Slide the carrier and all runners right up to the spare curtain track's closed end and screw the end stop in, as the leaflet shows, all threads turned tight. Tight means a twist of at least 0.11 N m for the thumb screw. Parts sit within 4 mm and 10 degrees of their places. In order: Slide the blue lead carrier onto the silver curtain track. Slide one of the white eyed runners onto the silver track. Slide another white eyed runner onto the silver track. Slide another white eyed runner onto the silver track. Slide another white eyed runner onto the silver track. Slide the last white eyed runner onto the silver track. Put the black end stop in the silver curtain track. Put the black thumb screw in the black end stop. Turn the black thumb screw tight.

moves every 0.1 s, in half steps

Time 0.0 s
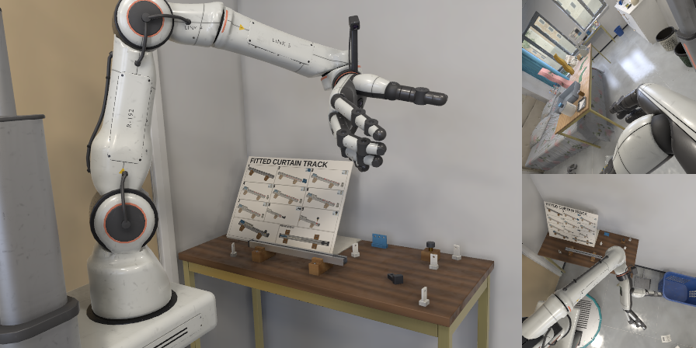C510 R560513440563526427423531444136t521485675i530648677m506649678r482650673l460647646e451467475

hold
hold
Ri501500500m501500500r500485502l500497502
Ri503500500m502500500r501441491l502469509
Rm503500500r502417458l509424494
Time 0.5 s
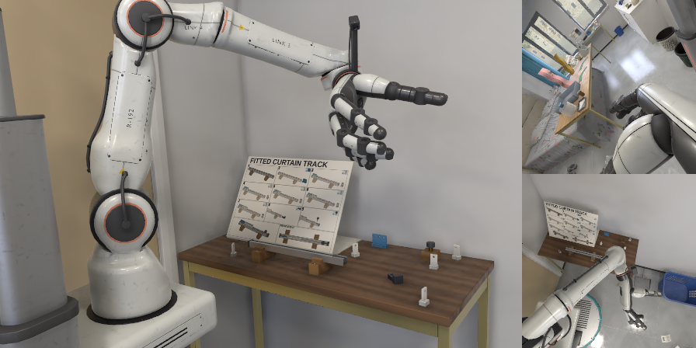C510 R560513440563526427423531444136t521485675i532648677m507649678r483604669l462623654e451467475

Ri502501500r503433425l510416454
Rr501473439l505451435
R498498499r501495473l502488451
Rr501500497l500500484
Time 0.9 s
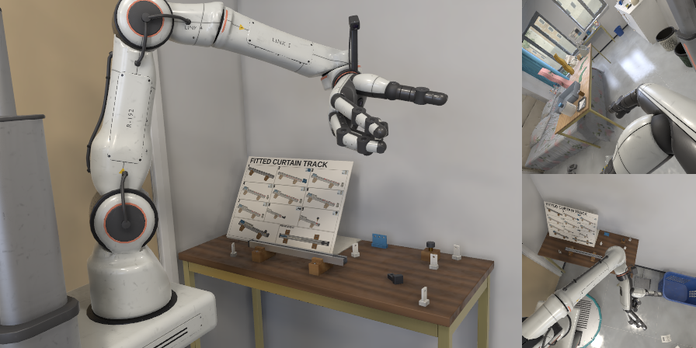C510 R560513440563526427423531444136t521484675i533648677m509649678r485557599l469555589e451467475

Rt505501501i498500500m498499500r501497498l502499497
Rt507504501i498504498m497487501r501495499l503497499
R499500502t504517504i499487503m497487501r500495499l503497499
Rt500532506i502487504m497489502r500495499l502496499
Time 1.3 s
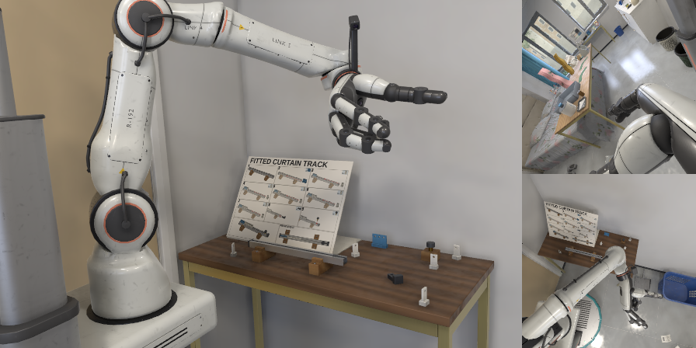C510 R560513441563526427423531444119t527496678i531636681m506637679r486552599l472551588e451467475

Rt499532504i502487503m498487500r500495498l502497500
Rt500526501i500487502m500487500r501496497l502498501
Rt501516499i499487501m501487499
Rt502513499i499487501m501487499r500499498
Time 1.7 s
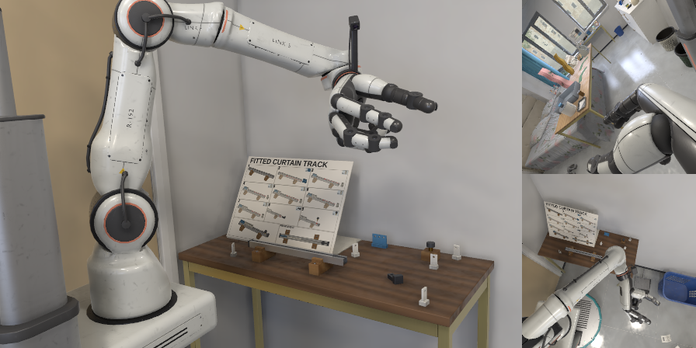C510 R560513441563526427423530444068t527529681i532615684m505621679r487547597l473548588e451467475

Rt501511498m501487498
Rt501509499m501487498
Rt501508498i500501500m501488497
Rt501508498m500488497
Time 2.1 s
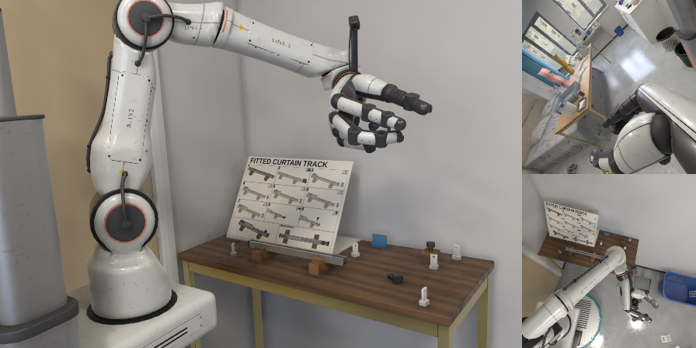C510 R560513441563526427423530444044t529541679i531609684m506603676r487547597l472548588e451467475

Rt501506498m500488496
Ri500501500m500488496
Rm500489496
Rm500489495
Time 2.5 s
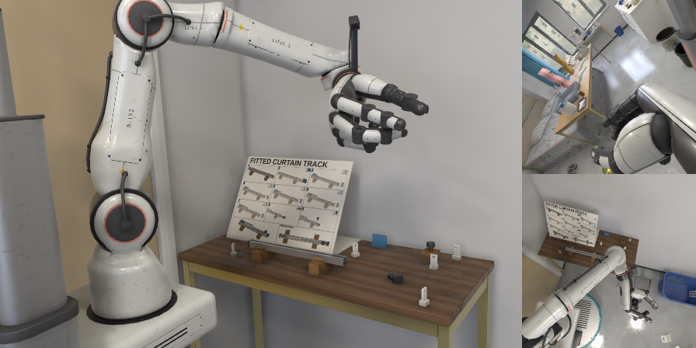C510 R560513441563526427423530444032t529546677i531610684m506588670r487547597l472548588e451467475

R498498499m501489495
Rm501489494
Rm500490494
Rm500490493
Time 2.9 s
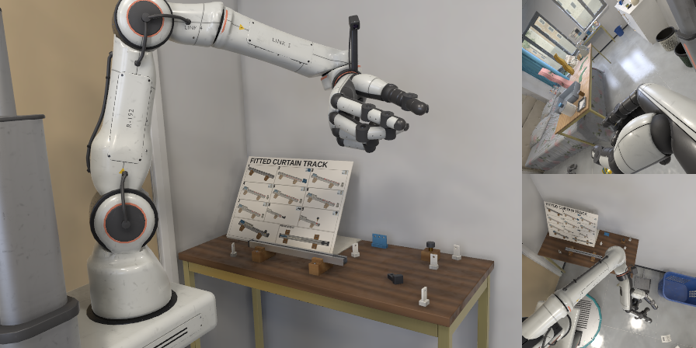C510 R560513440563526427423530444025t529546677i531610684m507574662r487547597l472548588e451467475

Rm500491493
Rm500491493 B501500498
Rm500491492 B504500488
Rm501492492 B508500470
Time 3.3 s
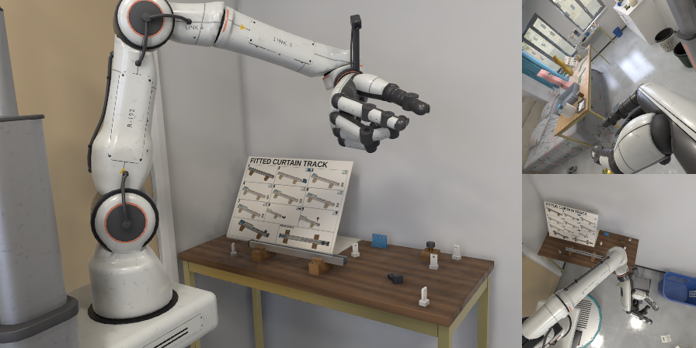C510 R560513438562526426422531446019t529546677i531610684m507561652r487547597l472548588e452467475

Rm502492492 B513499453
Rm500493492 B516499445
R500500500m500493492 B515499448
Rm499493491 B512500457
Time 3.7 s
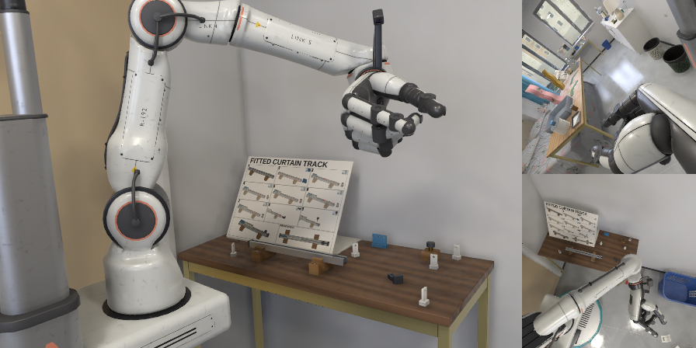C510 R560513422549526417414530458014t529546677i531610684m508552641r487547597l472548588e458467476

Rm500494491 B508500472
Ri500499500m500494491
Rm500495491
Rm500495491
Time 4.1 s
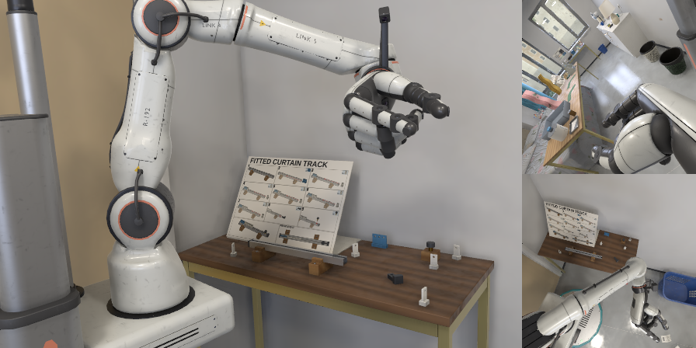C510 R559513419547526415413530461010t529545677i531609684m508544629r487547597l472548588e460467476

Rm500497492
Rm500499494
Rm500500495
Rm500501496
Rm500501496
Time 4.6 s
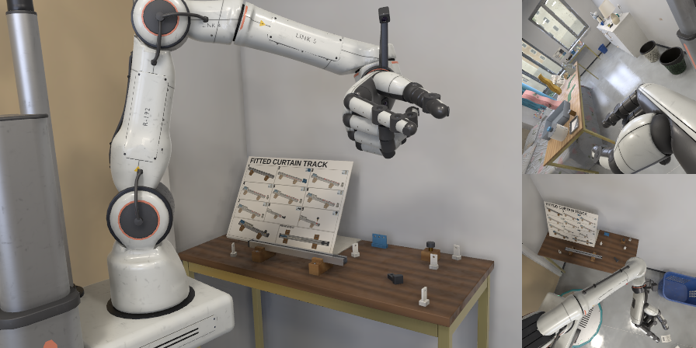C510 R559513419547526416413530461009t529545677i531609684m508543618r487547597l472548588e460467476

Rm500501496
Rm500501496
R499502502501498503500m500501496
R503508506503496506500m500501496
R508518515509490514500m500502497
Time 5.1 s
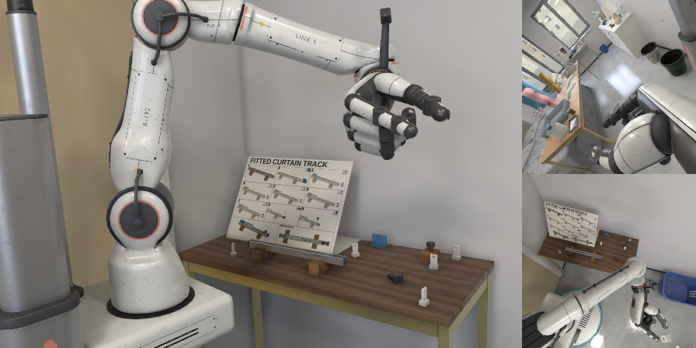C510 R560515420548529417413528460010t529545677i531609684m508545612r487547597l472548588e460467476

R516532526515484524500m500502497
R520542535522476532500m500502497
R527552543525470538500m500502496
R528558551528466542500
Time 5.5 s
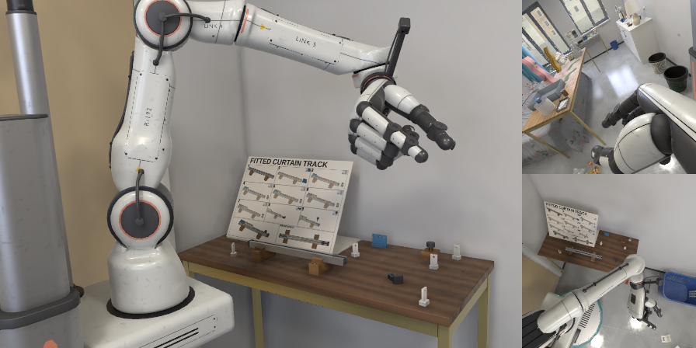C510 R565526429551554433416514447011t529545677i531609684m508548608r487547597l472548588e460467476

R527560557529464544500m500502497
R525556560528462542500m500502497
R522556566529458540500m500502497
R520554569528456537500m500502497
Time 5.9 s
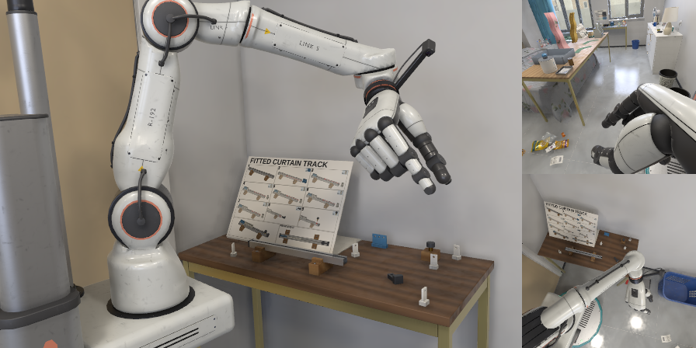C510 R571541444545580461432502426013t529545677i531609684m508550604r487547597l472548588e463468477

R518550573529454535500
R516548578529452535500
R514544582528452533500
R512542585527450530500
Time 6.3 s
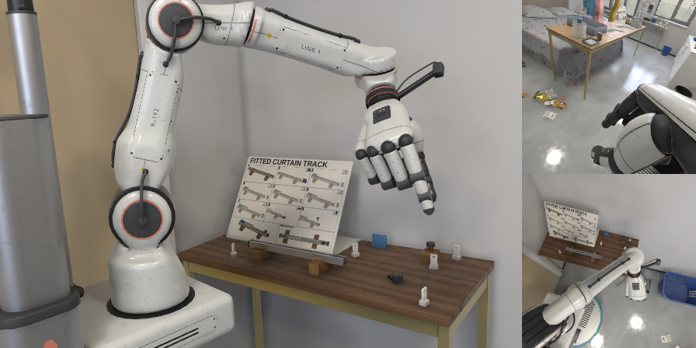C510 R574552463531595491461504408013t529546677i531609684m508551602r487547597l472548588e465468479

R509538586526448527500
R506534589527446526500
R505530590526446523500
R503524590526446520500
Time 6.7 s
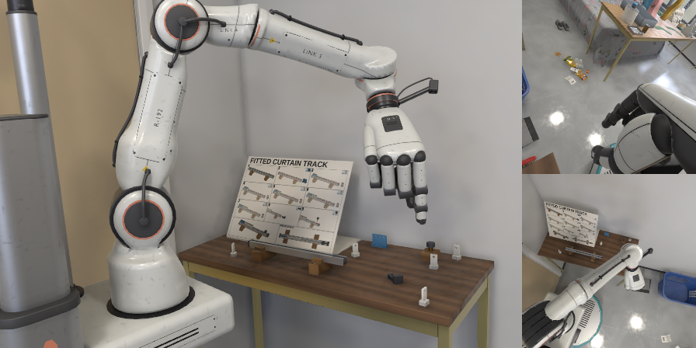C510 R574560484510598517497517402013t529546677i531609684m508551602r487547597l472548588e467469480

R502520591525444517500
R500516590527442514500
R498514594526442511500
R497508591525442509500
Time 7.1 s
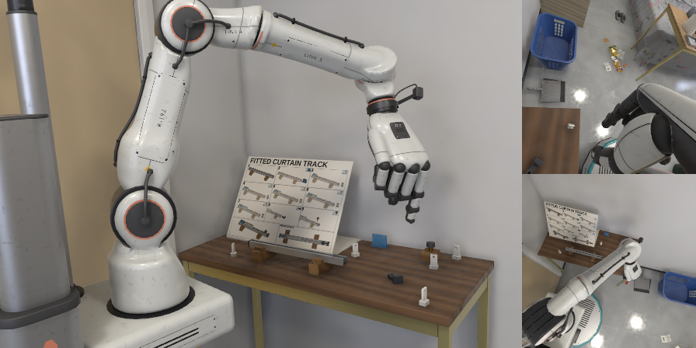C510 R573564505488594532535534413013t529546677i531609684m508551602r487547597l472548588e469469482

R497504591524442506500
R497500591524442501500
R497498588525442500500
R497494588524442497500
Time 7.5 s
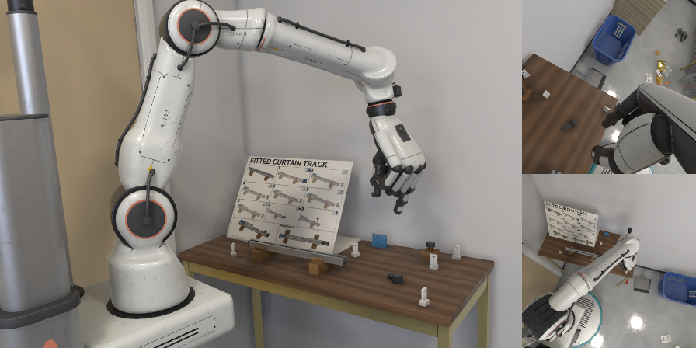C510 R572564525469588537567547443013t529546677i531609684m508551602r487547597l472548588e471470483

R498492585523442491500
R498488585522442489500
R498486582523444487500
R500482581523444483500
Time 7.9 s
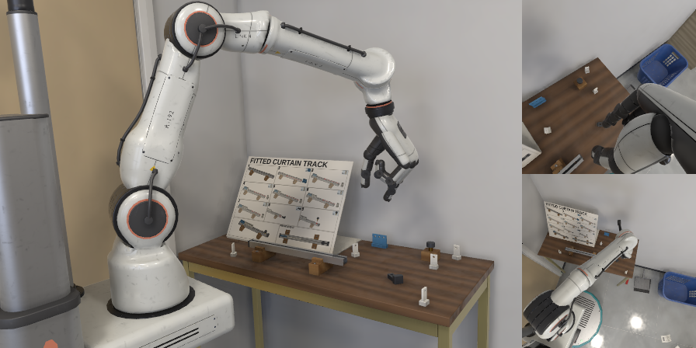C510 R571562544460586533587547485013t529546677i531609684m508551602r487547597l472548588e473471485

R501480580523446478500
R504478579522448475500
R507478578519448472500
R509474577518448469500
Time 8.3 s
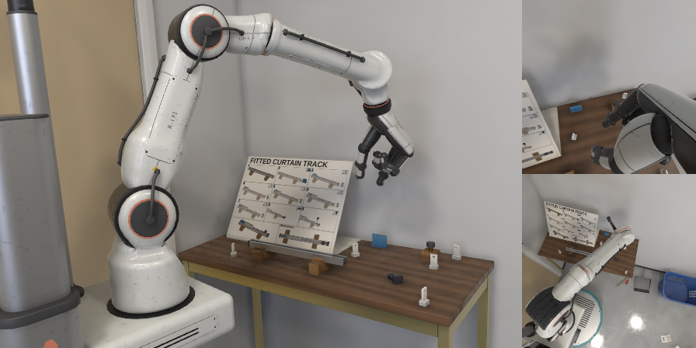C510 R573558561464589527592529527013t529546677i531609684m508551602r487547597l472548588e474472488

R510472575519450465500
R514472573518454462500
R517470570517458459500
R521468567514458456500
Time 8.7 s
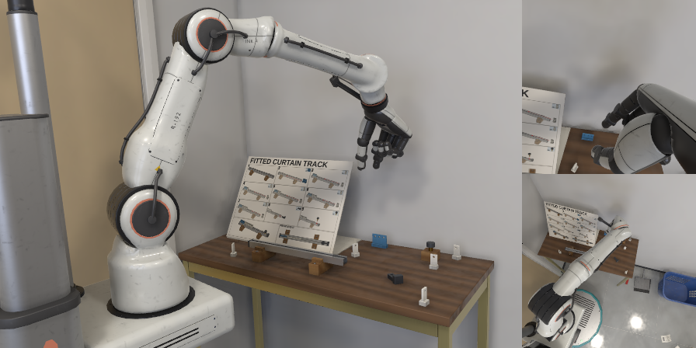C510 R578552577481595525580500561013t529546677i531609684m508551602r487547597l472548588e476473490

R525466565513462453500
R527464564513466450500
R533464562509468448500
R534464556507472447500
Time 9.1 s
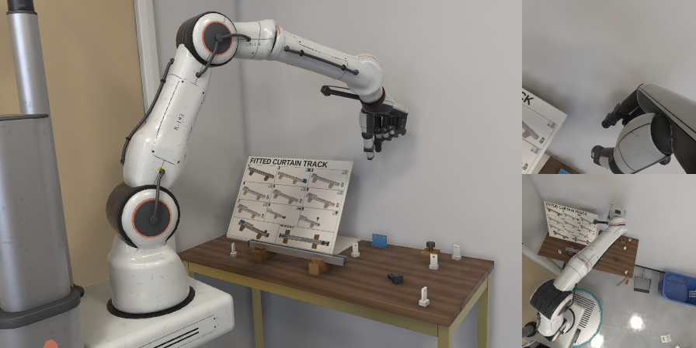C510 R586545591509596528555472578013t529546677i531609684m508551602r487547597l472548588e478475493

R532468546504478453500
R527472534503486461500
R518480521502492474500
R510488512504494484500
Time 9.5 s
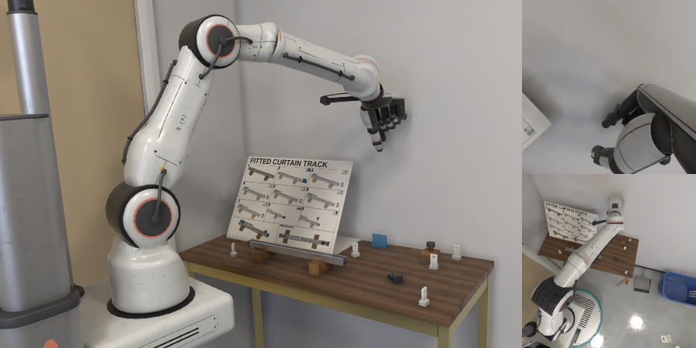C510 R592540598530591530538460583013t529546677i531609684m508551602r487547597l472548588e479476495

hold
hold
hold
hold
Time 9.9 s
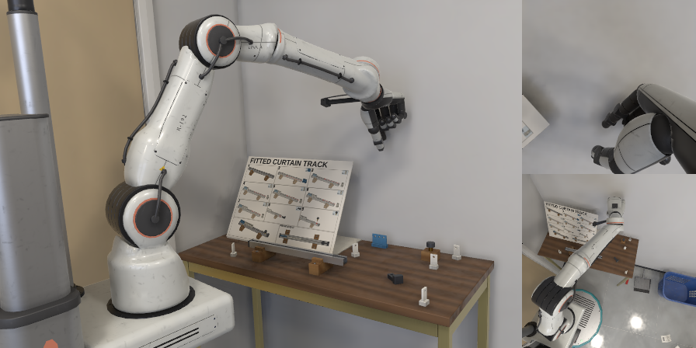C510 R593540598531590532537458583013t529546677i531609684m508551602r487547597l472548588e479476495

hold
hold
R499496497
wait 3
R496500498
R496506498e500508500
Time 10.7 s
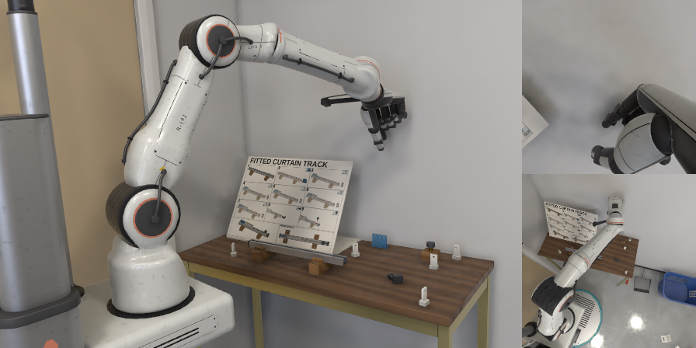C510 R593540598531590532537458583013t529546677i531609684m508551602r487547597l472548588e479476495

R498516499e500518500
R499526497e500530500
R499534497e500538500
R499542497e500542500
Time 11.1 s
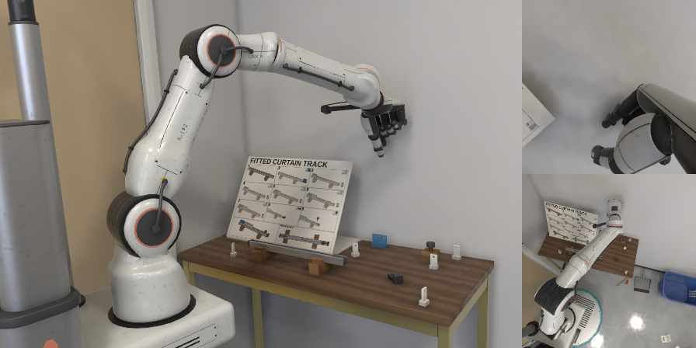C510 R593545598531590532537458583013t529546677i531609684m508551602r487547597l472548588e479481495

R498550499e502544501
R498550499e502544501
R498546499e502544501
R499540497e500542500
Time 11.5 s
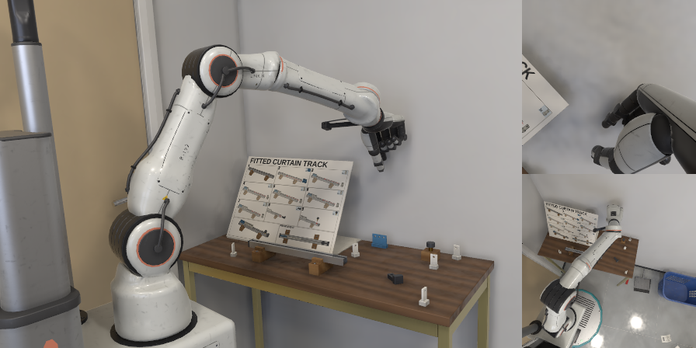C510 R593556598531590532537458583013t529546677i531609684m508551602r487547597l472548588e479491496

R499536497e500540500
R499538497e500540500
R498536499e500540500
R498538499e500542500
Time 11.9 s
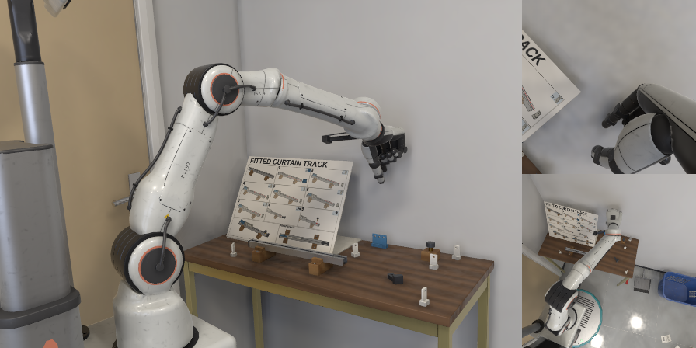C510 R593565598531590532537458583013t529546677i531609684m508551602r487547597l472548588e479500496

R498540499e500542500
R499540497e500542500
R499540497e500542500
R499536497e500542500
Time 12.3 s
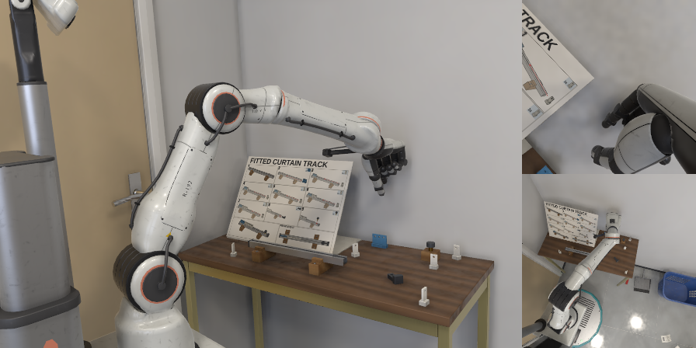C510 R593574598531590532537458583013t529546677i531609684m508551602r487547597l472548588e479509495

R498536499e500542500
R498542499e502544501
R498544499e502544501
R498538499e500542500
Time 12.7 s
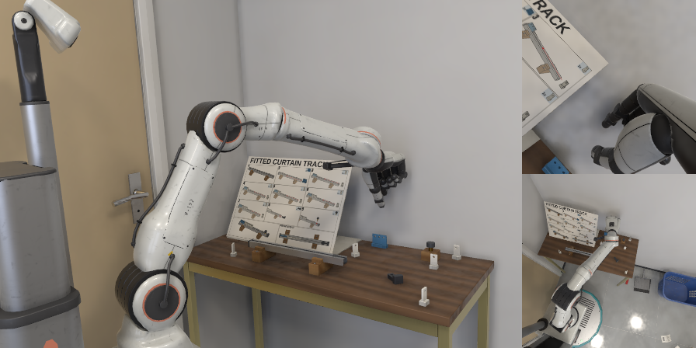C510 R593583598531590532537458583013t529546677i531609684m508551602r487547597l472548588e479518496

R499536497e500542500
R499540497e500542500
R500542500e502542501
R500538500e502540501
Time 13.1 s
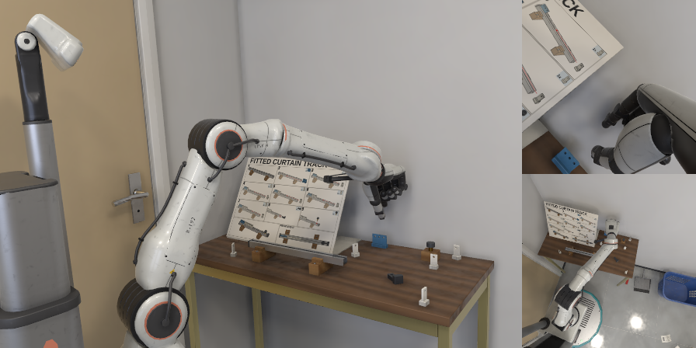C510 R593592598531590532537458583013t529546677i531609684m508551602r487547597l472548588e479527496

R498534499e500540500
R499526497e496540498
R498514499e498528499
R498504499
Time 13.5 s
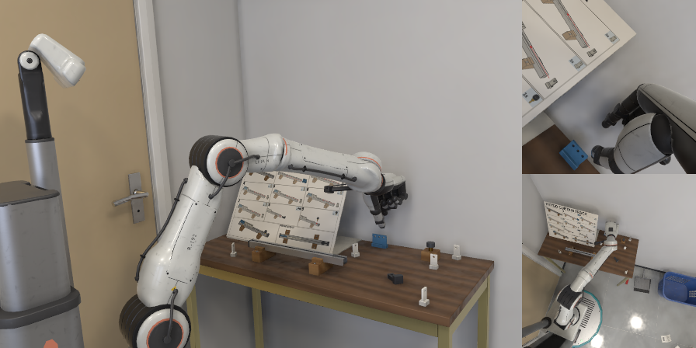C510 R593598598531590532537458583013t529546677i531609684m508551602r487547597l472548588e479535495

hold
R499500497
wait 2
Ri499506500
Ri500501500
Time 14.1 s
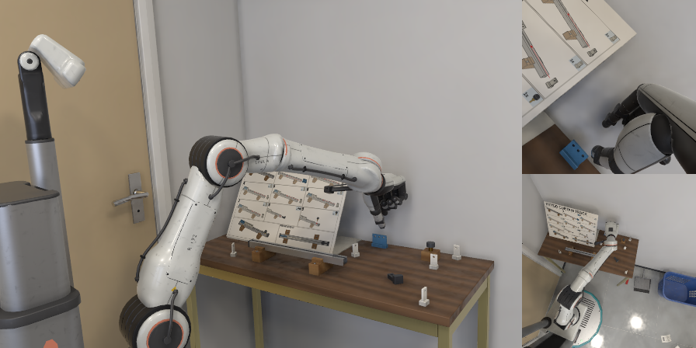C510 R593598598531590532537458583014t529546677i531611684m508551602r487547597l472548588e479535495

hold
hold
Ri500499500
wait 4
R495514506i500502500
R492530511500502500500
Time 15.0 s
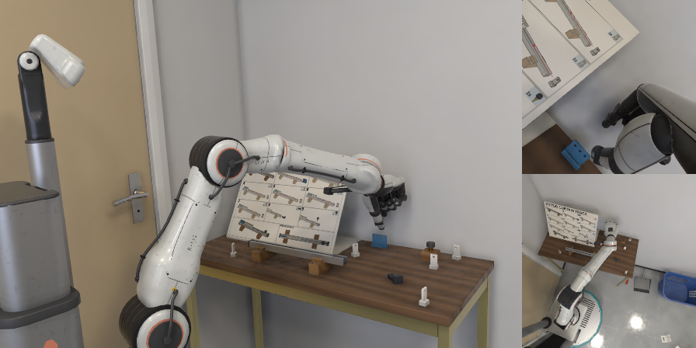C510 R592601599531590532537458583014t529545677i531610684m508551602r487547597l472548588e479535496

R489550517
R489556517
R494552511
R502532501501502498500
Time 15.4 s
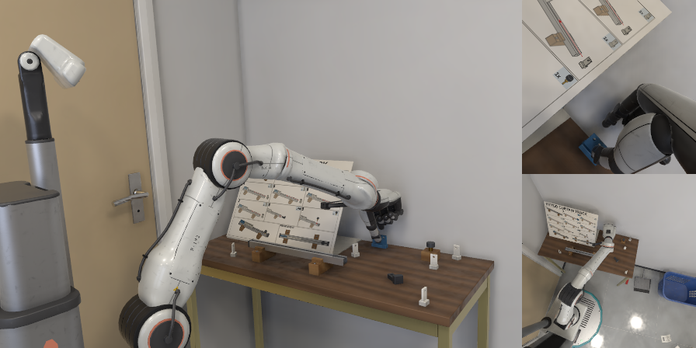C510 R591612602531590531538458583014t529545677i531610684m508551602r487547597l472548588e480536498

R502516496
R499504497500500500500i501502500
hold
hold
Rt500509499i498504499
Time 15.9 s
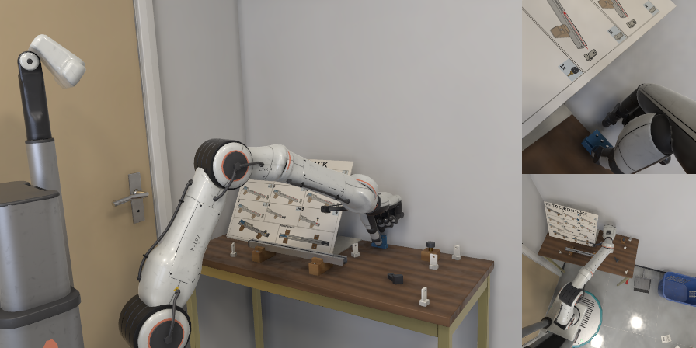C510 R591613602531590531538458582014t529545677i532611684m508551602r487547597l472548588e481537498

Ri499504500
Rt500509499
Rt500507499
hold
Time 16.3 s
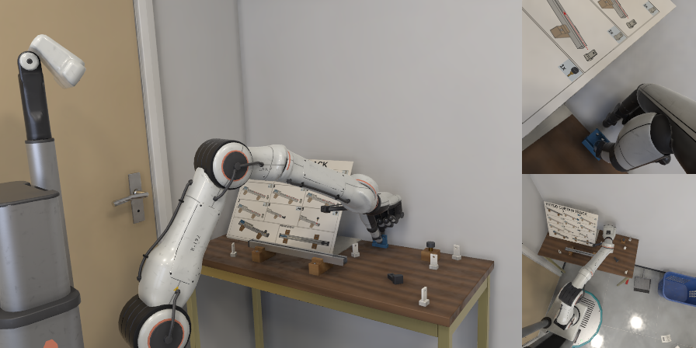C510 R591613602531590531538458583003t530556676i530611684m508551602r487547597l472548588e481537498

Rt500502500
hold
hold
hold
Rt500499500
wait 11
R500496500
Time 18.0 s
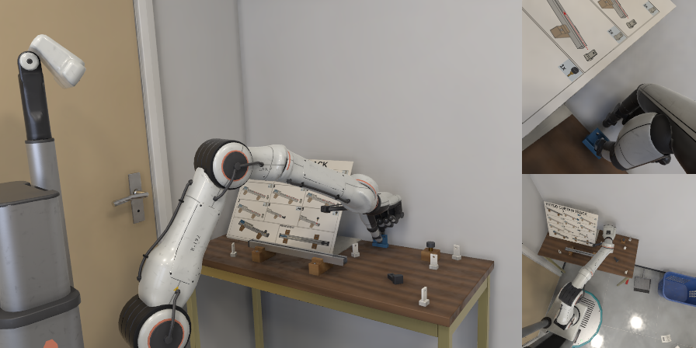C510 R591613602531590531538458583002t530558676i530611684m508551602r487547597l472548588e481537498

hold
hold
hold
Ri500504500
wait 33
R496488498
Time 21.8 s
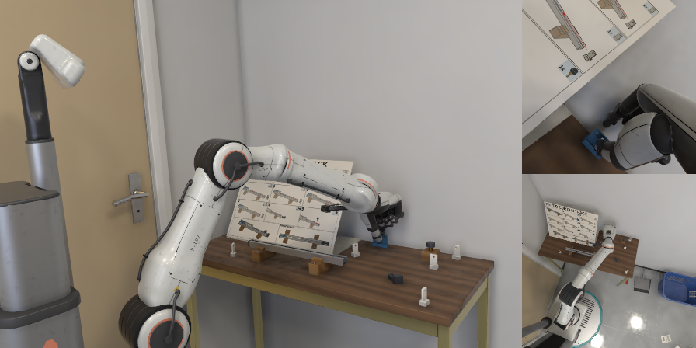C510 R591613602531590531538458583002t530558676i530611684m508551602r487547597l472548588e481537498

R496476495
R493460492
R491454491
R491458491
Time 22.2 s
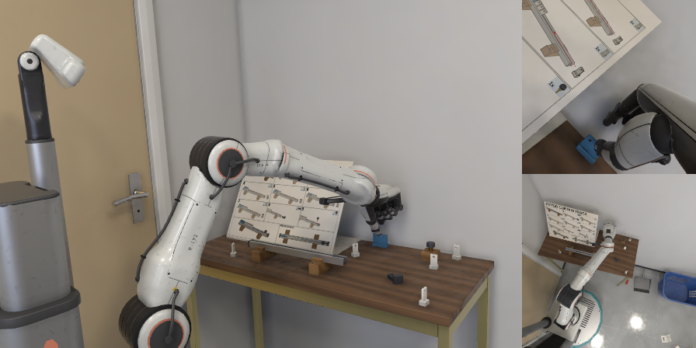C510 R590606601531590531538458582004t530558676i531614684m508551602r487547597l472548588e478535497

R493472492
R497486496
R498494499t500501500
hold
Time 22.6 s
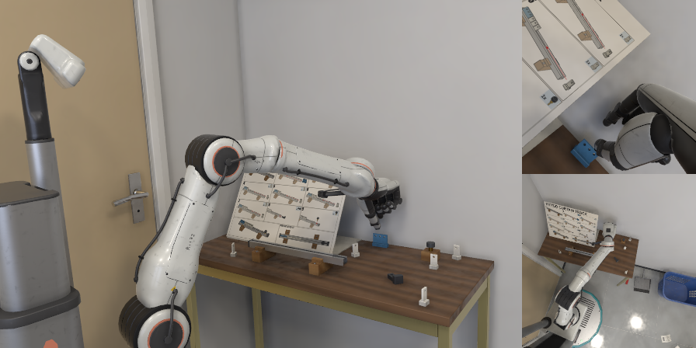C510 R589602600531590531538458582004t530558676i531614684m508551602r487547597l472548588e477534496

hold
R499494493t493482501i502523497m500501526r499510497l498507497
R498490487t492479501i503524494m501539573
R496488487i503515494m501546568
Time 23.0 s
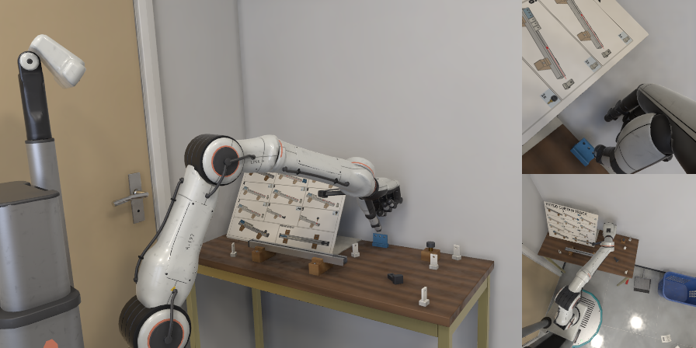C510 R589601599531590531538458583026t524544677i532628682m507555641r486555594l470554585e476533495

R497488489i501506496m502540537
R499492493i500495499
R500496496i500488500
Ri500488500
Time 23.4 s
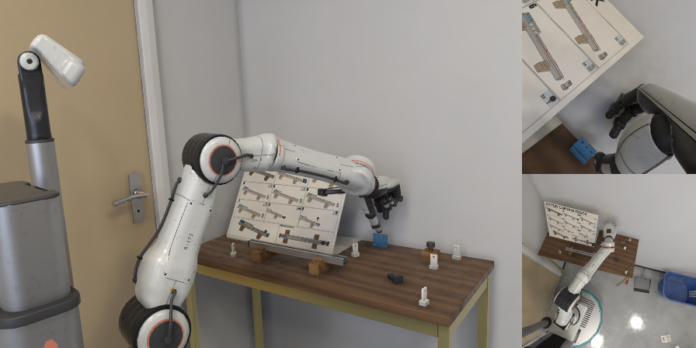C510 R589600597531590531538458583052t522538677i533627678m509595678r486557593l470555585e475533494

Ri500489500
Ri500488500
Ri500488500
Ri500488500
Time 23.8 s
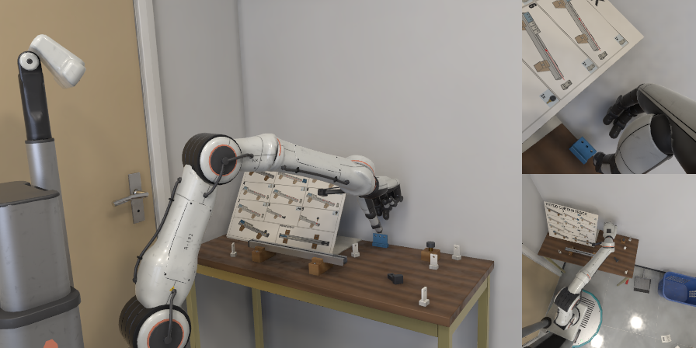C510 R589600597531590531538458583044t522538677i533612678m509595678r486557593l470555585e475533494

Ri500488500
Ri500488500
Rt500502500i500501500m500499500l500500499
Rt508508500i497497500m498496501r500497499l501498499
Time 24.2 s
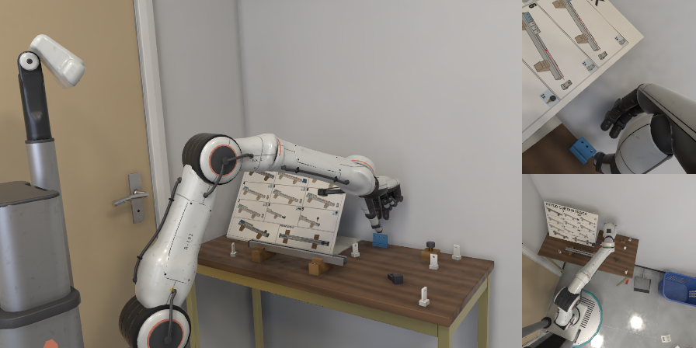C510 R589600597531590531538458582038t522538677i533599678m509595678r486557593l470555585e475533494

Ri497497500m498492497
Ri498497500m498492497r500497499l502498499
Ri499496500m499492497r500497499l501498499
Rm500493496r500497499l501498500
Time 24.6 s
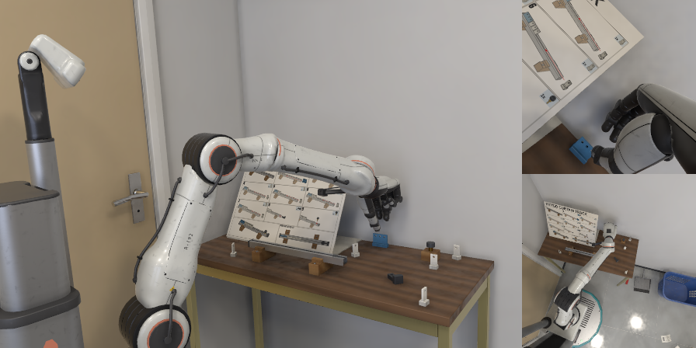C510 R589600597531590531538458582024t529545677i530597678m507585675r486553592l471552583e475533494

Ri500496500m500493496r500497499
Ri500496500m500493496r500497500l501499501
Ri500496500m500493496r500498501
Ri500496500m500493496r500498501l502499502
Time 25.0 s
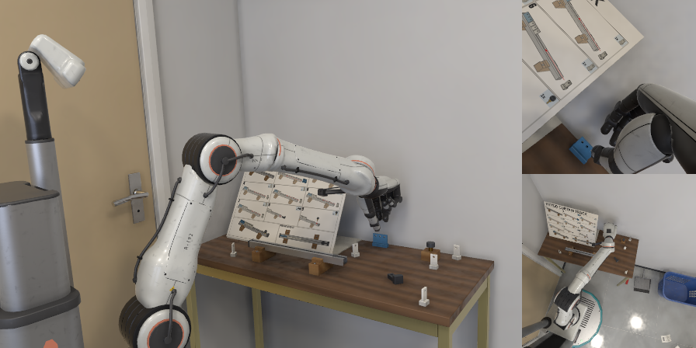C510 R589600597531590531538458582016t530546677i530591678m507576669r487549593l471551584e475533494

Ri500496500m500493496r500498502
Ri500496500m500493496
Rm500494496r500499501l501499502
Rm500494496
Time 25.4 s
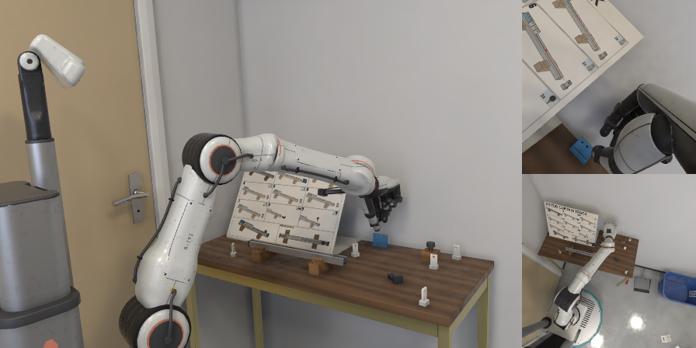C510 R589600597531590531538458582009t530546677i530586678m507567664r487547595l472549586e475533494

R501504503m500494495
R505516512500496500500m501494495l502499502
R510534523500494500500m501494495
R515550528500492500500m502494495
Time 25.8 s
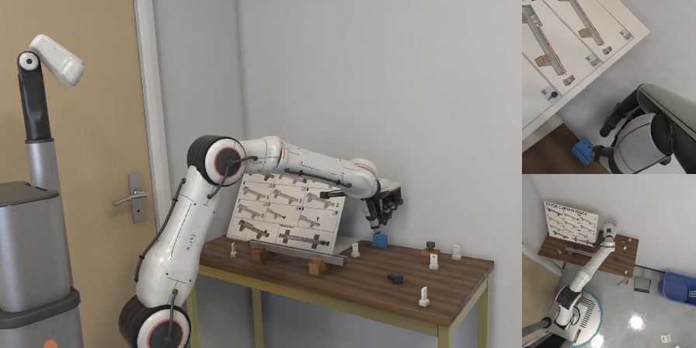C510 R590604600530590531536459584005t530546677i530586678m507559658r487547596l472548588e479535496

R513548523m501495495
R509538509503496499500m501495495
R503522499m501495495
R500510496m500495495
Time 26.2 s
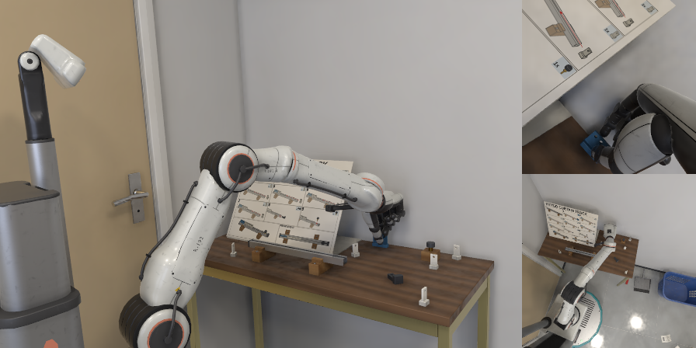C510 R592613603529590533533458585002t530546677i530586678m509552651r487547596l472548588e484538499

Rm500495495
Rm500495494
Rm500495494
Rt499504501i500496500m499496494
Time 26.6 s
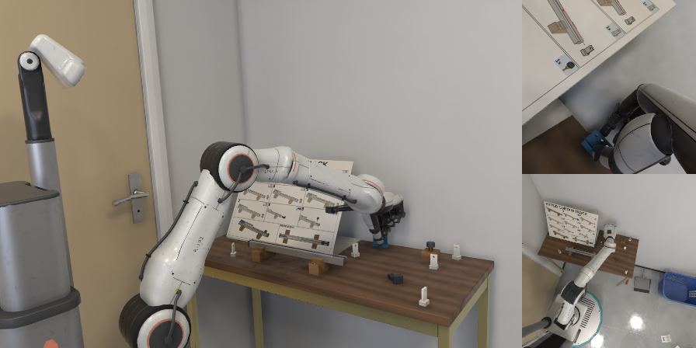C510 R592613603530590533533458584000t530546677i530586678m509545644r487547596l472548588e484538499

Rm499496494
Rt499506500i500496500m499496494
Rt500509499i500495499m500497495
Ri500495499m500498496
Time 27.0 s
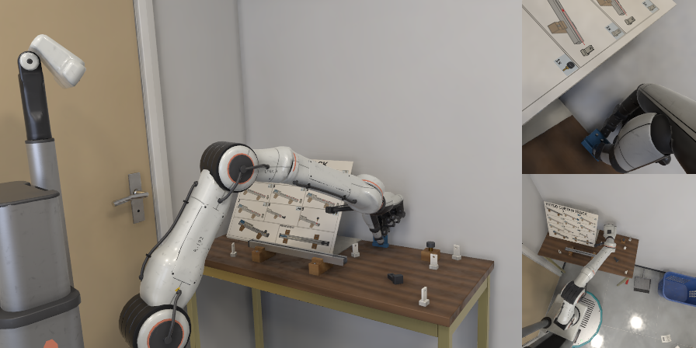C510 R592613603530590533533458584000t529552677i530581678m508541637r487547596l472548588e484538499

Rt500506499i500494499m500499497
Rt500505499i499494499m500499497
R500498500t500507498i499493498m500499497
Rt501509497i499492497m500499496
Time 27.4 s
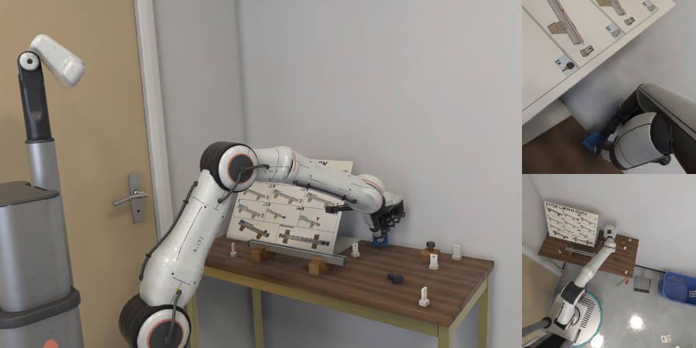C510 R592613603530590533533458584000t530554677i530577678m508541635r487547596l472548588e484538499

Rt502510497
Rt502511496
Rt502512496m500499497
Rt502514496
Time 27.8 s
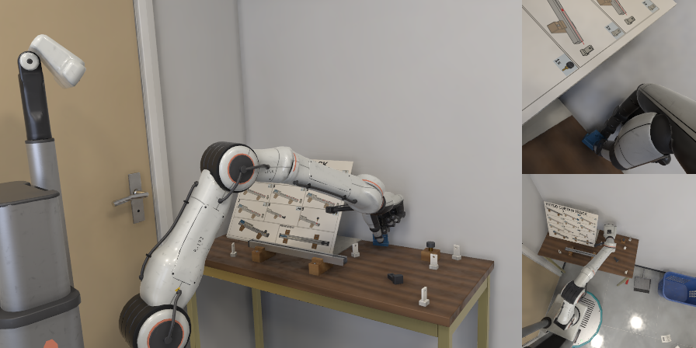C510 R593613603530590533533458584000t530556677i530577678m508541632r487547596l472548588e484539499

R497492496
R496484495
R495470493
R491456491
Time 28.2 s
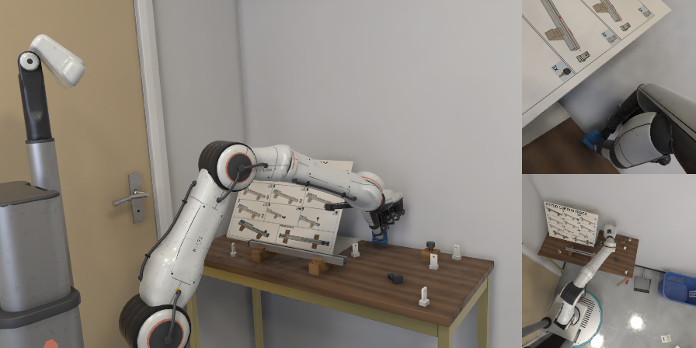C510 R592610603530590533533458584000t530557677i530578678m508541631r487547596l472548588e483538499

R492454489
R493462492
R496478495
hold
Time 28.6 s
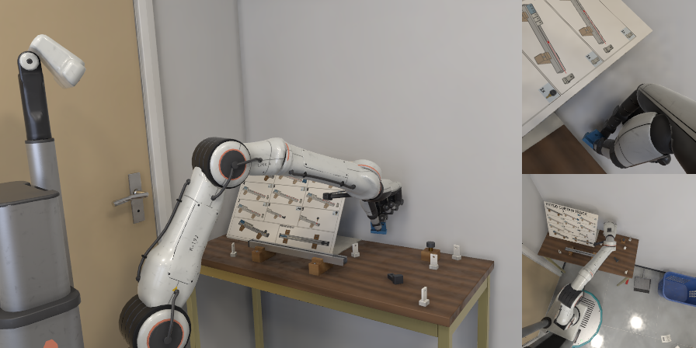C510 R591603601530590533533458584000t531557677i530578678m508541631r487547596l472548588e480536497

hold
hold
R495498484497502501500
R488498467496504503500
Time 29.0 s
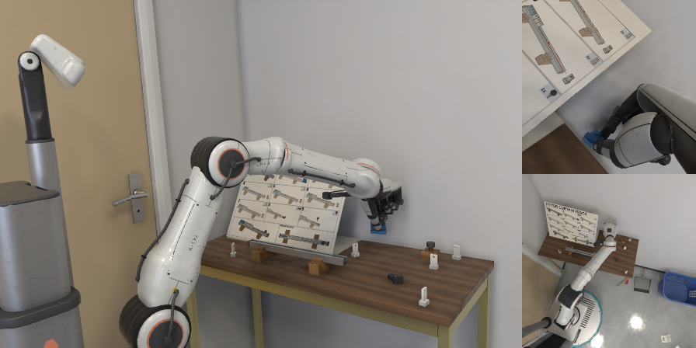C510 R590603599529590532534459585000t531558677i530578678m508541631r487547596l472548588e479535496

R480496442493506505500
R473498423489508508500
R468496411486510509500
R466496405485510508500
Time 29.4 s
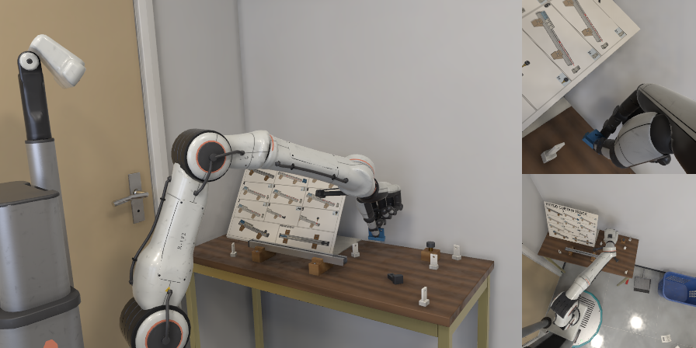C510 R584602582527593524542466585000t531558677i530578678m508541631r487547596l472548588e471530489

R466498405485508508500
R465498403484510510500
R467498404483510511500
R469498405484510510500
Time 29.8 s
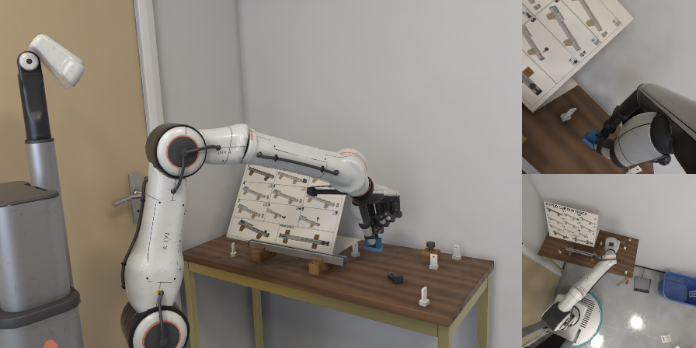C510 R577602561523597513549477584000t531558677i530578678m508541631r487547596l472548588e460526481

R468498406485510510500
R466498410485508510500
R463502424485508510500
R459506445486508509500
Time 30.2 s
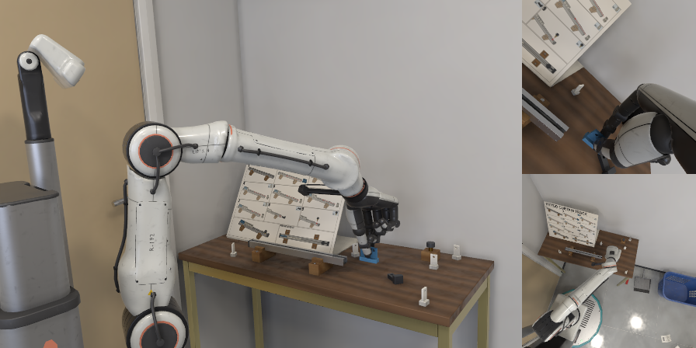C510 R569603543518598503556487582000t531558677i530578678m508541631r487547596l472548588e449524476

R464508479
R471508503
R485506510
hold
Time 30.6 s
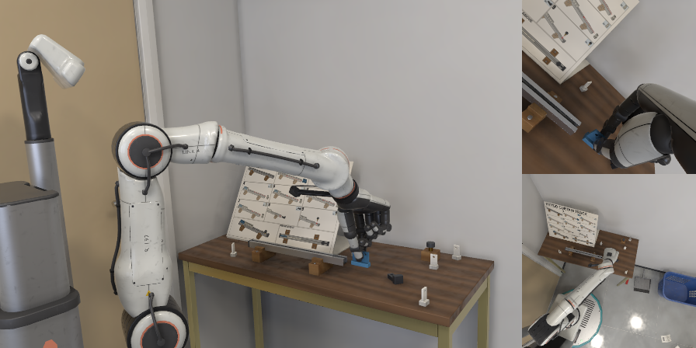C510 R564605543516599501557490581000t531558677i530578678m508541631r487547596l472548588e445524474

hold
hold
R492500503
R486500509498498499500
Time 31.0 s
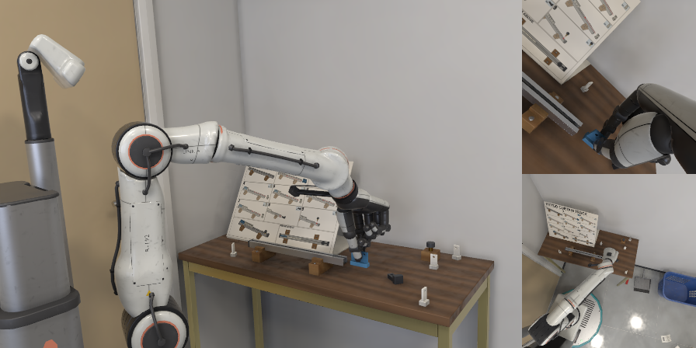C510 R563605543516599500557490582000t531558677i530578678m508541631r487547596l472548588e445524475

R483500511499498497500
R483500511
R485500510
R489500508
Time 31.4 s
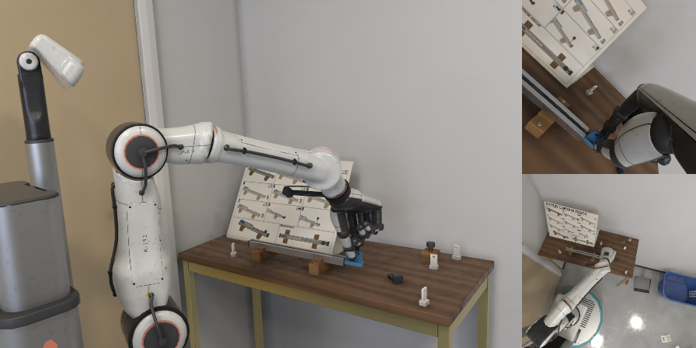C510 R560605546517599500556490582000t531558677i530578678m508541631r487547596l472548588e443524474

R493500505
R494498503
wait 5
R500500500
hold
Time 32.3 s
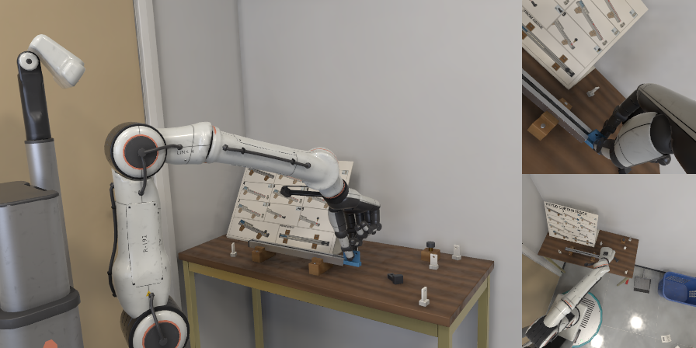C510 R559605547517599500556490582000t531558677i530578678m508541631r487547596l472548588e442524473

hold
hold
R490498506
R478498516
R462498530
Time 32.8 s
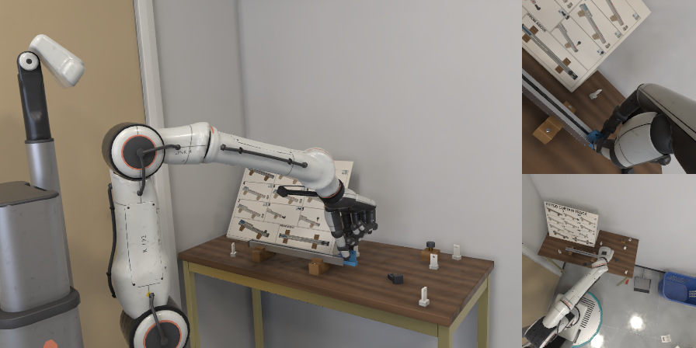C510 R556605549517599500556490582000t531558677i530578678m508541631r487547596l472548588e441524473

R449498541
R440498545
R439500547
R440498545
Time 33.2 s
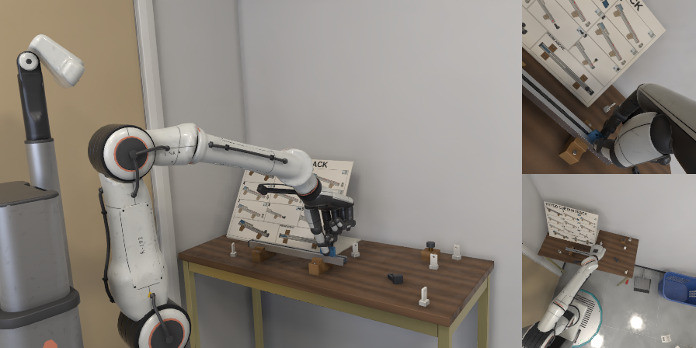C510 R543605559517598500557490582000t531558677i530578678m508541631r487547596l472548588e437524470

R444498543
R457498534
R473500522
R486500509
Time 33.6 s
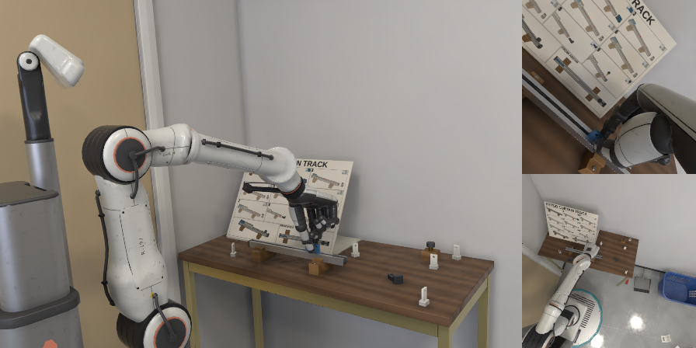C510 R535605566517599500556490582000t531558677i530578678m508541631r487547596l472548588e436524467

hold
hold
R500498500
hold
R497498501
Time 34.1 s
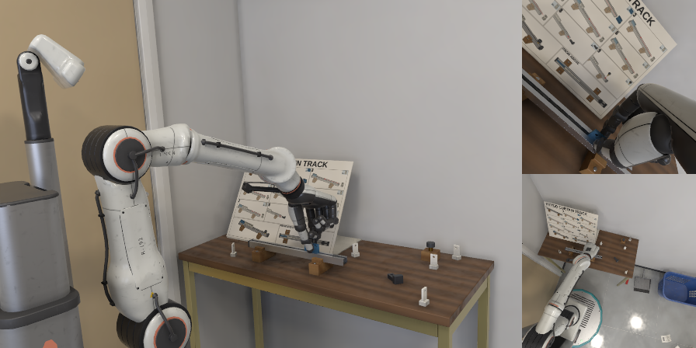C510 R535605566517599501556490582000t531558677i530578678m508541631r487547596l472548588e436524467

R489498508
R477498517
R458498532
R441498544
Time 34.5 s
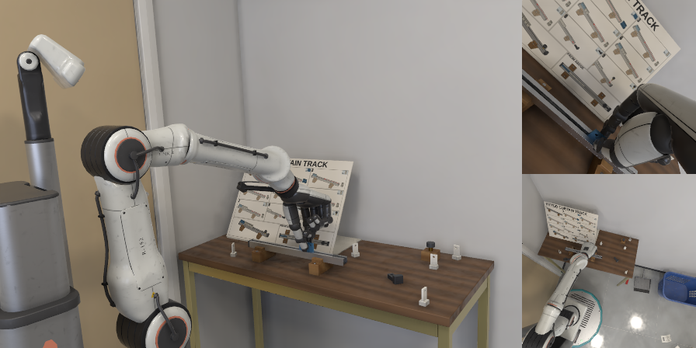C510 R530605570517599501556490582000t531558677i530578678m508541631r487547596l472548588e435525466

R432496552
R431496554
R428496555500500500500
R428494555
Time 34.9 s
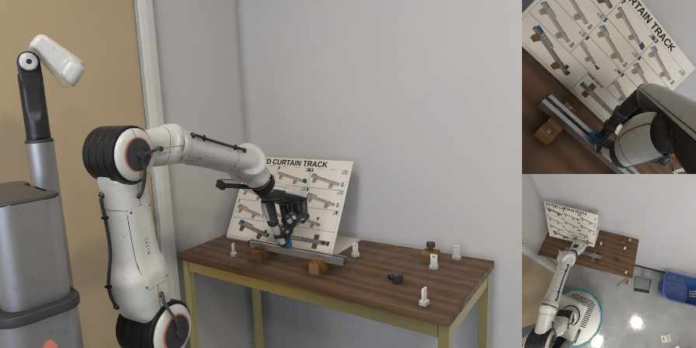C510 R515605582517598500556490582000t531558677i530578678m508541631r487547596l472548588e437525465

R430494556
R434492553502498501500
R443490545
R456490533
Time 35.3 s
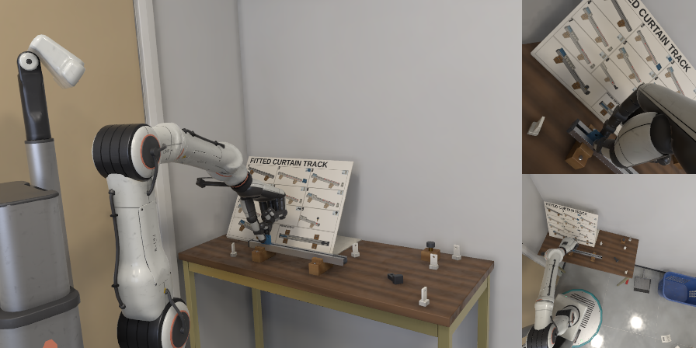C510 R501604594518598500556490582000t531558677i530579678m508541631r487547596l472548588e440524468

R468492522
R479492514
R490492506
hold
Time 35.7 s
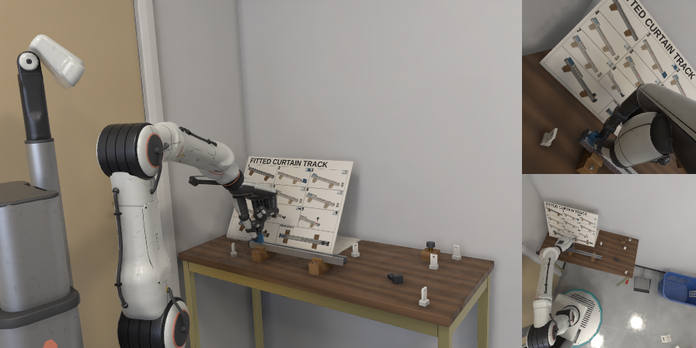C510 R496604597517598500556490582000t531558677i530579678m508541631r487547596l472548588e441524470

hold
Rt504496499i500504500m500500497
Rt507496498i499504500
R498496499t509496498
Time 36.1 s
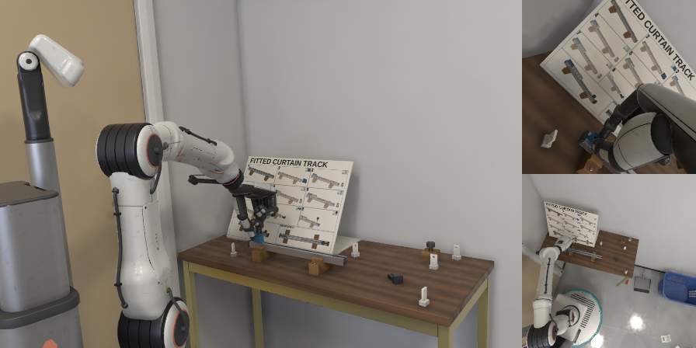C510 R496603598517599501556489582000t536555675i529582678m508541628r487547596l472548588e441524470

R499506497t502492500i500504500m500500497
Rt495492502i501504500
R502502496t492494502i501503500
Rt494497501m500501498
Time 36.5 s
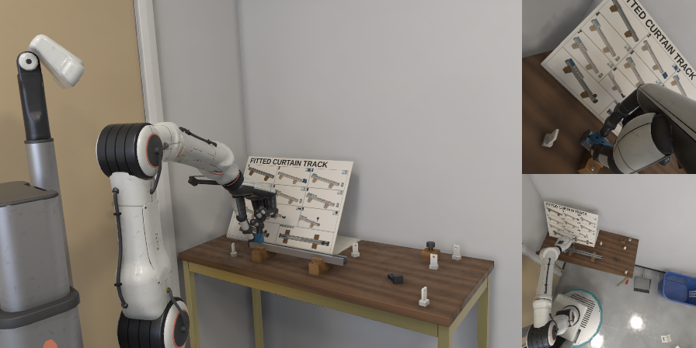C510 R496604597517599501556490582000t532547677i530586678m508541625r487547596l472548588e441524470

Rt496499501m500501498
Rm500501498
Rm500500497
hold
Rm500500498
R501496498m500501498
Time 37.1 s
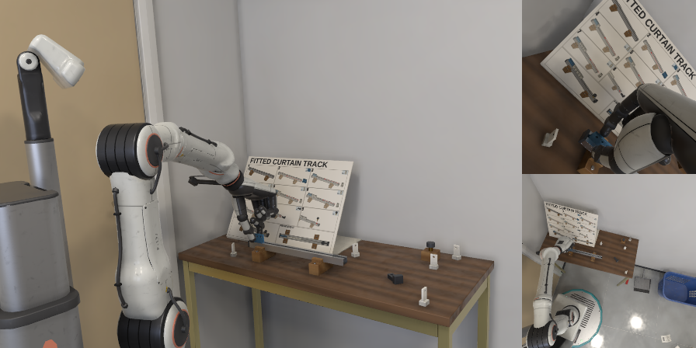C510 R496604597517599501556490582000t529546678i530586678m508542621r487547596l472548588e441524470

R498482499m500501498
R504466497m500501498
R529460488499500497500m500501498
R560466475498502495500m500501498
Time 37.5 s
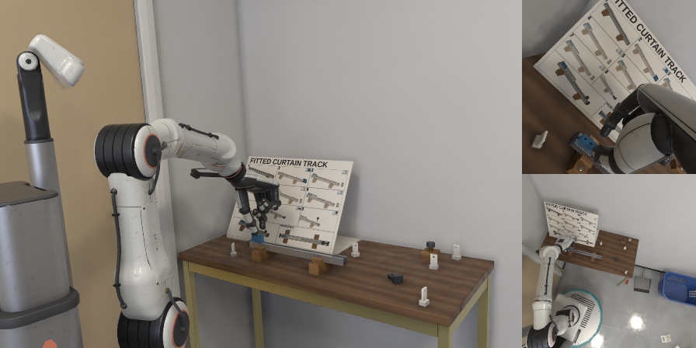C510 R500597596518598501556489582000t529546678i530586678m508543617r487547596l472548588e441524469

R585484468497502494500m500501498
R598498463497500494500m500501498
R604506462496500491500m500501498
R604506462496502491500m500501498
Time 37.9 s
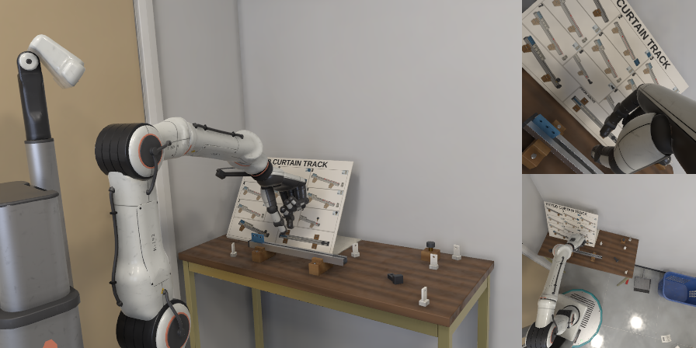C510 R521597588523597497556489582000t529546678i530586678m508544615r487547596l472548588e441524470

R604506462496502491500m500501498
R607506459497502489500m500501498
R602504461498502490500m500501498
R602506461497502489500m500501498
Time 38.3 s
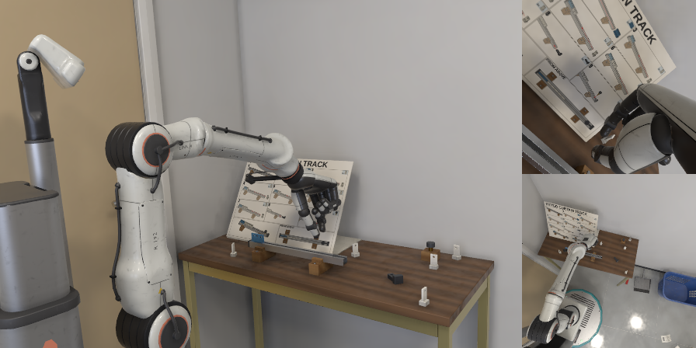C510 R544598579528596495556488582000t529546678i530586678m508546612r487547596l472548588e444524475

R605506460497502489500m500501498
R605506460497502489500m500501498
R604504462497500489500m500501498
R603506463496500491500m500501498
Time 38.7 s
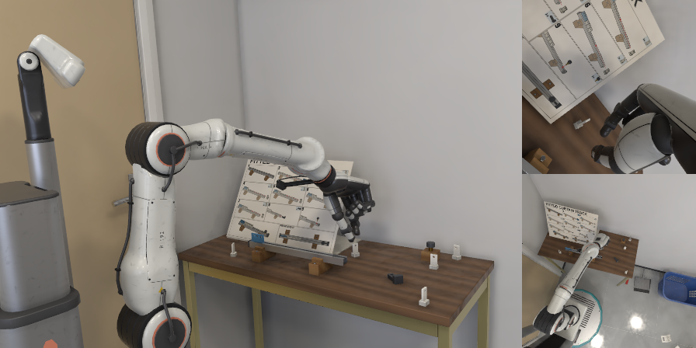C510 R567599571534594491556487582000t529546678i530586678m508547609r487547596l472548588e451525481

R604506462497502489500m500501498
R605506460497502489500m500501498
R601506463498502490500m500501498
R604506462497502489500m500501498
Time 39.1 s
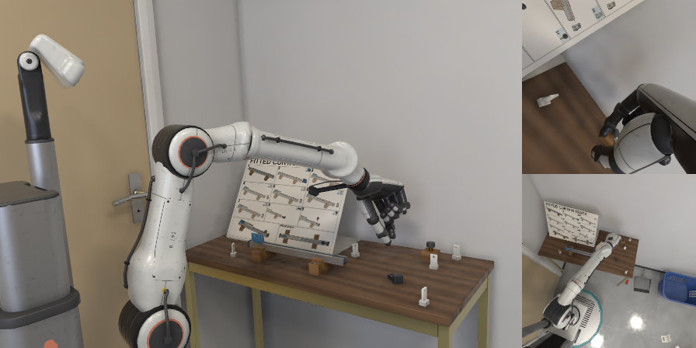C510 R591601563539591488556486582000t529546678i530586678m508548606r487547596l472548588e462527486

R602506461497500489500m500501498
R595504466498500490500m500501498
R573504473497502492500m500501498
R548502482499502493500m500501498
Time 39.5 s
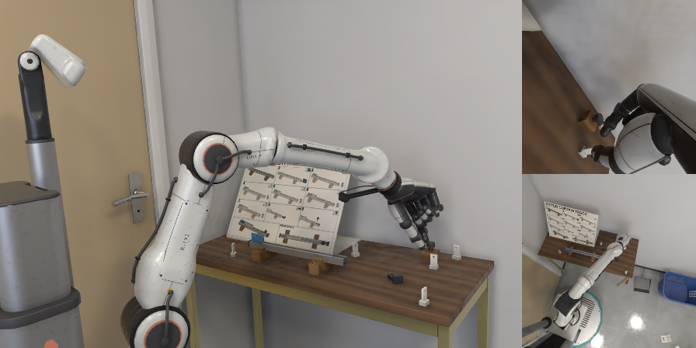C510 R609602556543589486556486582001t529546678i530586678m508550604r487547596l472548588e474531489

R520498492
hold
R497498501
hold
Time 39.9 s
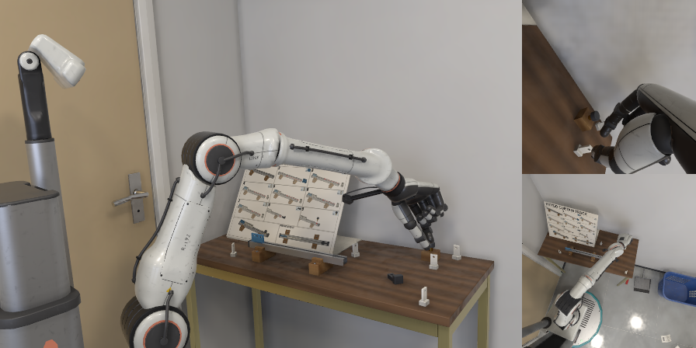C510 R611602555545588486556484581001t529546678i530586678m508550603r487547596l472548588e476532490

R498500499
R501508498
R505520498
R510534494
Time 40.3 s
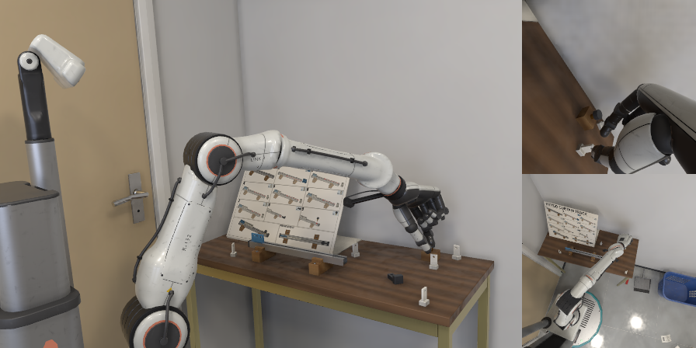C510 R612605555545588486556484581001t529546678i530586678m508550603r487547596l472548588e476532490

R512542490
R511536492500502500500
R508522493
R503510495
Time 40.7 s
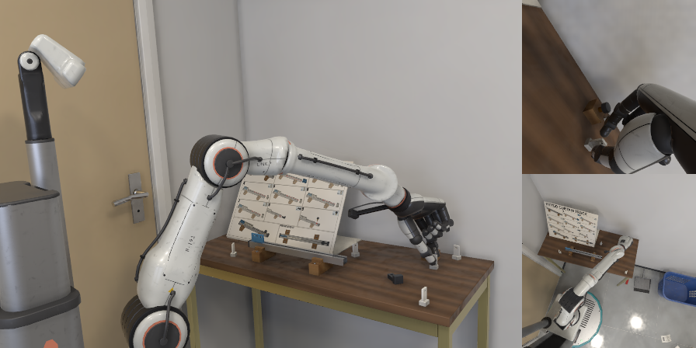C510 R614612553544588486557485581001t529546678i530586678m508550603r487547596l472548588e479534491

R499502497
hold
hold
Rt500508500i501496500
hold
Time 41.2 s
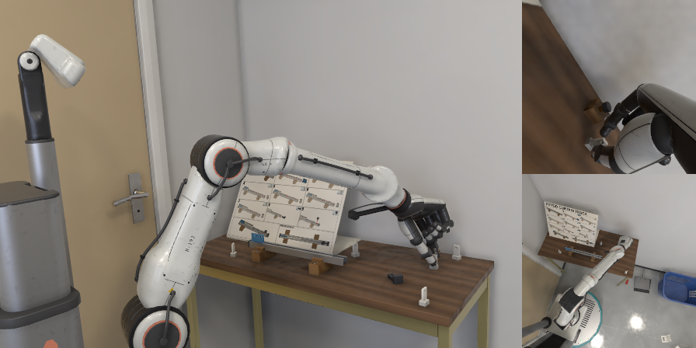C510 R614612553545588486557485581000t529548678i530585678m508550603r487547596l472548588e480534491

Rt500510499i500496500
Ri499496500
Rt500503499i499495499
Ri500493498
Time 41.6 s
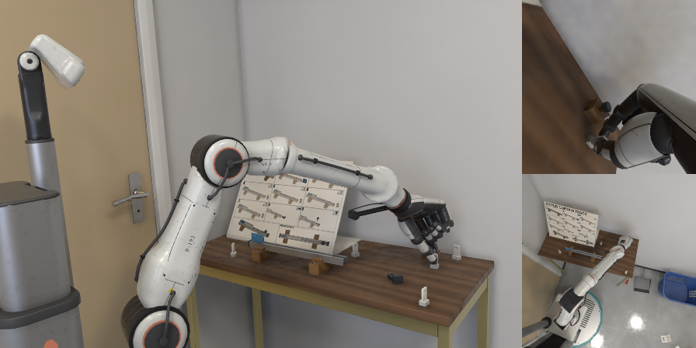C510 R614612553545588486557485581000t529556677i530580678m508550603r487547596l472548588e479534491

Rt500502499i500492497
Rt501503498i500492497
Rt501505498i499492497
Rt502507498
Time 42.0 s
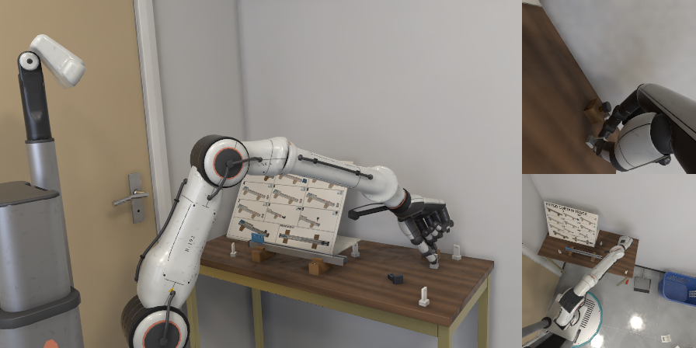C510 R614612553545588486557485581000t530555676i530576677m508550603r487547596l472548588e479534491

Rt502510498
Rt502511498
hold
R497490501
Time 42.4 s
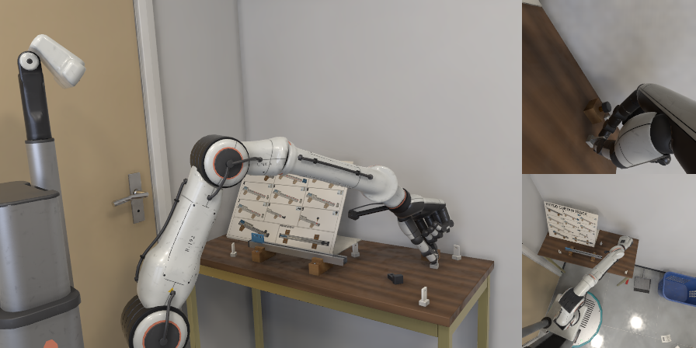C510 R614612553545588486557485581000t530557677i530578678m508550603r487547596l472548588e479534491

R495478502
R490462502
R486452502
R487458502
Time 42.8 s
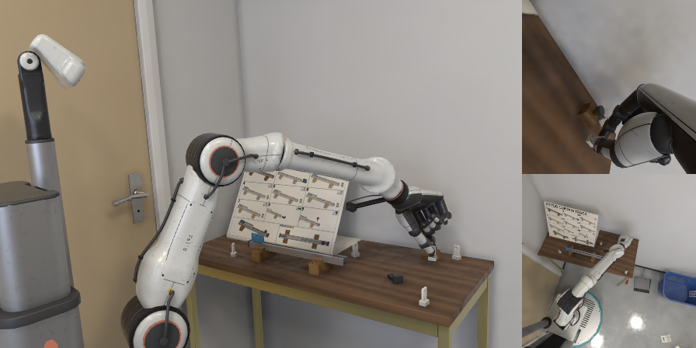C510 R612606554545588486557484581000t530557677i530578678m508550603r487547596l472548588e477533490

R492470503
R496486500
R498494499
hold
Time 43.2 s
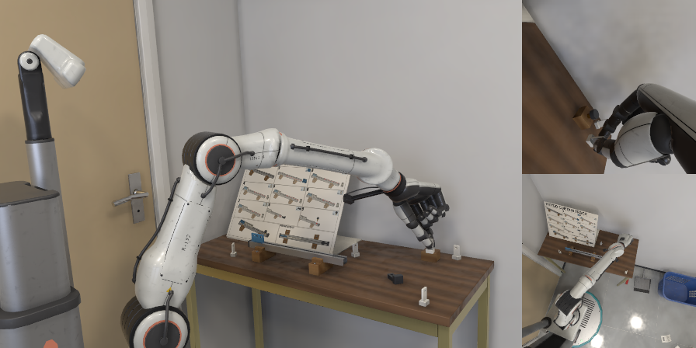C510 R611602554545588486557485581000t530557677i530578678m508550603r487547596l472548588e476532490

hold
R486498497498500499500
R470498493497500501500
R446498487496502503500
R424500481495502504500
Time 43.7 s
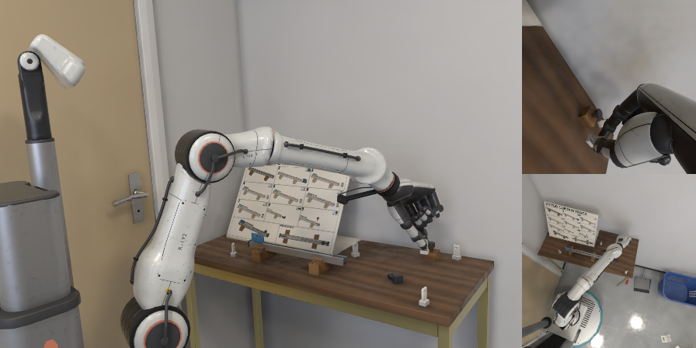C510 R605602553544588484557486581000t530557677i530578678m508550603r487547596l472548588e471530488

R410498478495502506500
R407498479492504507500
R406500478492504507500
R406500478492504507500
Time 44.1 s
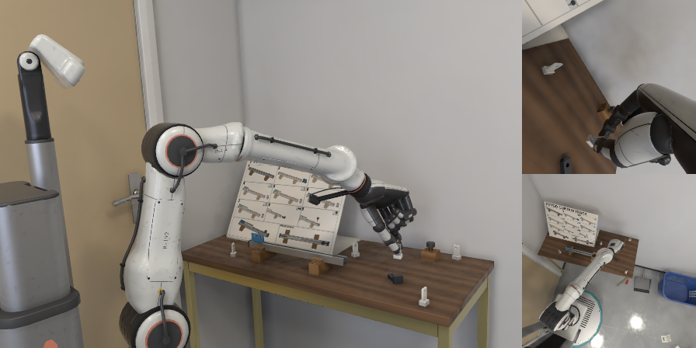C510 R586602548541589480559491580000t530557677i530578678m508550603r487547596l472548588e456525481

R404498477493504510500
R406498480493504510500
R419504491494502508500
R433508503495502506500
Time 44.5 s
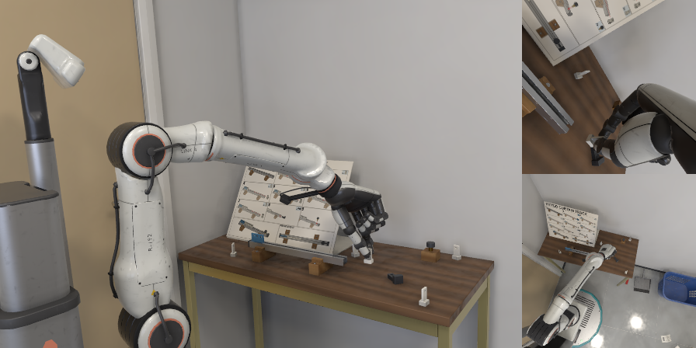C510 R566603545537590475561497579000t530557677i530578678m508550603r487547596l472548588e443524474

R453510512
R472508515
R486504509
hold
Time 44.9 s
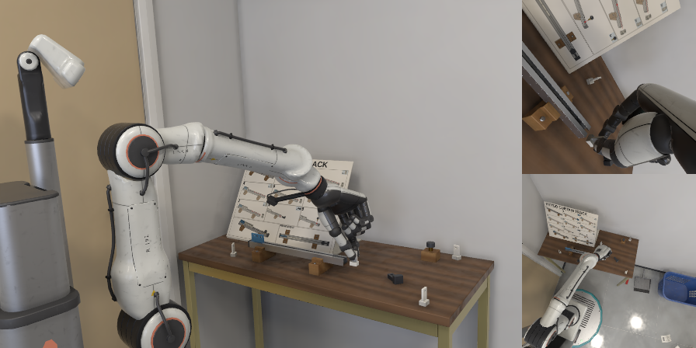C510 R559605547536590474561499579000t530557677i530578678m508550603r487547596l472548588e441524472

hold
hold
R493498505
R486498509501498498500
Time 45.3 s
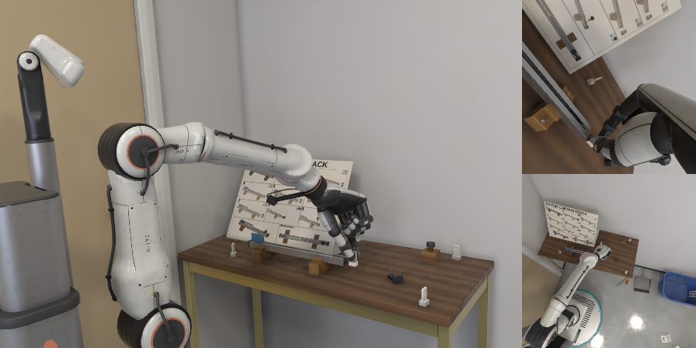C510 R558605548535590474561499579000t530557677i530578678m508550603r487547596l472548588e441524472

R484498510
R487498507
R492498507
R493498505
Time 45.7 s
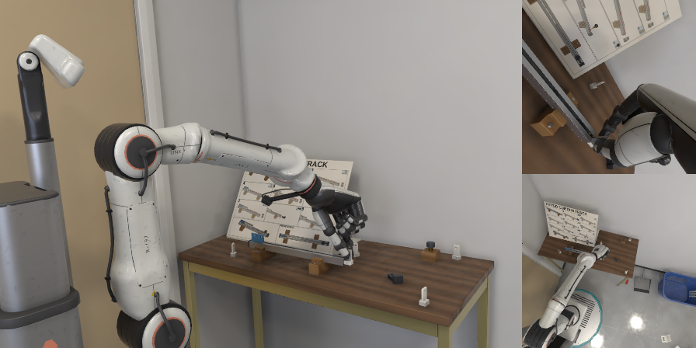C510 R556604550536590474561498580000t530557677i530578678m508550603r487547596l472548588e440524471

hold
hold
hold
R486500509
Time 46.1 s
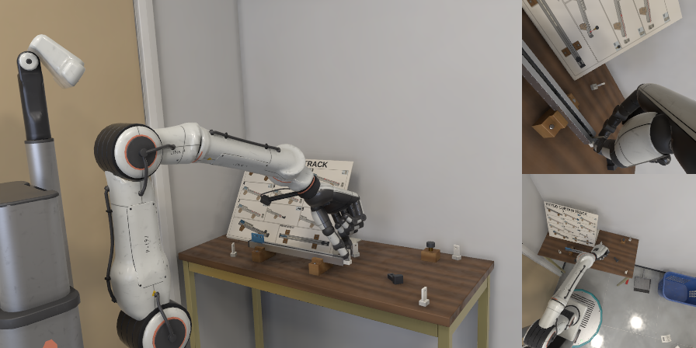C510 R555604550536590474561499579000t530557677i530578678m508550603r487547596l472548588e440524471

R470500523
R449498541
R434498553
R424498559
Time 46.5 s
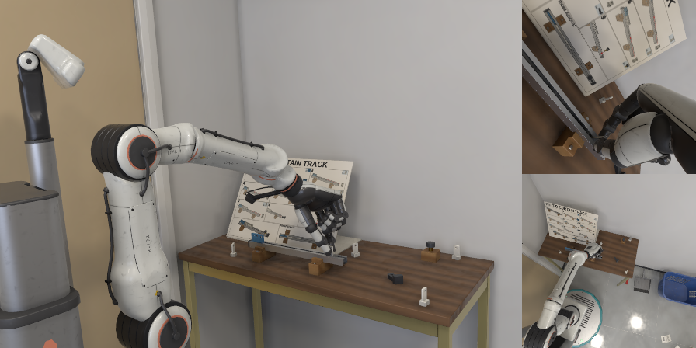C510 R543604560536590474561498579000t530557677i530578678m508550603r487547596l472548588e439524470

R421500560500500500500
R420500562
R423500561
R425500562
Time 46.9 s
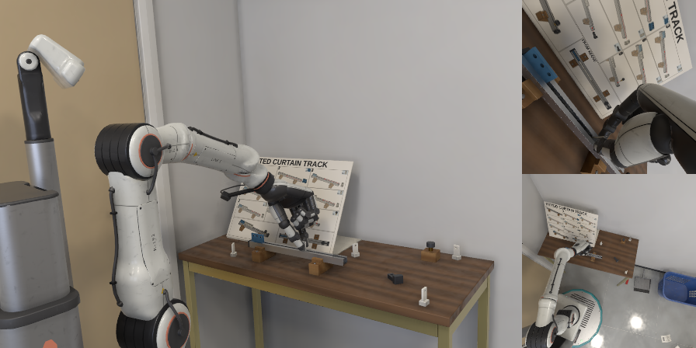C510 R526604574537589474561498579000t530557677i530578678m508550603r487547596l472548588e441524470

R425498562
R423500561
R426500560500500500500
R435500552
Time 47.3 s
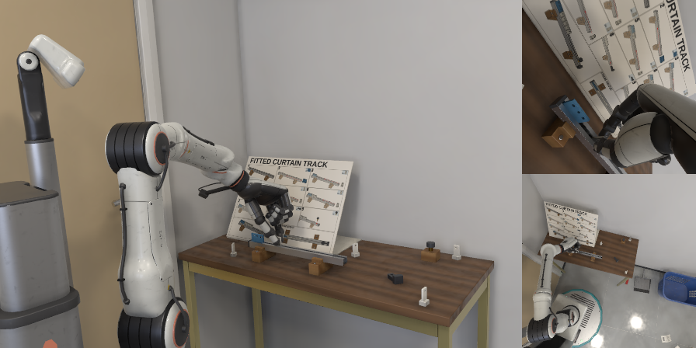C510 R510604587537589474561498579000t530557677i530578678m508550603r487547596l472548588e443524476

R447498540
R463498528
R478500516
R492498507
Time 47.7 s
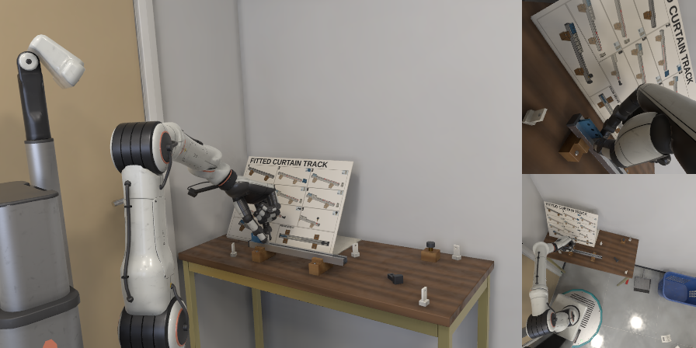C510 R502604593537589474561498579000t530557677i530578678m508550603r487547596l472548588e444524481

R497498501
hold
hold
Rt503494500i500504500
Rt507496499i499504500
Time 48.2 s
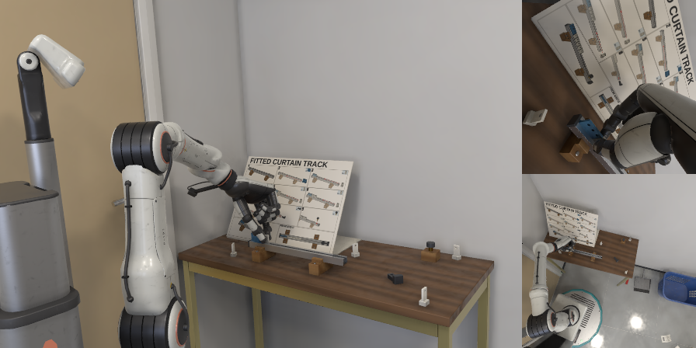C510 R502604593536589474561498579000t532555677i530580677m508550603r487547596l472548588e444524481

Rt508496499i499504500
Rt502493500i499504500
Rt495493501i500504500
Rt493495501
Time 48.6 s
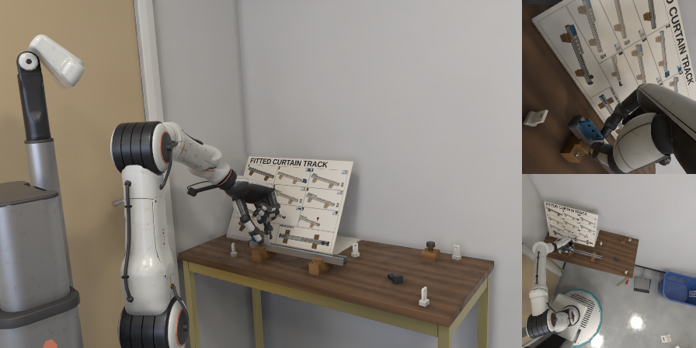C510 R502604593536590474561498579000t533547677i529585678m508550603r487547596l472548588e444524481

Ri501502500
hold
Rt499499500
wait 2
R500484500
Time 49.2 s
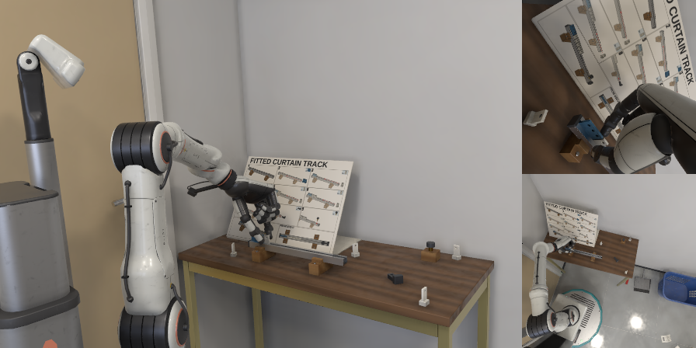C510 R502604593536590474561498579001t530546677i530586677m508550603r487547596l472548588e444524481

R501468498
R516460482500510500500
R538464461501522498500
R558478445504530497500
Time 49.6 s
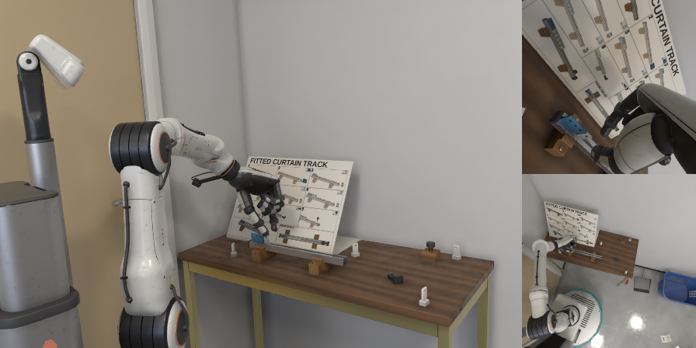C510 R507597588534590472569497573001t530546677i530586677m508550603r487547596l472548588e444524480

R572494432504536497500
R576504427502538496500
R577504425500540496500
R577502425500540496500
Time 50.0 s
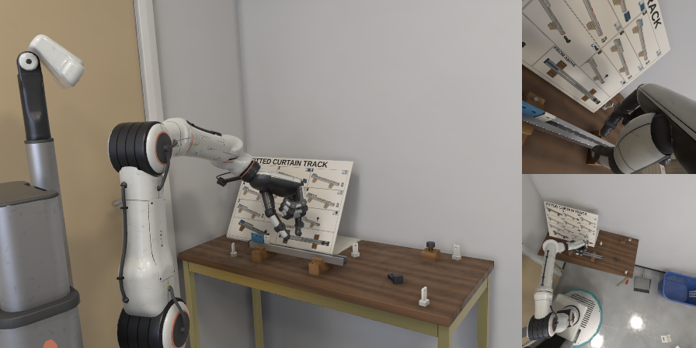C510 R523597572526590465586495550001t530546677i530586677m508550603r487547596l472548588e444524478

R579504426500540496500
R579504426500540496500
R578504428498538495500
R577504425498538495500
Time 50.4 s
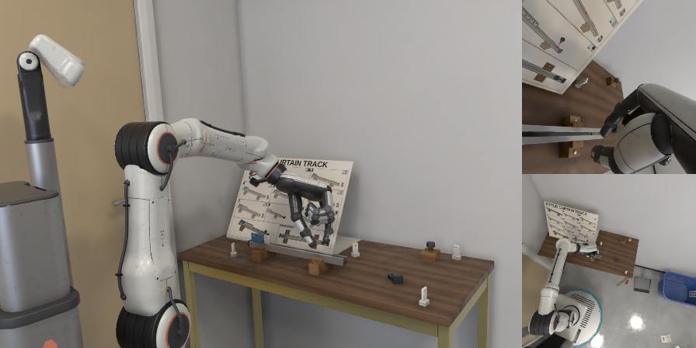C510 R540598556516590460597493523001t530546677i530586677m508550603r487547596l472548588e446524481

R577504425498538495500
R580504425498540495500
R580504425498540495500
R578504424499538493500
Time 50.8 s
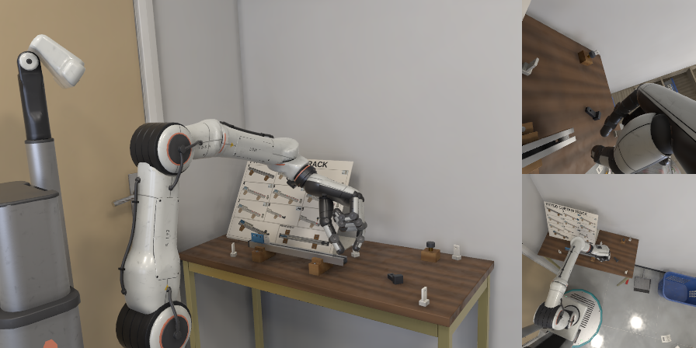C510 R556599540506590457599490493001t530546677i530586677m508550603r487547596l472548588e452525486

R578504424499538493500
R577504425497538494500
R577504425497538494500
R580504425498538495500
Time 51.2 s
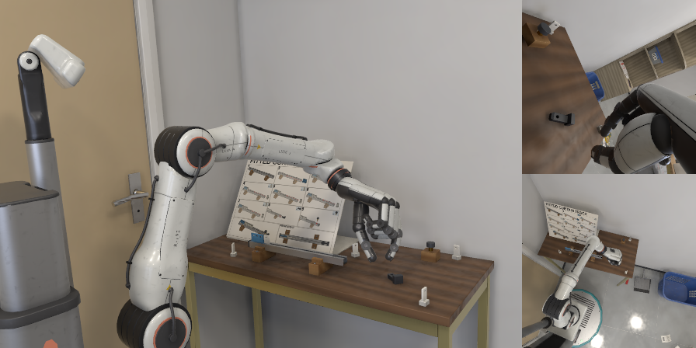C510 R572600524496590457593487465001t530546677i530586677m508550603r487547596l472548588e463528492

R581504423498538495500
R577506425496538495500
R571504429496536495500
R552502448497526496500
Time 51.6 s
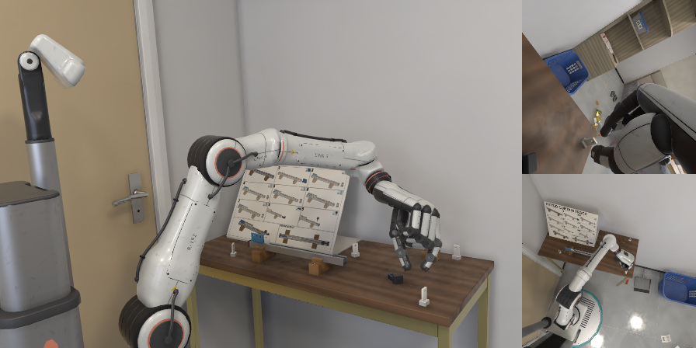C510 R588601509486590459580485441001t530546677i530586677m508550603r487547596l472548588e478535496

R534502466497516496500
R516500483497508496500
hold
hold
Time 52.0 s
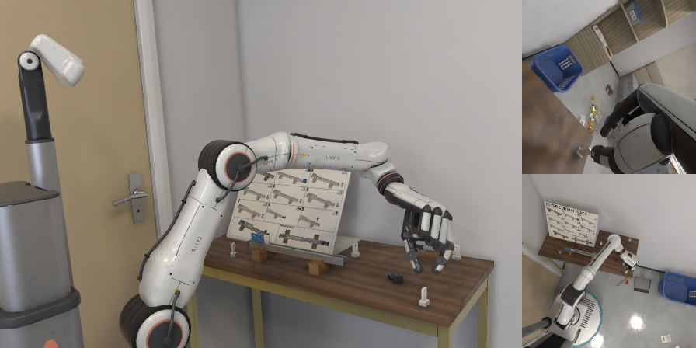C510 R591601505485590459576484437001t530546677i530586677m508550603r487547596l472548588e483537497

hold
hold
R496510495
R493524492500502500500
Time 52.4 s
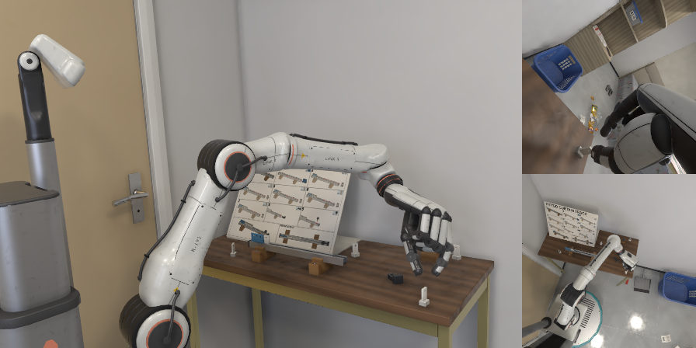C510 R590603505485590459576484437001t530546677i530586677m508550603r487547596l472548588e483537497

R490538488
R489544487500502500500
R489536487
R489526490
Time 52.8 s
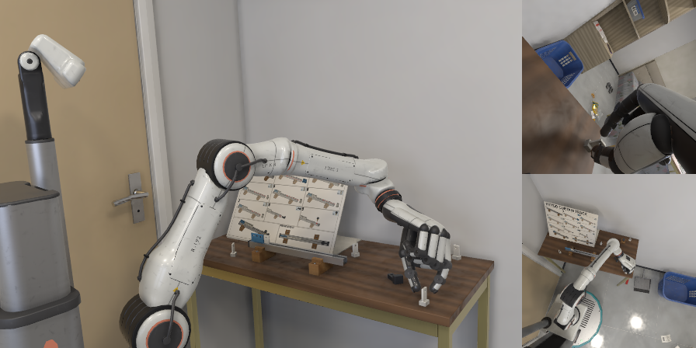C510 R588612503485590459575484436001t530546677i530586677m508550603r487547596l472548588e482537497

R494512495
hold
hold
hold
Rt499507500i501496500
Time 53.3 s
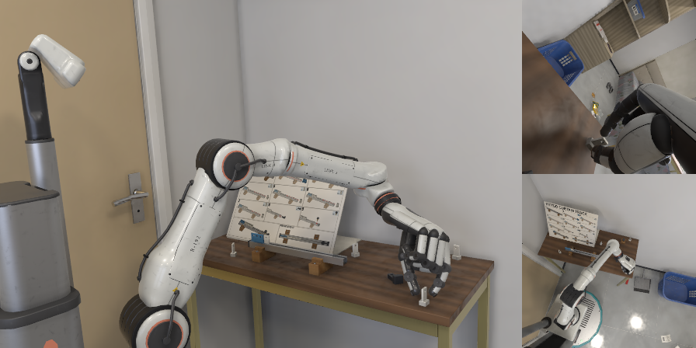C510 R588613502485590459575484436001t530546677i530586678m508550603r487547596l472548588e482537496

hold
Rt500508499i500496500
Rt500507499i500496500
hold
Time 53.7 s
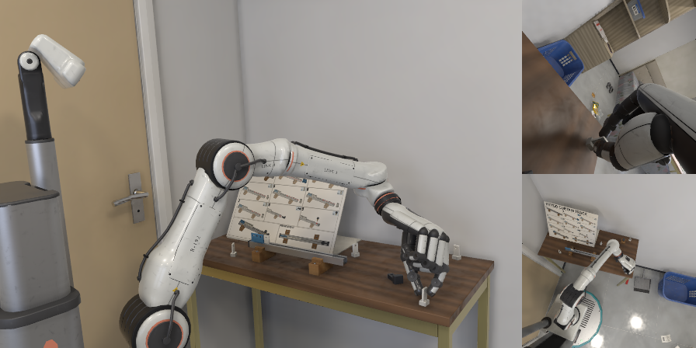C510 R588613502485590459575484436000t529556677i530581678m508550603r487547596l472548588e482537496

Ri500496500
Ri499496500
Rt501503499
Ri498493498
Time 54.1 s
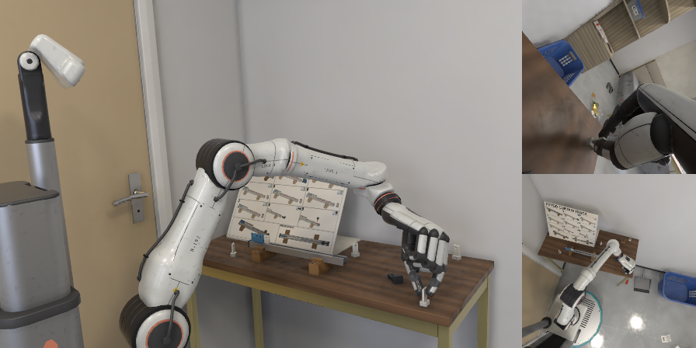C510 R588613502485590459575484436000t529556677i530579678m508550603r487547596l472548588e482537496

Rt501505498i499492497
Rt502506498
Rt502508497i500492497
R498496499
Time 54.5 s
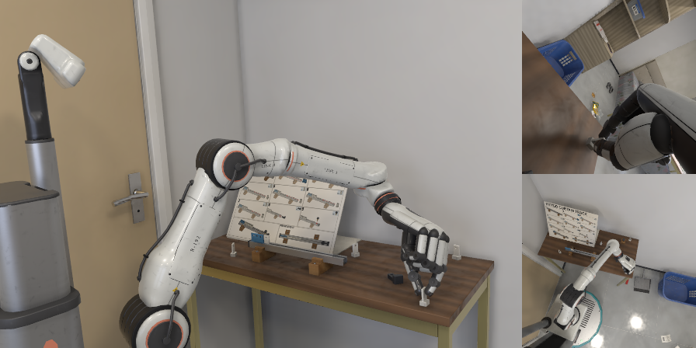C510 R588613502485590459575484436000t529556676i529577678m508550603r487547596l472548588e482537496

R500488500
R501478503
R503464508
R503454511
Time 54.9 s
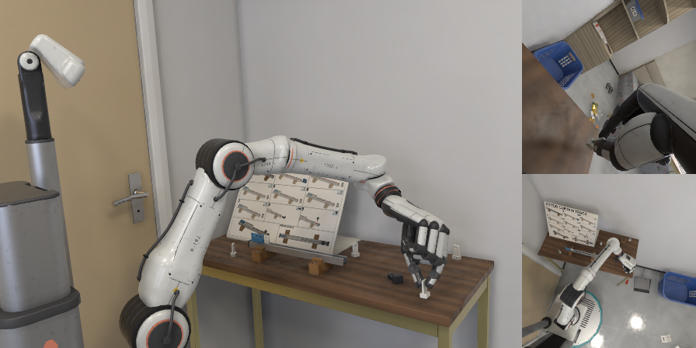C510 R588607504485590459575484436000t530556676i529577678m508550603r487547596l472548588e482536496

R502458510500502500500
R502470505
R501486503500500500500
hold
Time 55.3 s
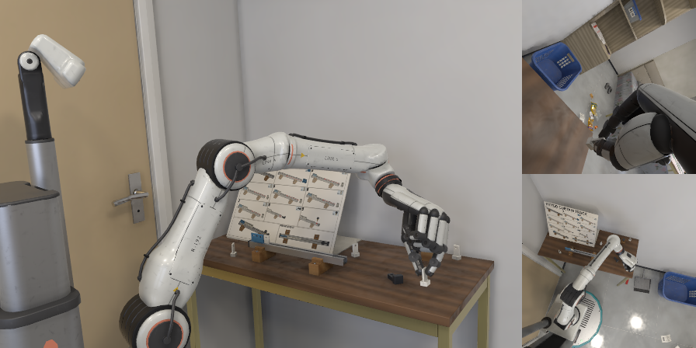C510 R589602505485590459575484436000t530556676i529577678m508550603r487547596l472548588e482537497

hold
hold
R494498503500494500500
R490498511500486500500
R483498520500476500500
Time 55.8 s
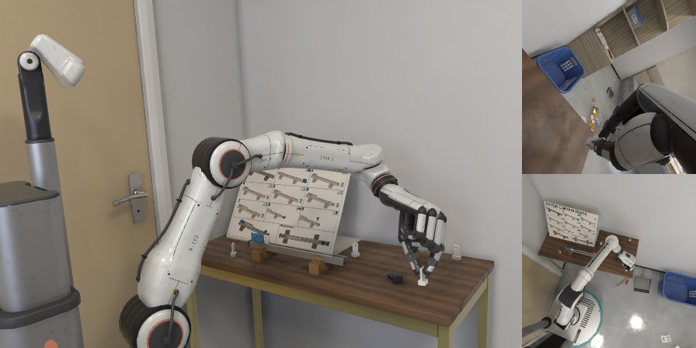C510 R588602507487590458580484442000t530556676i529577678m508550603r487547596l472548588e480536496

R475498530502464501500
R469498538502452501500
R463498544501446503500
R460498547501442503500
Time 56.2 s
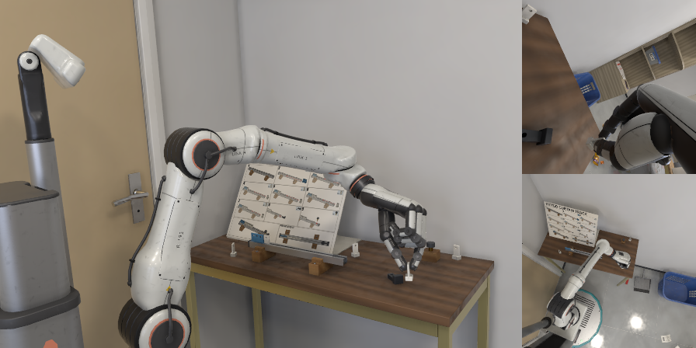C510 R582602516501589455595486474000t530556676i529577678m508550603r487547596l472548588e467529491

R461498549504440502500
R460498547504440502500
R461498545504440502500
R462498546504440502500
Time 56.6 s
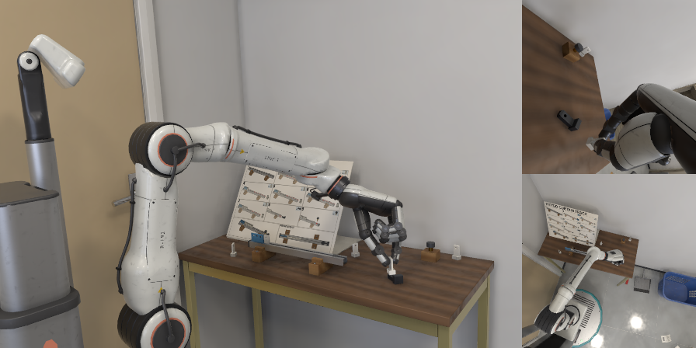C510 R575602526520589459597487518000t530556676i529577678m508550603r487547596l472548588e453525481

R462498546503440504500
R462500543503440504500
R462500543503440504500
R464500542504444505500
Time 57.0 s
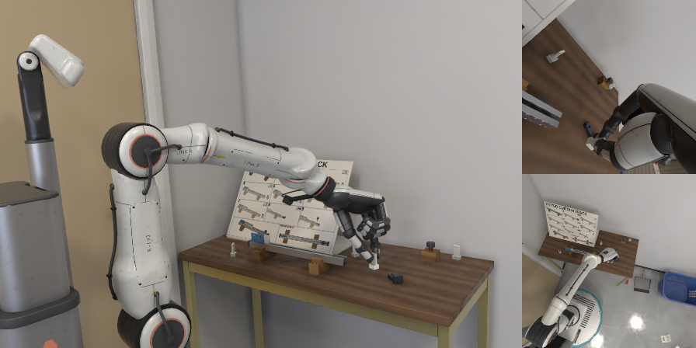C510 R567602537534589470580489559000t530556676i529577678m508550603r487547596l472548588e442524473

R469498538504448505500
R471500534504458502500
R468502535504468502500
R468508531504480502500
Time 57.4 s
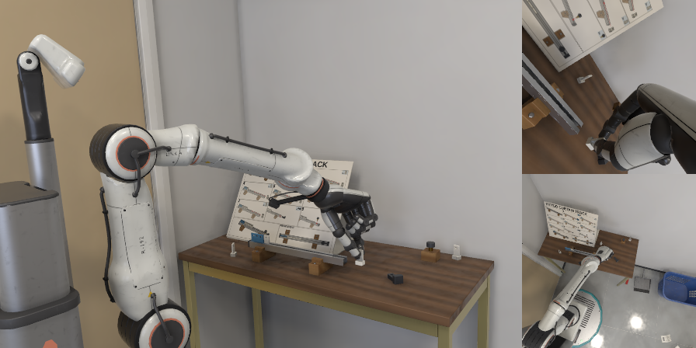C510 R561603546540590481561490579000t530556676i529577678m508550603r487547596l472548588e438524470

R475508523
R483506511
hold
R500500500
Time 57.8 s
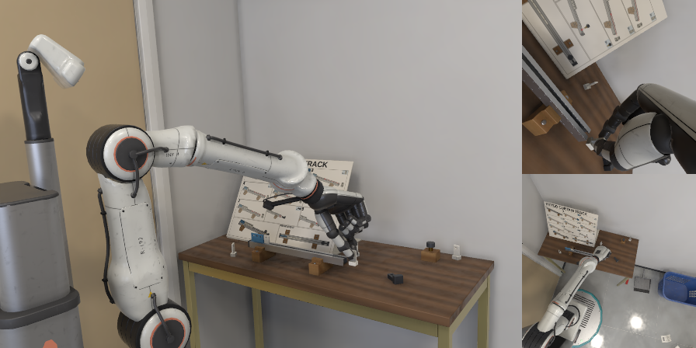C510 R558604548540590482559489580000t530556676i529577678m508550603r487547596l472548588e437524469

hold
hold
R495498502500498500500
R487498507
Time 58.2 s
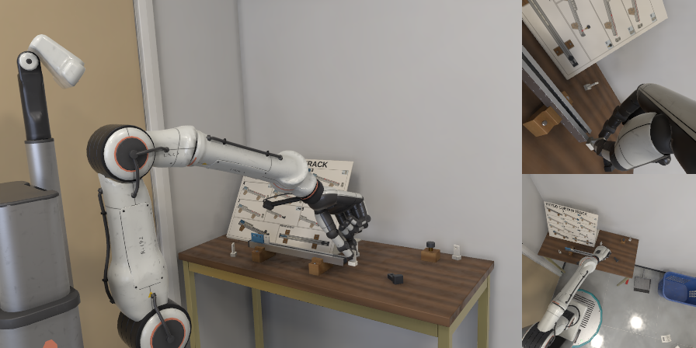C510 R558604548540590483559489580000t530556676i529577678m508550603r487547596l472548588e437524469

R485498508503498499500
R487498507
R490498506
R493500505
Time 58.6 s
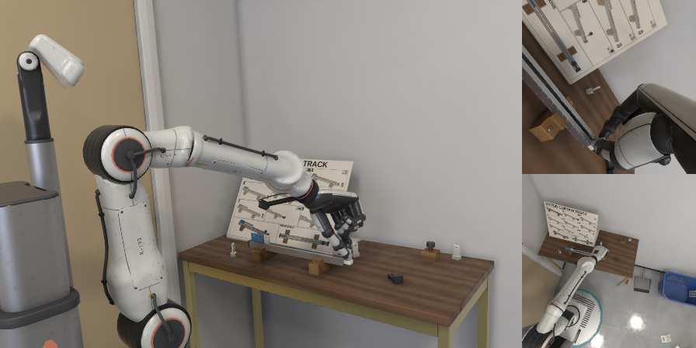C510 R555604550541590484558488580000t530556676i529577678m508550603r487547596l472548588e435524468

R496500503
hold
hold
R487498507
R474498520
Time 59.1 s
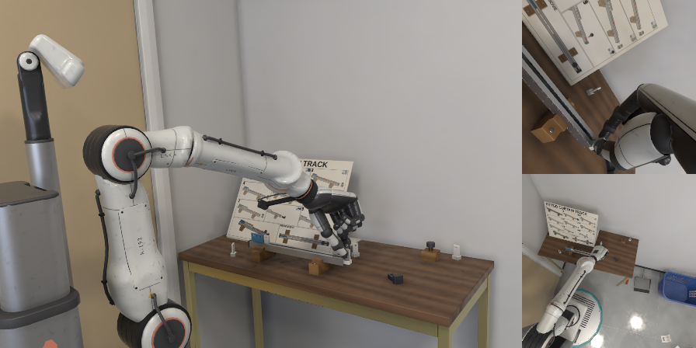C510 R554604551540590484558488580000t530556676i529577678m508550603r487547596l472548588e435524468

R454498537498500499500
R438500549
R427498557
R427498557
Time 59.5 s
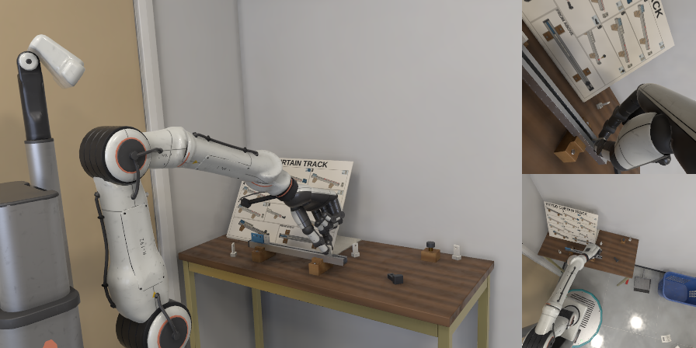C510 R542604561541590483558488580000t530556676i529577678m508550603r487547596l472548588e435525465

R426500559
R426500559
R426500559
R426500559
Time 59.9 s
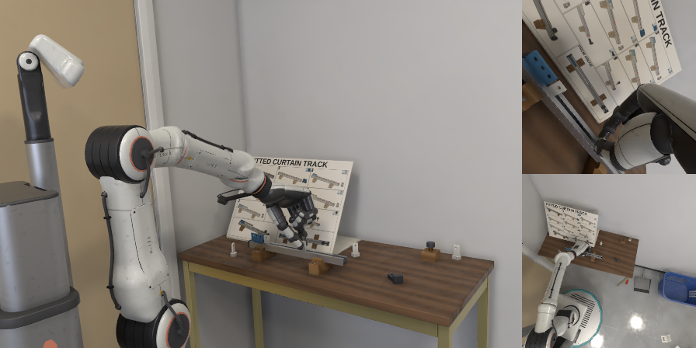C510 R525604574541590483558488580000t530556676i529577678m508550603r487547596l472548588e438524466

R430500556
R434500553
R439498547
R452500536500500500500
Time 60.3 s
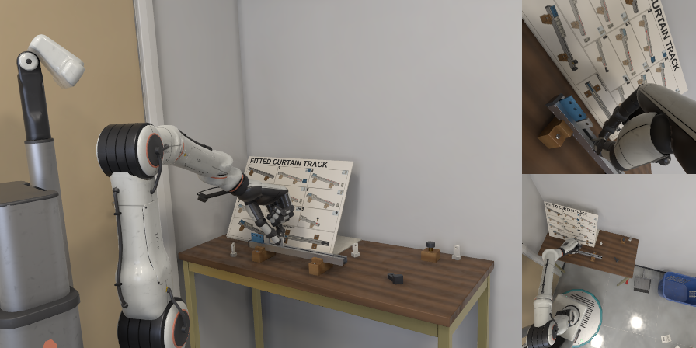C510 R511604586541590483558488580000t530556676i529577678m508550603r487547596l472548588e442524471

R466500525
R480500517
R492498507
hold
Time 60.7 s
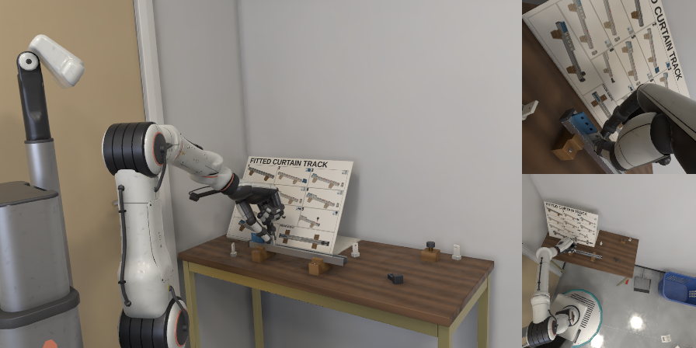C510 R506604590541590483559488580000t529556676i529577678m508550603r487547596l472548588e442524474

hold
Rt504494500i500504501
Rt507495499i499504500
Rt508496498
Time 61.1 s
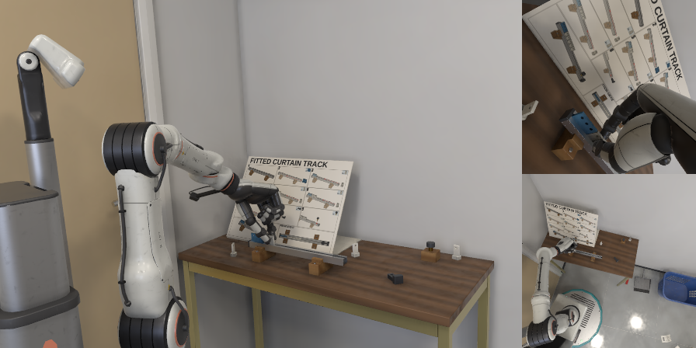C510 R506604590541590483558488580000t534552676i529580678m508550603r487547596l472548588e442524473

Rt501494500i500504500
Rt495495501
Rt493496502i501504500
Ri501503500
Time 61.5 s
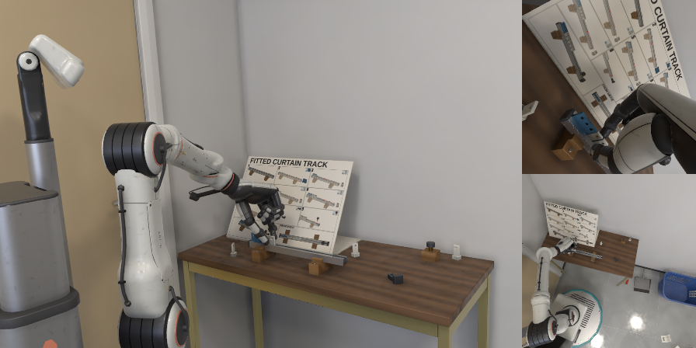C510 R506604590541590483558488580000t532546676i529584678m508550603r487547596l472548588e442524473

hold
hold
R498484499
R495468502500496500500
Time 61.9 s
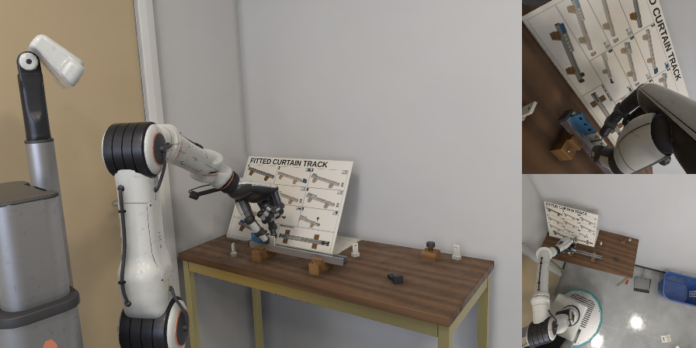C510 R505602590541590484558488581001t530546677i530586678m508550603r487547596l472548588e442524473

R485460503500484500500
R478466502499470502500
R474482502498454504500
R471498503497444505500
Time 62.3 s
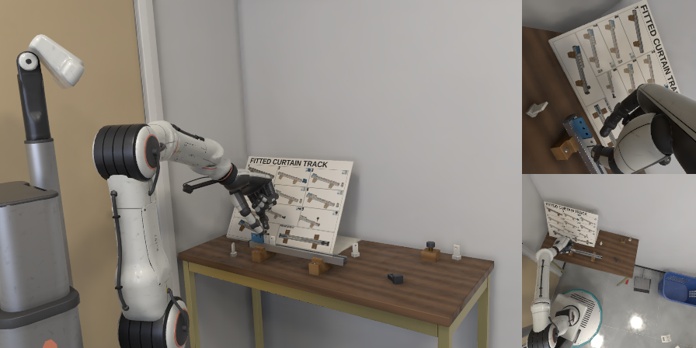C510 R500597592543590493535491593001t530546677i530586678m508550603r487547596l472548588e441524466

R474504502498448504500
R478502502500456504500
R481502501500460504500
R483502502500460504500
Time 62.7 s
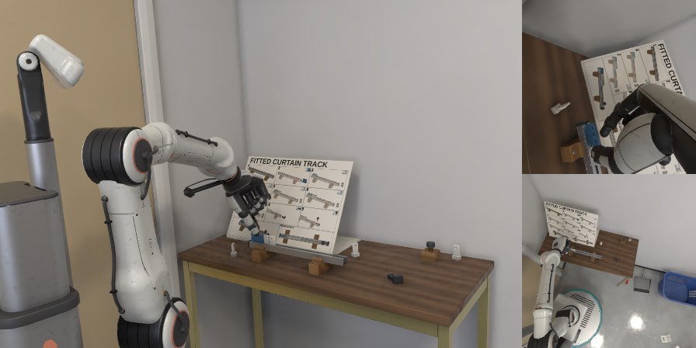C510 R495597594543590506502493600001t530546677i530586678m508550603r487547596l472548588e438525461

R483504502500460504500
R483504502500462504500
R483504502500462504500
R482502504500462504500
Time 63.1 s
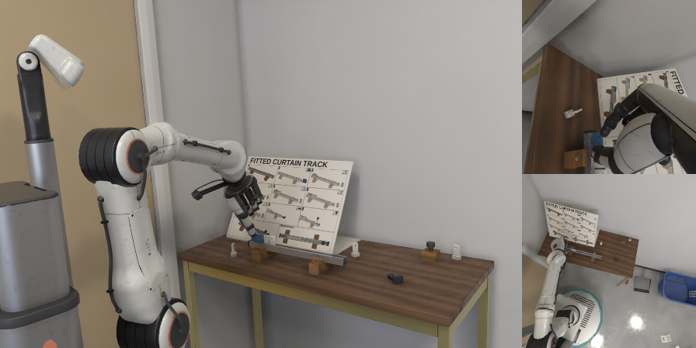C510 R491598595539591517474493596001t530546677i530586678m508550603r487547596l472548588e437525461

R482504504500460504500
R480504503498454504500
R478504504498448504500
R476504508498444504500
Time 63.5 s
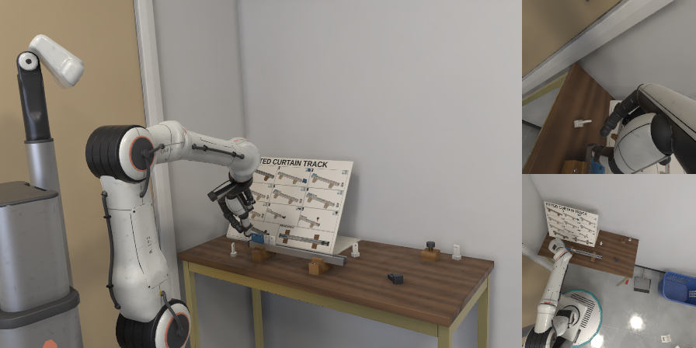C510 R486599597531591528441495581001t530546677i530586678m508550603r487547596l472548588e438524466

R476506508498442504500
R476506508496440503500
R476506508496438503500
R477506509496442503500
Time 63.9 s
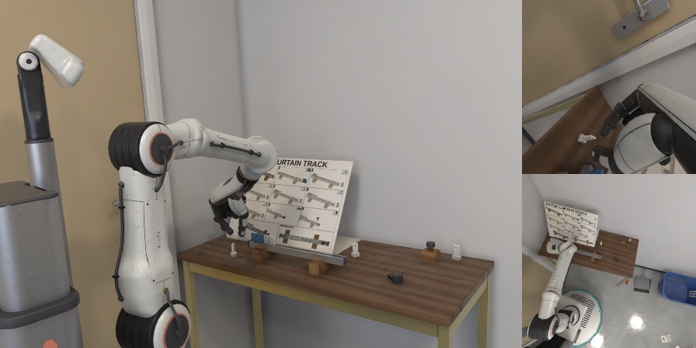C510 R480600599516591538412497547001t530546677i530586678m508550603r487547596l472548588e445524477

R481504506495452502500
R484502505495462502500
R489502503496474503500
R496502500498486504500
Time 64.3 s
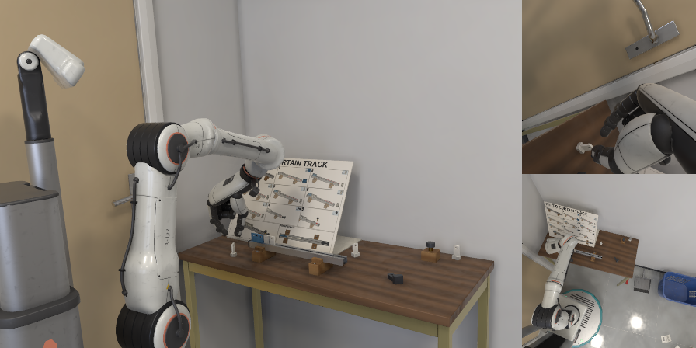C510 R476601601507592539403497523001t530546677i530586678m508550603r487547596l472548588e451525487

hold
hold
hold
hold
R501512503
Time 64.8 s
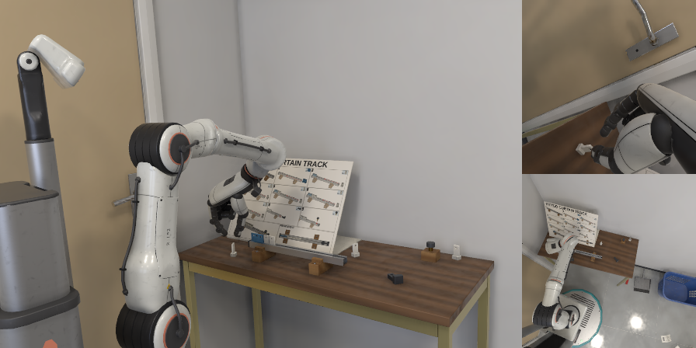C510 R476601601506592538403497522001t530546677i530586678m508550603r487547596l472548588e452526488

R503524508500502500500
R504540513500504500500
R503544515
R502540513500502500500
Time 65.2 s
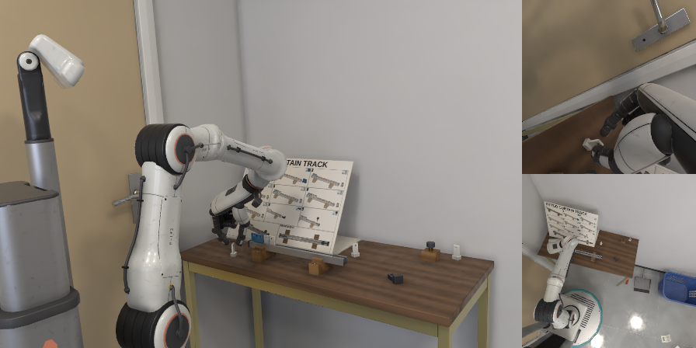C510 R477610604506592538403497524001t530546677i530586678m508550603r487547596l472548588e453526491

R503526508
R501512503
hold
hold
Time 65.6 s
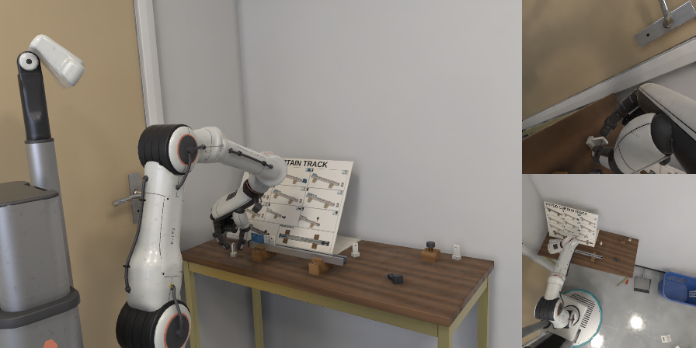C510 R477613605506592538403497525001t530546677i530586678m508550603r487547596l472548588e454527493

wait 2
R501498498
hold
R504498497
hold
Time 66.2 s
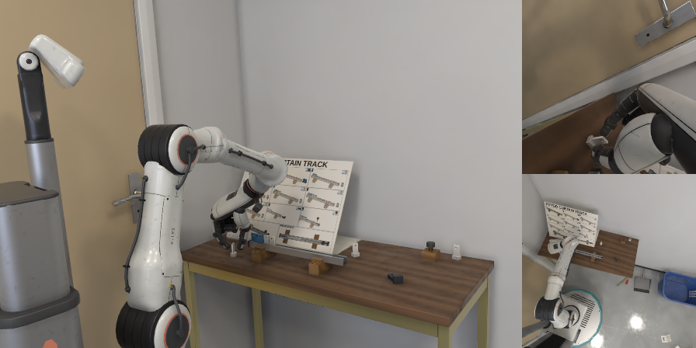C510 R478613605506592538403497525001t530546677i530586678m508550603r487547596l472548588e454527493

R501498498
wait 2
Rt499506500i500496500
hold
Rt499507500i500496500
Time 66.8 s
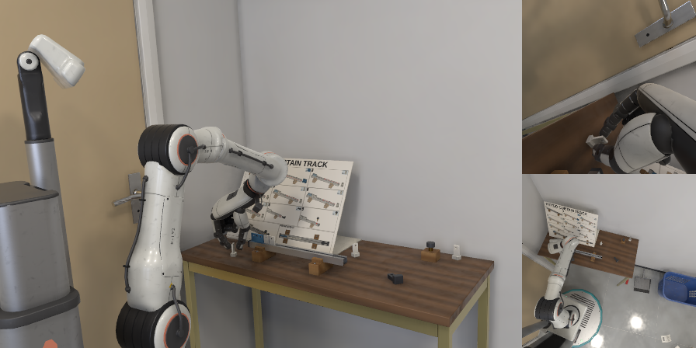C510 R477613605506592538403497525000t529550677i530583678m508550603r487547596l472548588e454527493

Rt500507500i500496500
Rt500506499i500496499
Ri500494498
Ri500494498
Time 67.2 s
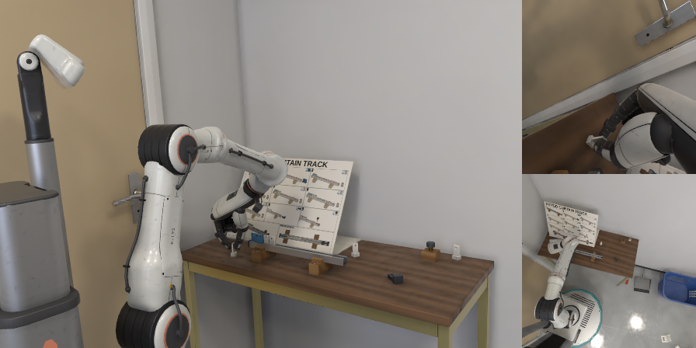C510 R477613605506592538403497525000t529556677i530579678m508550603r487547596l472548588e454527493

Rt501503499
Rt501505498i499496499
Rt502507498
Rt502508498
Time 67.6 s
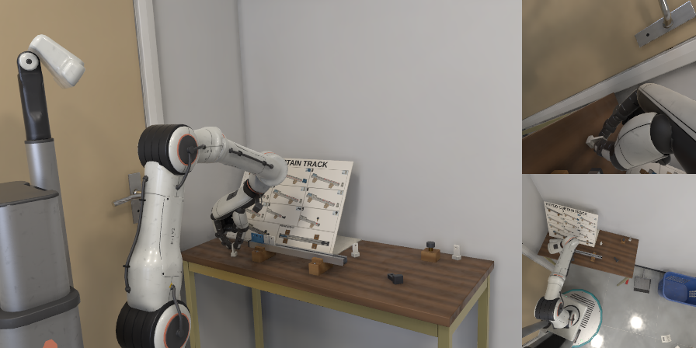C510 R477613605506592538403497525000t529556676i530578678m508550603r487547596l472548588e454527493

Rt502509498i499495499
R499496497
R498488495
R497478492
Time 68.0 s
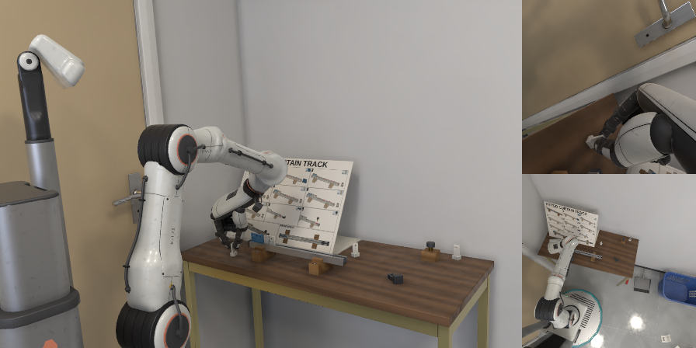C510 R477612605506592538403497525000t530558677i529580679m508550603r487547596l472548588e454527492

R498462490
R498452487
R499458488
R500472491
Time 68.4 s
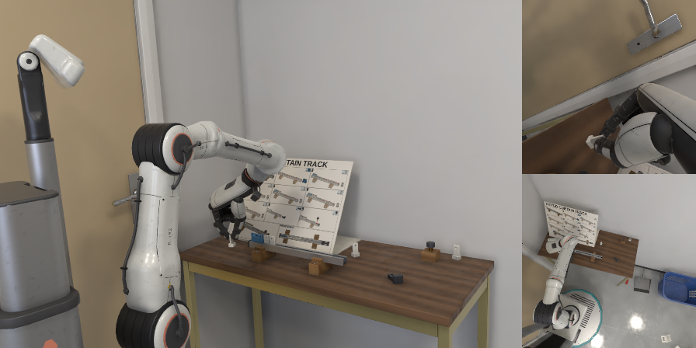C510 R477604603507592538403497525000t530558677i529580679m508550603r487547596l472548588e452526489

R500486496
hold
hold
hold
hold
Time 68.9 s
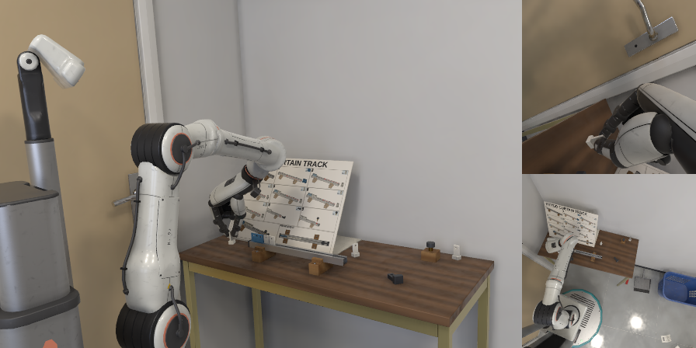C510 R477602603506592538403497525000t530558677i529580679m508550603r487547596l472548588e452526489

R512496490500506500500
R526494480500514500500
R549490462502526501500
R567488449502536501500
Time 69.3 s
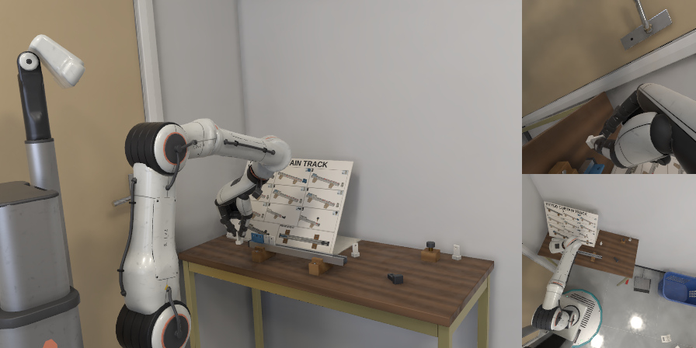C510 R485601597511592537408496538000t530558677i529580679m508550603r487547596l472548588e450525485

R578486442502542501500
R583488440500544500500
R584488438500546500500
R586486439501546498500
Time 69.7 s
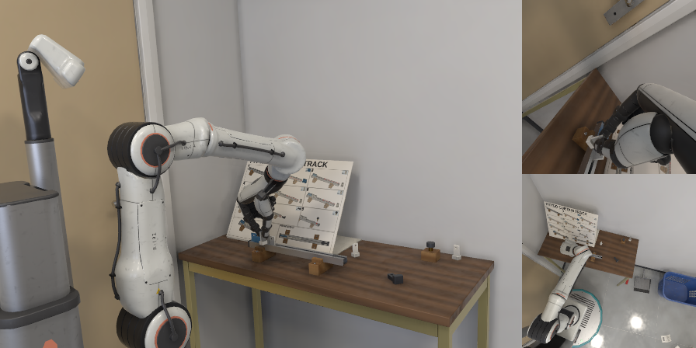C510 R504598584521592532426494567000t530558677i529580679m508550603r487547596l472548588e445524476

R585486441499546497500
R585488441498546499500
R585488441500546500500
R588486440501546498500
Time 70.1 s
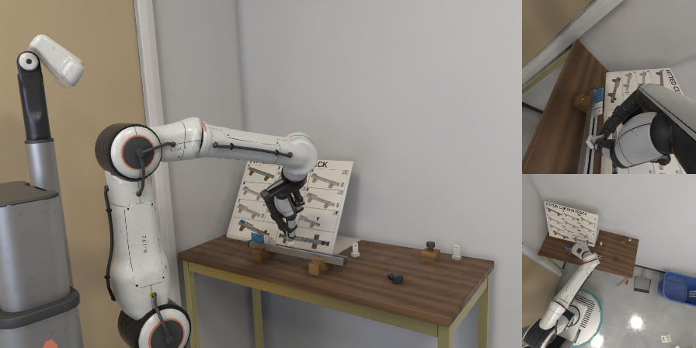C510 R522596571529592524452492588000t530558677i529580679m508550603r487547596l472548588e440524472

R587488442499548497500
R587490442499550497500
R586494443499550497500
R586498443499552497500
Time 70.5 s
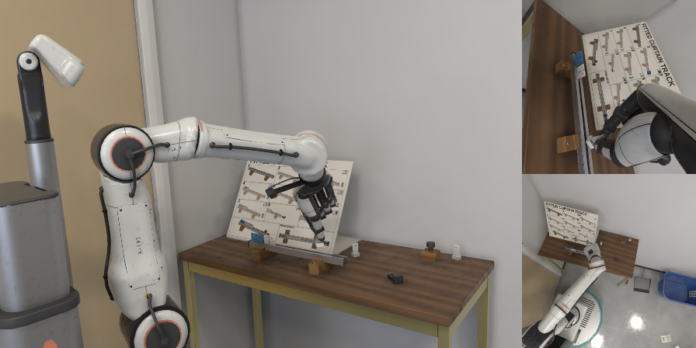C510 R542594557536593512488491599000t530558677i529580679m508550603r487547596l472548588e437524471

R583506449499558497500
R577512452499560497500
R563520461500556496500
R552526471500552496500
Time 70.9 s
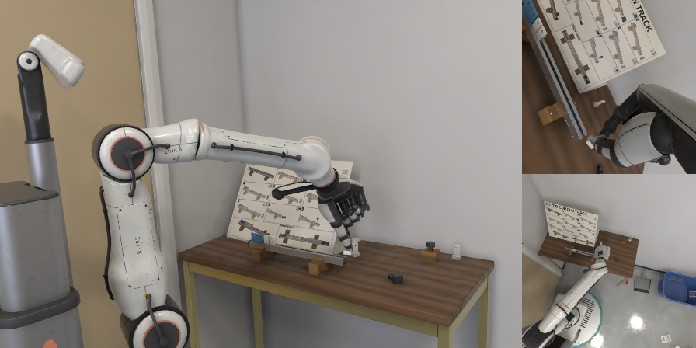C510 R557598547537593497530491595000t530558677i529580679m508550603r487547596l472548588e437524471

R536528483500548496500
R522526493498540495500
R502522505498526495500
R485516515
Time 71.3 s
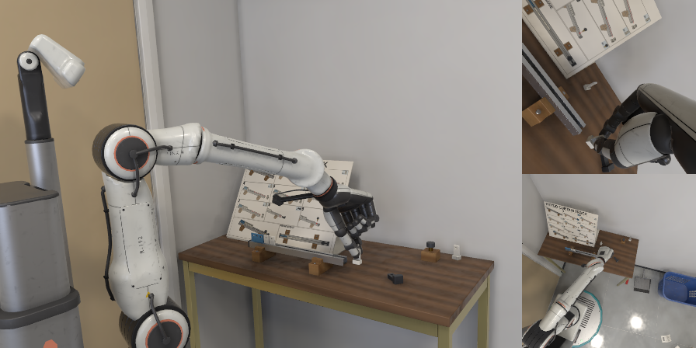C510 R561603546536593489553490584000t530558677i529580679m508550603r487547596l472548588e438524471

R483506516
hold
hold
hold
R498500499
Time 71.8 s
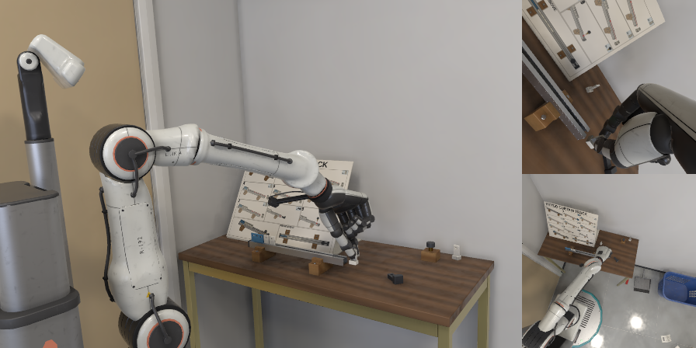C510 R559604547537592488552490585000t530558677i529580679m508550603r487547596l472548588e437524470

R497500501
R492500503501498498500
R486500506
R486500506503498499500
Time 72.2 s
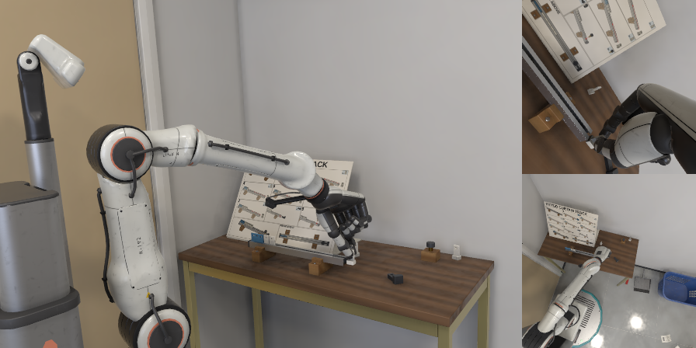C510 R557604548538592489551489585000t530558677i529580679m508550603r487547596l472548588e436524469

R488500505
R491500504
R494500503
hold
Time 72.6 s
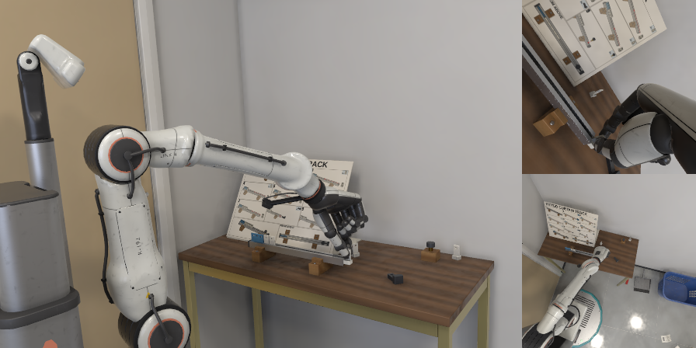C510 R555604549538592490551488585000t530558677i529580679m508550603r487547596l472548588e435524469

R500498500
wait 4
R498500499
hold
hold
R497500501
R485500510
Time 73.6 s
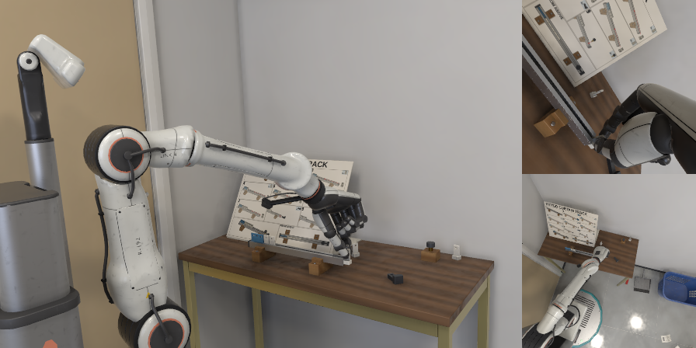C510 R555604550537592490551488585000t530558677i529580679m508550603r487547596l472548588e435524469

R470498523
R448498538
R432498552
R426498560498500499500
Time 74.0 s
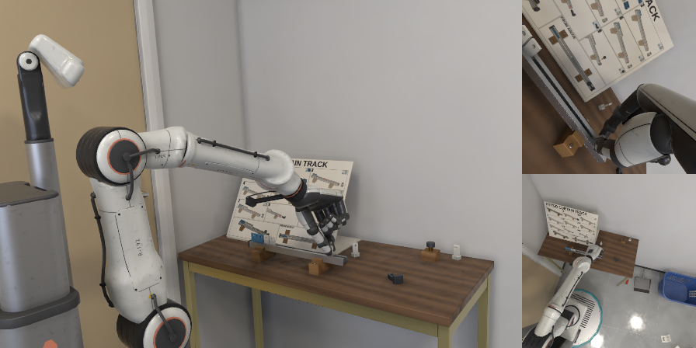C510 R543604559538592490551488585000t530558677i529580679m508550603r487547596l472548588e433525465

R422500563
R419500564
R420500562502500501500
R422500563
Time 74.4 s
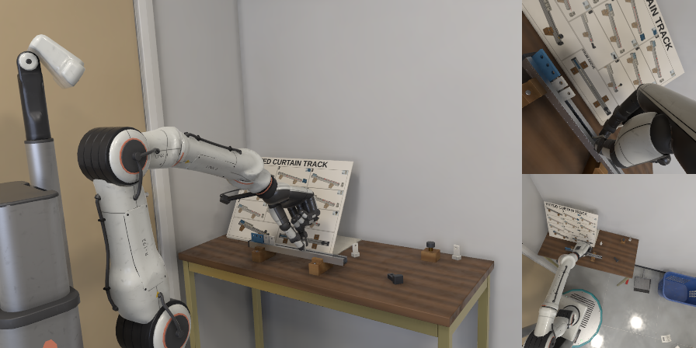C510 R526604573539592490551488585000t530558677i529580679m508550603r487547596l472548588e436525463

R426500560
R434500553
R446500544
R462500530
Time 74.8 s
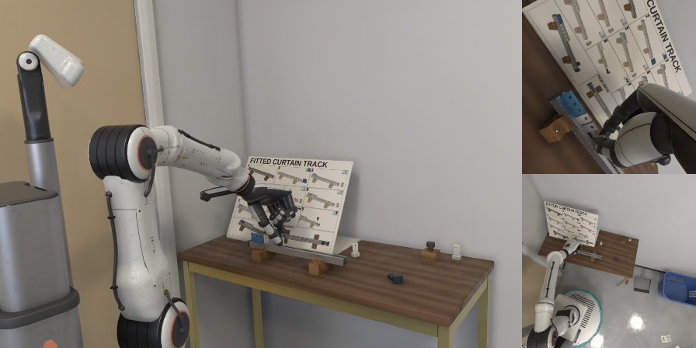C510 R512604584538592490551488585000t530558677i529580679m508550603r487547596l472548588e439524466

R477500517
R489500508
hold
hold
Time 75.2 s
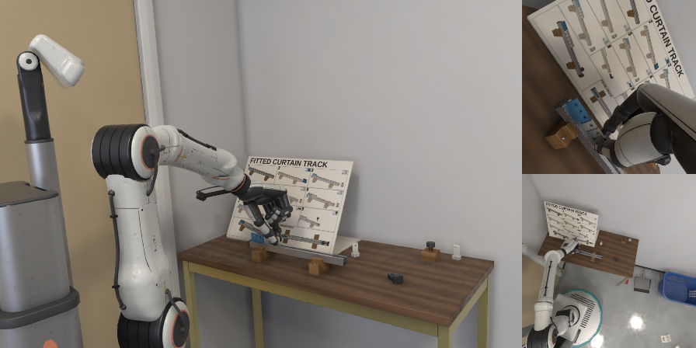C510 R510604586538592490551488585000t530558677i529580679m508550603r487547596l472548588e440524467

hold
hold
Rt505496499i500504500
Rt508496499
Rt508496498i499504500
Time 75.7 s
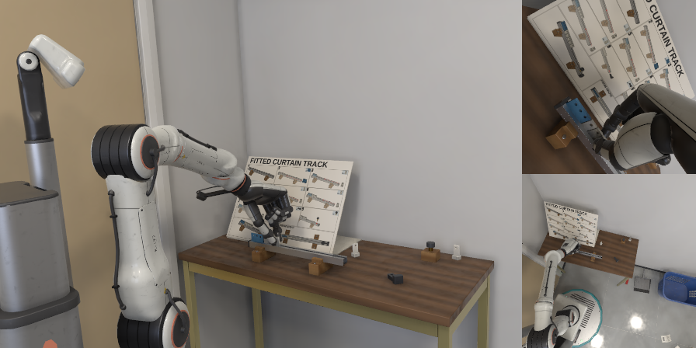C510 R510604586537592490551489585000t535556676i529582678m508550603r487547596l472548588e440524467

R501498498t500492500i500503500
Rt494492502
Rt493493502
Rt495497501i501501500
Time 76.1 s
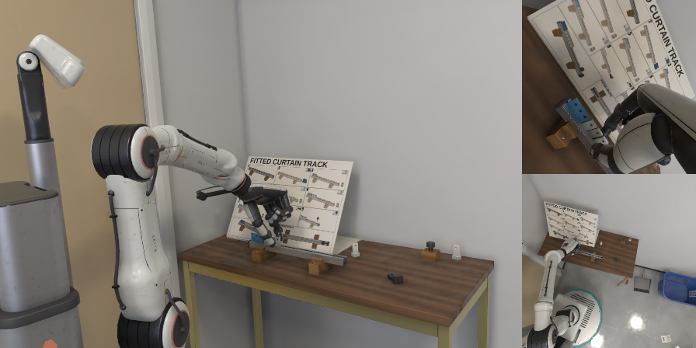C510 R510604586537592490551489585000t532547677i529585678m508550603r487547596l472548588e440524467

hold
hold
hold
R498482499
R501468498
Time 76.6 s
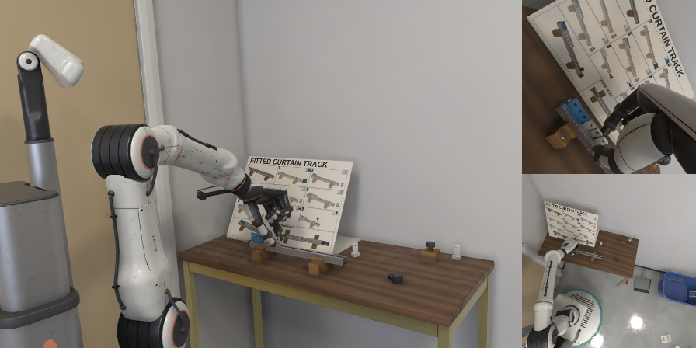C510 R510603586537592490551489585000t530546677i530586678m508550603r487547596l472548588e440524466

R522464493503492506500
R548472487504486513500
R563480483508484515500
R563494483508484515500
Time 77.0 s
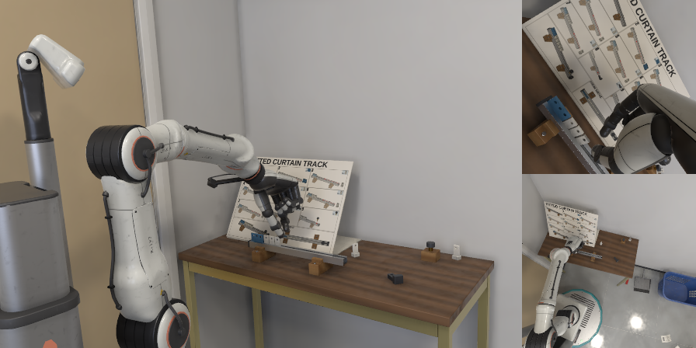C510 R518597584531595495545490589000t530546677i530586678m508550603r487547596l472548588e438524466

R564500482508484515500
R566504482508486515500
R567502483510484515500
R569504484510484516500
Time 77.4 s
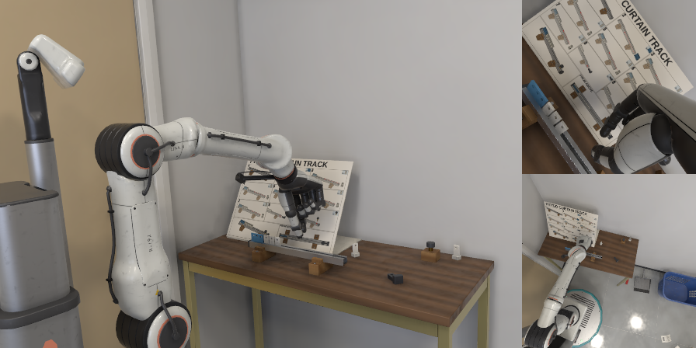C510 R531598581520598504535489593000t530546677i530586678m508550603r487547596l472548588e441524472

R572504483510482516500
R581506488509480518500
R593504490509478521500
R598506495510478523500
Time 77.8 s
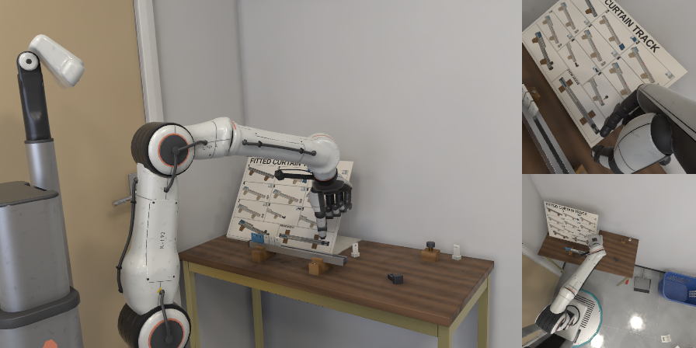C510 R548599579506599511522488597001t530546677i530586678m508550603r487547596l472548588e457526483

R589506502509478523500
R581506509505480521500
R570504512504482518500
R560504515503484515500
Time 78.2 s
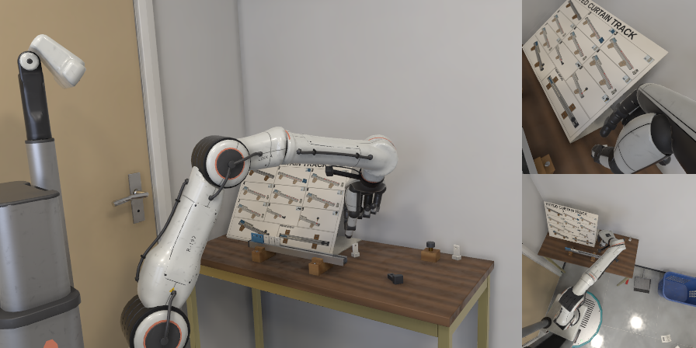C510 R565600581488598516508485599001t530546677i530586678m508550603r487547596l472548588e483536493

R554504517504486513500
R552504521502488513500
R550504517502488513500
R539504516501490512500
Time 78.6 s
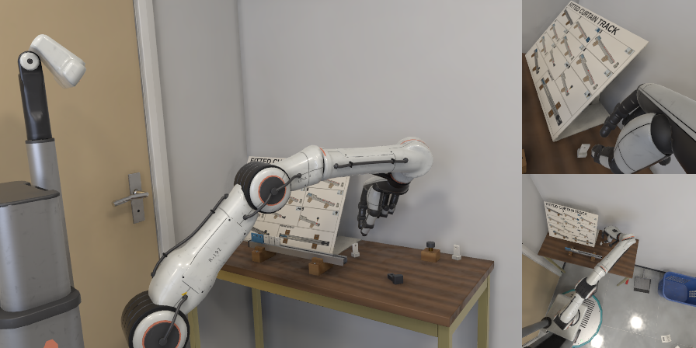C510 R577601585477596516499484599001t530546677i530586678m508550603r487547596l472548588e503553500

R524504510501494507500
hold
hold
hold
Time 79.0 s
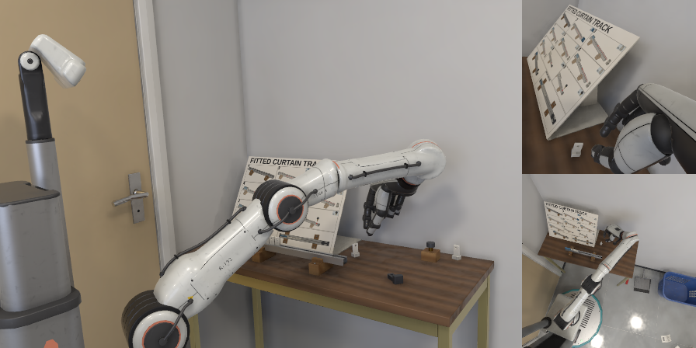C510 R580601586473595515497483599001t530546677i530586678m508550603r487547596l472548588e509562503

R498498499
hold
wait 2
R496498498
hold
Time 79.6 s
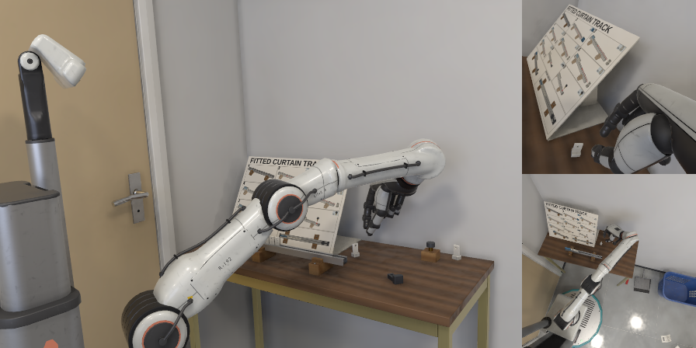C510 R580601586473595515497483599001t530546677i530586678m508550603r487547596l472548588e509561503

hold
R498498499
R496502500
R486514502
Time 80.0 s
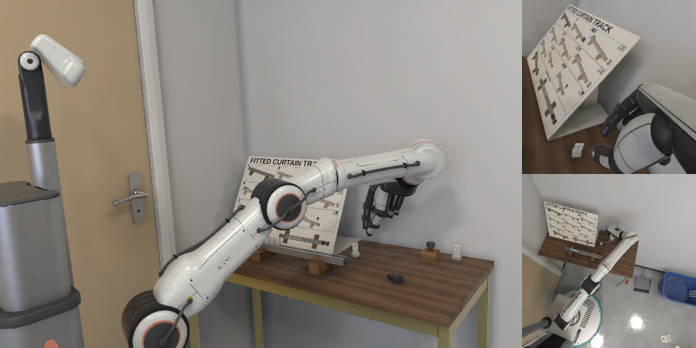C510 R579602586473595515497483599001t530546677i530586678m508550603r487547596l472548588e508561502

R474528502500498500500
R463542501500496500500
R462548500
R472542501500498500500
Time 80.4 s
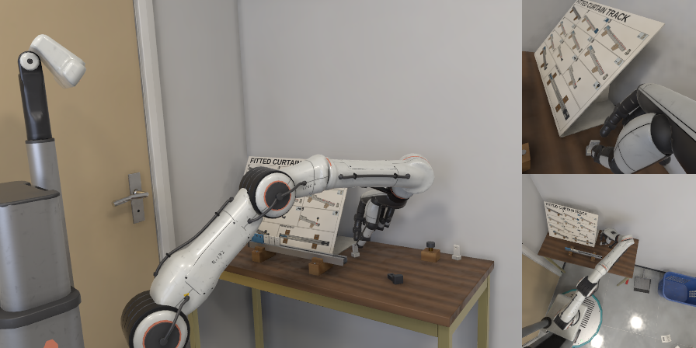C510 R572611586473595515495483599001t530546677i530586678m508550603r487547596l472548588e503554501

R487528500
R495512497
hold
hold
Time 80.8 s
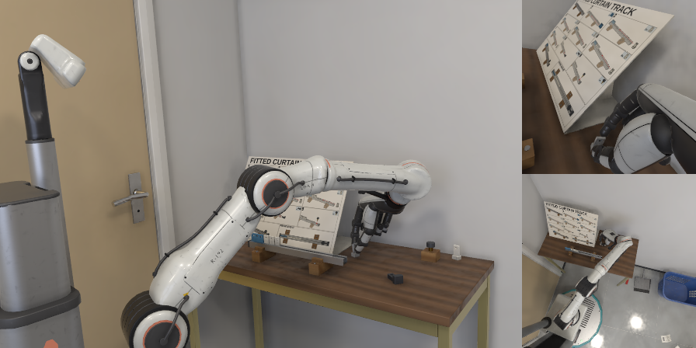C510 R571614586473595515495483598001t530546677i530586678m508550603r487547596l472548588e502553501

hold
Rt499506501i500496500
hold
Rt499508500i500496500
Rt500507499i500494499
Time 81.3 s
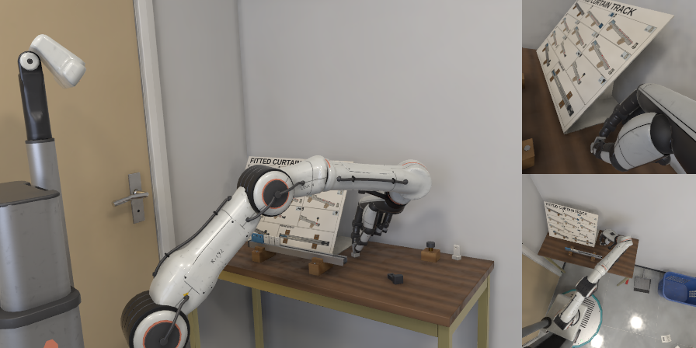C510 R571614586473595515495483598000t529553678i530582679m508550603r487547596l472548588e502553501

Ri500494499
Ri500493498
Rt501504498i499492497
Rt501503498i499492497
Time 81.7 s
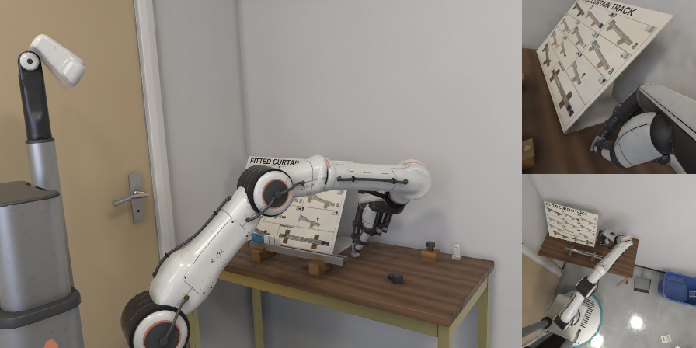C510 R571614586473595515495483598000t529555677i530577678m508550603r487547596l472548588e502553501

Ri499492497
Rt502507498i500492497
Rt502511497
Rt502513497
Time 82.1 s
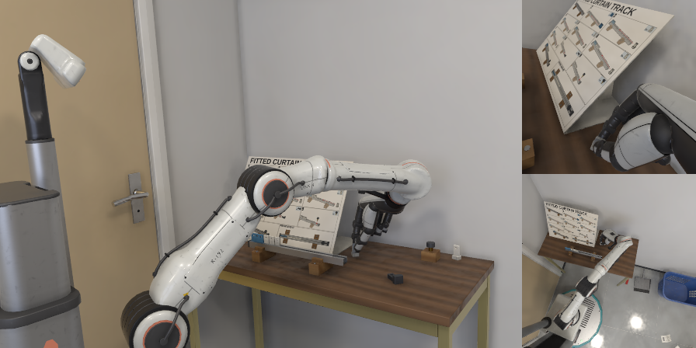C510 R571614586473595515495483598000t530554677i530575677m508550603r487547596l472548588e502553501

hold
R501490498
R501478498
R505460496t499502499i499496498
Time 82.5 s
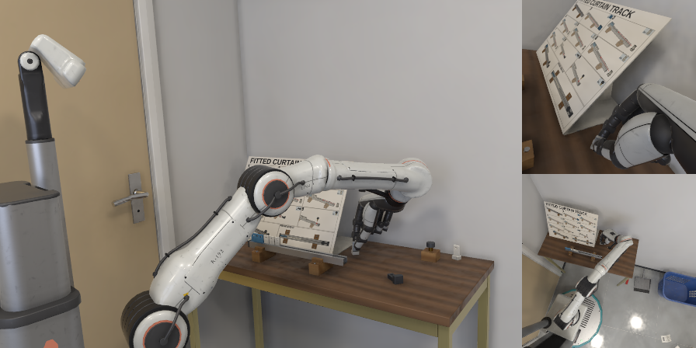C510 R571612586473595515495483598000t530556677i530577677m508550603r487547596l472548588e502553501

R507450495t499503498i499493497
R506458497t501504498i498492497
R502472496t502507497
R499486497t502510497
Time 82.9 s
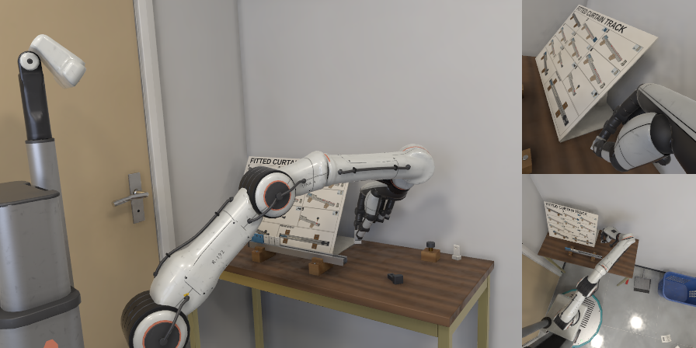C510 R572604586473595515495483598000t530554677i529576677m508550603r487547596l472548588e503554501

Rt502513496i500493497
hold
hold
R496498487500506500500
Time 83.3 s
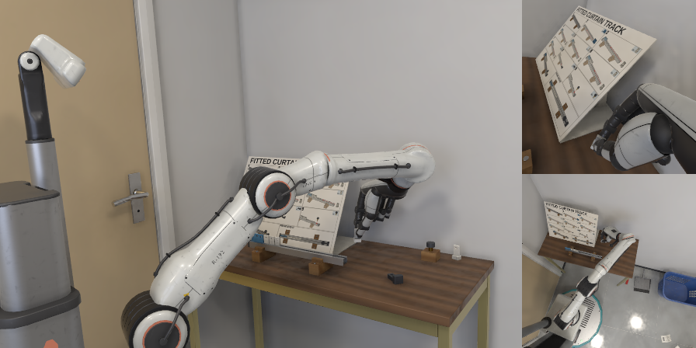C510 R573603585473595515495483598000t530556676i529577677m508550603r487547596l472548588e503554501

R493498469497514501500
R489496443497524501500
R486498423495534502500
R482498405495540502500
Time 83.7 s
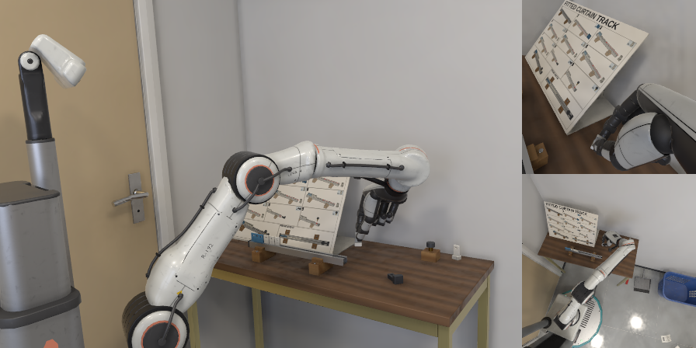C510 R571603574474595517513486598000t530556676i529577677m508550603r487547596l472548588e492542493

R480498399493542501500
R480498395490544502500
R480498395490546502500
R475502415492540503500
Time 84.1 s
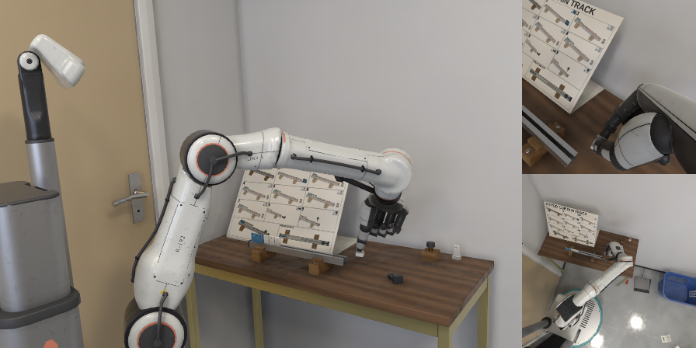C510 R567604552479595521545490589000t530556676i529577677m508550603r487547596l472548588e472529481

R471506440493530501500
R470508475493516501500
R473506504
R485504512
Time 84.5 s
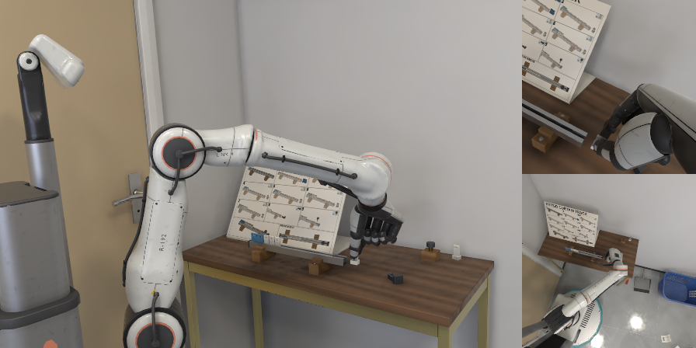C510 R561605546481596522558493581000t530556676i529577677m508550603r487547596l472548588e461526478

R495500506
R497498501500500500500
hold
hold
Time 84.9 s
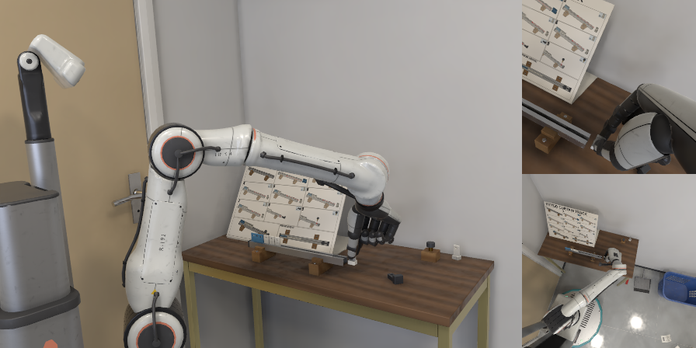C510 R561606546481596521558494581000t530556676i529577677m508550603r487547596l472548588e460526478

R492500503502500496500
R486502506503502495500
R486500506
R490498506
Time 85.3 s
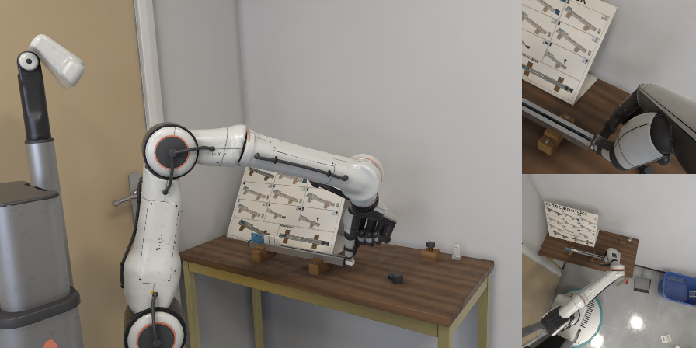C510 R559606547484596522559491581000t530556676i529577677m508550603r487547596l472548588e457525477

R493498505
R493498505
hold
hold
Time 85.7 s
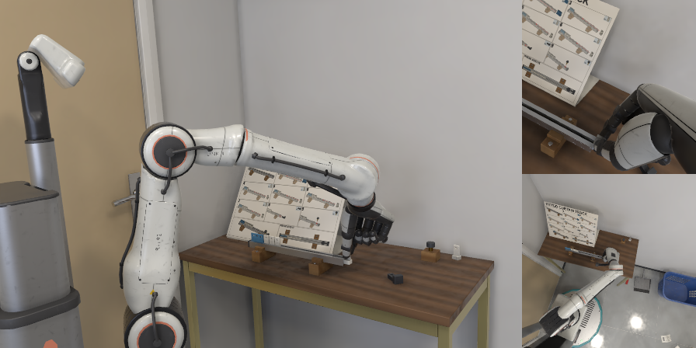C510 R558606549484596522559491581000t530556676i529577677m508550603r487547596l472548588e456525477

hold
hold
hold
R498500499
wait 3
R489500508
R474500520
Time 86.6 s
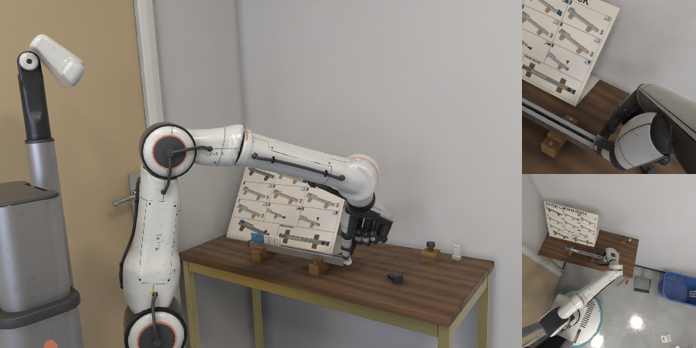C510 R557606549484596522559491581000t530556676i529577677m508550603r487547596l472548588e456525477

R452498536
R436498550
R427500557
R425500558
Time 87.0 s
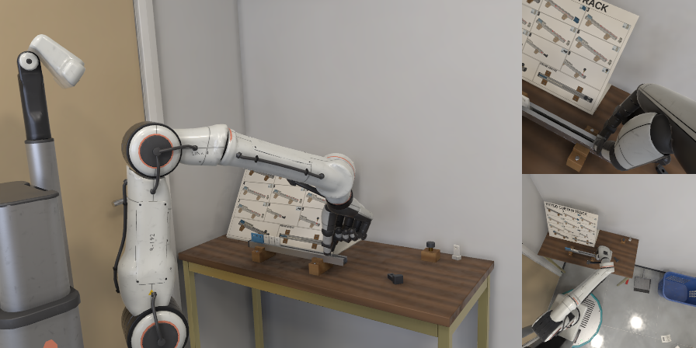C510 R544606559484596522559491581000t530556676i529577677m508550603r487547596l472548588e448524476

R425500558
R425500558501500498500
R425500558
R428500555
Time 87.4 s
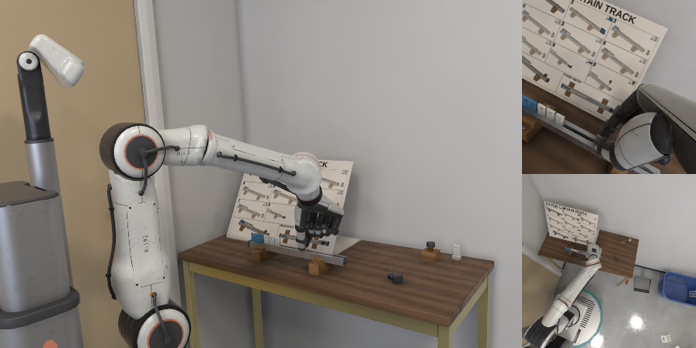C510 R528606572485596522559491580000t530556676i529577677m508550603r487547596l472548588e440524472

R439502547
R451502538
R466500525
R478502516
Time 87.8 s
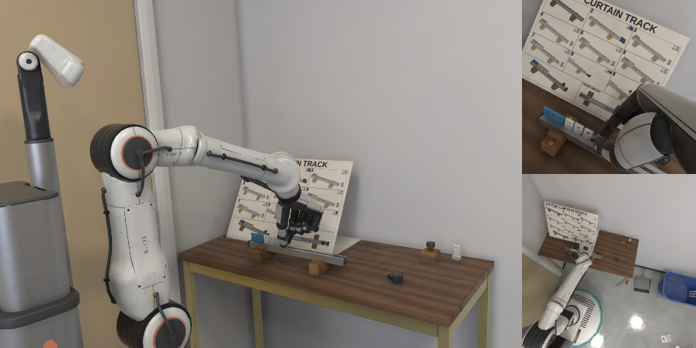C510 R518606581485596522559491580000t530556676i529577677m508550603r487547596l472548588e438524470

R490502506
hold
Rt499502500i501495499
Rt500502500i501496499
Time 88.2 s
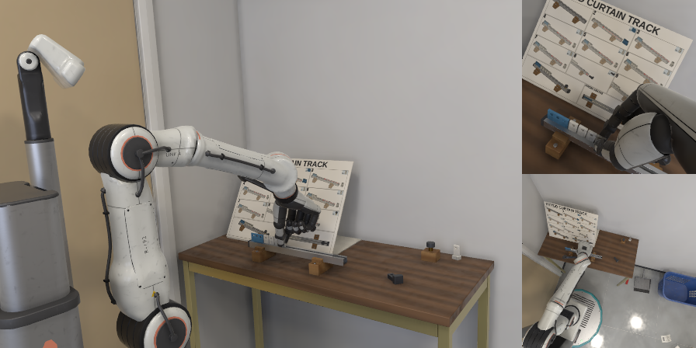C510 R516606582485596523559490580000t530556676i529577677m508550603r487547596l472548588e438524469

Rt503491501i500504501
R500500500t505496499i499504500
Rt505497498
Rt500494500i499504500
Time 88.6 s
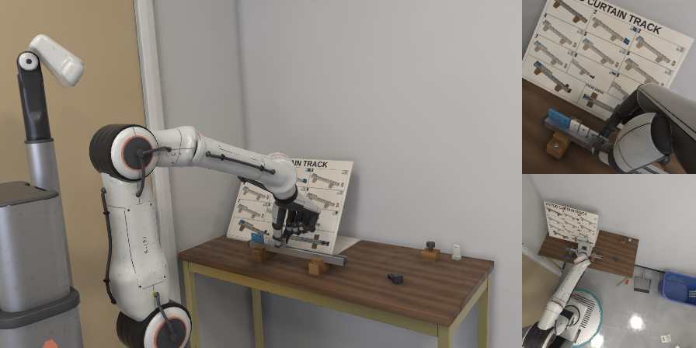C510 R516607582484596523559491580000t534551676i529581678m508550603r487547596l472548588e438524470

Rt496494501i500504500
hold
R501498498i501503501
Rt499500500
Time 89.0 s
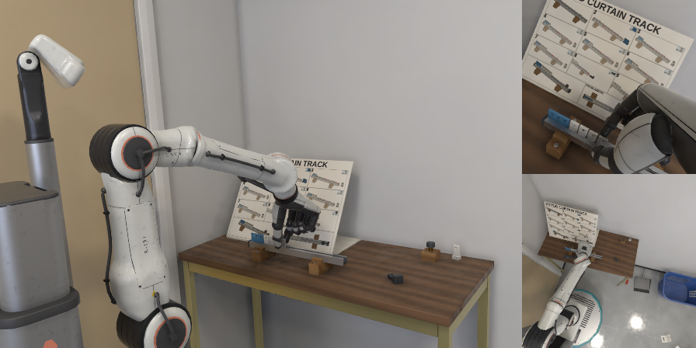C510 R516606582484596523559490580002t530545677i530586678m508550603r487547596l472548588e438524470

Rt499500500
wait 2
R501484498
R506468497
R529460488500504500500
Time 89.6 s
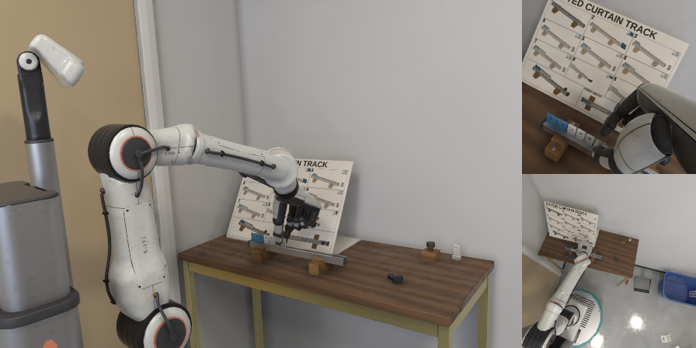C510 R518602581485596523559490580002t530545677i530586679m508550603r487547596l472548588e438524469

R557466482503508499500
R582480477506512501500
R594498475507514499500
R602506472507516499500
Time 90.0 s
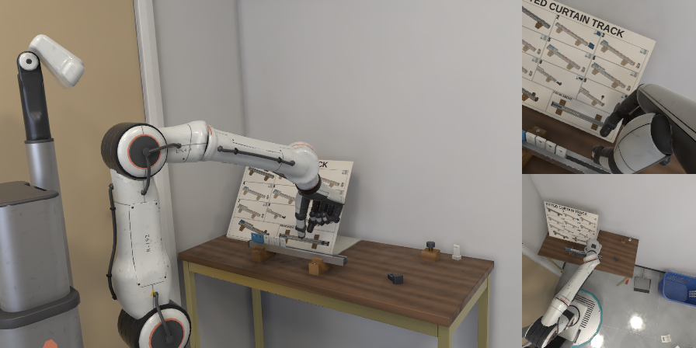C510 R536599577487595528566487574002t530545677i530586679m508550603r487547596l472548588e442524473

R602506474507516499500
R604504473508516497500
R602506472508518497500
R600506473508518497500
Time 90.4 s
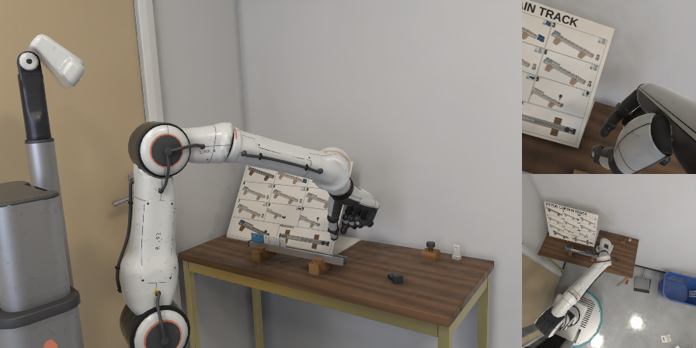C510 R558600571490593535574484565002t530545677i530586679m508550603r487547596l472548588e452525479

R600506473508518497500
R602504472508518497500
R600504473508516497500
R602506474508518497500
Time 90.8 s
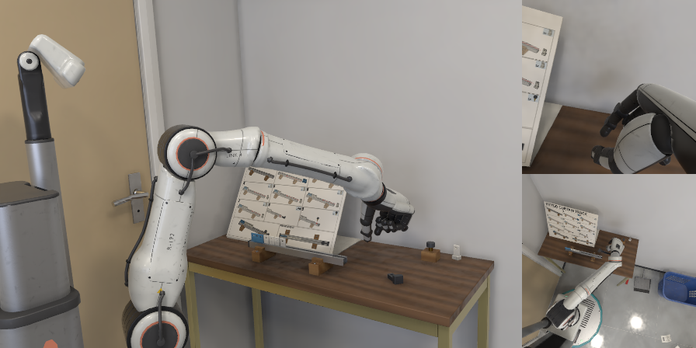C510 R581601566494591541581480555002t530545677i530586679m508550603r487547596l472548588e465527482

R601506476508518497500
R602504474506518497500
R599504475508518497500
R599504475509518496500
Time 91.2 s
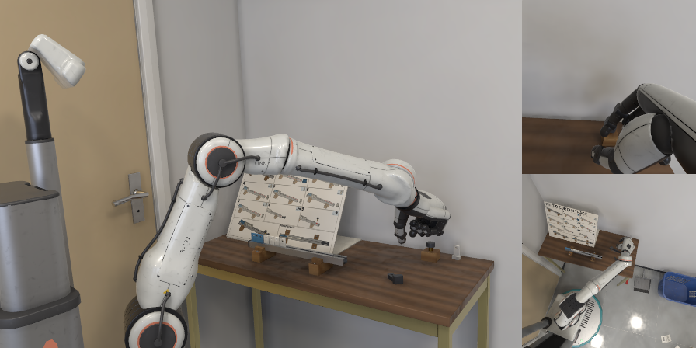C510 R603602561500589546587478543002t530545677i530586679m508550603r487547596l472548588e478532484

R601506476509518496500
R600504478508518497500
R599504475508518497500
R599502475509518496500
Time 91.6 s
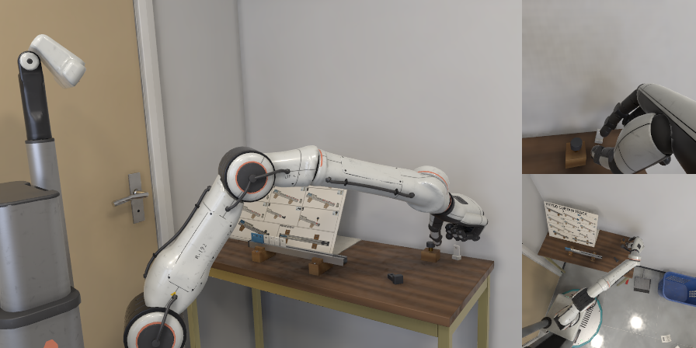C510 R625604555506586551592476532002t530545677i530586679m508550603r487547596l472548588e493540485

R591502478507516495500
R566502485505512496500
R540500492504510497500
R520496497
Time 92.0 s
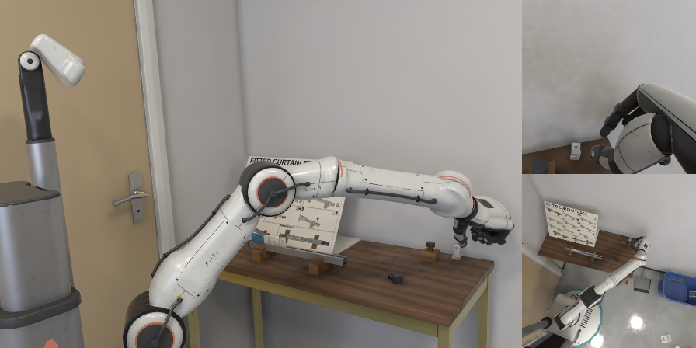C510 R639604552510584553594474524002t530545677i530586679m508550603r487547596l472548588e502548486

hold
hold
hold
hold
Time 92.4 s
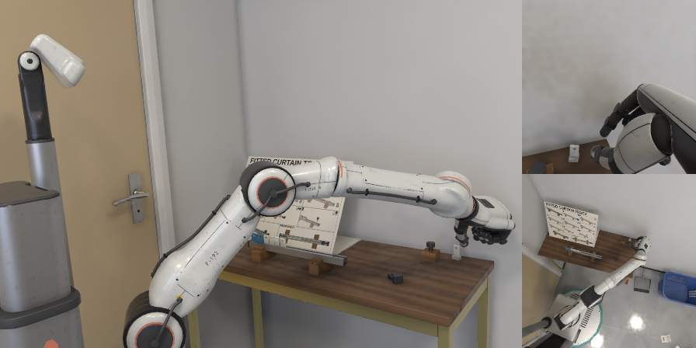C510 R639604552511584553594473523002t530545677i530586679m508550603r487547596l472548588e503548486

hold
R497496501
hold
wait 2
R493508514500502500500
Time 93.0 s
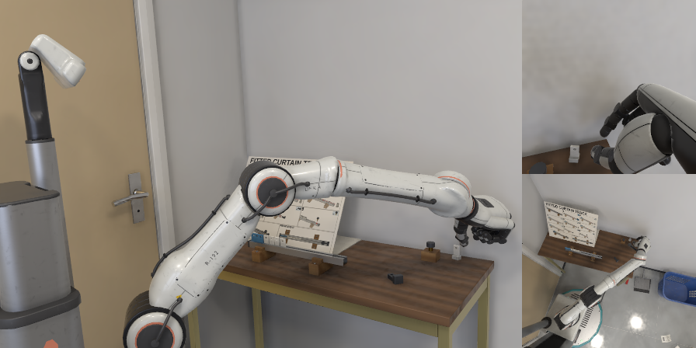C510 R639604552511584553594473523002t530545677i530586679m508550603r487547596l472548588e502548486

R487518529500504500500
R482532547500506500500
R481538553501508498500
R485538542
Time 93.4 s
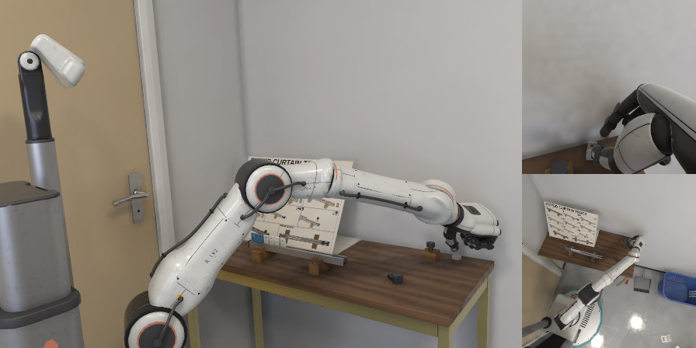C510 R636611562514584553594473519002t530545677i530586679m508550603r487547596l472548588e501548490

R490528524
R495514509
hold
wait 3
Rt499505501i501496500
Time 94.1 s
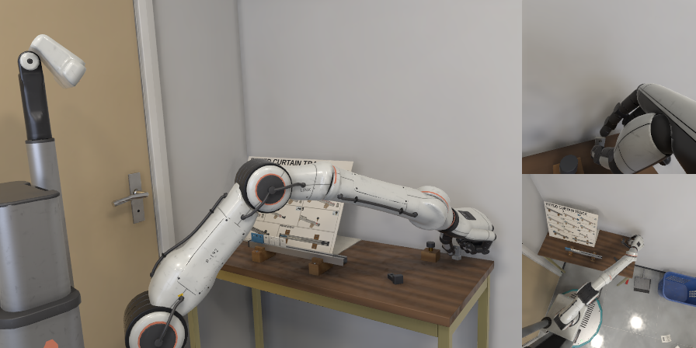C510 R636614564514584553594473518002t530545677i530586679m508550603r487547596l472548588e501548491

Rt499506501
Rt500508500i500496500
Rt501509499i499495499
Ri499494499
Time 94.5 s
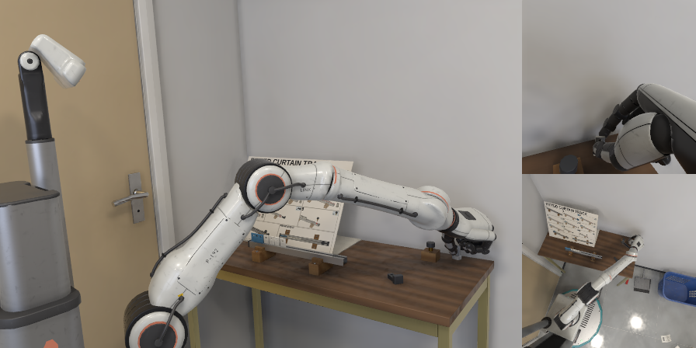C510 R636614564514584553594473518000t529554677i530581678m508550603r487547596l472548588e501548491

Ri500494498
Rt500503499i500493498
Rt499501499i500492497
Rt501500499i499492497
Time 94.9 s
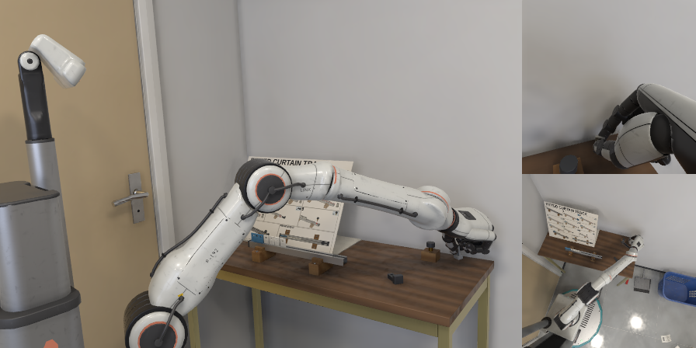C510 R636614564514584553594473518000t530555677i530577677m508550603r487547596l472548588e501548491

Rt501502499i499492497
Rt502506498i498493497
Rt502510496i499493497
hold
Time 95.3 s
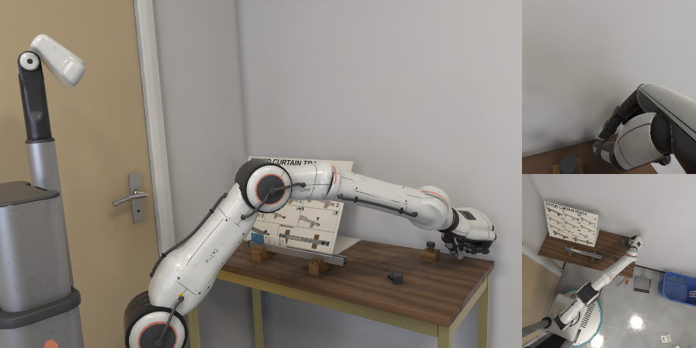C510 R636614564514584553594473518000t530553677i529575676m508550603r487547596l472548588e501548491

hold
R497488496t499505500i501499500
R497478494i501498500
R497462489t500504500i500496499
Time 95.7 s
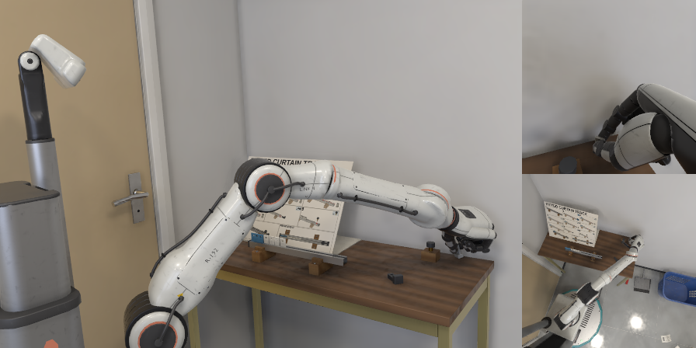C510 R635613564514584553594472518000t530554677i530576677m508550603r487547596l472548588e500547491

R494454486t502508499i499494498
R496456487t502510498i499492497
R496470491t502512496i499493497
hold
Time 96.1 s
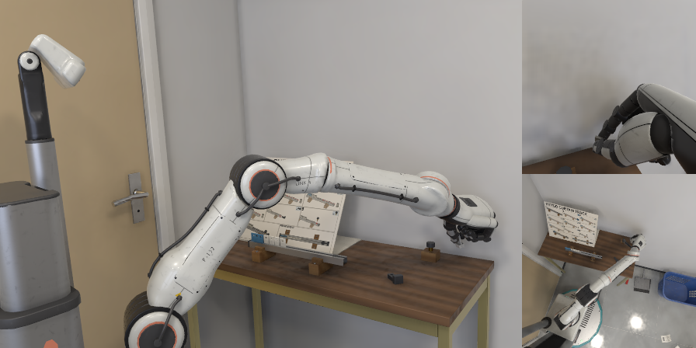C510 R635605561514584553594473518000t531556678i530576678m508550603r487547596l472548588e498545489

hold
hold
R498496499
R496496498
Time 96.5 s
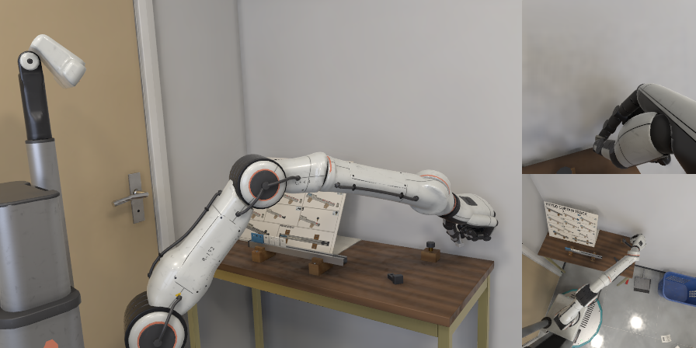C510 R635604561514584553594473518000t531556677i530577677m508550603r487547596l472548588e498545489

R488496496499496502500
R477498492498488504500
R456496486496478507500
R437496478494468511500
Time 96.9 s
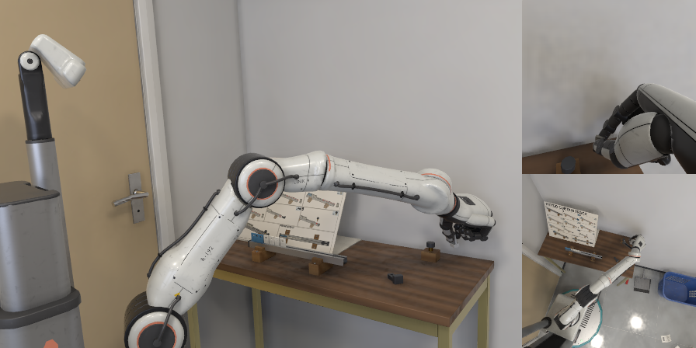C510 R630604560508585552593475527000t531556677i530577677m508550603r487547596l472548588e497544488

R421496474494462512500
R412498474493458514500
R409496475492458516500
R408496472492460516500
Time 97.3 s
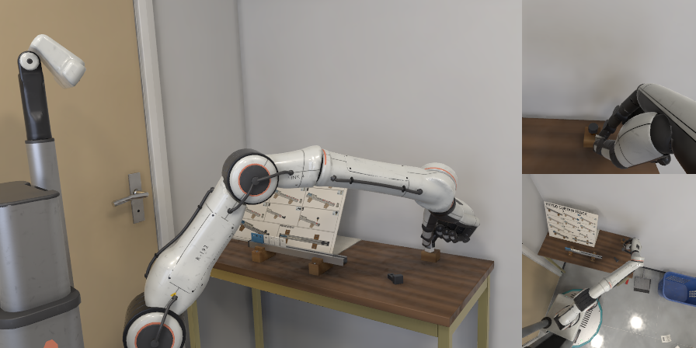C510 R611604554487588546583485553000t531556677i530577677m508550603r487547596l472548588e494541484

R405496470493464514500
R401498473494466512500
R403496474494472511500
R402498471495478509500
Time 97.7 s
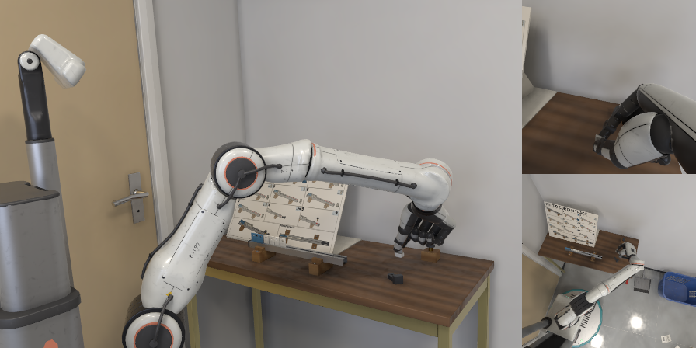C510 R589604548471588537570493571000t531556677i530577677m508550603r487547596l472548588e488537481

R402498471496482507500
R402498476495484506500
R410502487495488506500
R424506499497490505500
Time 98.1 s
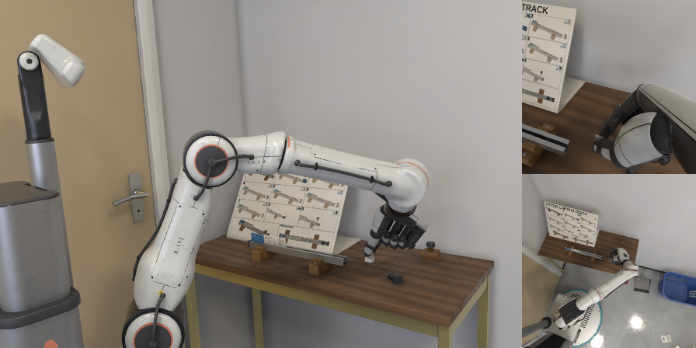C510 R569605543466589531563497578000t531556677i530577677m508550603r487547596l472548588e474530479

R446508508
R468508515
R485504510
R494502503
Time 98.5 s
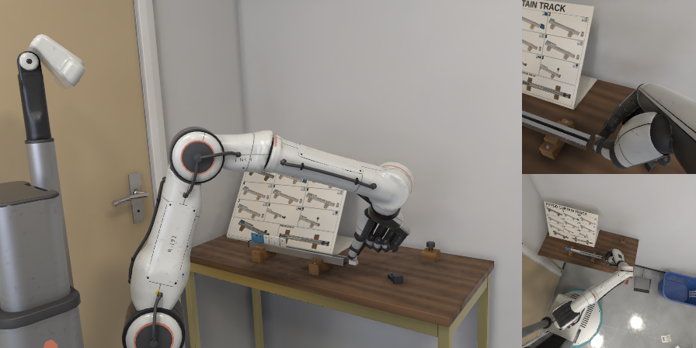C510 R561606545464588530561498579000t531556677i530577677m508550603r487547596l472548588e470528479

hold
hold
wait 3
R499498497
hold
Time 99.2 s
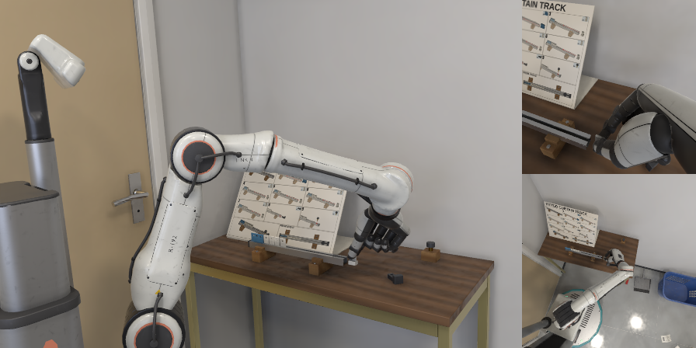C510 R561606545463588530561498579000t531556677i530577677m508550603r487547596l472548588e470529479

hold
hold
R494500503502500496500
R490500506505498496500
R487500507505498494500
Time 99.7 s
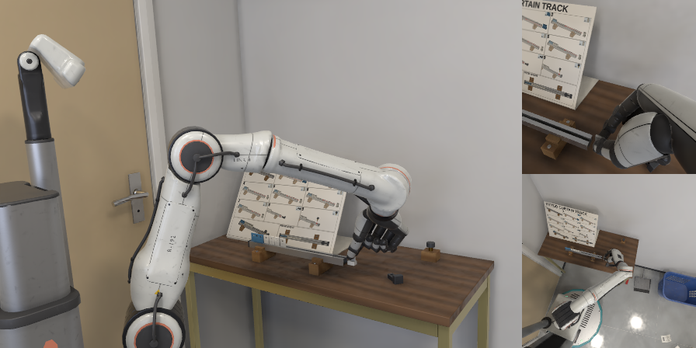C510 R560607546465588531560496580000t531556677i530577677m508550603r487547596l472548588e469528478

R487500507505498494500
R487500507
R491498504
R494498503
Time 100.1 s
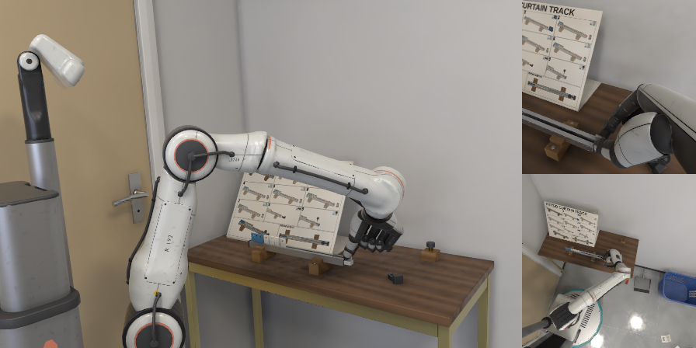C510 R558607547467588533559493580000t531556677i530577677m508550603r487547596l472548588e467527478

R494498503
hold
hold
hold
R489498508
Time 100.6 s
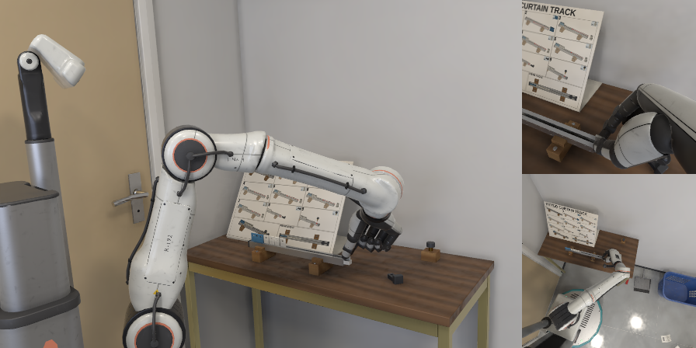C510 R558607548467588533559493580000t531556677i530577677m508550603r487547596l472548588e466527478

R477498517
R458498532
R441498544
R433498551
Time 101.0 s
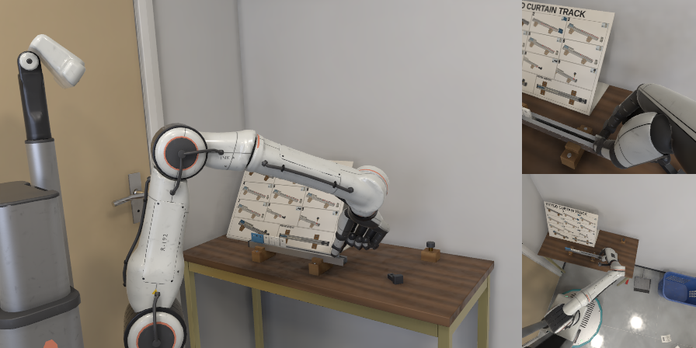C510 R550607555466588533559493580000t531556677i530577677m508550603r487547596l472548588e460526478

R432498552
R432498552
R432498552502500501500
R433498551
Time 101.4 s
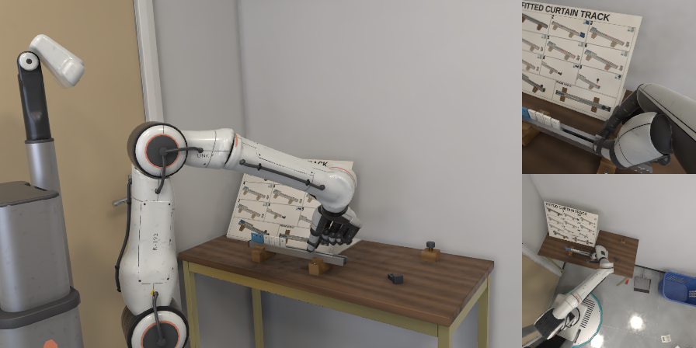C510 R535607567466588533559493580000t531556677i530577677m508550603r487547596l472548588e451524477

R436498548
R446498542
R456498531
R471498521
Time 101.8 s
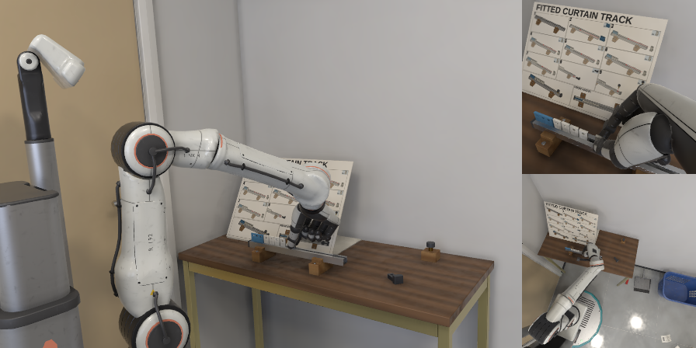C510 R523607576466588533559493580000t531556677i530577677m508550603r487547596l472548588e445524475

R481498515
hold
R496498500
hold
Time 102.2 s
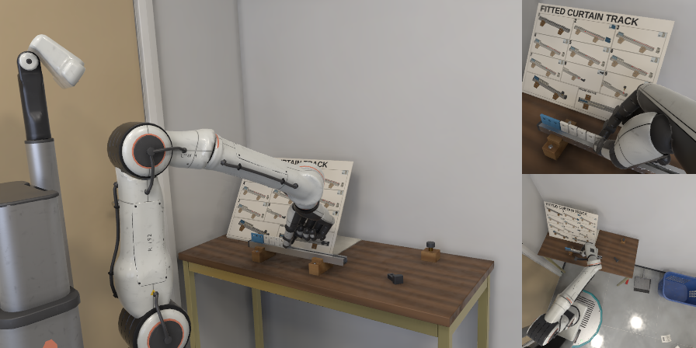C510 R521607578466588533559492580000t531556677i530577677m508550603r487547596l472548588e444524475

hold
Rt503495500i500504501
Rt508496499i499504501
Rt509496498i499504500
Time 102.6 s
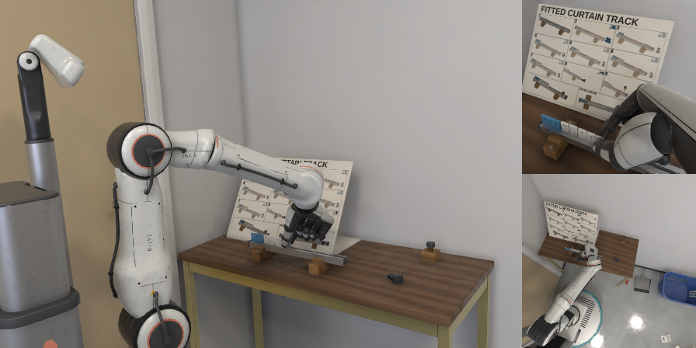C510 R521607578466588534559492580000t534553677i529580678m508550603r487547596l472548588e444524474

R501500498t503494499i499504500
Rt496491501i500504500
Rt493489502i500504500
Rt493488501i501504500
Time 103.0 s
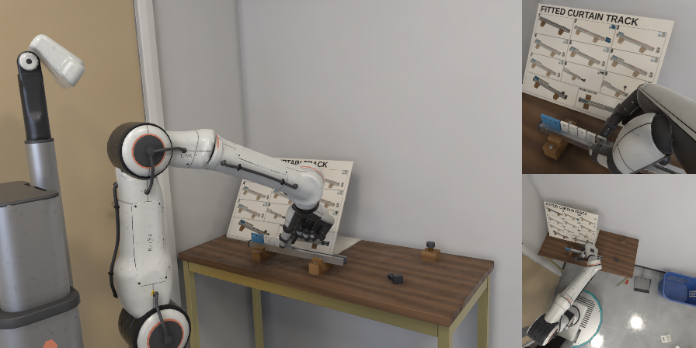C510 R521607578466588534559492580002t534544677i529584678m508550603r487547596l472548588e444524475

Rt495490501i501504500
Ri500504500
Rt499498500i500504500
Ri500504500
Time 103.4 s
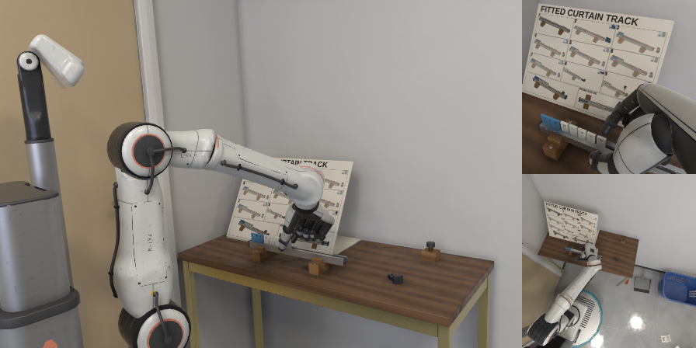C510 R521607578466588533559492580014t530535678i529590678m508550603r487547596l472548588e444524475

Ri500504500
R500496500i500504500
R501484498i500505500
R505472494498500499500
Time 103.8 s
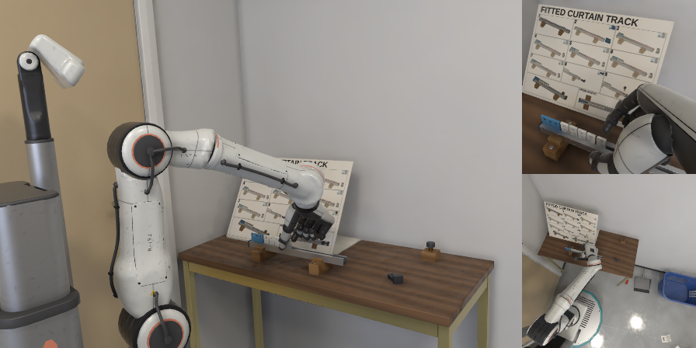C510 R521606578466588533559492580016t530535677i529595678m508550603r487547596l472548588e444524474

R524462481493506496500
R544464469485514490500
R561480457476520485500
R573498450469524482500
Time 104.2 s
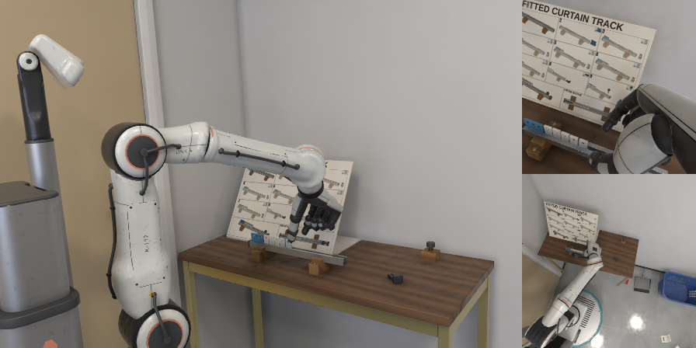C510 R530600572475593527566496575018t530535677i529597678m508550603r487547596l472548588e442524473

R581506450467526481500
R581506450467528481500
R581508450466528478500
R581508448465528477500
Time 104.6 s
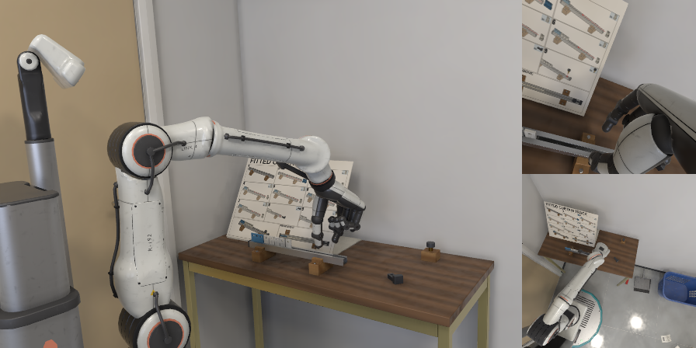C510 R548601560490599508580503560018t530535677i529597678m508550603r487547596l472548588e445524475

R583508449465528477500
R582508451465526477500
R580508451465526477500
R582510451465526477500
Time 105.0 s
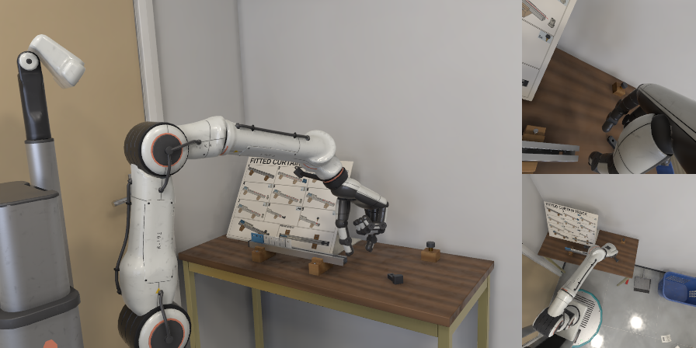C510 R566603547504599484591503541018t530535677i529597678m508550603r487547596l472548588e452525480

R579510453468526479500
R569510459472522481500
R549506471476516485500
R530504482483510489500
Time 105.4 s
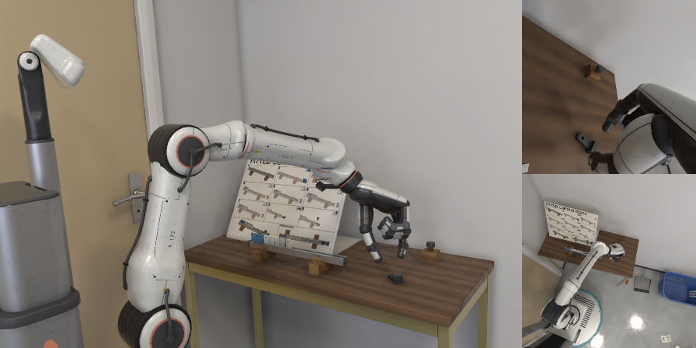C510 R581605538511593465597498525018t530535677i529597678m508550603r487547596l472548588e461527487

R514502491
hold
R499500497498500499500
hold
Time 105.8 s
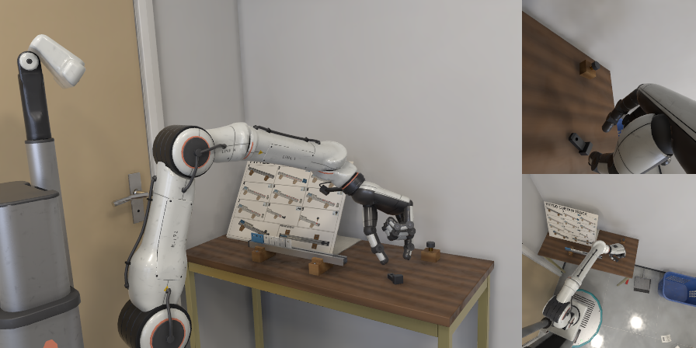C510 R583605537512591461597497523018t530535677i529597678m508550603r487547596l472548588e462528488

R499502497
R498512495
R497524492
R498536490500502500500
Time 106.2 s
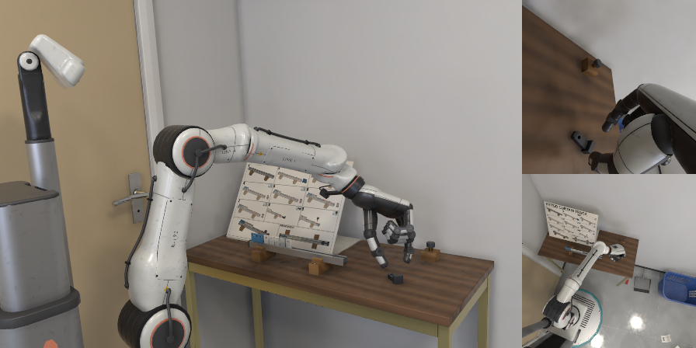C510 R583608536512591461597497523018t530535677i529597678m508550603r487547596l472548588e463528488

R500544487
R501540485
R500526487
R499510493
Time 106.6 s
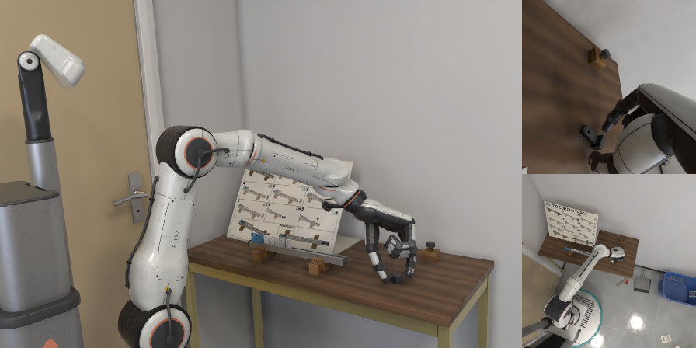C510 R583616533512591461597497522018t530535677i529597678m508550603r487547596l472548588e464528489

hold
hold
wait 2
Rt499509500i501496500
hold
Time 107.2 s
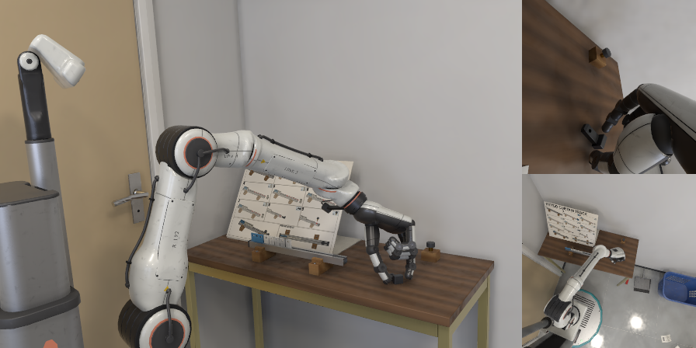C510 R583617533512591461597497522012t529539677i530595678m508550603r487547596l472548588e464528489

Rt500509500
Rt501506500i500496501
Ri500496500
Rt500502500i500496500
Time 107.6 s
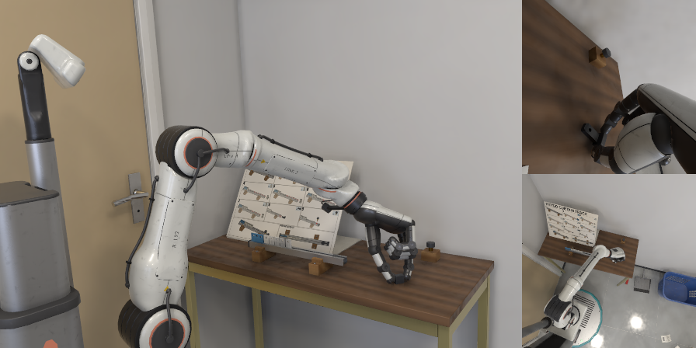C510 R583617533512591461597497522002t529547677i530591678m508550603r487547596l472548588e464528489

Ri500496500
Rt500502499
Ri499496500
Rt502503499i499496500
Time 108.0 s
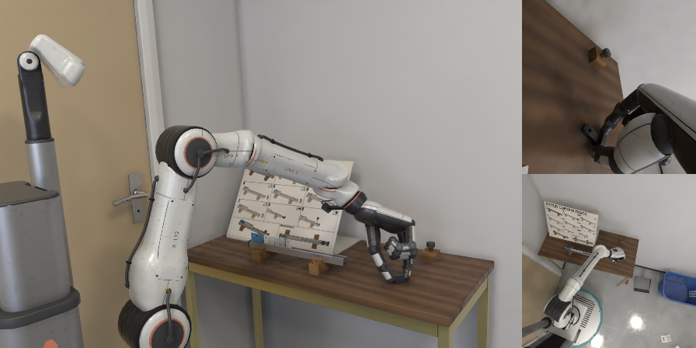C510 R583616533512591461597497522002t529546677i530589679m508550603r487547596l472548588e464528489

Rt502505499i499495500
Rt502506498i500493498
Rt502507498i500493498
R497492501
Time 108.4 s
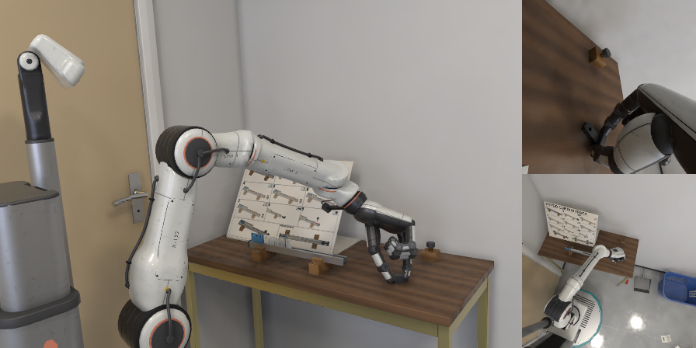C510 R583616533512591461597497522001t532547677i530587679m508550603r487547596l472548588e464528489

R498478504
R496462507
R495452509
R497456510
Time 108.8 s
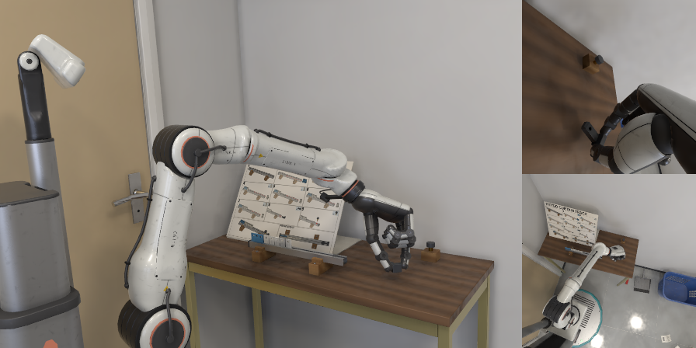C510 R583608535512591461597496522001t532547677i530588679m508550603r487547596l472548588e462527488

R497472505
R499486502
hold
hold
hold
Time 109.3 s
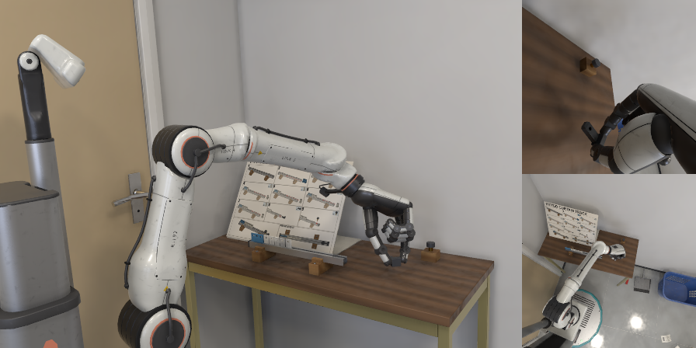C510 R583606536512591461597497522001t532547677i530588679m508550603r487547596l472548588e462527488

R494498499500494500500
R489498499500486500500
R484498501500476500500
R477498501502464501500
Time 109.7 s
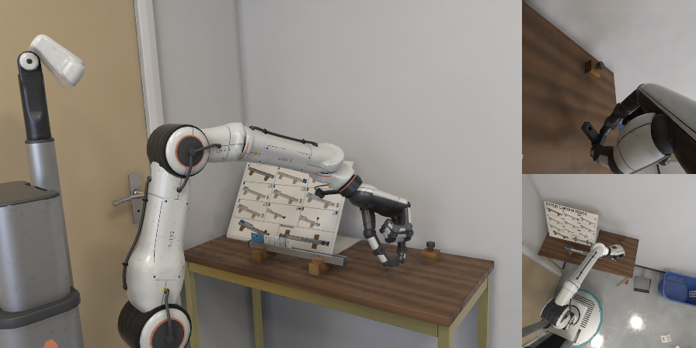C510 R581606536516591462595497532001t532547677i530588679m508550603r487547596l472548588e459526486

R468498501502452501500
R463498501501444503500
R465498502503448504500
R468498501504452502500
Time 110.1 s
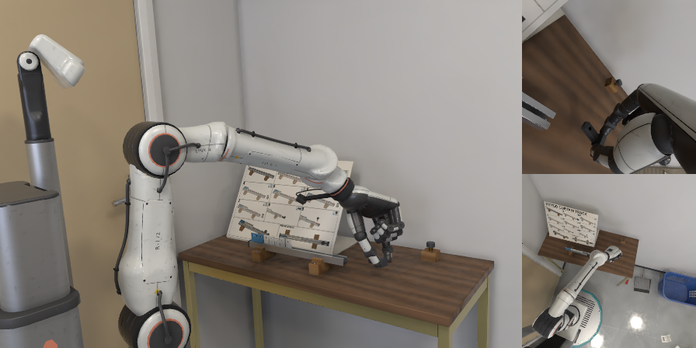C510 R575606537528591469576499565001t532547677i530588679m508550603r487547596l472548588e449524478

R469500504504458502500
R466502509504466502500
R468506515503476504500
R473508517
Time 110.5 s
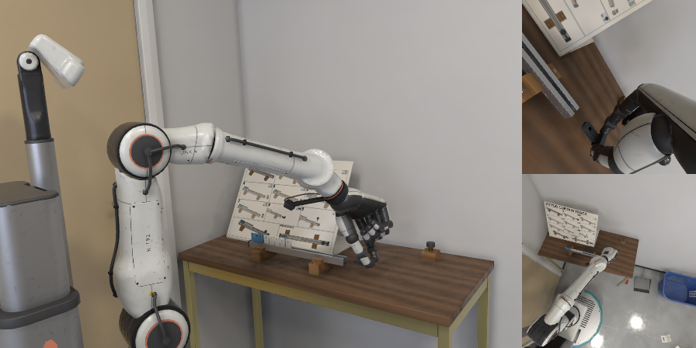C510 R568606540535591478557498582001t532547677i530588679m508550603r487547596l472548588e443524474

R479506514
R490502506502500501500
hold
hold
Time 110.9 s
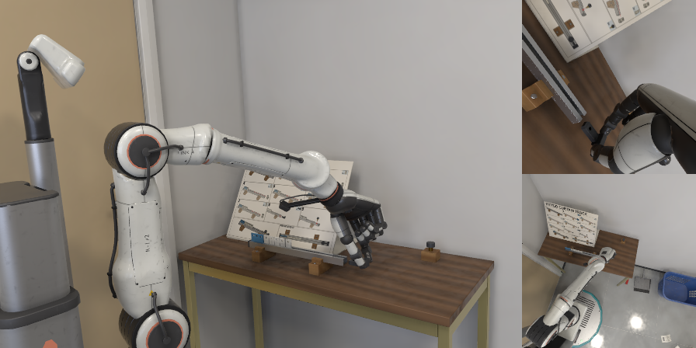C510 R566607542535591479556498583001t532547677i530588679m508550603r487547596l472548588e443524474

hold
R491500504504500497500
R484500510505500496500
R481500510
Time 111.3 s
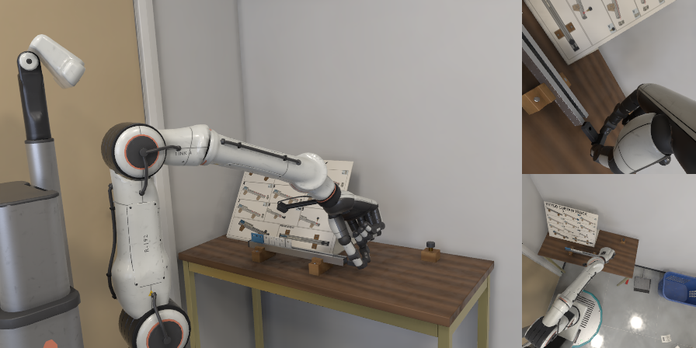C510 R564608543536591481556496583001t532547677i530588679m508550603r487547596l472548588e441524473

R484498510501500498500
R483498511
R482498513
R480500517
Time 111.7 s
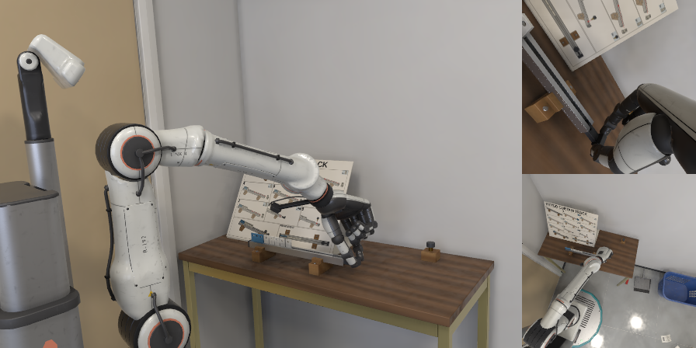C510 R560608546537591481556495583001t532547677i530588679m508550603r487547596l472548588e439524471

R476500519
R475498518
R478498516
R486500509
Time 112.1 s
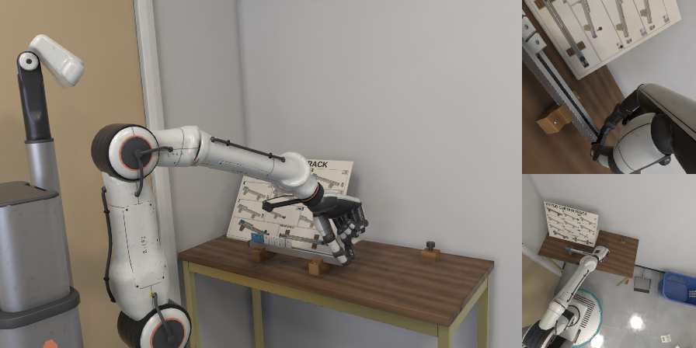C510 R555608550537591481556495583001t532547677i530588679m508550603r487547596l472548588e438524470

hold
Rt497501501i500496499
Rt496501501
Rt500491500i500504500
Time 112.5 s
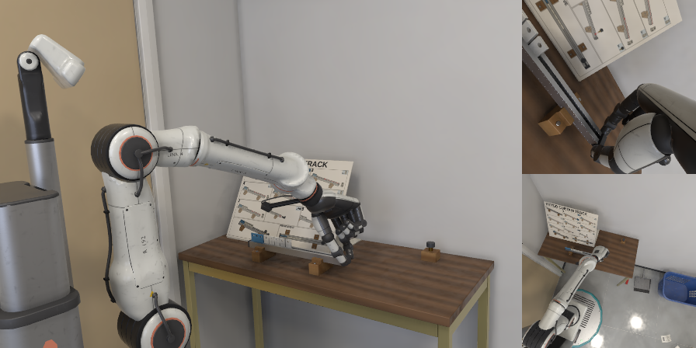C510 R555608550537591481556495583002t530546678i530588679m508550603r487547596l472548588e438524470

Rt505496499
Rt507497498
Rt501493499i500504500
Rt497494500
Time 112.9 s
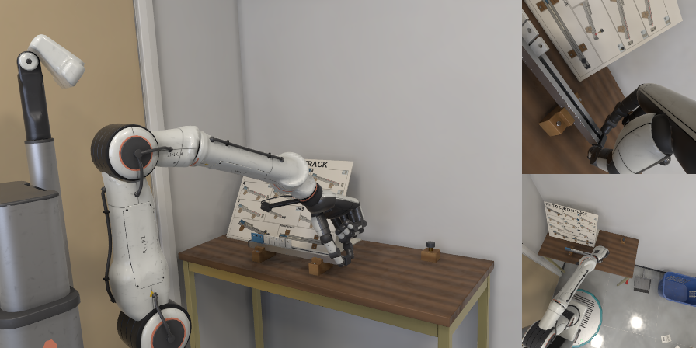C510 R555608550537591481556495583010t535540676i530592679m508550603r487547596l472548588e438524470

Rt496495501i500504500
Rt497499501i500504500
Ri500504500
Rt499500500
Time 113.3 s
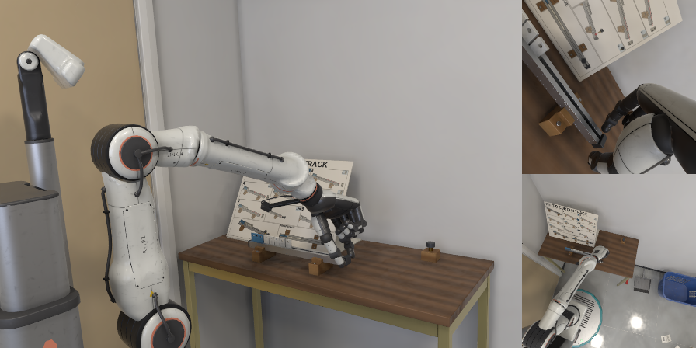C510 R555608550537591481556495583018t530535677i530598679m508550603r487547596l472548588e438524470

hold
Ri500500499
Ri500499499
Ri500499499
R500496500t491504500i504496500m499501525r499510498l498508497
R497484501t491506500i504495500m501536572
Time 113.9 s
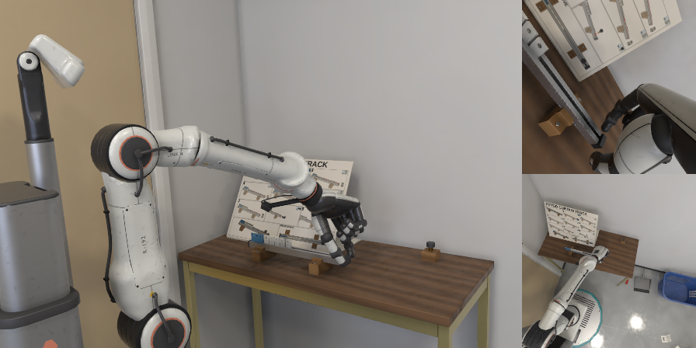C510 R555607550537591481556495583014t525537677i532596678m507549621r487553594l471553586e438524470

R501470503t494501499i503499500m502546568
R522462509503502504500t499506498i500497499m502537537r499502499l500501499
R552462516507506508500t500502500i500498500m501513508r499501500
R581478522509510514500
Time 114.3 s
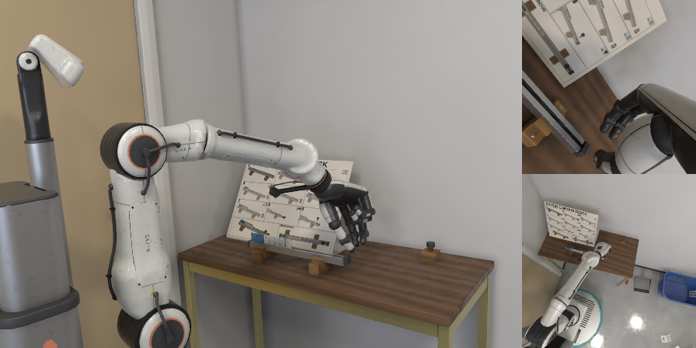C510 R562600553532593483558495581029t522541676i534592678m509592678r486557593l470555584e442524473

R600492525510512515500
R605502528510512515500
R603502527511512513500
R604500525511512513500
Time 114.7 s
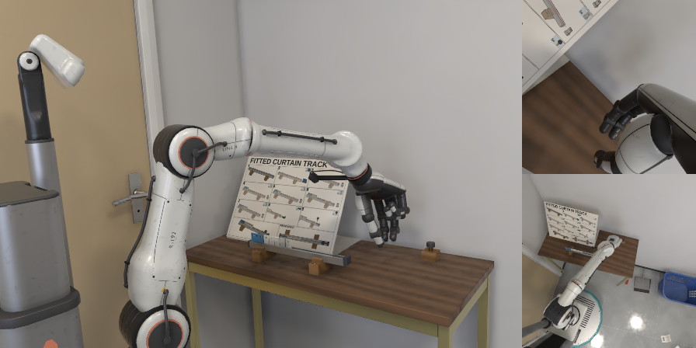C510 R584600559519597487566497575030t522541677i534592678m509592678r486557594l470555584e463527486

R605500523513514514500
R604500525514514512500
R601500526512512511500
R590500522511510510500
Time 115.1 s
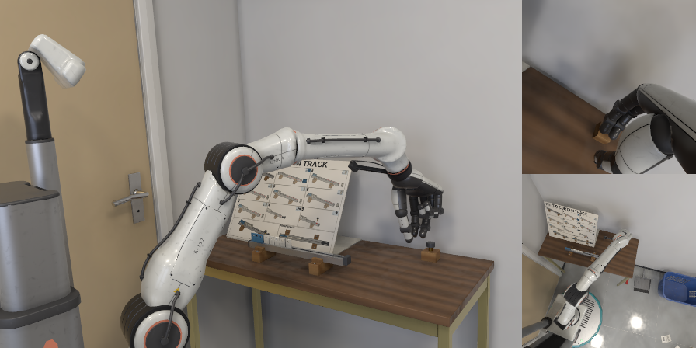C510 R606601565506600494573500569030t522541677i534592678m509592678r486557594l470555584e486539496

R580500519510510507500
R569498516508510506500
R553498512507506504500
R532500508505504503500
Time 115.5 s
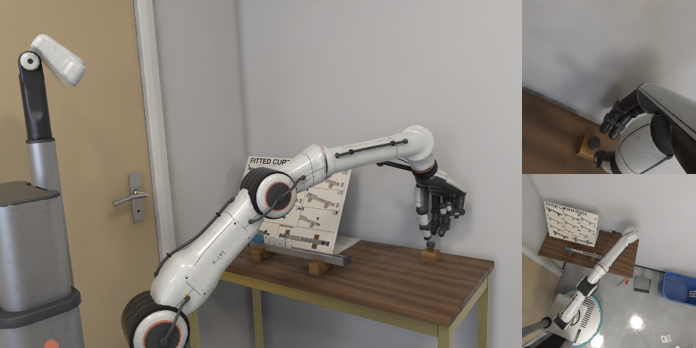C510 R619601569500600499576501565030t522541677i534592678m509592678r486557594l470555584e503554501

R514496503
hold
hold
hold
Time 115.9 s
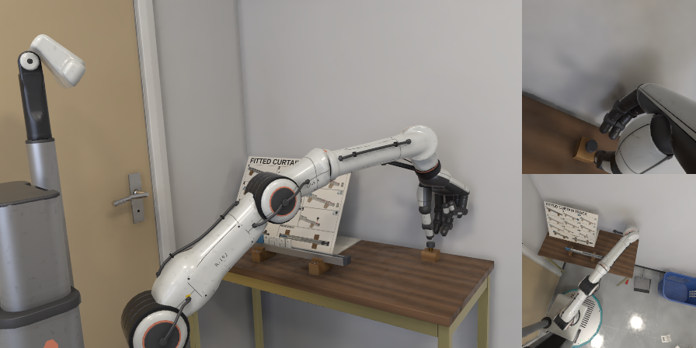C510 R620601569500600500577501564030t522541677i534592678m509592678r486557594l470555584e506557502

R494508503
R488518505
R487528507
R490532506
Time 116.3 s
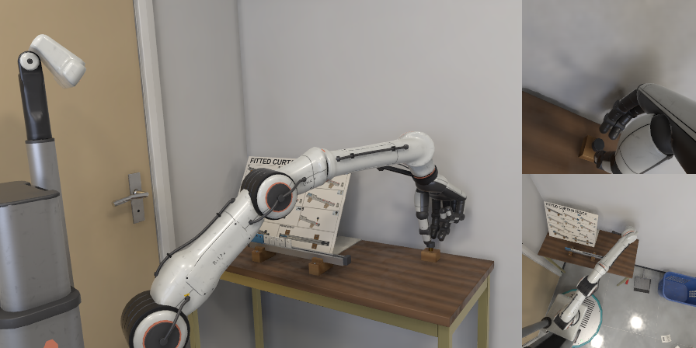C510 R618606570500600500577501564030t522541677i534592678m509592678r486557594l470555584e504555502

R494528503
R496520500
R496510498
hold
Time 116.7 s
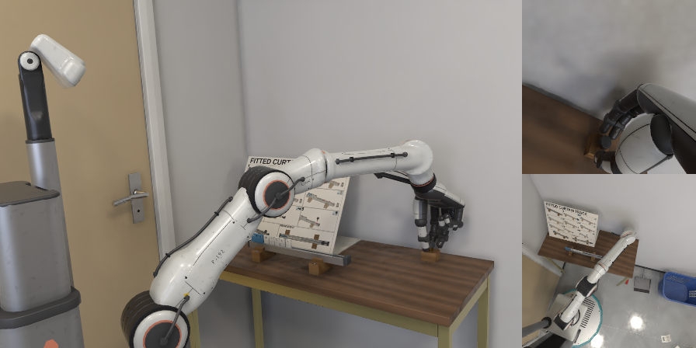C510 R617610570500600500577501564030t522541677i534592678m509592678r486557594l470555584e502553502

hold
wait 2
Rt500507500i500494500m500494500
hold
Rt499506500i500494500m500494500
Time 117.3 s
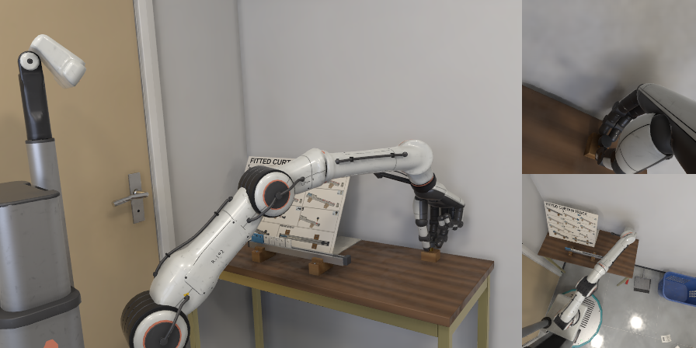C510 R617610570500600500577500564019t522547677i534587678m509587678r486557594l470555584e502553502

Rt499505500i500494500m500494500
Rt500500499i500499499m500494499
Rt500503499i499497499m500498499
Rt501512497i499495499m500497498r500500498l500500499
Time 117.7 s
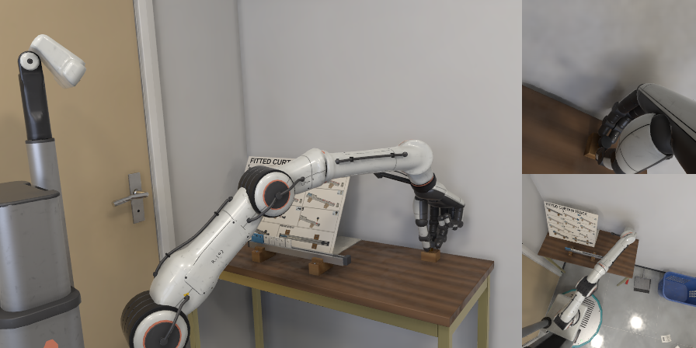C510 R618610570500600500577500564016t521546677i534585678m509584678r486557594l470555584e502553502

Rt502519495i499492498m499494497r500500496l501500496
Rt502517495r500500496
Ri498491497m499492497r500500496l501501496
Rt501516495i498490497r500500496l501501496
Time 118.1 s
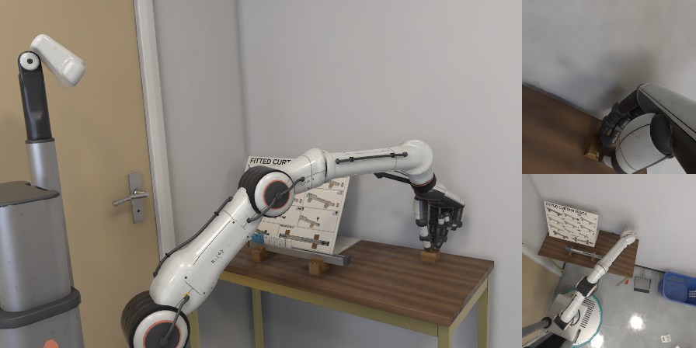C510 R617610570500600500577500564013t521549677i534585679m508583678r486557588l470556580e502553502

Rm500493497r500501496
Rr500501496l500501497
Rt502517495r500501496l500501497
Rr500501496l500501497
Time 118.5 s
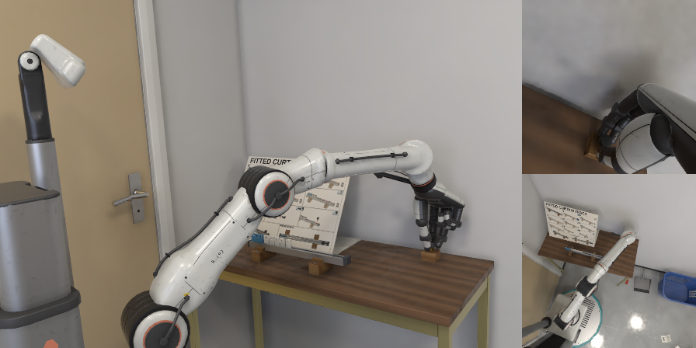C510 R617610570500600500577500564013t521549677i534584679m509583678r486558583l470558575e502553502

Ri498489497m500492497r500501497l500501497
Rt502518494r499502498
R500494500t502519494i497489496r499502498l500501498
R498484499m499492496
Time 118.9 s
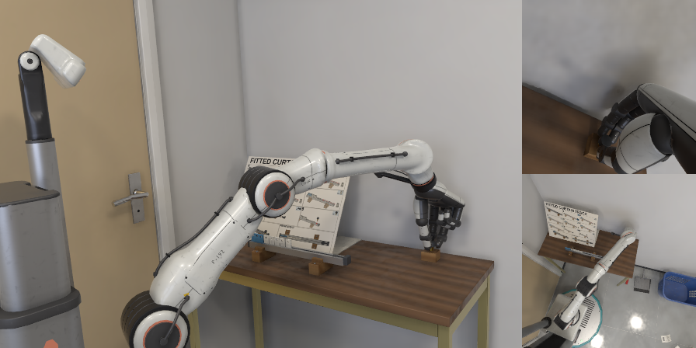C510 R618609571500600500577501564013t521549677i534584679m509583678r486560580l469559572e502554502

R498472499r500502499
R498460499t502520494i498488496
R498460499m500492496
R498466499t502521493
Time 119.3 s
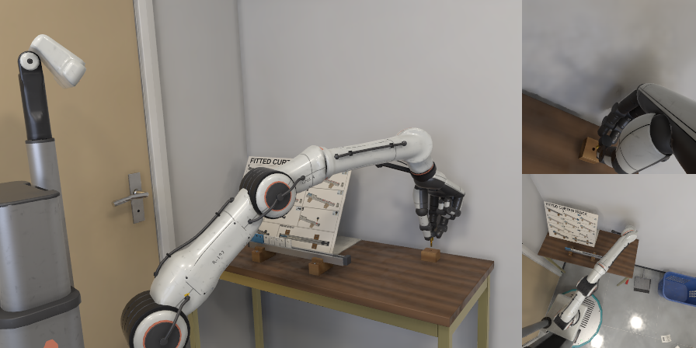C510 R617602570500600500577500564013t521549677i534584679m508583678r486561580l469559572e503554502

R498478499
hold
hold
hold
R492496498501494498500
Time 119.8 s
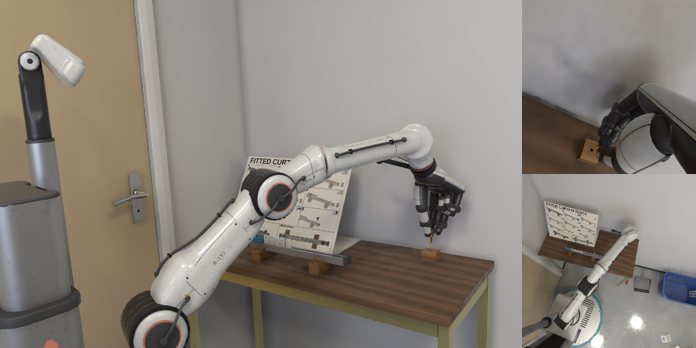C510 R617600570500600500577500564013t521550677i535584679m508583678r486561580l469559572e504555502

R482496495501486498500
R466492491500474500500
R452492488502464501500
R440488485502454501500
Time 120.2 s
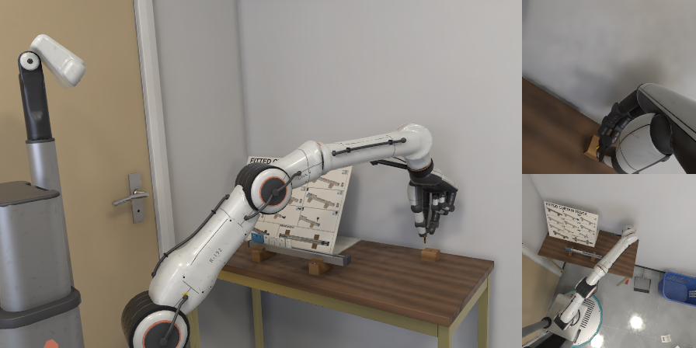C510 R611599569501600500564500577013t521550677i535584679m508583678r486561580l469559572e500550499

R431488482501444503500
R425488483501440503500
R423490482501440503500
R423488482500440504500
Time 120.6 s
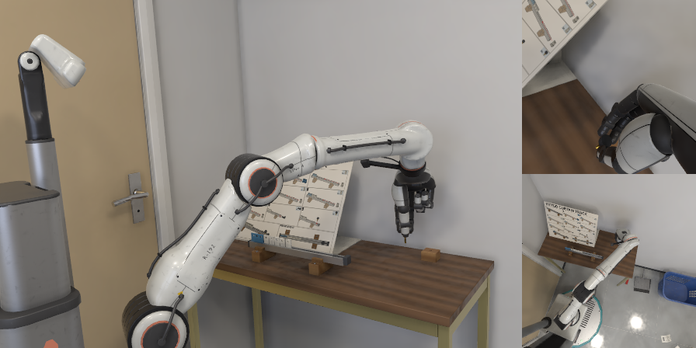C510 R596597566502600500526500597013t521550677i535584679m508583678r486561580l469559572e496545495

R423488482500440504500
R423488482500440504500
R423488482499440506500
R425488483499440506500t503520493i497487495
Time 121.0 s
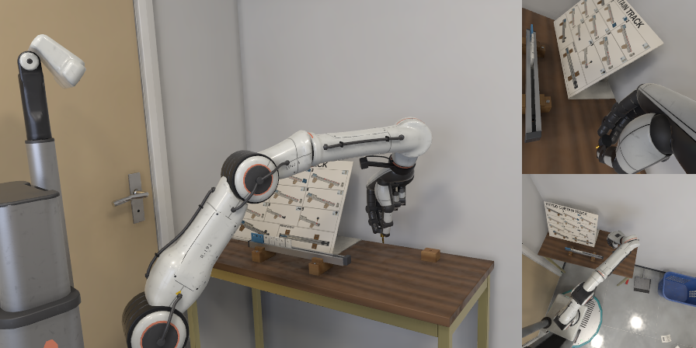C510 R580595562503600500481500598013t521550677i535584679m508583678r486561580l469559572e494543494

R425488483499440506500
R423488482499440506500
R423488482497440505500
R427490484497442505500
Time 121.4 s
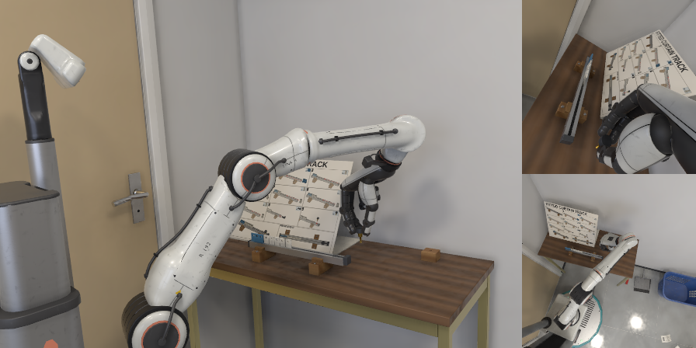C510 R564593559503600501440500580013t521549676i534584678m508583678r486561580l469559572e492542495

R433492485497448505500
R443502488497458505500
R454514489495470504500
R468524492495484504500
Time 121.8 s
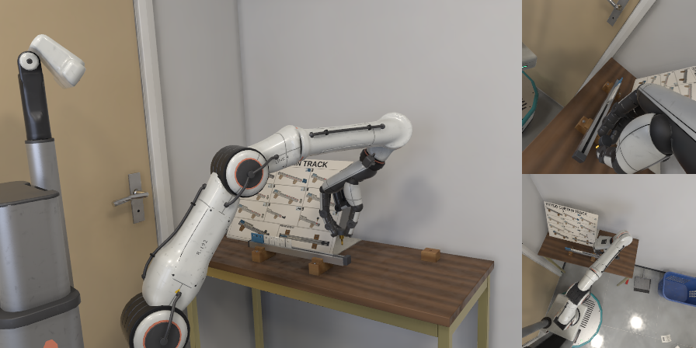C510 R552594556502600502418501557013t521549676i534584678m508583678r486561580l469559572e489540496

R479524496
R490514497
hold
hold
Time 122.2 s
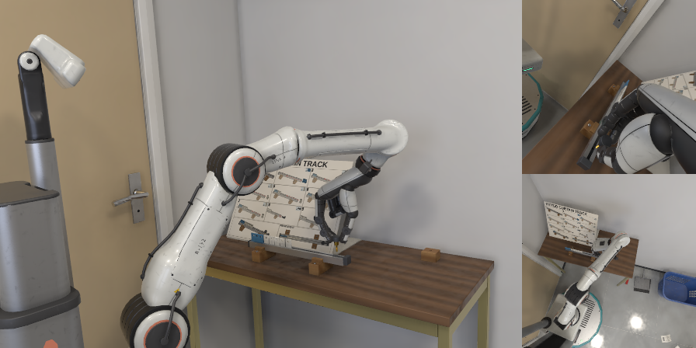C510 R549597556501600500417500555013t521549676i534584678m508583678r486561580l469559572e487540496

R500504496502500505500
R503508495502500510500
R505512496502500510500
R502512496502500505500
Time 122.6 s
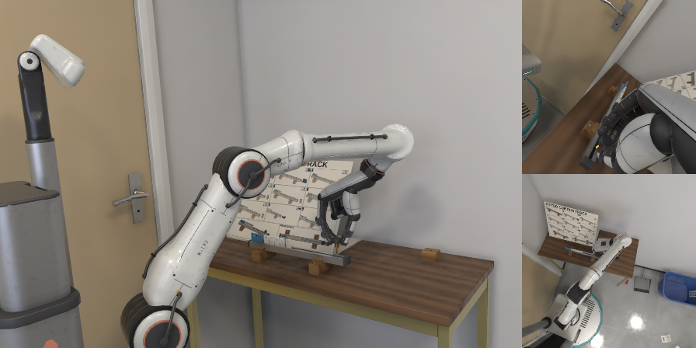C510 R550599556495600501417495555013t521549676i534584678m508583678r486561580l469559572e490542496

R499512497501500503500
R498510499
R498510499
R498506499
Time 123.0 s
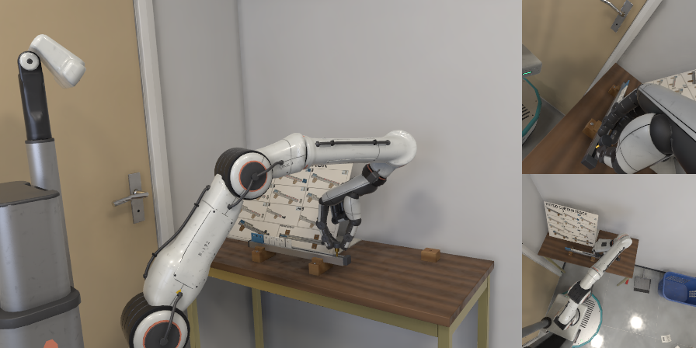C510 R550602555494600501417494555013t521549676i534584678m508583677r486561580l469559572e491542496

R498502499
hold
hold
hold
R498502499
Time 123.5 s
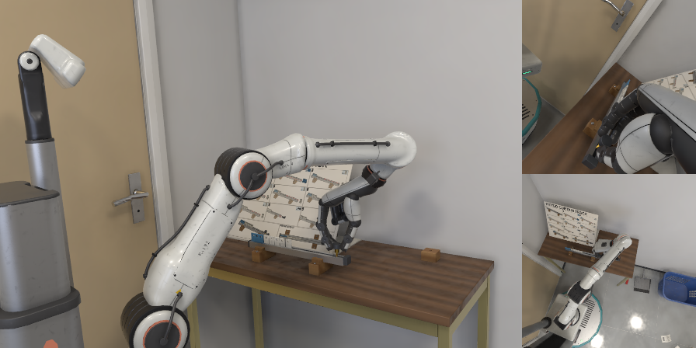C510 R550603555494600502417494555013t521549676i534584678m508583677r486561580l469559572e491542496

R498506499
R498508499
R499506497
hold
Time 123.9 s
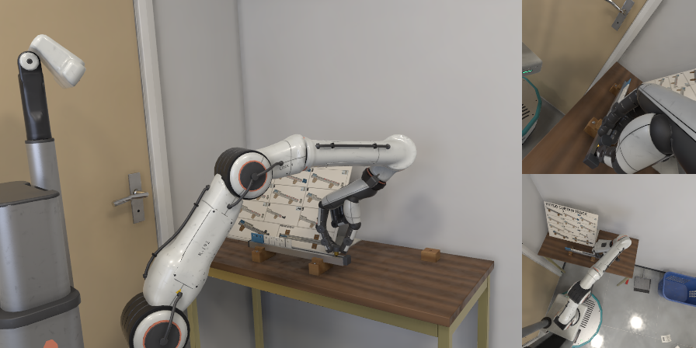C510 R549604556494600502417494555012t521550676i534585678m508584678r486561580l469559572e491542497

R499500497
Ri497485495m500491497
hold
R499498497500504500500
R500498496500524500500
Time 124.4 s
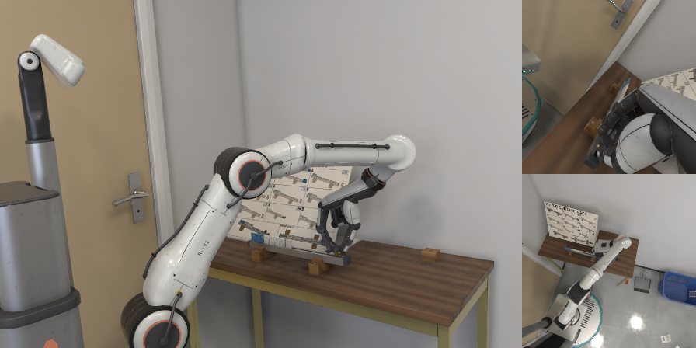C510 R549604556494600502419494558012t521550676i535585678m509584678r486561580l469559572e490542496

R498498495500546500500
R498500495501566498500
R497500494501580498500
R497500494501586498500
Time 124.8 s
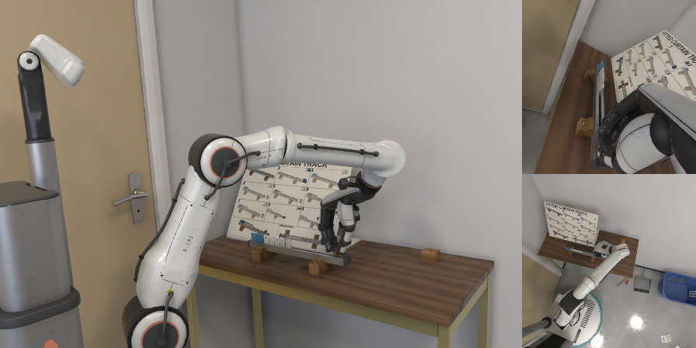C510 R549604555495600503458495591012t520550676i535584678m509584678r486561580l469559572e479533488

R497500494499590497500t504519494i496485495m500491496
R494500495500588496500
R494500495501582494500
R494502495500576496500
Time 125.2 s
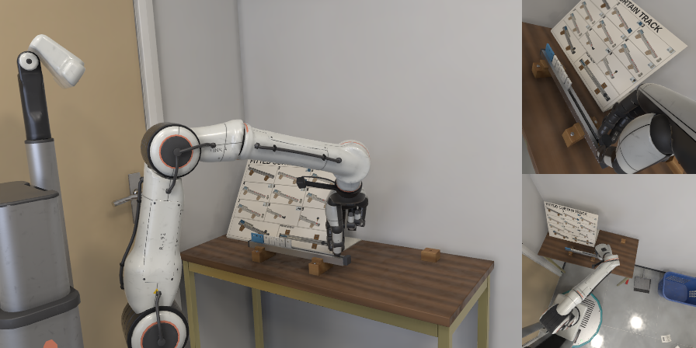C510 R549604555498600505519495598012t521550676i534585679m509584678r486561580l469559572e457525480

R495502497500566496500
R495502497500556496500
R495502497499550497500
R496504498499548497500
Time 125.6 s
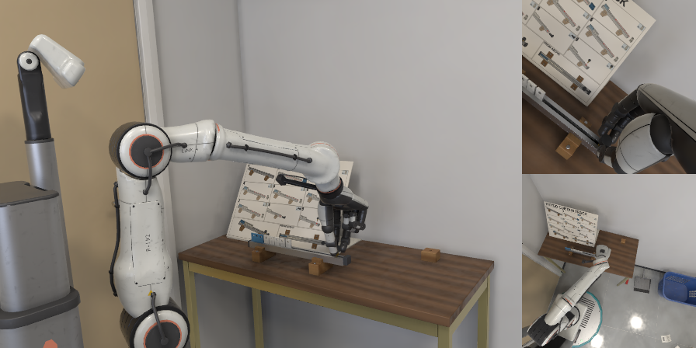C510 R548604555501600506558495582012t521550676i534585679m509583678r486561580l469559572e444524474

R497504496499546497500
R497504496498544499500
R496504498496544498500
R496504498496542498500
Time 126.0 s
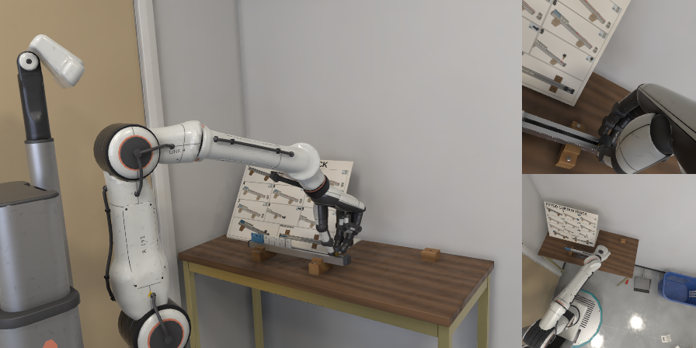C510 R548604555503600505581494558013t521550676i534585679m509583678r486561580l469559572e439524471

R496504498498542499500
R499504497498544499500
R499504497496546498500
R498504499496546498500
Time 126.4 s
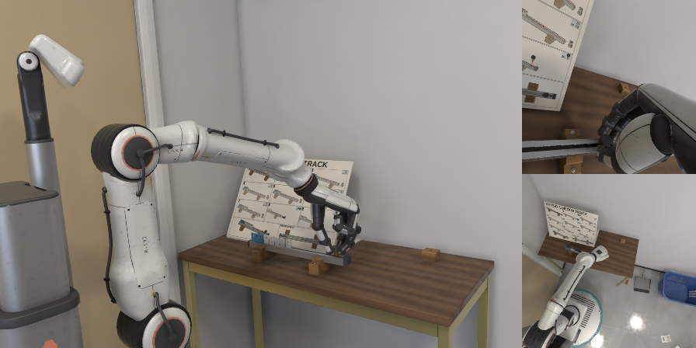C510 R548604555505600504596494529013t522550676i534585679m509583678r486561580l469559572e439524470

R498504499498548499500
R501502498498556499500
R500502500496574500500
R502502501496586500500
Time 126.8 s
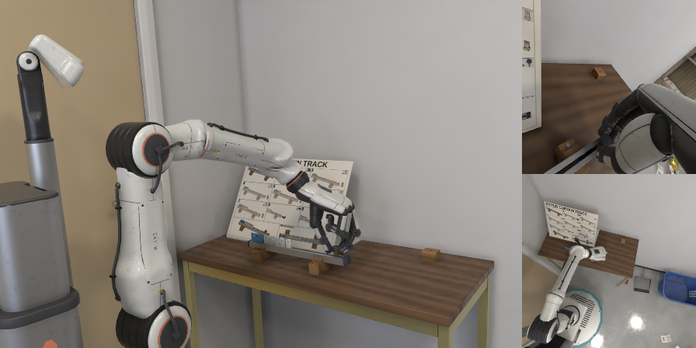C510 R547604556506600502598494482013t522550676i534585679m509583678r486561580l469559572e444524476

R502502501496592498500
R502500501496594498500
R504500502497592501500
R504500502497588501500
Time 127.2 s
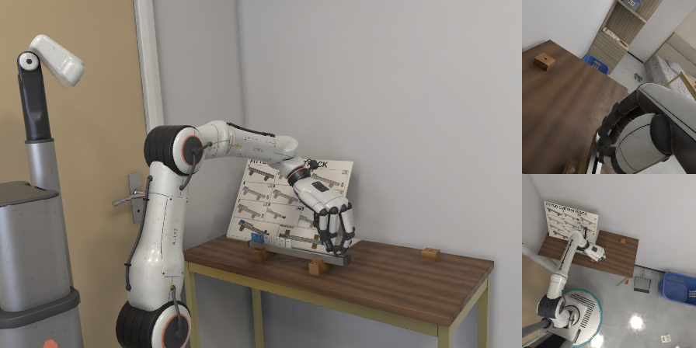C510 R547604556506600498564495424013t521549676i534584679m509582678r486561580l469559572e457528494

R504500502497580501500
R504500500496568503500
R504500500499544502500
hold
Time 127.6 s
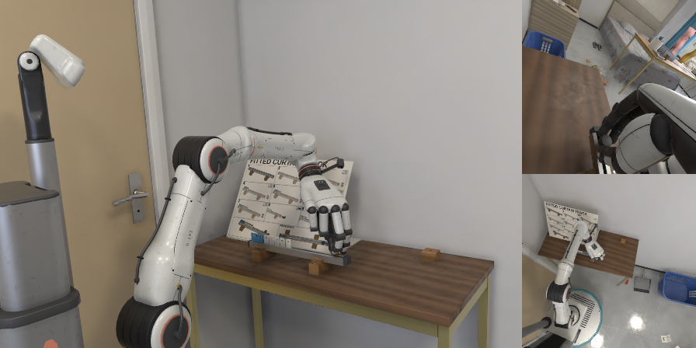C510 R548604557504600496527495404013t520550676i534584679m509583678r486561580l469559572e468535508

R501500498497504501500
R501500498
R501500498500500500500
hold
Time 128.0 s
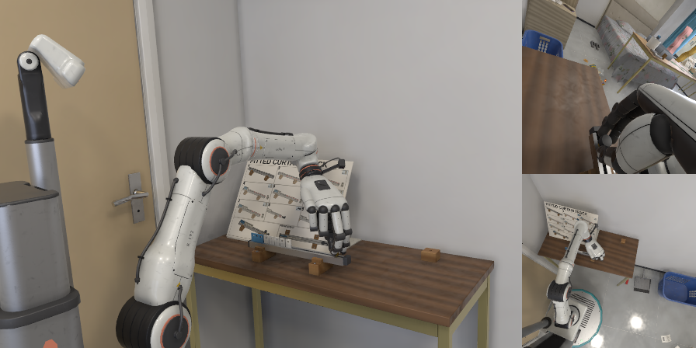C510 R548604557504600495527494404013t520550676i534584679m509583678r486561580l469559572e469536509

Rt504518495m500492497
Rt502509498i499493498m500496499
Rt500500499i500501500m500501500
R501500498500498500500t500499500
Rt500499500i499502500m500502500
R502500496502484501500t500498500i500502500m500502500
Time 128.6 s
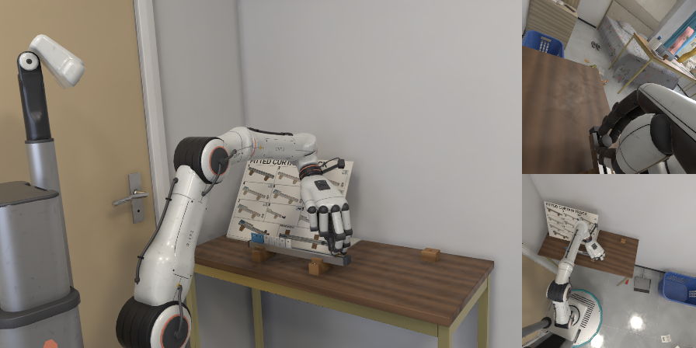C510 R548605557503600495529494404017t520547677i534586679m509586678r486561580l469559572e469536509

R502498496503462504500t500497500i500503500m500503500
R501494494504438505500t501494500i500506500m500507500r500500504l500499502
R501494494504420505500i500504499m500506499r500499506l501497507
R498494495506410505500t501498500m500503499r500495507l501498505
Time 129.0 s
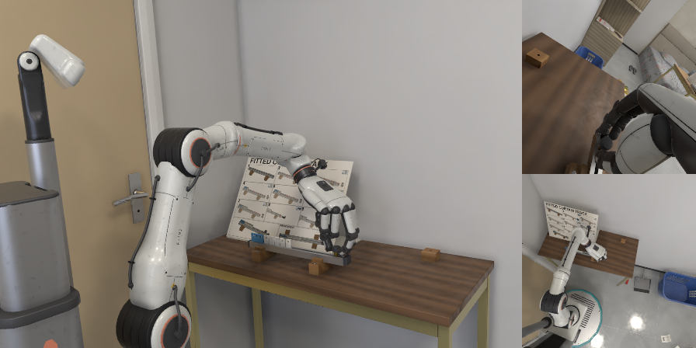C510 R548604556501600498571498430029t521541677i534591678m509592678r486560585l469557577e461529498

R497494496504404505500r500497507l501498508
R497496496504404502500m500499500r500501505
R497498496504404500500r500501505l501499505
R498496495504408500500
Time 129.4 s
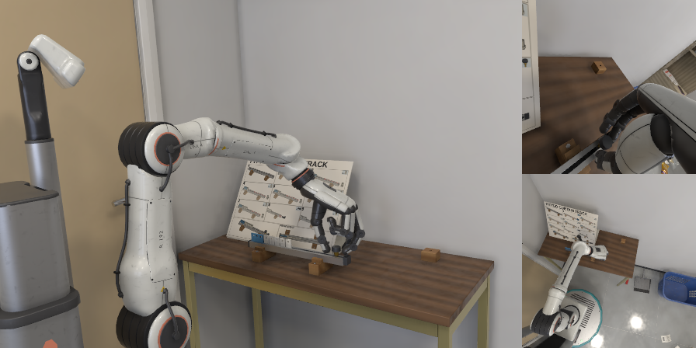C510 R548604556499600498600501494028t521542677i534592678m509591677r486558592l470555584e448524480

R498496495505424498500
R499496497505440498500i500499500r500499501l500500501
R499498497504444500500
R499498497504446500500
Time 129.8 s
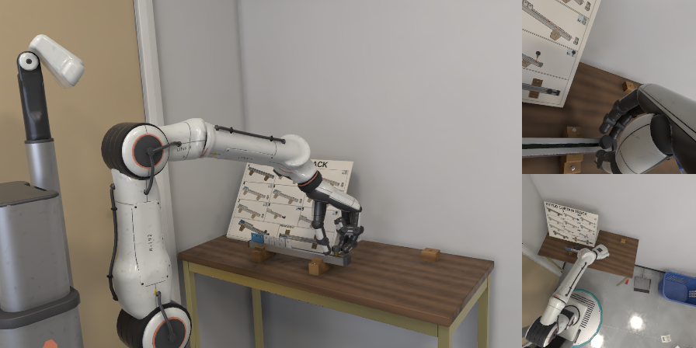C510 R548604556499600498591501541028t521542677i534591678m509591677r486557593l470555585e442524473

R499498497504450500500
R499498497504452500500
R501498498504452502500
R501498498502452501500
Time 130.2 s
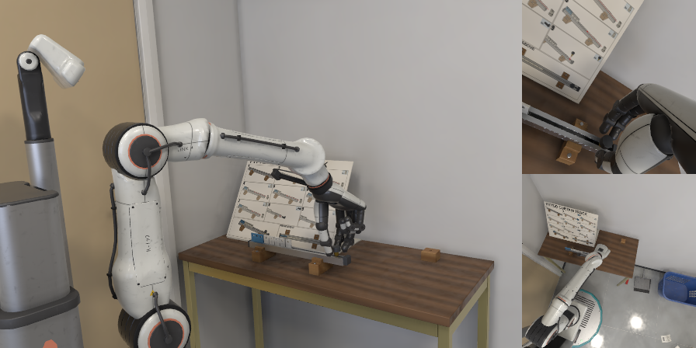C510 R548604556500600499570501571028t521542677i534591678m509591677r486557593l470555585e442524474

R501498498502448501500
R501498498504448502500
R501498498504448502500
R501498498503444504500
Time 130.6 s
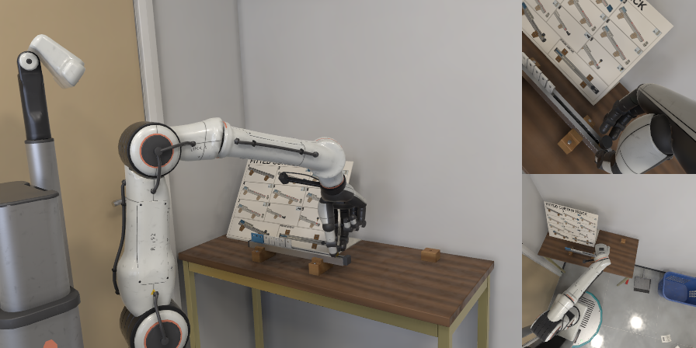C510 R548604556501600499538500593028t521542677i534591678m509591677r486557593l470555585e448524477

R501498498503438504500
R501498498503432504500
R501498498503426504500
R501498498501418503500
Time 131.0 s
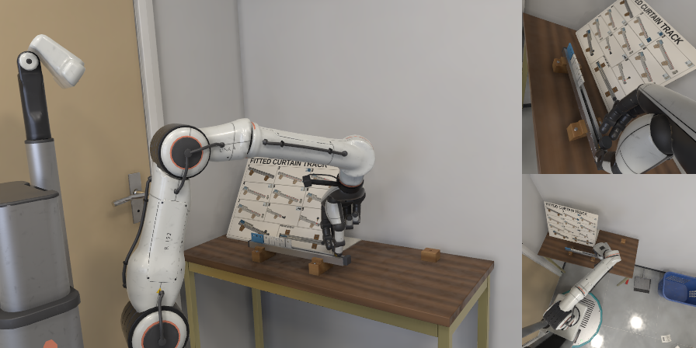C510 R549604555502600500485500599028t521542677i534591678m509591677r486557593l470555585e462526482

R501500498500414504500
R500500500500412504500
R502500501499418506500
R502500501497426505500
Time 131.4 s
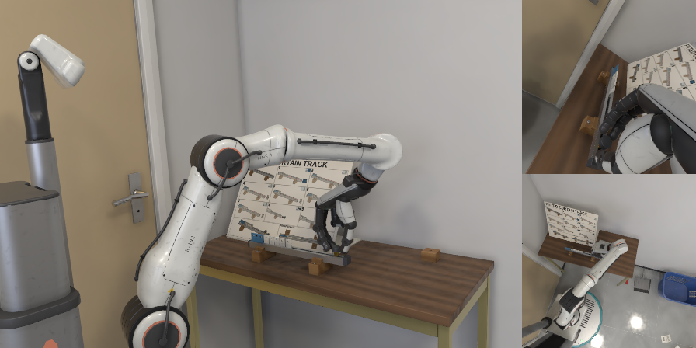C510 R549604555502600501429500570028t521542677i534591678m509591677r486557593l470555585e480534491

R500500500497444505500
R497498501498472504500
hold
hold
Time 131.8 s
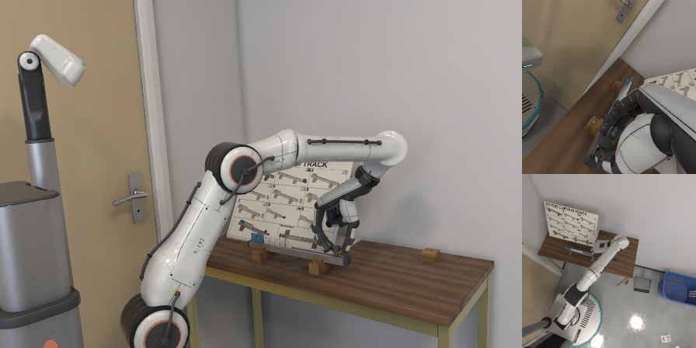C510 R549604556501600501417500556028t521542677i534591678m509591677r486557593l470555585e486539495

R500500500499500502500
Rt500505500i500496500m500496500
R499500497
Ri500495500m500496500
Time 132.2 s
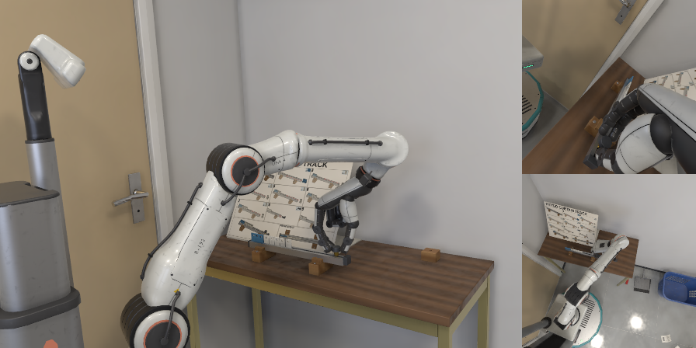C510 R549604556500600500417500556020t521546677i534587678m509588678r486557593l470555585e487539496

R499498497500502500500t500504500i500495500m500496500
R498498499500504500500t500504500i500495500m500496500
R498498499500508500500t501500500i499500500m500501500
R498498499500526500500t501507498i499497499m500498499r500500499l501501499
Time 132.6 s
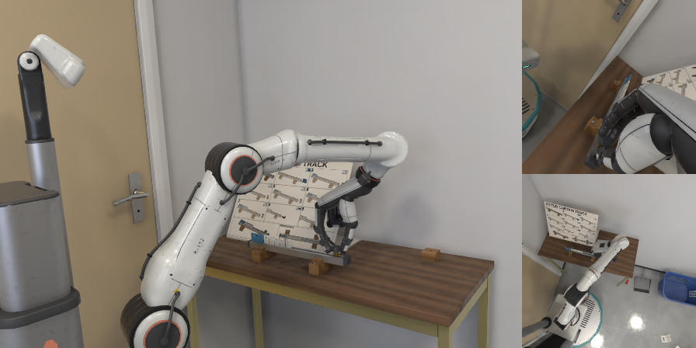C510 R549604556500600500420500561017t521547677i534584678m509586678r486557593l470555585e486539495

R498498499498548499500t502515495i499494497m500494497r500500496l501501496
R496498498499568497500t502520493i498491496m499491496
R496498498501584498500i498491497r500500496l501501496
R494498499502588496500t502518494r500500496l501501496
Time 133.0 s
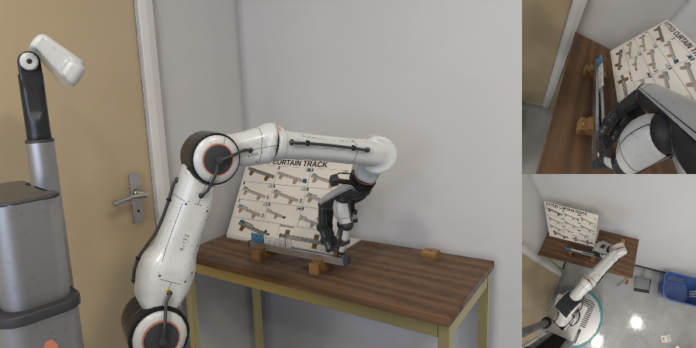C510 R549604555499600498462501593013t521549676i533584677m508585677r486557589l470557580e475531488

R496498500502588496500r500500496
R496498500502586496500r500501496l500501497
R496498500503576495500r500501496l500501497
R496498500501570494500
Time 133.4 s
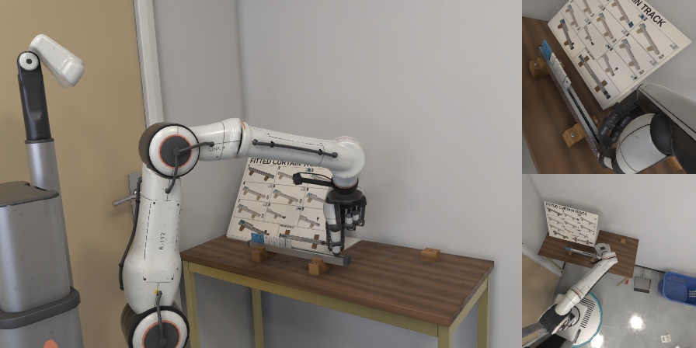C510 R548604555499600500523501597013t520549676i533583677m508584677r486558583l470558575e457525480

R497498501500564496500r499501496l500501497
R497498501500558496500
R497500501497552496500
R498500499497552496500r500502499l500501499
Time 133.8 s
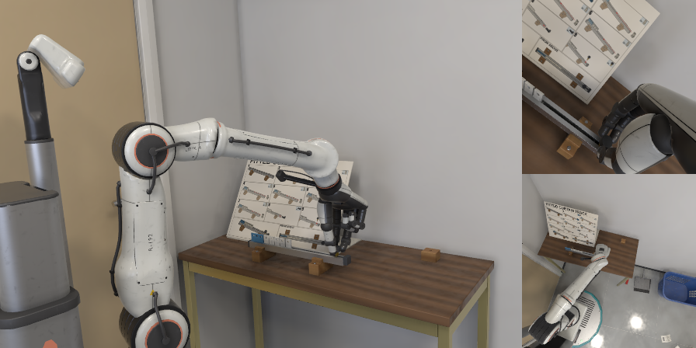C510 R548604556499600500561501579013t520549676i533583677m508584677r486559580l469559573e446524475

R498500499499552497500
R500500500499548497500
R500500500497546496500
R500500500496548498500
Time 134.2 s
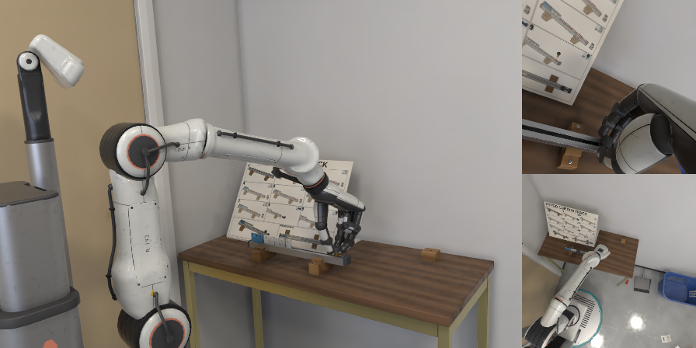C510 R548604556499600501586500551013t520549676i534583678m508584677r486560580l469560572e441524473

R500500500496550498500
R501500498496554498500
R501500498496556498500
R503498499496560498500
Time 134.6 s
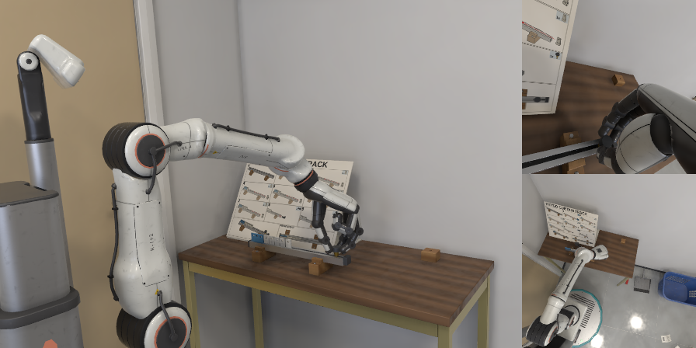C510 R548604556500600501599500513013t521549676i534583678m508584677r486560580l469560572e443524474

R503498499496578498500
R503498499498592499500
R503498499498598499500
R503498499496594500500t502519494i498491497m500494498r499501499
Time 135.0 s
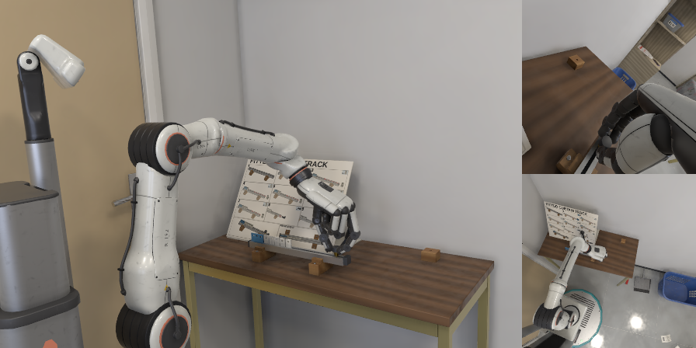C510 R548604556501600502585500447013t521549676i534583678m508583676r486560580l469560572e452525485

R503498499495596502500
R503496499496592503500
R503498499498580504500
R503498499499562502500
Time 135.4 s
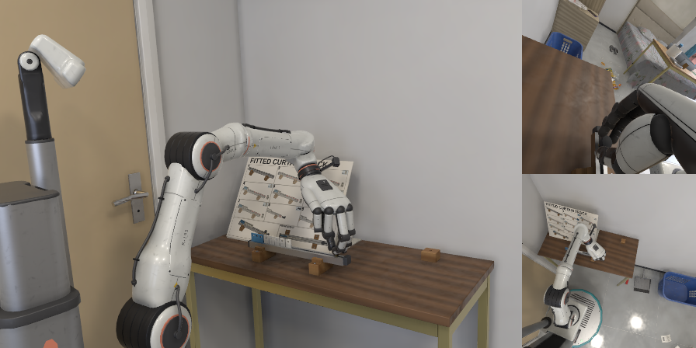C510 R548604557501600500537500407013t520549676i533583677m508584677r485561579l469560572e465532503

R501498498499536502500
hold
R502498496501502503500
hold
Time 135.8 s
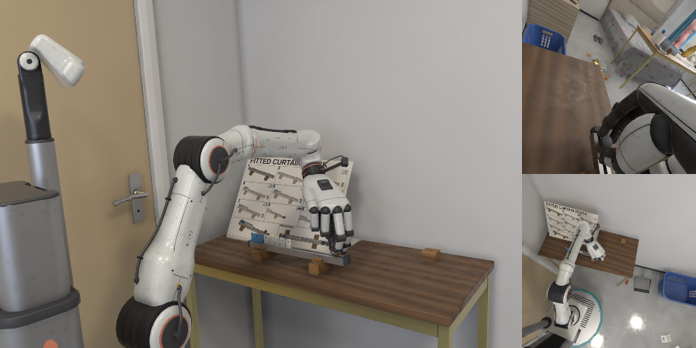C510 R548604557501600500526500404013t520549676i533583677m508584677r485561579l469560572e469535507

Rt503515496i499493498m500495498
R499496497499498502500t501506498i500497499m500498499
R499496497499494502500t500499500i500501500m500501500
R499498497501476503500t500499500
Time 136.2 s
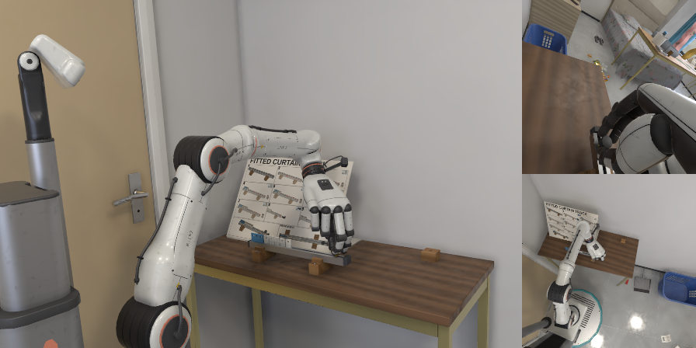C510 R548604556500600499530499405016t520547676i534584678m508585677r485561579l469560572e469535507

R499498497502454501500t500499500i499502500m500502500
R499498497502432501500t500499500i500503500m500503500
R497498496502414501500t500499500
R496498495502406501500t499499499m500501500
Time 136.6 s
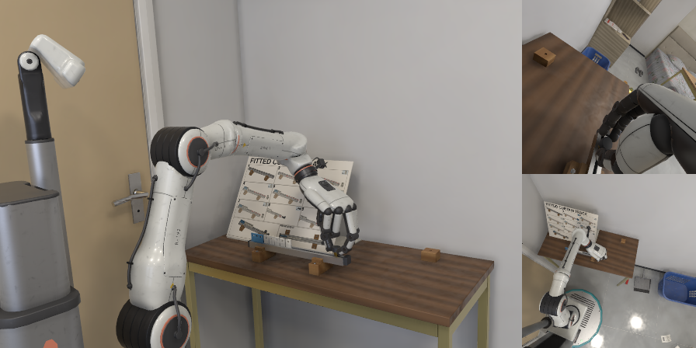C510 R548604556499600499575500434022t520544677i534587678m508588677r485561579l469560572e460529496

R495498497503404499500
R496498498503402499500
R497498496504402500500t500501500r501500500l499500500
R497498496504412500500i500501500r501499502l499499502
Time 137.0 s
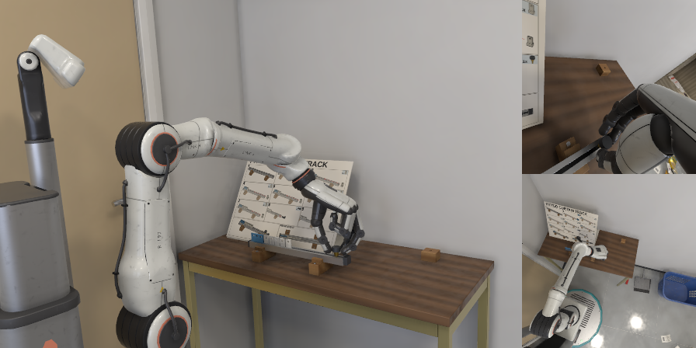C510 R548605556499600498600501500021t520545676i534587678m508588677r486561579l468560572e447524479

R497496496505430498500t501500501m500501500r501498506l501497504
R496498498504440500500i500501500r499499505l501499504
R498498499504446500500i500501500m501501500r499499503l502497505
R499498497504448500500r500497505l502497505
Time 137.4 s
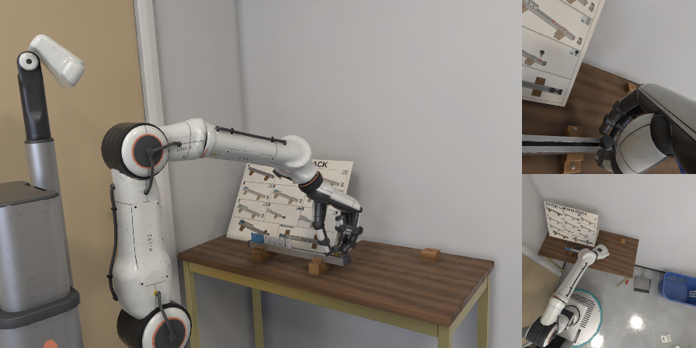C510 R548604556500600498590501544023t520544677i534588678m509589677r486559585l469556578e442524473

R499496497504450500500t501500500r500497505l501498504
R501498498504452500500r500498504
R501498498504452502500r500500503l501500502
R501498498504452502500r500500503l501500503
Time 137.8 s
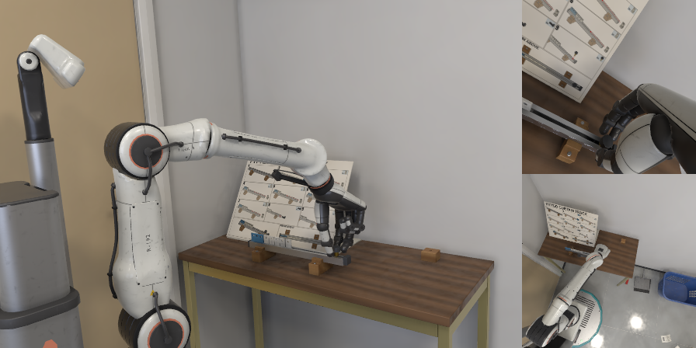C510 R548604556500600499568501573023t521544677i534589678m509589677r486556591l470555582e443524474

R500496500504450502500r500501502
R500496500504448502500r500501502
R500498500504448502500
R501498498504440502500t500499500
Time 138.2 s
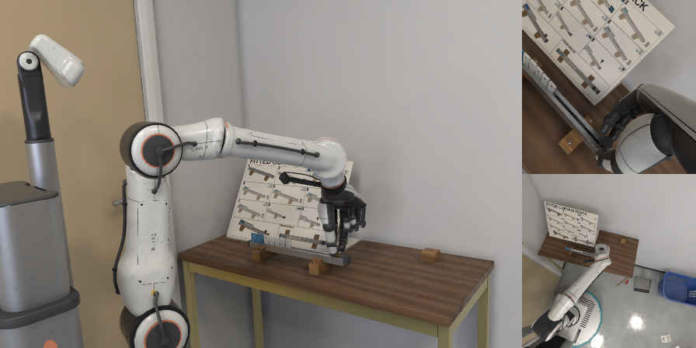C510 R548604556501600499535501594023t521544677i534589678m509589677r486557593l470555584e449524477

R501498498504434502500
R503498499503430504500
R502498501501422503500
R503498499501416503500
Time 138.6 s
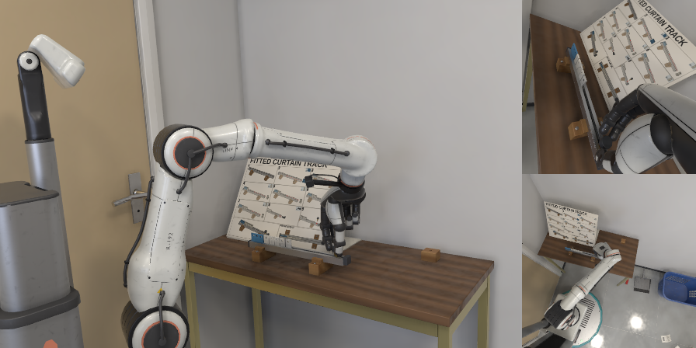C510 R548604556502600500480501598024t521543677i534589678m509589677r486557593l470555584e463527482

R500498500502412505500
R502498501500412504500
R502500501500418504500
R502500501500430504500
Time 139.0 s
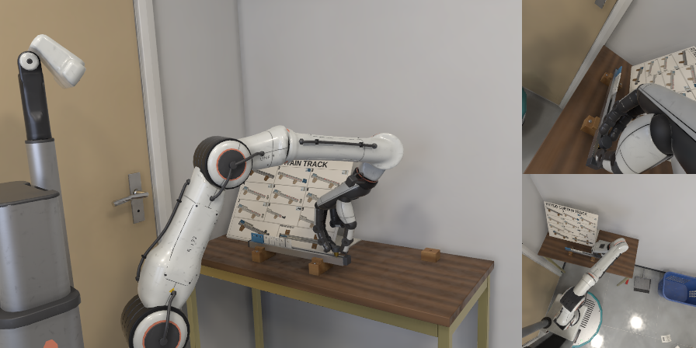C510 R549604555502600501427501568024t521543677i534589678m509589677r486557593l470555584e481535491

R502500501498454504500
R498498504498478504500
R497498501498494504500
hold
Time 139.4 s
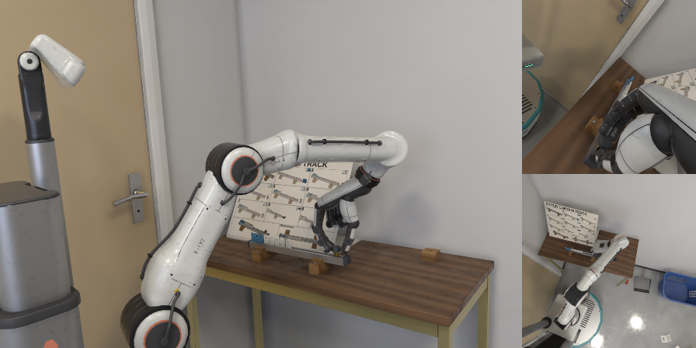C510 R549604556500600500417500556024t521543677i534589678m509589677r486557593l470555584e487539496

hold
Rt500505500i500496500m500496500
hold
R498498499500502500500t500505500i500496500m500496500
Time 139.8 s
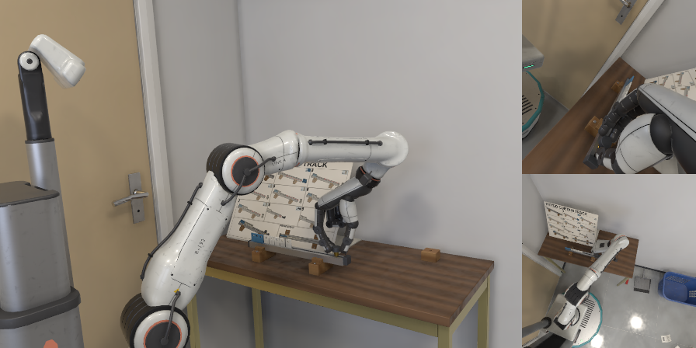C510 R549604556500600500417500556017t521547677i534585678m509586678r486557593l470555584e487539496

Rt501500500i500496500m500501500
R498498499500504500500i500496500
R498500499500508500500t500505499i499499500m500498500
R499500497500526500500t501513497i499497499m500495499r500501497l500501498
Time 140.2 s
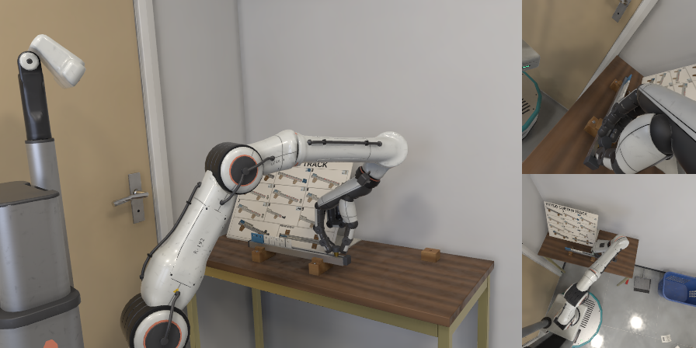C510 R549604556500600499421500561016t521547677i534584678m509585678r486557593l470555584e486539495

R499498497500548500500t501514496i499497498m500494498r500500496l501500496
R496498498501568498500t502514496i499495498r500500496l501501496
R496498500501582498500t502516495i499493497m499493497r500500496l501501496
R496498500502588496500t502517495i498492498m499492497r500500496l501501496
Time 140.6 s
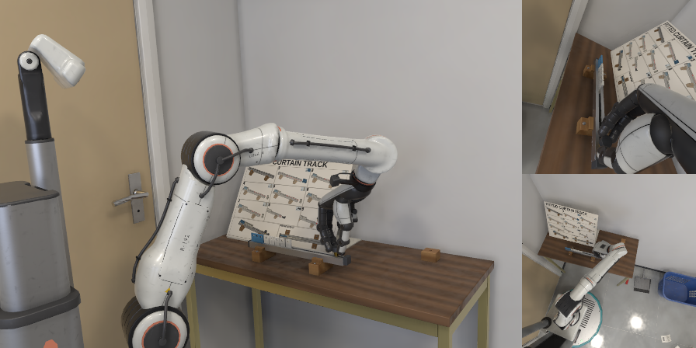C510 R549604555498600499463501593014t521549676i534584677m509585677r486557588l470556579e475532488

R496498500500590496500t503519494i498491497m499491496r500501496l500501497
R496498500500584496500r499501496l500501497
R496498500503576495500m500492497r499501496l500501497
R496498500503570495500r500501496l500501497
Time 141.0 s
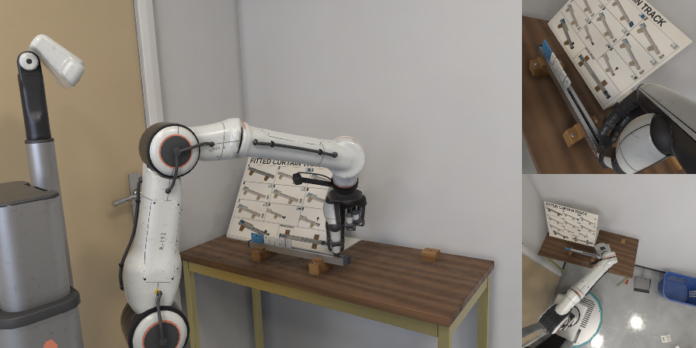C510 R548604555499600499523501597013t521549676i533583678m508584677r486558583l470558575e457525480

R497500501500564496500
R497500501500556496500r500502498l500501498
R497500501499552497500
R497500501497552496500
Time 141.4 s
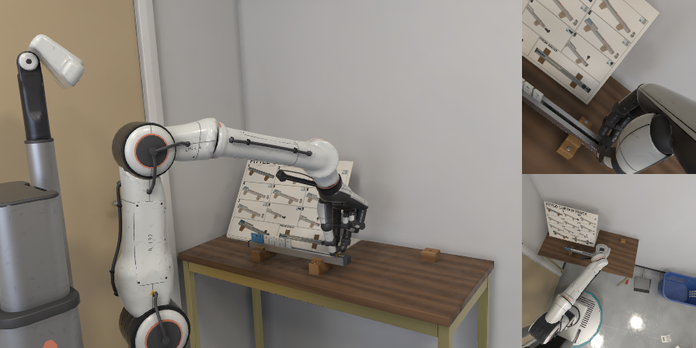C510 R548604556499600500561501579013t521549676i533583677m509584677r486560580l469559572e446524475

R497500501497550496500r499502499
R497502501499550497500
R497502501499548497500
R500500500496546498500
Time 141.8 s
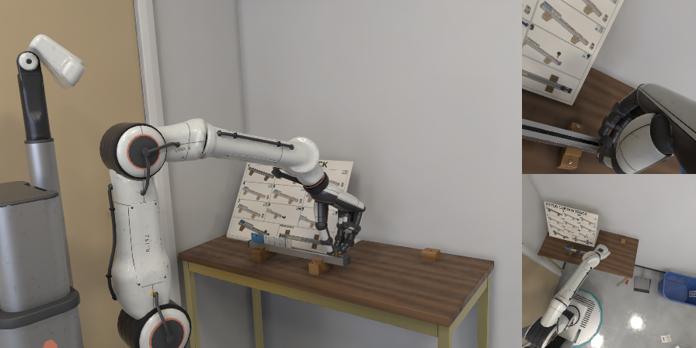C510 R548604556499600501586500552013t521549676i533583678m509584677r486561579l469559572e441524473

R500500500496550498500
R500502500496556498500
R500500500498558499500
R500500500496562498500
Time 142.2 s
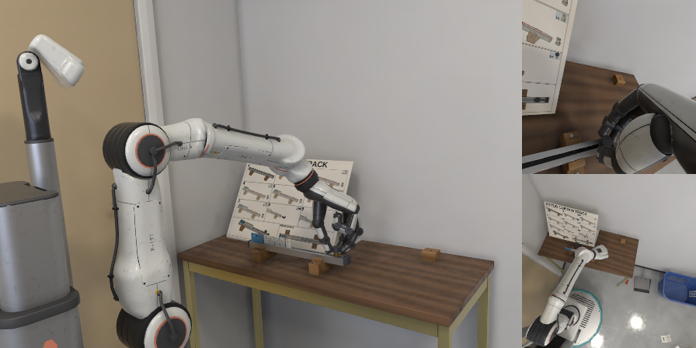C510 R548604556499600501599501512013t521549676i534583678m509584677r486561579l469559572e443524474

R500500500496576498500
R502500501496592498500
R502498501496598498500
R503498499496596500500
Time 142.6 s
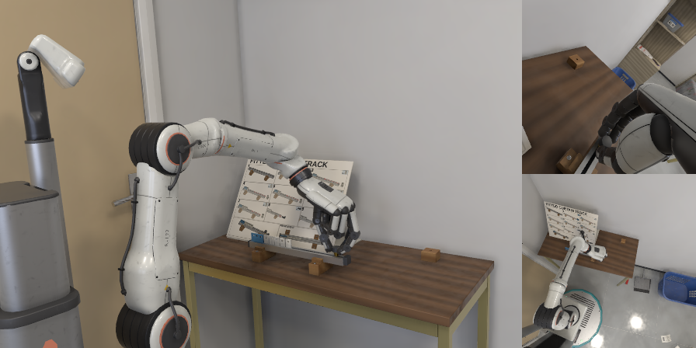C510 R548604556501600501585500448014t521549676i534583678m509584678r486561579l469559572e452525486

R503498499497594501500
R503498499497594501500
R503498499497582501500
R501498498496564503500
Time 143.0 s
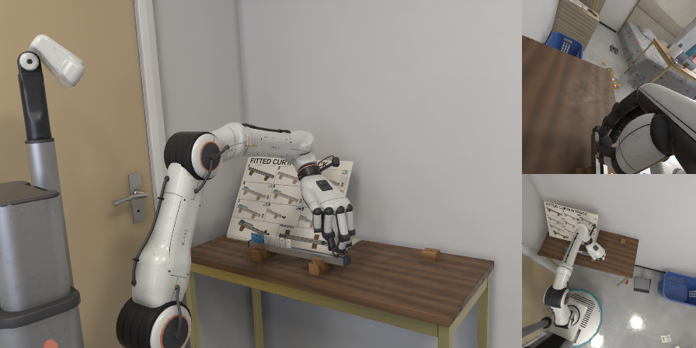C510 R548604557501600501537500407013t521549676i534583678m509584678r486561579l469559572e465532503

R501498498498536504500
R501498498499512502500
hold
hold
Rt501511497i499495499m500495498
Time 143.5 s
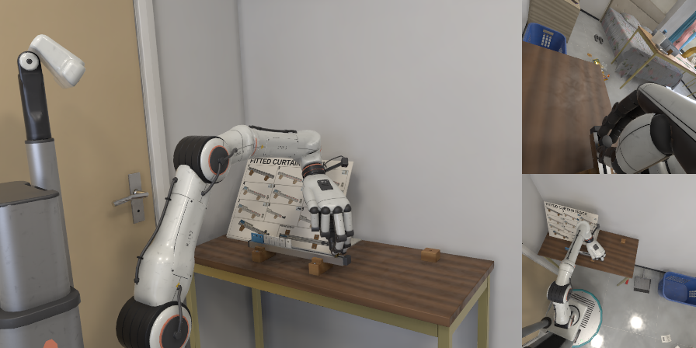C510 R548604557500600500527500404013t521549676i534583678m509584678r486561579l469559572e469535507

R499498497500496500500t500501500i500499500m500499500
R499498497500476500500t500499500i500501500m500501500
R499498497500452500500t500499500i500502500m500502500
R499500497500430500500t500498500i500502500m500502500
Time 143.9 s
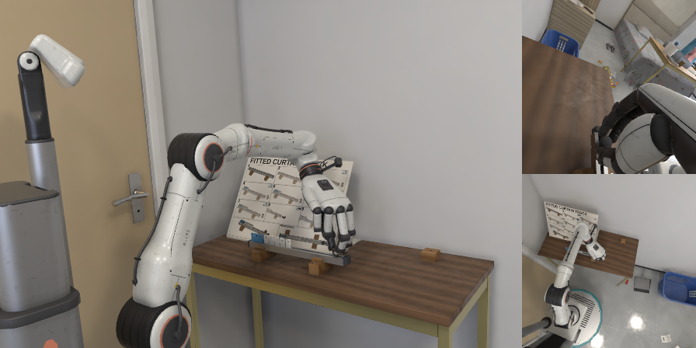C510 R548604556500600500545500411017t521546677i534585678m509586678r486561579l469559572e465532503

R497500496502412501500i500503500m500503500
R497498496502404501500t500498500
R497496496503404499500t500499499
R496498498504404500500t500499499
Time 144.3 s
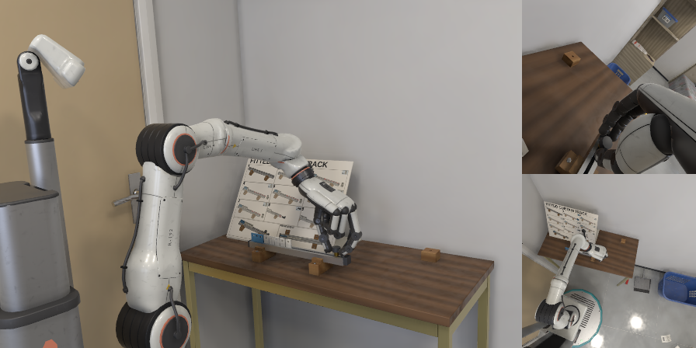C510 R548605556499600498591500458023t521544677i534588678m509589678r486561579l469559572e453526487

R495496497504402500500
R497496496505414498500r501497504l500498504
R499496497505432498500i500501500r501496505
R499498497504442500500r501498509l501497505
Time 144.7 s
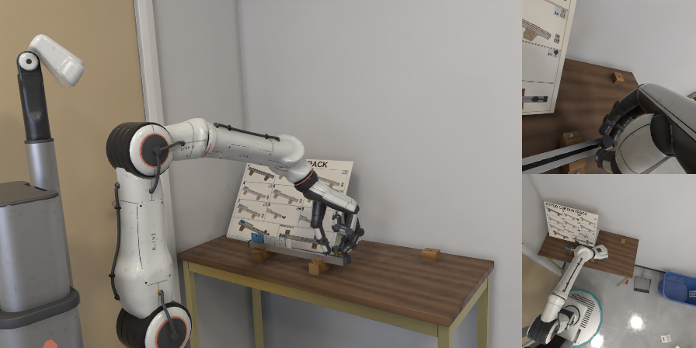C510 R548605556499600498598501521023t521544676i534588678m509589678r486558583l469557575e444524475

R499498497504446500500r500499507l501499507
R499496497504448500500t500500501r499498505
R499496497504452500500m500501500r499500503l501500505
R499498497504454500500r500500503
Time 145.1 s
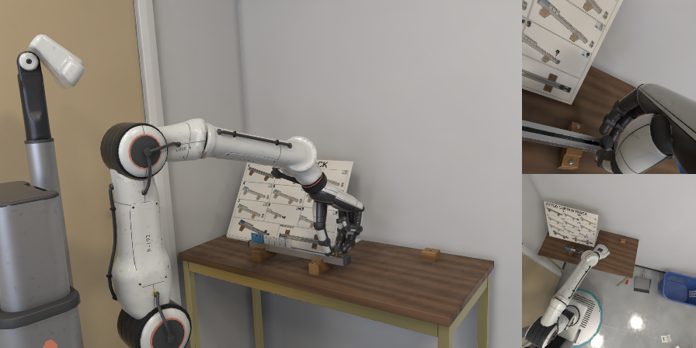C510 R548604556500600499582501557024t521543677i534589678m509589678r486556591l470556583e442524473

R501500498504452502500
R501498498504450502500r500500502l500500501
R500498500504448502500
R500496500504448502500
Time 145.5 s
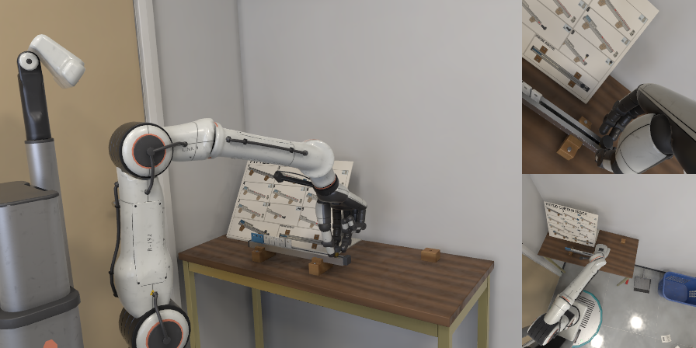C510 R548604556501600499556500583024t521543677i534589678m509590678r486557594l470556584e445524475

R500498500504448502500
R501498498504440502500
R501498498501436503500
R501498498501430503500
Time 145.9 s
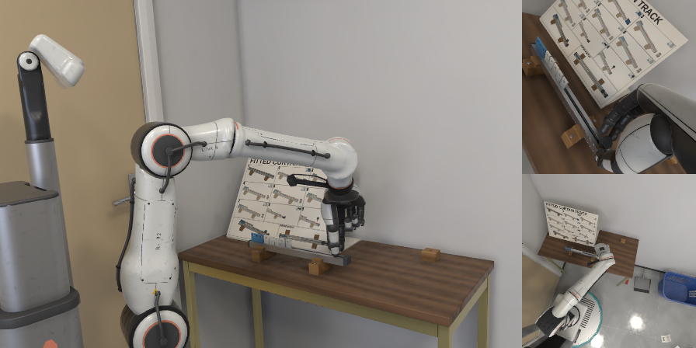C510 R548604556502600499516500599024t521543677i534589678m509590678r486557594l470556585e455525479

R500500500501420503500
R501500498500416504500
R500498500499414506500
R502498501499412506500
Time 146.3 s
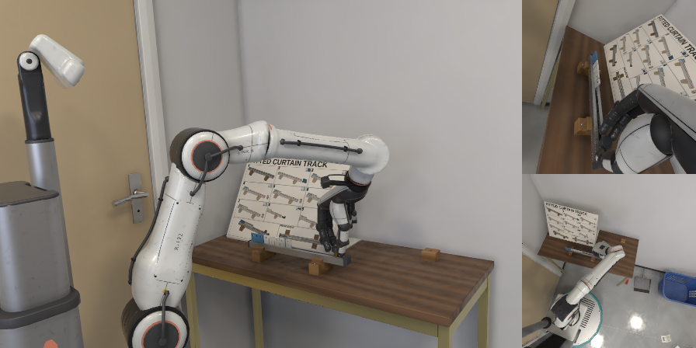C510 R548604555502600500455501589024t521544677i534589678m509590678r486557594l470556585e473530487

R502500501500420504500
R502500501500432504500
R499498502497456505500
R497500501497480505500
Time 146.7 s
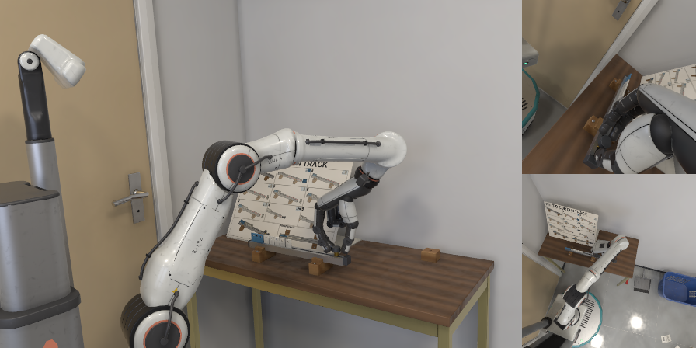C510 R549604556501600501418501557024t521544677i534589678m509590678r486557594l470556585e486538495

hold
R498498499
hold
Rt500506500i500495500m500495500
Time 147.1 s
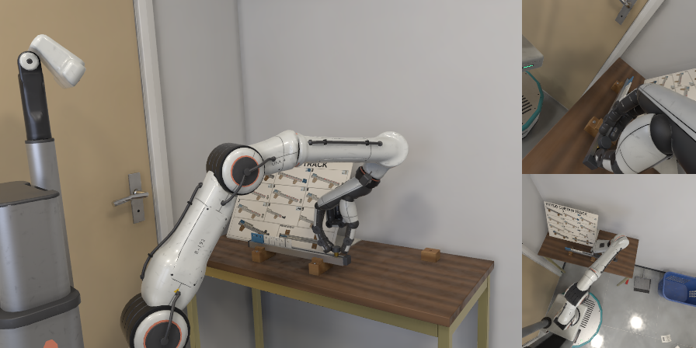C510 R549604556500600500417500556024t521544677i534589678m509590678r486557594l470556585e487539496

hold
Rt500506500i500495500m500495500
R498500499500502500500t500500499i500495500m500495500
Rt500504499i500499500m500499500
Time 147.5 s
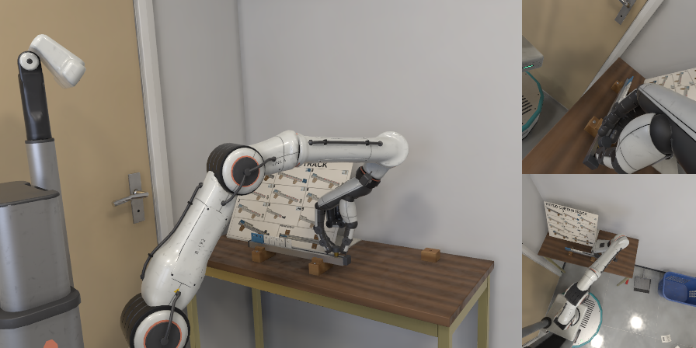C510 R549604556500600500417500556016t521546678i534584678m509584678r486557594l470556585e487539496

R498500499500504500500t501512497i499497499m500497498r500500498l500500499
R499498497500516500500t502520494i498494497m500494496r500500496l501500496
R498498499500536500500t503523493i498491497m500491496r500500496
R496498498499558497500i498491497r500500496l501501496
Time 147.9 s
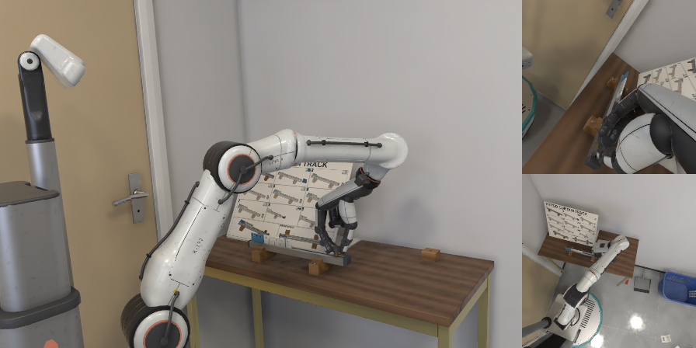C510 R549604556499600499426500567014t521549677i534584678m509584678r486557590l470556581e485537494

R496498500499578497500r500500496l501501496
R496498500501588498500m499491496r500501496
R494498499502590496500r500501496l500501497
R494498499503588495500r500501496l500501497
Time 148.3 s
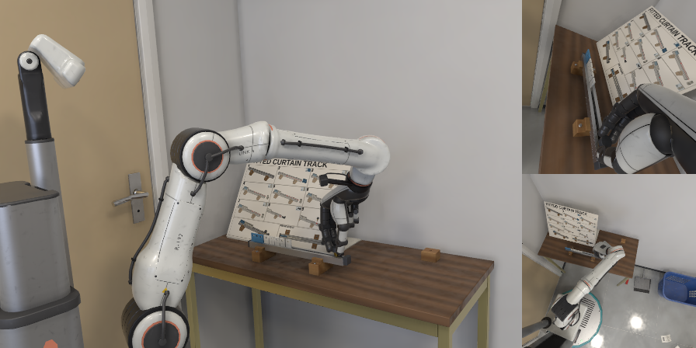C510 R549604556499600498479501598013t521549677i533583678m509583677r486557585l470557577e468528485

R496498500503580495500
R496500500502574496500r499501497l500501497
R495500502500566496500
R495500502500560496500r499502498l500501498
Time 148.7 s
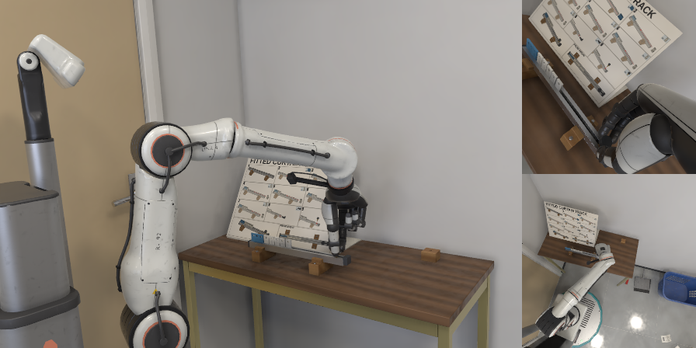C510 R548604556499600500534501594013t520549677i533583678m508583677r486558581l469559573e452525478

R496500500499556497500
R497500501499550497500
R497502501497550496500r500502499
R497500501497550496500
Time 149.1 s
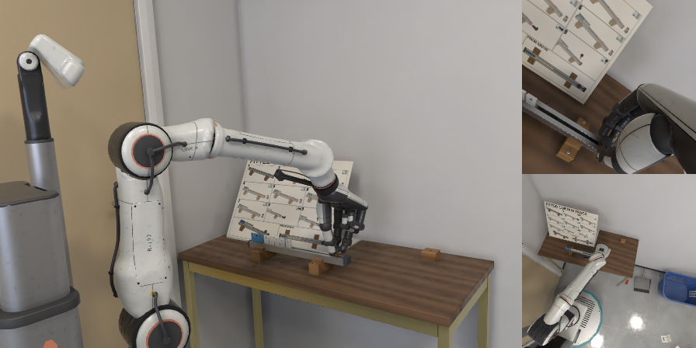C510 R548604556499600500568501573013t520549677i533583678m508583677r486560580l469559573e444524474

R497502501499548497500
R497502501499548497500
R497502501498550499500
R499502502496554498500
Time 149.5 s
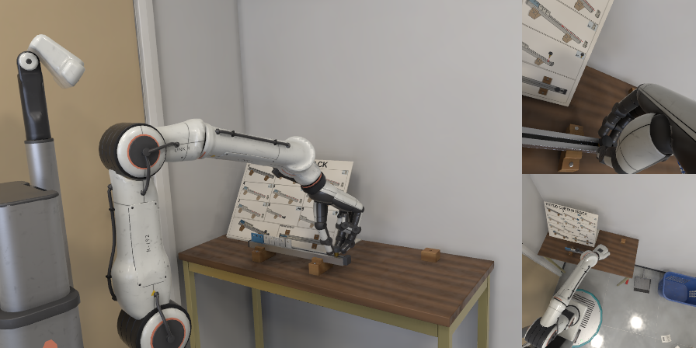C510 R548604556499600501590500543013t520549677i533583678m508584677r486561580l469559572e441524473

R499500502496556498500
R500500500496558498500
R500500500498568499500
R500500500498586499500
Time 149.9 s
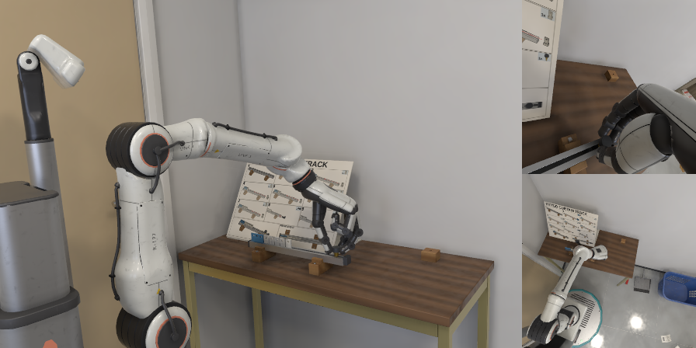C510 R548604556500600501600500499013t521549677i533584678m508584677r486561580l469559572e445524476

R502500501496596498500
R502498501496596500500
R502498501496598500500
R502498501497596501500
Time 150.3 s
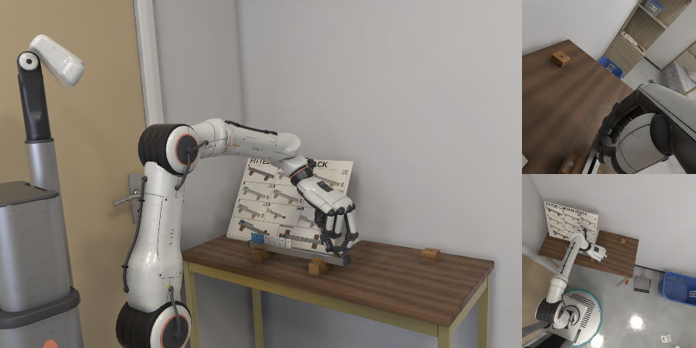C510 R548604556501600501574500433013t521549677i533584678m508583677r486561580l469559572e457527493

R502498501497586501500
R503498499496572503500
R501498498498550504500
R501498498499524502500
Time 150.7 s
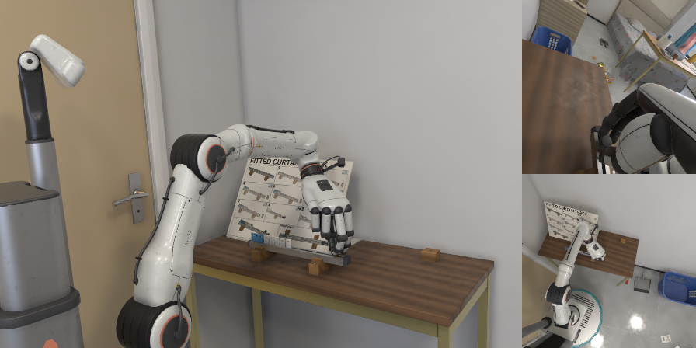C510 R548604557501600500529500404013t521549677i533584678m508584678r486561580l469559572e469534506

Ri498490496
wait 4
R502496496
hold
hold
Rt501511497i499494498m500495498
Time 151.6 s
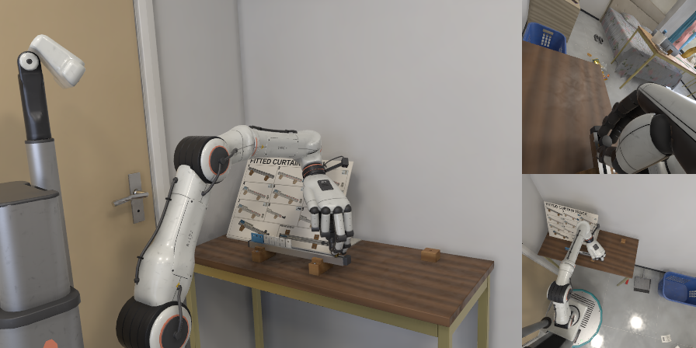C510 R548604557500600500527500404013t521549677i533584678m508584678r486561580l469559572e469535507

R500496496500494500500t500501500i500499500m500499500
R500496496500476500500t500499500i500501500m500501500
R499498497500452500500t500499500i500502500m500502500
R499498497500430500500t500499500i500503500m500503500
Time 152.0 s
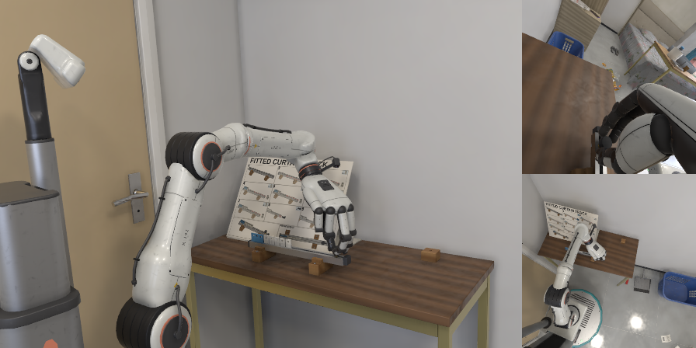C510 R548604556499600499551500414018t521546677i533585678m508585678r486561580l469559572e466532503

R497498496502412501500t500499499i500503500m500503500
R497498496503404499500t499498499m500503500
R497498496503404499500t499498499m500501500
R496498498504404500500
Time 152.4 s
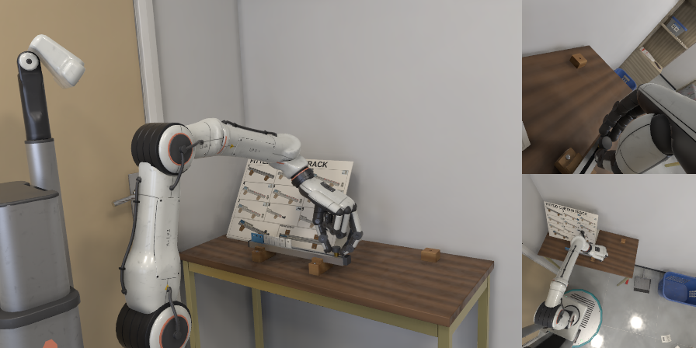C510 R548605556499600498594501467024t521543677i533588678m508588678r486561580l469559572e453526487

R497498496504402500500
R496496495505414498500i500501500r500498506l500499502
R497496496505434498500t501501500m500501500r500498505l501497508
R498496499504442500500
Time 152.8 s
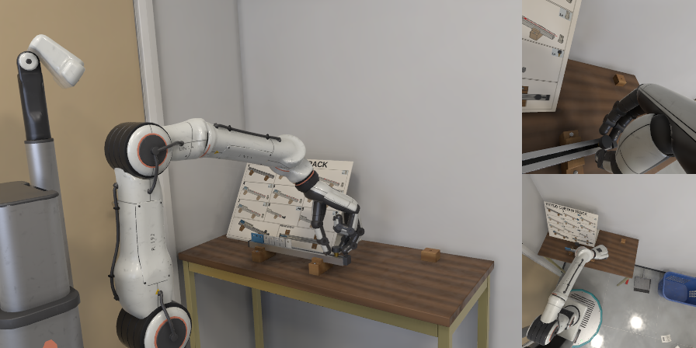C510 R548604556499600498597501525024t521543676i533589678m508589678r486559585l469557578e444524475

R498498499504444500500r500497505
R499498497504448500500r500497505l500500502
R500498496504450500500r500498505l500500502
R499498497504452500500r500500503l500500502
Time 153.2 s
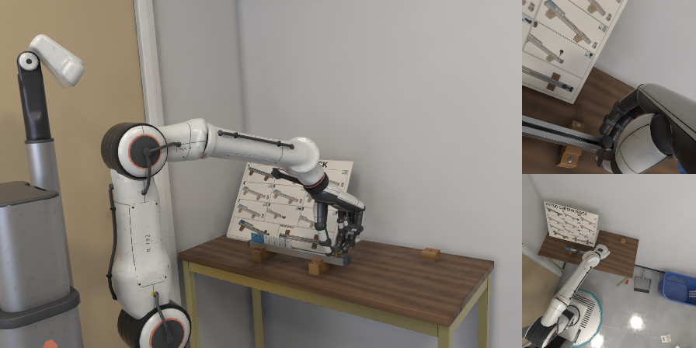C510 R548604556500600499579501561024t521544676i533589678m508589678r486556590l469556582e442524473

R499498497504454502500r500500503l501500502
R501498498502452501500r500501502l501500502
R500498500504450502500r500501502
R500498500504448502500l500499501
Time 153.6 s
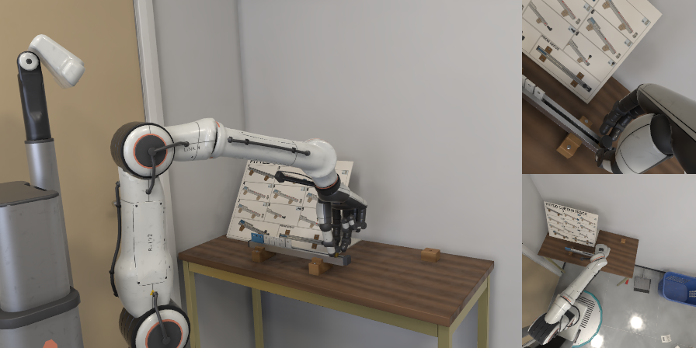C510 R548604556501600499552500585024t521544676i533589678m508589678r486557593l470556584e445524475

R500498500504446502500
R500498500503440504500
R501498498503434504500
R501500498501430503500
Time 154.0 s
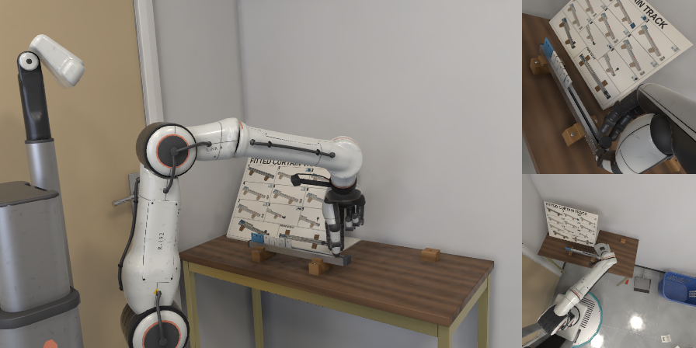C510 R548604555501600500509500600024t521544676i533589678m508589678r486557594l469555584e455525480

R500498500501422503500
R500498500500416504500
R500500500500414504500
R500500500500414504500
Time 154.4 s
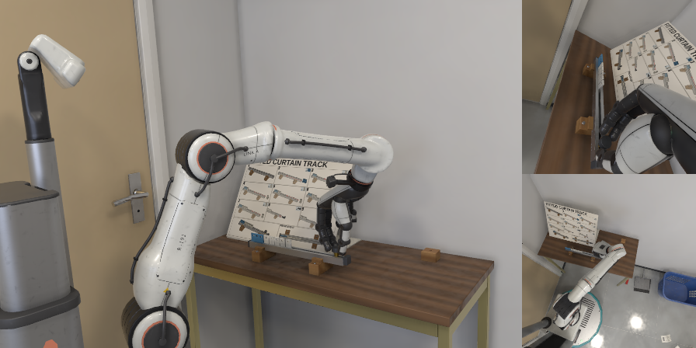C510 R549604555503600500448501585024t521544676i533589678m508589678r486557594l469555584e473530487

R500500500499420506500
R502500501499434506500
R501500503498454504500
R499498502498480504500
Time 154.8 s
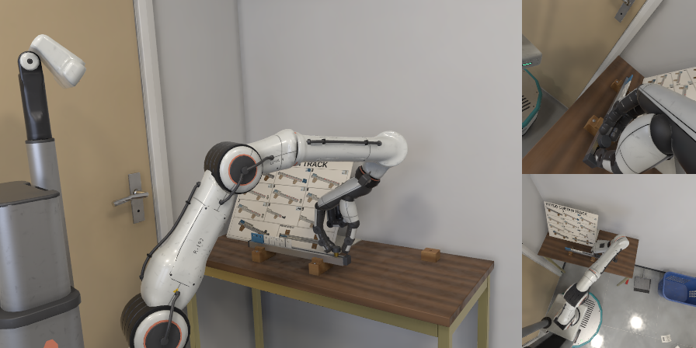C510 R549604556501600501417501556024t521544676i533589678m508589678r486557594l469555584e486538495

hold
hold
hold
R498500499
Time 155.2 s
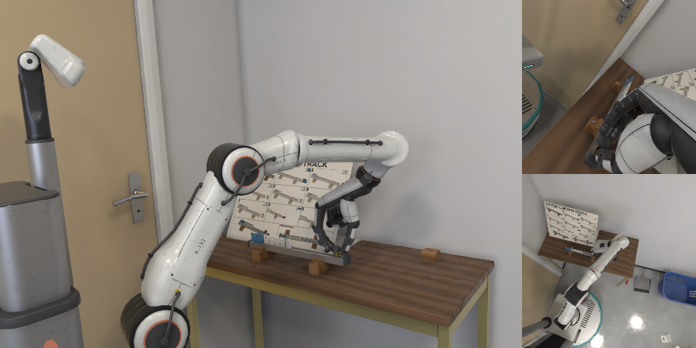C510 R549604556500600500417500556024t521544676i533589678m508589678r486557594l469555584e487539496

hold
R496502500
hold
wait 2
Rt500505500i500496500m501495500
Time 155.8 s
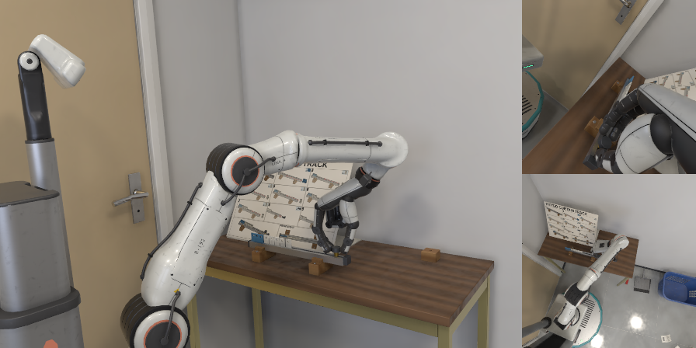C510 R548604556500600500417500556024t521544676i533589678m508589678r486557594l469555584e487539496

hold
Ri500496500m500495500
R498498499500502500500t500499500i500496500m500495500
R498498499500504500500i500495500m499500500
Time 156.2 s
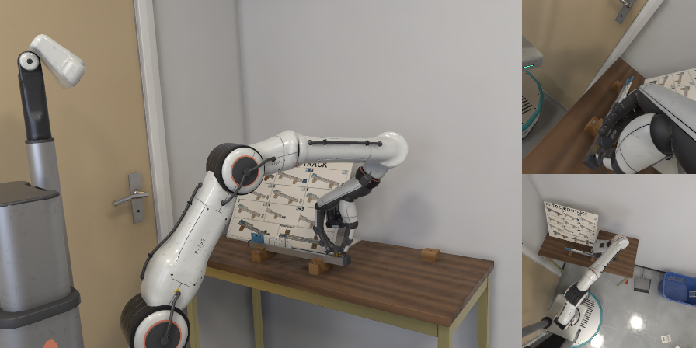C510 R549604556500600500417500556017t521546677i534584678m509584678r486557594l469555584e487539496

R499500497500508500500t500503499i500500499m500499499
R499500497500526500500t501511497i499498499m500496498r500500498l501501499
R499498497498548499500t502517496i499496498m500493497r500500496l501501496
R496496498499568497500t502516496i499494498m499492497r500500496
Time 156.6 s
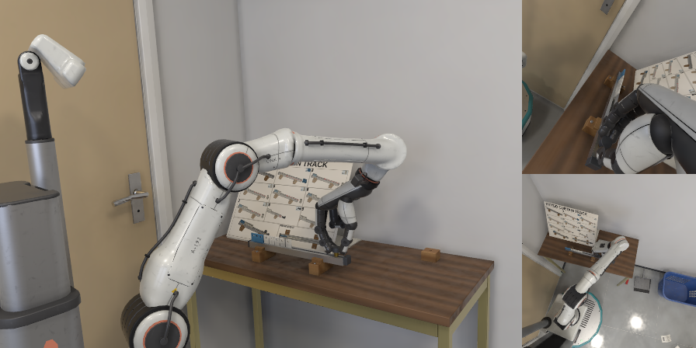C510 R549605556499600499430500572015t521548676i533584678m509584678r486557592l470556583e483536493

R495498497501582498500t502518495i499492497m499490496r500500496l501501496
R495498497502588496500t502520494i498491497r500500496l501501497
R496498498502590496500r500500496l501501497
R496498500502584496500t503519494r500501496l500501497
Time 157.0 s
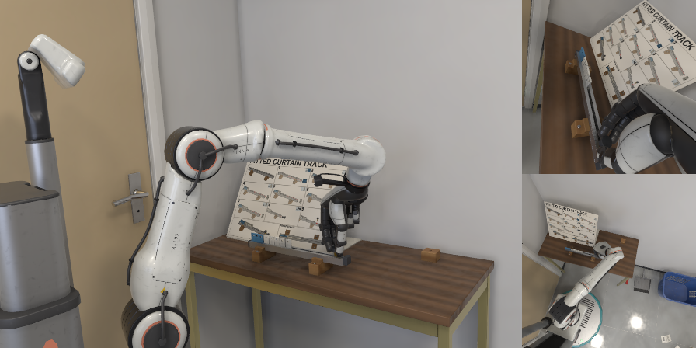C510 R549604556499600499487501599013t521548676i533583677m508583678r486557586l470557578e466528484

R496498500502576496500r499501496l500501497
R496498500500570496500
R496498500500566496500r499501497l500501497
R496500500500558496500
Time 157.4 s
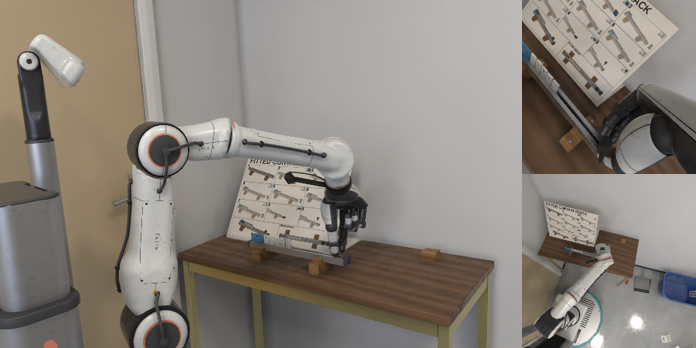C510 R548604556498600500540501592013t521548676i533583677m508583678r486558582l469559574e450524477

R496500500500552496500
R496500500497552496500r500502498l500501499
R496500498496550498500
R498500499499548497500
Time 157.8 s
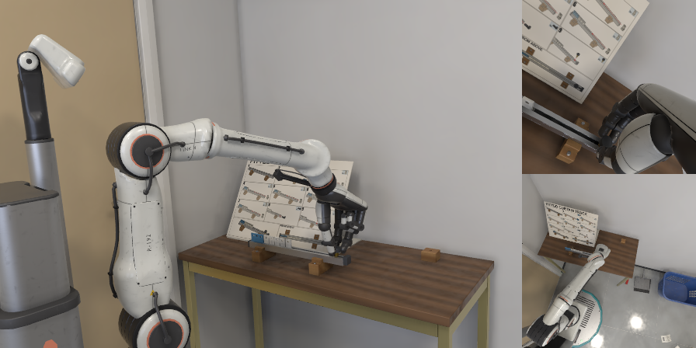C510 R548604556499600500572501569013t521549676i533583677m508583678r486560580l469560572e443524474

R498500499499548497500
R498500499496548498500
R498500499496552498500
R498500499498554499500
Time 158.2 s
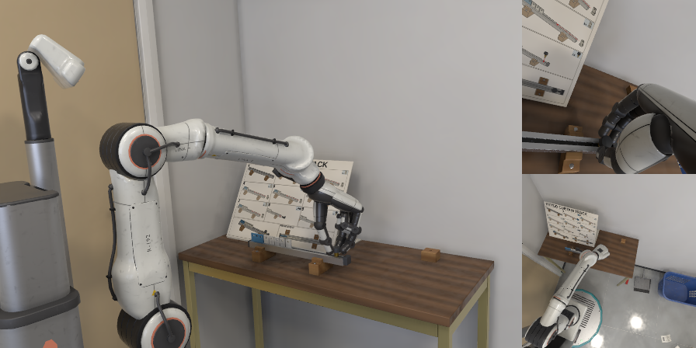C510 R548604556500600500592500539013t521549676i533583677m508583678r486560580l469560572e442524473

R498500499498556499500
R500500500496560498500
R500500500496578498500
R500498500496592500500
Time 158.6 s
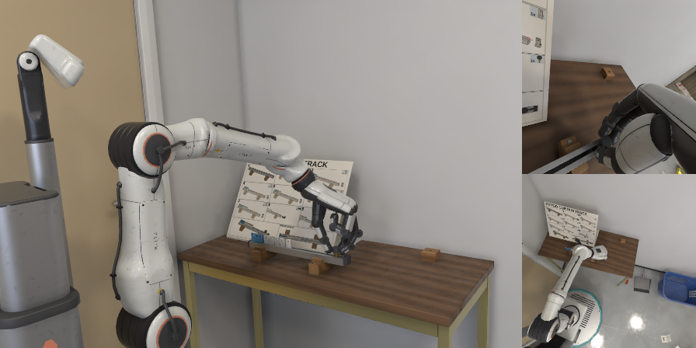C510 R548604556500600501600500491013t522548676i533583678m508583678r486560580l469560572e446524478

R500498500496598500500
R500498500496596500500
R503498499497596501500
R503498499497594501500
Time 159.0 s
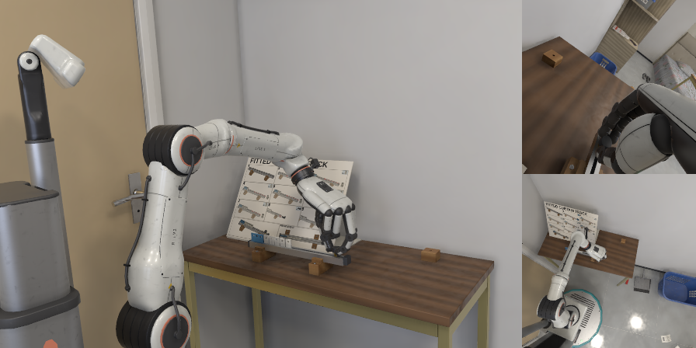C510 R548604556501600501568500427013t522548676i533583678m508583678r486560580l469560572e459528495

R501498498497580501500
R500498500496562503500
R500498500498538504500
hold
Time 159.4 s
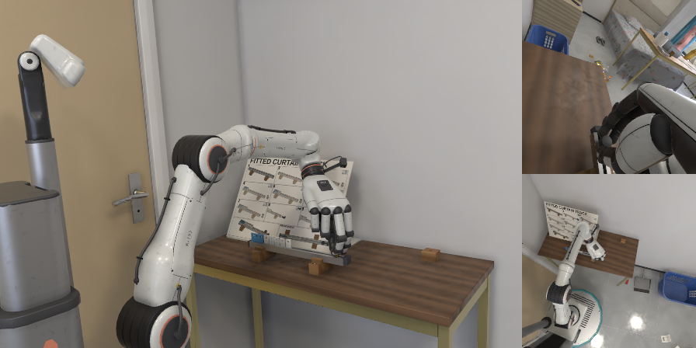C510 R548605556501600500528500404013t521549676i533583678m508583678r486560580l469560572e469535507

hold
Rt501513496i499494498m500493497r500502499
hold
hold
R501496498
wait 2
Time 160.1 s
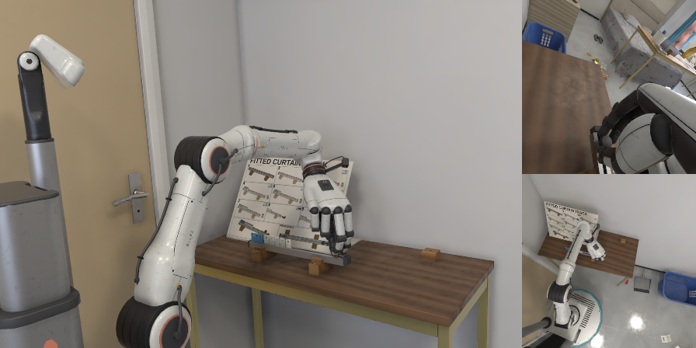C510 R548605556500600500527500404014t521548676i533583678m509583678r486561579l469560572e470535507

Rt500507498i499497499m500496498
R501496498501494498500t500501500i500499500m500499500
R501496498500474500500t500499500i500501500m500501500
R499496497500452500500t500499500i500502500m500501500
R499496497502430501500t500498500i500502500m500502500
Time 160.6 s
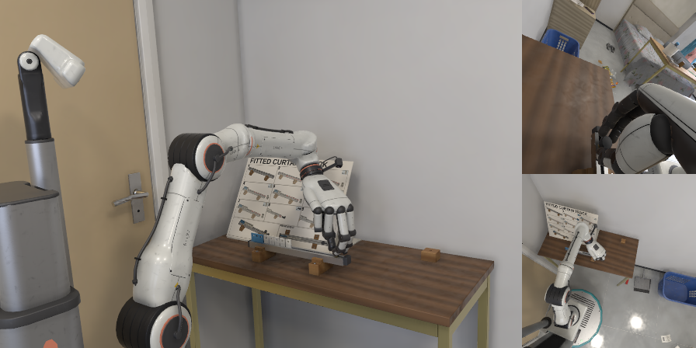C510 R548604556499600499545500411018t521546677i533585678m509585678r486561579l469560572e466532503

R499496497502414501500t500498500i500503500m500503500
R497498496503406499500t500498500m500503500
R497498496503404499500
R496496495504402500500t500499499
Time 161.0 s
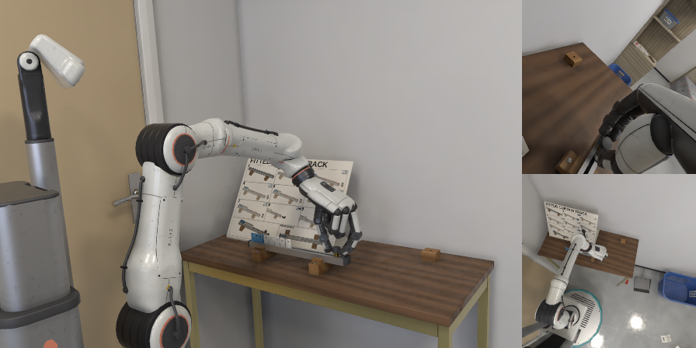C510 R549605556499600498592501460023t521543677i533588678m509588679r486561579l469560572e453526487

R496496495504406500500t500500499m500501500r500499502l500499502
R497498496505416498500i500501500r500497506l501497504
R497498496505434498500t500501500m500501499r500498505l500498503
R497498496504442500500r500496505l501498506
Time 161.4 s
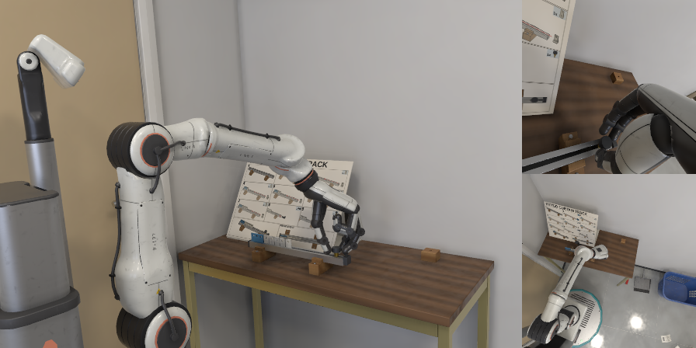C510 R548604556499600498598501521024t521543676i533588678m509589678r486559584l469557576e444524475

R499498497504446500500r500497505l501499505
R499498497504450500500r500497505l501499506
R499498497504452500500r500500503l501499504
R501498498504452500500r500500503l500500503
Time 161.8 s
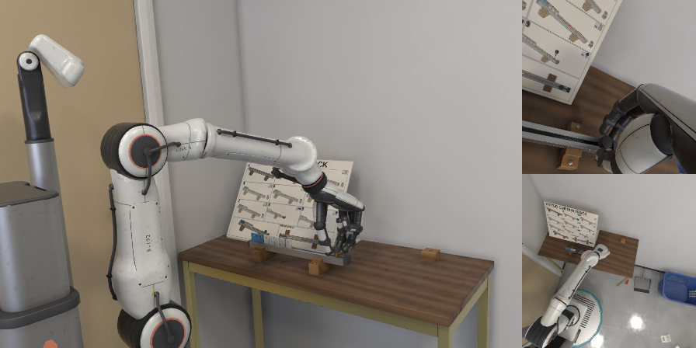C510 R548604556500600499582501557024t521544676i533589678m509590678r486555590l470556583e442524473

R501498498504452502500r500501502l500500502
R499498497504452502500r500501502
R499498497504450502500r500501502
R501498498504448502500
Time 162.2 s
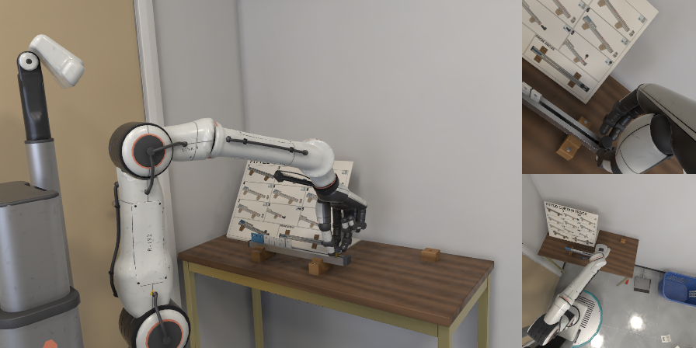C510 R548604556501600499556500583024t521544676i533589678m509590678r486557593l469556584e445524475

R500498500504448502500
R498498499501442503500
R499498497501434503500
R501500498503428504500
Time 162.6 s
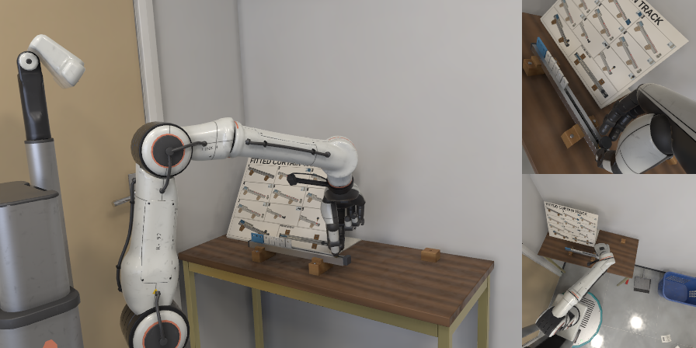C510 R548604555502600499515501599024t521544676i533589678m509590678r486557593l469556585e455525479

R500500500502424505500
R501500498500416504500
R503498499500412504500
R502498501500414504500
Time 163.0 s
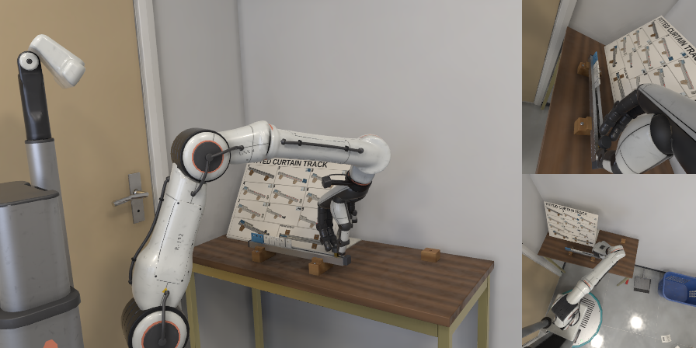C510 R549604555502600500454501589024t521544676i533589678m509590678r486557593l469556585e473531487

R500500500499422506500
R500500500497434505500
R500500500498454504500
R497500501498480504500
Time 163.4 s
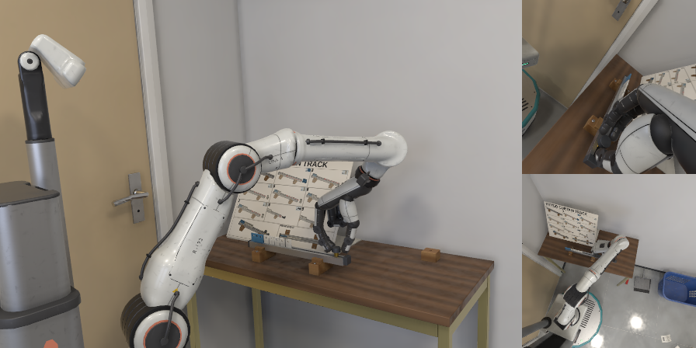C510 R549604556502600501418501557024t521544676i533589678m509590678r486557593l469556585e486538495

hold
hold
hold
hold
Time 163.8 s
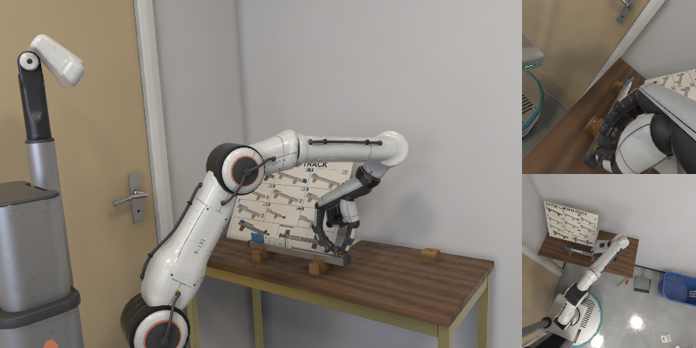C510 R549604556500600500417500555024t521544676i533589678m509590678r486557593l469556585e487539496

hold
R498500499
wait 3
Rt500503500i500496500m500496500
hold
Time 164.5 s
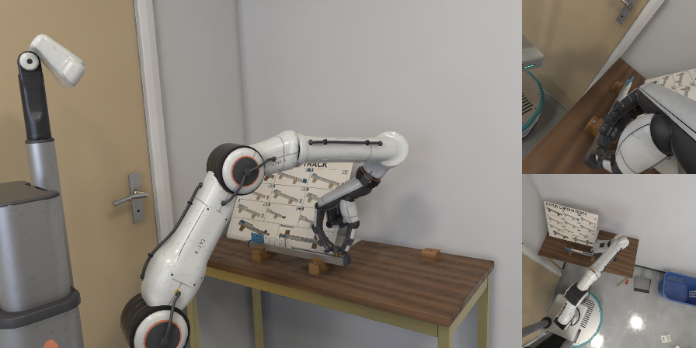C510 R549604556500600500417500555022t521545676i534588678m509589678r486557593l469556585e487539496

R498498499500502500500t500503500i500496500m500496500
Rt500503500i500496500m500496500
R499498497500504500500t500498500i500495500m500496500
R499498497500508500500t500499500i500499500m501500500
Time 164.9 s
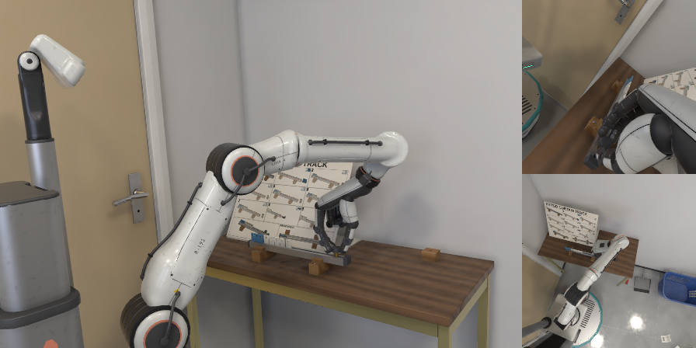C510 R549604556500600500418500557016t521546677i534584678m509584678r486557593l469556585e487539495

R499500497500526500500t501508498i499497498m500498498r500501499l501500499
R497500496498548499500t502516496i498494497m500494497r500500496l501501496
R497498496499568497500t502519494i498491497m499491496
R496498498501584498500r500500496l501501496
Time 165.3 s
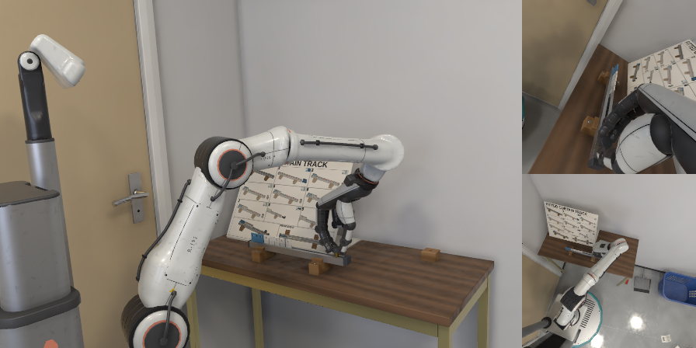C510 R549604556499600498441501581014t521548676i533583677m509584677r486557590l470557581e479534490

R496498498502588496500m499491496r500500496l501501497
R496498500502588496500r499500496l500501497
R496500500500586496500r499501496l500500497
R496500500500576496500r500501496l500501497
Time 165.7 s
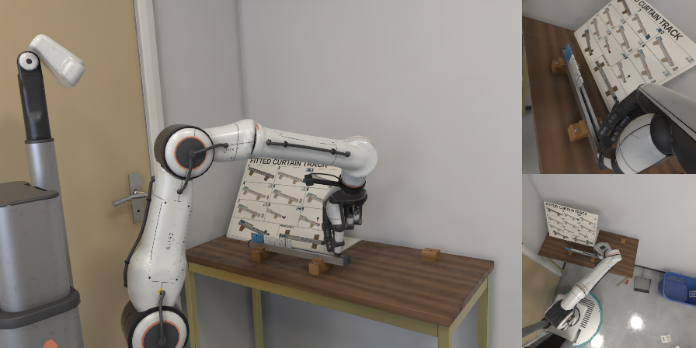C510 R548604556498600499502501600013t521548676i533582678m508584677r486557585l470558577e461526482

R496500500501572494500
R496500498501564494500m500492497r500501497l500501497
R496500498500558496500
R498500499499552497500r499502498l500501498
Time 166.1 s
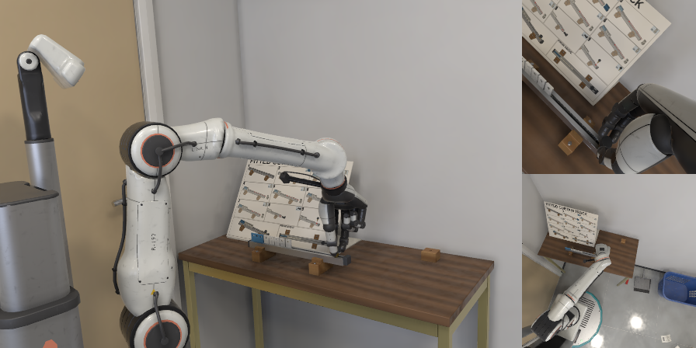C510 R548604556499600500548500588013t520548676i533582678m508584677r486558581l469559574e448524476

R498502499499552497500
R498502499497552496500
R498502499496550498500r500502499
R498502499498548499500
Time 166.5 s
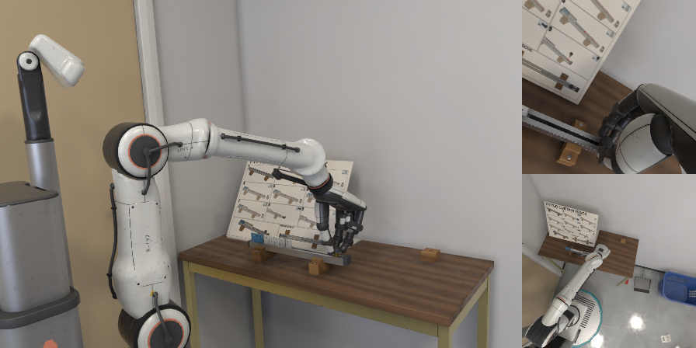C510 R548604556499600500578500563013t521549676i533582678m508584677r486560580l469560573e442524473

R498502499498548499500
R498502499496552498500
R498502499496556498500
R499502497496556498500
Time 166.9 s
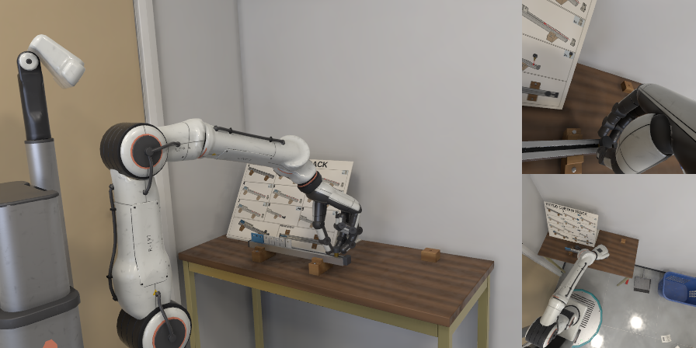C510 R548604556500600501596500529013t521549676i533582678m508584677r486561580l469560573e442524473

R499500497496560498500
R501500498496578498500
R501500498496594500500
R500500500496598500500
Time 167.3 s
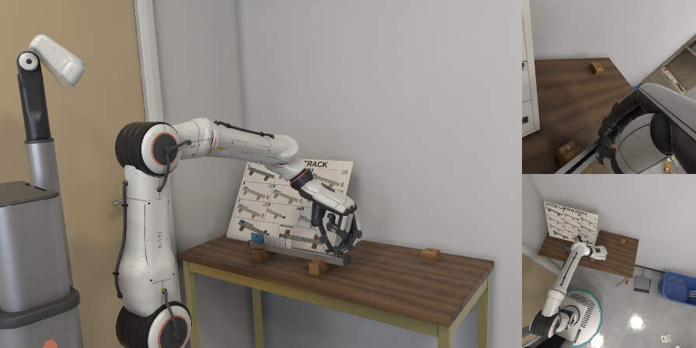C510 R548604556500600501596500473013t522548676i534583678m508583677r486561580l469560573e449525481

R502500501497598501500
R501500498497596501500
R501498498496594503500
R500500500496580503500
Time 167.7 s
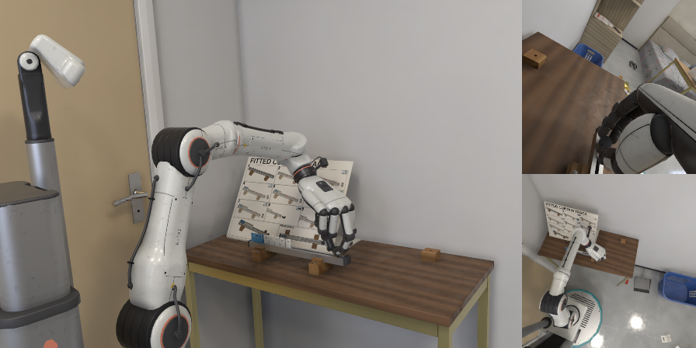C510 R548604556501600501555500417013t521548676i534582678m508583677r486561580l469560573e462530499

R500500500497564501500
R500500500499534502500
hold
hold
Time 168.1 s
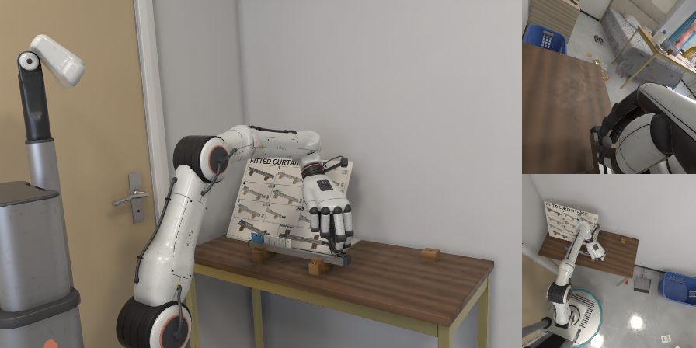C510 R548605556501600500527500404013t521549676i534582678m508584677r486561580l469560573e469535507

Rt501514496i499493497m500494497
R499498497499494502500t500505499i499497499m500498499
R499498497499476502500t500499500i500501500m500501500
R499498497502454501500t500499500i500501500
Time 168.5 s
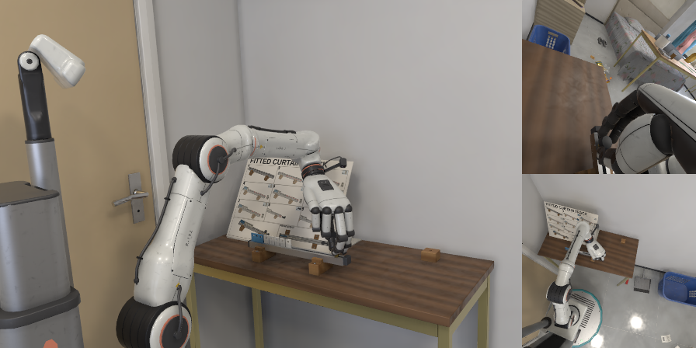C510 R548605556500600499535499406015t521547676i534583678m508584677r486561580l469560573e468534506

R497498496502428501500t500498500i500502500m500502500
R497498496502410501500i500502500m500502500
R496498498503404499500m500502500
R497496496503406499500t500499499
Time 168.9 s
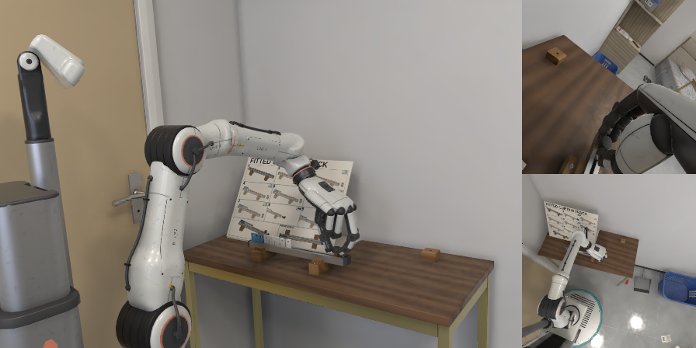C510 R548605556499600499582500443020t521545676i534586678m508587677r486561580l469560573e456527491

R496496495503404499500
R497496496505404498500i500501500r500500501l500500501
R496496498505416498500t500501501i500502500m500501500r500499502l500499502
R497496496505430498500i500502500r500499502
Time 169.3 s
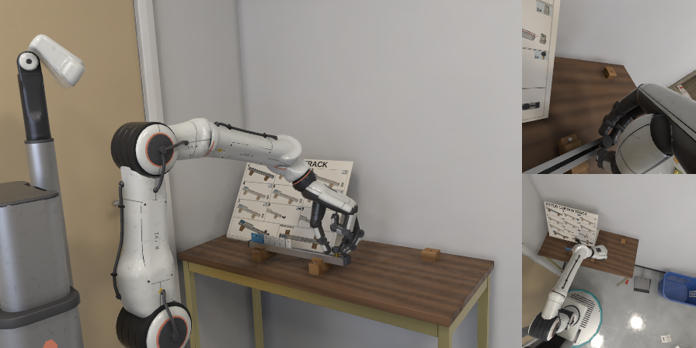C510 R548605556499600498600501509021t521544675i534587678m508588677r486561581l469559574e445524476

R499498497504442500500r500497504l500499502
R499496497504444500500t500499500i500501500r500498506l501497506
R501496498504448500500m501501500r500499506l501498506
R502496496504452500500t500499500r500500503l500500504
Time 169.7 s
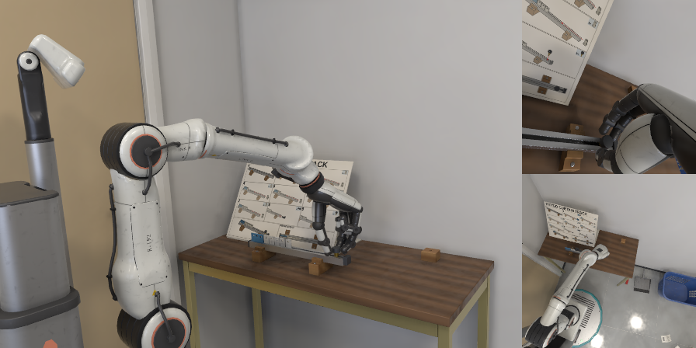C510 R548605556500600498587501550023t521544676i534588678m508588677r486558587l469556579e442524473

R499498497504454500500r500500503l501500502
R499498497504452502500r500500503l501500502
R501498498504450502500
R503498499504450502500r500500503l500499502
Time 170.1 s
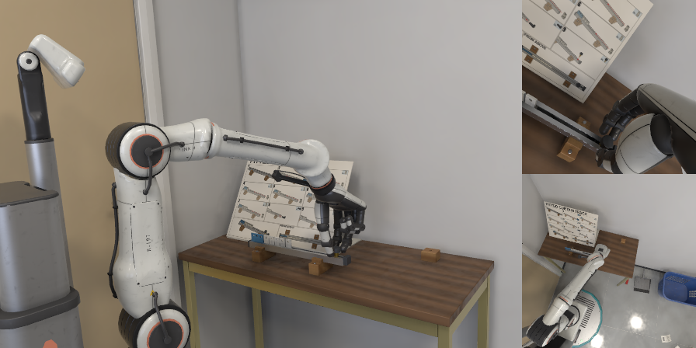C510 R548605556500600499563501577023t521544676i534589678m509589677r486558591l470557582e444524474

R501496498504450502500
R500498500504448502500r500499502l500499502
R500498500504440502500l501500501
R501498498501434503500
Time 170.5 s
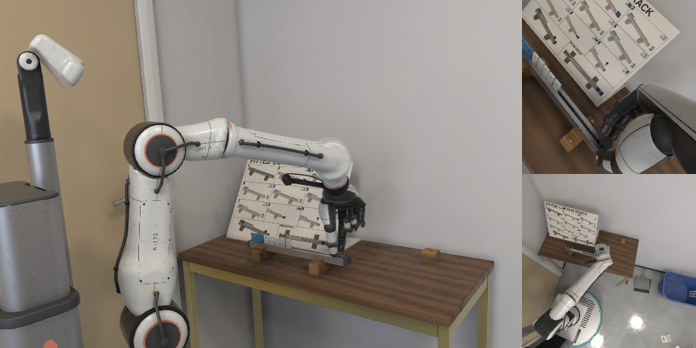C510 R548604556501600500527500596023t521544676i534589678m509589677r486557593l469555584e452525478

R501498498501430503500
R501498498501422503500
R504498497500416504500
R503498499500412504500
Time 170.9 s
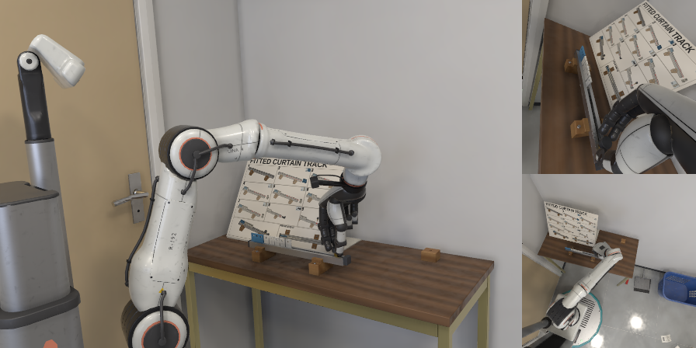C510 R548604555502600500471501596023t521544676i534589678m509589677r486557594l470556584e468528485

R502500501500412504500
R500498500500420504500
R500498500499434506500
R500498500497454505500
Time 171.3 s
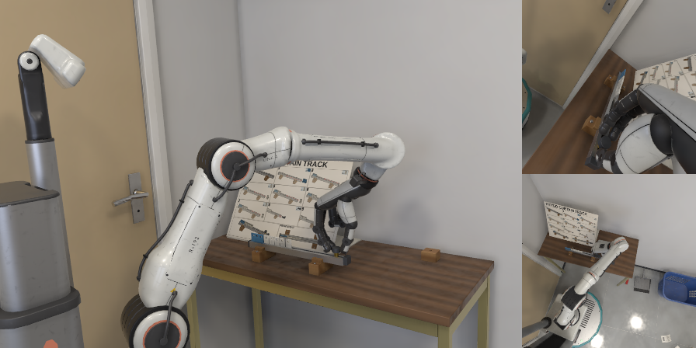C510 R549604556502600501422500563023t521544676i534589678m509589677r486557594l470556584e484537493

R499500502496480503500
hold
hold
R498500499499500502500
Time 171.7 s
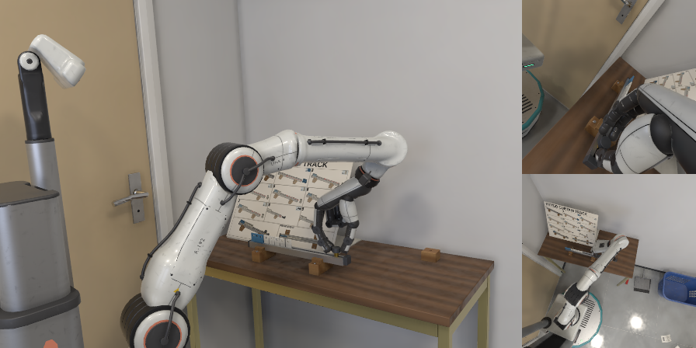C510 R549604556501600500417501556023t521544676i534589678m509589677r486557594l470556584e487539496

hold
R499498497
hold
Rt500504500i500496500m500496500
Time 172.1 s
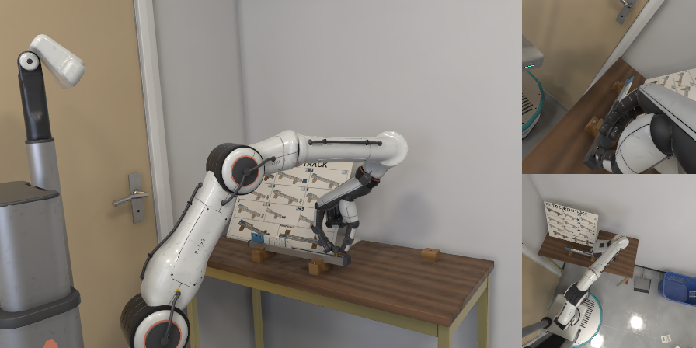C510 R549604556500600500417500555023t521544676i534589678m509589677r486557594l470556584e487539496

hold
R498500499500502500500t500504500i500496500m500496500
Rt500498500i500496500m500496500
R498498499500502500500i500496500m500501500
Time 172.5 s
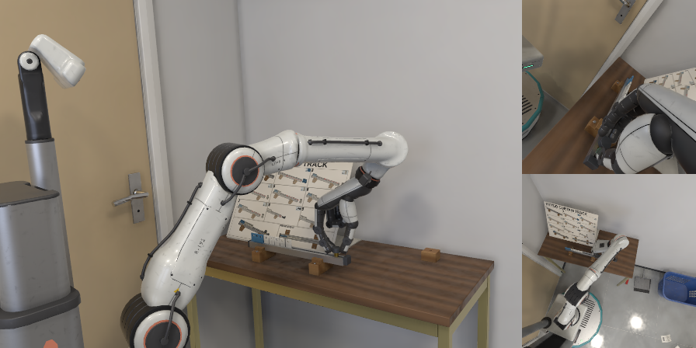C510 R549604556500600500417500556017t521546677i534584678m509585678r486557594l470556584e487539496

R499498497500504500500t501501500i499500500m499500500
R499500497500516500500t501509498i499498499m499497499r500500499l500500499
R499500497500536500500t502515496i499495498m500493498r500500496l500500496
R498498499501558498500t501512497m500495498l501500496
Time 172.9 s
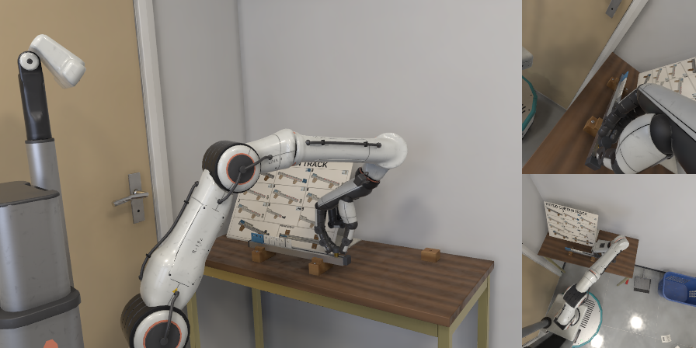C510 R549604556499600499426500567015t521548676i534583678m509584678r486557592l470556583e484537493

R496498498501576498500t502513497i499494498m500494498r500500496l501501496
R496498498501584498500t502515496i498493498m500493497r500500496l501501496
R496498498502588496500t503518494i498492497m500492496r500500496
R496500498500586496500t503518494m499491496r499501496l500501497
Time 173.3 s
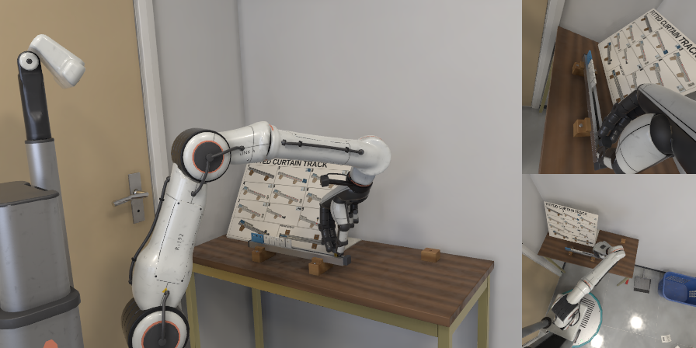C510 R549604556498600499477501597014t521548676i533583678m509584677r487557586l470557578e468529485

R496500500500582496500r499501496l500501497
R496500500500574496500r500501496l500501497
R496500498501568494500
R498500499500560496500m500492497r500502498l500501498
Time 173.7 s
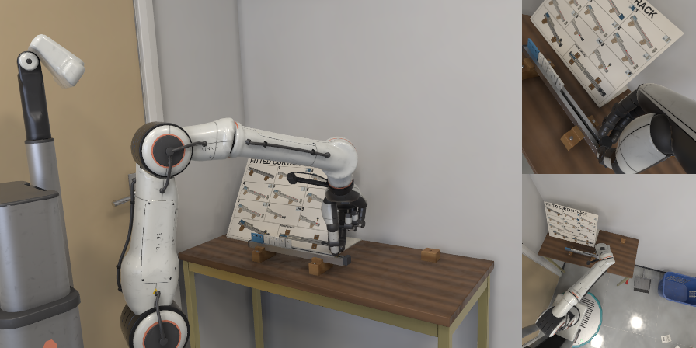C510 R548604556499600499534501594013t521549676i533583677m508584677r486558582l470558574e452525478

R498500499500554496500
R498500499499552497500
R498502499497550496500r499502498l500501499
R498502499497548496500
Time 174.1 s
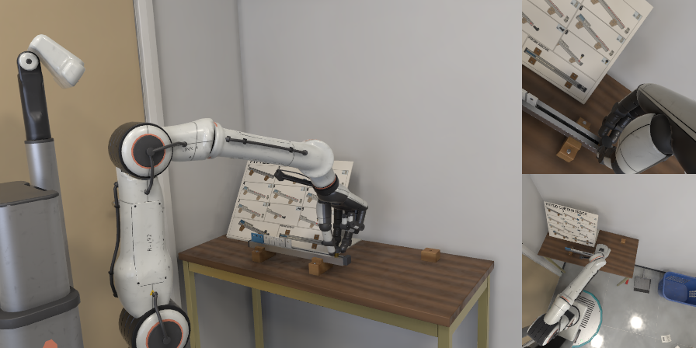C510 R548604556499600500568501574013t521549676i533583677m508584677r486560580l469559573e444524474

R498502499497548496500
R498502499498548499500
R498502499498548499500
R498502499496552498500
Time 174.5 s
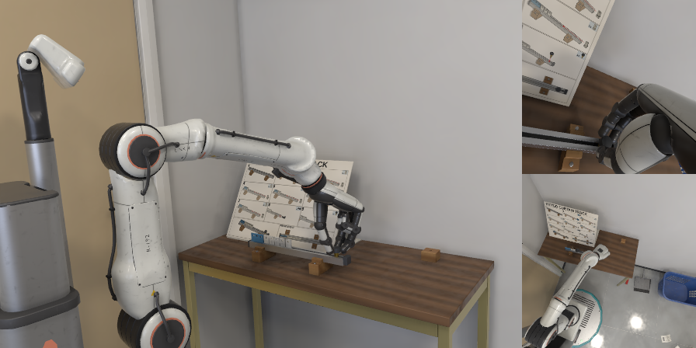C510 R548604556499600501589500545013t521549676i533583677m508584677r486561579l469560572e441524473

R499502497496554498500
R501500498496556498500
R501500498496566500500
R501500498496580500500
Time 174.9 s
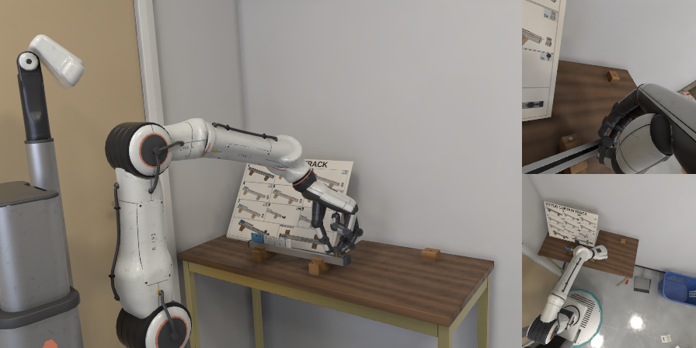C510 R548604556500600501600500501013t520549676i534583677m509584678r486561579l469560572e445524476

R501500498496590498500
R502500496496596498500
R502498496497598501500
R502498496496598503500t509517495m500490496
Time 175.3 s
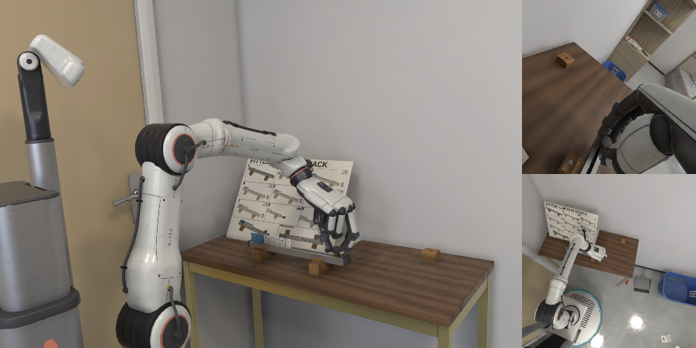C510 R548604556501600502578500437012t515549675i534582677m509583677r486561579l469560572e456527491

R501500498496586503500
R500500500496568503500t513518495m500492496
R500500500498542504500
R502500501499516502500t517517495i498492497
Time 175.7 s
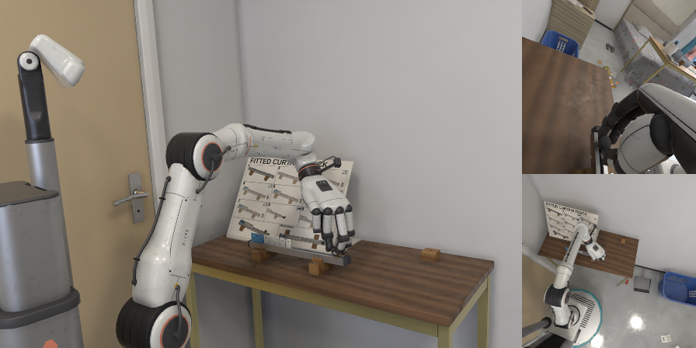C510 R548605556501600500537500407010t512550675i534582677m509582677r486561579l469560572e466533504

R500498500499504502500
Rt518517495i498491497
hold
Rt513516496i497492497m499493497
Rt507507499i499496499m500497499
R501498498t499500500i500500499m501500500
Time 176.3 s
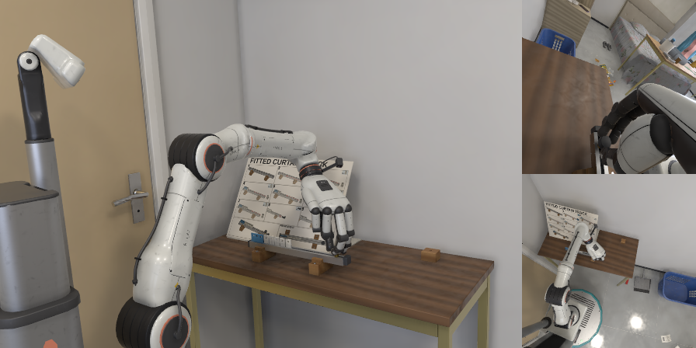C510 R548604556501600500536499407011t514550675i534583677m509583677r486561579l469560572e467533505

Rt500499500i500501500m500501500
Rt500499500i500502500m500502500
Rt501498499i500502500
Rt501496500i500504500m500504500
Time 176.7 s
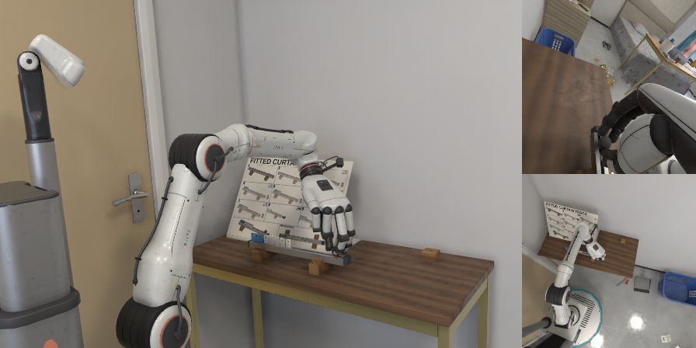C510 R548604556500600500536499407016t513547675i535585677m509585677r486561579l469560572e467534505

Rt505489500i500510500m500511500r500500504l501498505
Rt506485501i499515500m500516500r500498505l501496507
Rt505483501i499518500m500517500r500497510l501496506
Rt503489501i500512501m500511501r500499506l501499505
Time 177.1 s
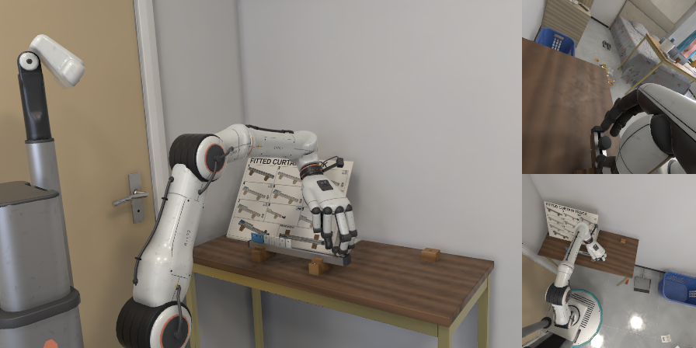C510 R548604556500600500536499407048t519532676i534601677m509602677r486558586l469556578e467534505

Rt502494501i500506501r500500505l501500505
Rr500500503
Rr500499504
Rl500500502
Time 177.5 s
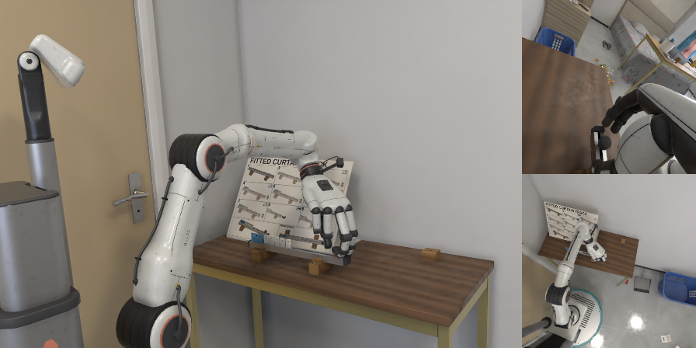C510 R548604556500600500536500407060t521526677i534607678m509607678r486558592l470556583e467534505

hold
hold
R499488497
R501472498
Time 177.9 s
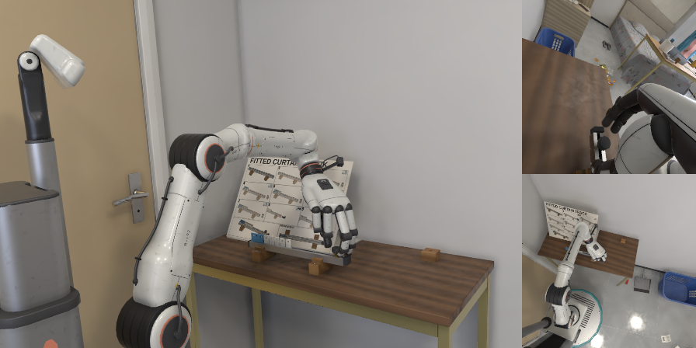C510 R548603556500600500536500407060t521526677i534607678m509607678r486557594l469556585e467534505

R503456495502490496500
R505446487501474494500
R506448480501460489500
R510456476501450485500
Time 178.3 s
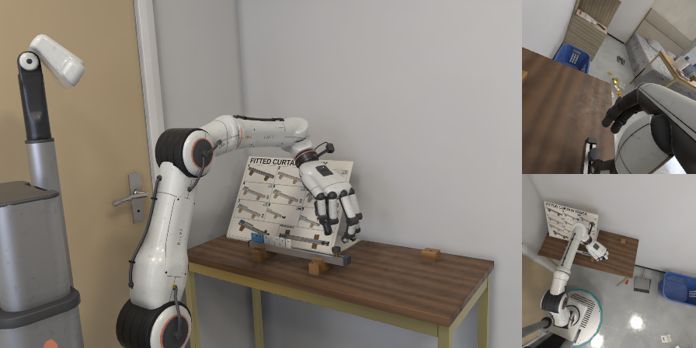C510 R550593554506600501556497417060t521526677i534607678m509607678r486557594l469556585e462530498

R511464474503444481500
R511466474503442481500
R510466472503442481500
R510468472503444481500
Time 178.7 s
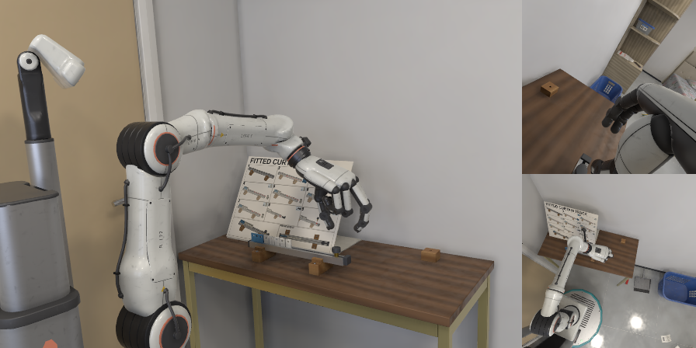C510 R553586549517598507585489448060t521526677i534607678m509607678r486557594l469556585e448524480

R513468471504442479500
R512470472503444481500
R511472474504448484500
R510476476503456486500
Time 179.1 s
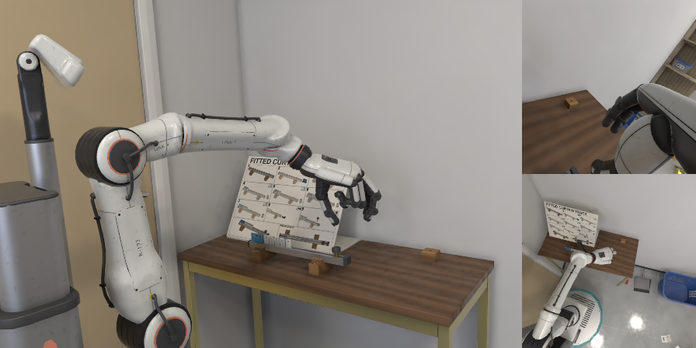C510 R556579544524596517597478486060t521526677i534607678m509607678r486557594l469556585e433525465

R508482481504468488500
R504488488505480491500
R504494493503490495500
hold
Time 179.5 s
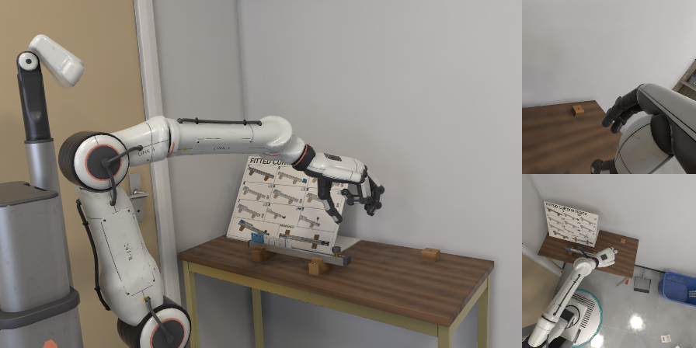C510 R557577542527594521596473499060t521526677i534607678m509607678r486557594l469556585e427526462

hold
hold
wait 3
R502500501
hold
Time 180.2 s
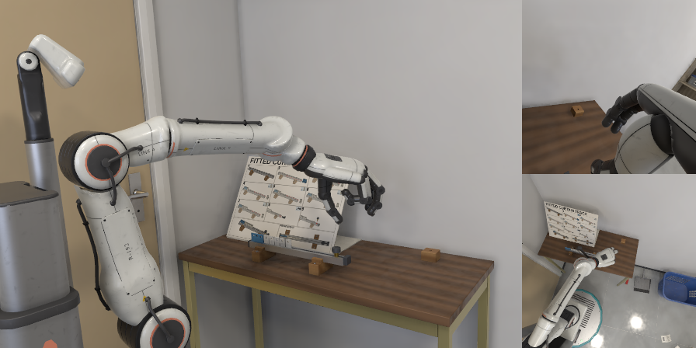C510 R558577542527594522596473498060t521526677i534607678m509607678r486557594l469556585e427526462

hold
hold
hold
hold
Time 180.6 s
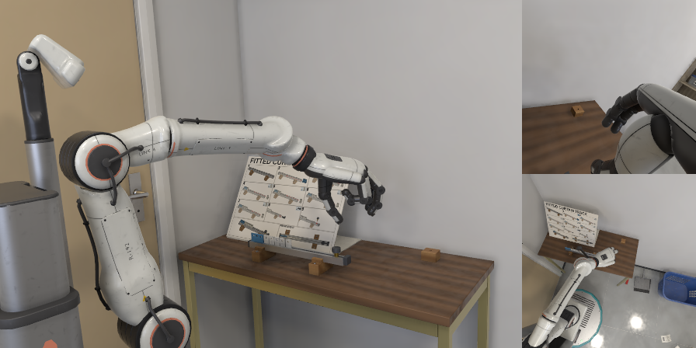C510 R558577542527594522596473498060t521526677i534607678m509607678r486557594l469556585e427526462

hold
hold
hold
hold
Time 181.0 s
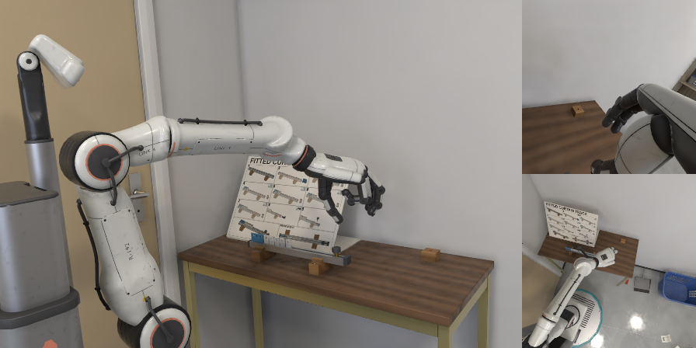C510 R558577542527594522596473498060t521526677i534607678m509607678r486557594l469556585e427526462

done
